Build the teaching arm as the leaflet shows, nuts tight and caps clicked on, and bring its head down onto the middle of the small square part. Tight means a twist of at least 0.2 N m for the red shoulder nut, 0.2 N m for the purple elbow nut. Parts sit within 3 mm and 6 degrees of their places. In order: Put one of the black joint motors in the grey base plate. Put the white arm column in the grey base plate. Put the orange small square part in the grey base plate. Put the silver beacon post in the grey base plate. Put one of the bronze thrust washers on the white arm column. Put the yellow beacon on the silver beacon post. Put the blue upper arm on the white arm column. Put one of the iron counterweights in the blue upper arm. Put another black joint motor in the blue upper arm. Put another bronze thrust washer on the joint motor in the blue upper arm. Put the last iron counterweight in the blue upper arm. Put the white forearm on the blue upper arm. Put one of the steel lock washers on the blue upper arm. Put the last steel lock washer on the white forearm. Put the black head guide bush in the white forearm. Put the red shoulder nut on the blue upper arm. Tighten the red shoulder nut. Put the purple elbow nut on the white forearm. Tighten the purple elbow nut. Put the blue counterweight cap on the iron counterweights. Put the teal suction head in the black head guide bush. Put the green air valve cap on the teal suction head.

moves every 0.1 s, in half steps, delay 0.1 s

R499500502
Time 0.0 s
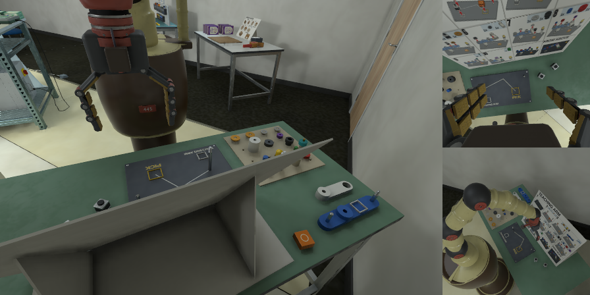C537 R459562348500600500405500468132e440412412

B499502500
B498509500
B496517500
B494525500
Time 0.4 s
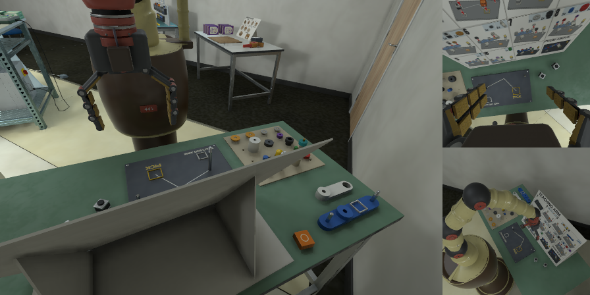C537 R461562349500600500405500468132e441412413

R502502505 B491533500
B490540500
B489545500
B488549500
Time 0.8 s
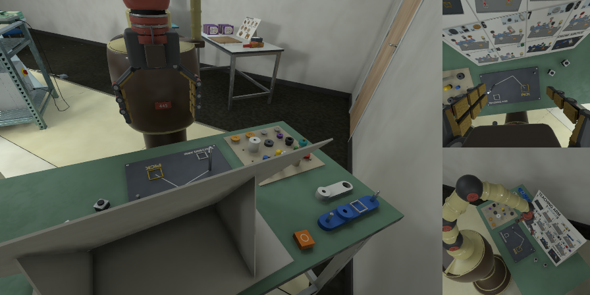C537 R474562358500600500405500468132e453412420

B487552500
B486553500
B486552500
B487552500
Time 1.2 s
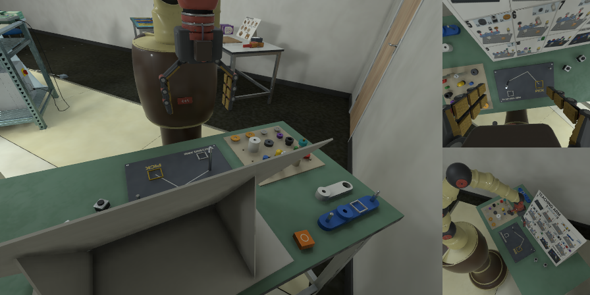C537 R495561370500600500405500468132e472413432

B488548500
B489542500
B491536500
B493529500
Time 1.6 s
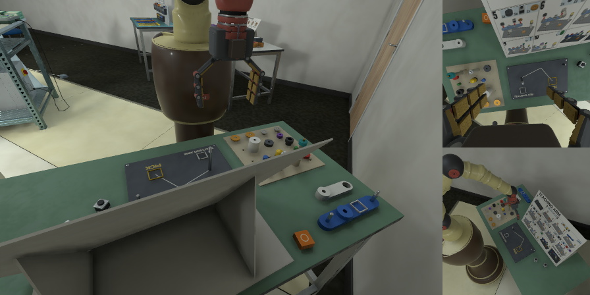C537 R511562380500600500405500468132e490413443

B495521500
B497513500
hold
hold
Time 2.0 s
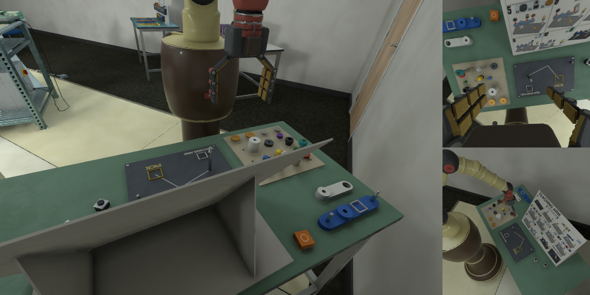C537 R518562385500600500405500468132e498413448

hold
hold
hold
hold
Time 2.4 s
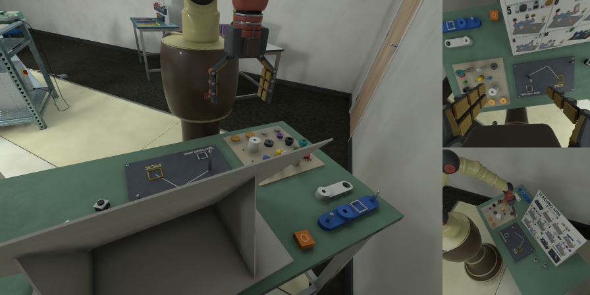C537 R518562385500600500405500468132e499412449

hold
R482510495500502500460
R464520487500506500460
R436536475500510500460
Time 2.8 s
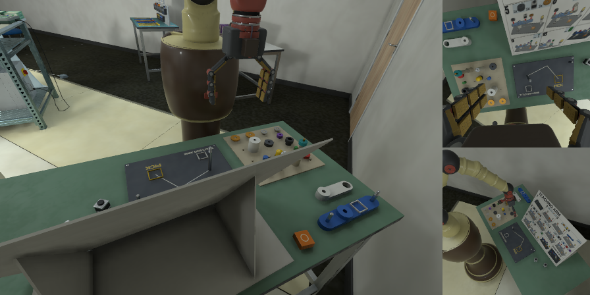C537 R514564383500600501405500470132e497414447

R414548465500514500500
R399556460500516500500
R393558459497518501460
R391560458497518501460
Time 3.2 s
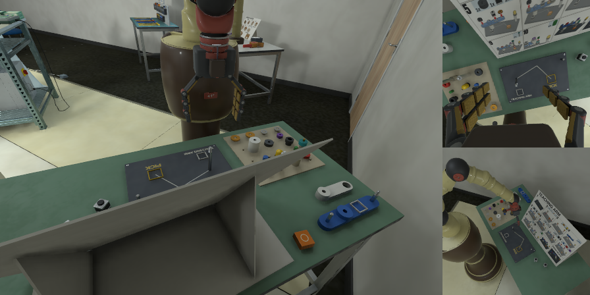C537 R497573376501600502402501479115e491419439

R391560458497518501460
R391560458499518502460
R394560457498518504460
R394560457498518504461
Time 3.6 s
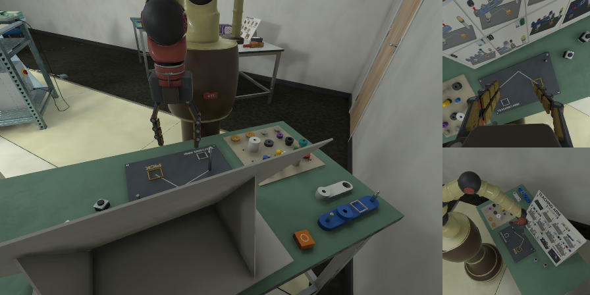C537 R474586367501600501400501493079e478430427

R391560458496518503500
R391560458497516501500
R393558459499516502500
R394558457498518504500
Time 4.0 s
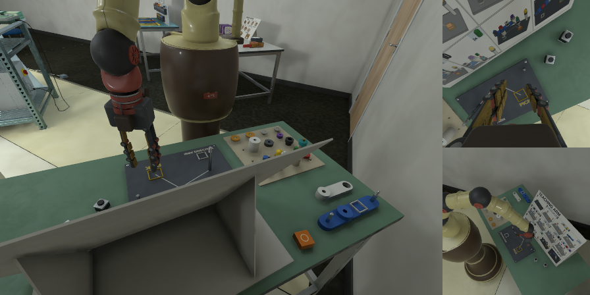C537 R451599357502600501400501506044e464444418

R395558455496518503500
R401556461497516501500
R411548464499514502500
R436536475498512504500
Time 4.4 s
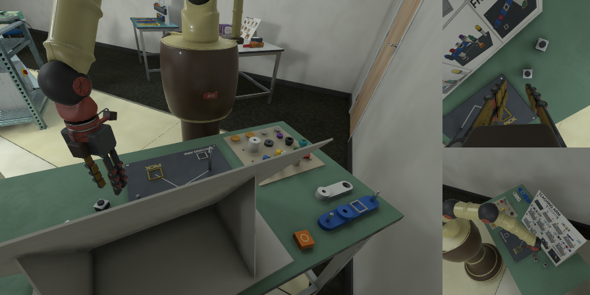C537 R429611348502600501402502518044e451460412

R459522483496508503500
R483510493
R496502500
hold
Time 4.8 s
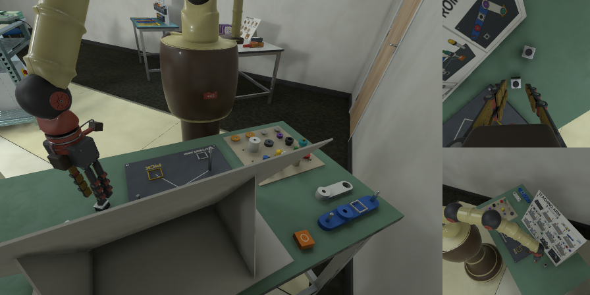C537 R422616345501600501403501523044e445468410

hold
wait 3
R502500505
hold
hold
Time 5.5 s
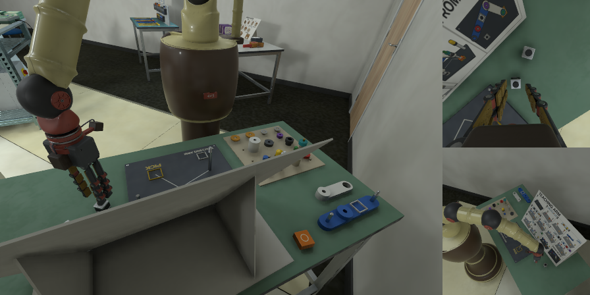C537 R422615345501600500403501523044e445468410

hold
R504516502
R505532503
R505548503
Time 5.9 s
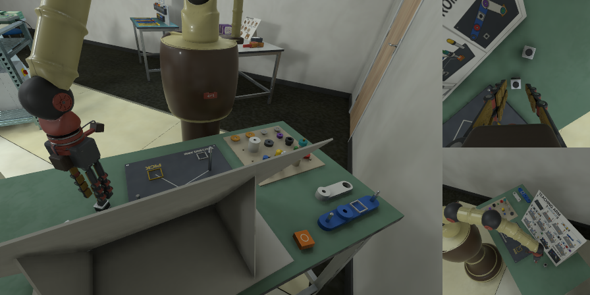C537 R422617345501600500403501523044e445469410

R502552501
R501544503
R501528503
R503512504
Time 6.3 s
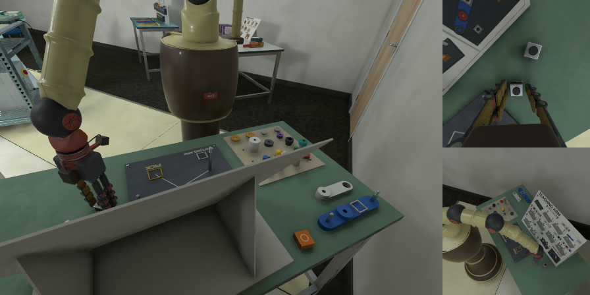C537 R422627345501600500403501523044e445477408

hold
hold
R501500503500500500460
R501500503500500500460
R501500503499500502460
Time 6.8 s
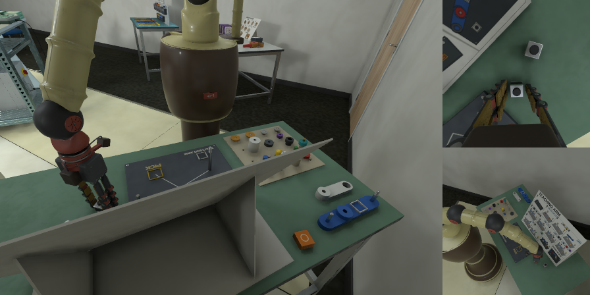C537 R423628345501600500403501523044e445478408

hold
R501500503500500500461
hold
hold
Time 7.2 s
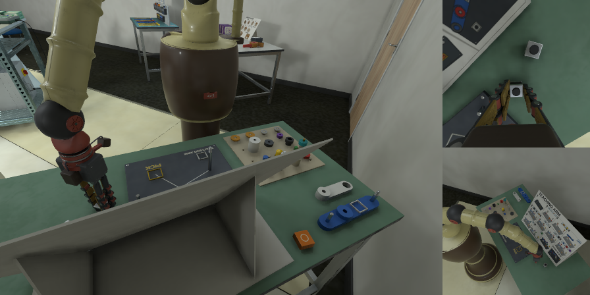C537 R422628345500600500403500523029e445478408

hold
hold
hold
hold
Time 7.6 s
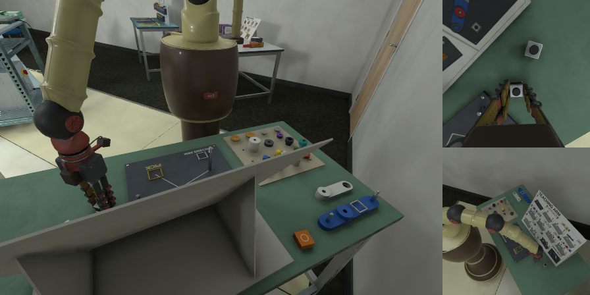C537 R422628345500600500403500523029e445478408

hold
R501488503
R503476504
R509464509500498500500
R521460520500496500500
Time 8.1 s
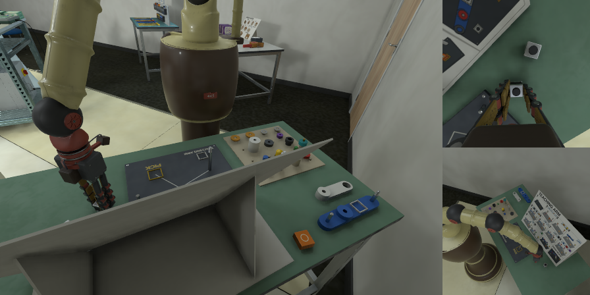C537 R422626345500600500403500523029e445476408

R542460536500490500500
R561466555502484501500
R578476571502478501500
R586480578501476498500
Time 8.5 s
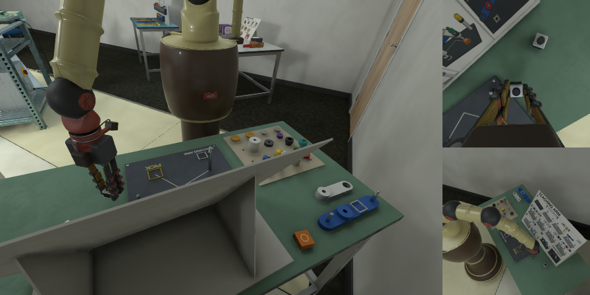C537 R431618352500600500401500516029e450464411

R588490581501476498500
R590500582501476498500
R592506583503476499500
R592508583503474499500
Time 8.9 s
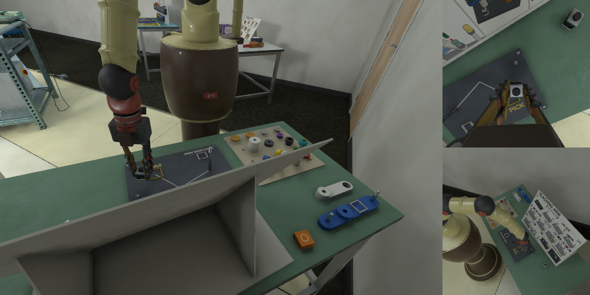C537 R449615369500600499400500498029e460453416

R591506585501474498500
R591506585501476498500
R589506584501476498500
R588508581501476498500
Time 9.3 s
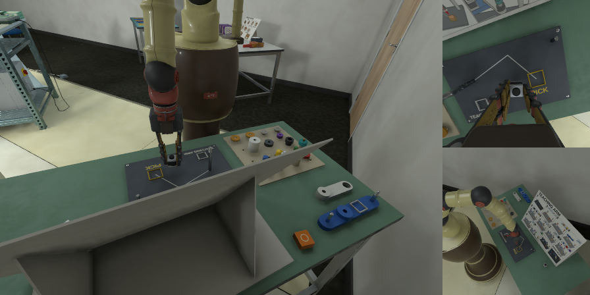C537 R469616387500600500402500479029e472448419

R582512576501478498500
R572516565501480498500
R551514548501484498500
R531512530500490500500
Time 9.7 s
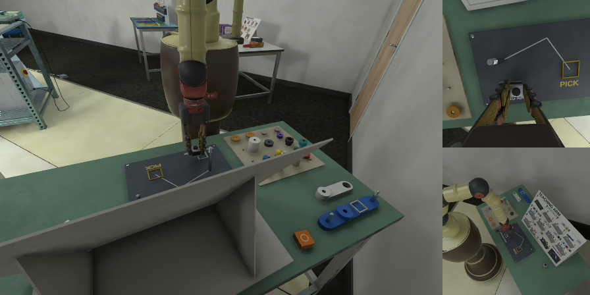C537 R486619403500600500407500463029e485447421

R514506512
hold
hold
hold
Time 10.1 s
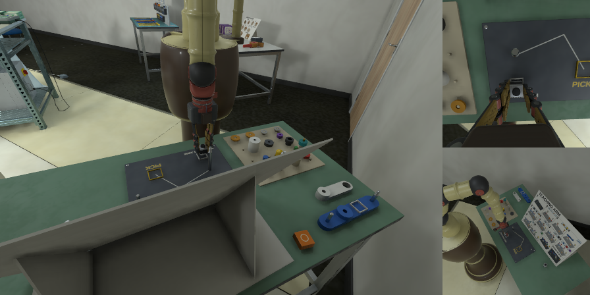C537 R491620407500600500409500459029e489448421

R499502502
hold
R499506502
R496514503
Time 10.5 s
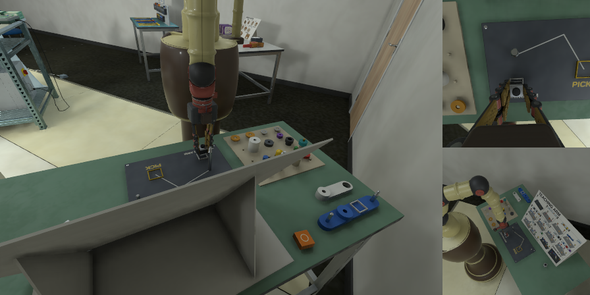C537 R491620406500600500409500459029e489448421

R495518504
R498518504
R499514502
R499512502
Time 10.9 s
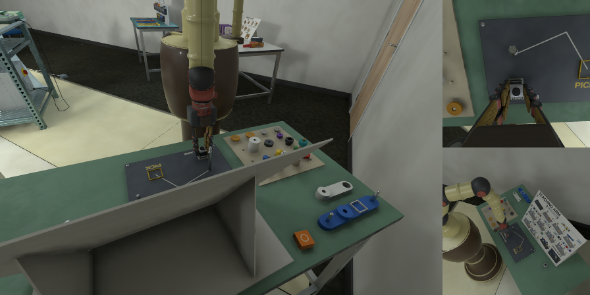C537 R490623407500600500409500459029e489451420

R499510502
hold
hold
R499506502500500500514
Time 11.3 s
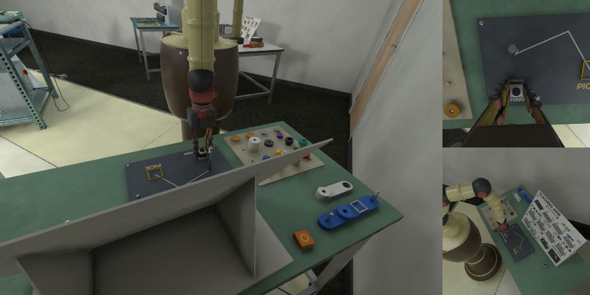C537 R490625407500600500409500459029e489453419

R499506502500500500510
hold
hold
hold
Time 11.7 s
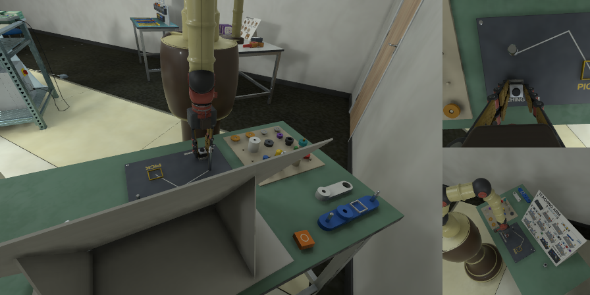C537 R490625407500600500409500459038e489453419

hold
hold
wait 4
R497502501
hold
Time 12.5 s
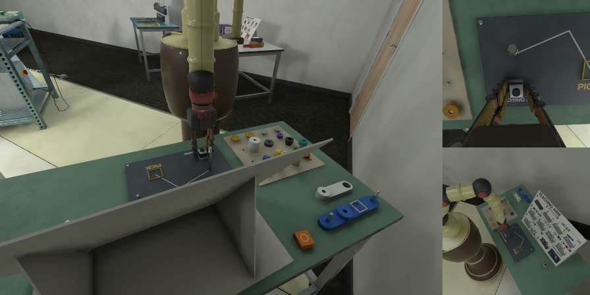C537 R490625407500600500409500459039e489453419

hold
hold
R499484502
R501466503500500500521
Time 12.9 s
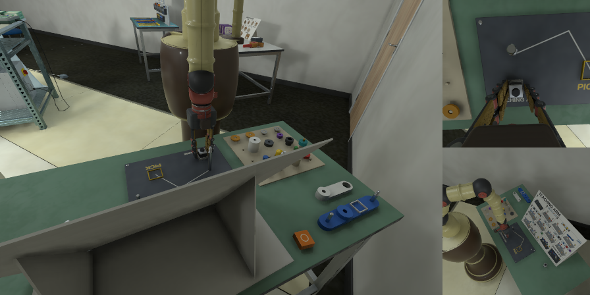C537 R490625407500600500409500459039e488453419

R509452505
R524450510
R556460519
R583472526
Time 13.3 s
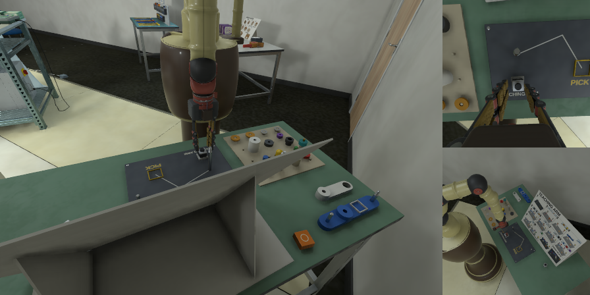C537 R492616407500600500409500459041e490445424

R603478532
R613478538
R617482540
R618488538
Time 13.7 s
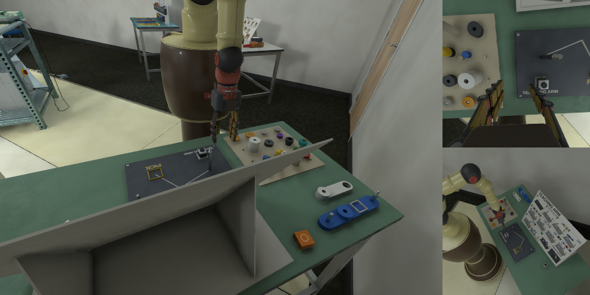C537 R513610414499600500409499459060e507439432

R610500536
R597508531
R569512523
R543512516
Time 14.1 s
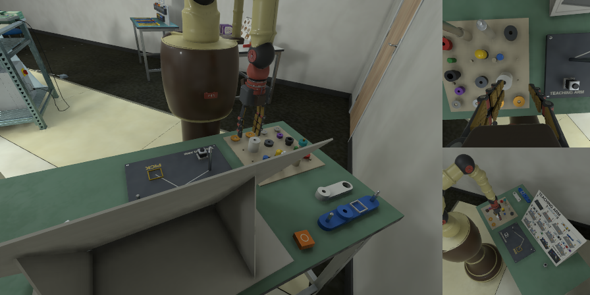C537 R536609421499600500409499459060e525439440

R519508508
R504504502
hold
Re494502511
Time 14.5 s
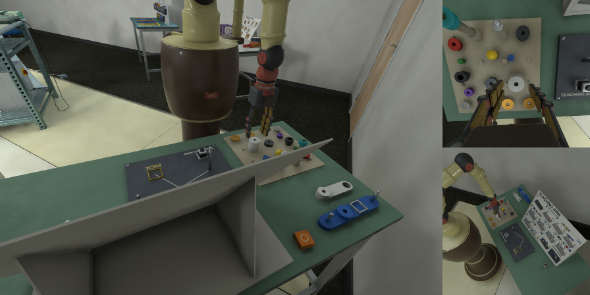C537 R542611423499600500409499459060e529440441

hold
hold
R499516502
R497532501
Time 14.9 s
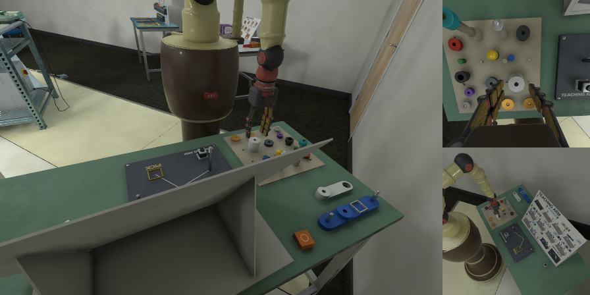C537 R542611423500600500409500459060e528440442

R497546501
R498550499
R497542501
R496528503
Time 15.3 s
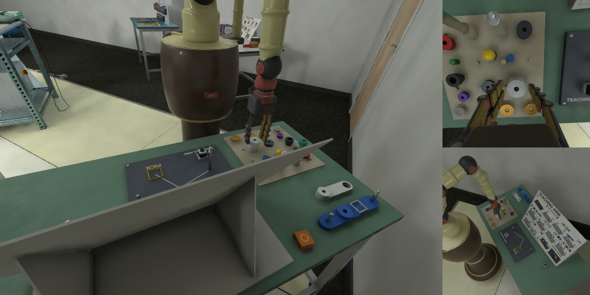C537 R542619422499600500409500459060e531448438

hold
R498504504
hold
R497502501500500500460
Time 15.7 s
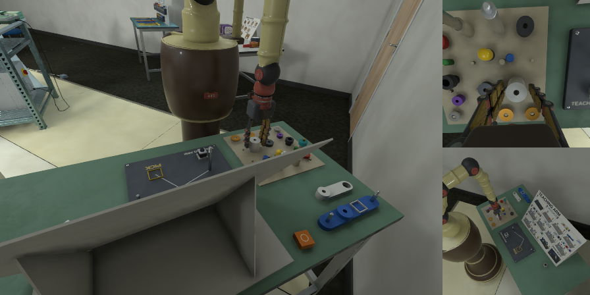C537 R542623423500600500409500459060e532451437

R498502499500500500460
R497502501500500500460
hold
R497500501
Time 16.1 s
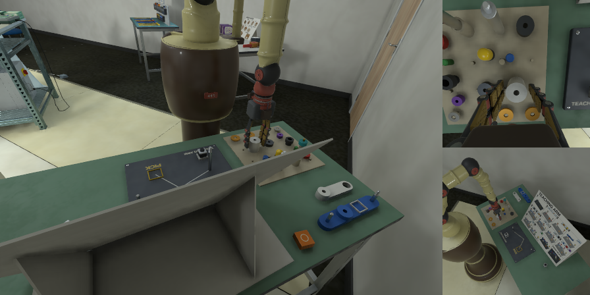C537 R542623423500600500409500459060e532452437

R497500501500500500460
R499500502500500500460
R499502502500500500490
R497502501500500500490
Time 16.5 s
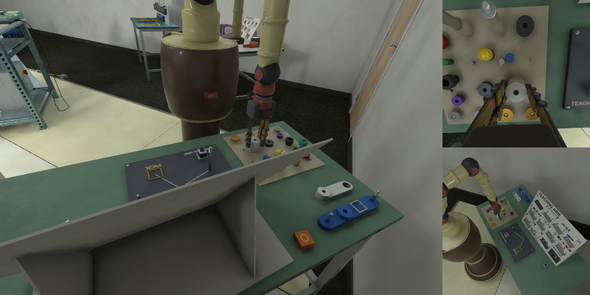C537 R542623423499600500409500459044e532451437

R497502501500500500490
hold
hold
hold
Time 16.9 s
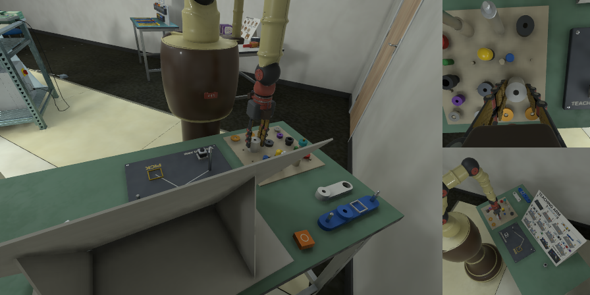C537 R542623423499600501409500459043e532451437

hold
R497488501
R496474500
R485462490
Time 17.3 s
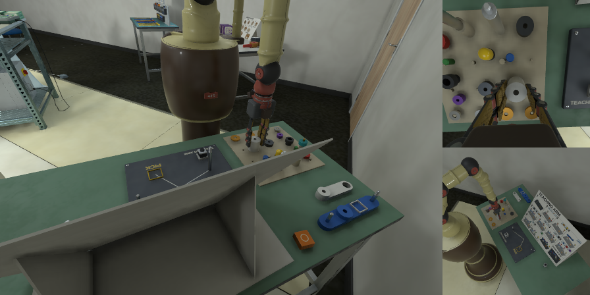C537 R542621423499600500409500459043e532451437

R467460478
R441458457
R421456440
R411444430
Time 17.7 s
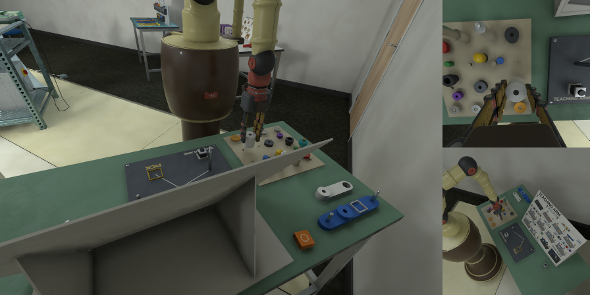C537 R533612416500600501409500459043e523443437

R407434432
R409426433
R412426435
R416444437
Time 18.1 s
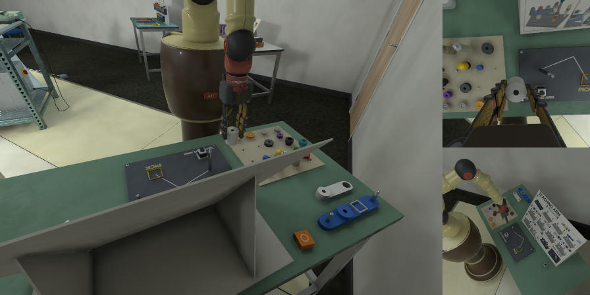C537 R514598401501600501409501459043e505432435

R423468441
R440492452
R460504469
R480506487
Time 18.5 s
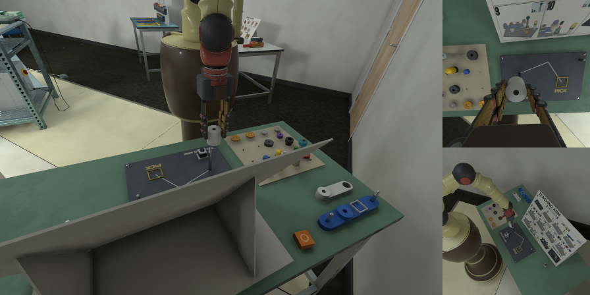C537 R500592390500600501409501459043e493429434

hold
R499500502
hold
R500504500
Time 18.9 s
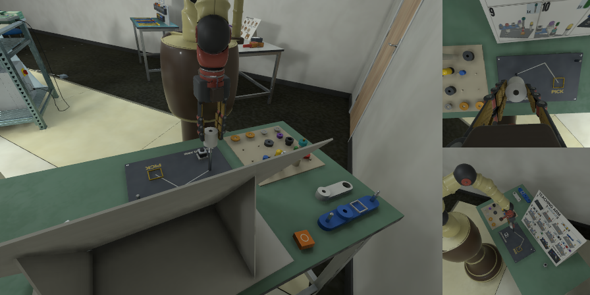C537 R498592389500600501409500459043e492429433

R500510500
R498518499
R497520501
R499518502498500499500
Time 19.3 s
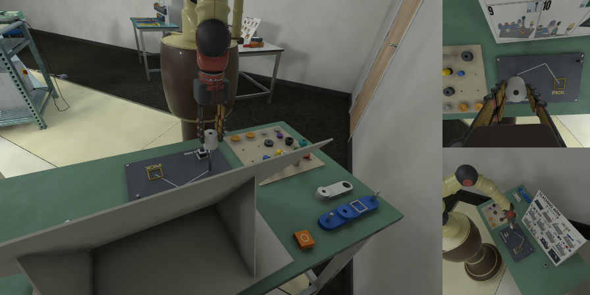C537 R498595388499600501409500459043e492431432

R499518502
R499526502
R499538502
R501550503
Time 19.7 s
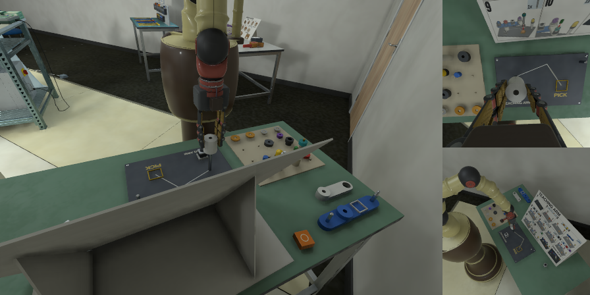C537 R498599388500600500409500459043e492434430

R499554502
R499556502
R500552500
R499552502
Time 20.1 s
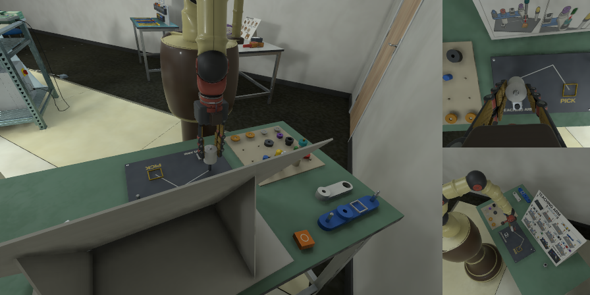C537 R498611388500600500409500459043e493443424

R499548502
R499540502
R499528502
R500516500
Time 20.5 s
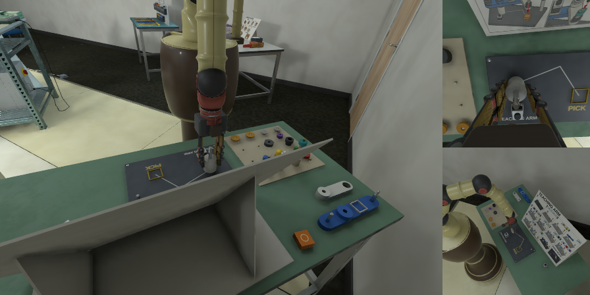C537 R498621388500600500409500459043e494451419

hold
R499504502
hold
hold
R499504502500500500514
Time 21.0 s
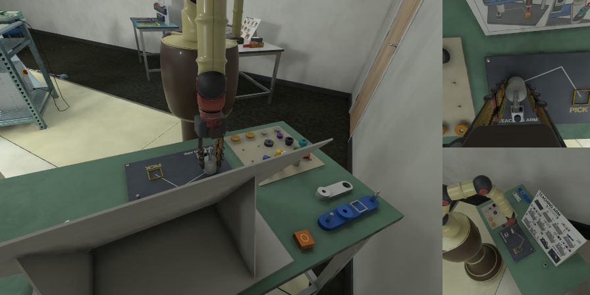C537 R498621388500600501409500459043e494453418

R499504502500500500511
hold
hold
hold
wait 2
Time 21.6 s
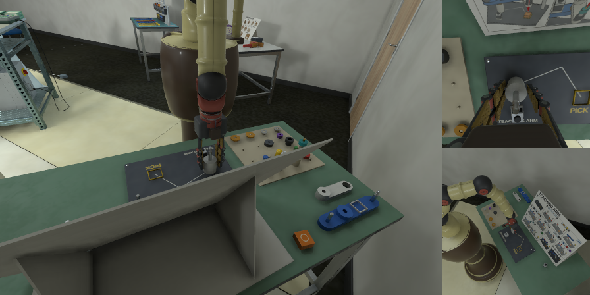C537 R498622388500600501409500459054e494453418

hold
hold
hold
R499482502
R499458502
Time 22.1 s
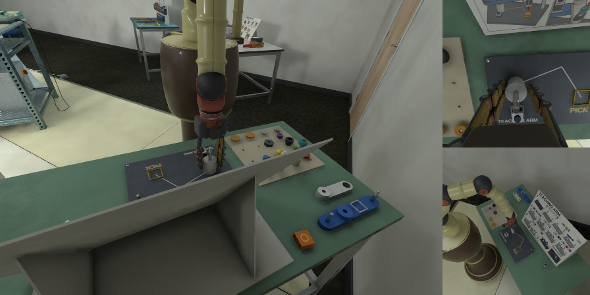C537 R498622388500600501409500459055e494453418

R502430501498502499500
R509412500500504500500
R520400497500510500500
R534404496500518500500
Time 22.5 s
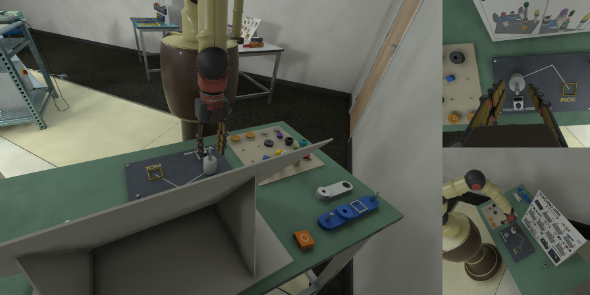C537 R500605388500600500408500461055e493441425

R563432488498532499500
R589466477496546498500
R606508468496556500500
R613536458496560500500
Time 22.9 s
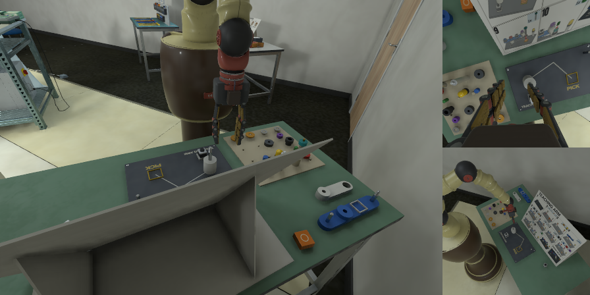C537 R514593384500600497401499487055e500431433

R611550450494562499500
R605550440492562498500
R597548429491562500500
R592544417493562501500
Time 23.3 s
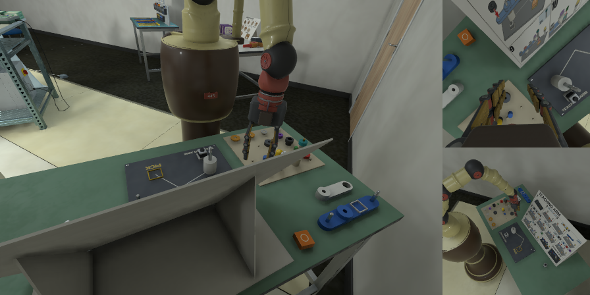C537 R538603372496600494406499533055e516443427

R584538407493564501500
R574534399493564501500
R561530394492562502500
R548528394494560503500
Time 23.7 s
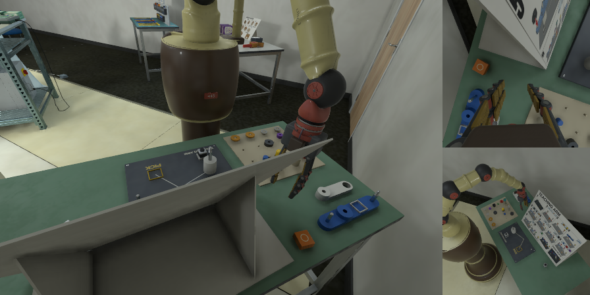C537 R556611351490599493431498573055e527462420

R536526399496556500500
R528524406496550498500
R518520424496540498500
R509518448496528498500
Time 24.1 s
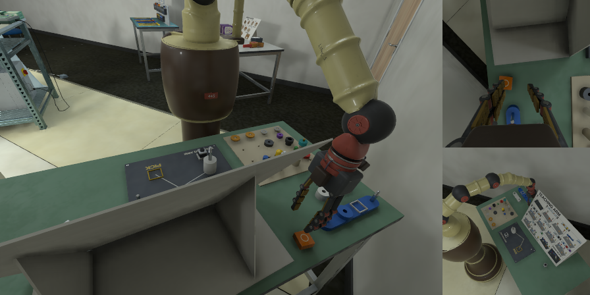C537 R564616330486599497465498594055e532486411

R503512470496516498500
R499506488
hold
R496502503498500499500
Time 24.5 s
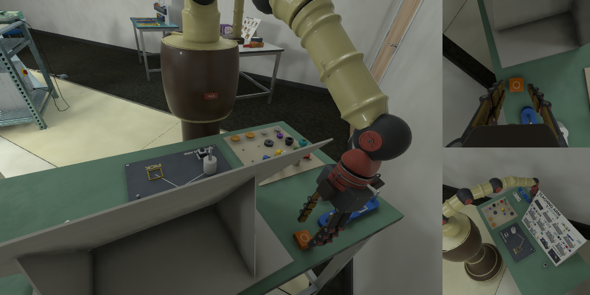C537 R565618324486599497475499597055e532498408

hold
hold
hold
hold
R495498504
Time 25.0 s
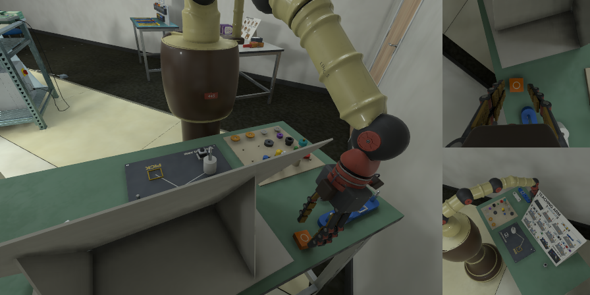C537 R565619324486599497475500597055e532498408

hold
hold
hold
R499512502
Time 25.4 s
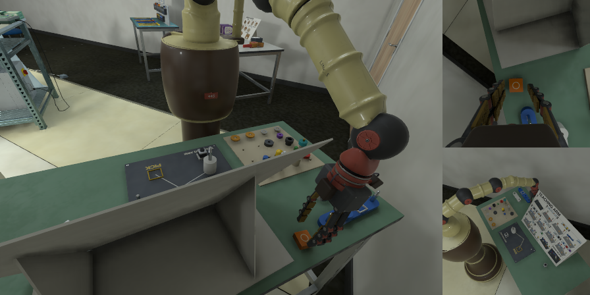C537 R565618324486599497475500597055e532498408

R498524504
R496536503
R497536501
R496530503
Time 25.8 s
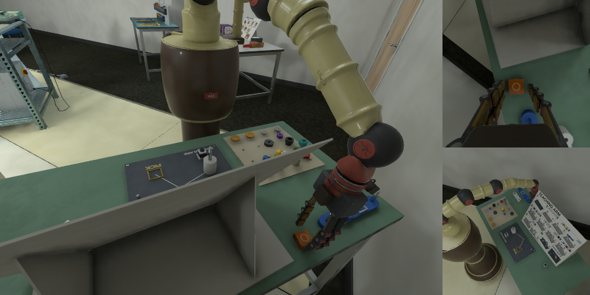C537 R565624324486599497475500597055e532502408

R498520504
hold
hold
R496500503500500500460
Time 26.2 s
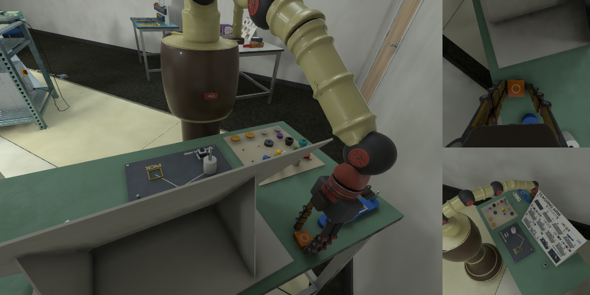C537 R565628324486599497475500597055e532507408

R496502503500500500460
R496500503500500500460
hold
hold
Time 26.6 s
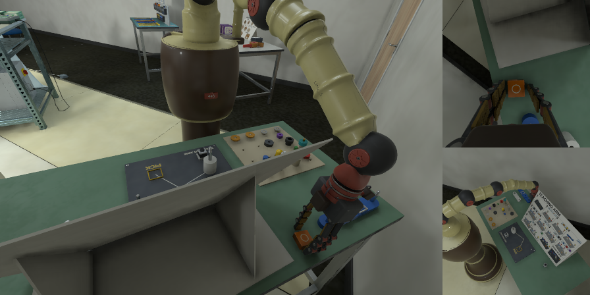C537 R565628324486599497475500597054e532507408

R498500504500500500460
R498500504500500500460
R496500503498500499460
hold
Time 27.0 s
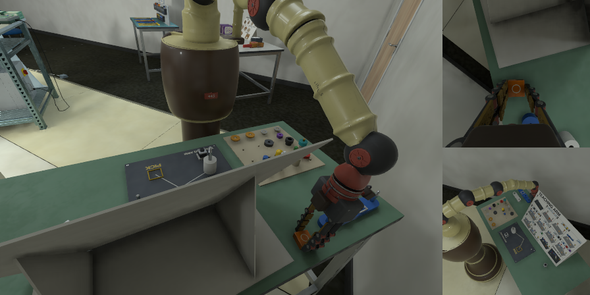C537 R565628324486599497475500597039e532508408

R496500503500500500500
hold
hold
hold
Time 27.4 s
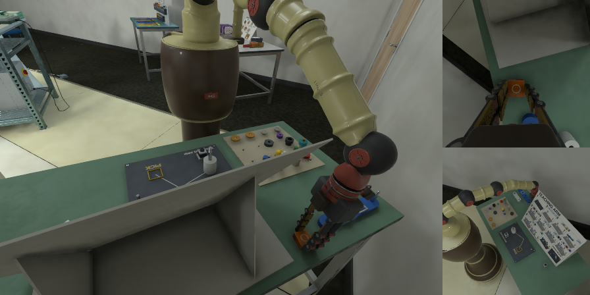C537 R565628324486599497475500597038e532507408

R497488505
R496474507
R497462514
R494462533
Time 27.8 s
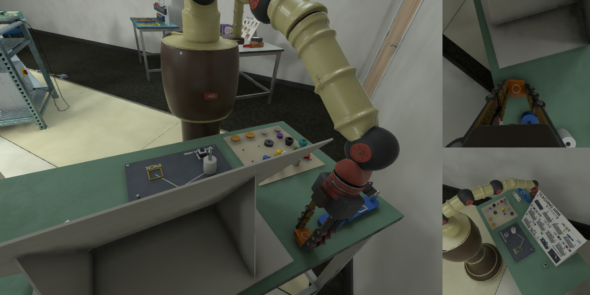C537 R565624325486599496475500597038e532504408

R488476564500498500500
R482490593500496500500
R475490611502496501500
R471478614
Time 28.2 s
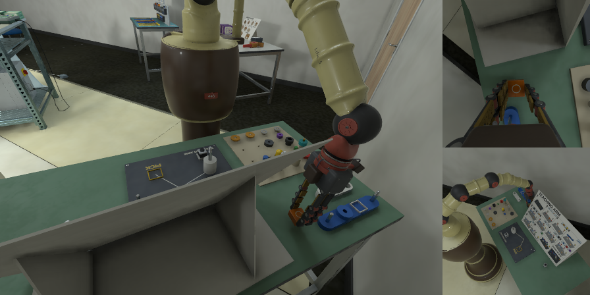C537 R562620340487599495473501596038e533485412

R464470614502498501500
R452468615502496501500
R440466608504496500500
R430464601504496500500
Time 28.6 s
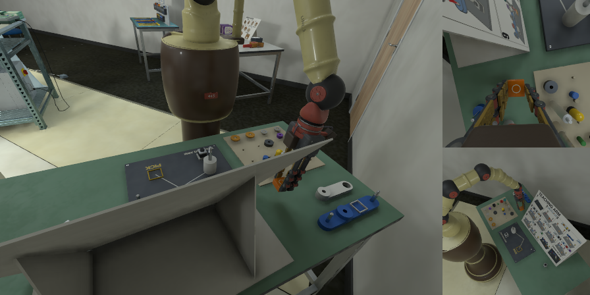C537 R554613365487599494471502596038e531464422

R418462590
R409460581502498501500
R399458566502496501500
R391456555
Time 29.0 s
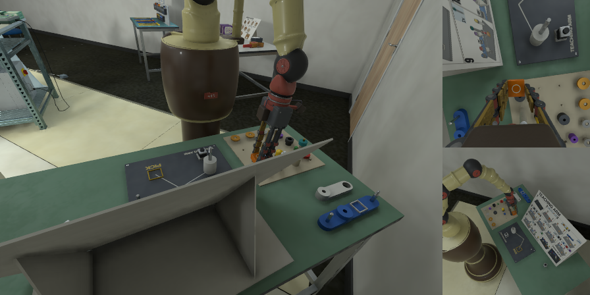C537 R537605384488599495468501595038e522447431

R384454538503498504500
R380456524503496504500
R375464513501496503500
R373478505501496503500
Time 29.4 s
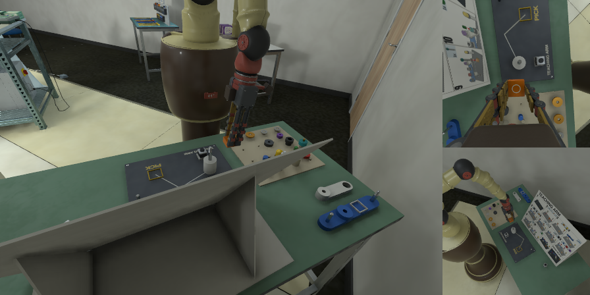C537 R512595392488599495465501594038e508434438

R372498493
R374518485501498503500
R382542480501496503500
R390562477
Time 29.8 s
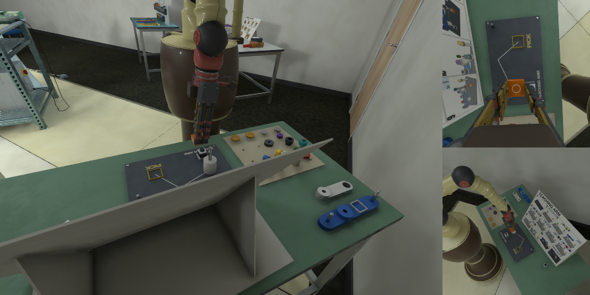C537 R486596390488599495463500593038e491431436

R394574473498496504500
R396574469
R402570468497498501500
R411564471497498501500
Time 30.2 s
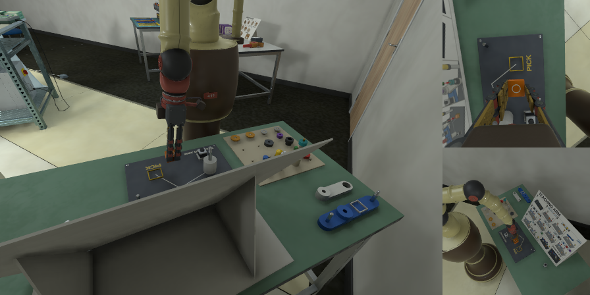C537 R464611385488599495461499592038e477444426

R434548476
R457530484498498504500
R478514490
hold
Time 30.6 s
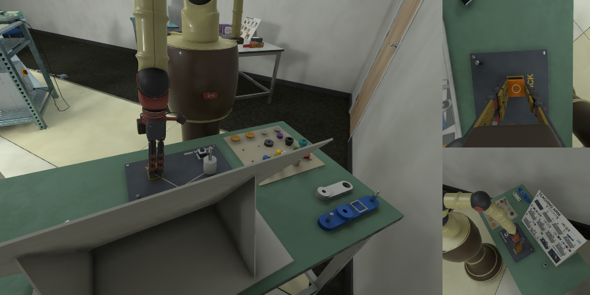C537 R452620381488599495459500591038e467454421

hold
hold
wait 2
R501502503
R504502502
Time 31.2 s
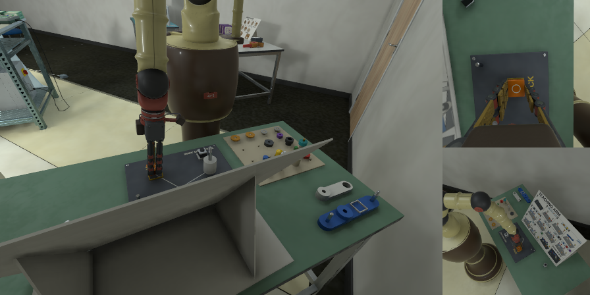C537 R452620380487599494459500591038e466455421

hold
hold
hold
R501508503
R501516503501498498500
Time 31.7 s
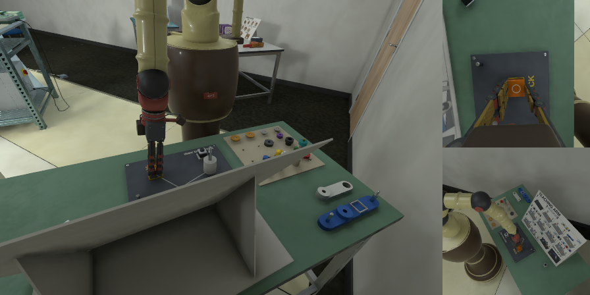C537 R452620380487599494459500591038e467455421

R501518503
R500514500
R502510501
R501510503
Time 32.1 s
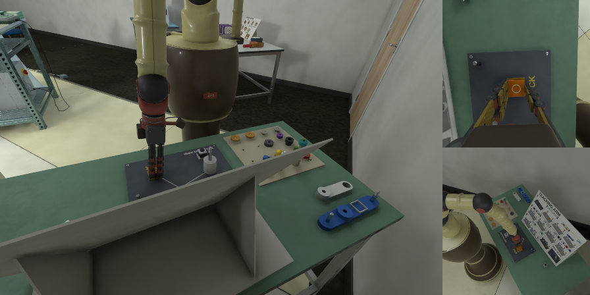C537 R452623380488599495459500591038e466457419

R501508503
hold
hold
R501504503
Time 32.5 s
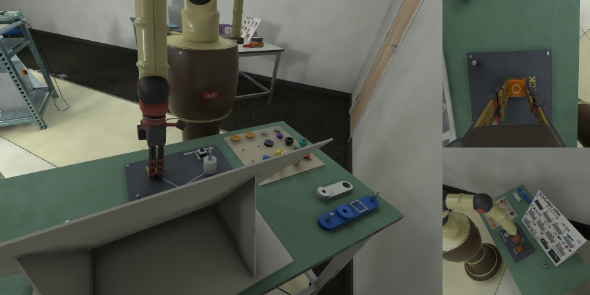C537 R452624380488599495459500591038e466458419

R501502503500500500514
R501502503500500500510
hold
hold
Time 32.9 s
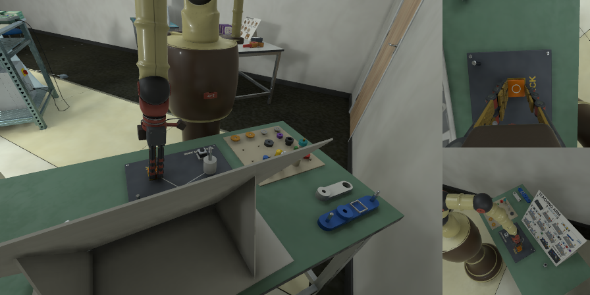C537 R452624380487599495459499591038e467458419

hold
hold
hold
hold
R501482503500500500487
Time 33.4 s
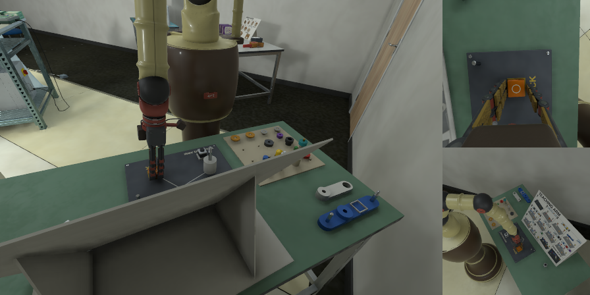C537 R452624380488599495459500591048e466458419

R505462503
R525456504498494499500
R549460510500490500500
R576452511500484500500
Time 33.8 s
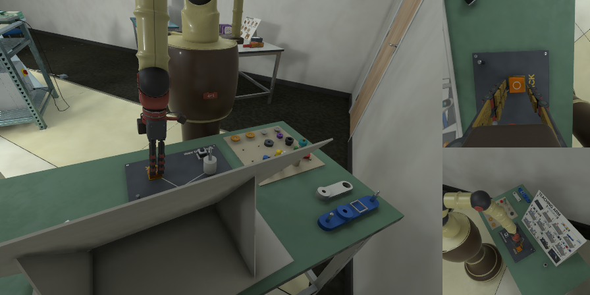C537 R454618380488599494457500590047e468452421

R595440512501480498500
R605434515504478497500
R607432516505478496500
R610436518503476495500
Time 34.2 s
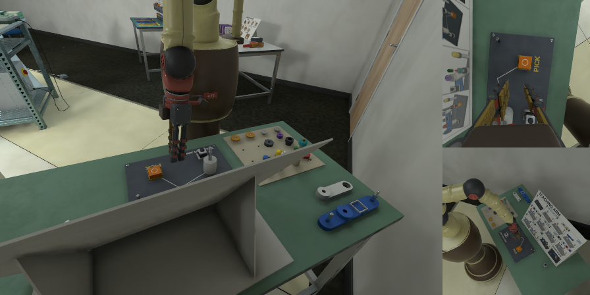C537 R473606382489599493445500584036e481441427

R612448519503476495500
R619472518505474496500
R627494518506472494500
R631510518506472494500
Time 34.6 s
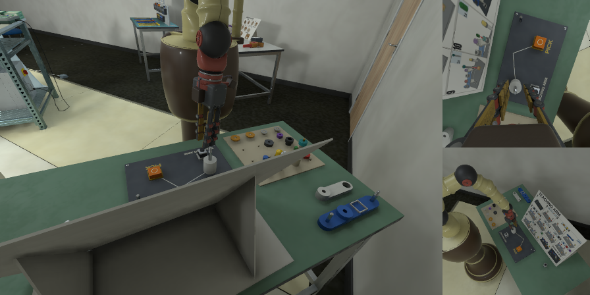C537 R497594386492599493431500572036e495431433

R631516518506472494500
R630518520505472496500
R628518519505472496500
R628518519506472494500
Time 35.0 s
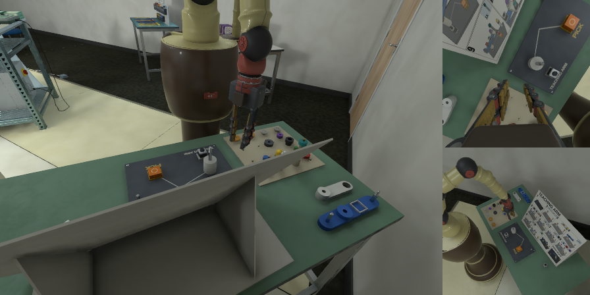C537 R525597389495600496418499557036e511434434

R628518519506474494500
R620516517505474496500
R608512515505476496500
R578510512503482495500
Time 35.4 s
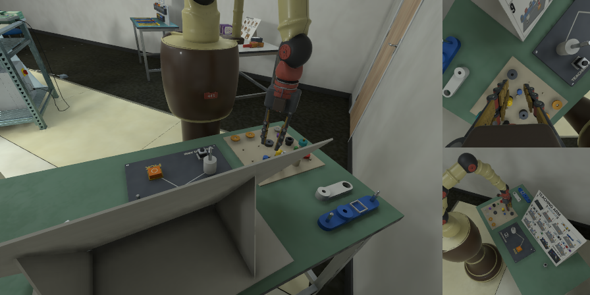C537 R552600393498600498408498539036e527439436

R548506508502490496500
R520504504502496496500
R506502501
hold
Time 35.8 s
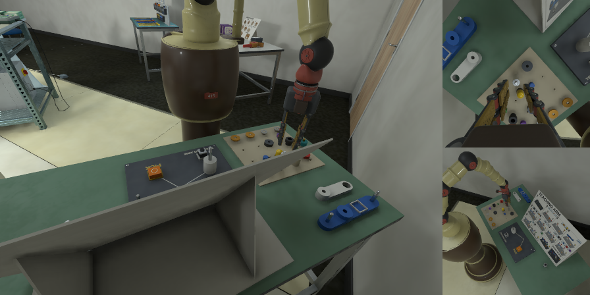C537 R564601394499600500405499531036e533442437

hold
hold
R498500504
hold
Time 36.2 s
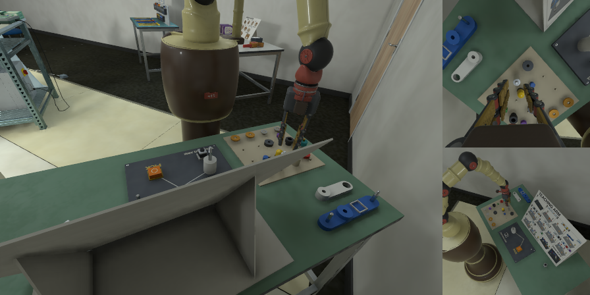C537 R565601394500600500405500531036e533442437

R496500503
hold
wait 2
R496520500
R495540497
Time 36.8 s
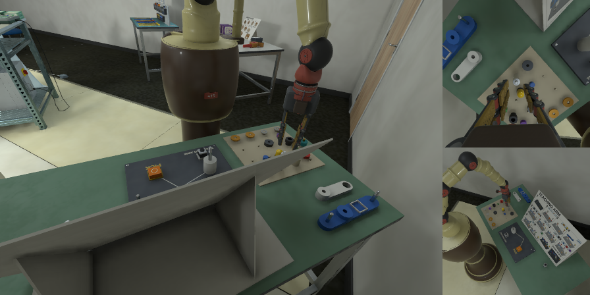C537 R564601395500600501405500531036e533442437

R494560499
R498564499
R496556503
R497536501
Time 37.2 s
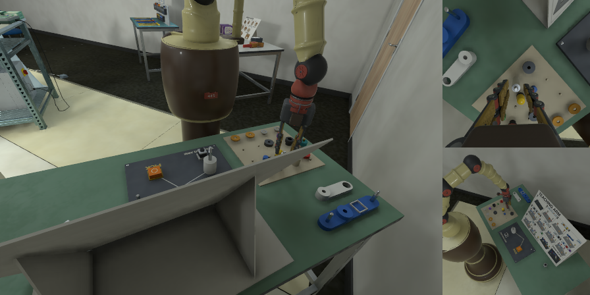C537 R564612394499600501405499531036e535451433

R496516503
hold
hold
R497502501498500499464
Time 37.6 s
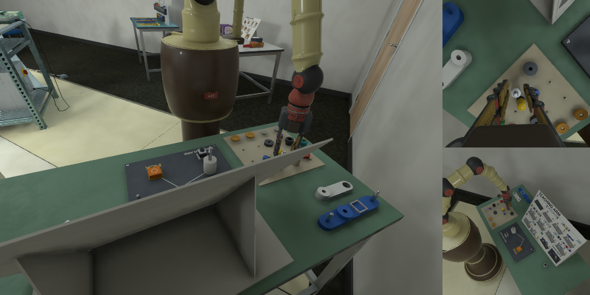C537 R564617394500600501405500531036e536454431

hold
hold
R499500502
hold
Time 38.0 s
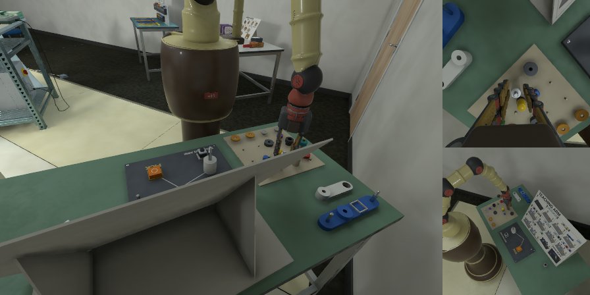C537 R564617394500600500405500531030e536454431

hold
hold
hold
hold
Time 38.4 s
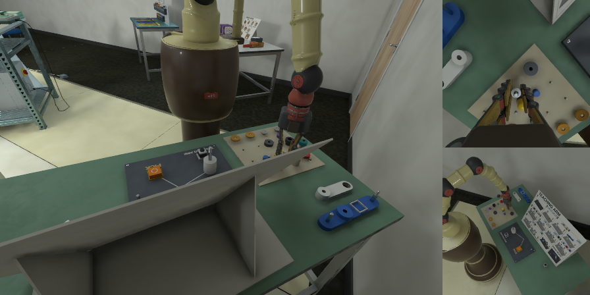C537 R564617394500600500405500531020e536454431

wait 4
R497500501
hold
R498500499
hold
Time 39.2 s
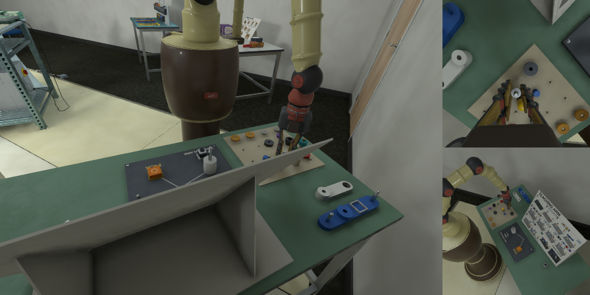C537 R564617394500600500405500531019e536454431

R497500501
hold
R497498501
R497488501
R497472501
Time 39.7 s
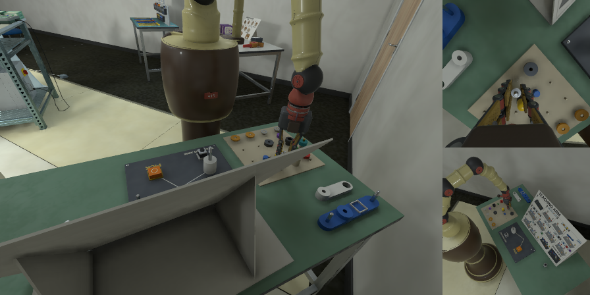C537 R564617394500600500405500531019e536454431

R494450499
R488438498
R464456490
R436482479
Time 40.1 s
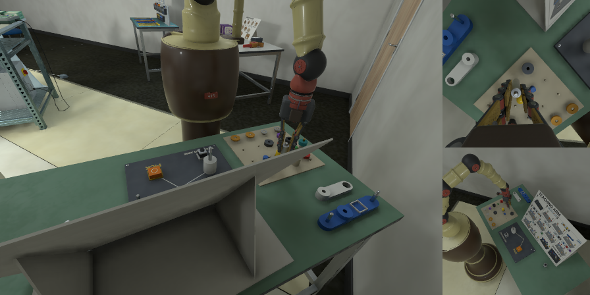C537 R562606393500600499405501530019e533447434

R404496467502500501500
R384494458
R376492456
R373490457
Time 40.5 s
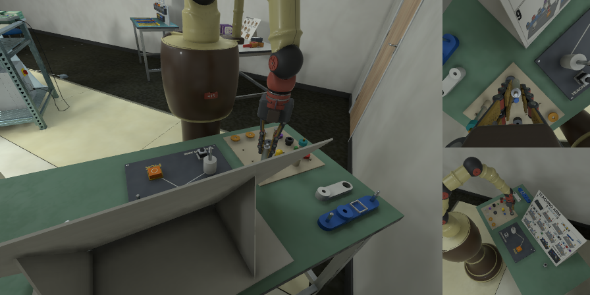C537 R541604385501600500405501531019e521443430

R373490457
R373492457
R374494455
R372496454
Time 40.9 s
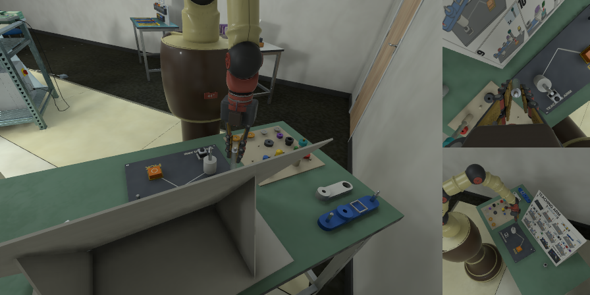C537 R515602376501600501405501531019e504441425

R372498454
R373500457
R373502457
R373506457
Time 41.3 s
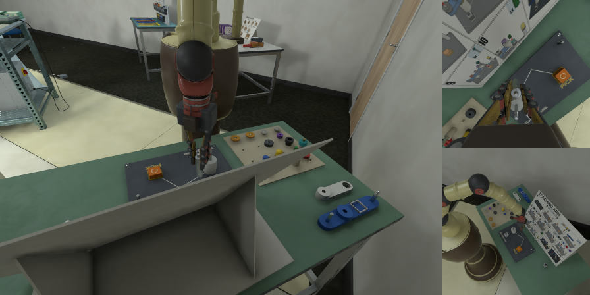C537 R487602366501600501405501530019e486443420

R374506455
R377510455
R382512457
R395514464
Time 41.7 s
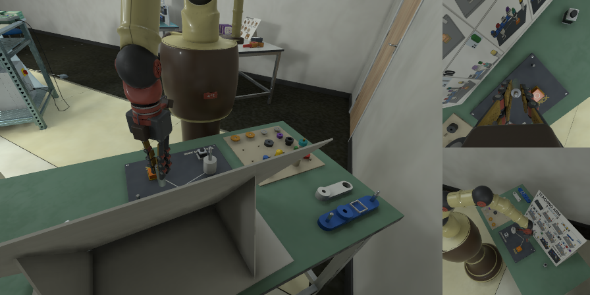C537 R461604357501600501405501531019e470448416

R424514473
R452512483
R480506494
hold
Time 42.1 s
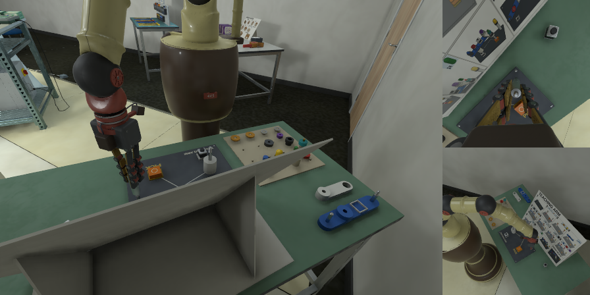C537 R446606351501600501405500531019e460454414

R502500501
hold
hold
hold
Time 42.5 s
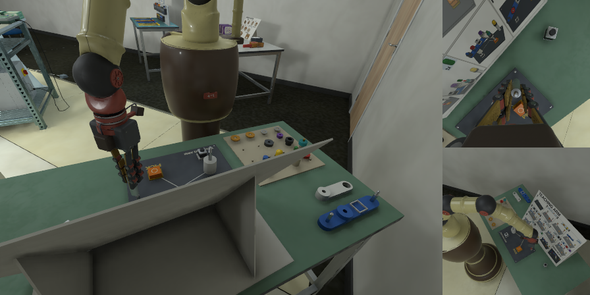C537 R446606351500600500405500530019e460455414

R503500504
R505500503
hold
hold
hold
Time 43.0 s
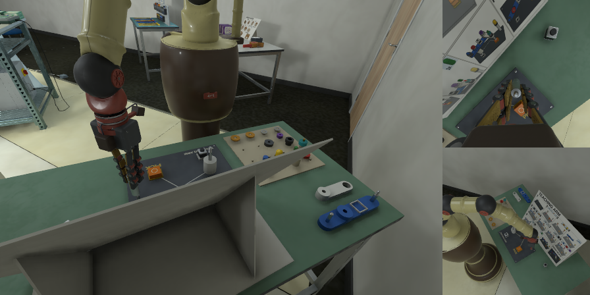C537 R446606351500600500405500530019e460455414

R502508505
R504516509
R503518506
R503514504
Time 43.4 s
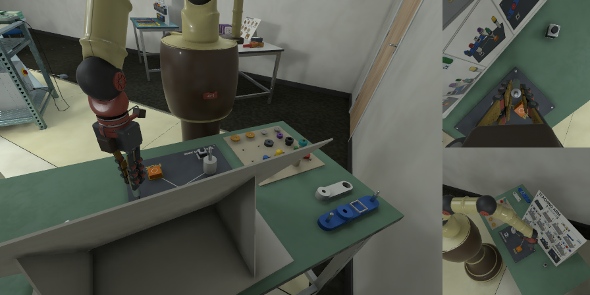C537 R446609352500600500405500531019e460456413

R501514503
R501516503
R501524503
R501528503
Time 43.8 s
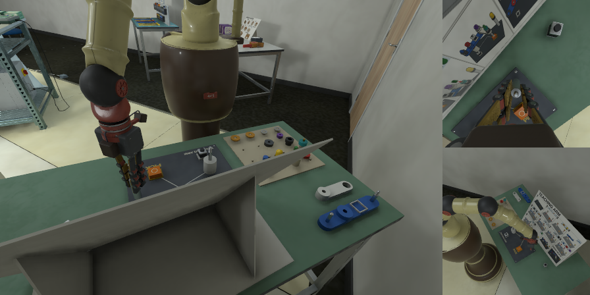C537 R446612352500600500405500530019e460458412

R501524503
R501512503
R501504503
hold
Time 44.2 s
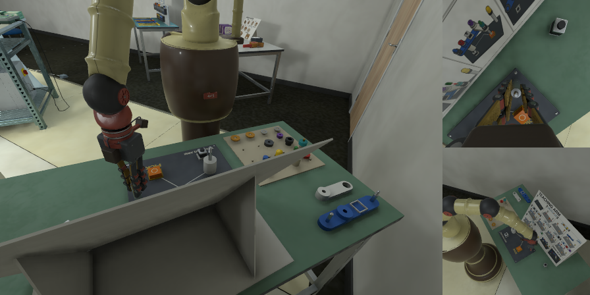C537 R446616352500600500405500530019e459462411

hold
Re500496491
R501502503500500500515
R501502503500500500511
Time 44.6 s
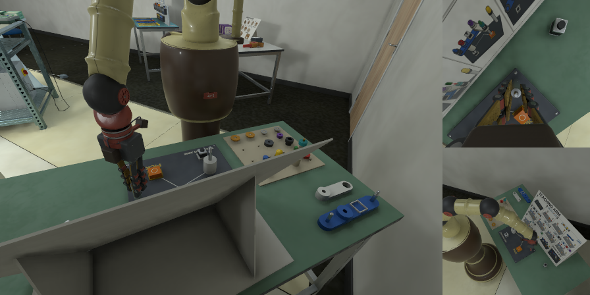C537 R446616352500600500405500530019e459461411

hold
hold
hold
hold
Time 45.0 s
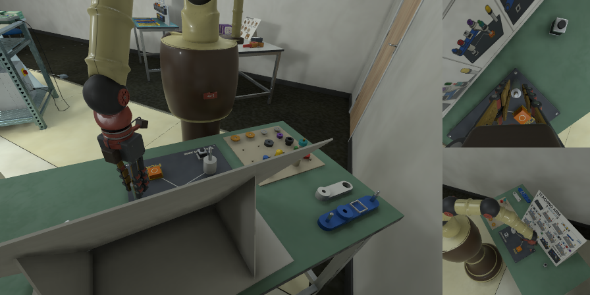C537 R446616352500600500405500530033e459462411

hold
hold
hold
hold
hold
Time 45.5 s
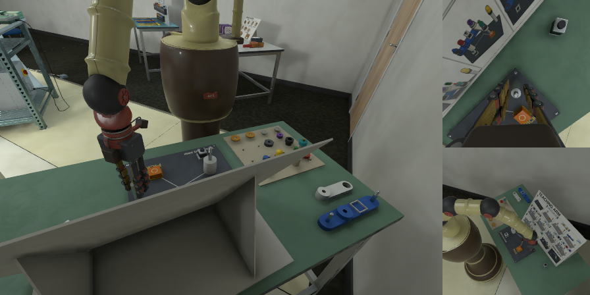C537 R446616352500600500405500530032e459461411

hold
R502480501
R503460504498500499525
R505444507
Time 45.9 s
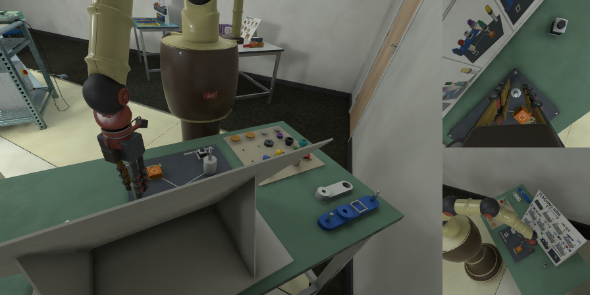C537 R446615352500600500405500530030e459460411

R513444518
R531460535502498501500
R551482557
R570492576502498501500
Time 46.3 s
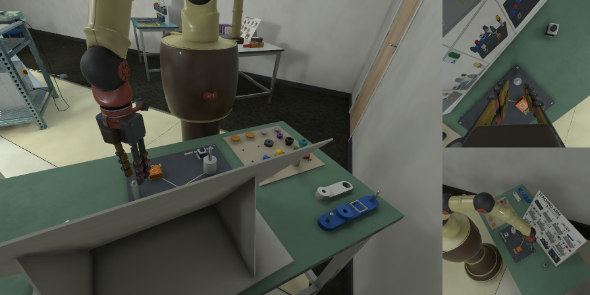C537 R449604355500600499405500530038e462450416

R580486588500496500500
R583480594
R584480597501496498500
R585480595
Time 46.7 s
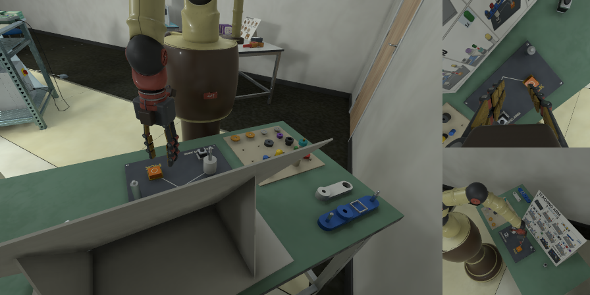C537 R466600373500600499404500528055e471440423

R583480594503496499500
R583484594
R583496594501496498500
R582518594
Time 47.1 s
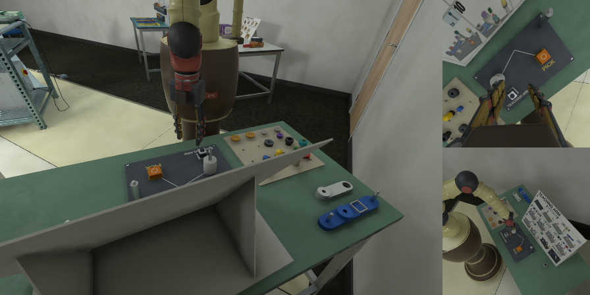C537 R484596393499600499403500526055e483430432

R580540588501498498500
R578554587503498499500
R576556586503496499500
R577556589501496498500
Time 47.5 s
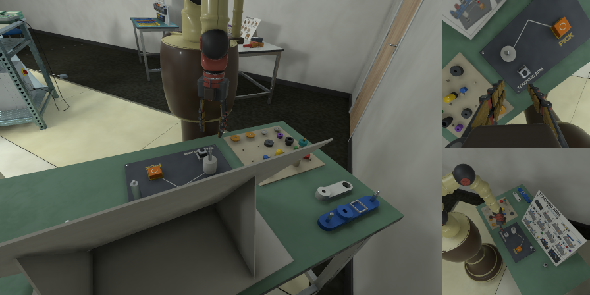C537 R501602412499600499403499524055e496432435

R575554588
R570552581500498500500
R563548572500498500500
R550534551501498498500
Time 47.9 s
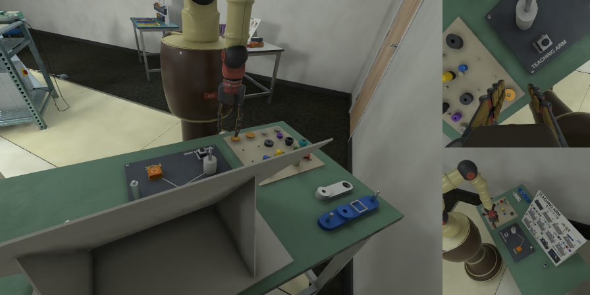C537 R517614431499600500402499522055e515441435

R530520532
R511510513
R501508503
R498504499
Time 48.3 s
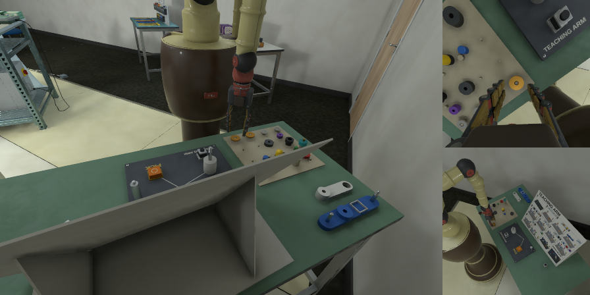C537 R524618439499600500402499521055e523446440

hold
hold
hold
R497502501
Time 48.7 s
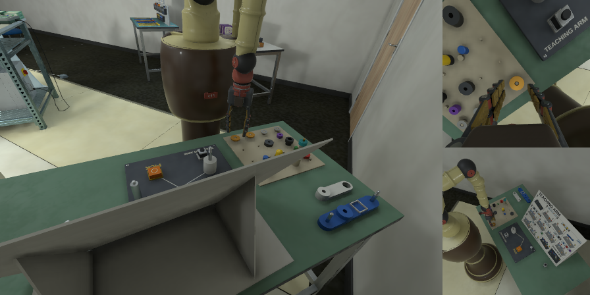C537 R524619438500600500402500521055e523446440

R496502500
hold
hold
hold
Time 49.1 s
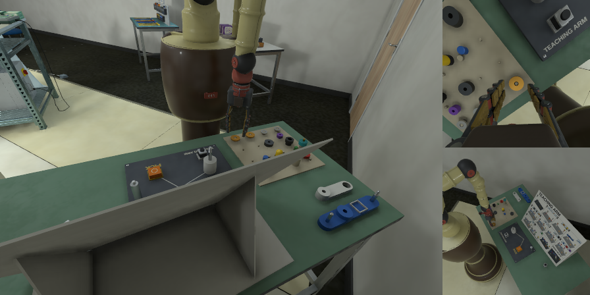C537 R524619438500600500402500521055e523446439

R497518501
R496534498
R496536498
R498528499
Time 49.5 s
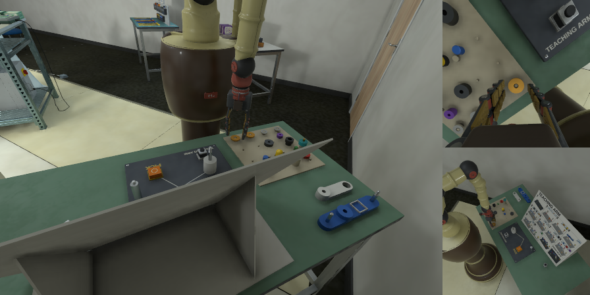C537 R524623438500600501402500521055e524450438

R496516503
hold
hold
R499500502500498500460
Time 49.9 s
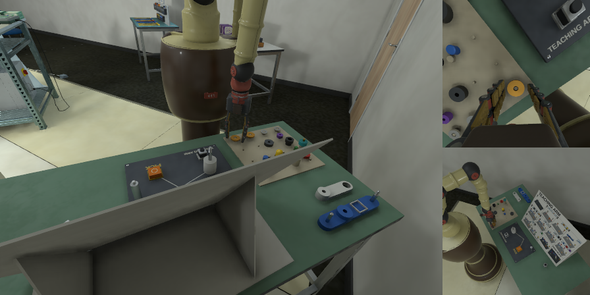C537 R524626438500600500402500521055e524453436

R500502500500498500460
R500502500498500499460
hold
R496500503500500500500
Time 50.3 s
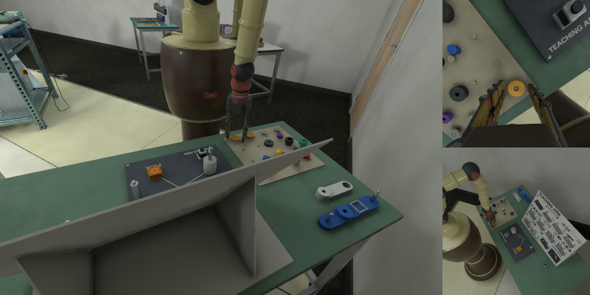C537 R524626438500600500402500520055e525453436

R497502501500500500460
R497502501500500500460
R499502502500500500460
hold
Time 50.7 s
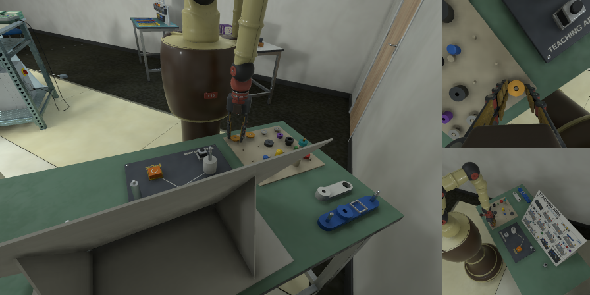C537 R524626438500600500402500520040e524453436

hold
R497502501
hold
hold
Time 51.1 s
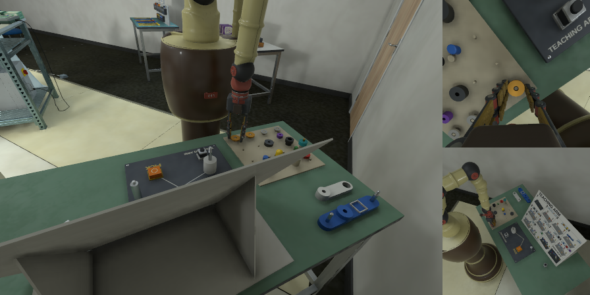C537 R524626438500600500402500520039e525453436

R497488501
R496474498
R490464485
R480464469
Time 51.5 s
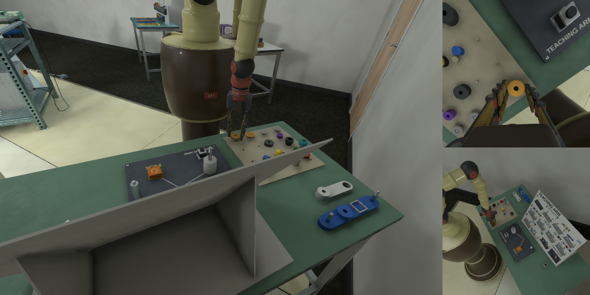C537 R523622437500600500402500520039e524450437

R467464439
R455464415
R449454400
R447440399
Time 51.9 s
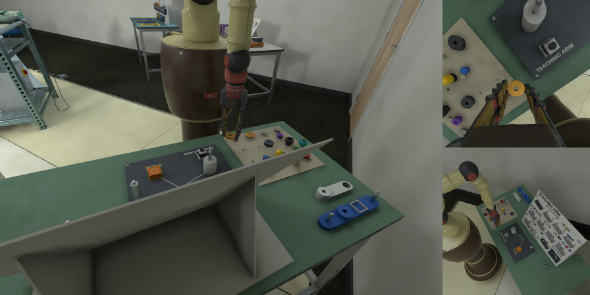C537 R516614423500600500402500520039e513443434

R447428399
R446430401
R450450407
R455472415
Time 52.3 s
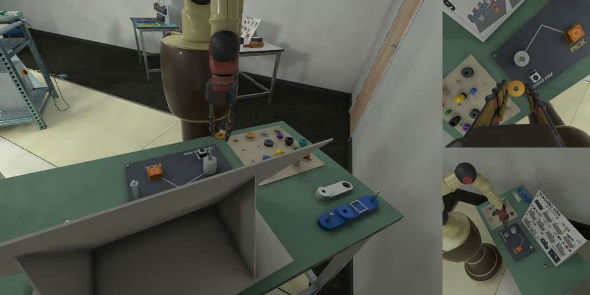C537 R505599401501600500402501520039e498433434

R465494434
R476504455
R490506481
hold
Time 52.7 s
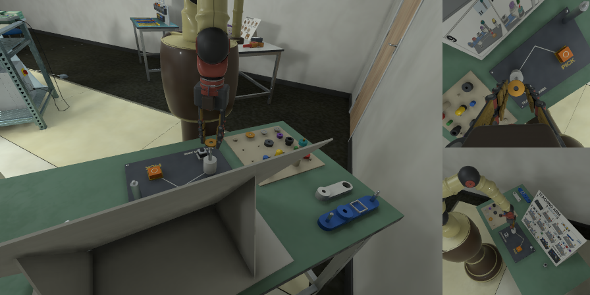C537 R499598388500600501402500520039e492434430

hold
hold
hold
hold
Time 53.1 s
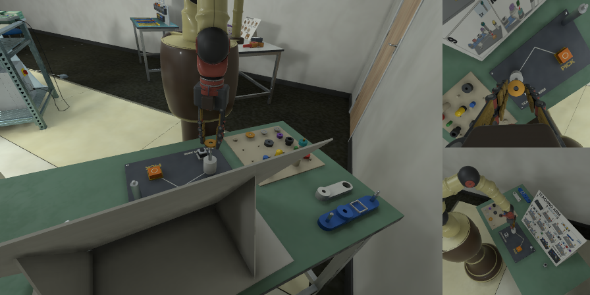C537 R499598388500600500402500520039e492434430

hold
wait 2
R497510501
R497518501
R497520501
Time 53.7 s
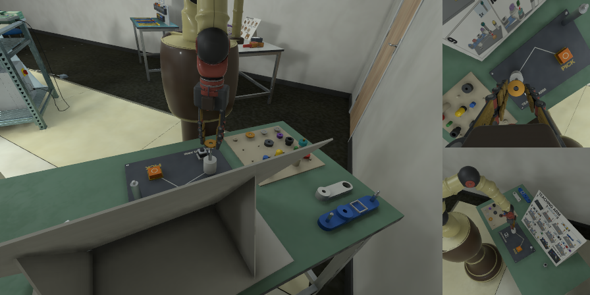C537 R499599388500600500402500520039e492434430

R498516499
R500516500
R499522502
R498534504
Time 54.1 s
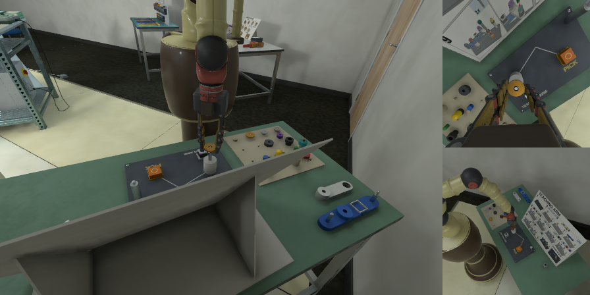C537 R498602388500600500402500520039e492437428

R498546504
R501546503
R500540500
R499526502
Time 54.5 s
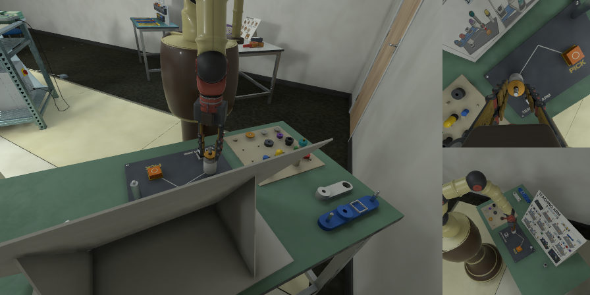C537 R498611388500600500402500520039e493444423

R499514502
hold
hold
R499504502501500498515
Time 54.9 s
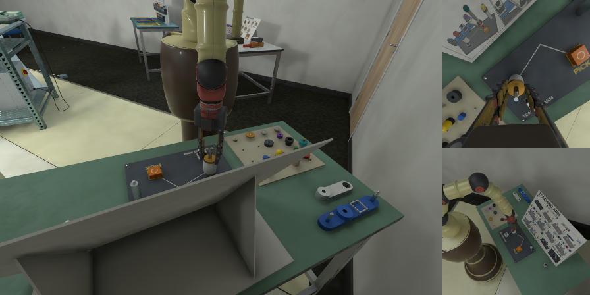C537 R498614388500600500402500520039e493447422

R499504502501500498511
hold
hold
hold
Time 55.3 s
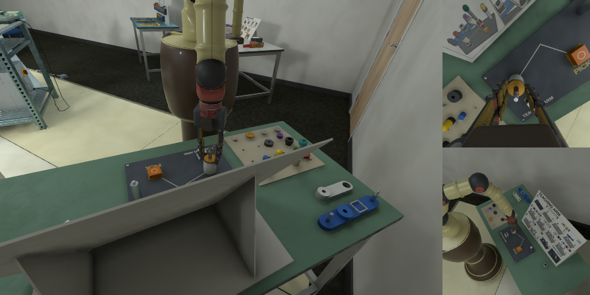C537 R498614388501600501402500520039e493447422

hold
hold
hold
hold
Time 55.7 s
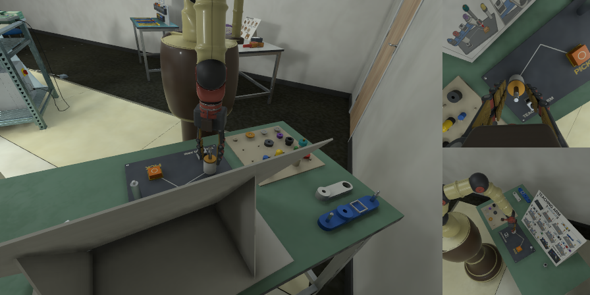C537 R498615388501600501402500520050e493447421

hold
hold
hold
R501482503500500500493
R503460504
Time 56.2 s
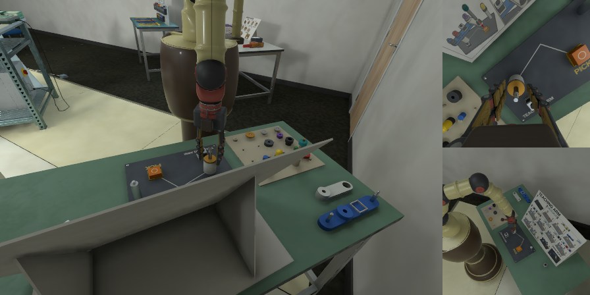C537 R498614388501600501402501520050e493447421

R512430504499502502500
R522412510500506500500
R540418515500510500500
R560442523502514501500
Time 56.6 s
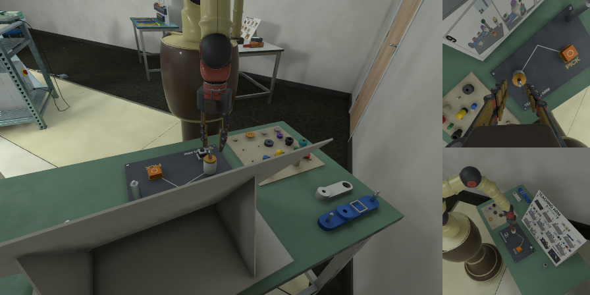C537 R502598389501600500403501523043e494436429

R586480530502518501500
R606512534503522499500
R616532542503524499500
R619534541501526498500
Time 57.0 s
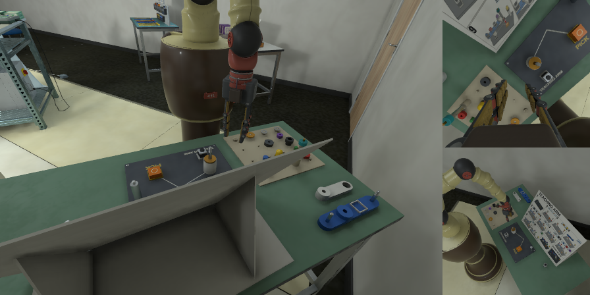C537 R521596395500600500407499537043e505431436

R620526544499528497500
R620516544499528497500
R615506543501526498500
R610504541501524498500
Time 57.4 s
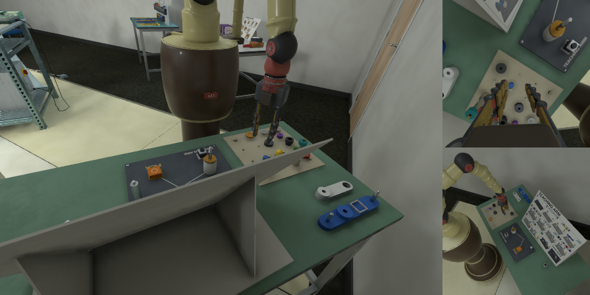C537 R547600404499600500416499555043e522435439

R588520531499520497500
R563540522502514496500
R537546515502508496500
R520538509501504498500
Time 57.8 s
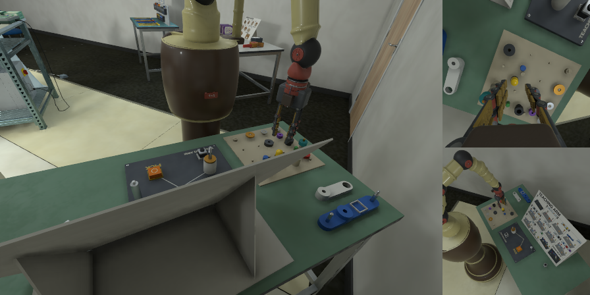C537 R564605410499600501424499565043e535440443

R506522506
R501508503499502497500
hold
hold
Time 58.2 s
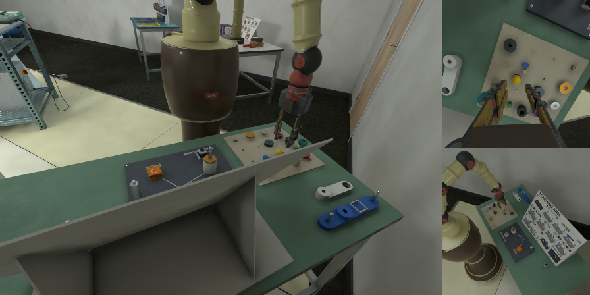C537 R566609411500600500425500567043e538445442

hold
hold
hold
R495500502
hold
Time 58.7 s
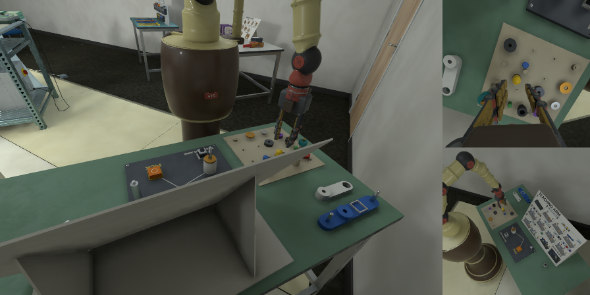C537 R566609411500600500425500567043e538445442

hold
hold
R498516499
R496532498
R496550498
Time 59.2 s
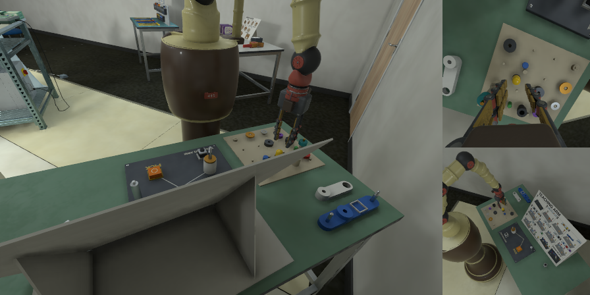C537 R566610410500600500425500567043e538445442

R497558496
R496560500
R496554503
R498542504
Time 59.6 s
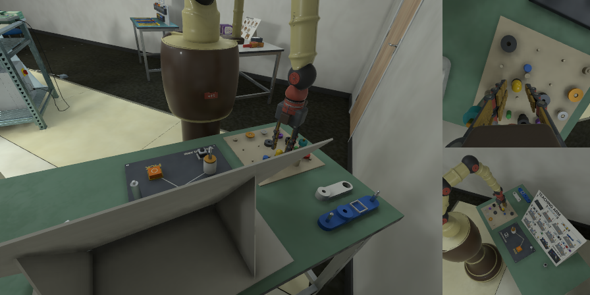C537 R566622410500600501425499567043e541455437

R498528504
R497512501
R497504501
hold
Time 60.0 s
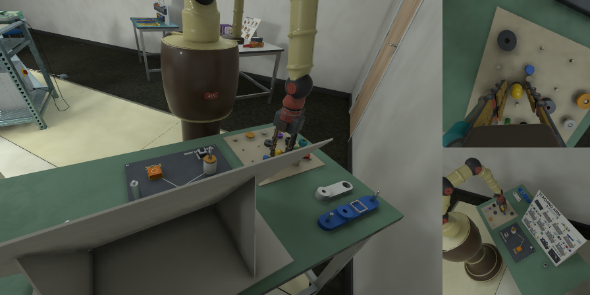C537 R566628410500600501425500567043e543461436

R497500501500500500460
R497502501500500500460
R497502501500500500460
hold
R499500502
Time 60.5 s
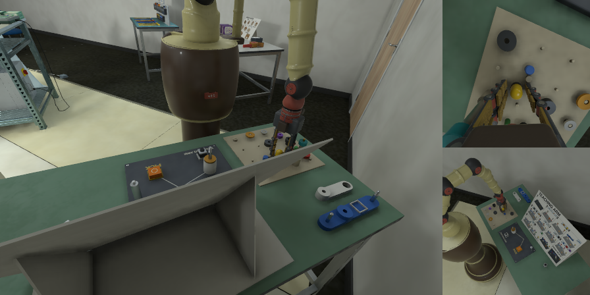C537 R566628410500600501425499567043e543461436

R499500502500500500460
R497500501500500500464
R497500501
hold
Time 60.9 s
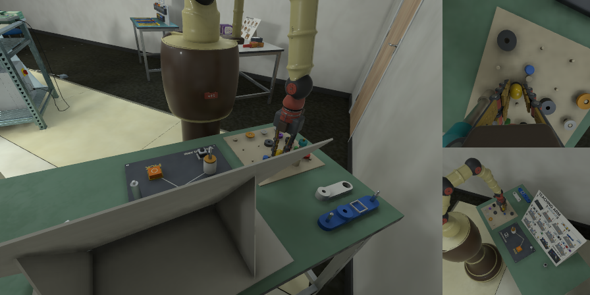C537 R566628410500600501425499567028e543461436

hold
hold
hold
R497488501
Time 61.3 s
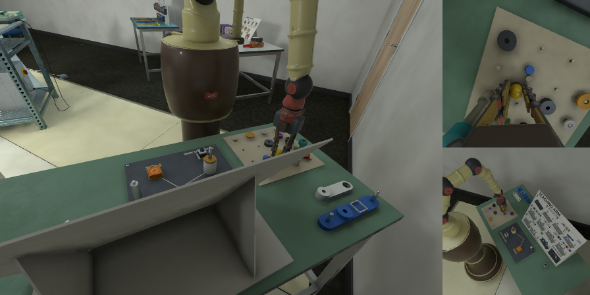C537 R566628410500600501425499567027e543461436

R496476500
R487464495
R470460488
R443462474
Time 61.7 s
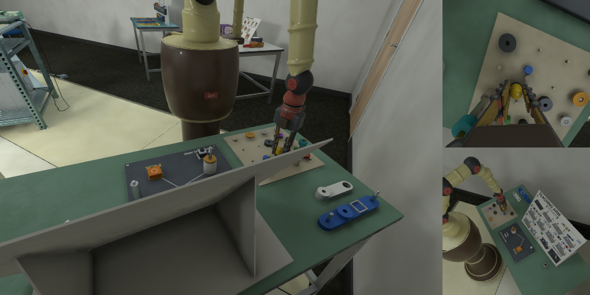C537 R565623410500600500425500566027e541457437

R419466461
R400464453
R395458451
R395452451
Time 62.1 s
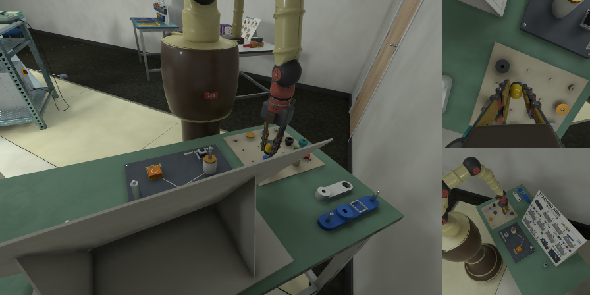C537 R549615402501600501425500567027e528449433

R395452451
R395452451
R395452451499500502500
R393450450
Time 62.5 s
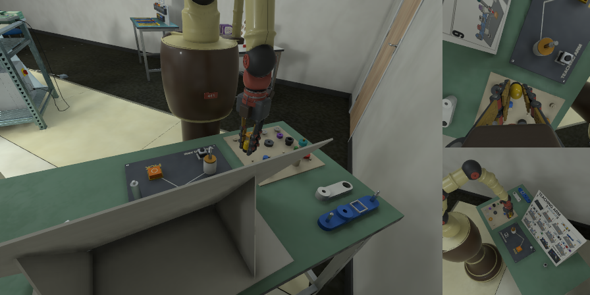C537 R527605391501600501425500567027e511440430

R393456450
R391474449
R389494445
R387506444
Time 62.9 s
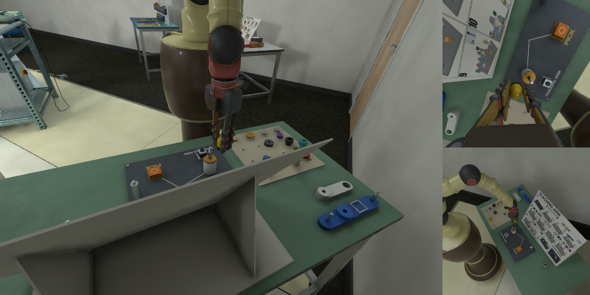C537 R504596380501600500425501567027e495435429

R386514446
R386516446
R386516446
R386514446
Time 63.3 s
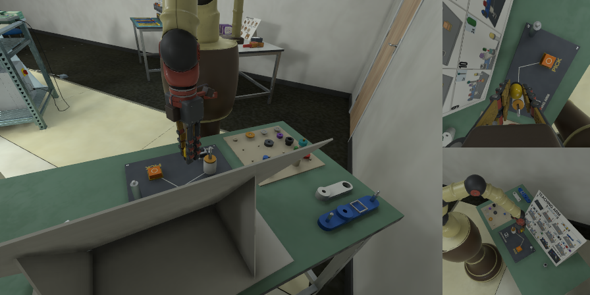C537 R480598368501600501425500567027e480440423

R390514448
R398514450
R408514455
R433512469
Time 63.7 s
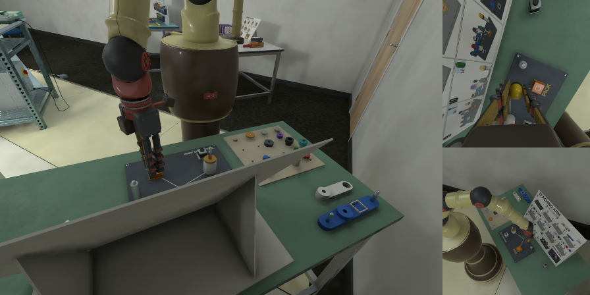C537 R456601357501600501425500567027e466448418

R458508480
R481504492
hold
hold
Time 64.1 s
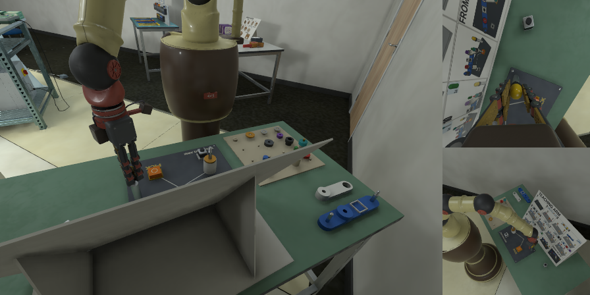C537 R446603352501600501425500567027e460452416

hold
R502500501
hold
R504500502
R505498503
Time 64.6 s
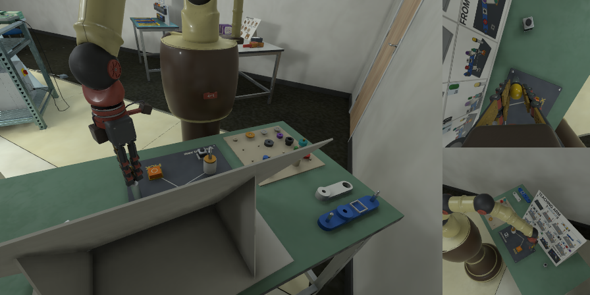C537 R446602351500600500425500567027e460452416

hold
hold
hold
R502510505
R502518505
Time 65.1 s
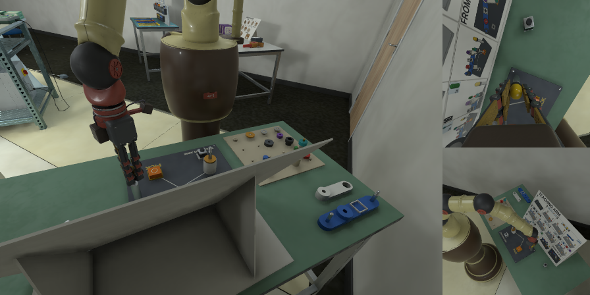C537 R446602351500600500425500567027e460452416

R502518505
R501512503
R500512504
R500514504
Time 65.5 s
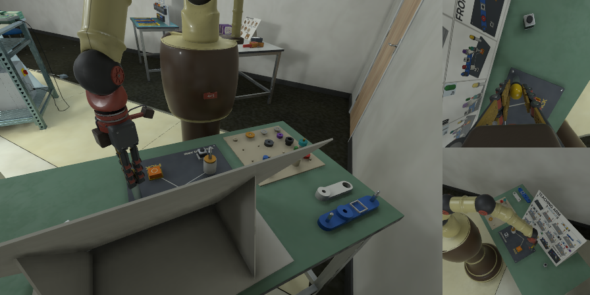C537 R446606352500600500425500567027e460454415

R503514504
R504512502
hold
R501504503
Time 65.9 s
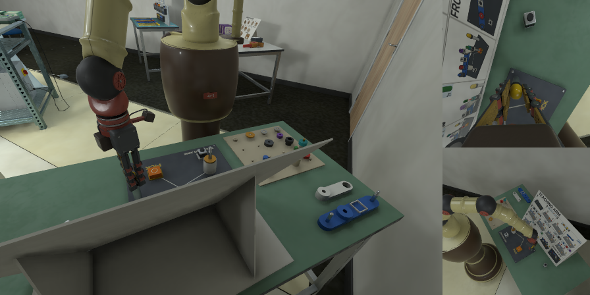C537 R446608352500600500425500567027e460456414

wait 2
R501506503
R501510503
R501512503
R501514503
hold
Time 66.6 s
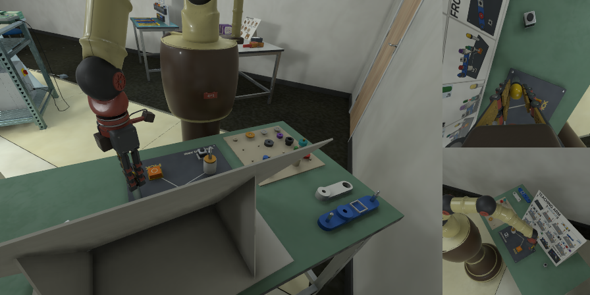C537 R446608352500600501425500567027e460456414

R503516504
hold
hold
R500510504
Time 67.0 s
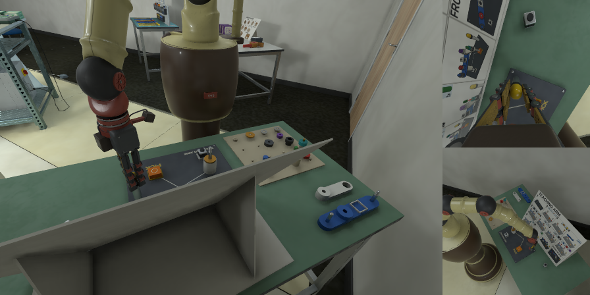C537 R446608352500600501425500567027e460457413

R500506504
R500502504
R501500503
R501496503
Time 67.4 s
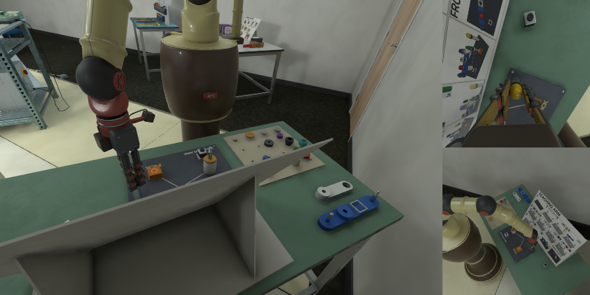C537 R446608352500600501425500567027e460456414

R501490503
R501490503
R503492504
hold
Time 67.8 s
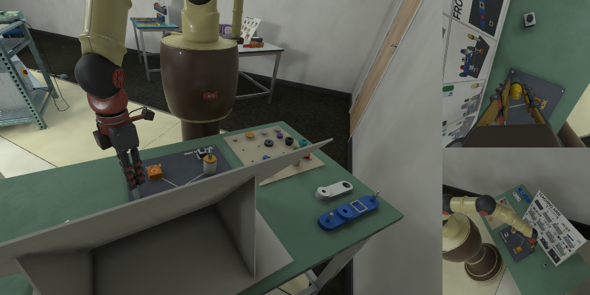C537 R446607352500600500425500567027e460455414

R501498503
hold
hold
hold
hold
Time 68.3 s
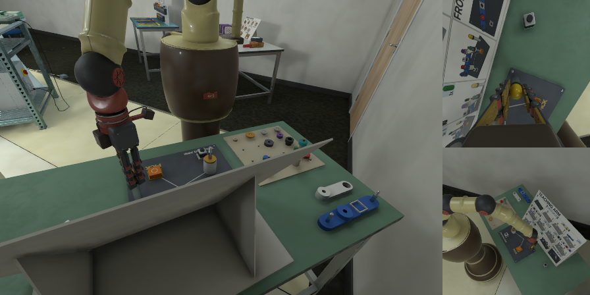C537 R446606352500600500425500567027e460455415

R500500504
hold
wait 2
R503502504
R503506504
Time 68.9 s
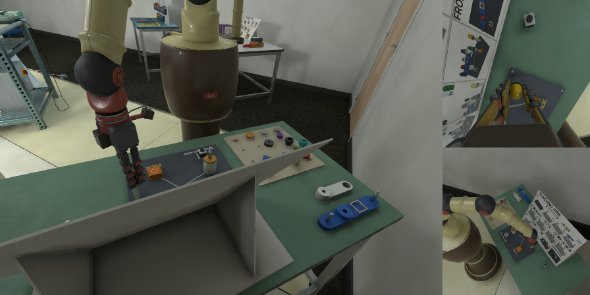C537 R446606352500600500425500567027e460454415

R501510503
R501510503
R501506503
R503504504
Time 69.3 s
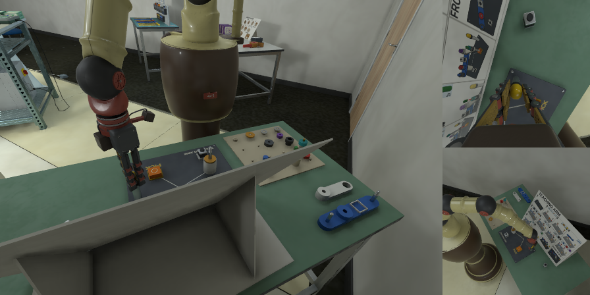C537 R446608352500600500425500567027e460456414

hold
hold
R500502504500500500514
R500502504500500500511
hold
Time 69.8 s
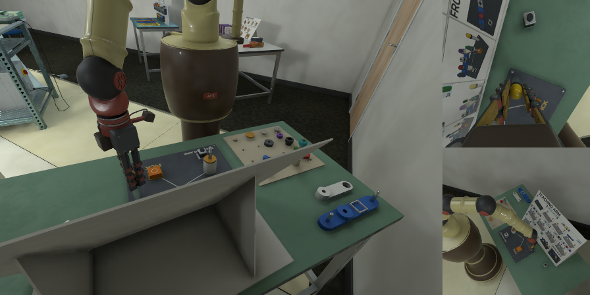C537 R446608352500600500425500567027e460456414

hold
hold
R502500501
hold
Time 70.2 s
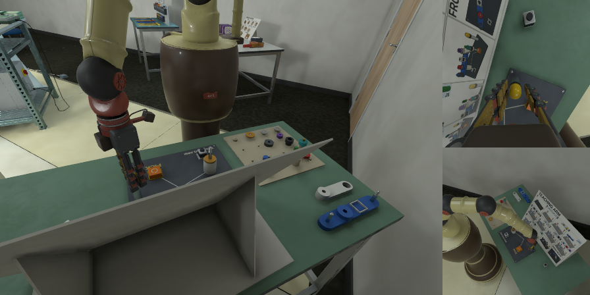C537 R446608352500600500425500567038e460456414

hold
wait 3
R501482503
R503462504500498500519
R508448506500496500500
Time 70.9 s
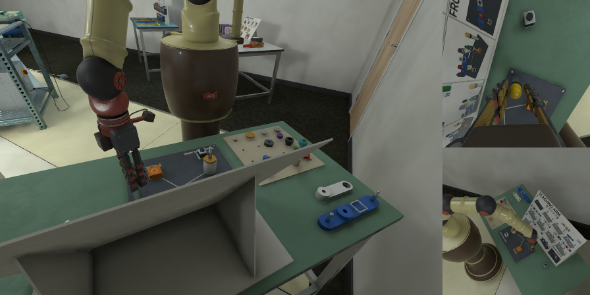C537 R446607352500600500425500567038e460455414

R518448514500492500500
R540466526500480500500
R567490540500466500500
R592506554500454500500
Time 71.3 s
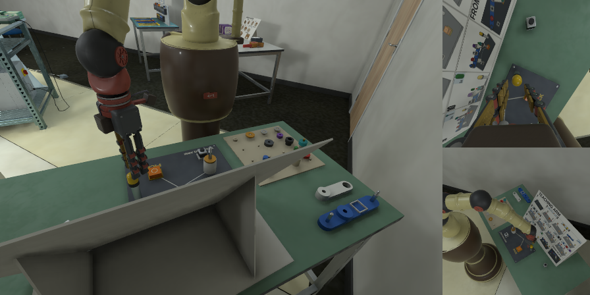C537 R450597355500600500420500560040e463446419

R606508557500446500500
R612512558501444498500
R614512554501444498500
R616510551500444500500
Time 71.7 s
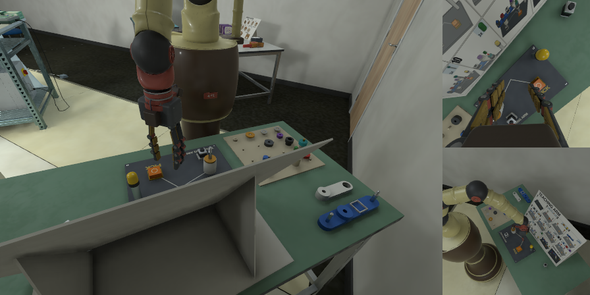C537 R472599366500600500404500527057e475441422

R618510547500444500500
R619510541501444498500
R620510535501444498500
R622510527501444498500
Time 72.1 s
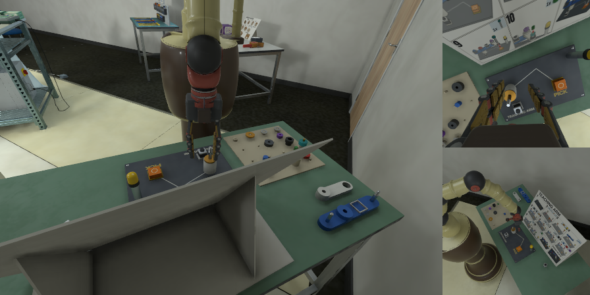C537 R497600376499600500401499485057e491439425

R623510520501444498500
R622510513501444498500
R623512507501444498500
R624512498501444498500
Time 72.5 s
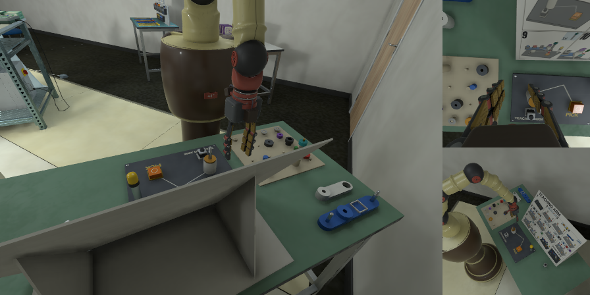C537 R527603380499600500419499441057e512443428

R624512489500444496500
R622514479500444496500
R620514471501444498500
R618514461499446497500
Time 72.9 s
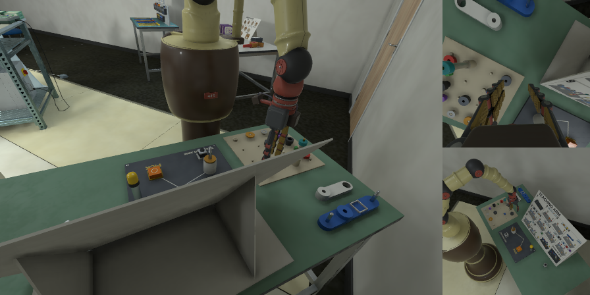C537 R550605378499600500446500416057e524448428

R615516455499446497500
R609518449499444497500
R606516441499444497500
R603518435499446497500
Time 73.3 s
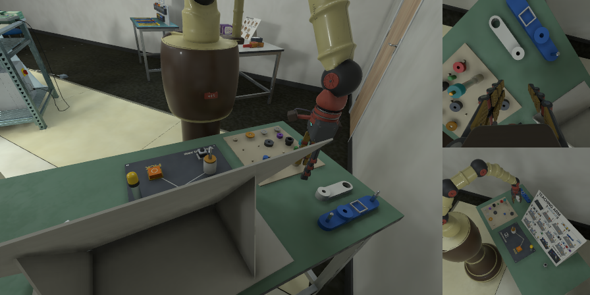C537 R575609369499600501485501401057e537461425

R598520432499446497500
R585522434497450496500
R571520438497456496500
R548516453497468496500
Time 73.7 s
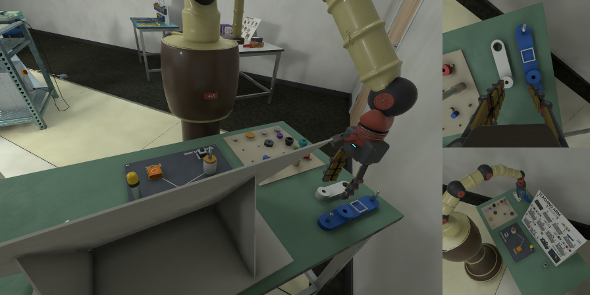C537 R597613354499600501525501403057e546481421

R528512469496482498500
R509506487496492498500
hold
hold
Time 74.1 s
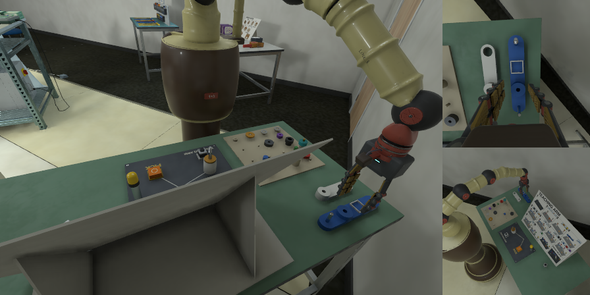C537 R605616347499600501541501409057e549493419

R497500501
hold
R496510498
R494524494
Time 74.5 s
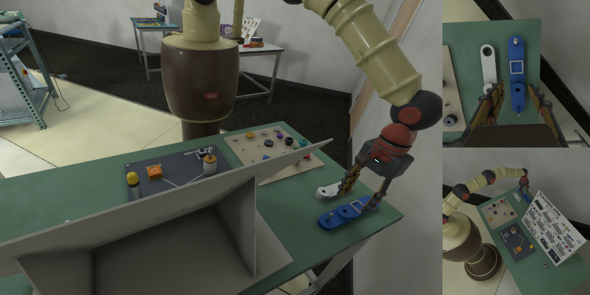C537 R605616347500600500541500409057e549493419

R492542494
R496556495501500498500
R497556501
R496542503
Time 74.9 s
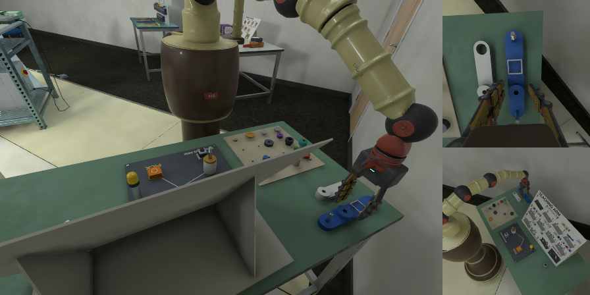C537 R604624345500600501541501409057e549503418

R496522503
hold
hold
R497498501
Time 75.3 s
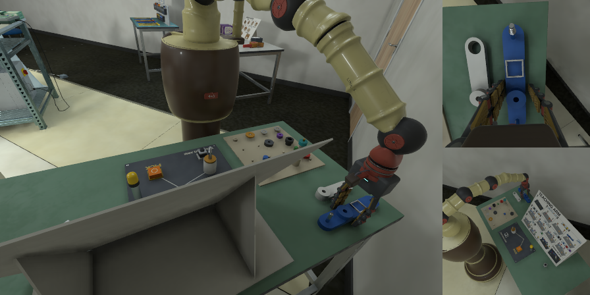C537 R604630346500600501541501409057e548508418

R497500501500500500460
R497500501500500500460
R496500503500500500460
hold
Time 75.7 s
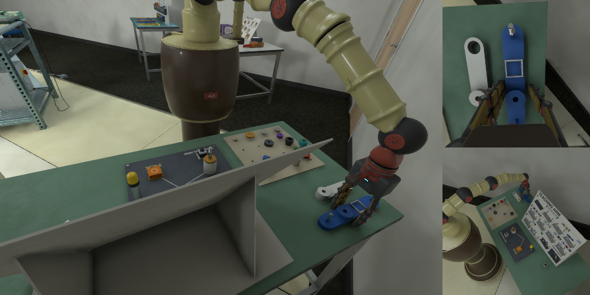C537 R604630345500600501541500409057e548509418

R495500504500500500460
R496498503498500499460
R496498503498500499490
R498500504500500500490
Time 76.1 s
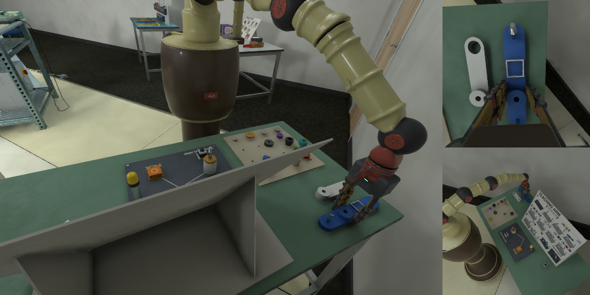C537 R604630345500600500541500409043e548508418

R498500504500500500490
hold
hold
hold
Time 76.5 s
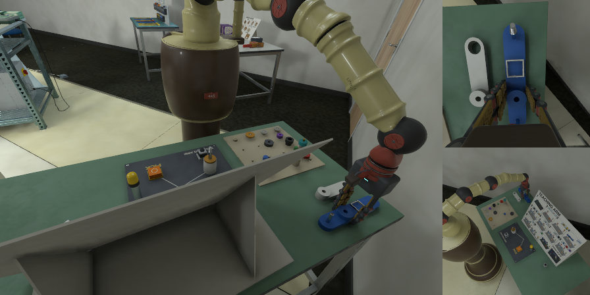C537 R604630346500600500541500409043e549508418

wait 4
R493500501
hold
hold
hold
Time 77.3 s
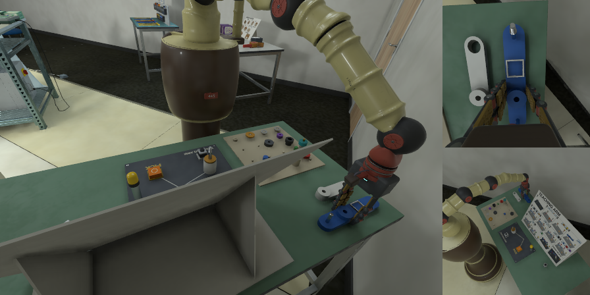C537 R604630345500600500541500409043e548508418

R496486503
R495472504500504500500
R493454512500518500500
R488448527500536500500
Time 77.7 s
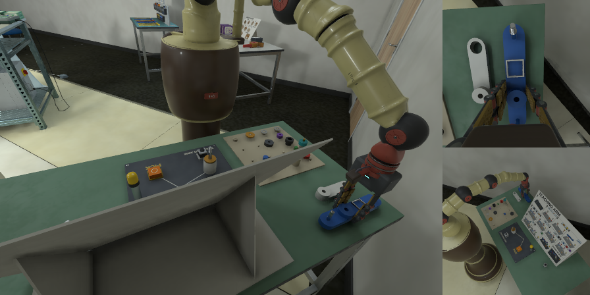C537 R604626346500600500538500408043e548505418

R485446537500554500500
R481452544502566501500
R480454546503572499500
R480450546503574499500
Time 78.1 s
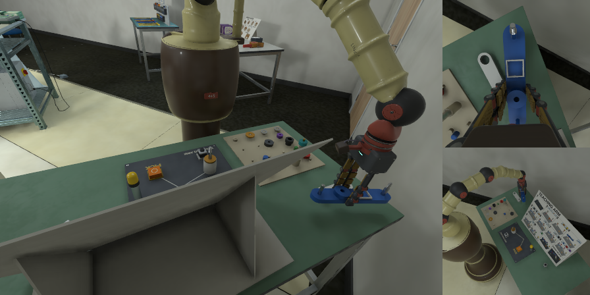C537 R600616354500600499497499400043e548486421

R477448547502574501500
R475448548502572501500
R475446548502572501500
R473446547503574499500
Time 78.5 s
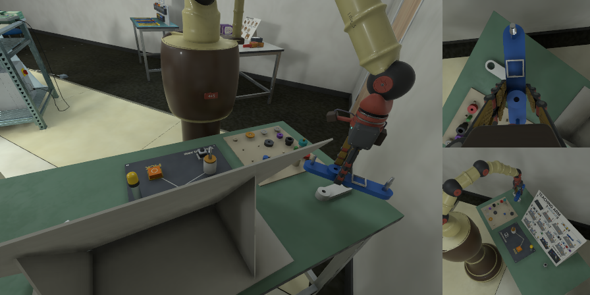C537 R596605363501600499445500417043e546469426

R470446547503574499500
R467450548504572502500
R465462549504572502500
R462478550502574501500
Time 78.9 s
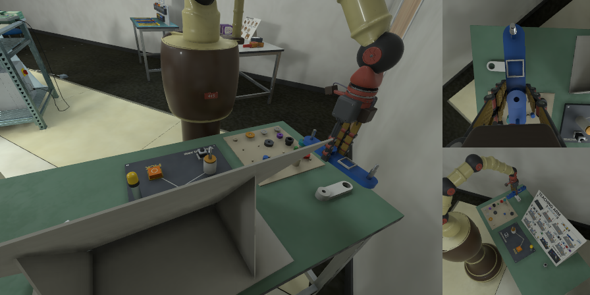C537 R590593374500600500409500458043e542454432

R459492551502574501500
R455498551502572501500
R445500552500572500500
R437500555500574500500
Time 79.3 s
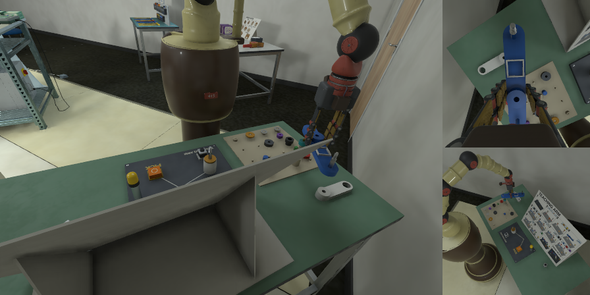C537 R581592384500600500401500512043e538445437

R420500557502574501500
R405500556502570501500
R389504547500556500500
R378506537502540501500
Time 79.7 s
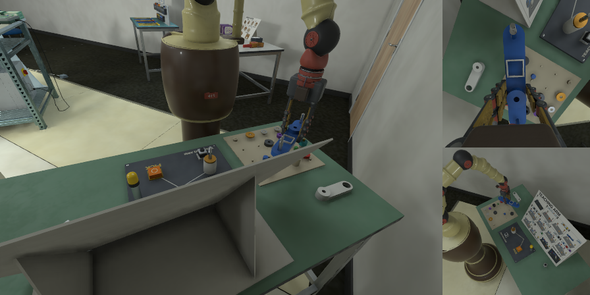C537 R563592396501600500421501561043e530436442

R372508522502522501500
R370508505
R369510491501502503500
R369508478
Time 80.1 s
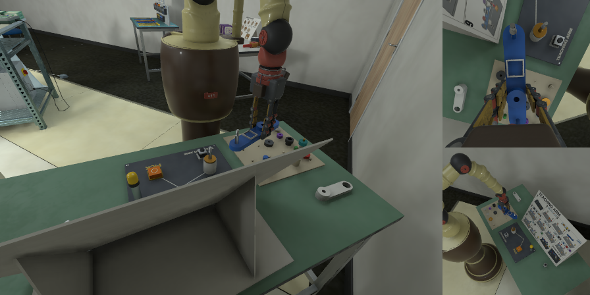C537 R536593400501600500431501572043e516431441

R372506468
R376506461499498502500
R385512457
R398516457
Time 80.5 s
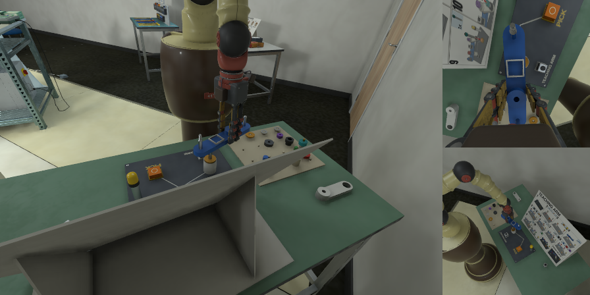C537 R509595393502600501431501572043e500431436

R426514465
R453512477
R479506489
hold
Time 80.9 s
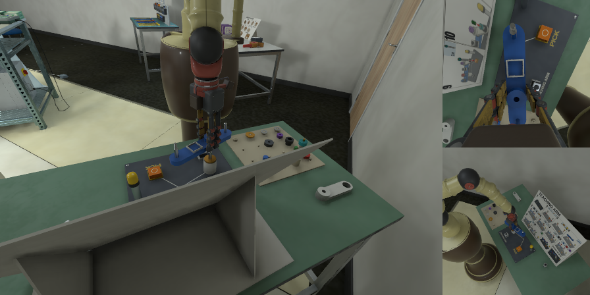C537 R495598386501600501431500572043e490435431

hold
hold
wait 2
R500502500
R502502501
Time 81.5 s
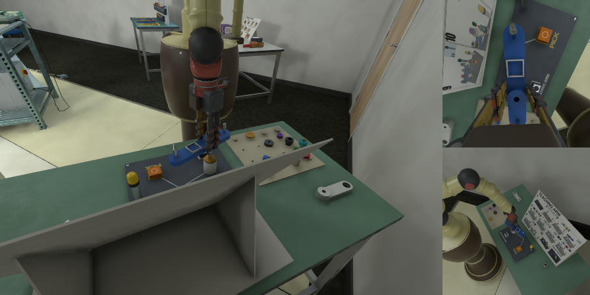C537 R495598386501600501430500572043e490435431

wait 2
R499500502
hold
R500504500
R500512500497500501500
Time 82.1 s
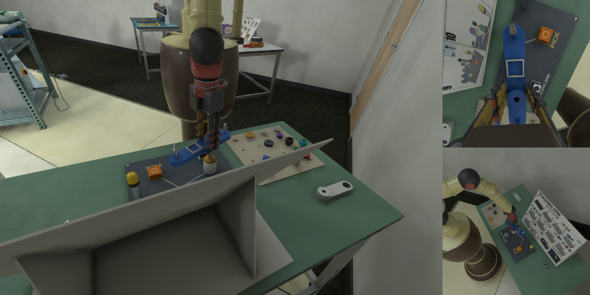C537 R495598386501600501430500572043e490435431

R500516500
R500516500
R500520500
R499534502
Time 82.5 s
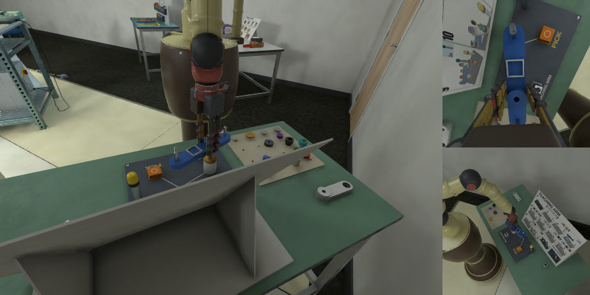C537 R496601385500600500430500572043e490437429

R499544502
R499546502
R499538502
R499526502
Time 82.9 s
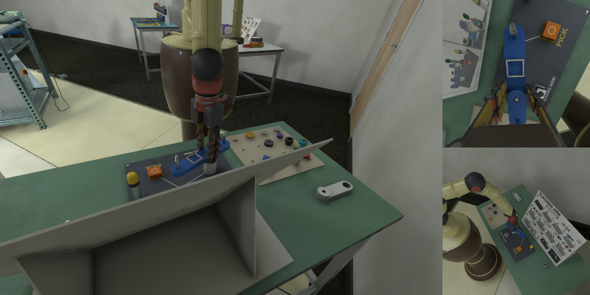C537 R496609385500600500430500572043e491444425

R499512502
hold
R499502502
hold
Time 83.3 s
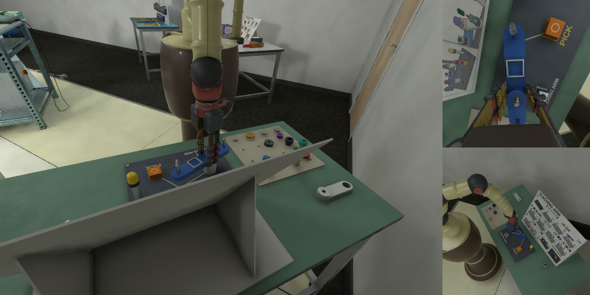C537 R496613385500600500430500572043e491447423

hold
R499502502500500500515
R499502502500500500510
hold
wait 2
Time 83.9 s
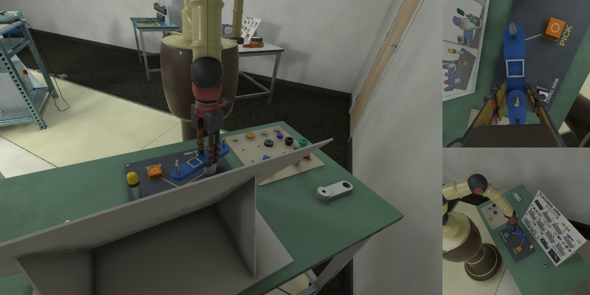C537 R496613385500600500430500572045e491447423

hold
hold
hold
R499484502
R502466501
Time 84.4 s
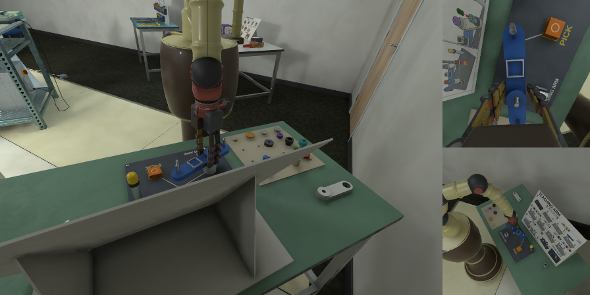C537 R496613385500600500430500572053e491447423

R506446501500498500500
R513438505500496500500
R541440504500488500500
R571454506502480501500
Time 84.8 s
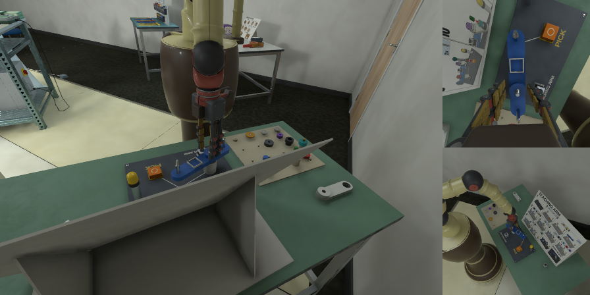C537 R497602385500600499429501571053e491438429

R596482506502474501500
R607510507501472498500
R607536507501470498500
R604552506501472498500
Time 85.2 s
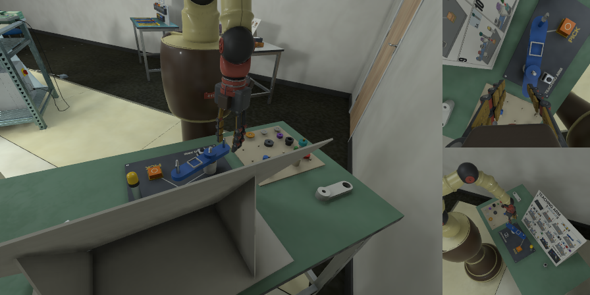C537 R516597386500600500418500557053e503436432

R601564506501472498500
R598566507499472497500
R588562509499476497500
R576552507499480497500
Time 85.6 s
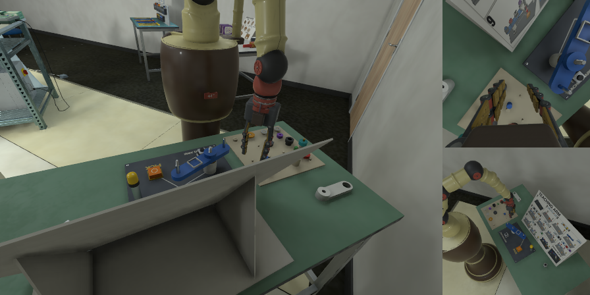C537 R538610387499600501408499539053e518447429

R554540504499484497500
R533526502499490497500
R513514500
hold
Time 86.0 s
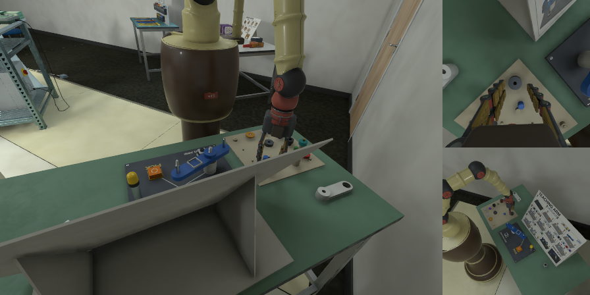C537 R551618388499600501404499528053e527456428

hold
hold
hold
hold
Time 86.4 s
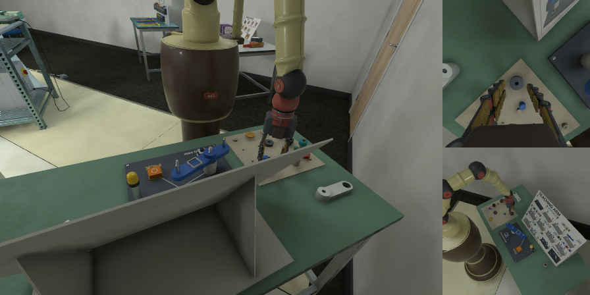C537 R551619388500600500404500528053e527456428

R496500503
R495500502
hold
hold
hold
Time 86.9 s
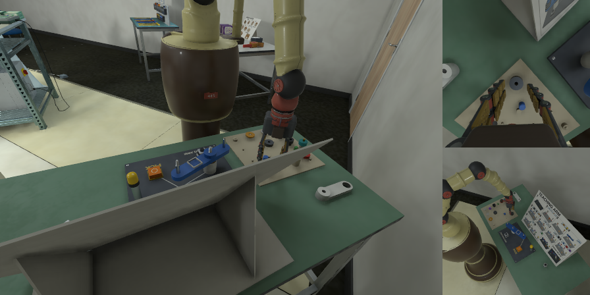C537 R551619388500600500404500528053e527456428

R497512501
R497524501
R497534501
R498538499
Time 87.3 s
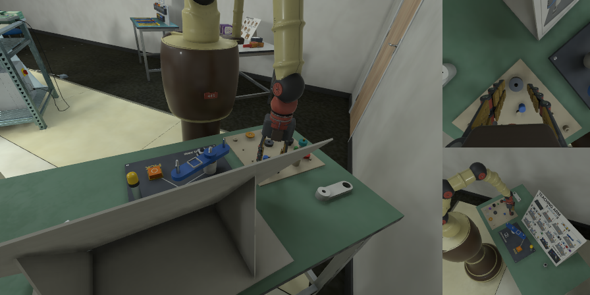C537 R551622388500600501404500528053e528458427

R497532501
R498520504
R500508500
hold
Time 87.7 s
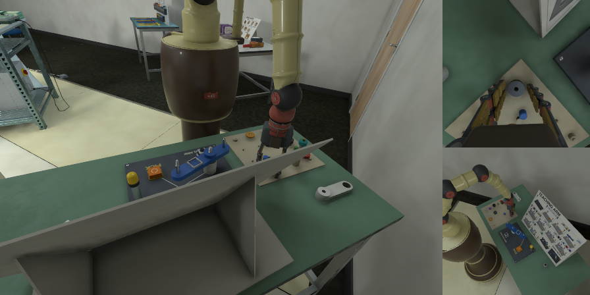C537 R551628388500600501404500528053e529463425

hold
R497502501500500500460
R496502503500500500460
R496500503498500499460
hold
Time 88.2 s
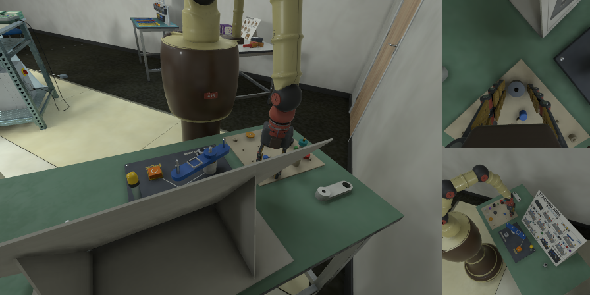C537 R551628388500600500404500528053e529464425

R499500502500500500500
R499502502500500500460
R498502499500500500460
R497500501500500500490
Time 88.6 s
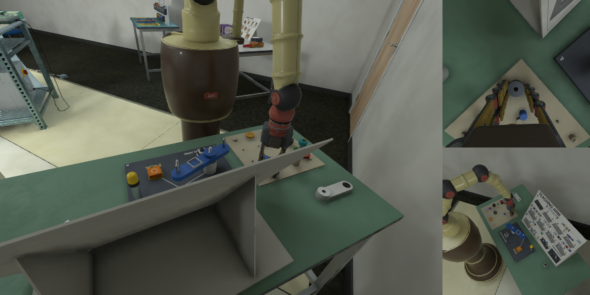C537 R551628388500600500404500527038e529464425

R497500501500500500490
R499500502500500500490
hold
hold
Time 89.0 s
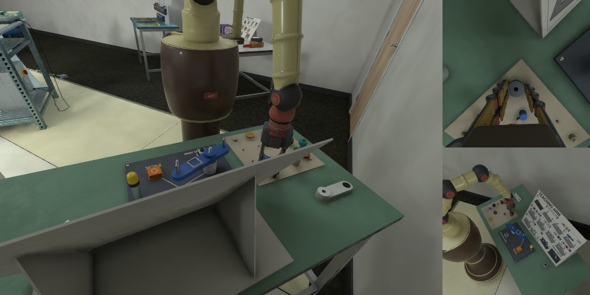C537 R551628388500600500404500527038e529464425

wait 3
R497490501
R495476502
R484462505501500498500
R470454509
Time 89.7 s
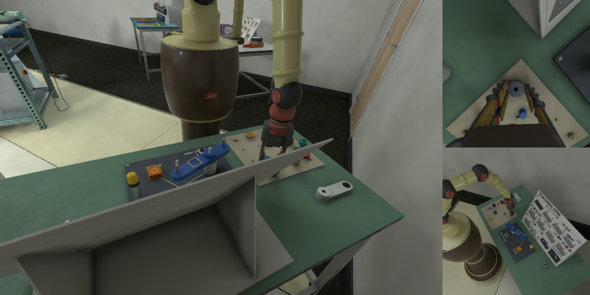C537 R551626388500600500404500527038e528462426

R447446515
R427438522
R419428525503500499500
R419416525
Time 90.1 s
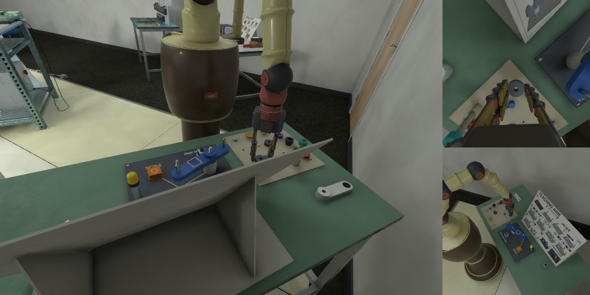C537 R540614391501600500404501527038e520450429

R422414522
R424426523
R424458523
R425488521
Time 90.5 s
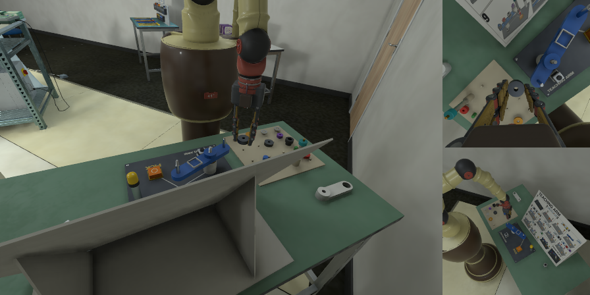C537 R524596396502600501404502527038e507433437

R439506517502500501500
R458508511
R478506507
hold
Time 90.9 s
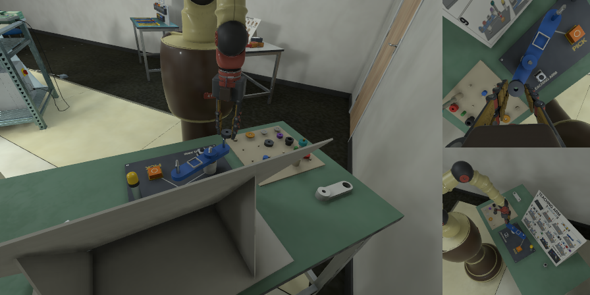C537 R511595399502600502404502528038e499431438

hold
hold
R496510503
R496518503
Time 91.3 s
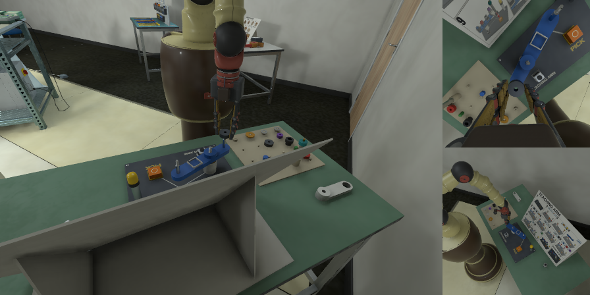C537 R510596399502600502404501527038e499431438

R496520503
R497516501
R499520502
R499528502
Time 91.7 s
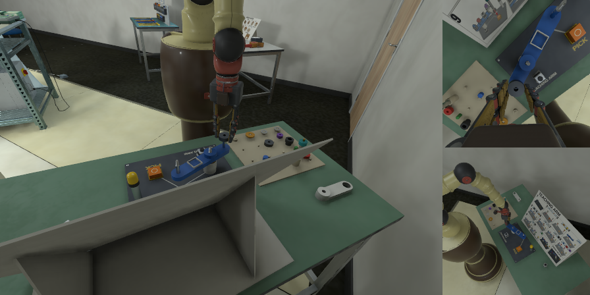C537 R510599399502600502404501527038e499433436

R497538501499500502500
R499540502
R499528502
R499516502
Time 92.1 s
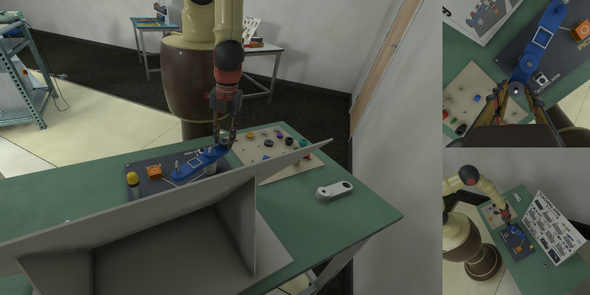C537 R510606399501600502404501527038e500439432

R498506504
hold
hold
hold
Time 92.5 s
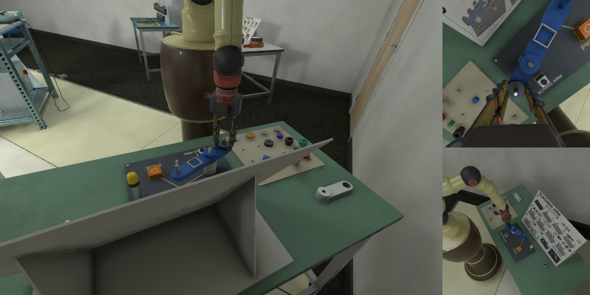C537 R510608400501600502404501527038e501441431

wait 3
R501502503
hold
hold
R499500502
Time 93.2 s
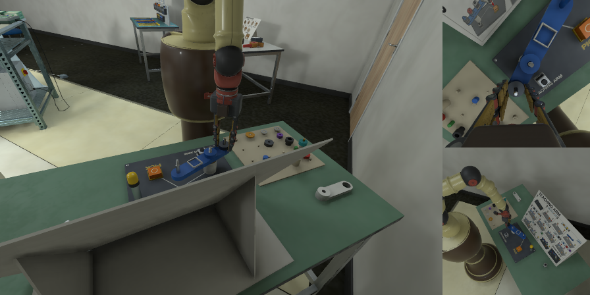C537 R510608400501600502404501527038e501441431

R499500502500500500514
R499502502500500500511
hold
hold
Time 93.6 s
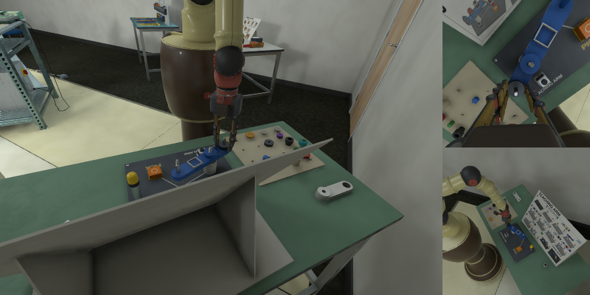C537 R510609400501600502404501527038e501441431

hold
hold
hold
hold
R497480501500500500495
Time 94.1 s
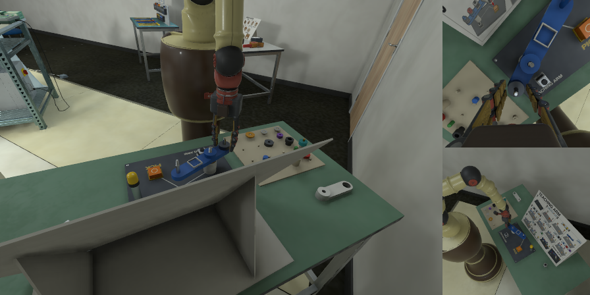C537 R510609400501600502404501527049e501441431

R494458499
R478438486498502499500
R458430473
R431442452500506500500
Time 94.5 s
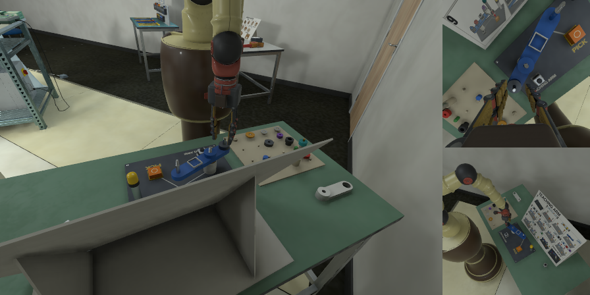C537 R507598398502600501404501528044e498434435

R410466436502508501500
R396482426502508501500
R393488425501508503500
R392492426499508502500
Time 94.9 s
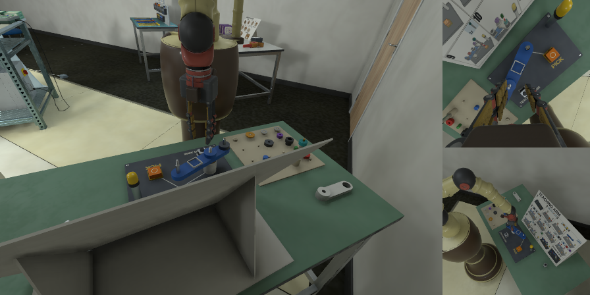C537 R488591384502600501406502533044e486430434

R392494426499508502500
R391498428499508502500
R392500426498508504500
R392506426498508504500
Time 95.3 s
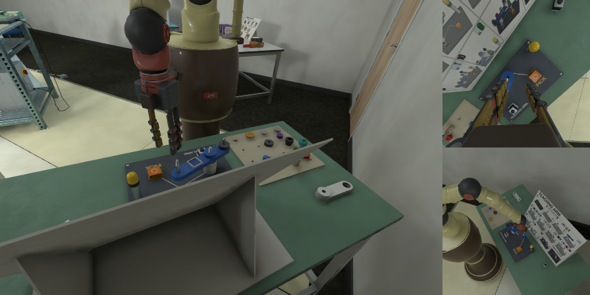C537 R465590368502600501408502539044e473435428

R393508425499508502500
R395512426499510502500
R396514426498508504500
R401530431498508504500
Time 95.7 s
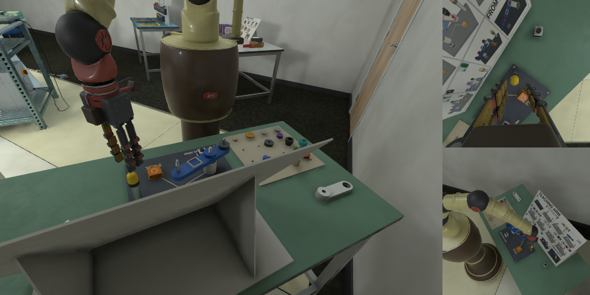C537 R443591351502600501410501544044e460445421

R405548436498508504500
R410566438497508501500
R414572440497506501500
R422574447496506503500
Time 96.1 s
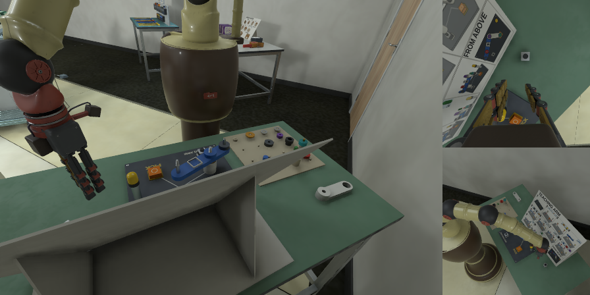C537 R422602337502600501413501550044e449462413

R432566453496506503500
R450550466
R468532479498502504500
R487514491
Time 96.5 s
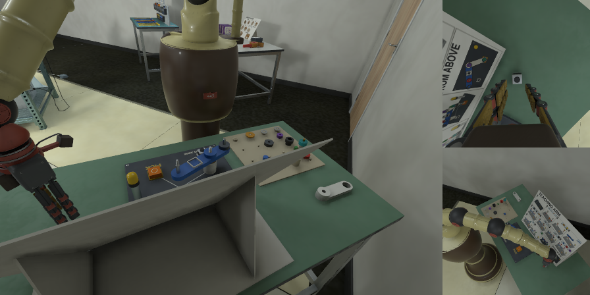C537 R409614327502600501415501552044e441484407

hold
hold
hold
R501502503
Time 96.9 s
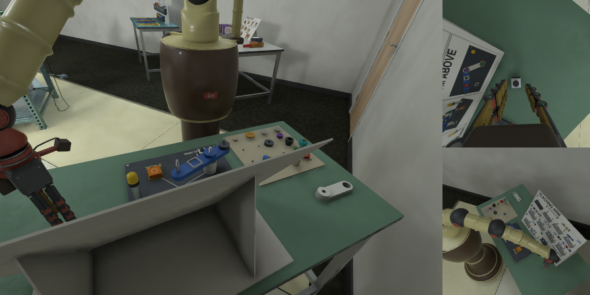C537 R408615326501600501415500553044e440487407

hold
R503502504
hold
hold
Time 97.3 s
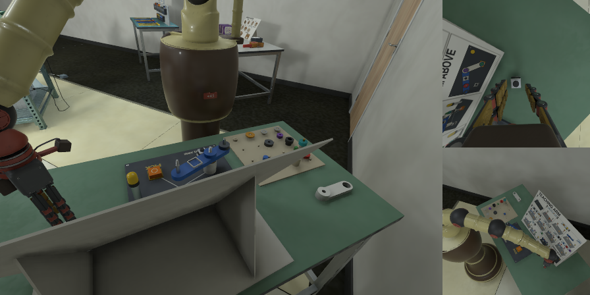C537 R408615326500600501415500553044e440487407

hold
R503514504
R504532502498498499500
R504548502
R501550503
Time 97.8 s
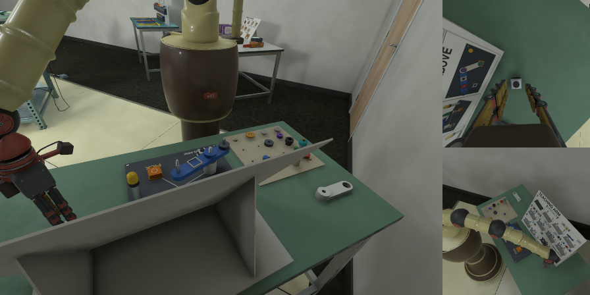C537 R408619326501600500415500552044e440490406

R501542503
R501528503
R501512503
hold
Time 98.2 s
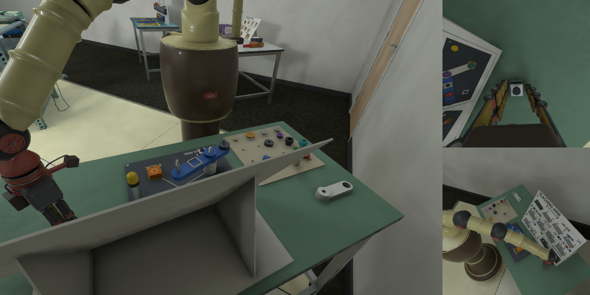C537 R408628326501600500414501552044e440498406

hold
R501500503500500500460
R501500503500500500460
R501500503499500502460
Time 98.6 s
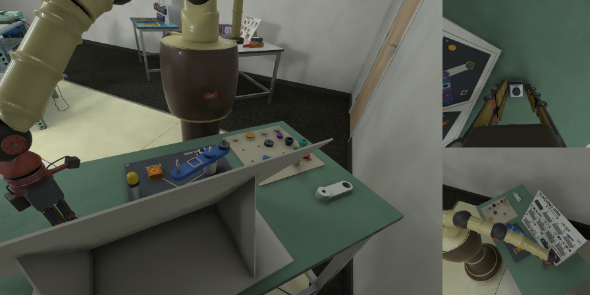C537 R408628326501600500414501552044e440498406

hold
R503500504500500500460
hold
hold
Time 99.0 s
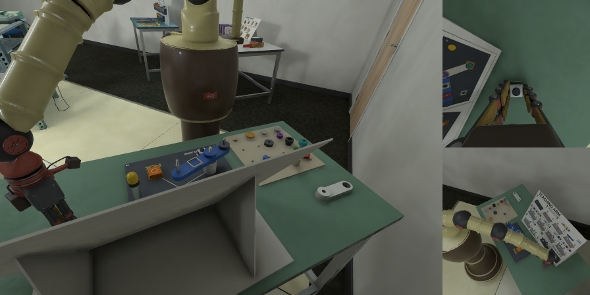C537 R408628326501600500414500552029e440498406

hold
hold
hold
hold
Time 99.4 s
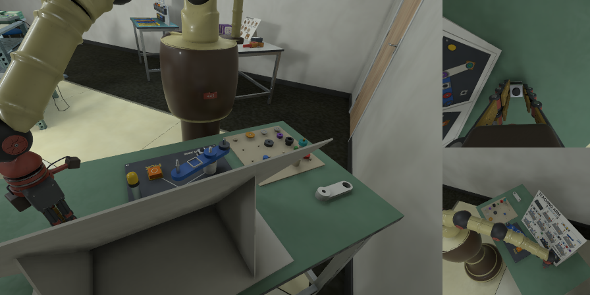C537 R408628326501600500414500552029e440498406

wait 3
R501498503
hold
hold
R501486503
R504472505
R515458510
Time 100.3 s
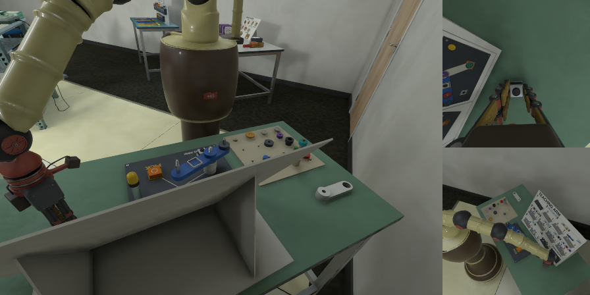C537 R408627326501600500415500552029e440497406

R530452521500502500500
R548442533500504500500
R567434545503506499500
R577424550503508499500
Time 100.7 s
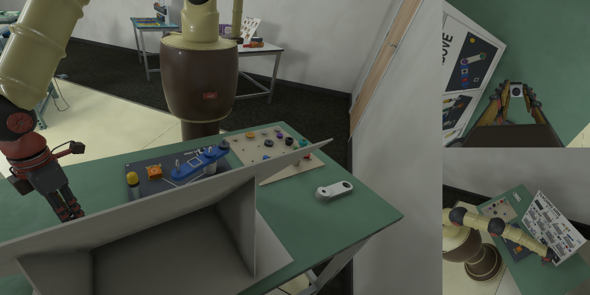C537 R414617330500600499415501553029e443482408

R578416553503508499500
R578412553501508498500
R580418554503508499500
R588438556503508499500
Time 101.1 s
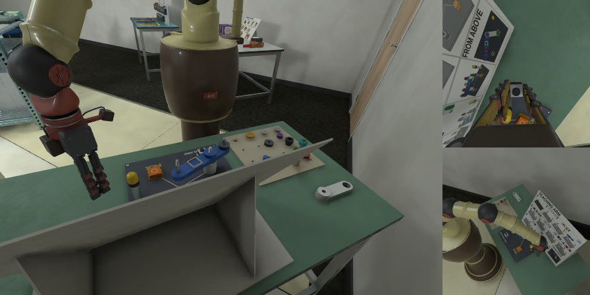C537 R430600341500600499419501558029e452458414

R594460562504508497500
R600480567504508497500
R606488568501510498500
R609494572501510498500
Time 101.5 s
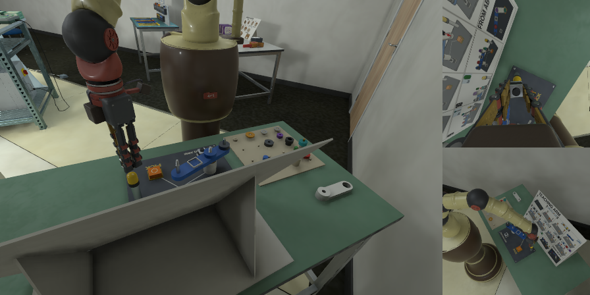C537 R450590353500600500422500563029e464443422

R607494571501510498500
R602504568503510499500
R596518563503510499500
R577544550501508498500
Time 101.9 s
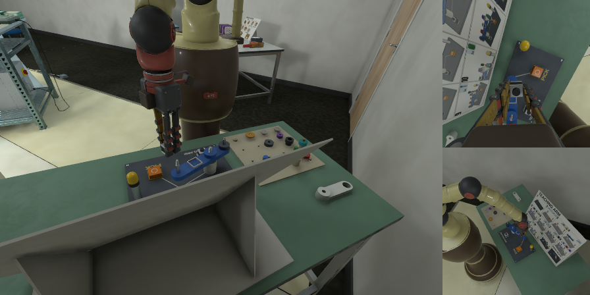C537 R472589368500600500427500569029e476435429

R557564537
R537560524501502498500
R522540514
R510518507499502497500
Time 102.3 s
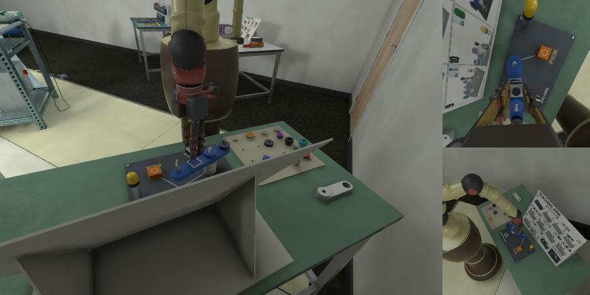C537 R486600376500600501430499571029e484439427

hold
hold
hold
hold
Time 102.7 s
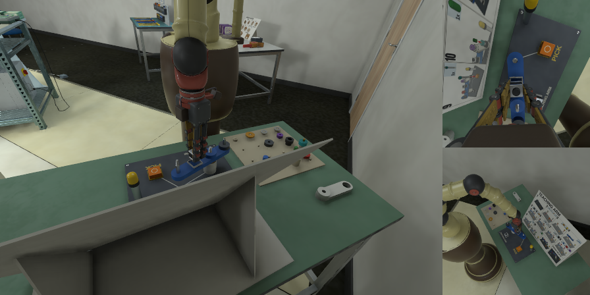C537 R487602377501600500431500572029e484441426

hold
R499502502
R499502502
hold
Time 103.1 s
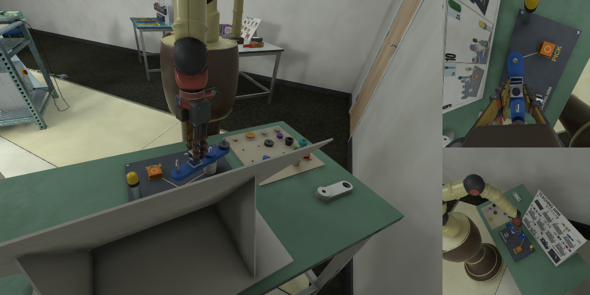C537 R487602377501600500431500572029e484441426

hold
R499510502499500502500
R497518501
R497518501
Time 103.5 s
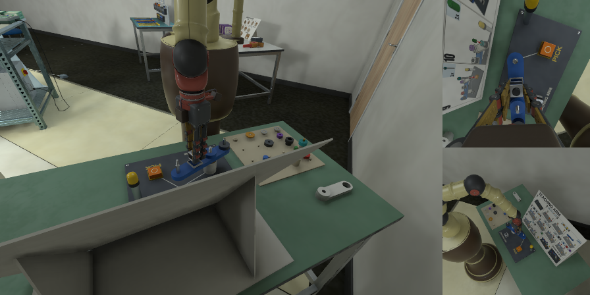C537 R487604377500600500430500572029e484442425

R499514502
R501512503
R501512503
hold
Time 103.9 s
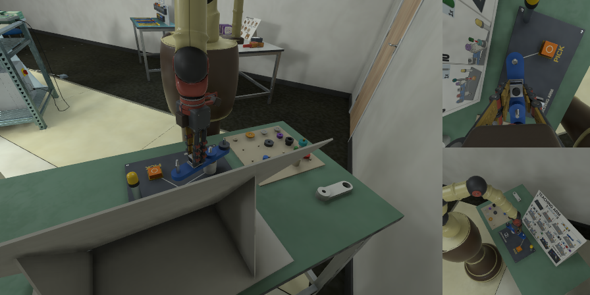C537 R487607377500600500431500572029e485444424

R499502502
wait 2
R499502502500500500514
R499502502500500500510
hold
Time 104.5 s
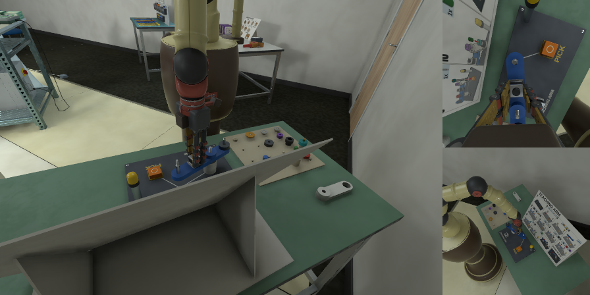C537 R487607377500600500431500572029e484445423

hold
hold
hold
hold
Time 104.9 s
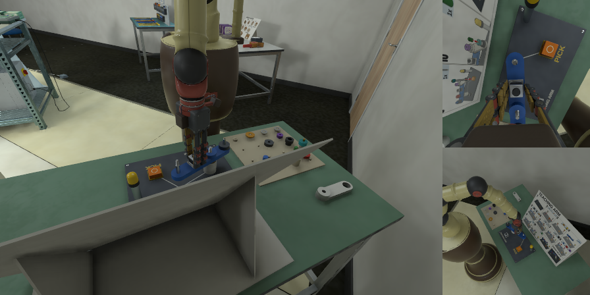C537 R487607377500600500431500572039e484445423

hold
R501482503
R501464503500500500517
R506454510
R516456525500496500500
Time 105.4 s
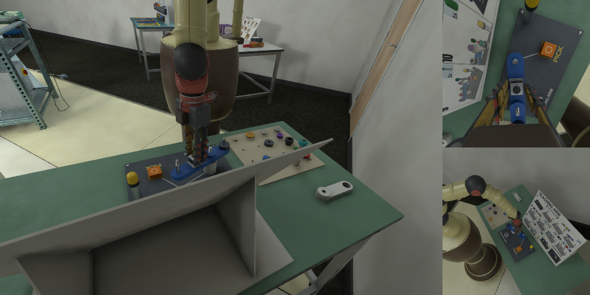C537 R487603376500600500431500572039e484442425

R535466546500490500500
R550480568500486500500
R566488585500482500500
R573488593500480500500
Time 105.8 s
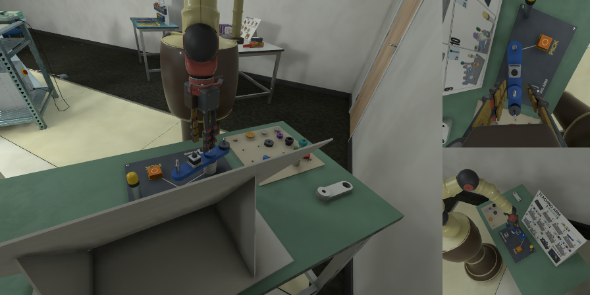C537 R494596386500600499426500567052e489434433

R575494597503480499500
R575506597503480499500
R573528593503480499500
R570548590501480498500
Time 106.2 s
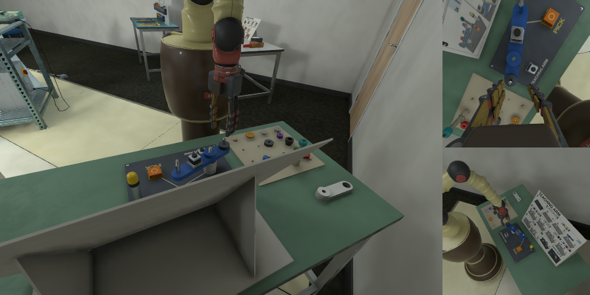C537 R510594406499600499417500556056e500428442

R566560588501480498500
R565562587501482498500
R566562588501482498500
R566558588501480498500
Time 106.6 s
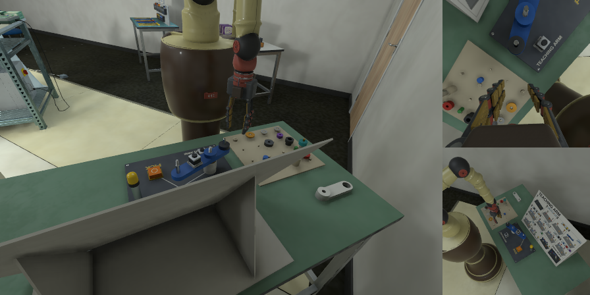C537 R525605424499600500410499543056e514435445

R560552582501482498500
R553544574501484498500
R539534555501490498500
R525522534498494499500
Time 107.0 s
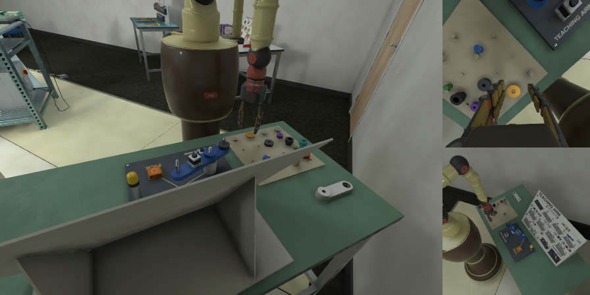C537 R538616441499600501405499531056e530444450

R510512515
Re457508552
Re449506550
Re449504550
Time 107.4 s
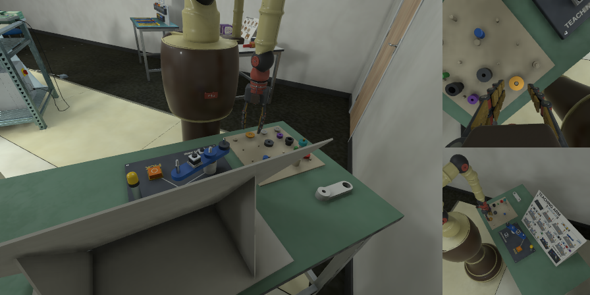C537 R541619446500600500404500528056e536446451

R499500502500498500500
Re449508548
hold
hold
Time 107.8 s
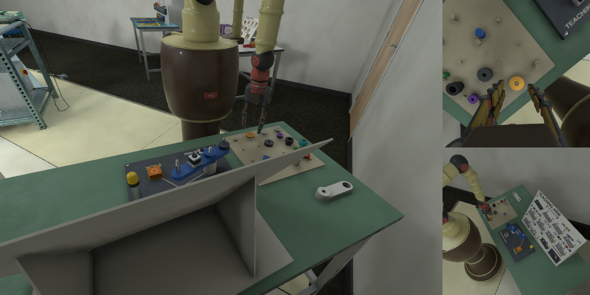C537 R542619446500600500404500527056e535446452

R496518498
R495534497
R494536499
R497528501
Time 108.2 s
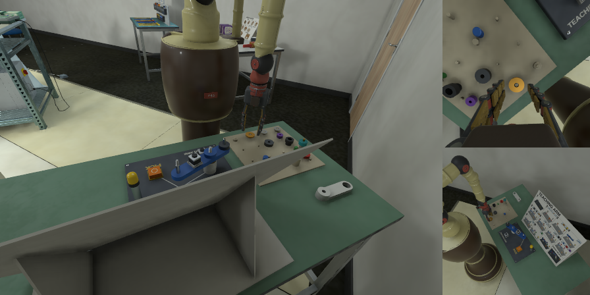C537 R541622445500600500404500528056e536450450

R499516502
hold
hold
R497502501500500500460
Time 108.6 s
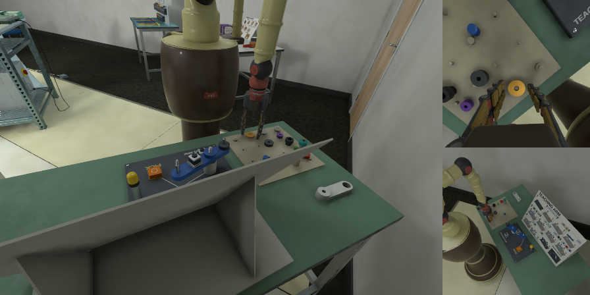C537 R541626445500600500404500528056e537453449

R497502501500500500460
R497500501500500500460
R497500501
R497502501500500500460
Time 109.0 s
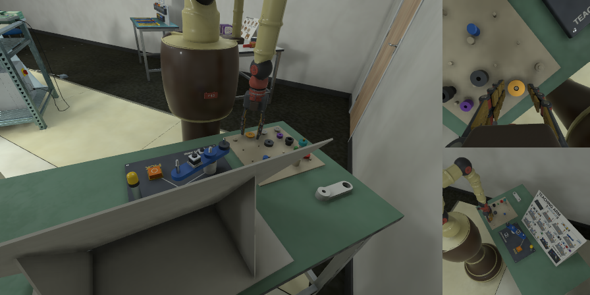C537 R541626445500600500404500528055e537453449

R497502501500500500460
R497500501500500500460
hold
hold
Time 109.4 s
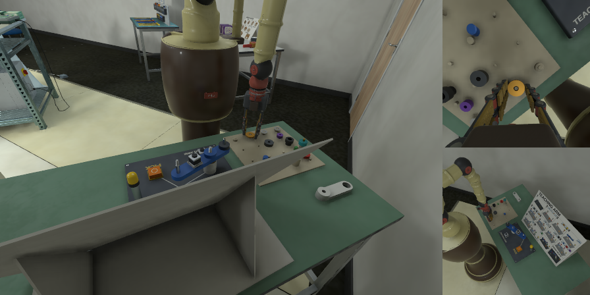C537 R541626445499600500404499528040e537453449

hold
hold
hold
hold
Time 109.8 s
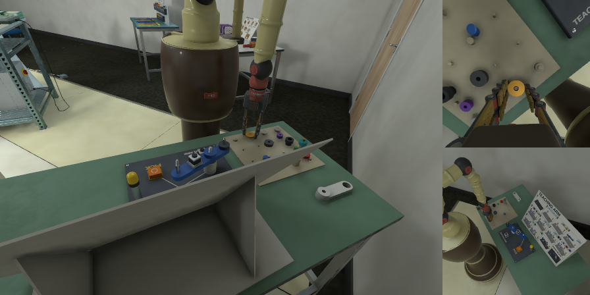C537 R541626445499600500404499528039e537453449

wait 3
R497488501
R496476500
R489466492
R480460478
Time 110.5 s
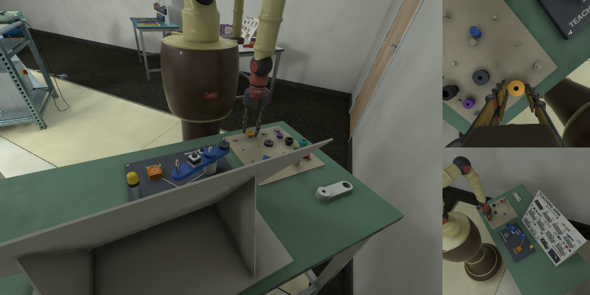C537 R540622445500600500404499527039e536451450

R462462457500500500500
R444464436
R434456424
R432442419
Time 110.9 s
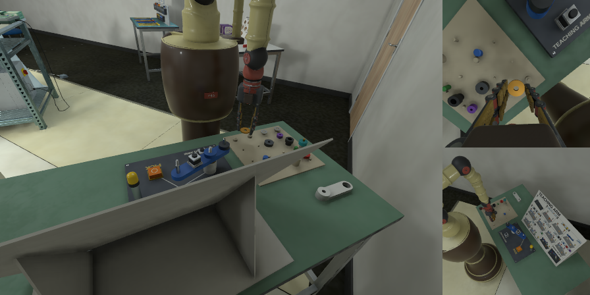C537 R532613434500600500404500527039e526443446

R430434419
R430434419
R430438419
R429444417
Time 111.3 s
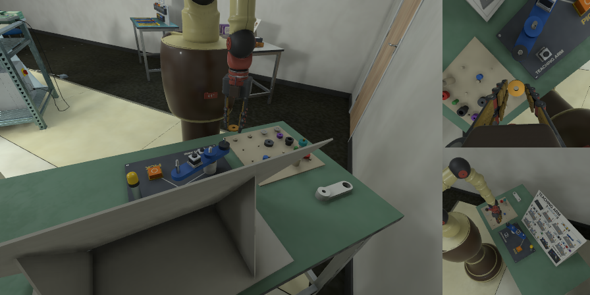C537 R517600417501600500404501528039e508432443

R424464409
R419484405
R419496405
R420496403
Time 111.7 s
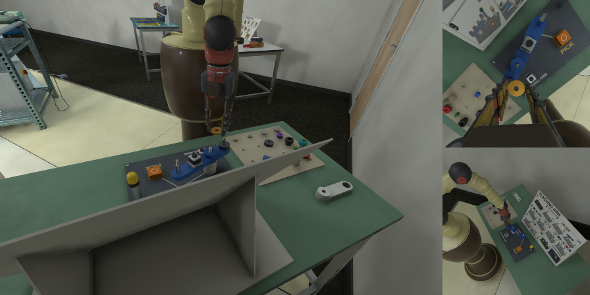C537 R501593397501600501404501527039e495428439

R420496403
R419496405
R425500412
R435506422
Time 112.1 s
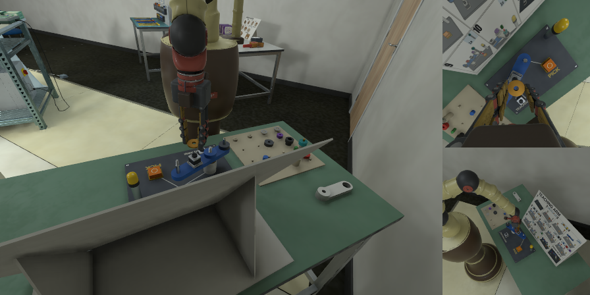C537 R484592376501600501404500528039e484433431

R453508443
R471508464
R488506484
hold
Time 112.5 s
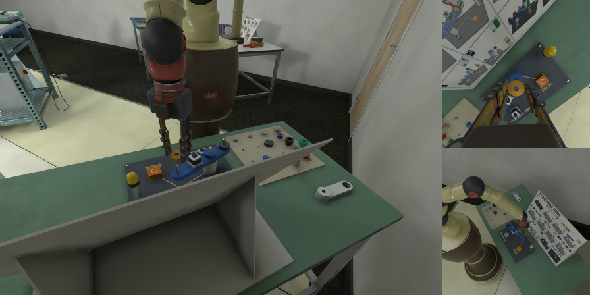C537 R475593365500600501404500528039e478438425

hold
R501500503
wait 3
R504500502
hold
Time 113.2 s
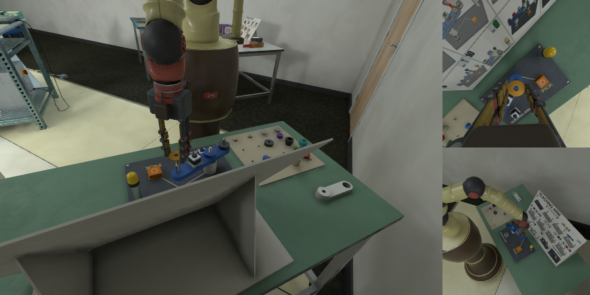C537 R475593365500600500404500527039e477438425

R501500503
hold
hold
R498510504
R497520505
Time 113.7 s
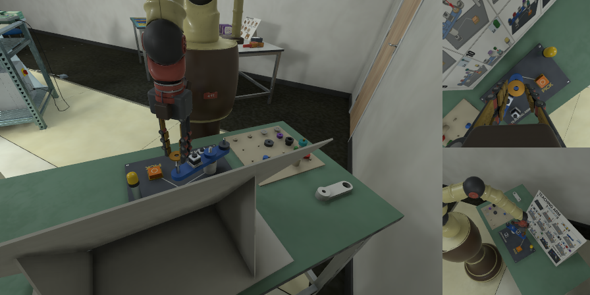C537 R475593365500600500404500527039e478438425

R499522506
R501516503
R501514503
R499520502
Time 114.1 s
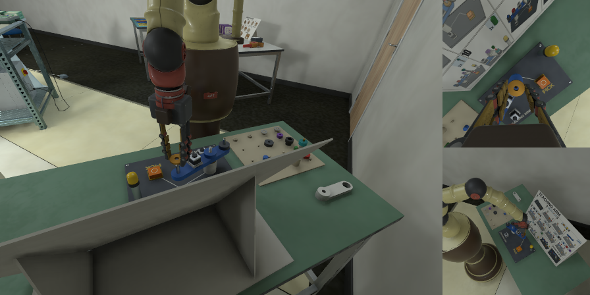C537 R475597366500600500404500528039e477441423

R499532502
R499542502
R501542503
R501536503
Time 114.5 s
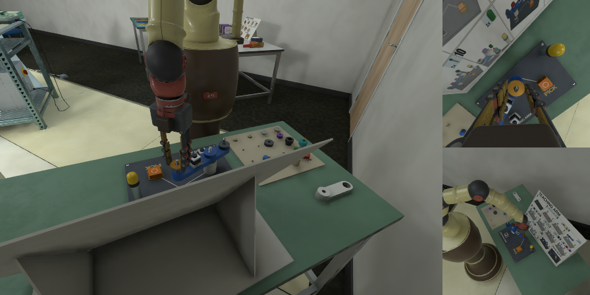C537 R475604366500600501404500528039e477446420

R501526503
R499516502
hold
hold
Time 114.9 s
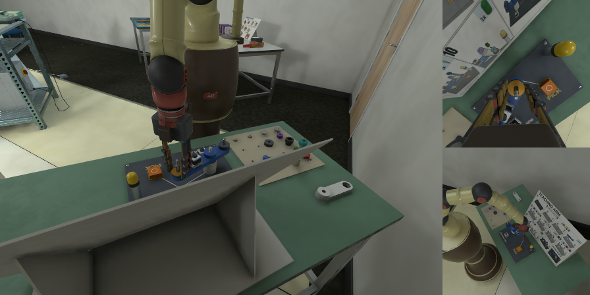C537 R475609366500600500404500527039e477450418

hold
R501502503500500500515
R501502503500500500511
Re504510518
Re504510518
hold
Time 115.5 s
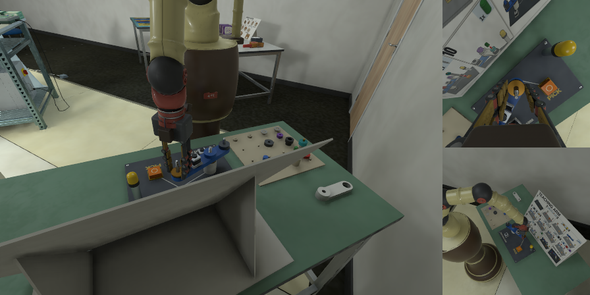C537 R475610366500600500404500528040e477450418

hold
hold
hold
hold
hold
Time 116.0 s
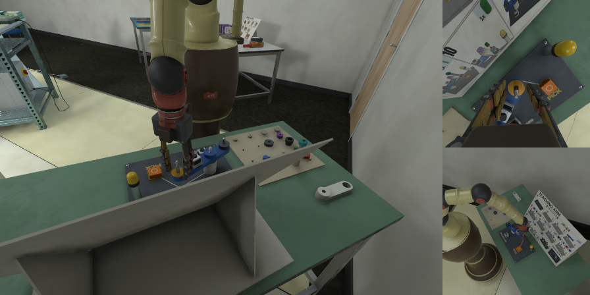C537 R475610366500600500404500528051e477451419

R501480503498500499503
R505458507
R517432516500502500500
R531422528502504501500
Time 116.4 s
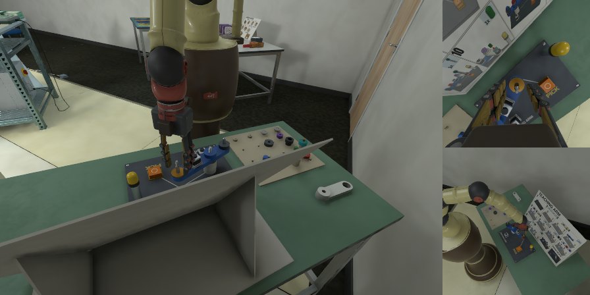C537 R476604366500600500404501528050e477447422

R549436540500508500500
R567466556500510500500
R587490571502512501500
R599500578503514499500
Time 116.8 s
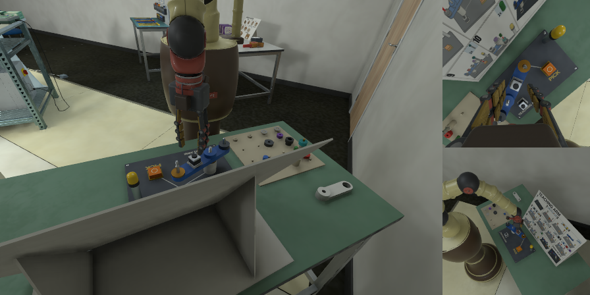C537 R488592376500600499406500534053e483435431

R603502582501514498500
R602502582501514498500
R601504583501514498500
R601510583501514498500
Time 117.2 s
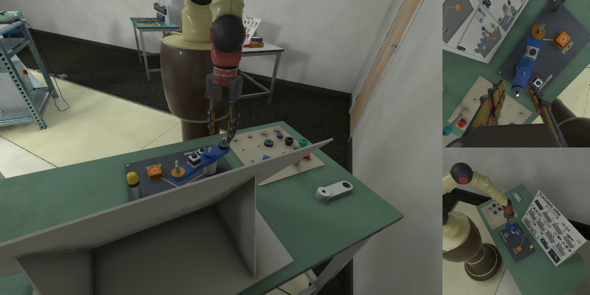C537 R510592393499600499410500543053e497431439

R597530581501514498500
R594550575502514496500
R590562573502512496500
R590564573501512498500
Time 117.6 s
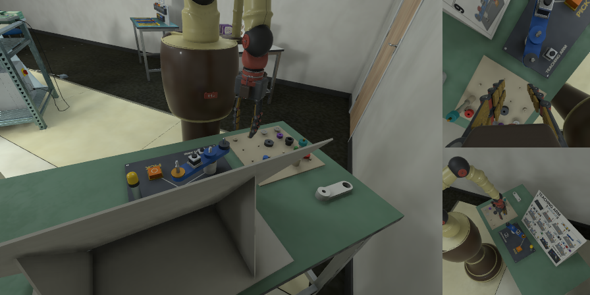C537 R530599409499600500415499553053e511432444

R589564575501512498500
R587562574502512496500
R583556569500512496500
R576550561499512497500
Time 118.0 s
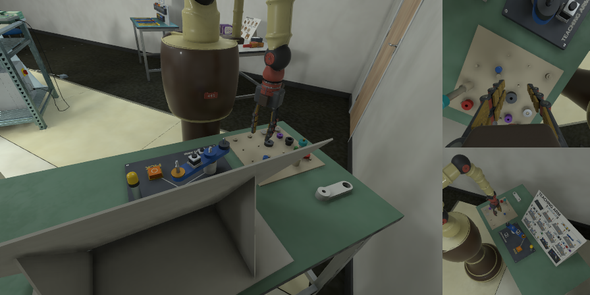C537 R550612425499600500420499560053e529442447

R554540547501508498500
R534526530502504496500
R514512512500502496500
R503504504
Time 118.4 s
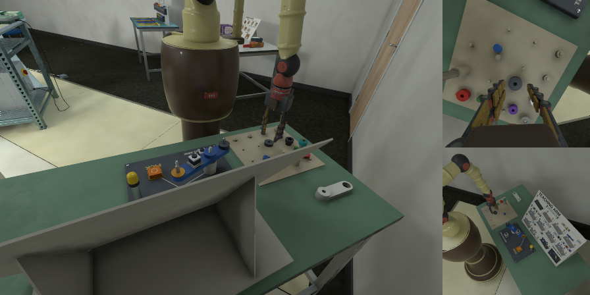C537 R560619433499600500423499564054e540449451

hold
R499502502
R500506500
R499522497
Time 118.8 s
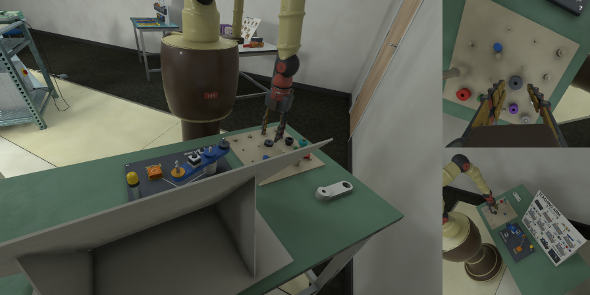C537 R560619433500600500423500564053e541450452

R496536495
R495540497
R498534499
R499520502
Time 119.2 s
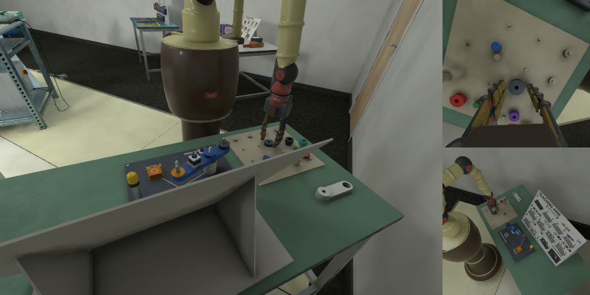C537 R560626432500600500423500564053e542455449

R499506502
hold
R496502503500500500460
R497502501500500500460
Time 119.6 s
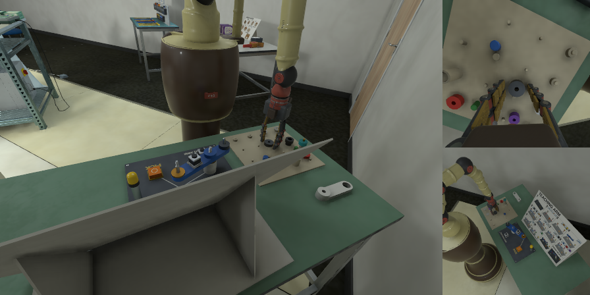C537 R561628432500600500423500564053e543457448

R497502501500500500460
R497500501
R496500503500500500460
R497500501500500500460
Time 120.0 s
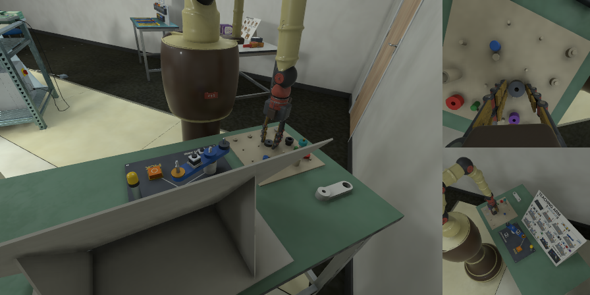C537 R560628432500600500423500564042e543458448

R499500502500500500461
hold
hold
hold
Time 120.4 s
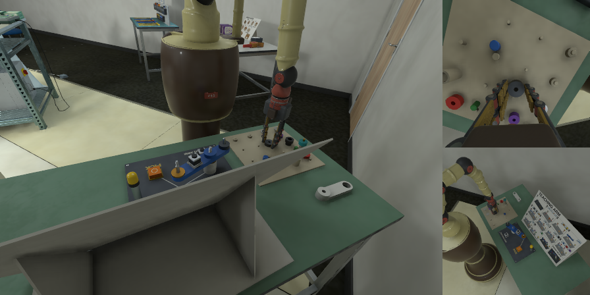C537 R561628433500600500423500564038e543458448

hold
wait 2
R497500501
R496500500
hold
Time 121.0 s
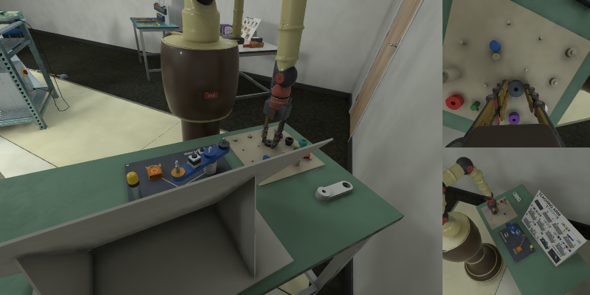C537 R560628432500600500423500564038e543458448

hold
hold
R497488501
R495474502501500498500
R490460497
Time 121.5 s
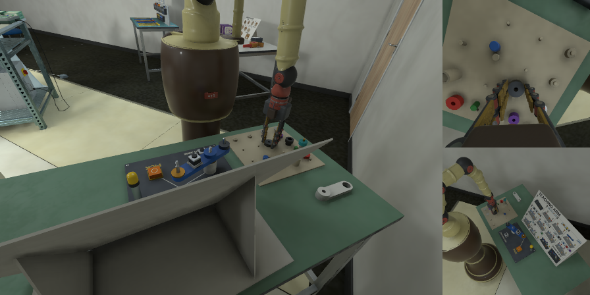C537 R560627432500600500423500564038e543457448

R481456490
R458464473500496500500
R434474458500492500500
R417466444500492500500e426468472
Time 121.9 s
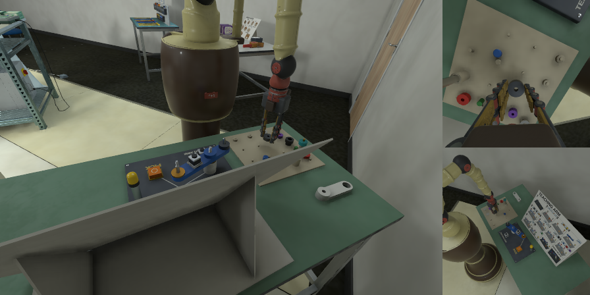C537 R556619430501600500422500563038e537449448

R409450440500492500500e417456481
R406440443500492500500e415452489
R408436444499492502500
R409434445501492503500
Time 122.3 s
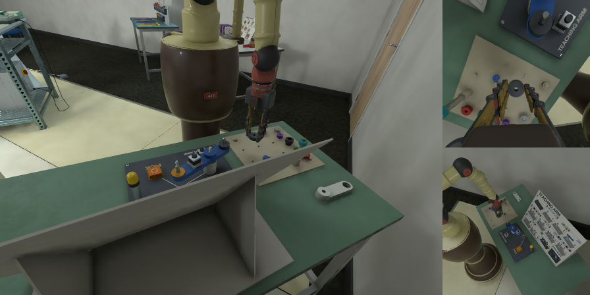C537 R537609417502600501419501558038e519441444

R413436442501490503500
R416454446501490503500
R422476451499492502500
R440496463
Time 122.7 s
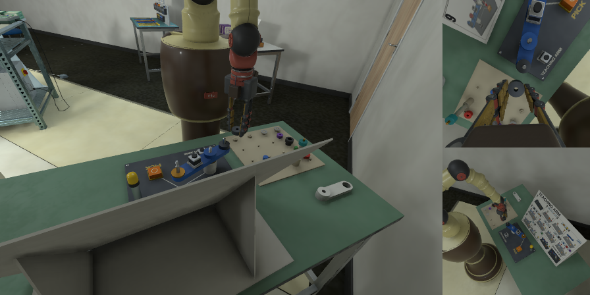C537 R519596405503600502415501552038e503432444

R461504475499498502500
R482504488
R495500497499498502500
hold
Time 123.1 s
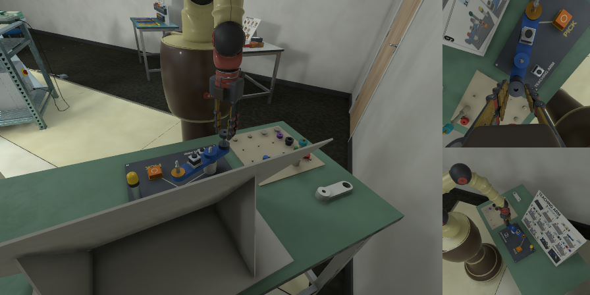C537 R510596399502600502414501551038e498432441

hold
hold
hold
R500502500
hold
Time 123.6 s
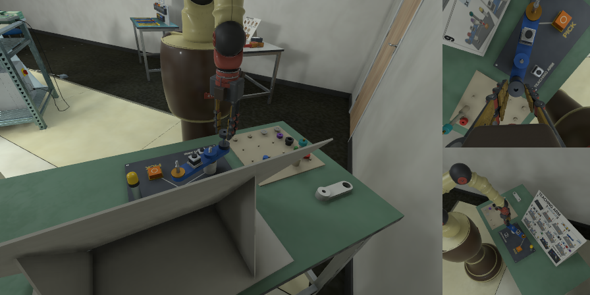C537 R510596399502600502413501550038e498432441

hold
hold
R498508504
R498516504
R498518504
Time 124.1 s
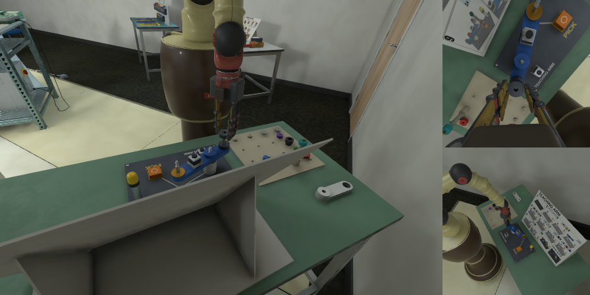C537 R510596399502600502413501550038e498433441

R499514502
R499514502
R500516504
R499522502
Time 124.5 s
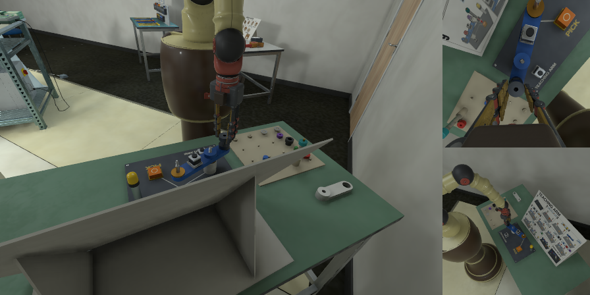C537 R510600399502600502413501550038e498435439

R499526502
R499520502
R499512502
hold
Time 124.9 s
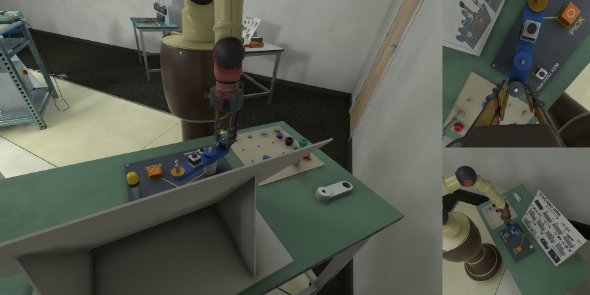C537 R510604399502600502413500550038e499439436

R498502504
hold
hold
R499502502501500498514
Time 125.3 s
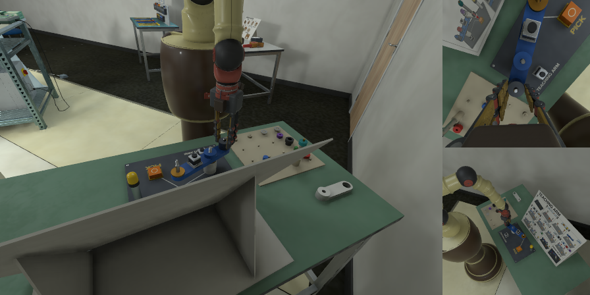C537 R510605400502600501413501550038e499439436

R499502502501500498511
R499500502500500500500
hold
hold
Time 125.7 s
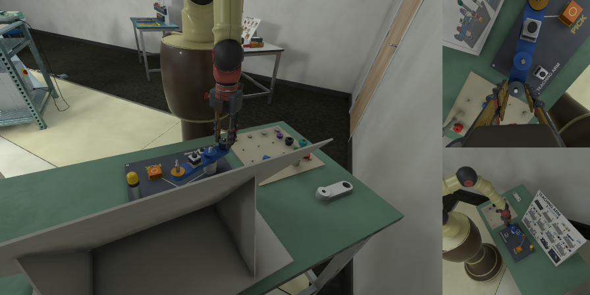C537 R510605400502600502413501550039e499439436

hold
hold
hold
R499484502500500500505
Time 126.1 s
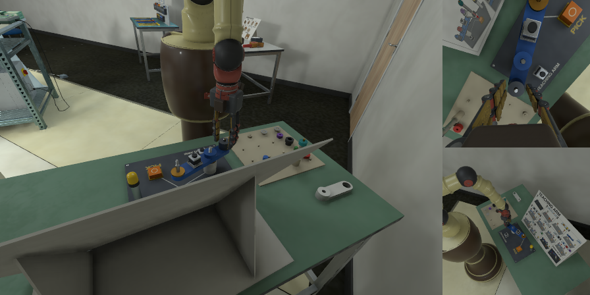C537 R510605400502600502413501550049e499439436

R503466499
R520458492500504500500
R543462487500510500500
R572476475499516502500
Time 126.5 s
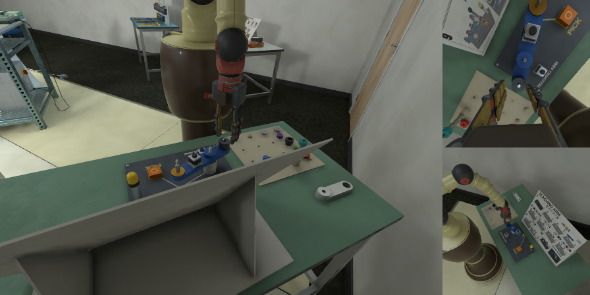C537 R513598399502600502415501552050e499435439

R593492466499520502500
R603516464500520500500
R606534464501522498500
R607544466501522498500
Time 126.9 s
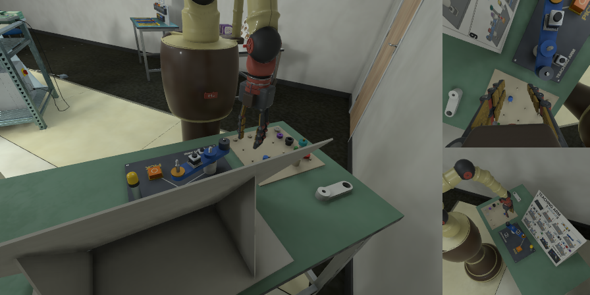C537 R533598391501600501423500564054e510437438

R607544464498522499500
R607540464498522499500
R607538462499522497500
R608534460497524496500
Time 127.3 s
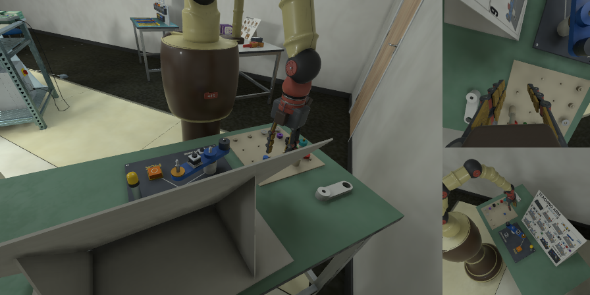C537 R557607383500600502435499576054e525449432

R609532461496524498500
R609530461498522499500
R608528463499522497500
R600524465499522497500
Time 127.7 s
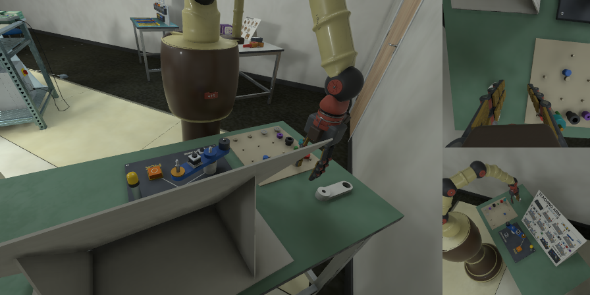C537 R581614374499600501449498586054e538464429

R588518468496520498500
R562514477496514498500
R537508486499508497500
R516504495
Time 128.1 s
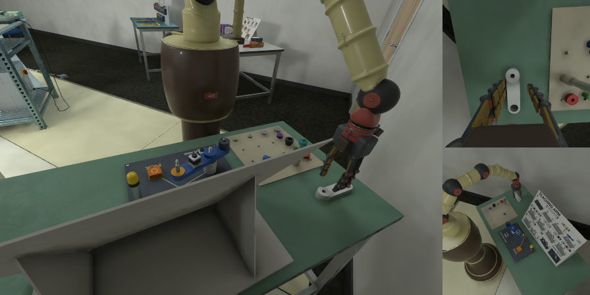C537 R598617368499600501460499592054e548477427

hold
hold
hold
hold
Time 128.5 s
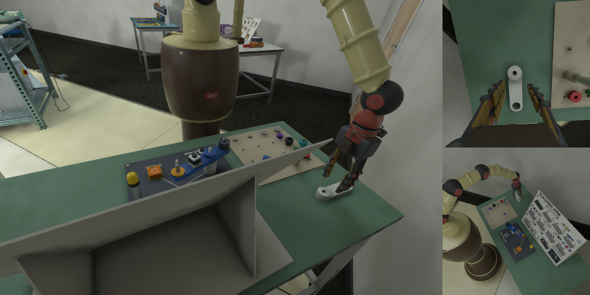C537 R600618367500600501461499592054e549479427

hold
R496498500
hold
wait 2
R496516500
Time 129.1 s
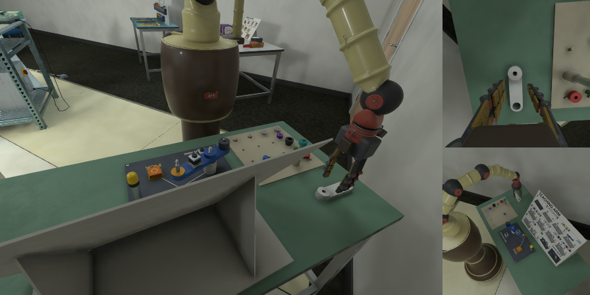C537 R599617367500600501461499592054e548479427

R495532497
R494546499
R497548501
R499542502498500499500
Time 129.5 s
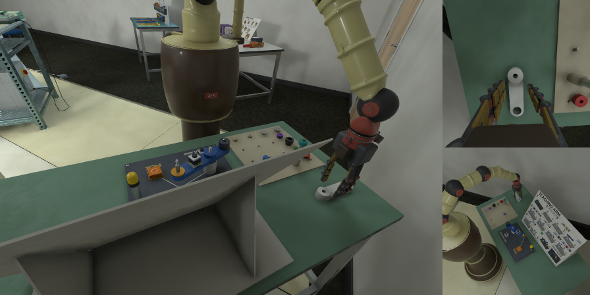C537 R599623366500600501461499592054e549484426

R499526502
R497512501
hold
hold
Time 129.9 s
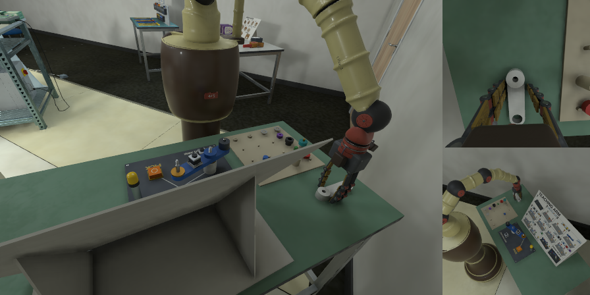C537 R599630366500600500461500592054e549489425

R496500503500500500460
R498500504500500500460
R499500502500500500460
hold
hold
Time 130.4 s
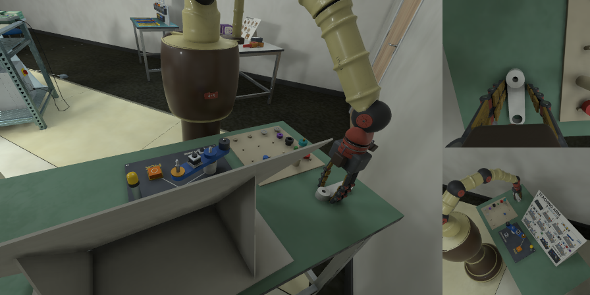C537 R599630367500600500461500592054e549489425

hold
R496500503500500500460
R496500503500500500460
R497500501
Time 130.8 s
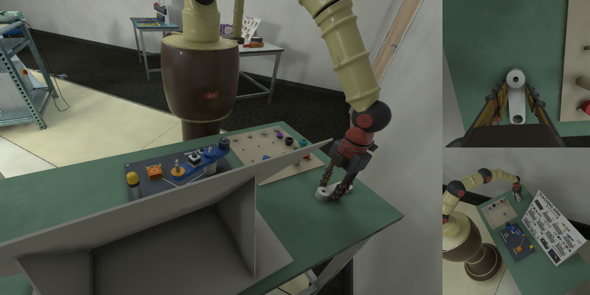C537 R599630367500600501461499592039e549489425

hold
hold
hold
hold
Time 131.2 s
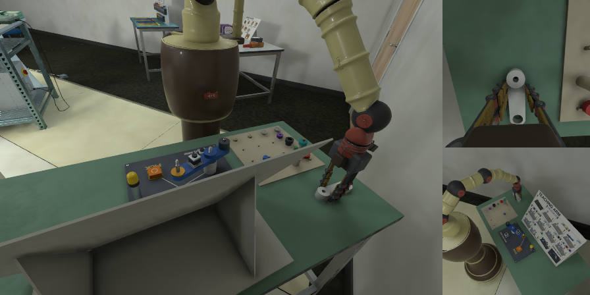C537 R599630366500600501461499592038e549489425

hold
R496486503
R495472504498498499500
R486452509498484499500
R473440517502466501500
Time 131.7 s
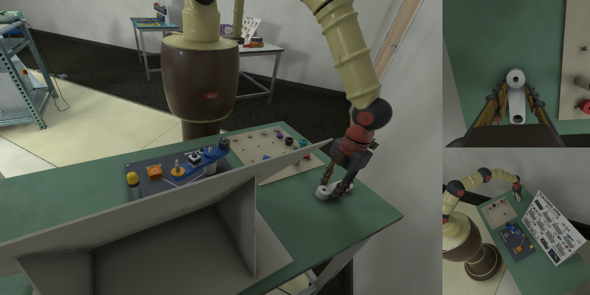C537 R599627366500600500460500592038e549486426

R459420521502446501500
R449408527502434501500
R444400529502428501500
R441400530502426501500
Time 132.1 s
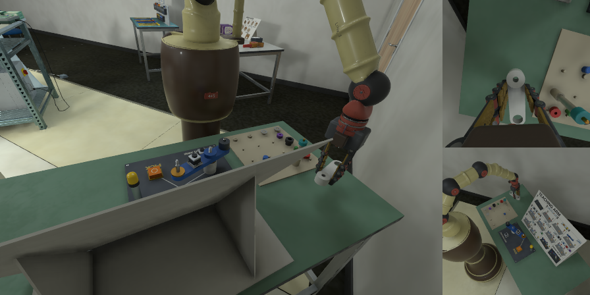C537 R591611371501600499430501571038e544467429

R438416526501426503500
R437440525501426503500
R434470526503426504500
R430492524502426501500
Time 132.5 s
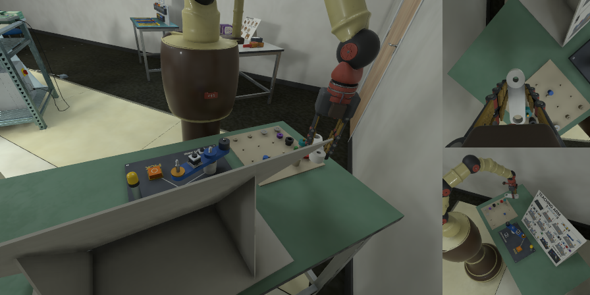C537 R579593377501600499403501524038e535448435

R427502522502426501500
R422502519501426503500
R415502518499426502500
R404504519500428500500
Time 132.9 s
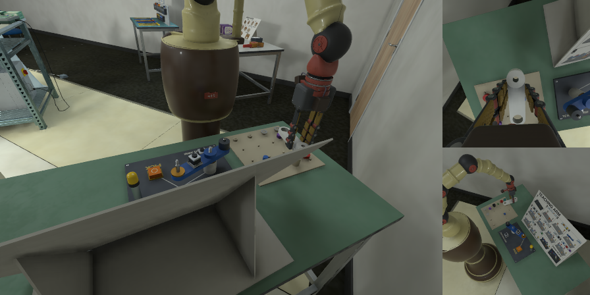C537 R564592381500600500405500469038e527442437

R392502515500430500500
R381502511499432502500
R373502505501444503500
R368500497501460503500
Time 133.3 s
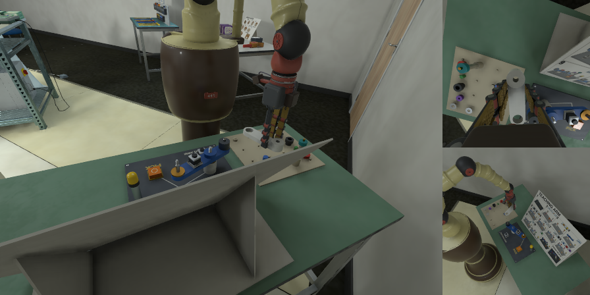C537 R542592384501600500433501425038e515437437

R367498490499478502500
R367500486499492502500
R368498479
R371496474
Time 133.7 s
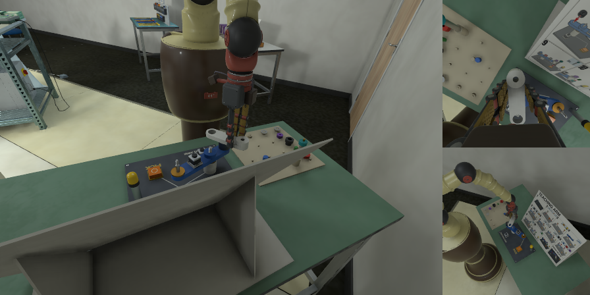C537 R513592383501600500449501414038e499434436

R373496466
R375498463
R382504462
R396510465
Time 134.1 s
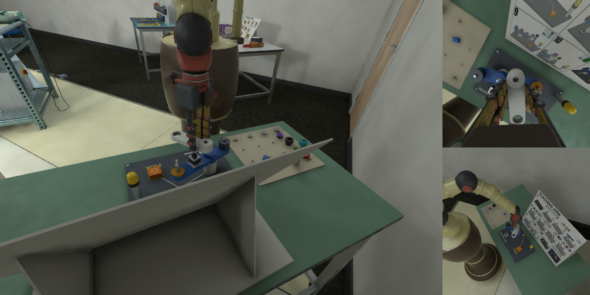C537 R486591376501600500449501414038e483435432

R425512471
R454510480
R480506491
hold
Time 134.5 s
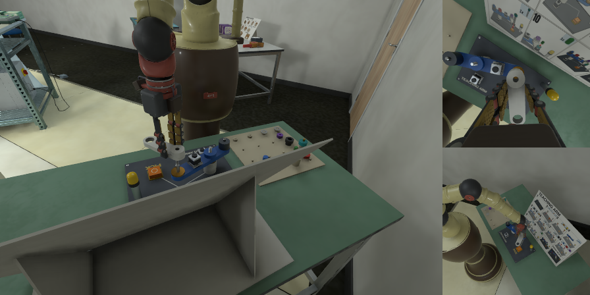C537 R469593370501600500449501414038e474438429

R501500503
hold
hold
hold
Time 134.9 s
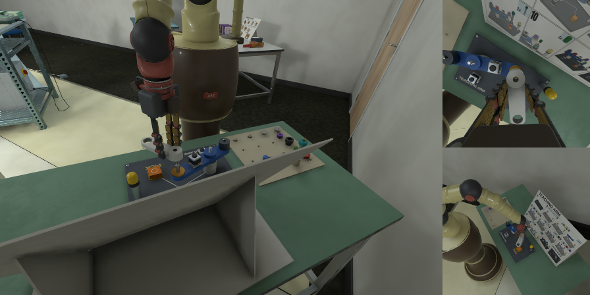C537 R469594369500600500449500414038e474439429

hold
R504502502
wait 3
R500508504
R500516504
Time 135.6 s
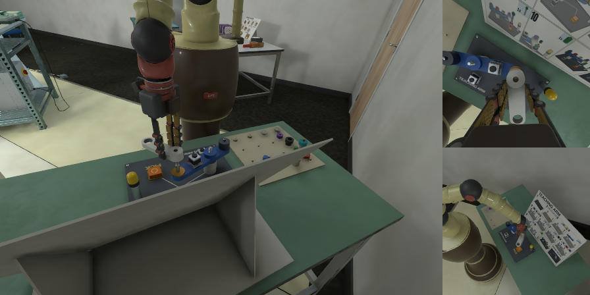C537 R469594369500600500449500414038e474439428

R500518504498498499500
R499516502
R499524502500500500500
R501534503
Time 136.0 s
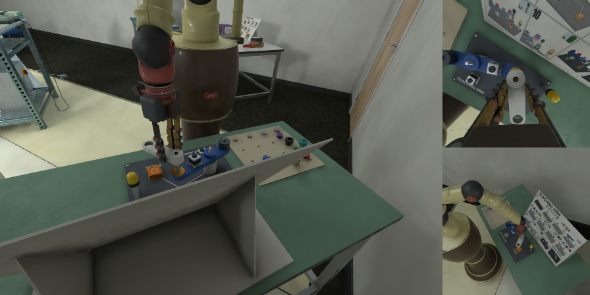C537 R469597369501600499450500414038e474441427

R502542501
R502540501
R503532504
R500518500
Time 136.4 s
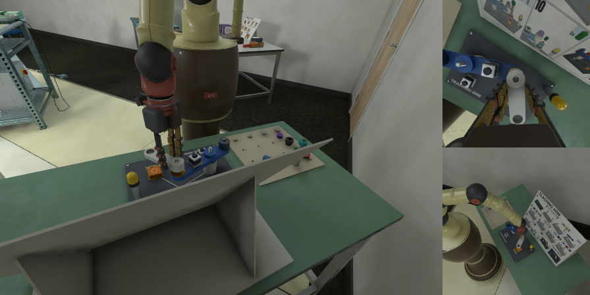C537 R469605369501600500449501414038e473447423

hold
hold
hold
hold
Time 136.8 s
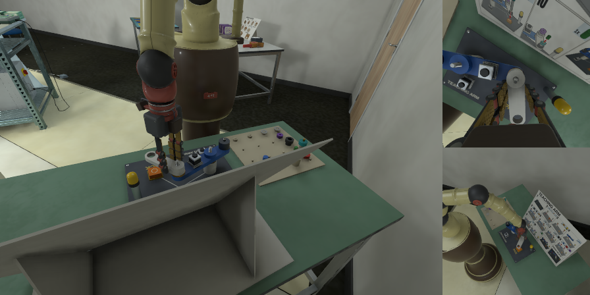C537 R469607369501600500449500414038e473449422

R501502503500500500515
R501502503500500500510
hold
hold
hold
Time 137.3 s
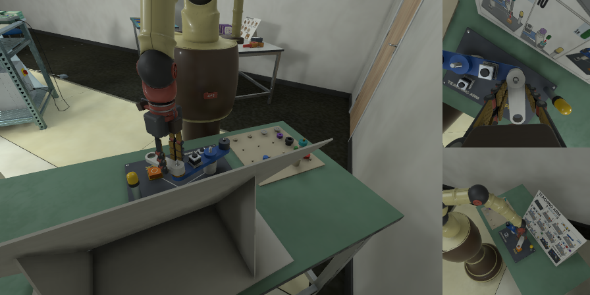C537 R469608369501600500449500414047e473449422

hold
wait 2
R499480502
R501460503500500500497
R510444510
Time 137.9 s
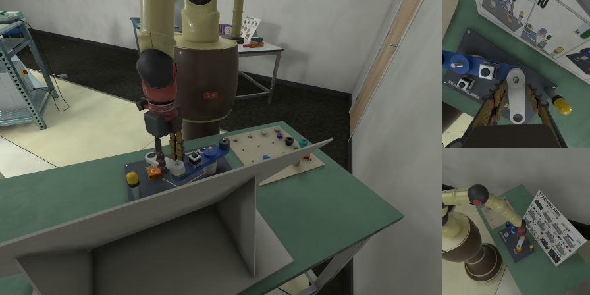C537 R469606369501600500449500414049e473448423

R523440526
R546444545500502500500
R571460567
R585484582500502500500
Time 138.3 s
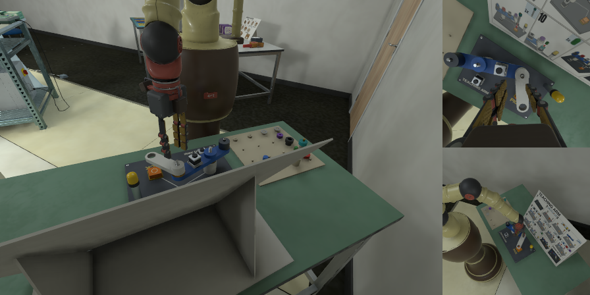C537 R474594374501600500449500414046e477437431

R592500588500504500500e553480542
R594508591503504499500
R594510591
R592508590501502498500
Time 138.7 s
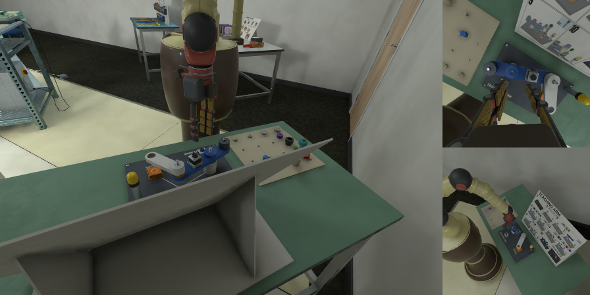C537 R493592392500600499447499415046e488430440

R592512590501504498500
R593520588
R592530588502504496500
R588544586
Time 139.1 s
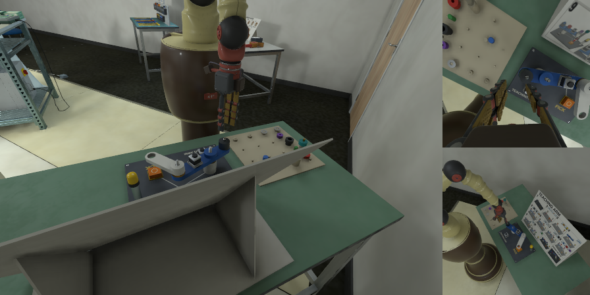C537 R513594411499600499445499416046e501429448

R584552584503502499500
R584556584503502499500
R586554585502504496500
R586552585
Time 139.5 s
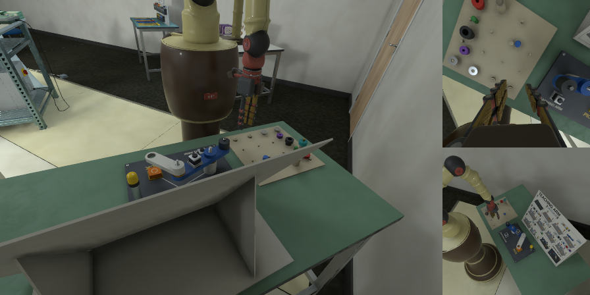C537 R532604429499600500443499418046e518435451

R584550584501502498500
R580546579501502498500
R571542570501502498500
R552530551
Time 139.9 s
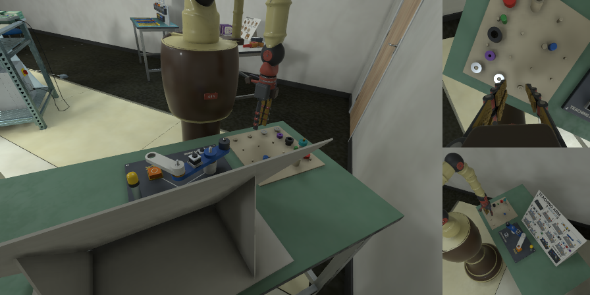C537 R550614446499600500442499419046e537443458

R532520533501502498500
R515510515
hold
hold
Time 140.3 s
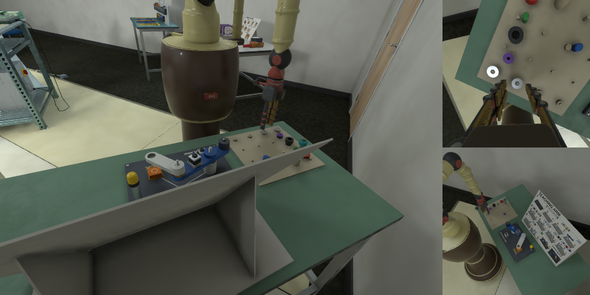C537 R559619454499600500441500419046e544447463

R499502502
hold
hold
hold
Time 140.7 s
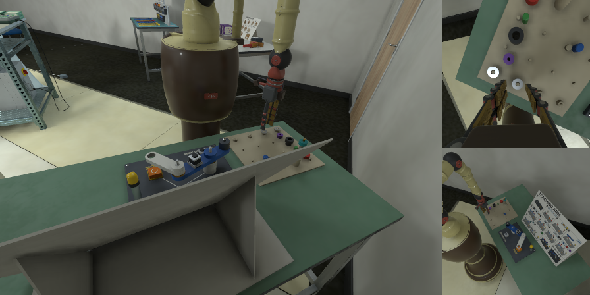C537 R559619454499600500441500419046e544447463

R495500502
hold
R497502501
hold
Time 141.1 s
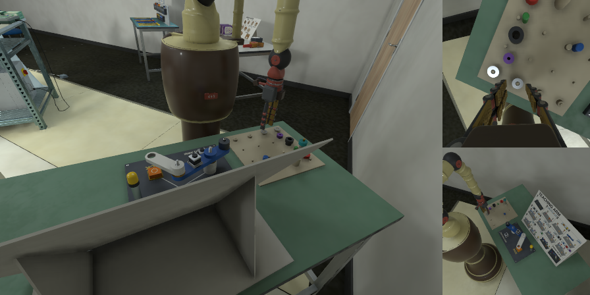C537 R558619454500600500441500419046e544447463

hold
R496516498
R494532494
R495538497
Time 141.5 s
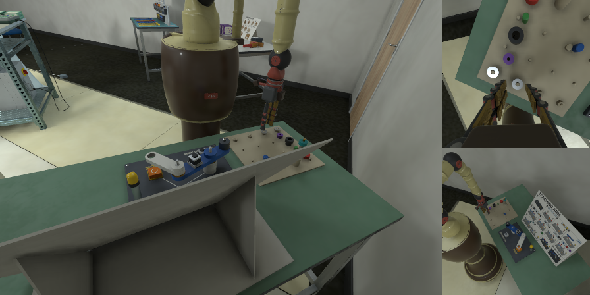C537 R559620453500600500441500419046e545449463

R496530500
R496518503
hold
hold
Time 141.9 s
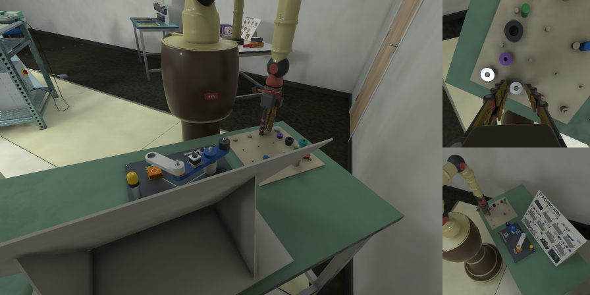C537 R558626453499600501441500419046e547454460

R497500501500500500460
R497500501500500500460
R497500501500500500460
R497502501
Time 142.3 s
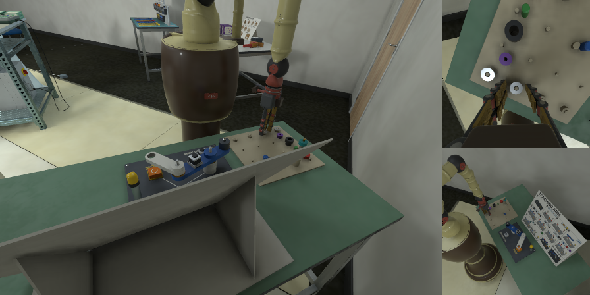C537 R558626453499600500441500419046e547454460

hold
R499502502498500499460
R499500502499500497464
hold
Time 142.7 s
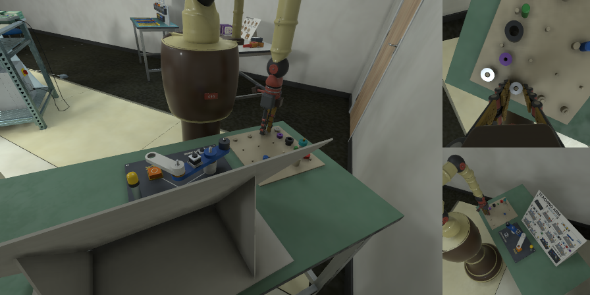C537 R558626453500600500441500419030e547454460

R497500501500500500500
hold
hold
hold
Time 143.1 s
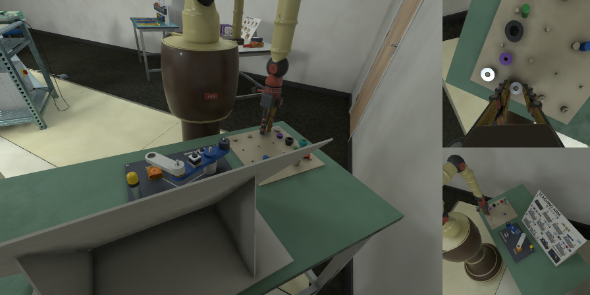C537 R558626453500600500441500419029e547454460

R497490501
R496476500
R490466493
R481464481
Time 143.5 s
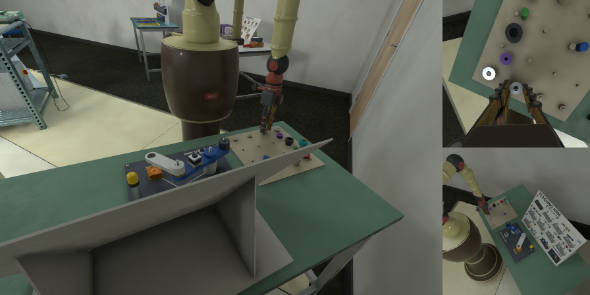C537 R558623453500600500441500419029e546452461

R461474459
R442482439
R429476426
R424462418
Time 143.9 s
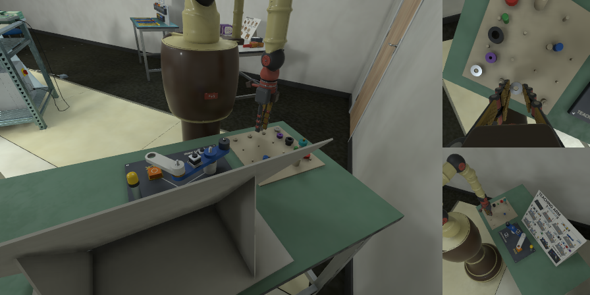C537 R549617443500600500441500419029e537446456

R421452419
R420448421
R423444420499500502500
R423444420
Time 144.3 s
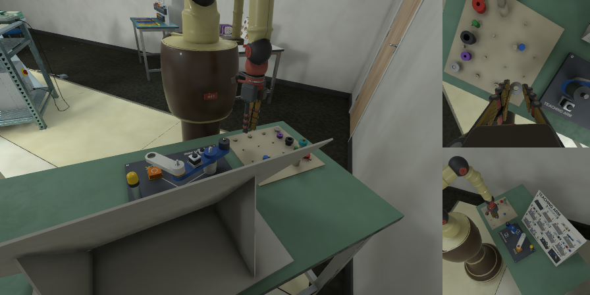C537 R532606425501600501441501419029e520438448

R423444420
R421450419
R419468414
R417490413
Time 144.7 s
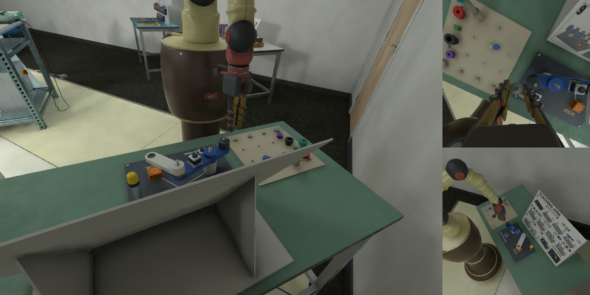C537 R516595408501600501441501419029e504430445

R424510418
R432522427
R450522449
R469516470
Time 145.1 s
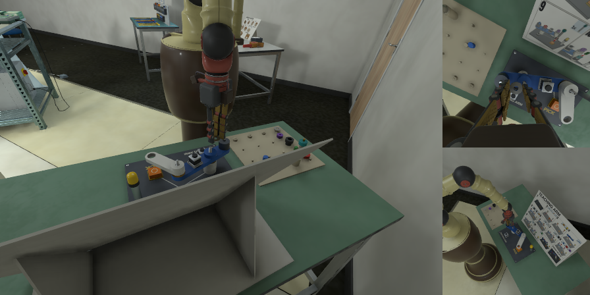C537 R501597391501600501441502419029e493433437

R486508488
R496504498
hold
hold
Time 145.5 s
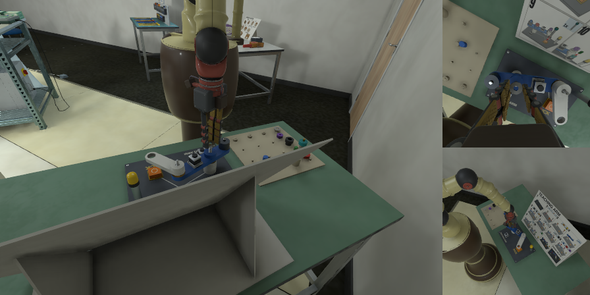C537 R498598388500600501441501419029e491436434

hold
hold
R499510502
R499518502
R499520502
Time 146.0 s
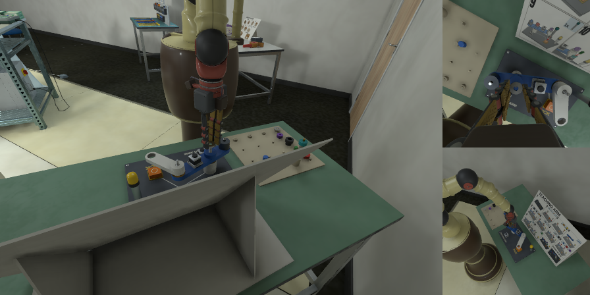C537 R498600388500600501441501419029e491436433

R500516500
R499518502
R499520502
R499520502
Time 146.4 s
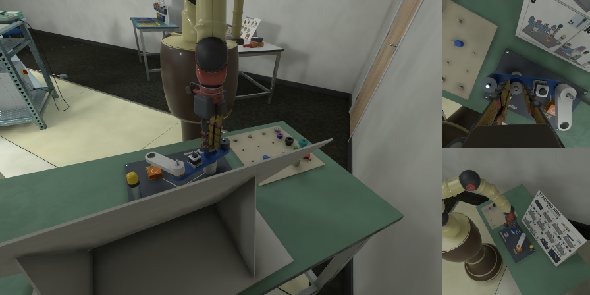C537 R498603388500600501441501419029e492439431

R499516502
R499510502
hold
hold
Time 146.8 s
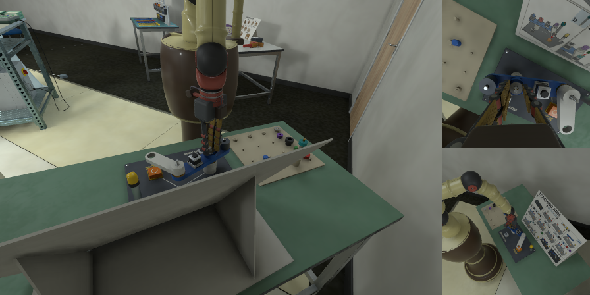C537 R498606388500600501441501419029e492442430

R499504502500500500515
R499504502500500500512
hold
hold
hold
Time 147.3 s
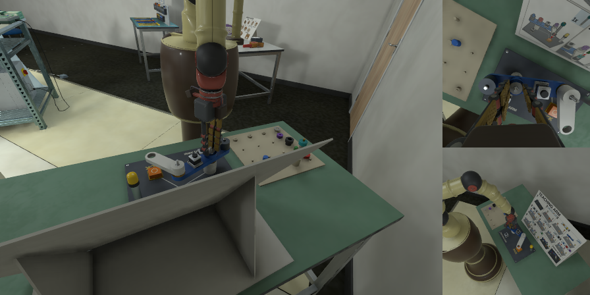C537 R498606388500600501441501419034e492442430

hold
hold
hold
R500484504500500500505
R506462510
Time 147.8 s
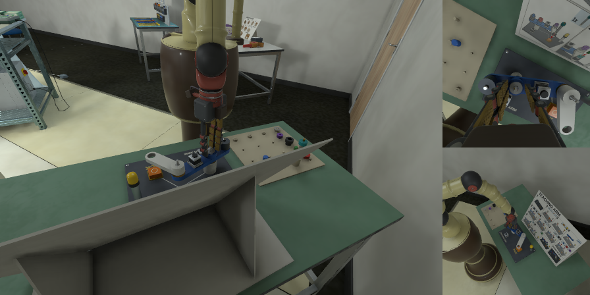C537 R498606388500600501441501419041e492442430

R525442525
R547440548
R571456570
R586482585
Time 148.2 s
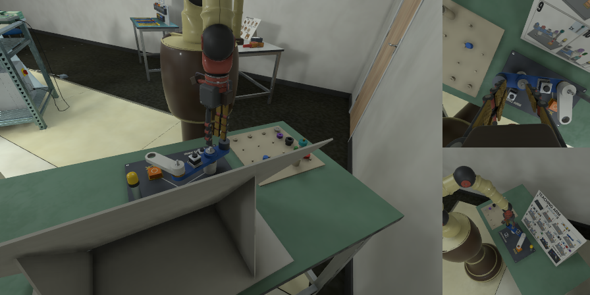C537 R504595393500600500441500419046e495432438

R594508591
R593526588
R592542588
R587552587
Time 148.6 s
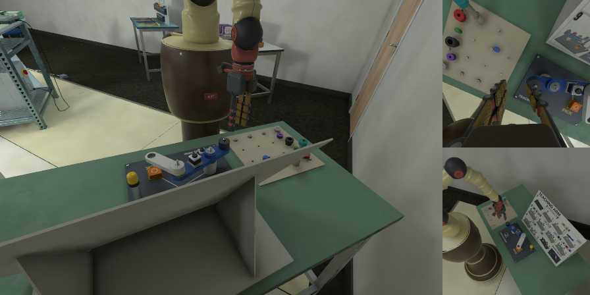C537 R523595411499600500441500419046e508429447

R587554587
R589554588
R592550588
R591546589
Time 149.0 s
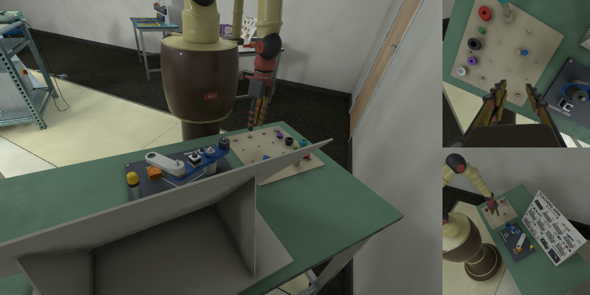C537 R542605429499600500441499419046e525436452

R591542589
R589540588
R586534585
R578528578
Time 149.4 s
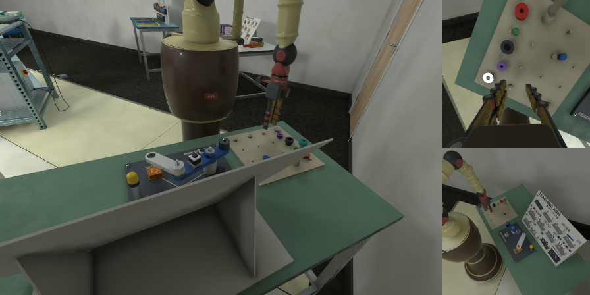C537 R562614448499600500441499419046e543444462

R557522558
R535516537501500498500
R517508516
hold
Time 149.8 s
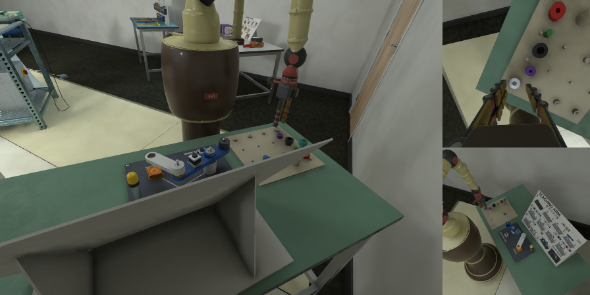C537 R575619460499600500441499419046e553449471

hold
hold
hold
R497516501
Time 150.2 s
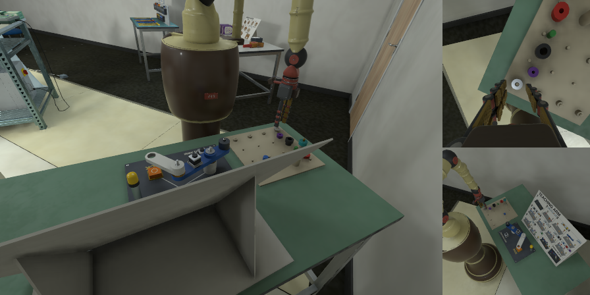C537 R576619461500600500441500419046e554449471

R494532499
R494536499
R497528501
R499516502
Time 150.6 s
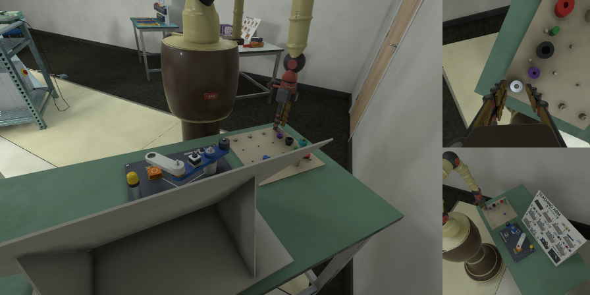C537 R575624461499600500441500419046e556454470

hold
hold
R497500501500500500460
R497502501500500500460
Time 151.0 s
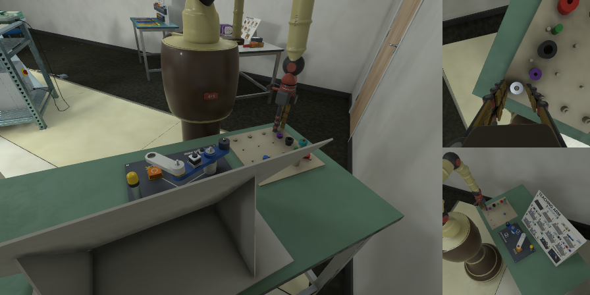C537 R575626461500600500441500419046e557455469

R497502501500500500460
hold
R497500501500500500460
R497500501498500499461
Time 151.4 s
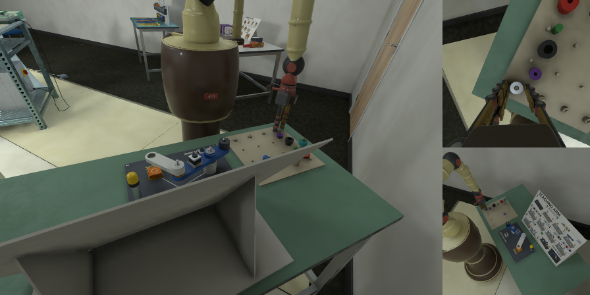C537 R575626461499600500441500419035e557455469

hold
hold
hold
hold
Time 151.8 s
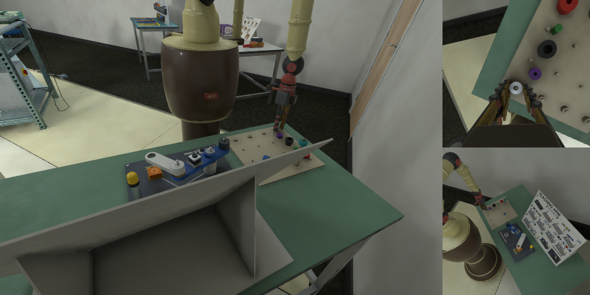C537 R575626461500600500441500419030e557455470

hold
hold
R497488501
R496474498
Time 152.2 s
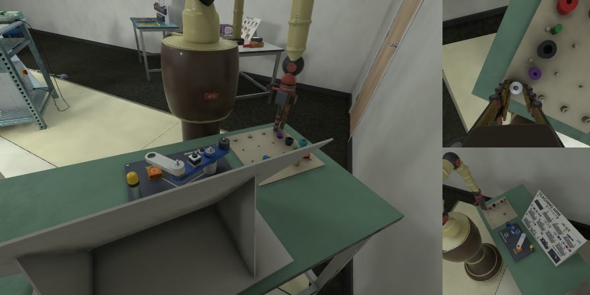C537 R575626461500600500441500419029e557455470

R489464492
R475464480
R453474457503502499500
R430484435
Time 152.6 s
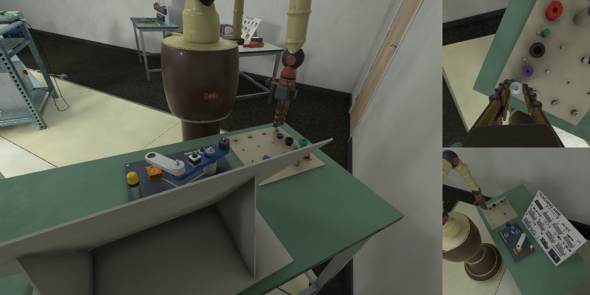C537 R572618457500600500441500419029e552449469

R416478423500502500500
R409466420497502501500
R407460419497502501500
R407458419499502502500
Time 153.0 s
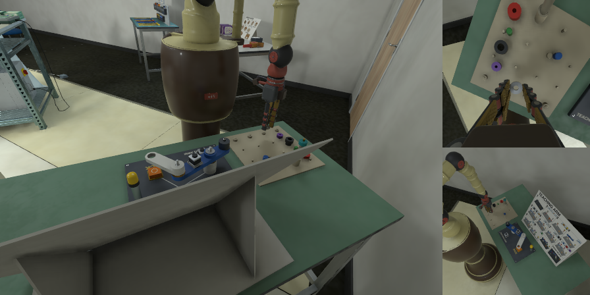C537 R554612440501600501439501420029e538443457

R410456418
R410456418498502504500
R410456418498502504500
R408456417498502504500
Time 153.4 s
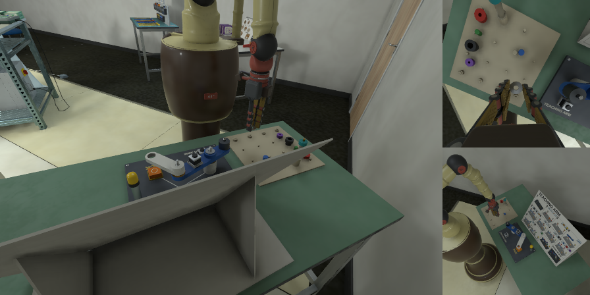C537 R535603423501600501438502421029e520435449

R408456417
R408462417499502502500
R408474414
R404488412498502504500
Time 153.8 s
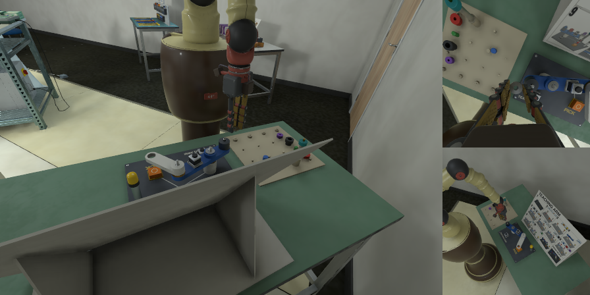C537 R516594405502600501437502422029e504430444

R402494411498502504500
R404496412
R405496411499502502500
R406496413
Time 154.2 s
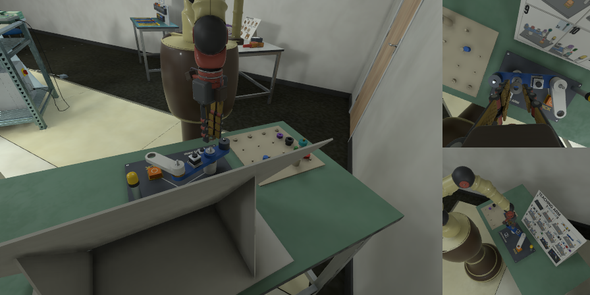C537 R496592386502600501436502423029e490432436

R410502418498502504500
R421512428498502504500
R442514447
R464512465
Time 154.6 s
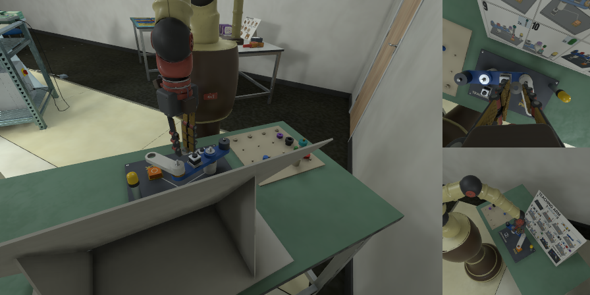C537 R478593369502600501435502424029e480437428

R483506484
hold
hold
hold
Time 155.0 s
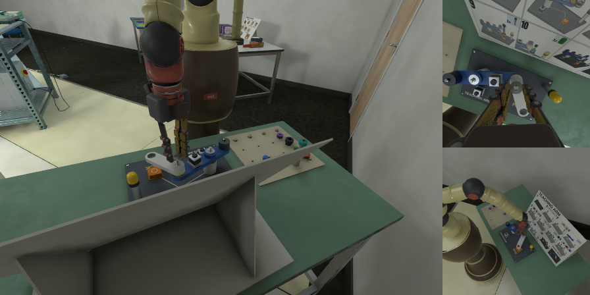C537 R475594366501600501435501424029e477440426

hold
hold
R501500503500502500500
R502500501
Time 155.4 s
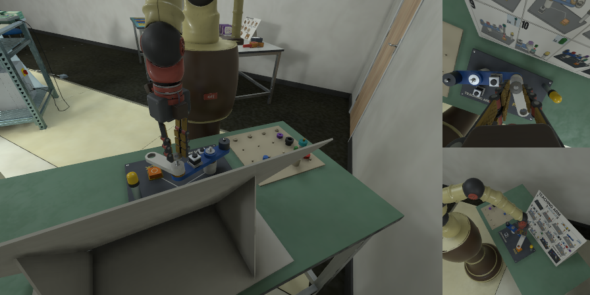C537 R475594366501600501435501424029e477440426

hold
hold
hold
R500510504
R500516504499500502500
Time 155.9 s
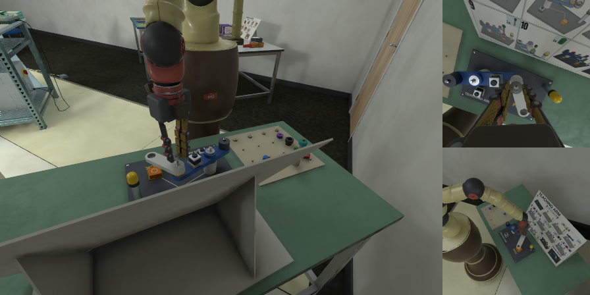C537 R475594366501600501434501425029e477440426

R499518502
R500516500
R501518503
R500520504
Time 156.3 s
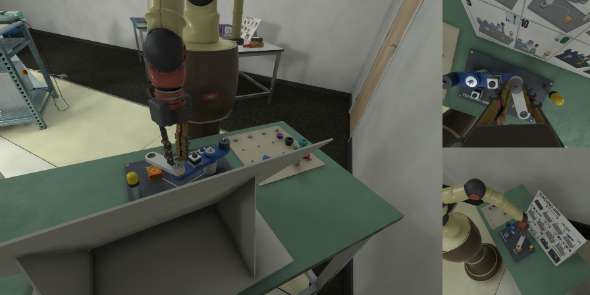C537 R475598366500600501434500425029e477442424

R501520503
R499516502
hold
hold
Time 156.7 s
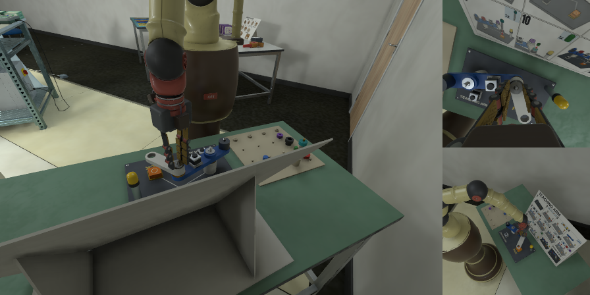C537 R475602366500600501434500425029e477445423

R501500503
R501502503
hold
hold
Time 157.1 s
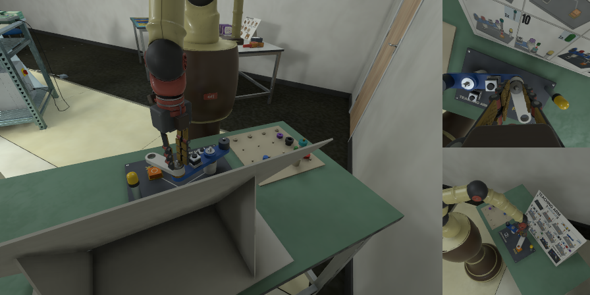C537 R475602366500600500434500425029e477445423

hold
R499500502500500500515
R499500502500500500511
hold
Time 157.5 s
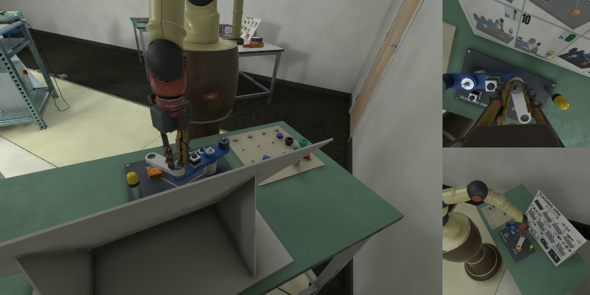C537 R475602366500600501434500425029e477445423

hold
hold
hold
hold
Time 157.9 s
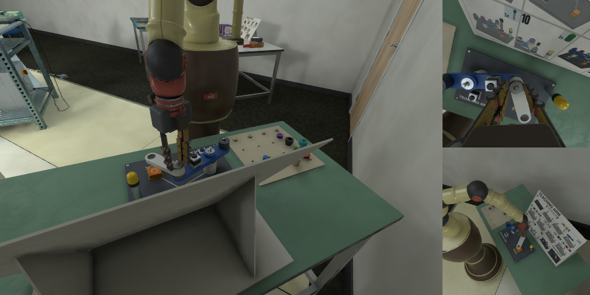C537 R475602366500600501434500425041e477445422

hold
hold
hold
hold
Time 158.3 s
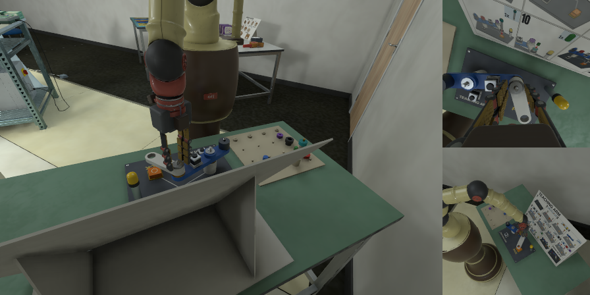C537 R475602366500600501434500425040e477445422

hold
R503482504500500500509
R508464506
R526450519498502499500
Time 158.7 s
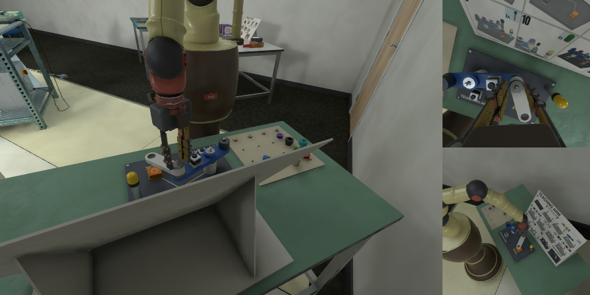C537 R475599366500600501434500425040e477444423

R549450535500506500500
R576464552500508500500
R598484564500510500500
R605502570500512500500
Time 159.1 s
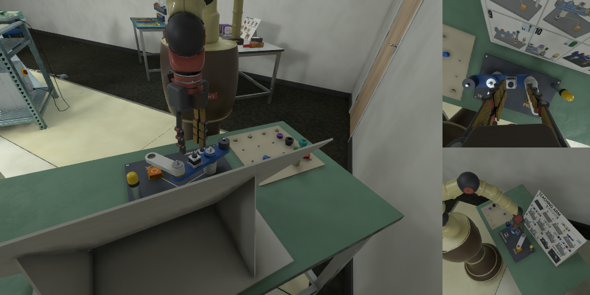C537 R488590374500600500431500428049e483435431

R605510570503512499500
R605516570503512499500
R605516570501512498500
R605518570501512498500
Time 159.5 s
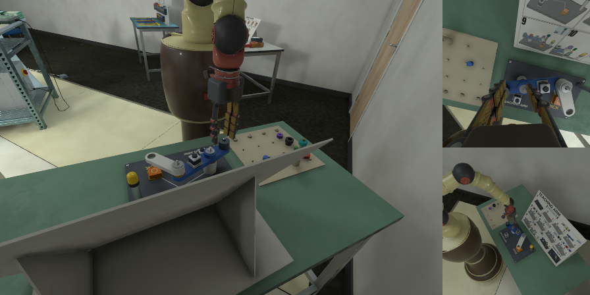C537 R511592389499600500424499435049e497432437

R605522570501510498500
R604532569502510496500
R600540567500512496500
R598542566501512498500
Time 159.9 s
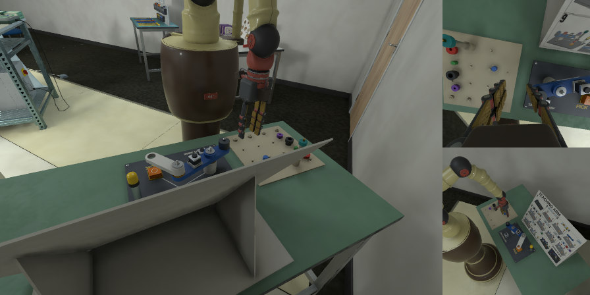C537 R533597403499600500419499441049e512433442

R600542567501510498500
R602542568502510496500
R599542569502512496500
R600538567499512497500
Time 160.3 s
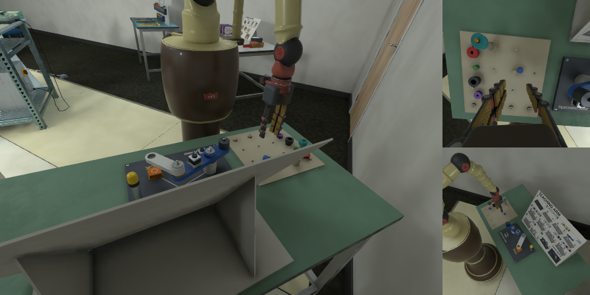C537 R555606417499600500414499448049e528439447

R600536567499510497500
R594532562502510496500
R582530555502510496500
R560522541
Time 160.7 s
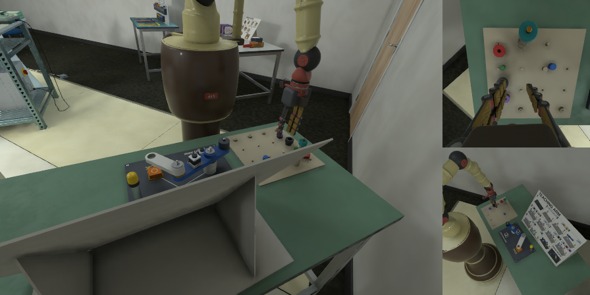C537 R576613430499600500411499455049e544447454

R538514527501504498500
R517506511
hold
R497502501
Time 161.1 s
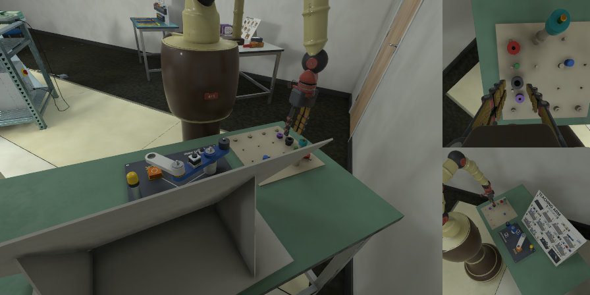C537 R583615435499600500409499458049e551450458

hold
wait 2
R497500501
R496500500
hold
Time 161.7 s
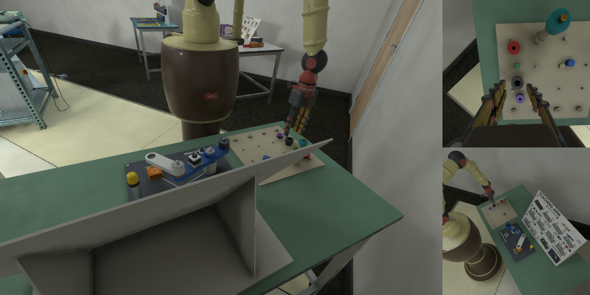C537 R583615435500600500409500458049e551450458

hold
hold
R497512501
R496524498
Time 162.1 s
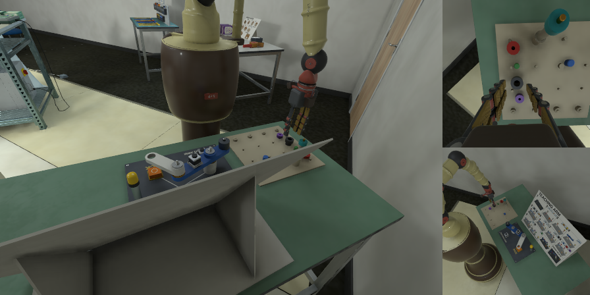C537 R583616435500600500409500458049e550450458

R495534497
R496536500
R497530501
R499520502
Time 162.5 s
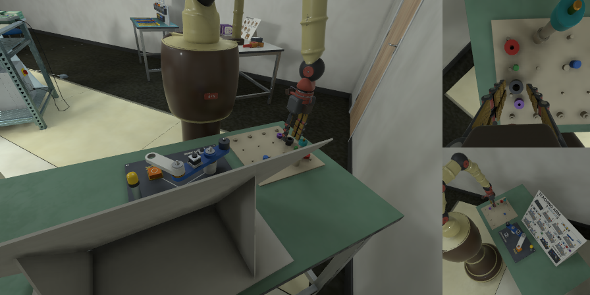C537 R582623435499600500409500458049e552455456

R499510502
hold
hold
R497500501500500500460
R497500501500500500460
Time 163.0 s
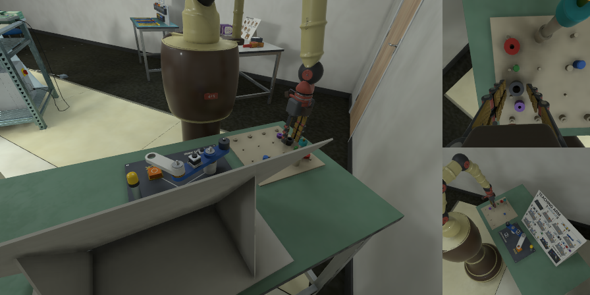C537 R582624435499600500409500458049e553458455

R497500501500500500460
hold
hold
R497502501499500497460
R497502501499500497461
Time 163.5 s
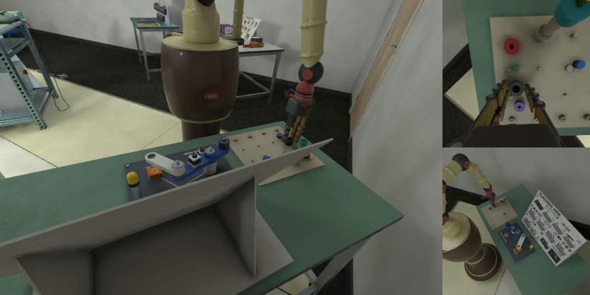C537 R582624435499600500409500458035e553458455

R497502501500500500500
hold
hold
hold
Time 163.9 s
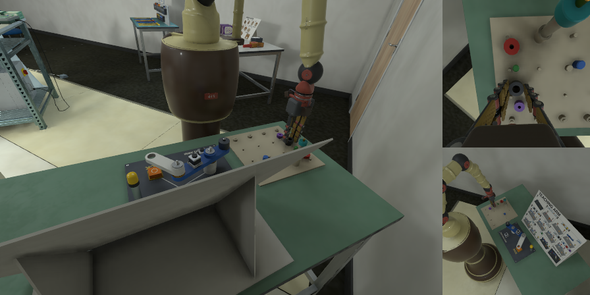C537 R582624435500600500409500458034e553458455

hold
R497488501
R496474500
R484464496501506498500
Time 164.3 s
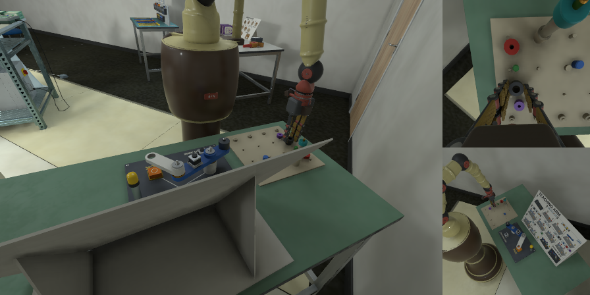C537 R582623434500600500409500458033e553457455

R465464488501512498500
R434468474500520500500
R407474462502528501500
R390468455502534501500
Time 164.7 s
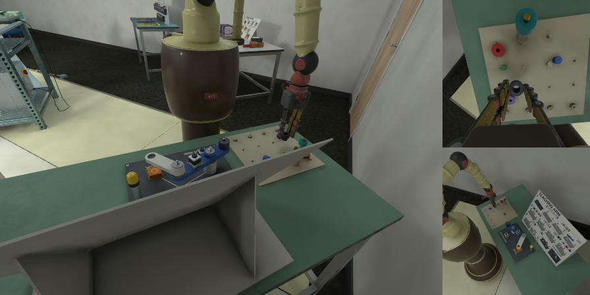C537 R573615430501600500405501468033e546449454

R384458454500536500500
R383450456499536502500
R383450456501538503500
R386450455501538503500
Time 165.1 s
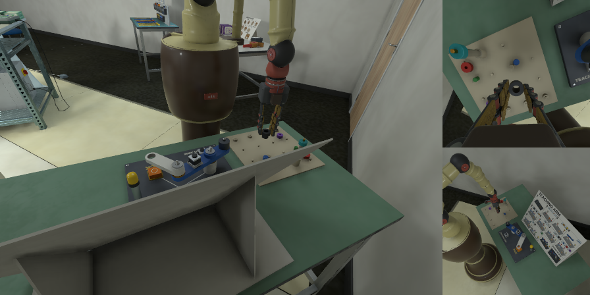C537 R548606420502600501400502495033e528440448

R385450452499536502500
R385448452499536502500
R383450456501536503500
R381462455501538503500
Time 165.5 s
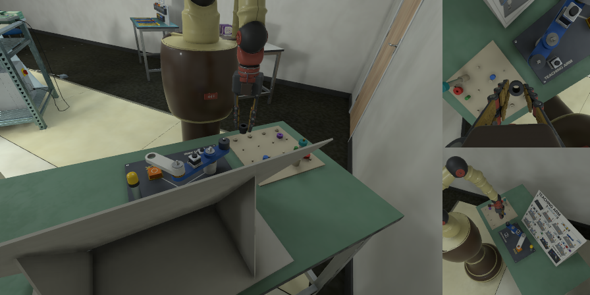C537 R524594410503600501403503522033e509430446

R379478451501538503500
R376496447501538503500
R376508447499540502500
R375516449499540502500
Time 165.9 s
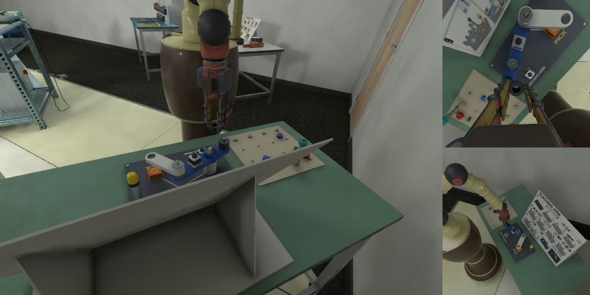C537 R498590399504600501413503549033e492427443

R374518451499540502500
R375518449499540502500
R377518450498538504500
R384522454498536504500
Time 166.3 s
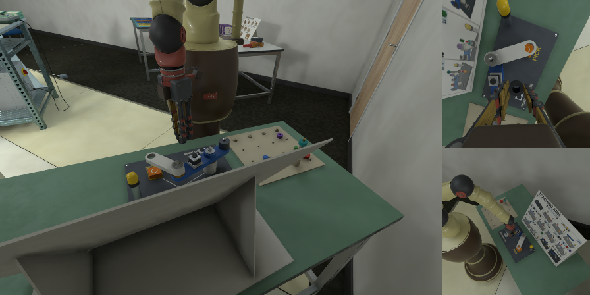C537 R472594389505600500431504572033e475431437

R397524459499532502500
R424520468499524502500
R453514482499516502500
R480506491
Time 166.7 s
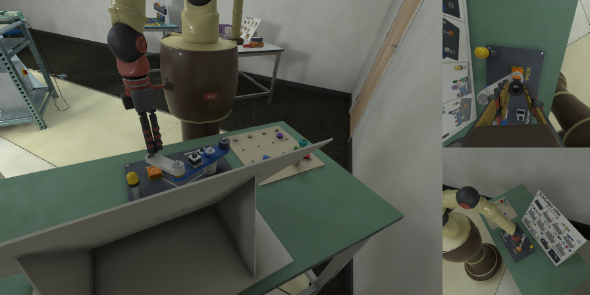C537 R453598381505600499448503585033e463438432

R495502497
R502502501499500502500
R501502503
hold
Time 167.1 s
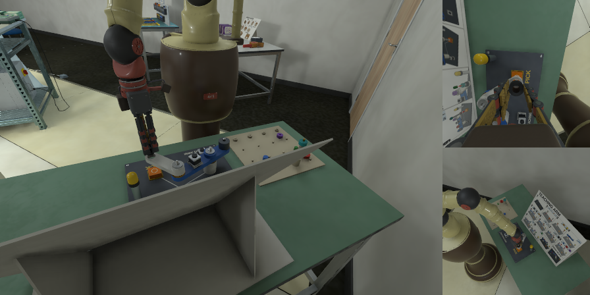C537 R451599380504600498449503586033e461439431

hold
hold
R504500502
hold
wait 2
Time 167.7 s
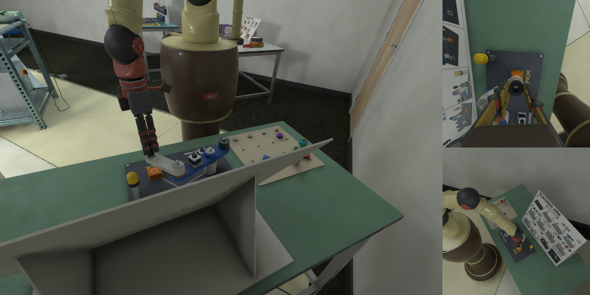C537 R451599380504600498449503586033e461439431

R501510503501500498500
R501518503503500499500
R502520501503500499500
R502516501
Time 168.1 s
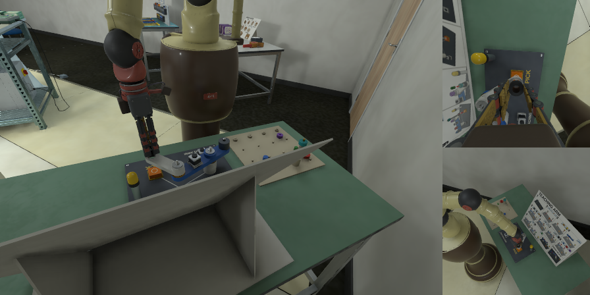C537 R451601380504600500449502586033e461441430

R501516503
R501518503
R499516502
R499514502
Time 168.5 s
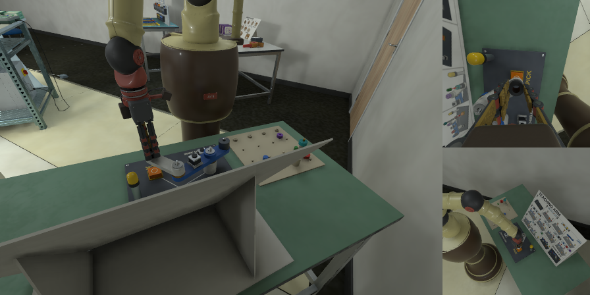C537 R451604380505600500449502586033e460443428

hold
R501504503
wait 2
R501500503500500500514
R501500503500500500511
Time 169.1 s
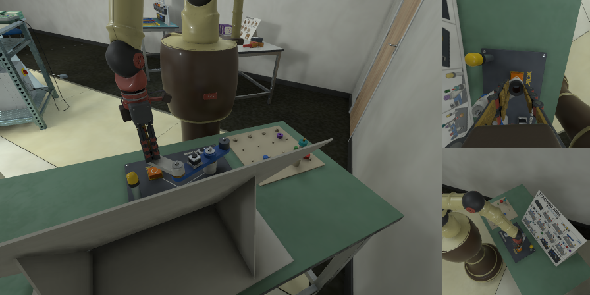C537 R451606380505600500449502586033e460445427

hold
hold
hold
hold
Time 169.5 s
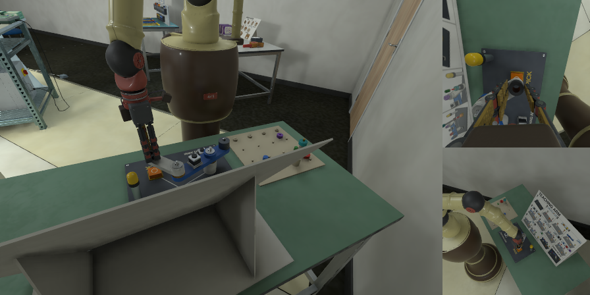C537 R451606380505600500449502586044e460445427

hold
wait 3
R501482503
R505462503499500502504
R518446505499494502500
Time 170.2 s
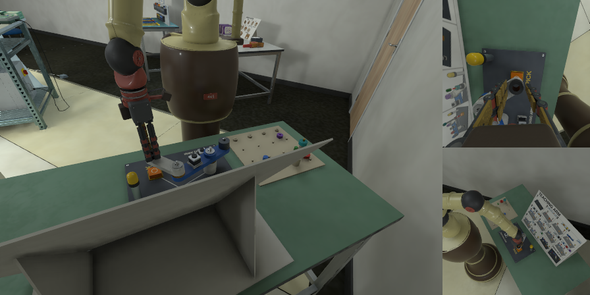C537 R451603380504600500449502586044e460444428

R537442511500486500500
R569448519500474500500
R599460526500464500500
R620474530502456501500
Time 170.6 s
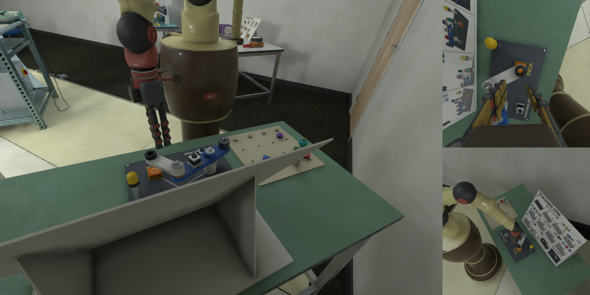C537 R462592382504600500438502578048e467434434

R626484531502452501500
R626492531500452500500
R625494533501452498500
R627496534501452498500
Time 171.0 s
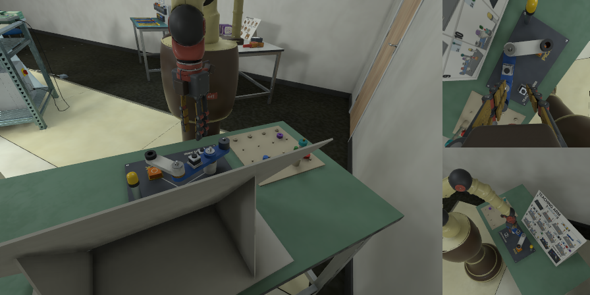C537 R489588388502600501415501552048e483428438

R627498534501452498500
R628500532499452497500
R628500532499452497500
R627502534501452498500
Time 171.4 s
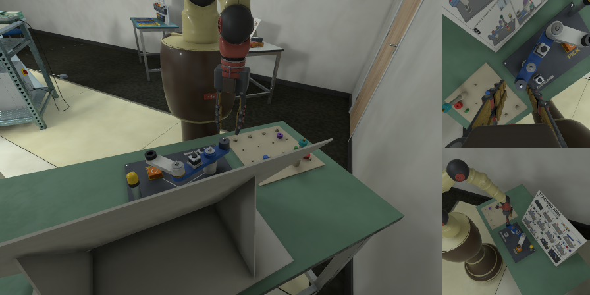C537 R516587395501600501402501519048e499427442

R628500532501452498500
R626500531499452497500
R626500531499452497500
R625500533501452498500
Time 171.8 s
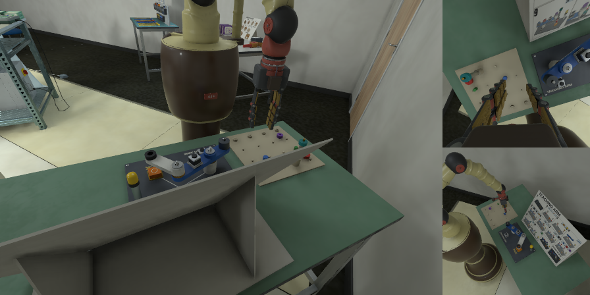C537 R543587402500600501401500483048e514428447

R626498531501452498500
R626500531500452496500
R626504531500452496500
R622512531499452497500
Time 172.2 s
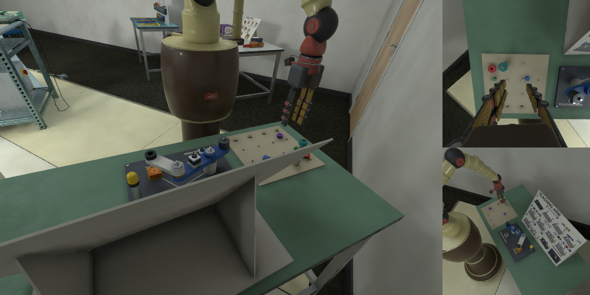C537 R571586408499600501414500450048e529431451

R612526528499456497500
R582556521501468498500
R551584511501480498500
R524604506500490496500
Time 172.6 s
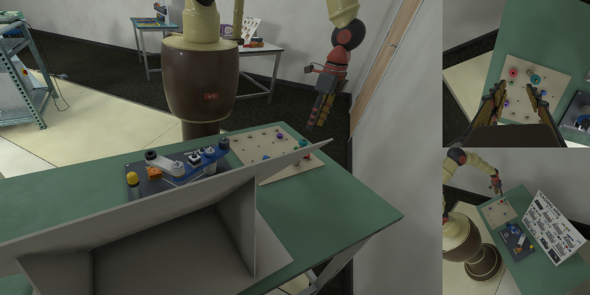C537 R592595413498600501431499428048e543439453

R512604502498494495500
R504582505
R504552502
R501526503
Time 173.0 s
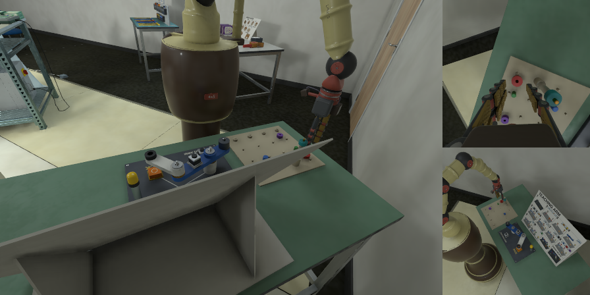C537 R595613414500600500434500425048e551455449

hold
hold
hold
hold
hold
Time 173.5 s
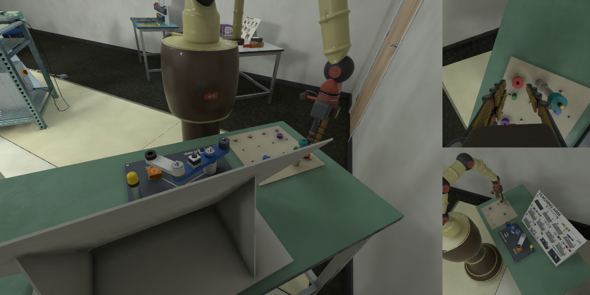C537 R595615414500600500434500425048e552457448

R496500500
hold
R495500502
hold
hold
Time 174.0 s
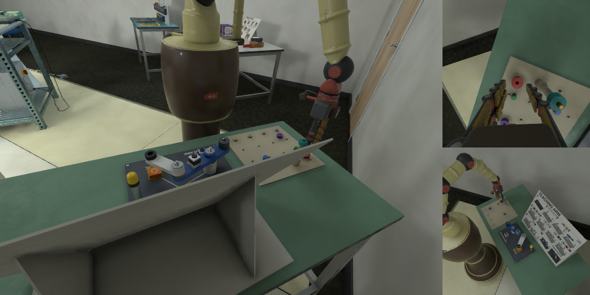C537 R595615414500600500434500425048e552457448

hold
R496516498500498500500
R496532498
R496546500
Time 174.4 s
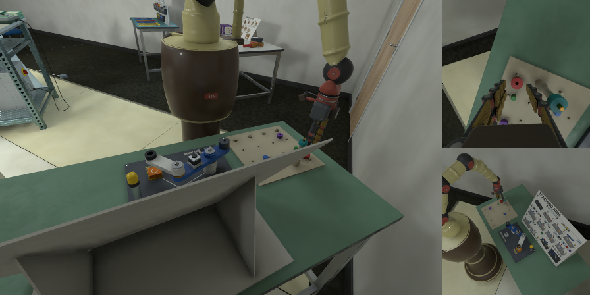C537 R594617413500600500434500425048e552458448

R496548498
R496540500
R497526501
R499512502
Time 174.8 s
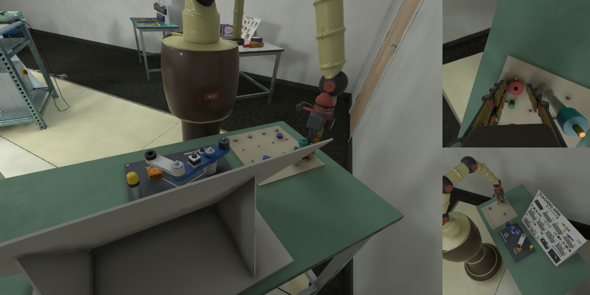C537 R594626413500600500434500425048e555466445

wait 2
R497500501500500500460
R497500501500500500460
R497500501500500500460
hold
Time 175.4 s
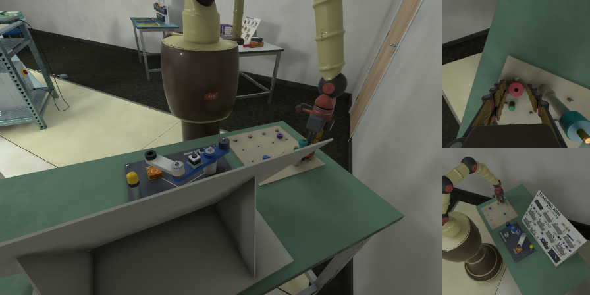C537 R594627413500600500434500425048e555467445

hold
R497500501498500499460
R497500501498500499461
hold
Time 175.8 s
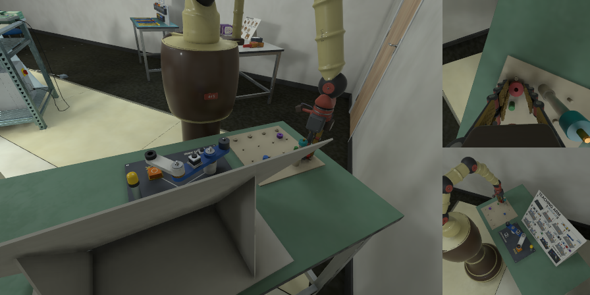C537 R594627413500600500434500424034e555467445

R499502502
hold
hold
hold
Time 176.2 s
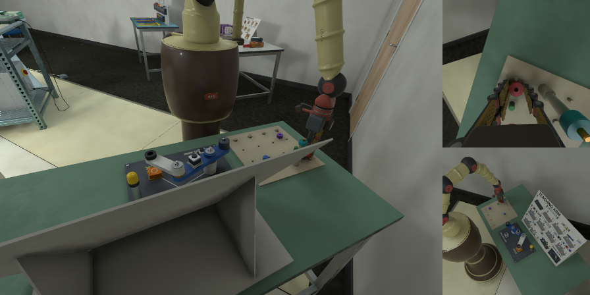C537 R594627413500600500434500425034e555467445

R497488501
R497472501
R497442501500498500500
R493418501502496501500
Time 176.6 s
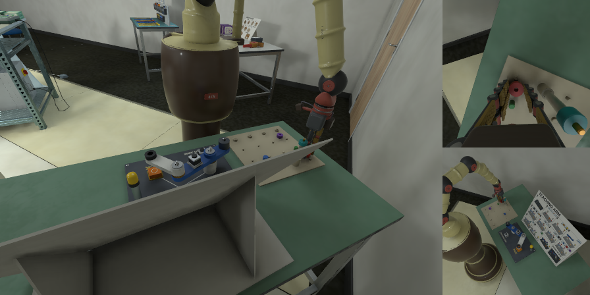C537 R594624413501600499434500424033e554464446

R488392498502494501500
R481380497502490501500
R469386495501482503500
R451404490501472503500
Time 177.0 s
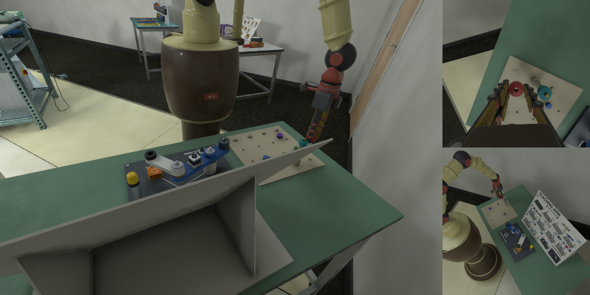C537 R592603413501600500438500421033e547447450

R422438481502454501500
R397470472500438500500
R382502471499428502500
R380516470498426504500
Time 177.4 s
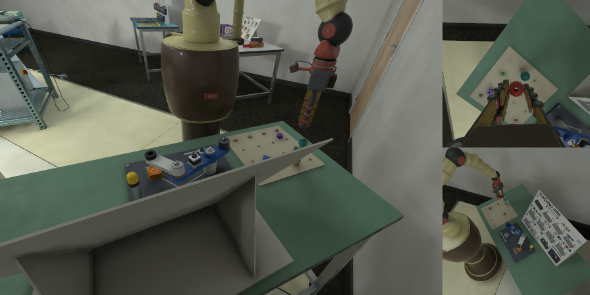C537 R577588409501600500467500406033e534434452

R380520470499426502500
R379516472499426502500
R376506472499426502500
R379498472498426504500
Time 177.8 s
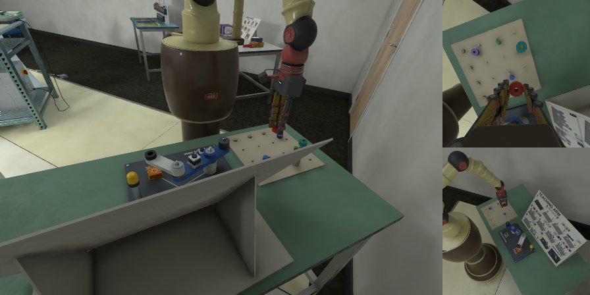C537 R552592402501600500521500402033e522433446

R379492472498426504500
R380488470499426502500
R377490471499424502500
R380496470498426504500
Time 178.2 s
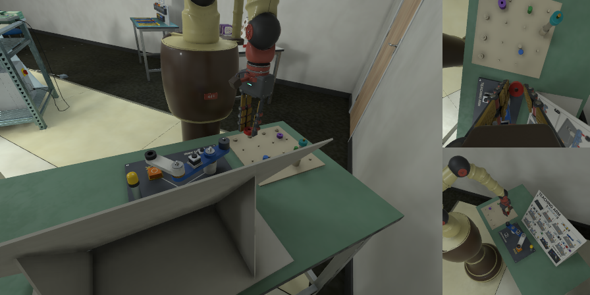C537 R527590396501600500569499428033e507430442

R389516475498432504500
R405534479499442502500
R433540485499460502500
R462532491499476502500
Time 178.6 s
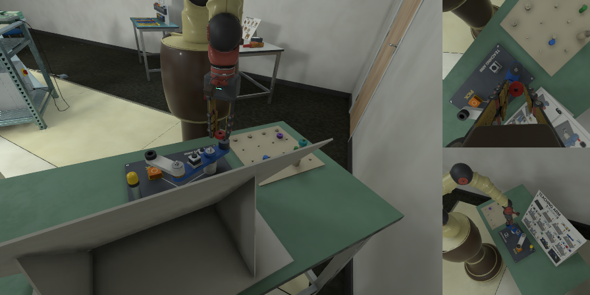C537 R504592390501600500595499470033e494431437

R483520498
R495508502499496502500
hold
hold
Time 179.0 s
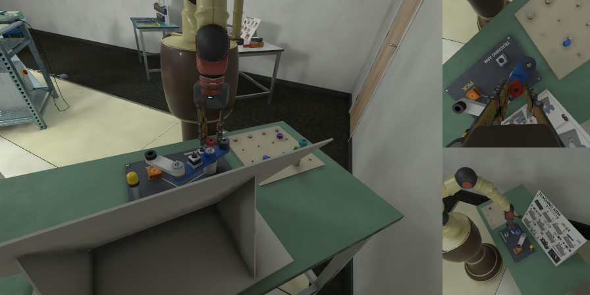C537 R499597388500600500598500481033e492434434

hold
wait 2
R501502503
hold
hold
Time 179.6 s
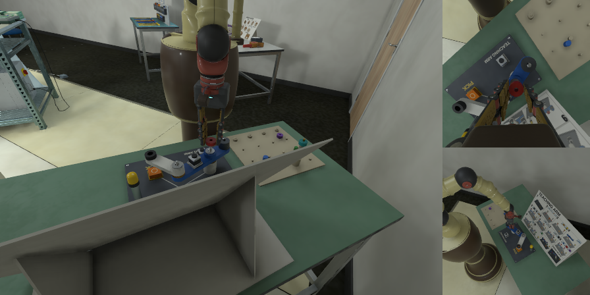C537 R499597388500600500598500481033e492434434

hold
R496508503
R495514502
R495516502
R497514501
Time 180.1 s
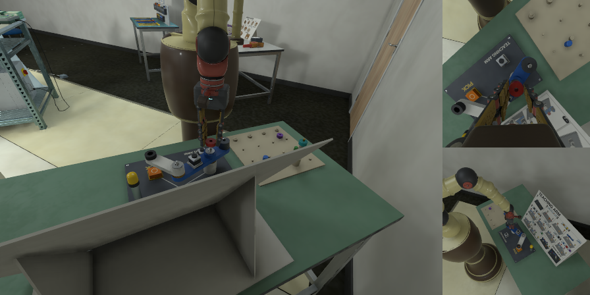C537 R499598388500600500598500481033e492435433

R499514502
R501514503
R501514503
R499512502
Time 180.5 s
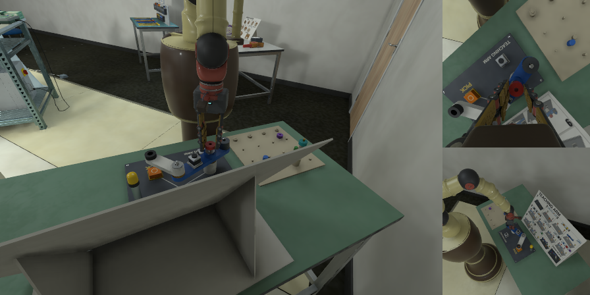C537 R499602388500600500598500481033e492438432

hold
hold
R499506502500550500500
R499506502500598500500
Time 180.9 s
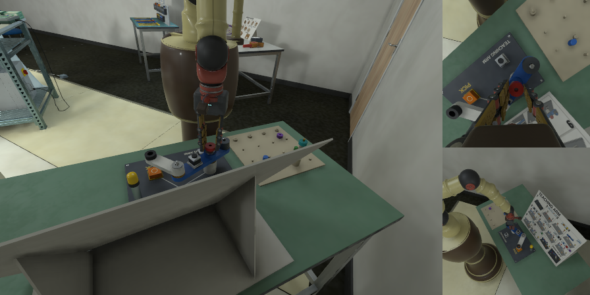C537 R498602388500600500598500481033e492438431

R499506502500616500500
R499506502500618500500
R498506504500618500500
R498506504498618499500
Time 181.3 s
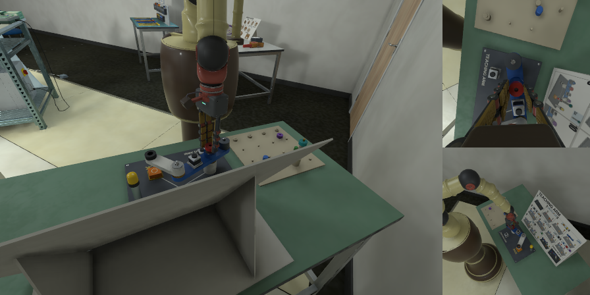C537 R499602388500600500556500417033e492439431

R498506504500620500500
R498506504500620500500
R498506504498618499500
R498506504498618499500
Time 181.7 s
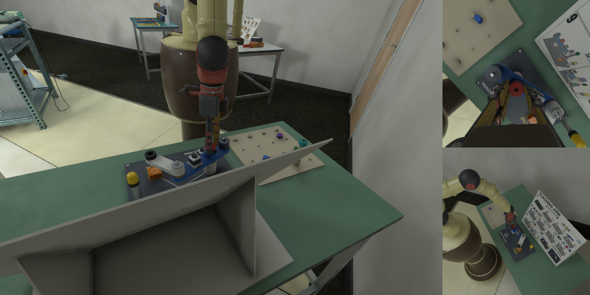C537 R499602388500600500472500404033e492439431

R498506504498620499500
R498506504498620499500
R500506504498618499500
R500506504498618499500
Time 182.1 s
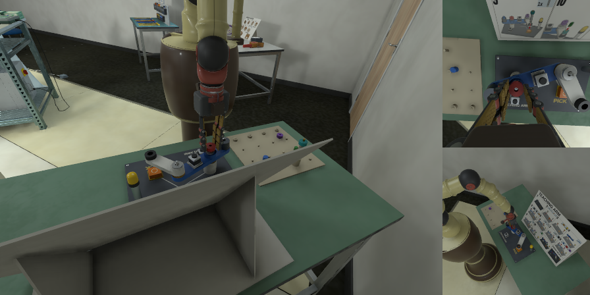C537 R499602388500600500408500460033e492439431

R500506504498618499500
R500506504498618499500
R500506504498620499500
R500506504498620499500
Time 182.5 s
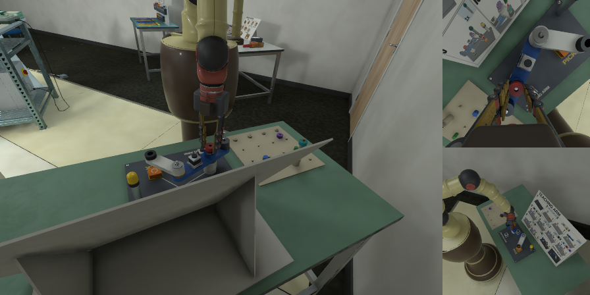C537 R498602388500600500410500544033e492439431

R500506504498618499500
R500506504498618499500
R500506504498618499500
R500506504498618499500
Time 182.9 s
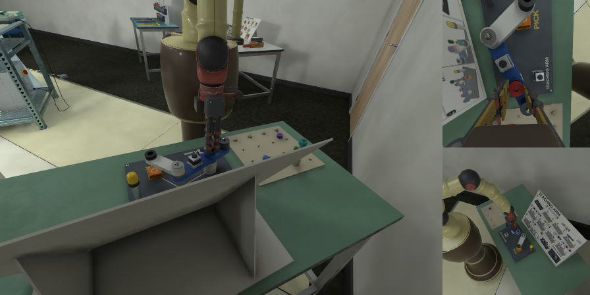C537 R498602388499600500477500597033e492439431

R500506504498620499500
R501506503498620499500
R501506503498618499500
R501506503498610499515
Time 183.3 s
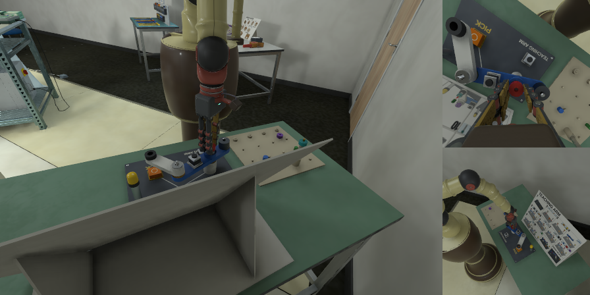C537 R498602388500600501560500580033e492439431

R501506503498570499508
R501506503497526501500
hold
hold
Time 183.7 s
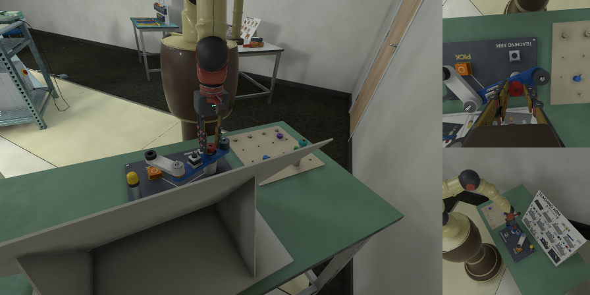C537 R498603388500600500592500539034e492439431

hold
hold
hold
hold
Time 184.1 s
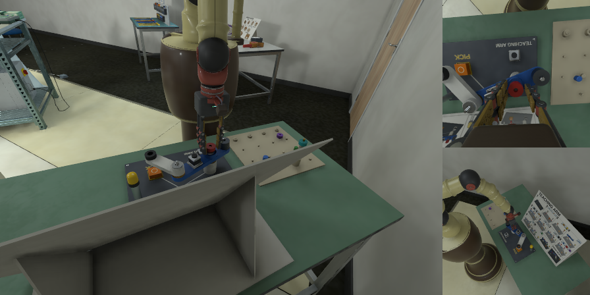C537 R499603388499600500592501539042e492439431

R499500502500452500500
R499500502500402500500
R499500502500384500500
R499500502502382501500
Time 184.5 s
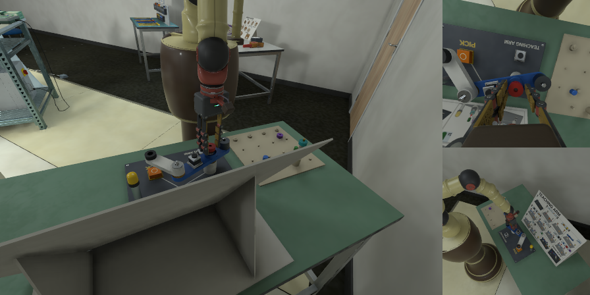C537 R499603388500600499573501568042e492439432

R499502502502382501500
R499502502500382500500
R499500502500382500500
R499500502500382500500
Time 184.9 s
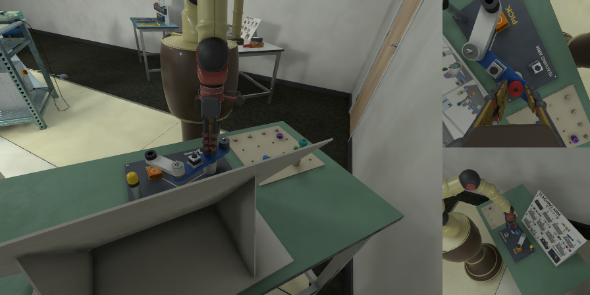C537 R499603388500600500494500600042e492439431

R499500502500382500500
R498500504500382500500
R499500502500382500500
R499502502499382502500
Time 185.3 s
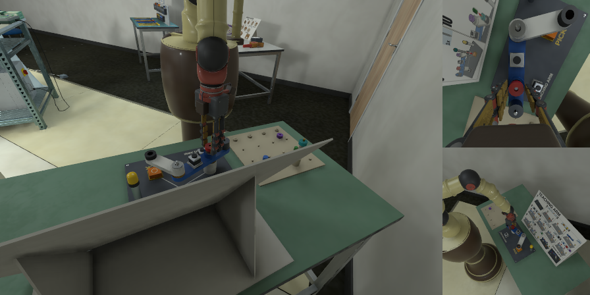C537 R499603388500600500419500558042e492439431

R499502502499380502500
R499500502502380501500
R499500502502382501500
R499500502500382500500
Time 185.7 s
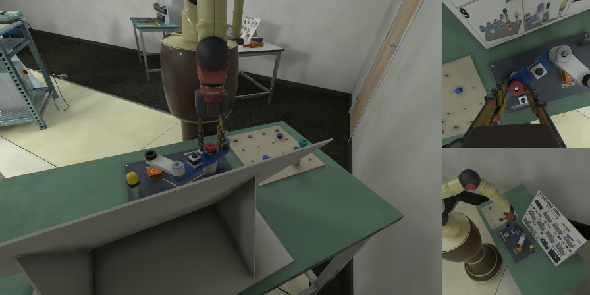C537 R499603388500600500404500473042e492439431

R499500502500382500500
R499500502500382500500
R499502502500382500500
R499502502499382502500
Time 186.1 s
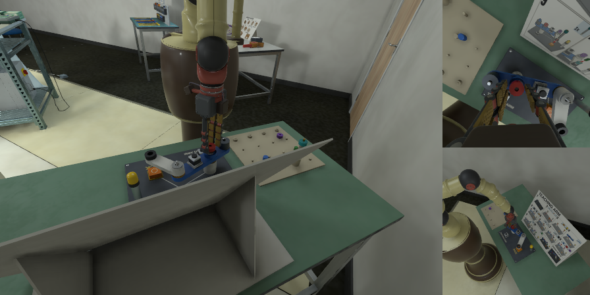C537 R499603388500600500459500409042e492439431

R500500500497382501500
R499500502500382500500
R499500502500382500500
R499500502500382500500
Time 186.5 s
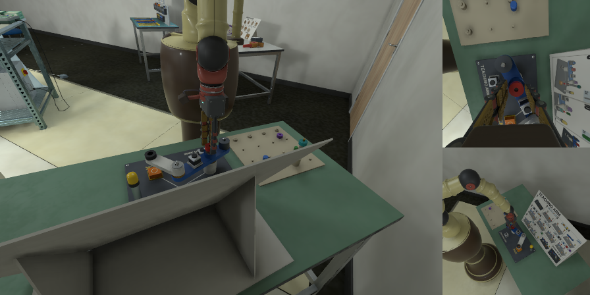C537 R499602388500600500545500411042e492439431

R499500502500382500500
R499502502500390500460
R499502502500430500460
R499500502500474500460
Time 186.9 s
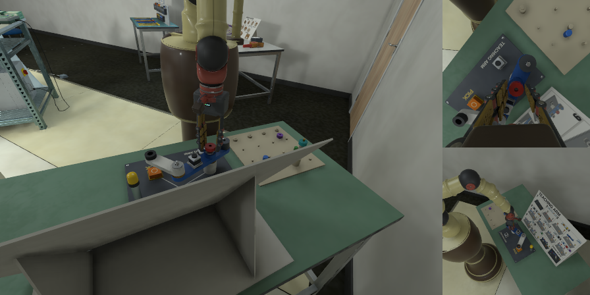C537 R499602388500600500597500476042e492439431

hold
hold
R500502504500502500462
hold
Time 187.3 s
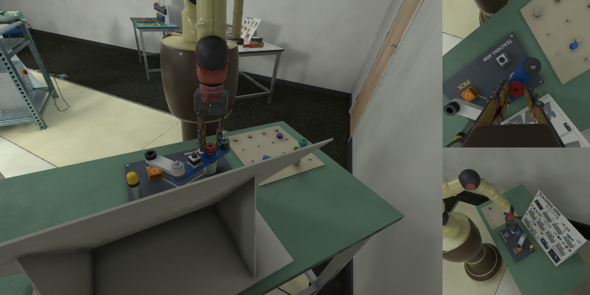C537 R498602388500600500599500487034e492438431

R501502503500500500500
hold
hold
hold
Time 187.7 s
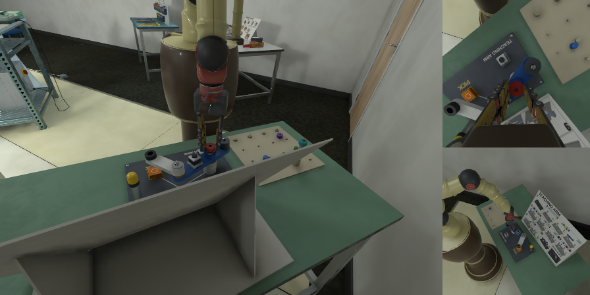C537 R498602388500600500599500487034e492438431

hold
R499502502500548500500
R499502502500598500500
R499502502500618500500
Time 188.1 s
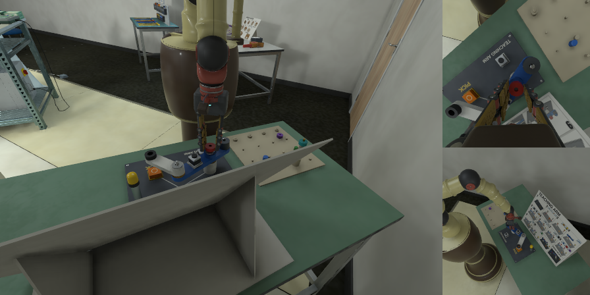C537 R498602388500600500596500474033e492438431

R498502504500618500500
R498502504500618500500
R498502504500618500500
R498502504498618499500
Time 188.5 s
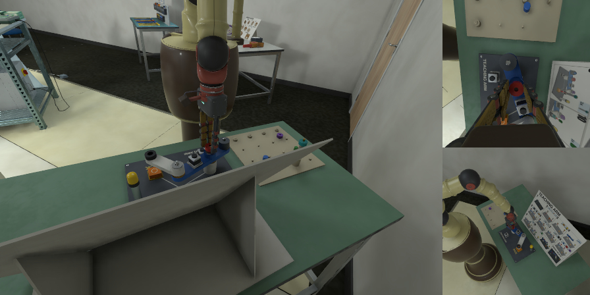C537 R499602388500600500541500409033e492438431

R498502504498618499500
R498502504498618499500
R498502504498618499500
R498502504498618499500
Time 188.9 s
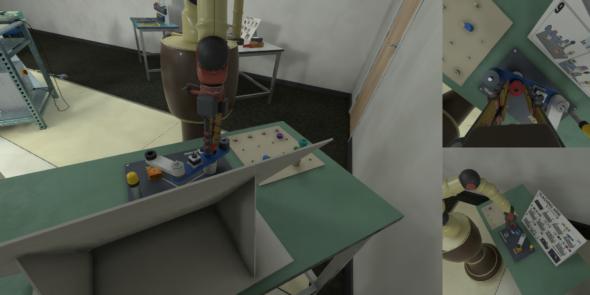C537 R499602388500600500456500410033e492439431

R500502504498618499500
R500502504498618499500
R500502504498618499500
R500502504498618499500
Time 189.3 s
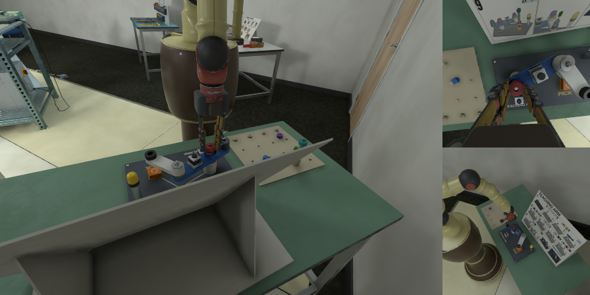C537 R499602388500600500403500477033e492439431

R500502504500618500500
R500502504500618500500
R500502504498618499500
R500502504498618499500
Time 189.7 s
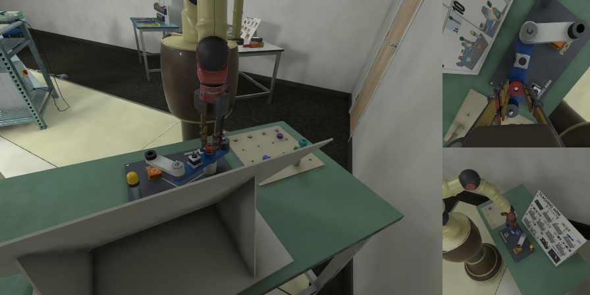C537 R498603388499600500421500561033e492439431

R500502504498618499500
R500502504498620499500
R500502504498620499500
R500502504498618499500
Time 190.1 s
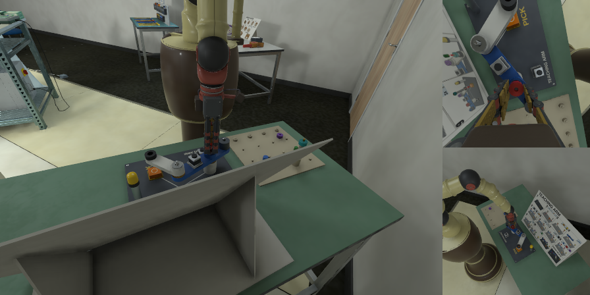C537 R498603388499600500497500600033e492439431

R500502504498618499500
R500502504498618499500
R500502504498610499515
R501502503498570499508
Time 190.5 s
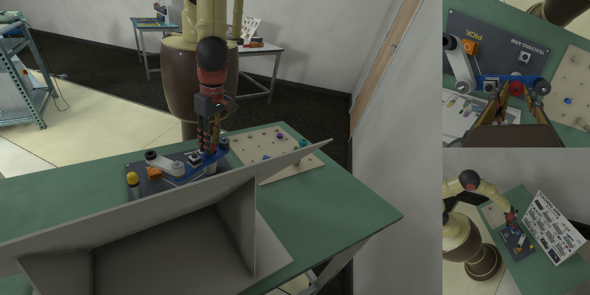C537 R498603388500600500575500566033e492439432

hold
hold
hold
hold
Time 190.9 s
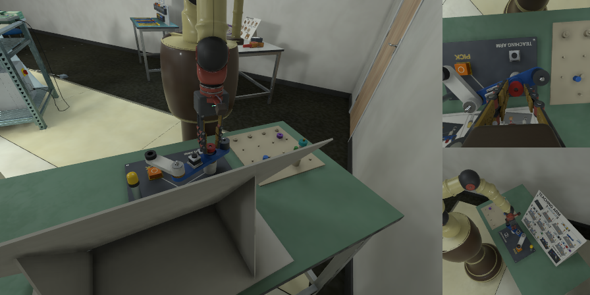C537 R499603388500600500592500539040e492439432

hold
hold
R499500502500452500500
R499500502499402502500
R499502502499382502500
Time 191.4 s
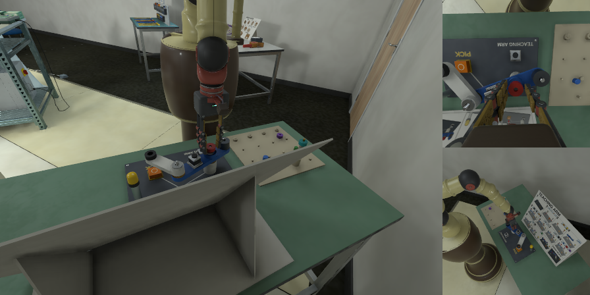C537 R499603388500600500586500552042e492439432

R498502504502382501500
R499502502502382501500
R499500502500382500500
R499500502500382500500
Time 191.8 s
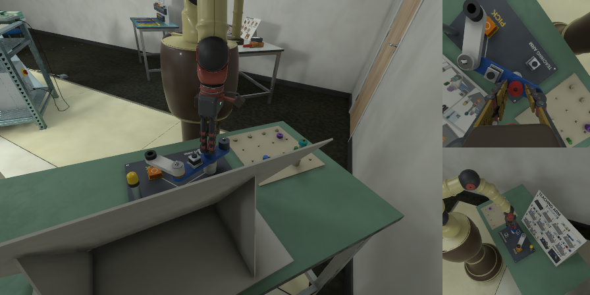C537 R499603388500600500515500599042e492439431

R497500501500382500500
R499502502500382500500
R499502502500382500500
R499502502500382500500
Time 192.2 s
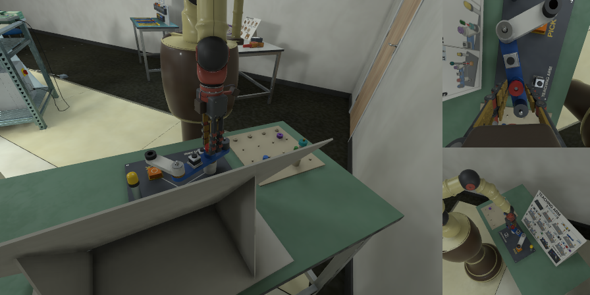C537 R499603388500600500433500574042e492439431

R499502502500382500500
R499500502499380502500
R499500502499380502500
R499500502500382500500
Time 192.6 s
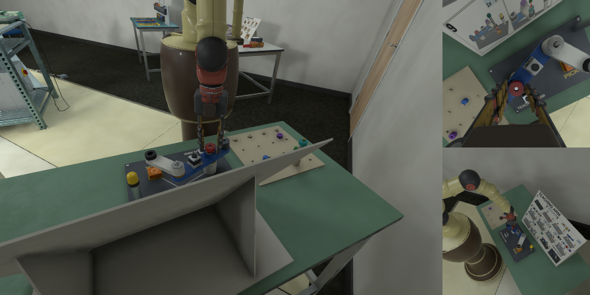C537 R498603388500600500400500494042e492439431

R498502504502382501500
R499502502499382502500
R501502503499382502500
R499500502500382500500
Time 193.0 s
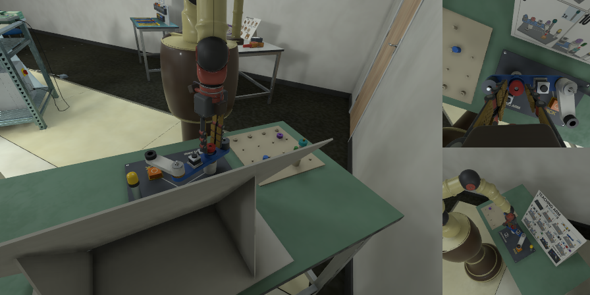C537 R498603388500600500441500419042e492439431

R499500502500382500500
R499502502500382500500
R499502502500382500500
R499500502499382502500
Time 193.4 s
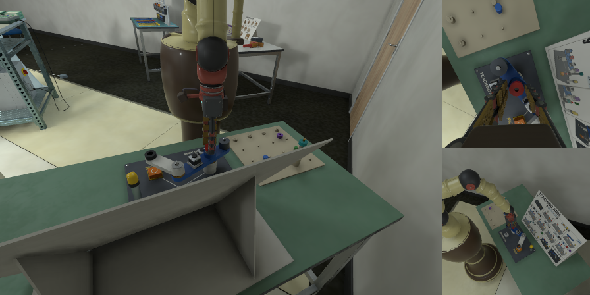C537 R499603388500600500536500407042e492439431

R499500502499382502500
R501500503500382500500
R499502502500390500460
R499502502500430500460
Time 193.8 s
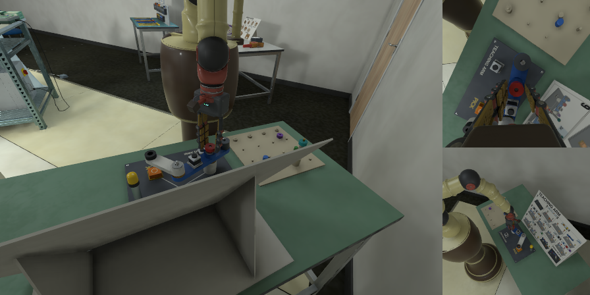C537 R499603388500600500591500458042e492439431

R499502502500474500460
R499500502
R499500502500500500464
hold
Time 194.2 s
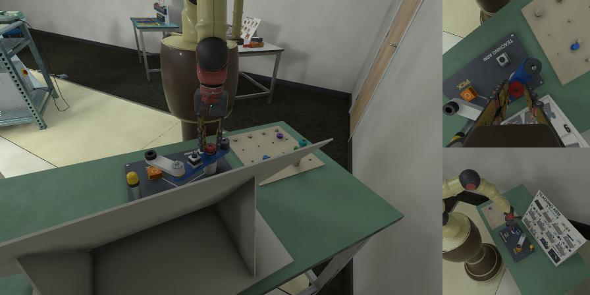C537 R499603388500600500599500489034e492439431

hold
hold
hold
hold
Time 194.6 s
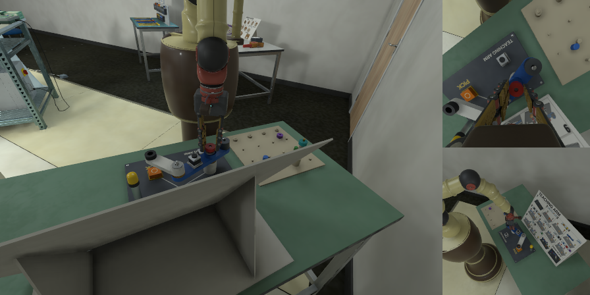C537 R499603388500600500599500489034e492439431

hold
hold
R499498502
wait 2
R499498502500550500500
R499498502500600500500
R499498502500618500500
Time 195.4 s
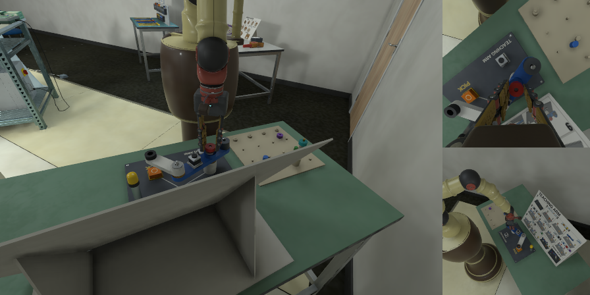C537 R499603388500600500597500475033e492439431

R499498502500618500500
R498498504498618499500
R498498504498618499500
R498498504498618499500
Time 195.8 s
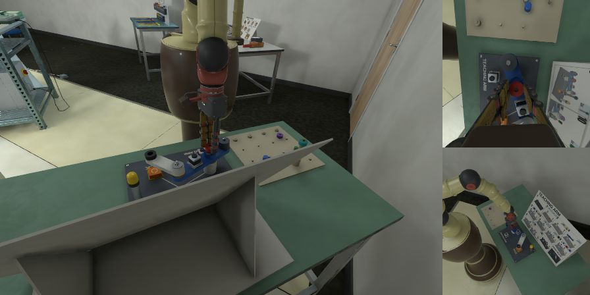C537 R499603388500600500542500409033e492439431

R498498504498618499500
R498498504498620499500
R498498504498620499500
R497498505498618499500
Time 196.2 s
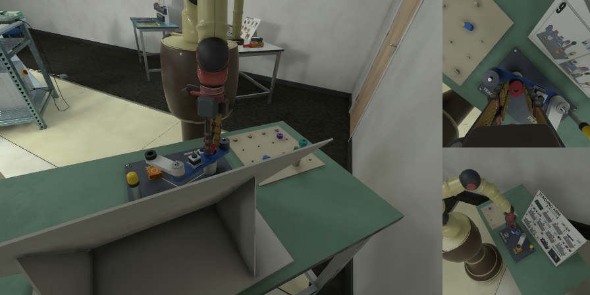C537 R499603388500600500456500410033e492439431

R499498506498618499500
R499498506498618499500
R499498506500618500500
R499498506500620500500
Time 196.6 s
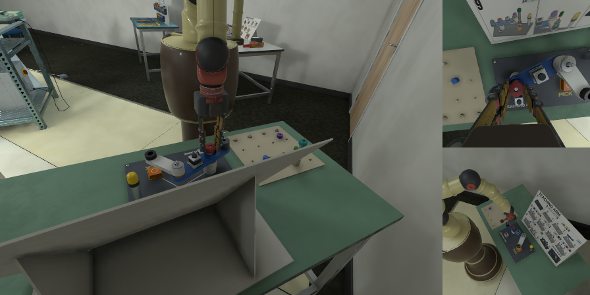C537 R499603388500600500403500477033e492439431

R499498506500620500500
R499498506500618500500
R500498504500618500500
R502498505498618499500
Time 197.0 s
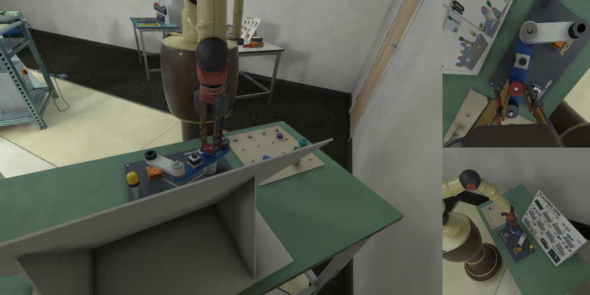C537 R498603388500600500421500561033e492439431

R502498505498618499500
R502498505499618497500
R502498505499620497500
R500498504498620499500
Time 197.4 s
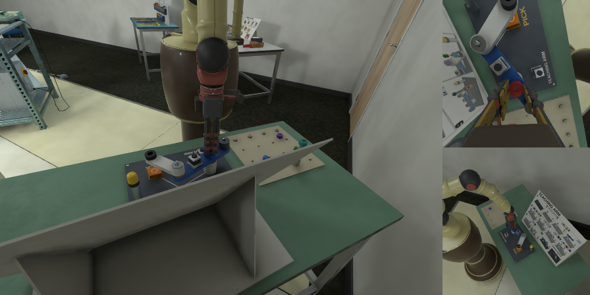C537 R498603388499600500497500600033e492439431

R501498503498618499500
R501498503498618499500
R501498503498610499514
R501498503498570499508
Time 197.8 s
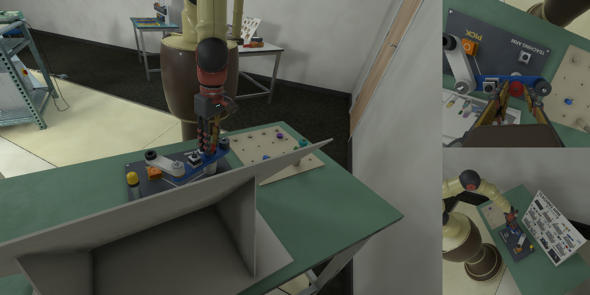C537 R498603388500600501575500566033e492439431

hold
hold
hold
hold
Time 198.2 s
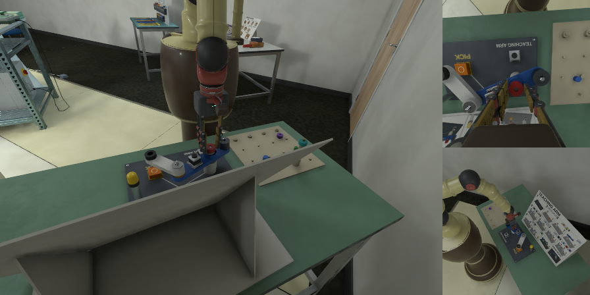C537 R499603388500600500592500540041e492439432

hold
hold
hold
R499502502500452500500
R499502502500402500500
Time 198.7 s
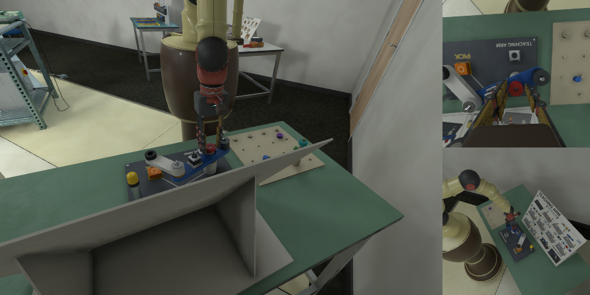C537 R499603388500600500592500540042e492439432

R499500502499384502500
R499500502499382502500
R498500504500382500500
R498502504500382500500
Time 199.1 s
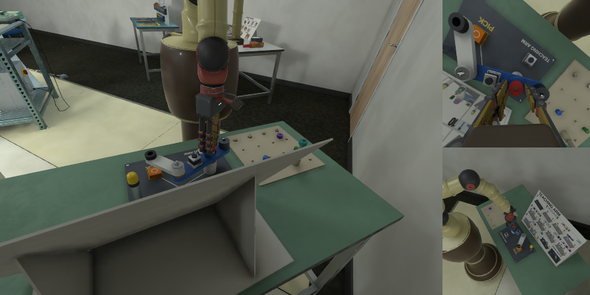C537 R499603388499600499536501593042e492439432

R499502502500382500500
R499502502502382501500
R499500502502382501500
R499500502500382500500
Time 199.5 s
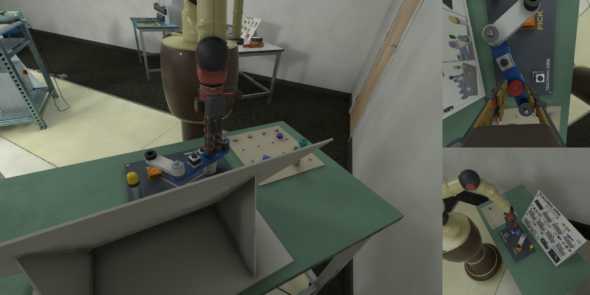C537 R499603388500600500451500587042e492439431

R499500502500382500500
R499502502500382500500
R499502502500380500500
R499502502499380502500
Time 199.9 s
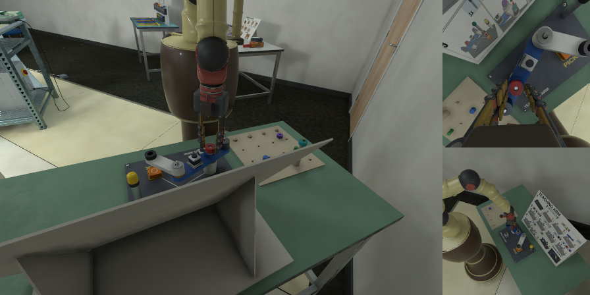C537 R499603388500600500401500517042e492439431

R499500502499382502500
R501500503500382500500
R499500502500382500500
R499502502500382500500
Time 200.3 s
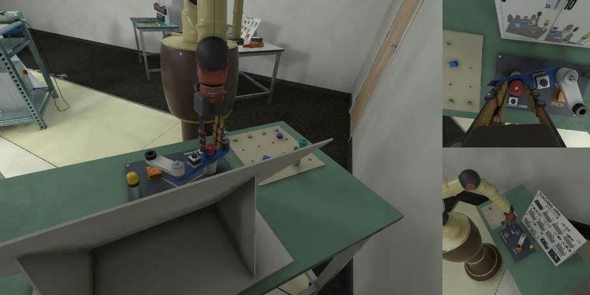C537 R499603388500600500425500434042e492439431

R499502502499382502500
R499502502499382502500
R499500502500382500500
R499500502500382500500
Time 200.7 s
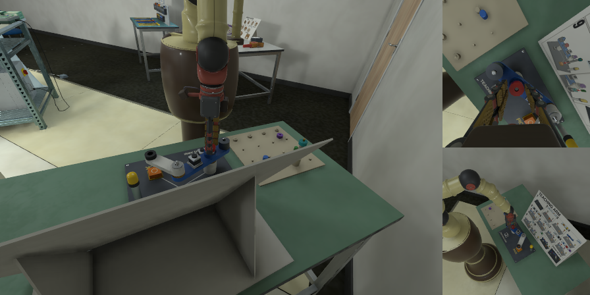C537 R499603388500600499503499400042e492439431

R499500502500382500500
R499500502499382502500
R499502502499382502500
R501502503500390500460
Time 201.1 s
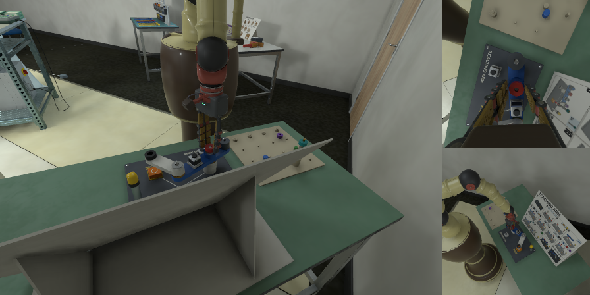C537 R498603388500600500579500439042e492439431

R499502502500430500460
R499500502500474500460
hold
hold
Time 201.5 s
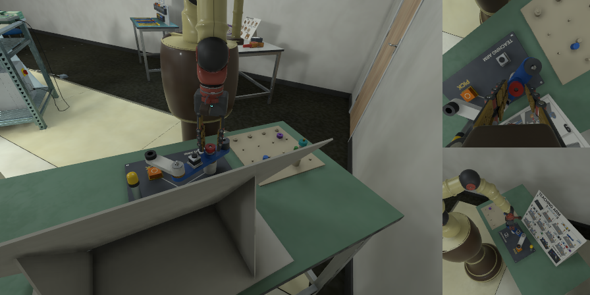C537 R499603388500600500599500488042e492439431

R499502502500502500461
hold
R499502502500500500500
hold
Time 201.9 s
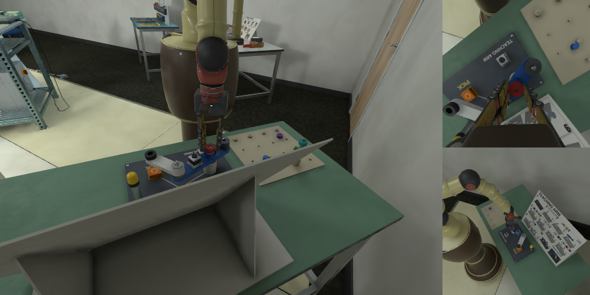C537 R499603388500600500599500488034e492439431

hold
hold
hold
R499502502500548500500
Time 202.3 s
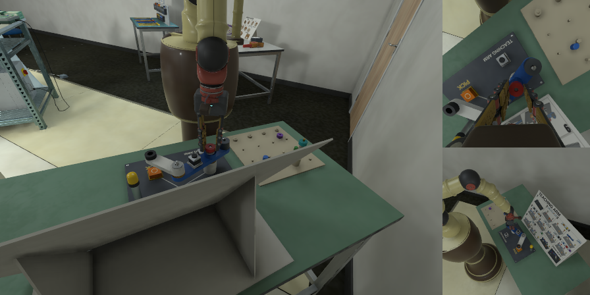C537 R499603388500600500599500488033e492439431

R499502502500594500500
R499502502500612500500
R499502502500614500500
R499502502498614499500
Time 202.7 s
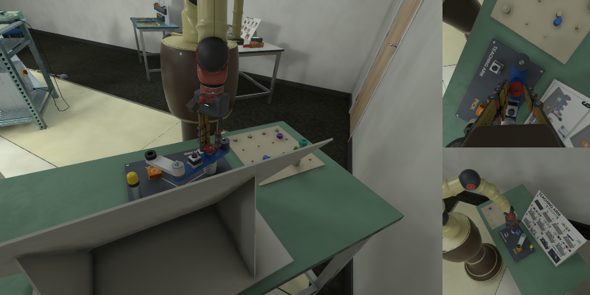C537 R499603388500600500578500438033e492439431

R498502504498614499500
R498502504498614499500
R498502504498614499500
R498502504498614499500
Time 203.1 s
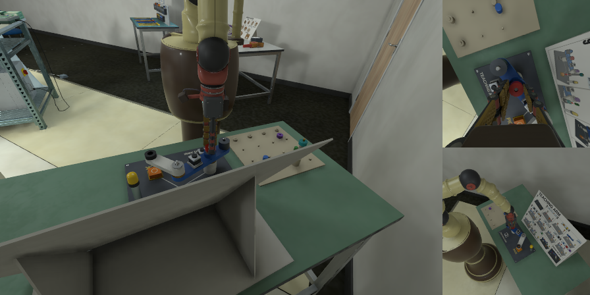C537 R499603388500600500504500400033e492439431

R497502505498614499500
R497502505498614499500
R497502505498614499500
R499502506498614499500
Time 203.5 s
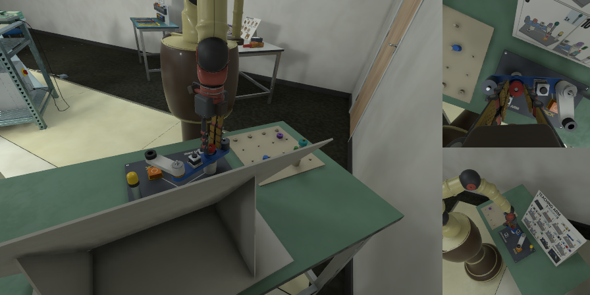C537 R499603388500600500428500431033e492439431

R499502506500614500500
R499502506500614500500
R499502506500614500500
R501502507500614500500
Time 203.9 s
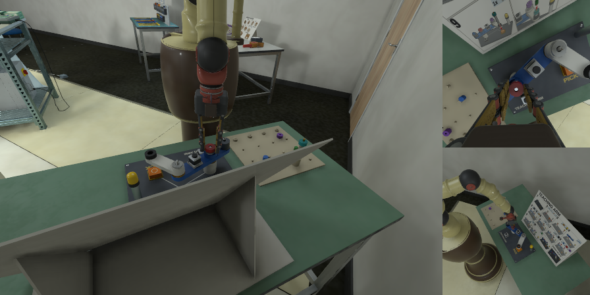C537 R498603388500600499400500509033e492439431

R501502507501614498500
R501502507501614498500
R502502505499614497500
R502502505499614497500
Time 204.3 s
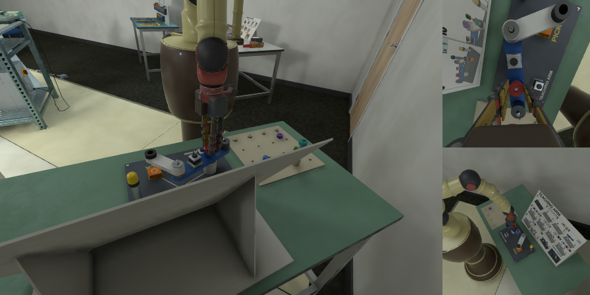C537 R498603388499600500441500581033e492439431

R502502505499614497500
R502502505498614499500
R503502504498614499500
R503502504498614499500
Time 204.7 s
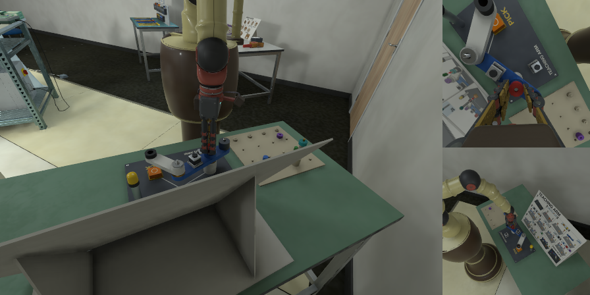C537 R498603388499600500522500598033e492439431

R503502504498608499500
R501502503498570499500
hold
hold
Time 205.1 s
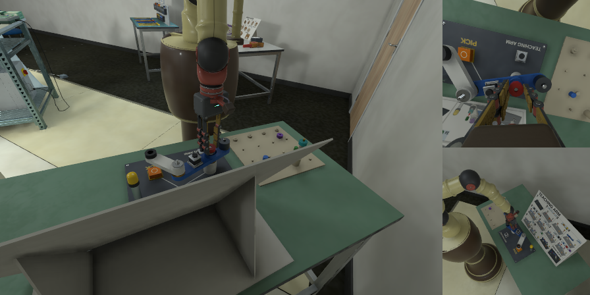C537 R498603388500600500579500561034e492439431

hold
R501502503500504500514
R501502503500504500510
hold
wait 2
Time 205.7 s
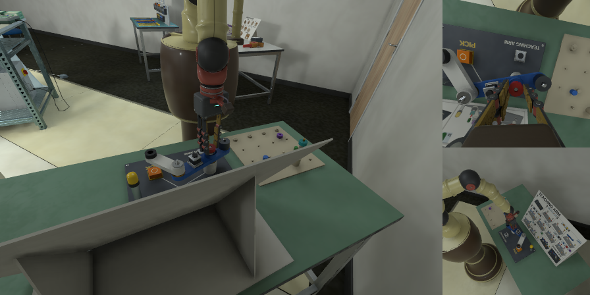C537 R499603388500600500580500559036e492439431

hold
hold
hold
R499480502
R503460504500494500500
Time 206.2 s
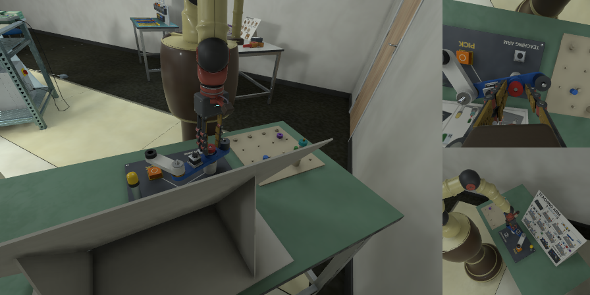C537 R499603389500600500581500559043e492439431

R516458513500476500500
R531470528500458500500
R543480534500442500500
R552486539500430500500
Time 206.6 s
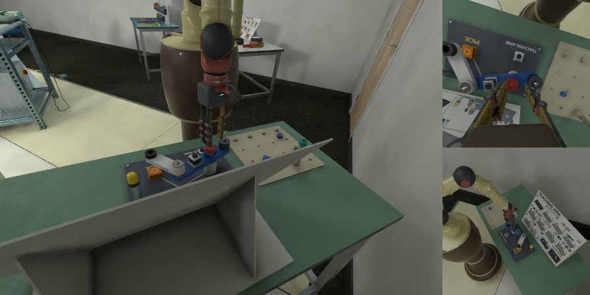C537 R502595391500600499570501571043e494433437

R554494543500426500500
R554500543503424499500
R553504542503424499500
R553508542501426498500
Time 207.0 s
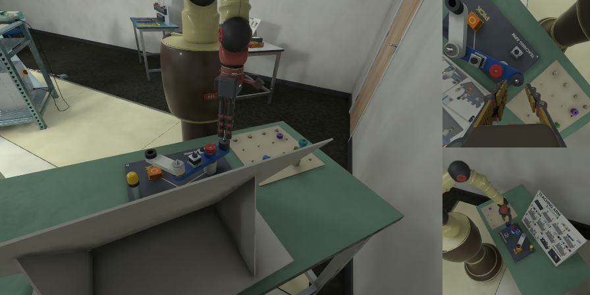C537 R513593400499600499523501597043e501430442

R553516544501426498500
R553524544500426500500
R553530542500426500500
R553532542501426498500
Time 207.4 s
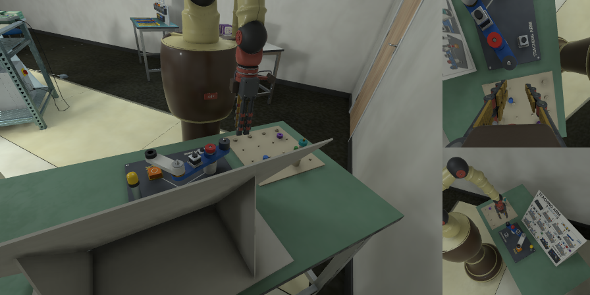C537 R525596408499600499468501595043e509431445

R553532542501424498500
R552530543501426498500
R552528543501426498500
R553528542501426498500
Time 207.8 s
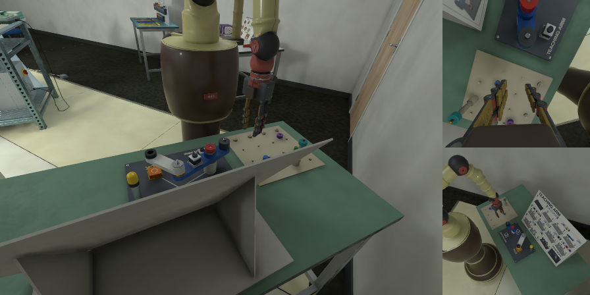C537 R537603417499600499422500563043e519435447

R553528542500426500500
R553526542500426500500
R553524542501424498500
R553522542501426498500
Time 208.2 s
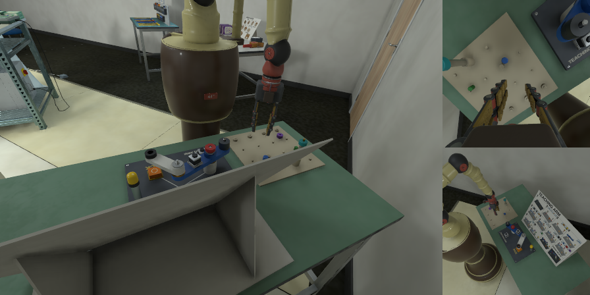C537 R549608426499600499401499511043e529440450

R553522542501426498500
R553522542501426498500
R553520542501426498500
R553518542501426498500
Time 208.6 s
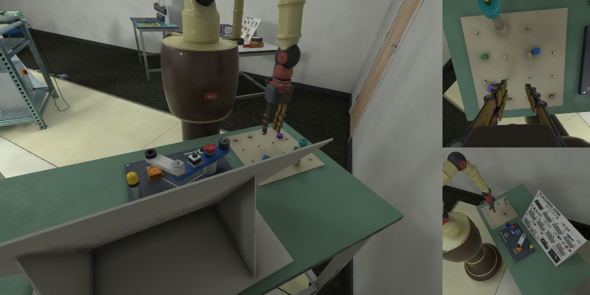C537 R560613435499600500410499456043e539444455

R553518542501426498500
R548518542501428498500
R541514533501442498500
R528510524500458500500
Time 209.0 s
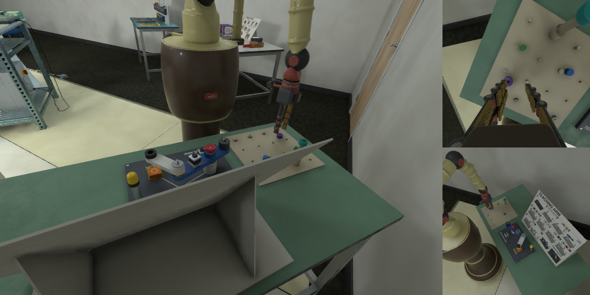C537 R572617444500600500447499415043e548448461

R514506512501478498500
hold
hold
hold
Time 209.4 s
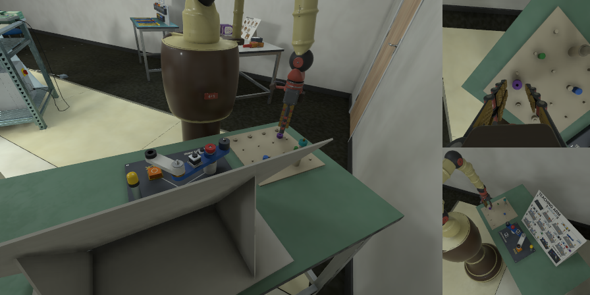C537 R576618447500600500465500406043e551449463

hold
hold
hold
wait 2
R493512501498498499500
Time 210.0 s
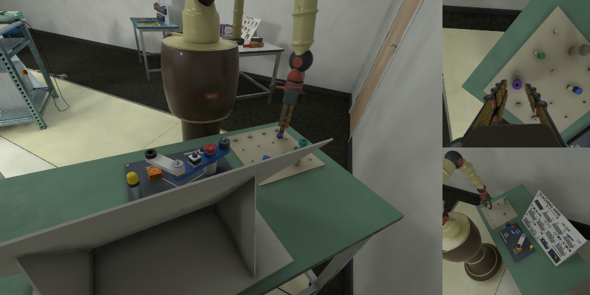C537 R576618447500600500464500407043e551449462

R491524500498496499500
R491534500
R496536500
R497532501
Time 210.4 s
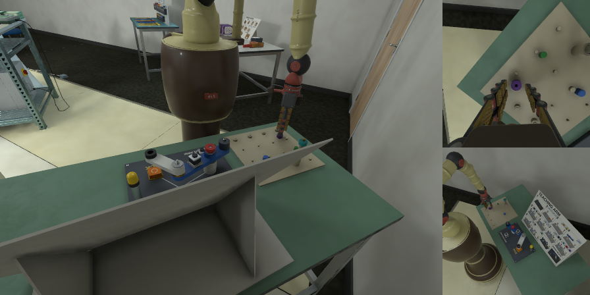C537 R575622446500600500466500406043e552453461

R499522502
R497510501500500500500
hold
hold
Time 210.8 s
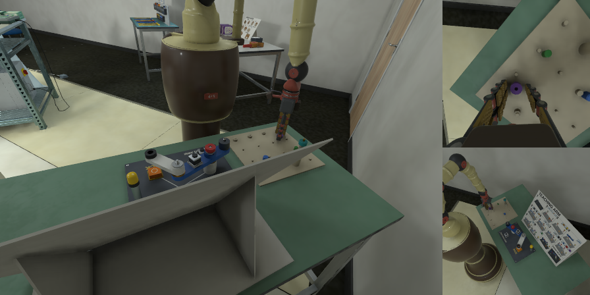C537 R575627447500600500466500406043e554457460

R499502502500500500460
R499502502500500500460
R497500501500500500460
R497500501
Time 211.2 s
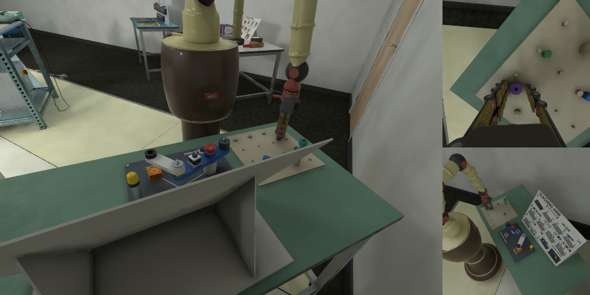C537 R575627447500600500466500406041e554457460

R497500501498500499461
hold
hold
hold
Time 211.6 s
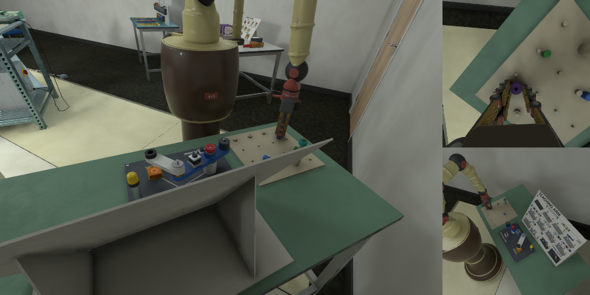C537 R575627446500600499466499406027e554457460

hold
hold
hold
hold
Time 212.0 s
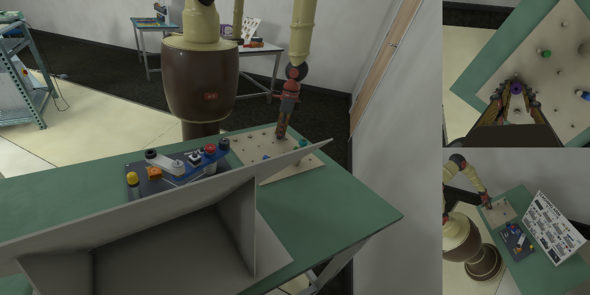C537 R575627446500600499466499406026e554457460

R497488501
R496474498500498500500
R485464490500494500500
R467464480502488501500
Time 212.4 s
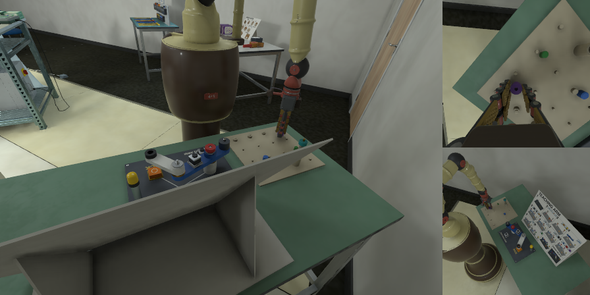C537 R575623446500600499467499406026e552455461

R444468456500476500500
R422472438500466500500
R406468429499462502500
R402458425499458502500
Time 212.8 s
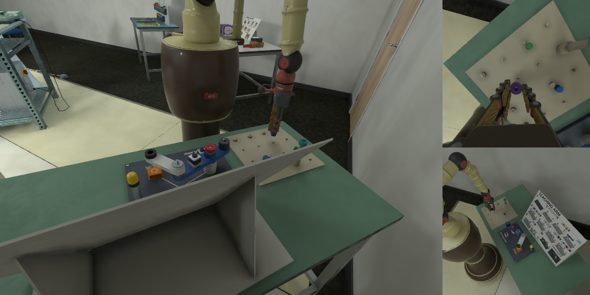C537 R562616435501600500486500401026e543448454

R400452424499456502500
R400450424498458504500
R402450425498458504500
R402448425498458504500
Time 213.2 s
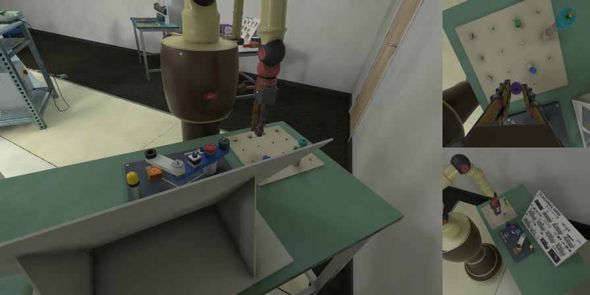C537 R541606419501600500518500402026e525438446

R403448423499458502500
R401450422499458502500
R399462421498456504500
R396474419498454504500
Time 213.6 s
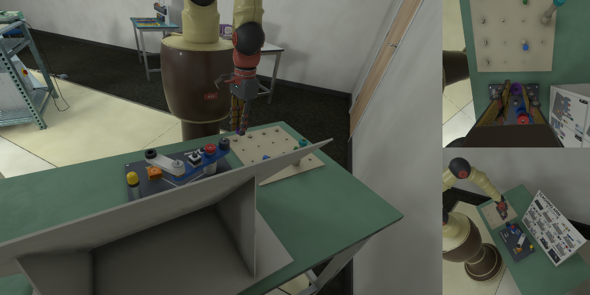C537 R520595402502600500548499412026e507431442

R395486417500454504500
R393494416498454504500
R393498416498454504500
R394498418499454502500
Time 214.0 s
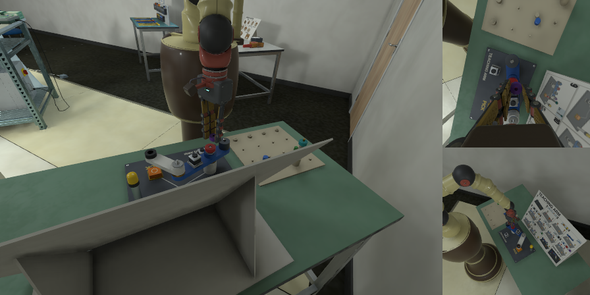C537 R498592384501600500575499433026e492431436

R400500424499458502500
R411504432499462502500
R434506449498472504500
R459508467498482504500
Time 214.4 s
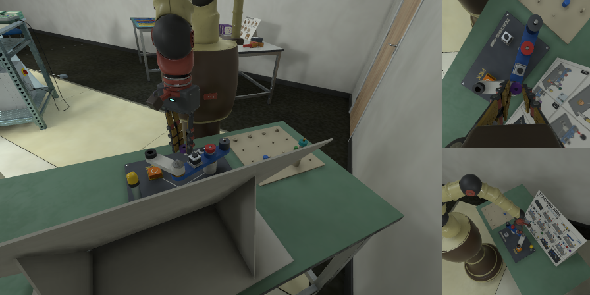C537 R478592369501600500591499458026e480436428

R482506486
R496502498497496501500
hold
R501500503500500500500
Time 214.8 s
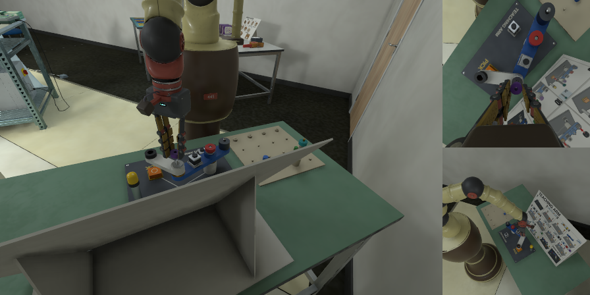C537 R474592366500600499593500464026e477438426

hold
hold
hold
hold
R501500503
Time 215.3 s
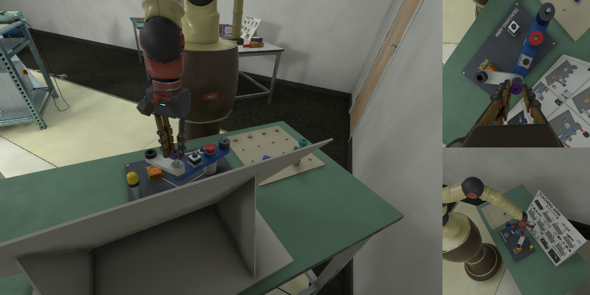C537 R474592365500600500593500464026e477438426

R504500502
hold
hold
hold
R499510502
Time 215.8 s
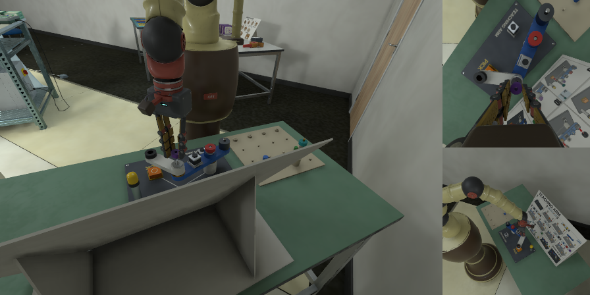C537 R475592365500600500593500464026e477438426

R501518503
R501520503
R502516501
R501514503
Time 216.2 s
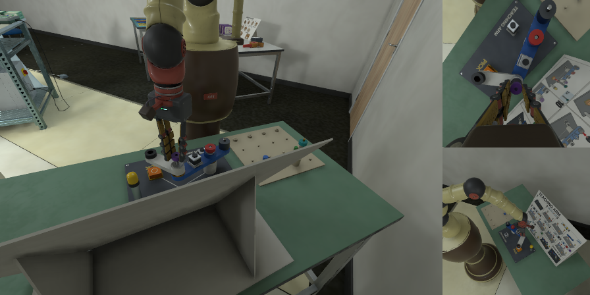C537 R475596365500600500593500464026e477440425

R501514503
R501514503
R499512502
R499508502
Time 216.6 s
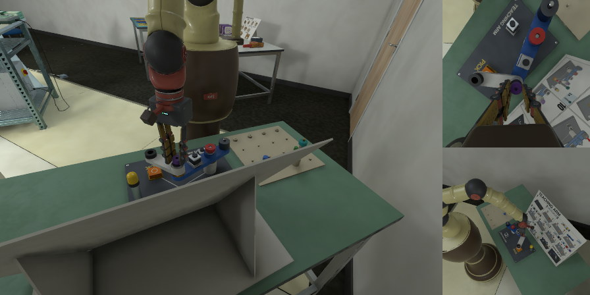C537 R475598365500600500593500464026e477442423

hold
hold
R499506502500548500500
R499506502500598500500
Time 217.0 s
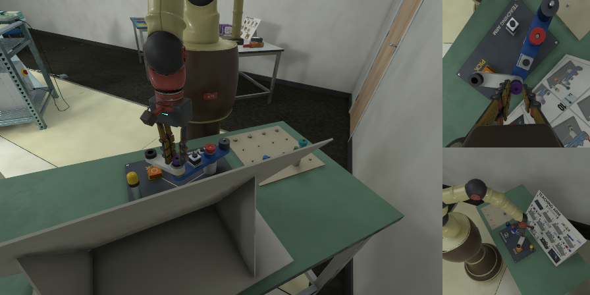C537 R475598365500600500592500460026e477442423

R499506502500616500500
R501506503500618500500
R502506501500618500500
R502506501498618499500
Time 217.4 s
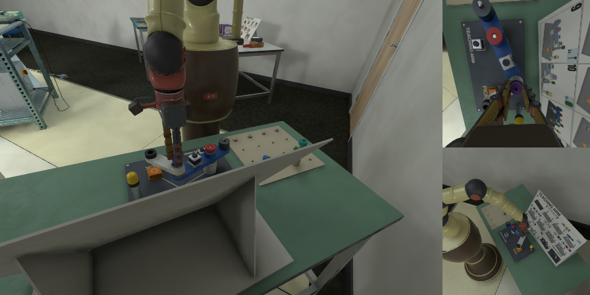C537 R475598366500600500530500405026e477442423

R502506501498620499500
R501506498498620499500
R501506498498618499500
R501506498498618499500
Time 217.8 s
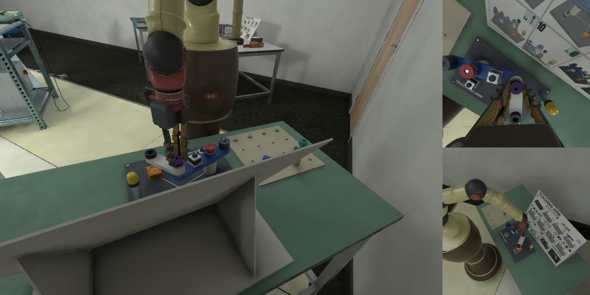C537 R475598366500600500446500416026e477443423

R501506498498618499500
R501506498498620499500
R499506497498620499500
R499506497498618499500
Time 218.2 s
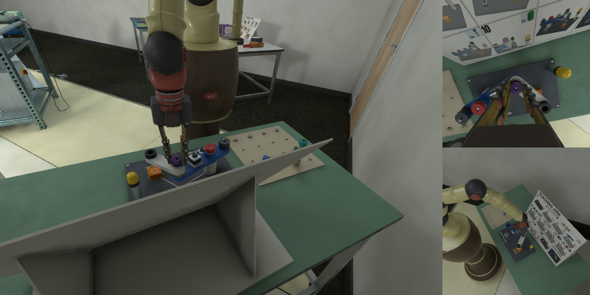C537 R475598366500600501401500488026e478443423

R499506497497618501500
R499506497497618501500
R497506496498620499500
R497506496498620499500
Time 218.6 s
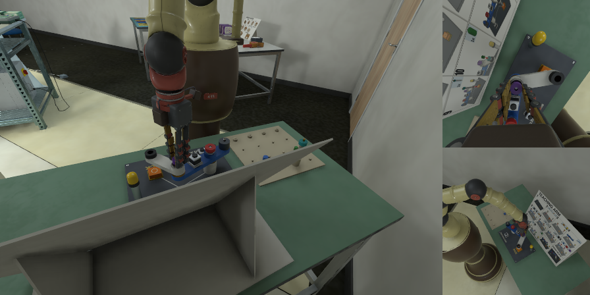C537 R475599366500600501427500568026e478443423

R496506498497618501500
R496506498497618501500
R496506498499618502500
R496506500499618502500
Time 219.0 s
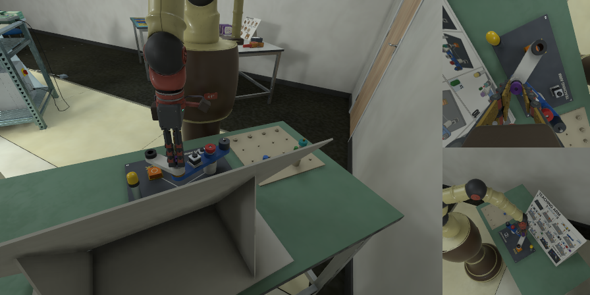C537 R476599366500600500506500600026e477443423

R496506500497618501500
R496506500499620502500
R497506501500620500500
R497506501500610500514
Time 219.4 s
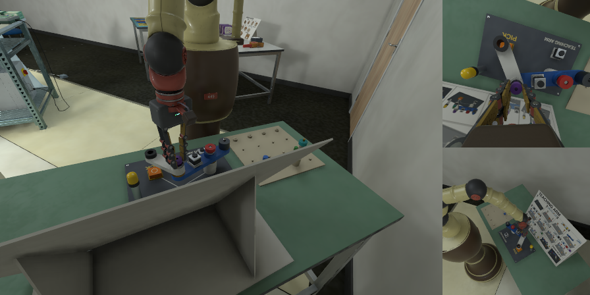C537 R475599365500600500580500559026e477443423

R497506501499570502508
hold
hold
hold
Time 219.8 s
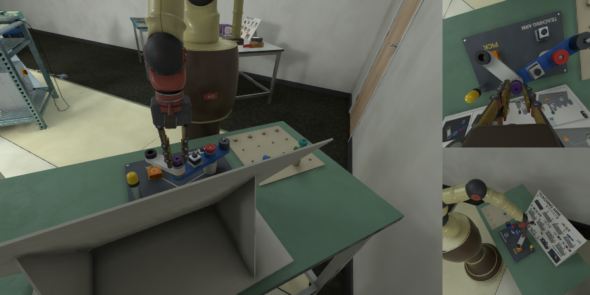C537 R475599365500600500598500522031e477443423

hold
hold
R500500504
hold
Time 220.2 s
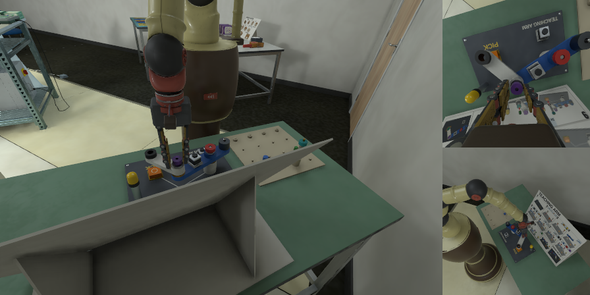C537 R475599365500600500598500522035e477443423

hold
hold
R499500502500452500500
R499500502500402500500
R501500503500384500500
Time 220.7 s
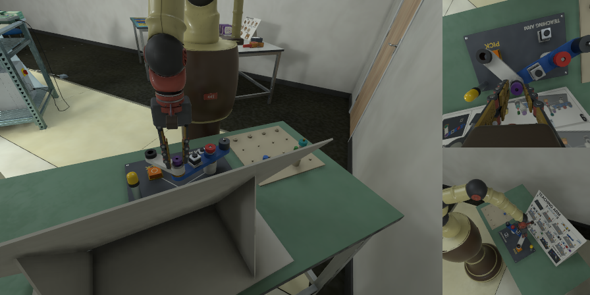C537 R475599365500600500594500535035e477443423

R501500503500382500500
R501500503500382500500
R499500502500382500500
R499500502500382500500
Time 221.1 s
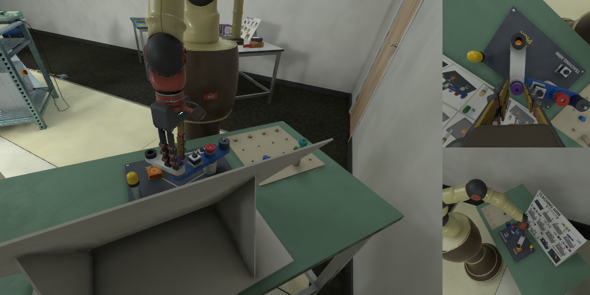C537 R475599365500600500533500594035e477443423

R501500503500382500500
R501502503500382500500
R501502503500380500500
R499500502500380500500
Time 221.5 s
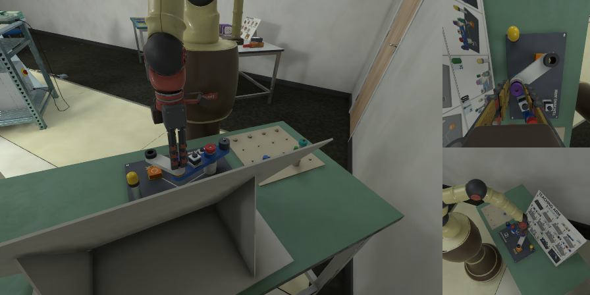C537 R475599365500600500448500585035e477443423

R499500502500382500500
R499500502499382502500
R501500503499382502500
R501500503500382500500
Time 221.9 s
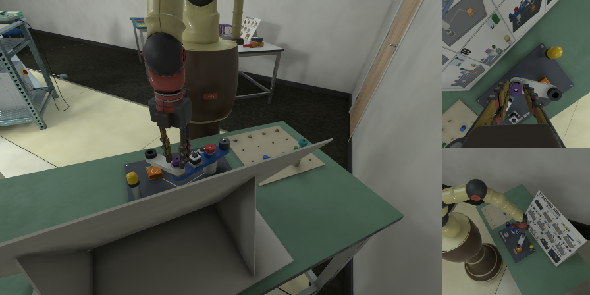C537 R475599365500600500401500513035e477443423

R501500503500382500500
R499500502500382500500
R499500502499382502500
R499502502499382502500
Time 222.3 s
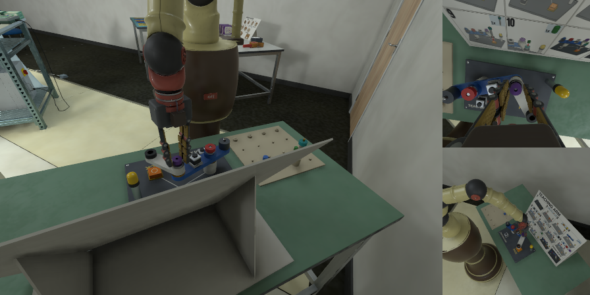C537 R475599365500600500427500432035e477443423

R501502503500382500500
R502500501500382500500
R500500500500382500500
R501500503499380502500
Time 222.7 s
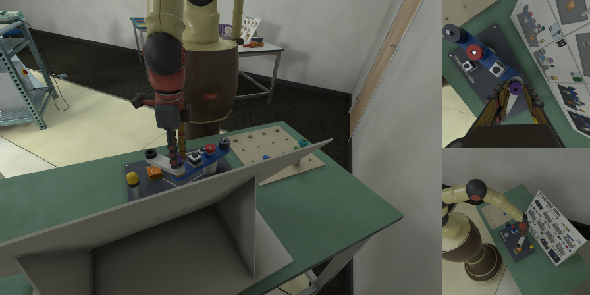C537 R475599365500600500506500400035e477443423

R500500504500380500500
R501500503500382500500
R499500502500390500465
R499500502500432500500
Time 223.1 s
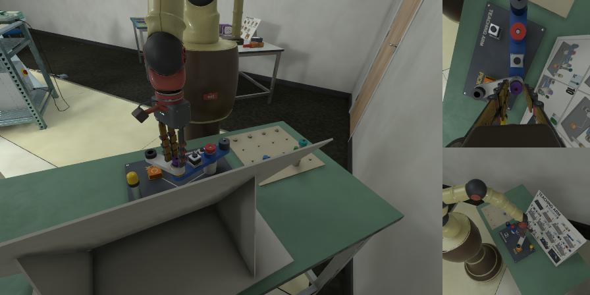C537 R475599365500600500582500442035e477443423

R501500503500476500500
hold
hold
hold
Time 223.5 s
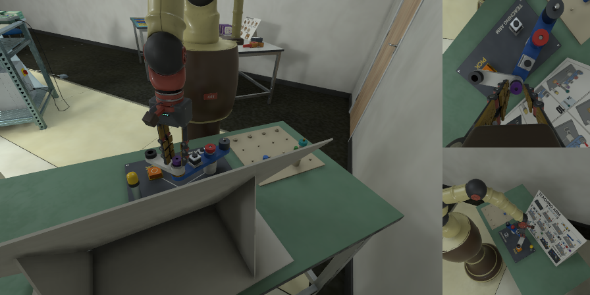C537 R475599365500600500595500469033e477443423

R499502502
hold
hold
hold
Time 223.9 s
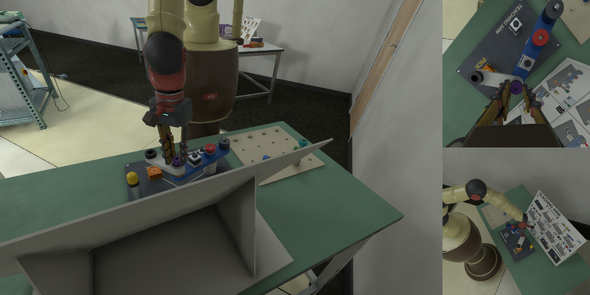C537 R475599365500600500595500469027e477443423

hold
hold
R499502502498548499500
R499502502498598499500
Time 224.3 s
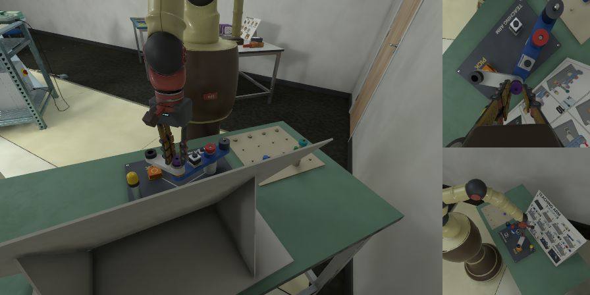C537 R475599365500600500595500469026e477443423

R499502502500618500500
R499502502500618500500
R500502500498618499500
R500502500498618499500
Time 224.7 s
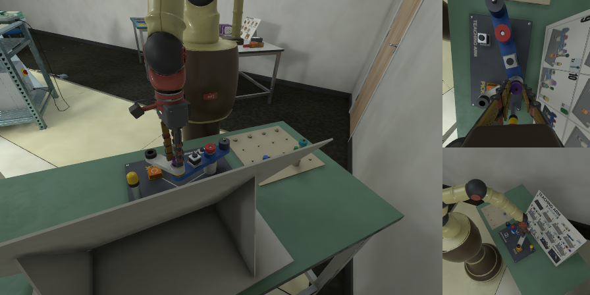C537 R475599366500600500545500411026e477443423

R500502500500618500500
R500502500498618499500
R500502500497618501500
R501502498500618500500
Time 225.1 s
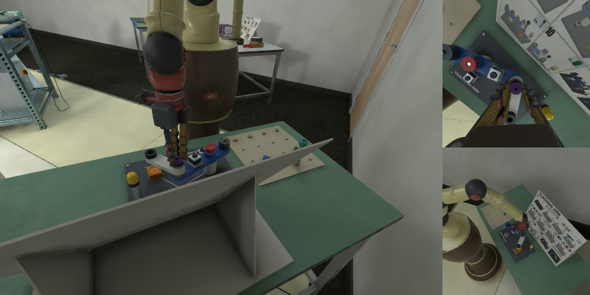C537 R475599366500600500459500409026e477443423

R501502498498618499500
R501502498497620501500
R499502497500620500500
R499502497498618499500
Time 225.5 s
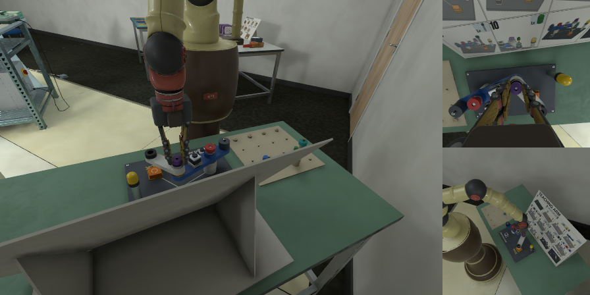C537 R475599366500600500403500474026e477443423

R499502497497618501500
R499502497499618502500
R499502497499618502500
R496502498499618502500
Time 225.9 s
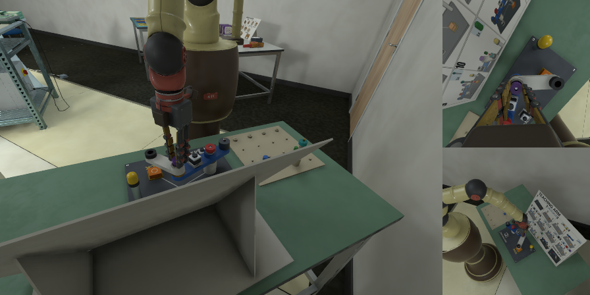C537 R475599366500600501419500558026e477443423

R496502498499618502500
R496502498499618502500
R496502498499618502500
R496502498500618500500
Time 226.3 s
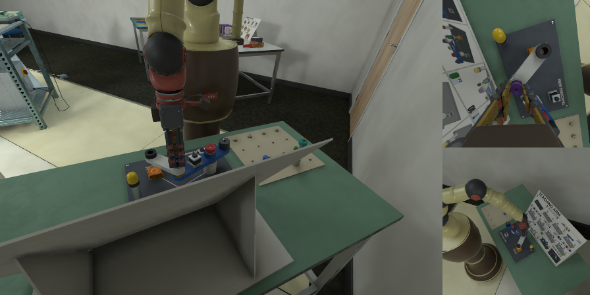C537 R475599366500600500493500600026e477443423

R497502501500618500500
R497502501500620500500
R497502501500620500500
R497502501500610500514
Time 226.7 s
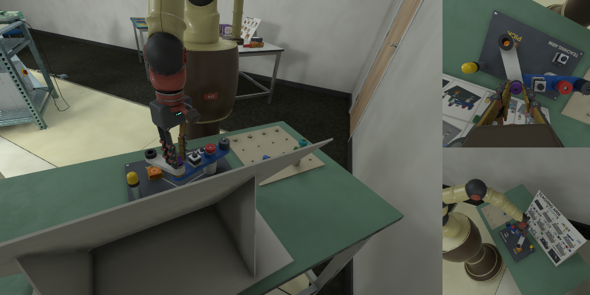C537 R475599365500600500573500568026e477443423

R497502501500568500508
R497502501500524500500
R497502501500504500500
hold
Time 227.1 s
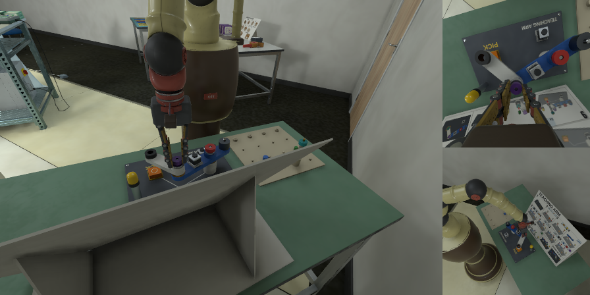C537 R475599365500600500598500522026e477443423

hold
hold
hold
R501500503500450500500
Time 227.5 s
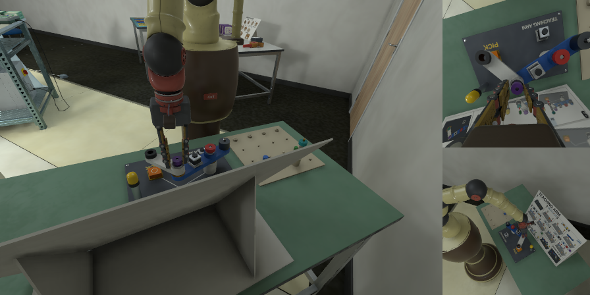C537 R475599365500600500598500522035e477443423

R501500503500402500500
R501500503500382500500
R501500503500382500500
R501502503500382500500
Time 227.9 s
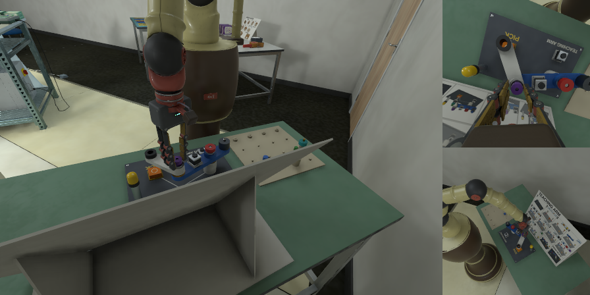C537 R475599365500600500562500579035e477443423

R499502502500382500500
R499502502500382500500
R499500502500382500500
R501500503500382500500
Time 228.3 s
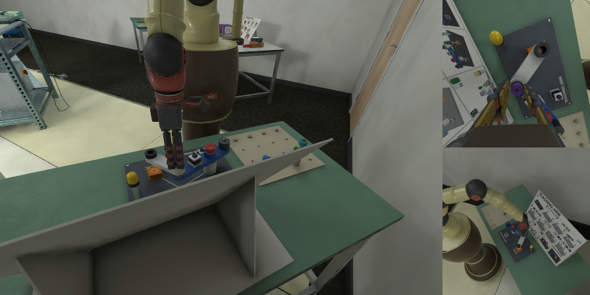C537 R475599365500600500478500598035e477443423

R501500503500382500500
R501500503500380500500
R499500502500380500500
R499502502500382500500
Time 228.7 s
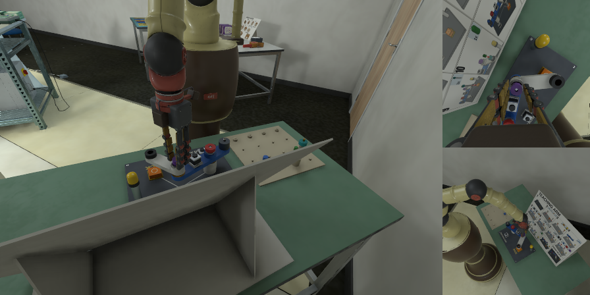C537 R475599365500600500410500544035e477443423

R499502502500382500500
R501502503500382500500
R501500503500382500500
R501500503500382500500
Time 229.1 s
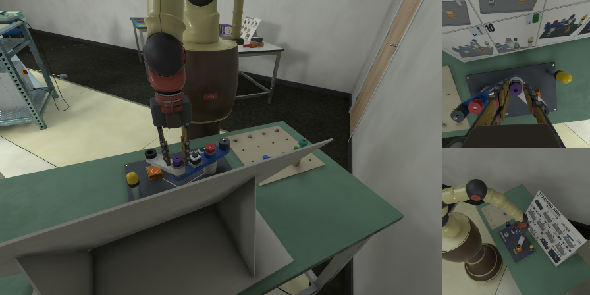C537 R475599365500600500409500459035e477443423

R499500502500382500500
R499502502498382499500
R501502503498382499500
R501500503499382502500
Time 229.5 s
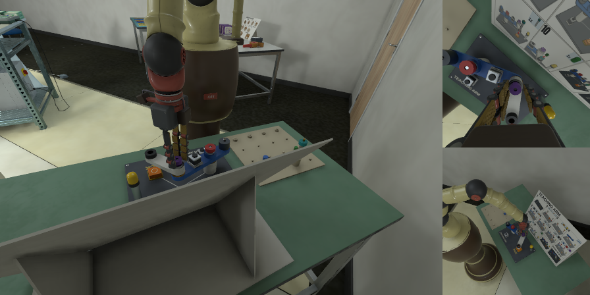C537 R475599365501600500474500403035e477443423

R499500502499380502500
R501500503500382500500
R501500503500382500500
R499500502500382500500
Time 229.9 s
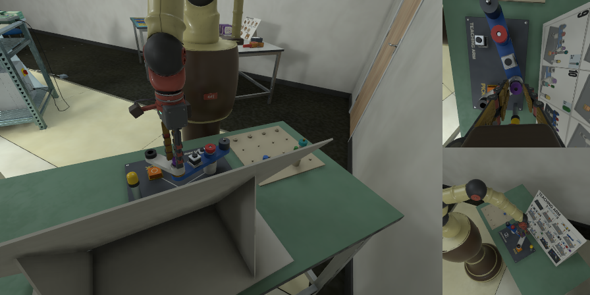C537 R475599365500600500558500419035e477443423

R499502502500390500465
R499502502500430500500
hold
R501500503
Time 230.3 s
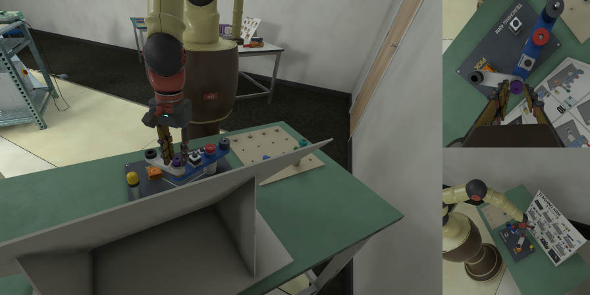C537 R475599365500600500595500470035e477443423

hold
hold
hold
hold
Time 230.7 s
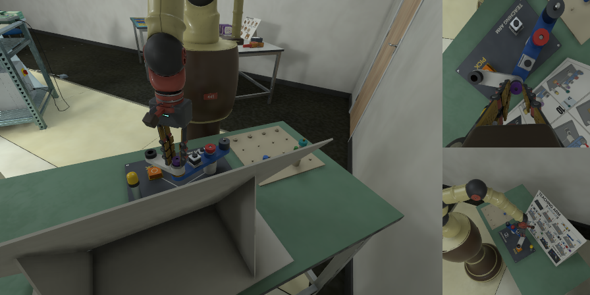C537 R475599365500600500595500470027e477443423

hold
hold
hold
hold
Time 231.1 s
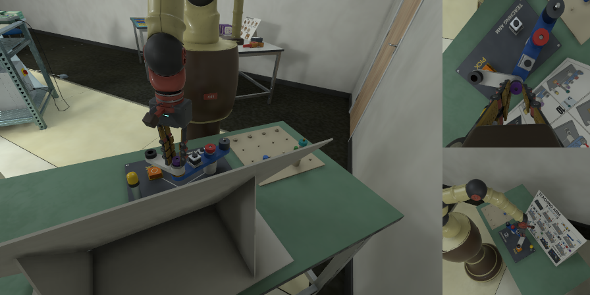C537 R475599365500600500595500470026e477443423

R499500502500548500500
R499500502500598500500
R501500503500618500500
R501500503500618500500
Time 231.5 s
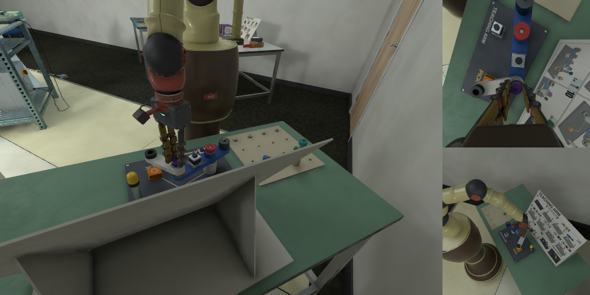C537 R475599365500600500572500430026e477443423

R502500501500618500500
R502500501500618500500
R502500501500618500500
R503500499500618500500
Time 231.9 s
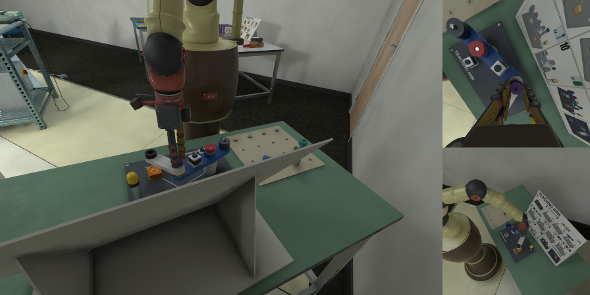C537 R475599366500600500492500400026e477443423

R501500498500618500500
R501500498498620499500
R501500498498620499500
R501500498498618499500
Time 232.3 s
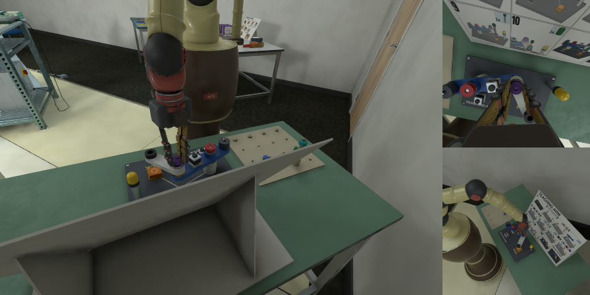C537 R475599366500600500417500444026e477443423

R499500497498618499500
R499500497498618499500
R499500497499618502500
R497500496499620502500
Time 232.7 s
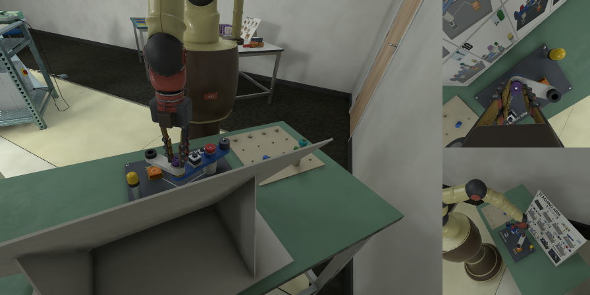C537 R475599366500600500404500528026e477443423

R497500496498620499500
R497500496499618502500
R496500498499618502500
R496500498500618500500
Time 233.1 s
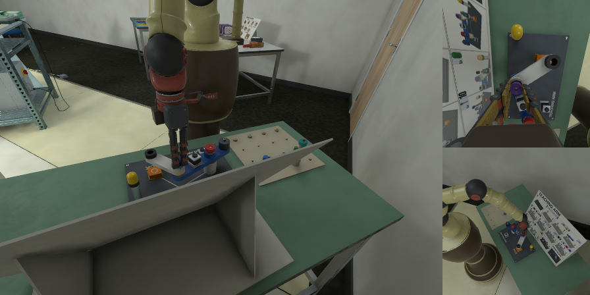C537 R476599366500600500461500592026e477443423

R496500498500618500500
R496500500499618502500
R496500500500620500500
R496500500500620500500
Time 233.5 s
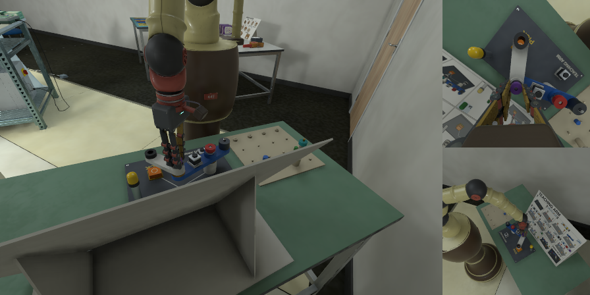C537 R476599365500600500547500588026e477443423

R497500501500618500500
R496500503500610500515
R496500503500570500508
hold
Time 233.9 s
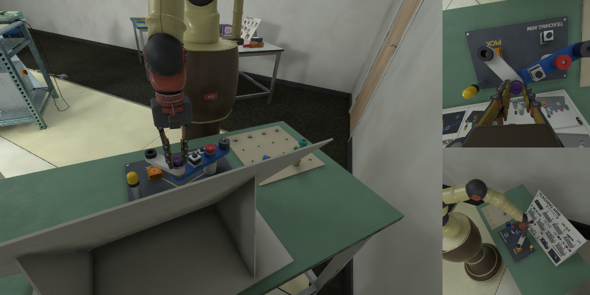C537 R475599365500600500597500526026e477443423

hold
hold
R499502502500500500500
R502502501
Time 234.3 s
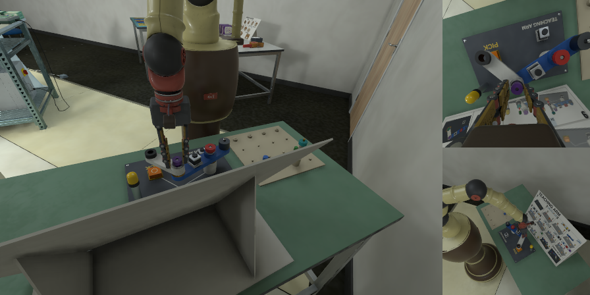C537 R475599365500600500598500522035e477443423

hold
hold
hold
R500500504500450500500
R499500502500402500500
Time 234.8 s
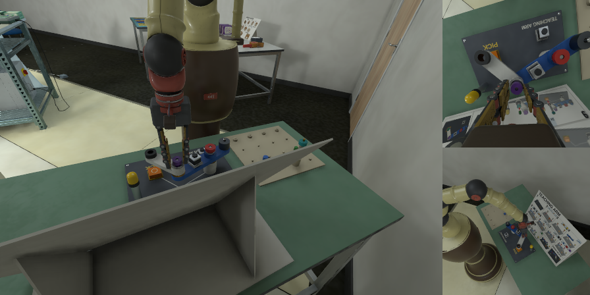C537 R475599365500600500598500521035e477443423

R499500502500382500500
R499502502500382500500
R501502503500382500500
R501500503500382500500
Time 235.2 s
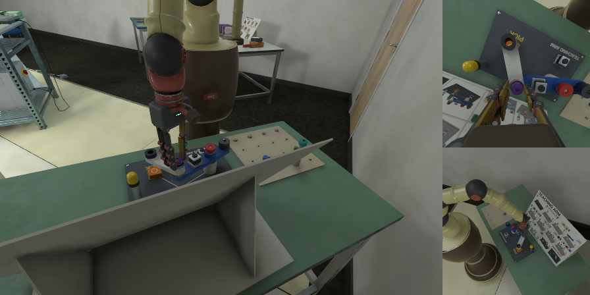C537 R475599365500600500553500585035e477443423

R501500503500382500500
R501500503500382500500
R499502502500382500500
R499502502500382500500
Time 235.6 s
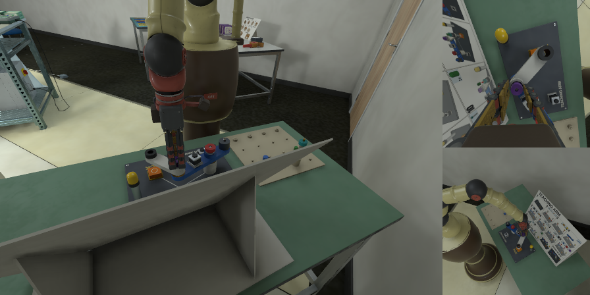C537 R475599365500600500468500595035e477443423

R499500502500382500500
R501500503500380500500
R501500503500380500500
R501502503500382500500
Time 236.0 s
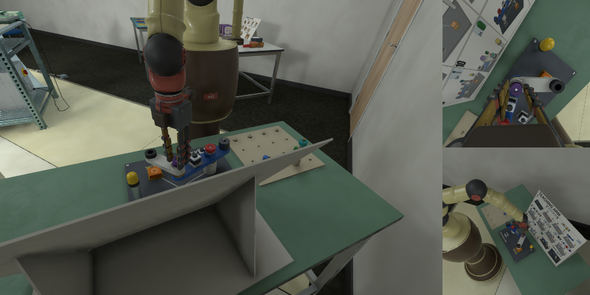C537 R475599365500600500406500535035e477443423

R499502502500382500500
R499500502500382500500
R499500502500382500500
R501500503500382500500
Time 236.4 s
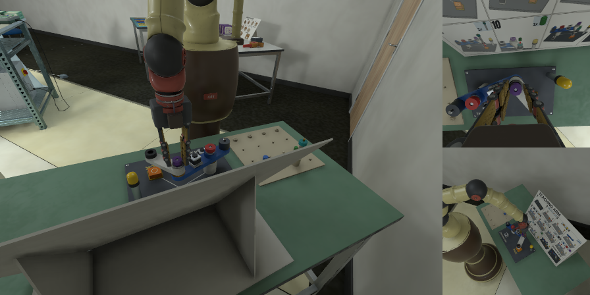C537 R475599365500600500414500449035e477443423

R501502503500382500500
R501500503498382499500
R499500502498382499500
R499500502499382502500
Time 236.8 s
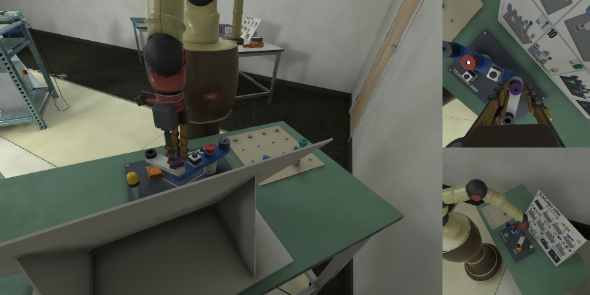C537 R475599365500600500485500401035e477443423

R501502503499382502500
R502502501500382500500
R499500502500380500500
R499500502500388500465
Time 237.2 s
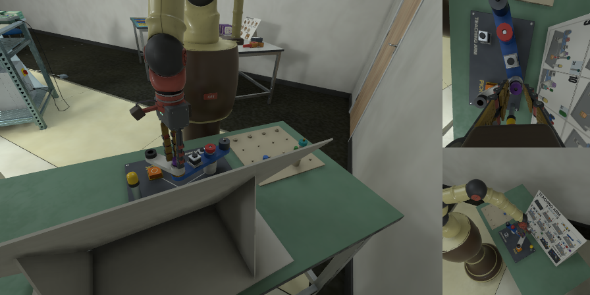C537 R475599365500600500567500425035e477443423

R501500503500432500500
R501502503500476500500
hold
hold
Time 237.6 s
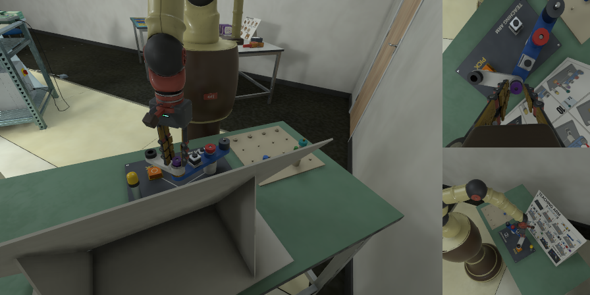C537 R475599365500600500595500470033e477443423

hold
hold
hold
hold
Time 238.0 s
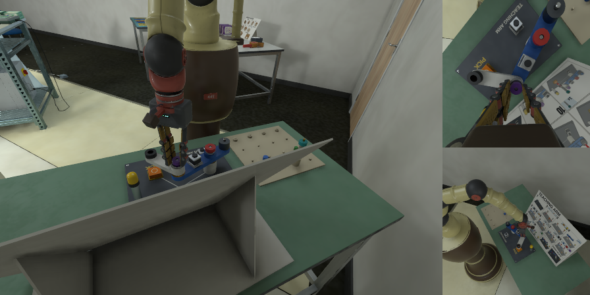C537 R475599365500600500595500470027e477443423

hold
hold
hold
R499500502500548500500
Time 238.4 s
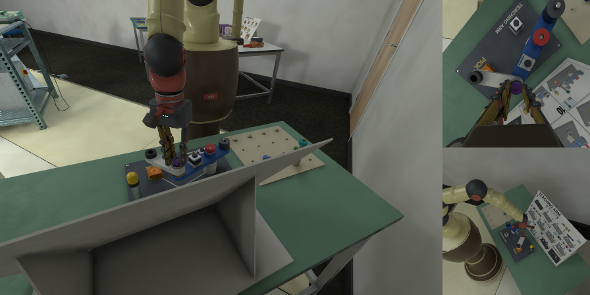C537 R475599365500600500595500470026e477443423

R499500502500594500500
R499500502500612500500
R501500503500614500500
R502500501500614500500
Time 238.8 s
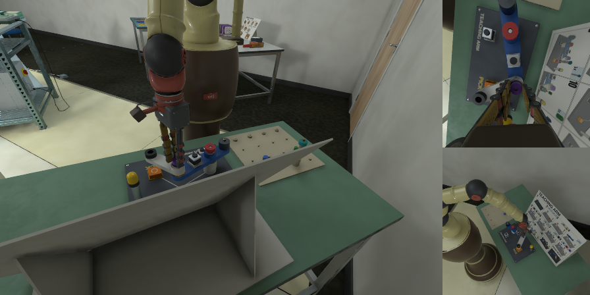C537 R475599365500600500557500418026e477443423

R502500501500614500500
R502500501498614499500
R502500501500614500500
R501500498500614500500
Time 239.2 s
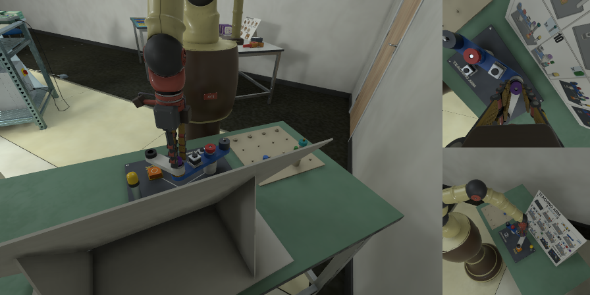C537 R475599366500600500475500403026e477443423

R501500498498614499500
R501500498498614499500
R501500498498614499500
R499500497498614499500
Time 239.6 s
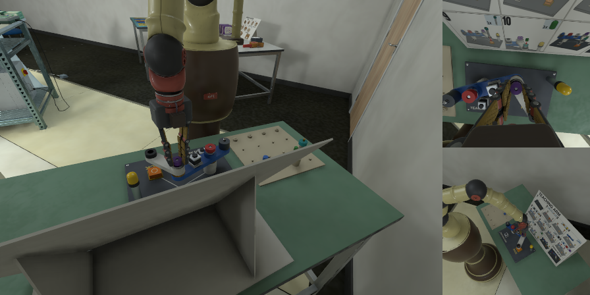C537 R475600366500600500411500455026e477443423

R499500497498612499500
R499500497499612502500
R499500497499614502500
R497500496498614499500
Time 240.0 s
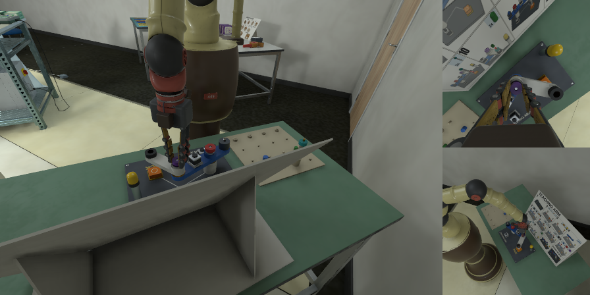C537 R475600366500600501407500536026e477443423

R497500496499614502500
R497500496499614502500
R496500498499614502500
R496500498499614502500
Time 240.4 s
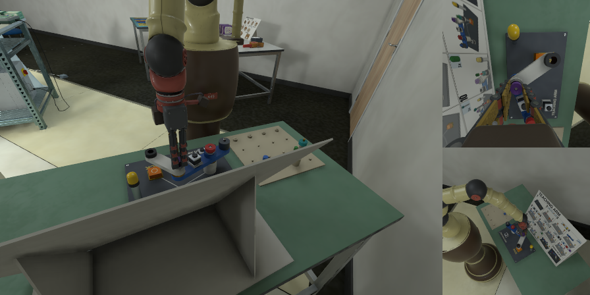C537 R476600366500600500466500594026e477443423

R496500498500614500500
R496500500500614500500
R496500500499614502500
R496500500500614500500
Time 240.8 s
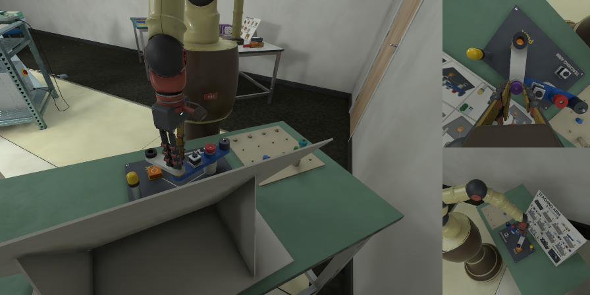C537 R476600366500600500548500587026e477443423

R497500501500608500500
R497500501500570500500
hold
hold
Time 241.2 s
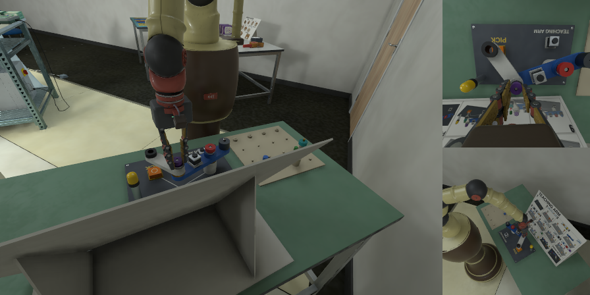C537 R475600365500600500590500545027e477443423

hold
R497500501499504502514
R497500501499504502510
hold
hold
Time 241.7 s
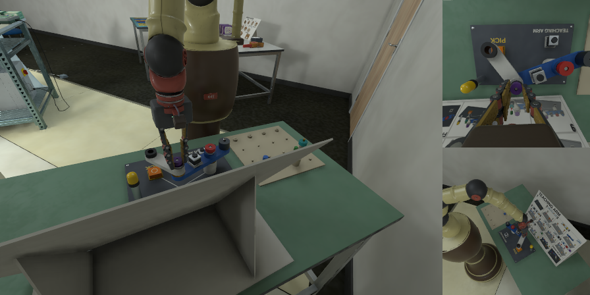C537 R475600365500600500590500544026e477443423

R497500501500502500500
hold
hold
hold
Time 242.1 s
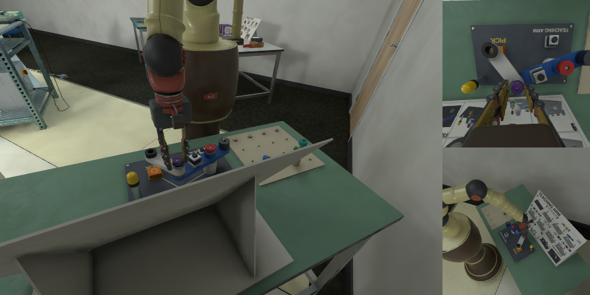C537 R475600365500600500590500543037e477443423

hold
hold
R501484503
R504466505500498500500
R515460510500490500500
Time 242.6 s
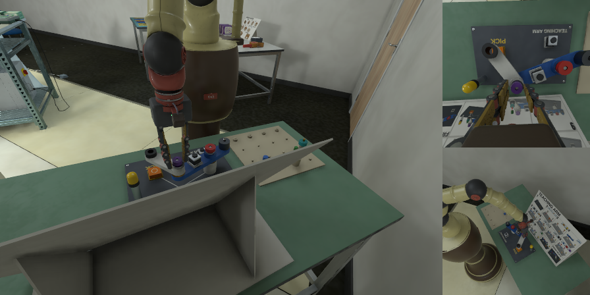C537 R475597365500600500590500543037e477443424

R530466521500480500500
R557480533500466500500
R581492543500452500500
R598504555500442500500
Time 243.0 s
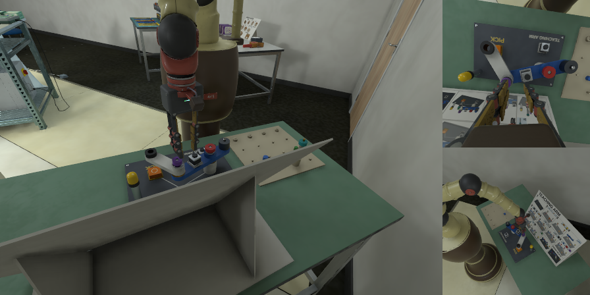C537 R484591370500600500580500560037e481436429

R603514557500436500500
R607520559500434500500
R605522558501434498500
R605526558501436498500
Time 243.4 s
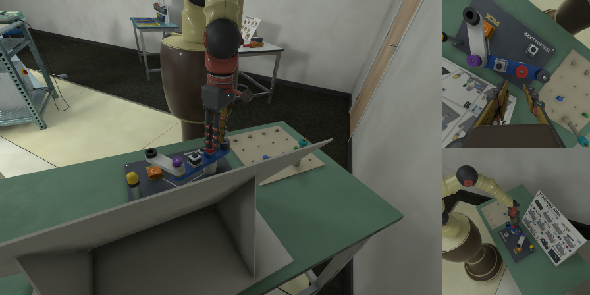C537 R507594382499600499544501590037e495434433

R601534556501436498500
R598548555501438498500
R593560554501442498500
R591564551501444498500
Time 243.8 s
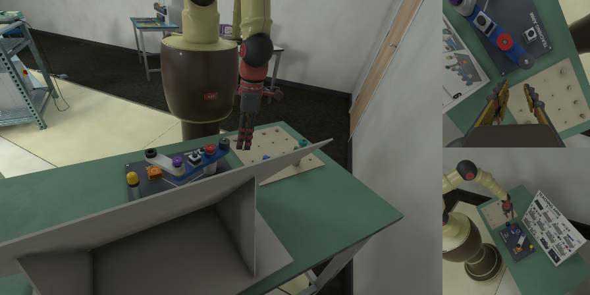C537 R528602394499600499498501600037e509438435

R590564548501444498500
R582558546501448498500
R571550540501456498500
R552536530499468497500
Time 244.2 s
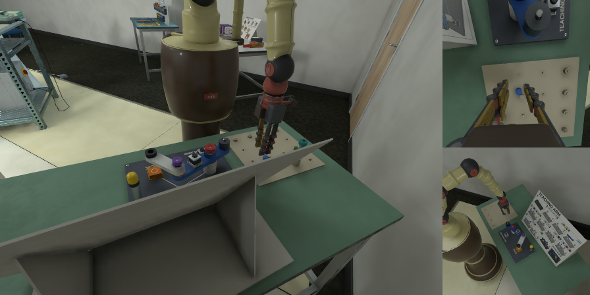C537 R547614403499600500460500591037e525448436

R531522519499480497500
R513510509502490496500
hold
R498502499
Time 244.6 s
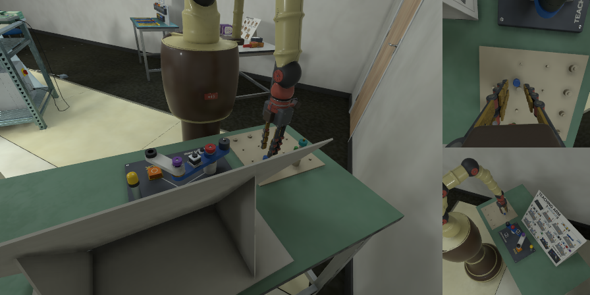C537 R553618407500600500448499585037e532452437

hold
hold
hold
R496500500
hold
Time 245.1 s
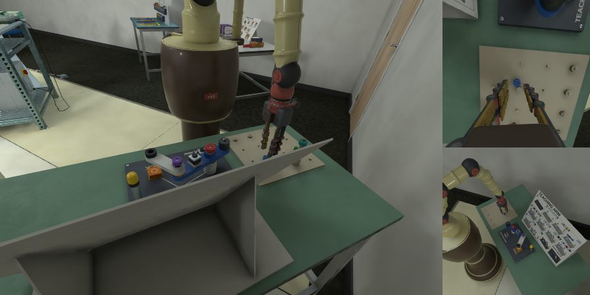C537 R553619407500600500448500585037e531452437

hold
hold
R496520503
R494540503497500501500
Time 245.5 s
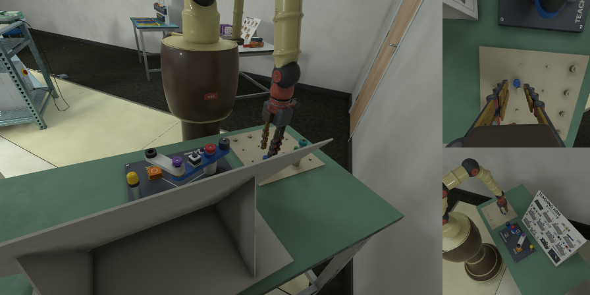C537 R553619407500600500448500585037e531452437

R494544503
R496534503
R499520502
hold
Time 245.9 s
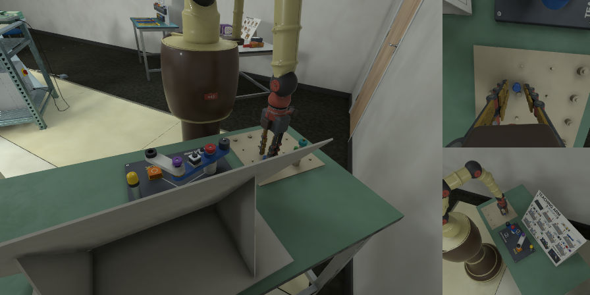C537 R552626407499600500448500585037e533459434

hold
R496500503501500498463
hold
R497500501500500500500
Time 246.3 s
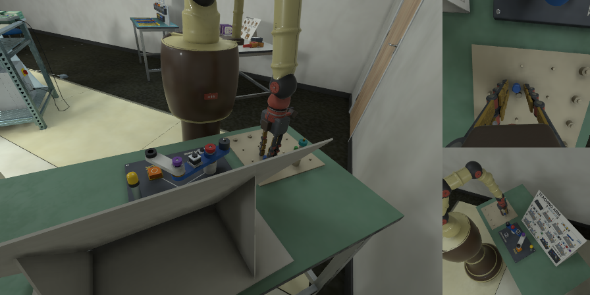C537 R552627407500600500448500585037e533459434

hold
hold
hold
hold
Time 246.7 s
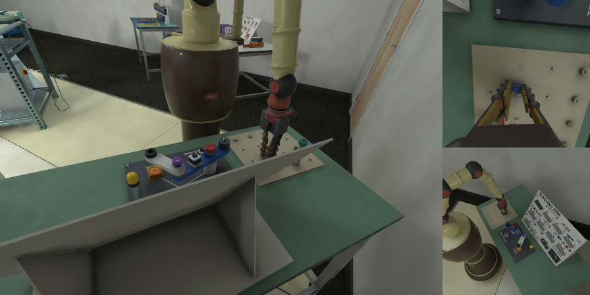C537 R552627407500600500448500585019e533459434

R497502501
hold
hold
hold
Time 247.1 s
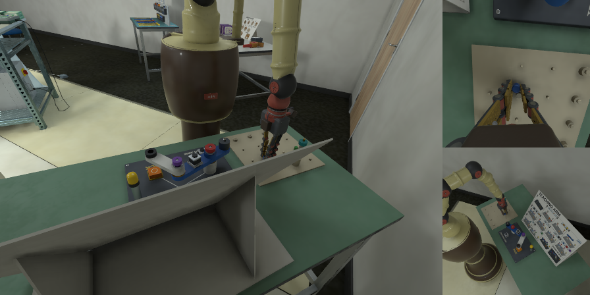C537 R552627407500600500448500585019e533459434

hold
R497490501
R495478502
R487466500500496500500
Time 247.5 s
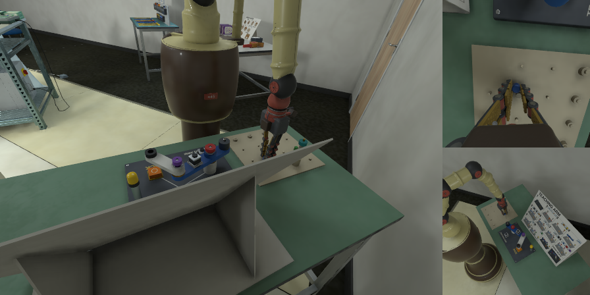C537 R552626407500600500448500585018e533459434

R474458498500492500500
R452454492500486500500
R431452488500480500500
R416442487502476501500
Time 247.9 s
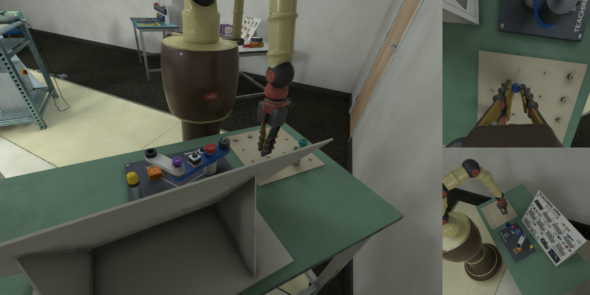C537 R547618406500600499443501582018e527450436

R413428485501476503500
R414420486499476502500
R414424488501476503500
R414446486501474503500
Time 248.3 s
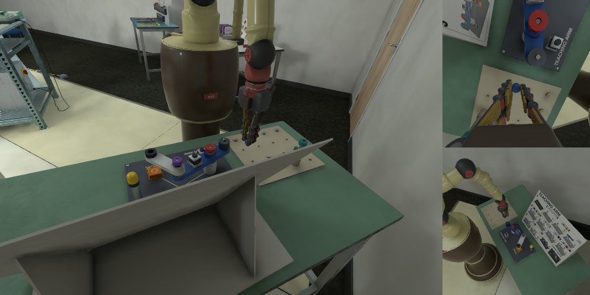C537 R529603403501600499429501571018e512437439

R420472484501476503500
R436494488501482503500
R458504493501488503500
R480506499
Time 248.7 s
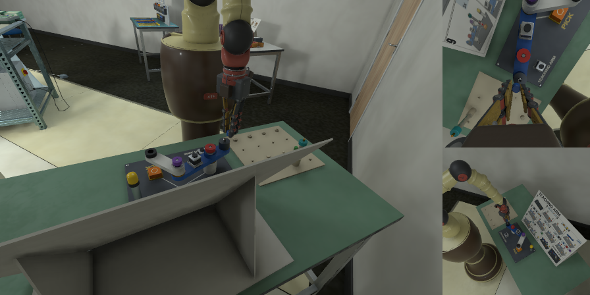C537 R513595400501600500419501558018e501430440

R493504501499498502500
hold
hold
R499510502
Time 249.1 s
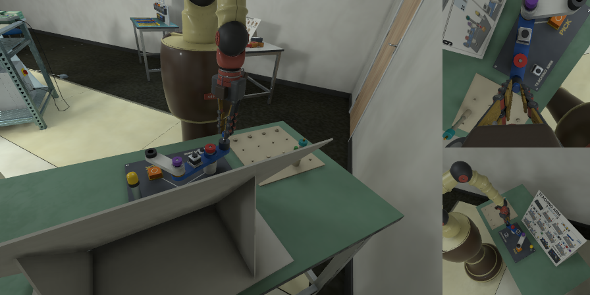C537 R510596400499600500417500556018e500431440

R499518502501500498500
R499520502
R498516499
R499516502
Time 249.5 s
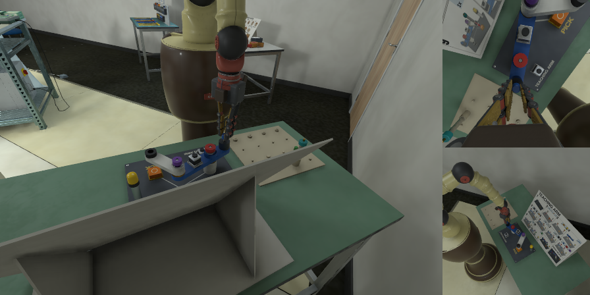C537 R510598400500600500417500556018e500433438

R499516502
R499510502
hold
R499504502
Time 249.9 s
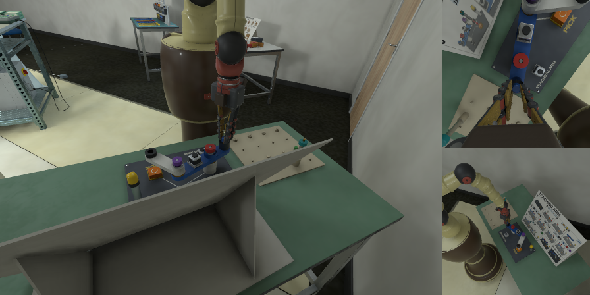C537 R510601400500600500417500556018e500435436

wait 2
R499506502
R499510502
R499512502
hold
R499514502
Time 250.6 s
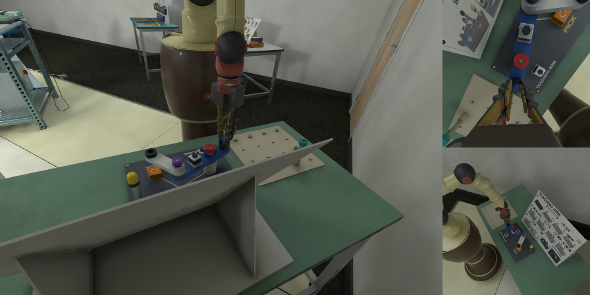C537 R510601400500600500417500556018e500435436

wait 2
R499510502
R499506502
R499504502
R499502502
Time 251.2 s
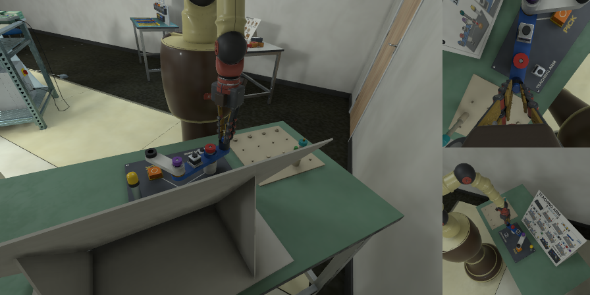C537 R510601400500600500417500556018e500435436

R499500502
hold
R499498502
hold
hold
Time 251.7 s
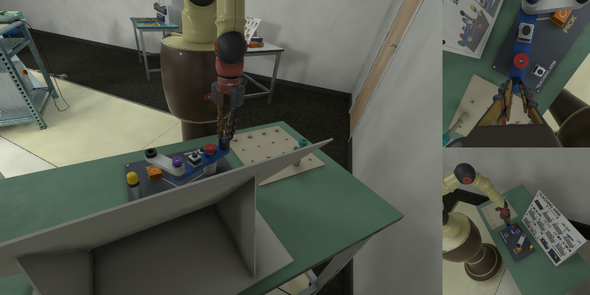C537 R510601400500600500417500556018e500435436

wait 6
R499500502
R499502502500500500514
R499502502500500500511
hold
hold
hold
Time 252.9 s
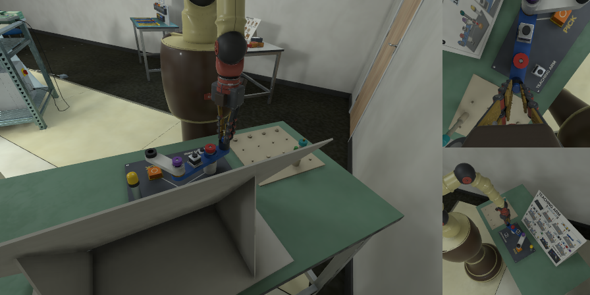C537 R510601400500600500417500556019e500435436

hold
hold
hold
hold
R499484502500500500514
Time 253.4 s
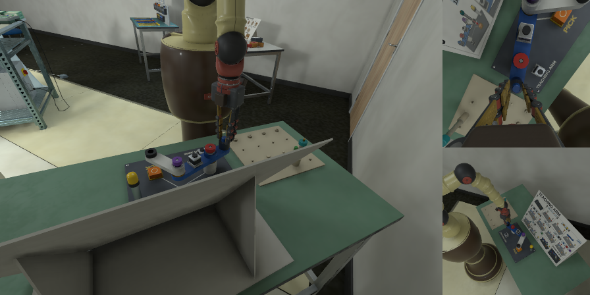C537 R510601400500600500417500556030e500435436

R504466502
R521462502498496499500
R543472505500494500500
R572480505500490500500
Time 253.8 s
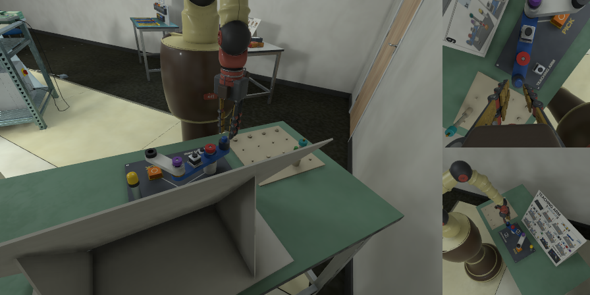C537 R514594400500600499416501554036e501431440

R597484504500488500500
R614486504500486500500
R618484504501484498500
R620488505501484498500
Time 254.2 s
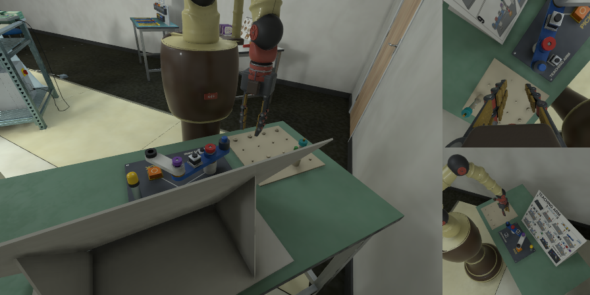C537 R535591400499600499411500546044e511429444

R622492506501486498500
R622498506501486498500
R620502505501484498500
R612508503499484497500
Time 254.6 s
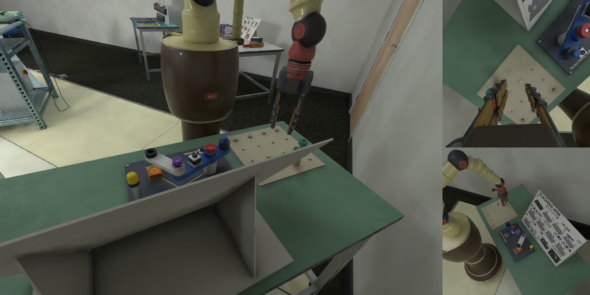C537 R561589401499600500407499536044e525432447

R597512504500488496500
R569514503502492496500
R540512501501494498500
R517508502
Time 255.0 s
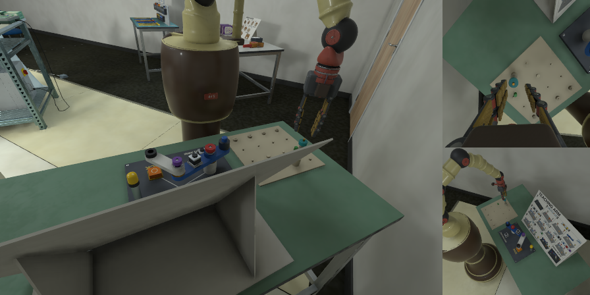C537 R580592402499600500404499528044e537438447

R504502502
R497500501499500497500
hold
R497504501
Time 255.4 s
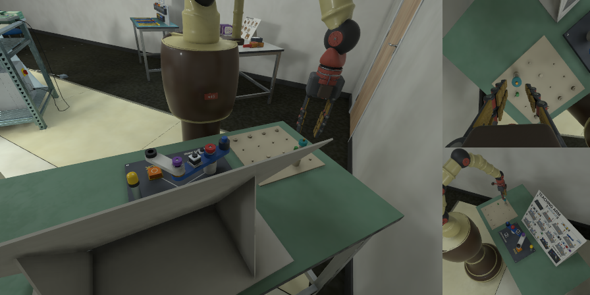C537 R582592402500600500404500527044e538439447

R496518500
R496532500
R496546500
R497552501
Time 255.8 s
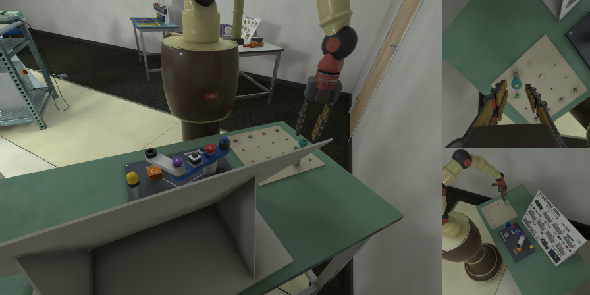C537 R581596401500600500404500527044e539442446

R496544503
R496528503
R497512501
hold
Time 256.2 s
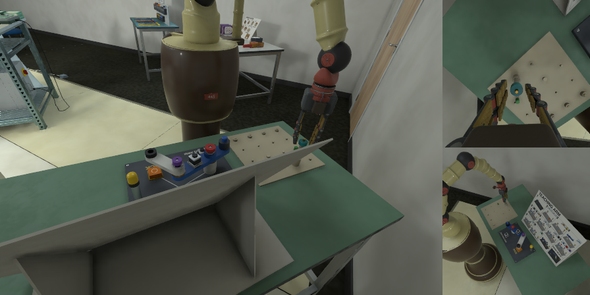C537 R581605401500600500404500527044e541448443

hold
R496502503500500500460
R497502501500500500460
R497502501500500500460
R499500502
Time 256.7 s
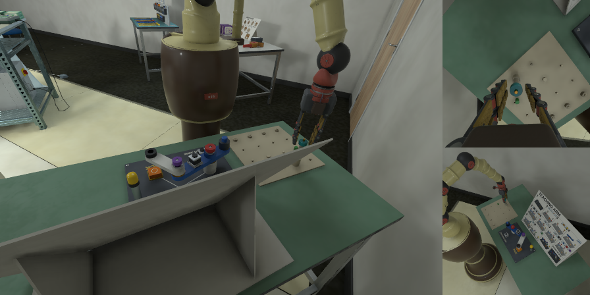C537 R581605401500600500404500527043e542448443

R498500504500500500460
R497500501500500500465
R497500501
hold
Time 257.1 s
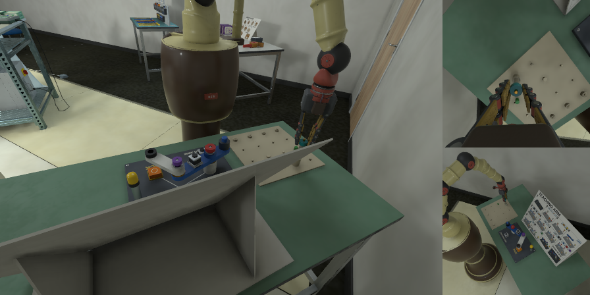C537 R581605401500600500404500527028e542448443

hold
hold
hold
hold
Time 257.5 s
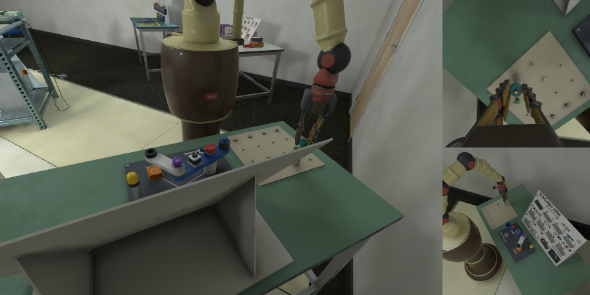C537 R581605401500600500404500527027e542448443

R497486501
R497470501
R497446501
R495432502
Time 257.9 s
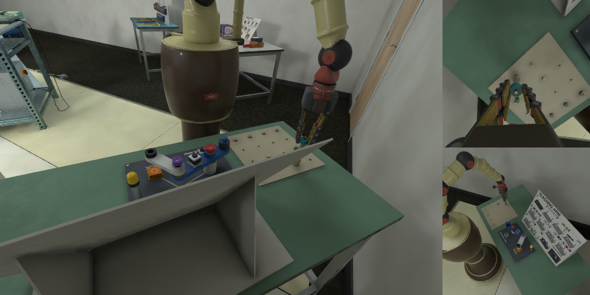C537 R581602401500600500404500527027e541446444

R482436500
R462454495500500500500
R429474489
R398486482
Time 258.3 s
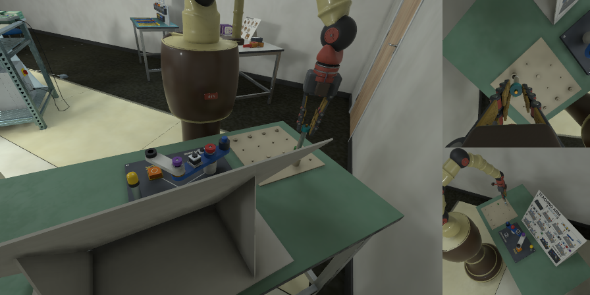C537 R578589401500600500404500527027e535436448

R379484481
R373472480
R372464481
R372462481
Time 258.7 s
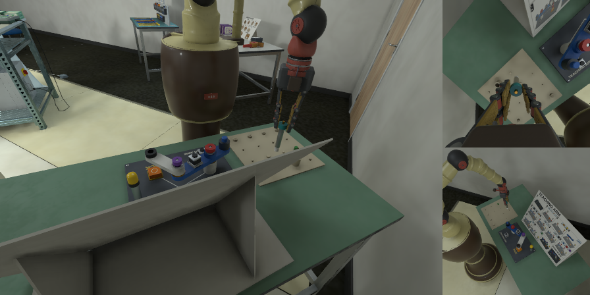C537 R554585397501600500404501527027e520429446

R372462481501498503500
R371464479
R371466479
R371468479
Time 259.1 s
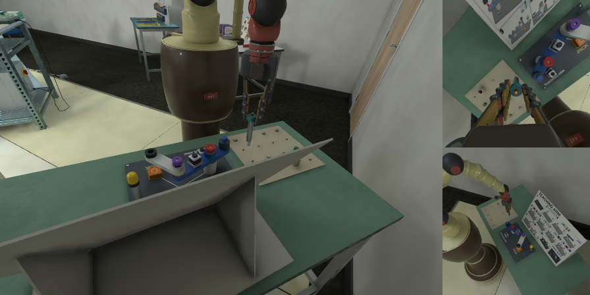C537 R527576392502600500404501526027e504422448

R368478479
R366490478
R366500478
R366504478
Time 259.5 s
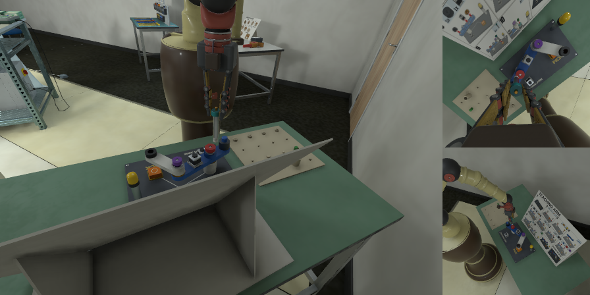C537 R499571388502600500404502526027e489418449

R366506478
R366508478498498504500
R374510480
R387512483
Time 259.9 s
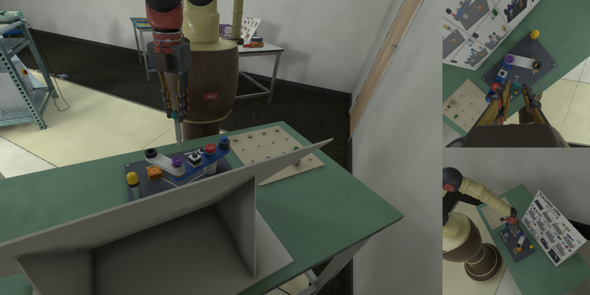C537 R470572383502600500403502526027e475420446

R416512487
R448510491
R477506497
hold
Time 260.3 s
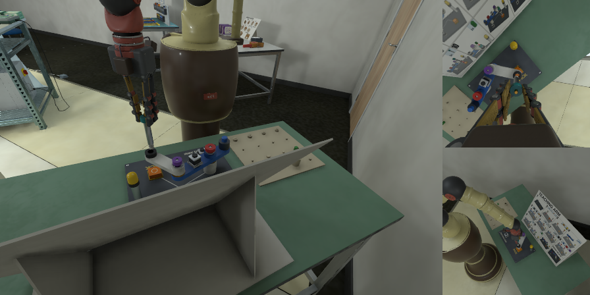C537 R452575380501600500403501526027e466423443

hold
hold
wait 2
R502502501
R504502502
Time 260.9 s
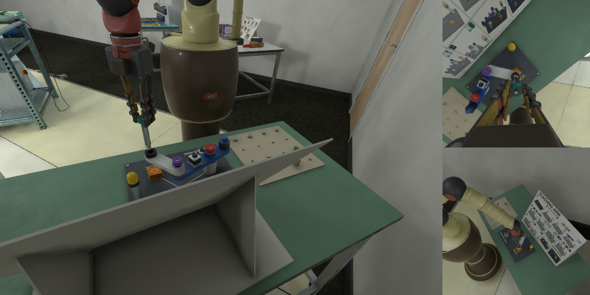C537 R451575380500600500403500525027e466424442

hold
hold
hold
R503508504
R505514503
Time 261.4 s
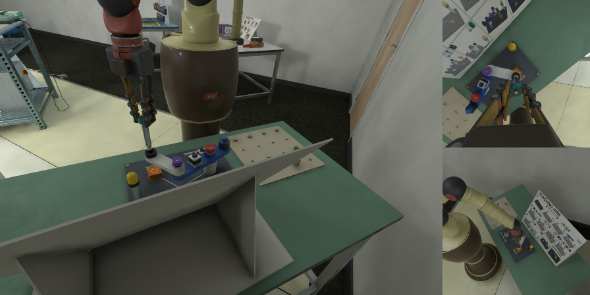C537 R451575380500600500403500525027e466424442

R504516502
R502516501
R501522503
R500530504
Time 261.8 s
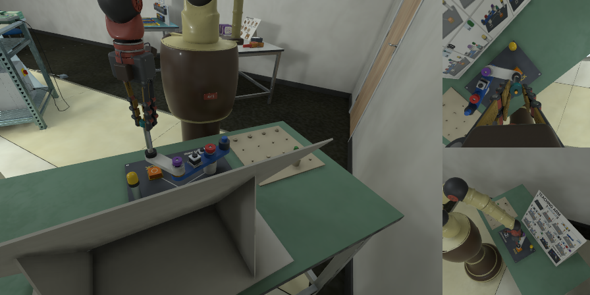C537 R452578379500600500403500525027e466425441

R501542503
R499550502498500499500
R499552502
R501550503
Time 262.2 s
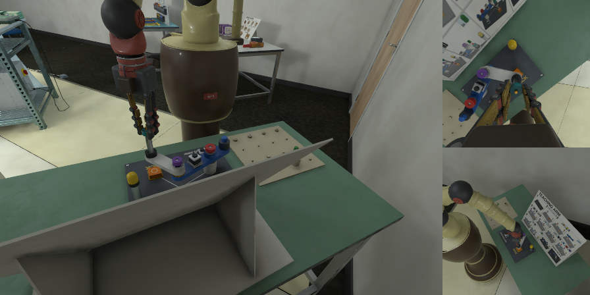C537 R452586380501600500403501526027e464431436

R503546504
R502540501
R501528503
R501516503
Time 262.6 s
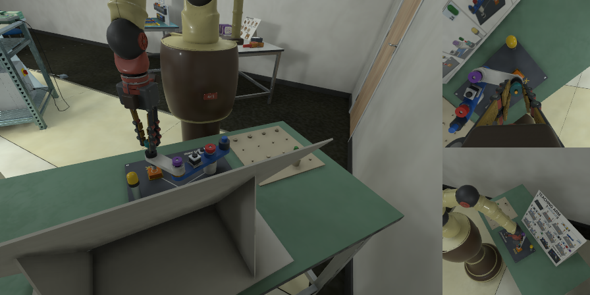C537 R452597380501600500403501525027e463437431

hold
hold
R501502503500500500514
R501502503500500500512
hold
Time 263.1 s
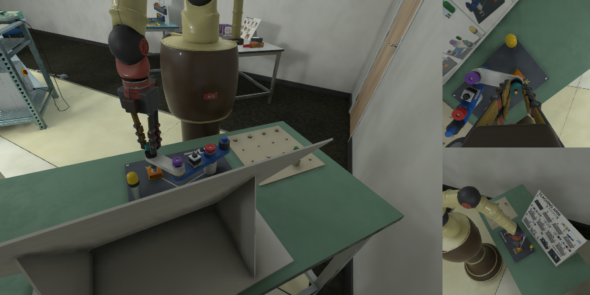C537 R452598380501600499403501525027e463439430

hold
hold
hold
hold
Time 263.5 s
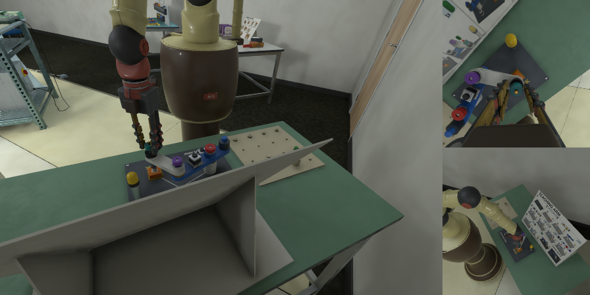C537 R452599380501600500403501525039e463439430

hold
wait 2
R501480503
R503460504500500500491
R517444507500502500500
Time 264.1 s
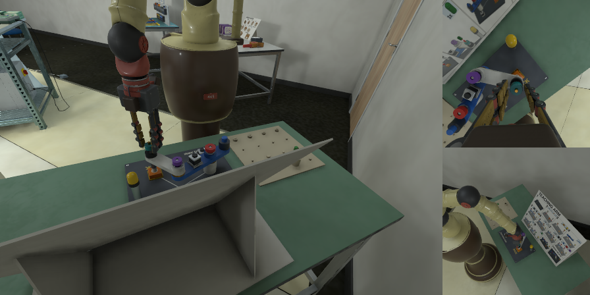C537 R452596379501600499403501525039e463438431

R537444515500506500500
R571458524500512500500
R604480535502516501500
R621498540503518499500
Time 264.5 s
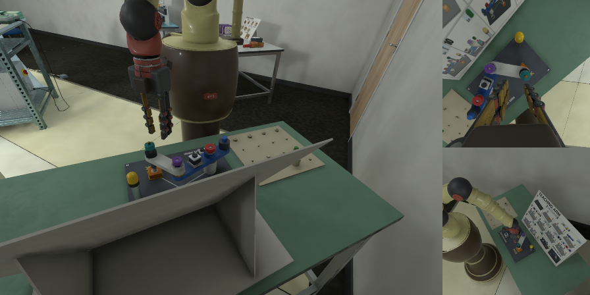C537 R463586383500600499405500532034e469429438

R625510542501518498500
R624516544501518498500
R626516545499520497500
R627514543499520497500
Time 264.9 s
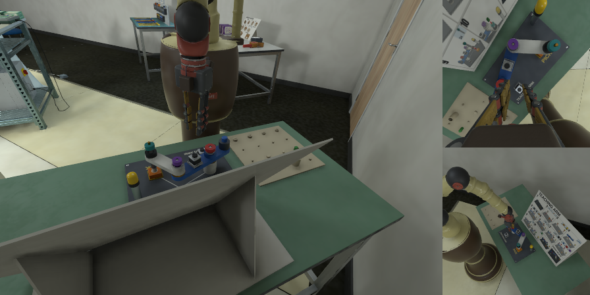C537 R490587392499600500410499544030e484426441

R626516545501520498500
R625518542502520496500
R625520542500518496500
R621532540499518497500
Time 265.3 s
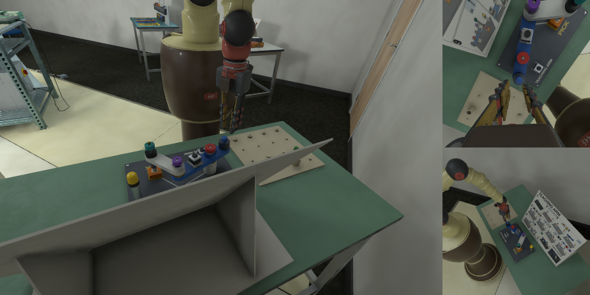C537 R517590401499600500418499557030e501427443

R619544541501518498500
R617552540502518496500
R618552538500518496500
R615552539500518496500
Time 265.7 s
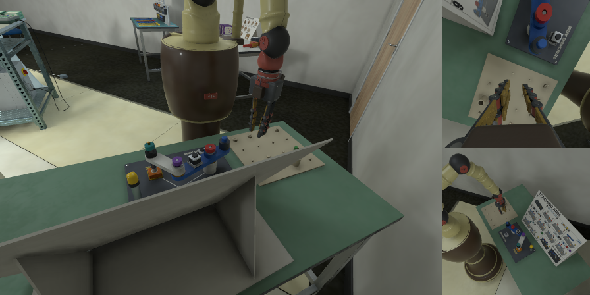C537 R542599409499600500426499568030e518434444

R616550542500518496500
R616550542499520497500
R617548540499520497500
R609544538502518496500
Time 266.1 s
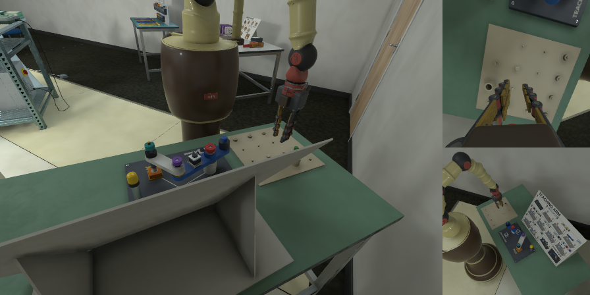C537 R568610417499600499437499577030e537444447

R598538532502514496500
R574528523500510496500
R545518517499508497500
R519510508
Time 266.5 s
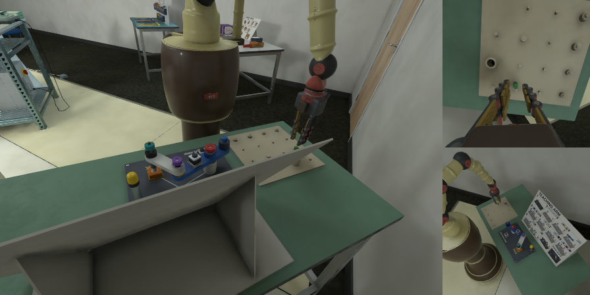C537 R587617423499600500444500583030e550453451

hold
hold
R500500500
R499502502
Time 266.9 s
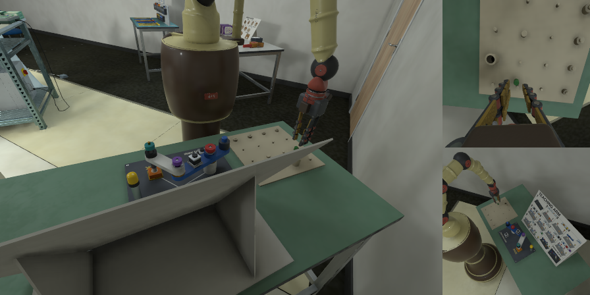C537 R588617424500600500445500584030e552454452

R497512501
R494526499501500498500
R494536499
R496540500
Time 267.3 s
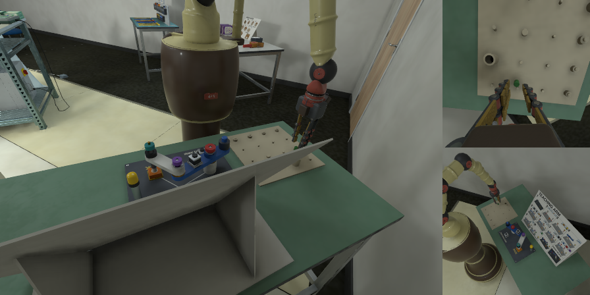C537 R588621424500600500445500584030e552457451

R497532501
R497522501
R496510503
R496504503
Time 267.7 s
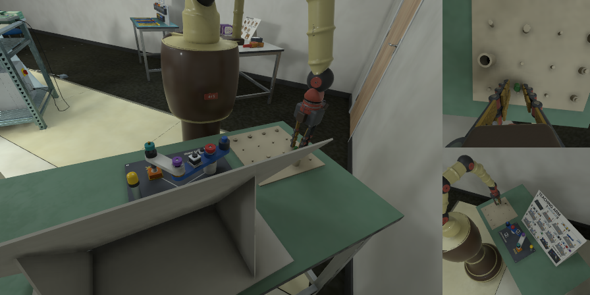C537 R588627423500600500445500584030e554462449

hold
R497500501500500500470
hold
hold
hold
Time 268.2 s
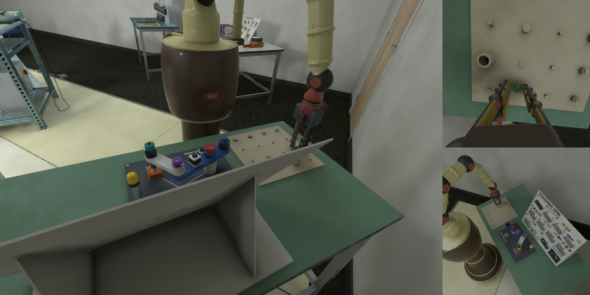C537 R588627423500600500445500584029e554462449

hold
hold
hold
hold
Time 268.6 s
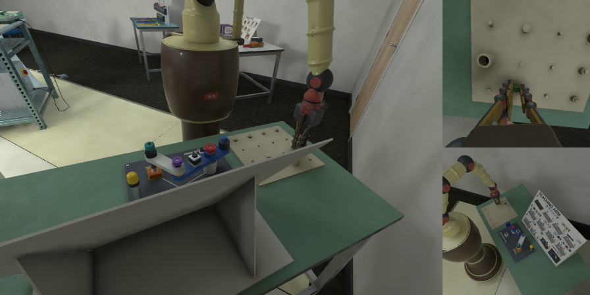C537 R587627423500600500445500584014e554462449

hold
hold
hold
hold
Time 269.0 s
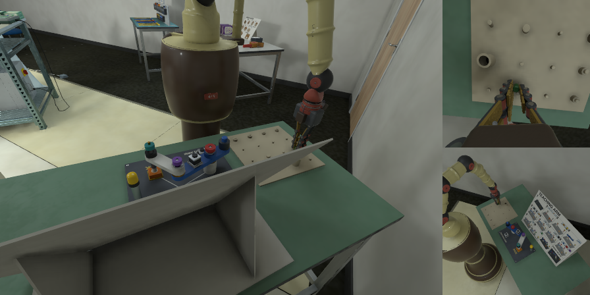C537 R587627423500600500445500584013e554462449

hold
hold
R496500500
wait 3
R496488503
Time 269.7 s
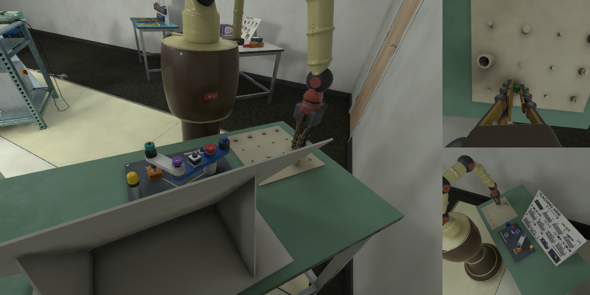C537 R587627423500600500445500584013e554462449

R495474502
R481464497
R463462489
R432466479
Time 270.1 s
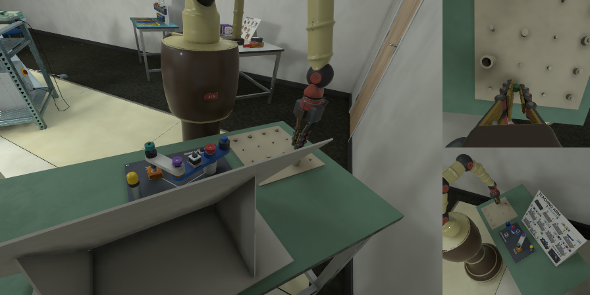C537 R586622423500600500445500584013e552458450

R407472471
R389466466
R384454463
R381448464
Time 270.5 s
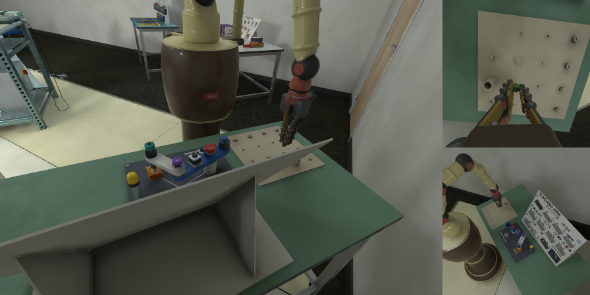C537 R568615417501600501445500584013e539449445

R381448464
R381448464
R384448463
R384446463
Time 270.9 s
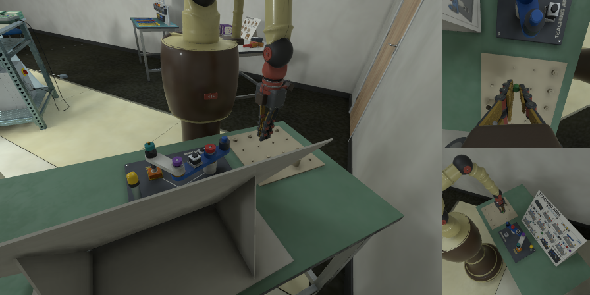C537 R543603409502600500445500584013e521438442

R382446462498498504500
R378456462
R376470461
R374484460501500503500
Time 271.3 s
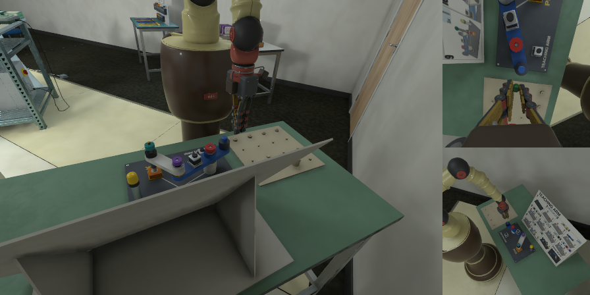C537 R517592401502600500445501583013e502428443

R371492458
R370494460
R370494460
R372492459
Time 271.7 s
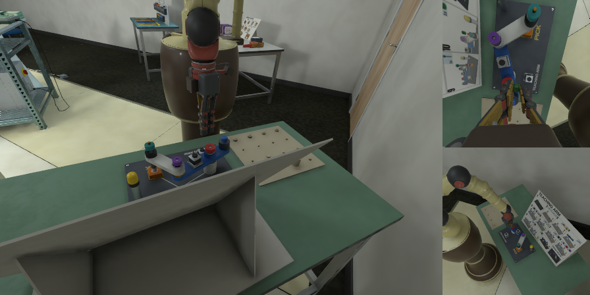C537 R490589392502600500445501583013e486428440

R372492459
R379494460
R392496465
R420500475501498503500
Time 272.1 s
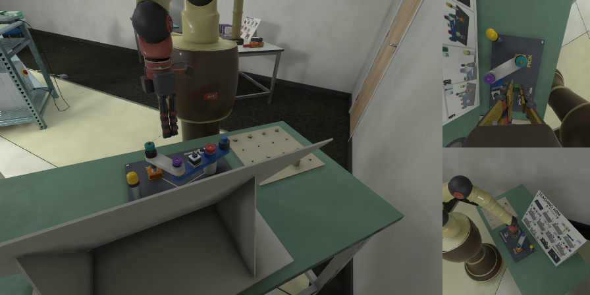C537 R463587383502600500445501583013e470429437

R449502484
R477502492
hold
hold
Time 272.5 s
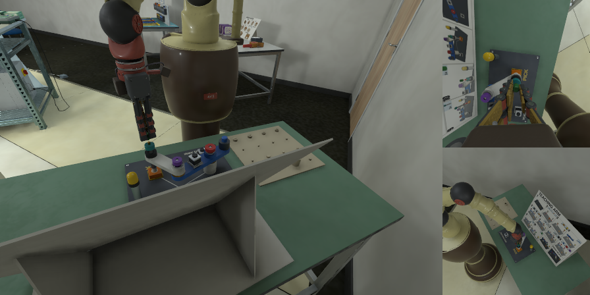C537 R451587380501600501444500583013e464431436

hold
hold
R499502502
hold
R501502503
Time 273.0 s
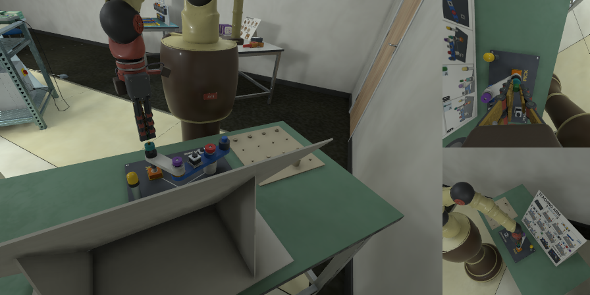C537 R451587379501600501444500583013e464431435

hold
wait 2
R505508503
R509516505499500502500
R507520504
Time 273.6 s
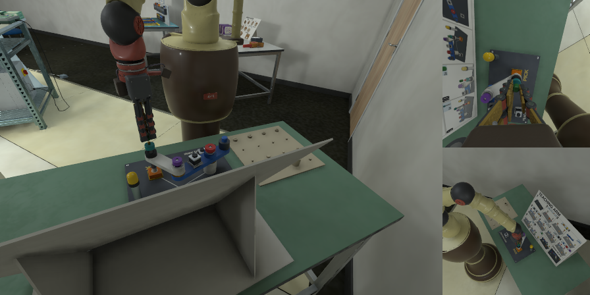C537 R452589380501600501444500583013e464432435

R503516504
R499514502498500499500
R499516502
hold
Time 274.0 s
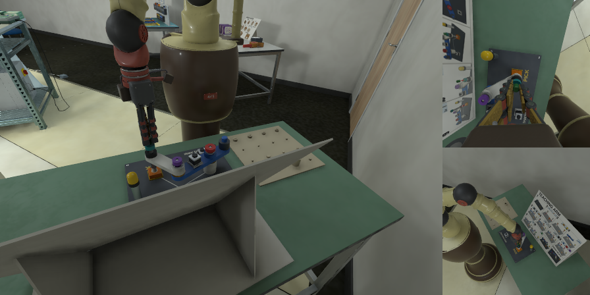C537 R452592380500600500444500583013e464434433

hold
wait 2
R501508503
R501510503
R502512505
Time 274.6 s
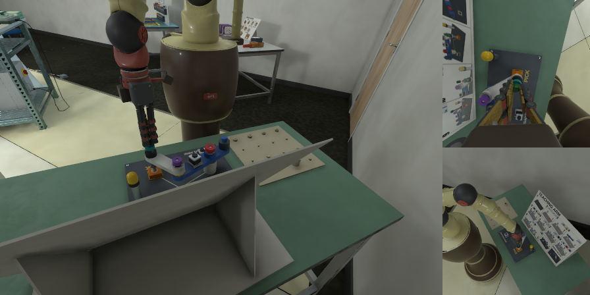C537 R452592379500600500444500583013e464435433

R502512505
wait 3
R502510505
R502506505
R500504504
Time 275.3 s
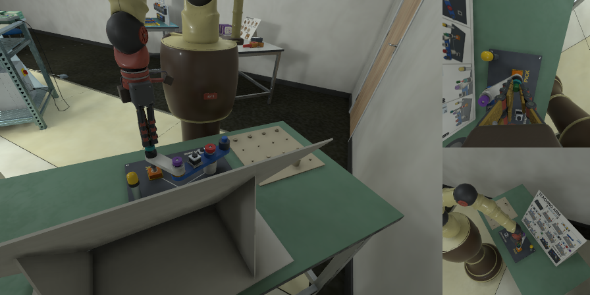C537 R452592379500600500444500583013e464435433

R501500503
R501498503
R501496503
R501494503
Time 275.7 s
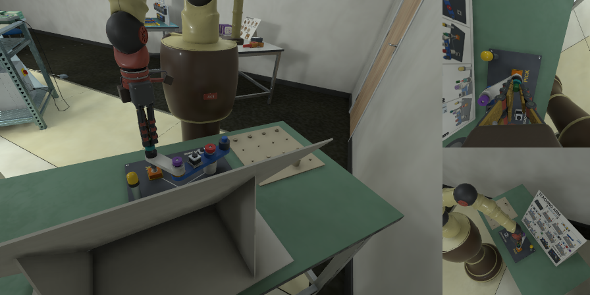C537 R452592380500600500444500583013e464435433

hold
hold
hold
hold
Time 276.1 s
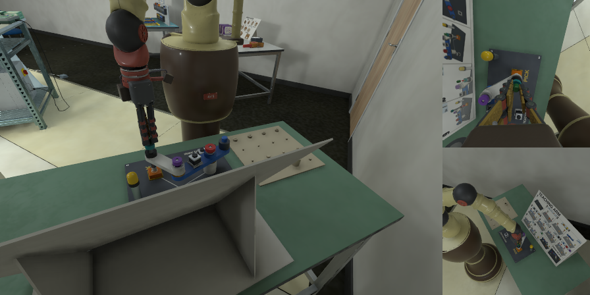C537 R452592380500600500444500583013e464434434

R501498503
R502498501
R504498502
hold
hold
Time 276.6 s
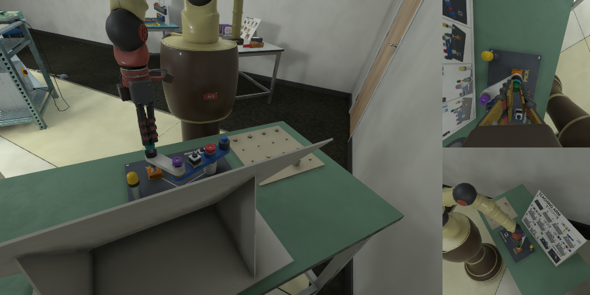C537 R452591380500600500444500583013e464434434

hold
hold
hold
hold
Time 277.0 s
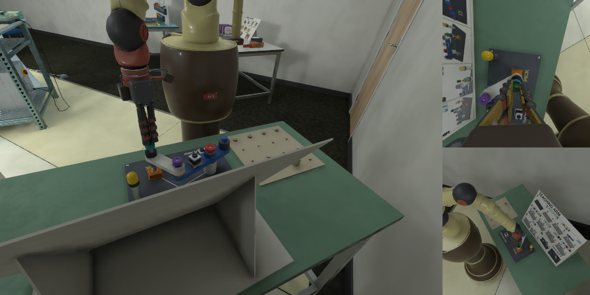C537 R452591380500600500444500583013e465434434

hold
hold
hold
hold
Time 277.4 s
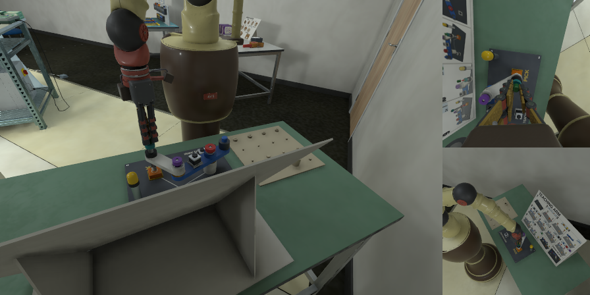C537 R452591380500600500444500583013e465434434

hold
hold
hold
hold
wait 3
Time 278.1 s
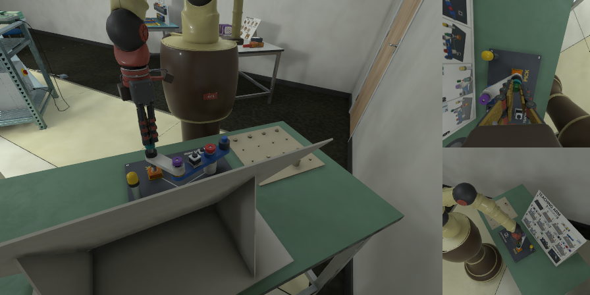C537 R452591380500600500444500583013e465434434

R501500503
R498500504
R498502504
R500504504
R501506503
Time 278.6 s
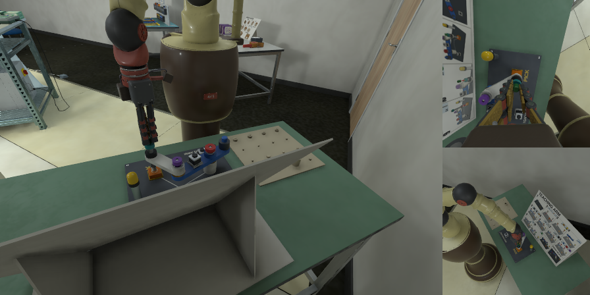C537 R452591380500600500444500583013e464434434

R501506503
R501504503
R501504503
hold
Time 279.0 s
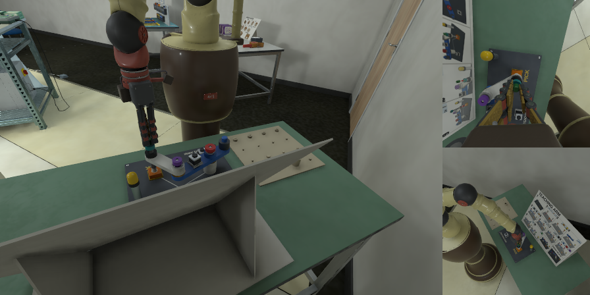C537 R452592380500600500444500583013e464434433

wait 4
R500502504
hold
hold
hold
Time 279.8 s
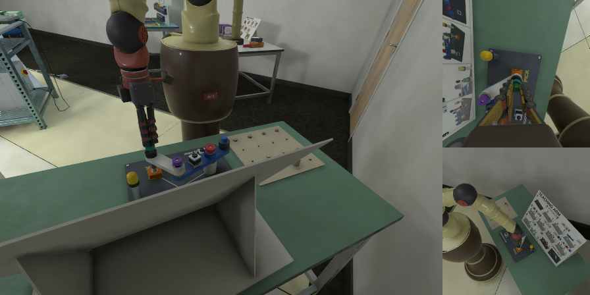C537 R452592380500600499444501583013e464434433

R501502503500500500514
R501502503500500500511
hold
hold
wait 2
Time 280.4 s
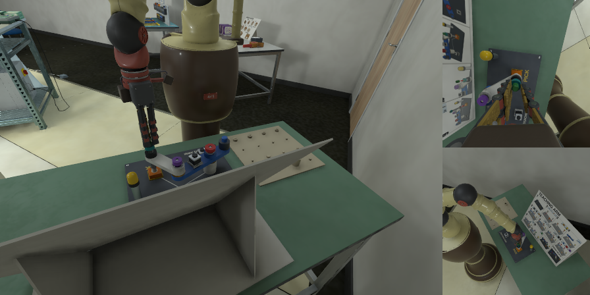C537 R452593380500600500444501583024e464434433

hold
hold
R501486503
R497466505500500500540
R490440510500500500540
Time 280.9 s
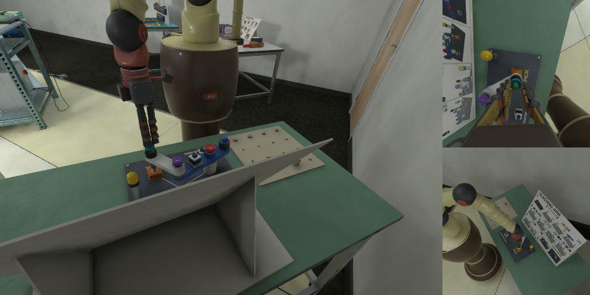C537 R452590380500600500444501583024e464434434

R483422516500500500540
R477414517500500500540
R478422520502500501540
R484442514502500501540
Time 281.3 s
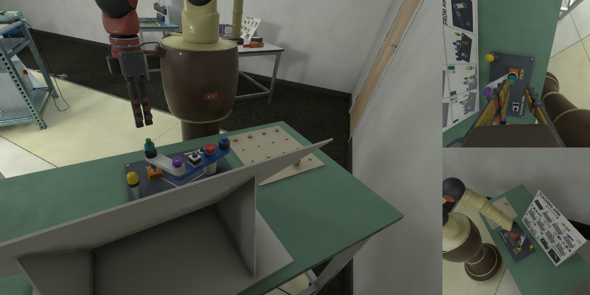C537 R448574383500600499444501583040e464423444

R491464509503500499540
R495484504503500499540
R499496502500500500540
R501502503500500500540
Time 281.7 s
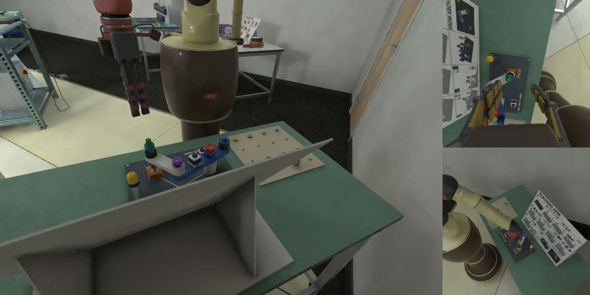C537 R446567384500600500444500583075e465418449

R501502503500500500540
R501500503500500500540
R501500503500500500535
hold
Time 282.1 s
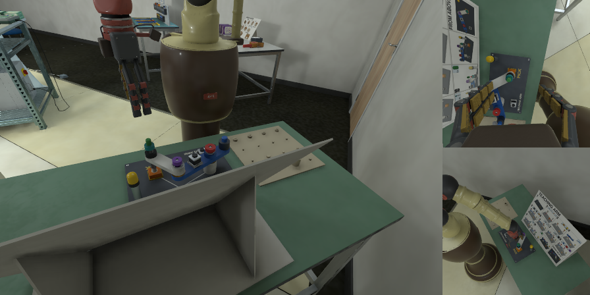C537 R446567384501600500444500583110e465418449

hold
hold
hold
hold
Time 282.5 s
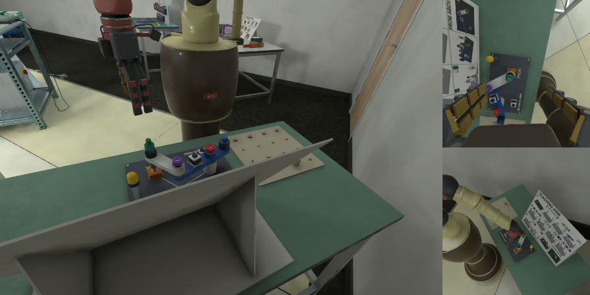C537 R446567384501600500444500583132e465418449

hold
hold
hold
hold
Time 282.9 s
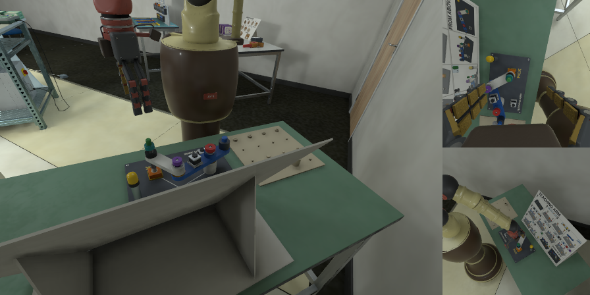C537 R446567384501600500444500583132e465418449

hold
hold
hold
hold
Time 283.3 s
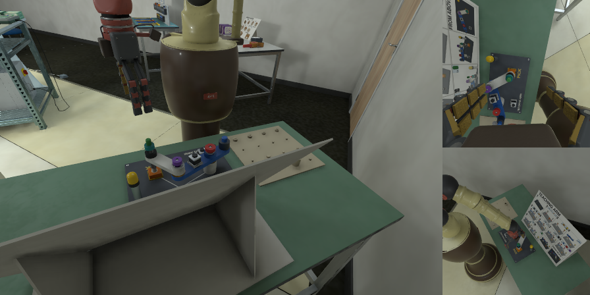C537 R446567384501600500444500583132e465418449

done
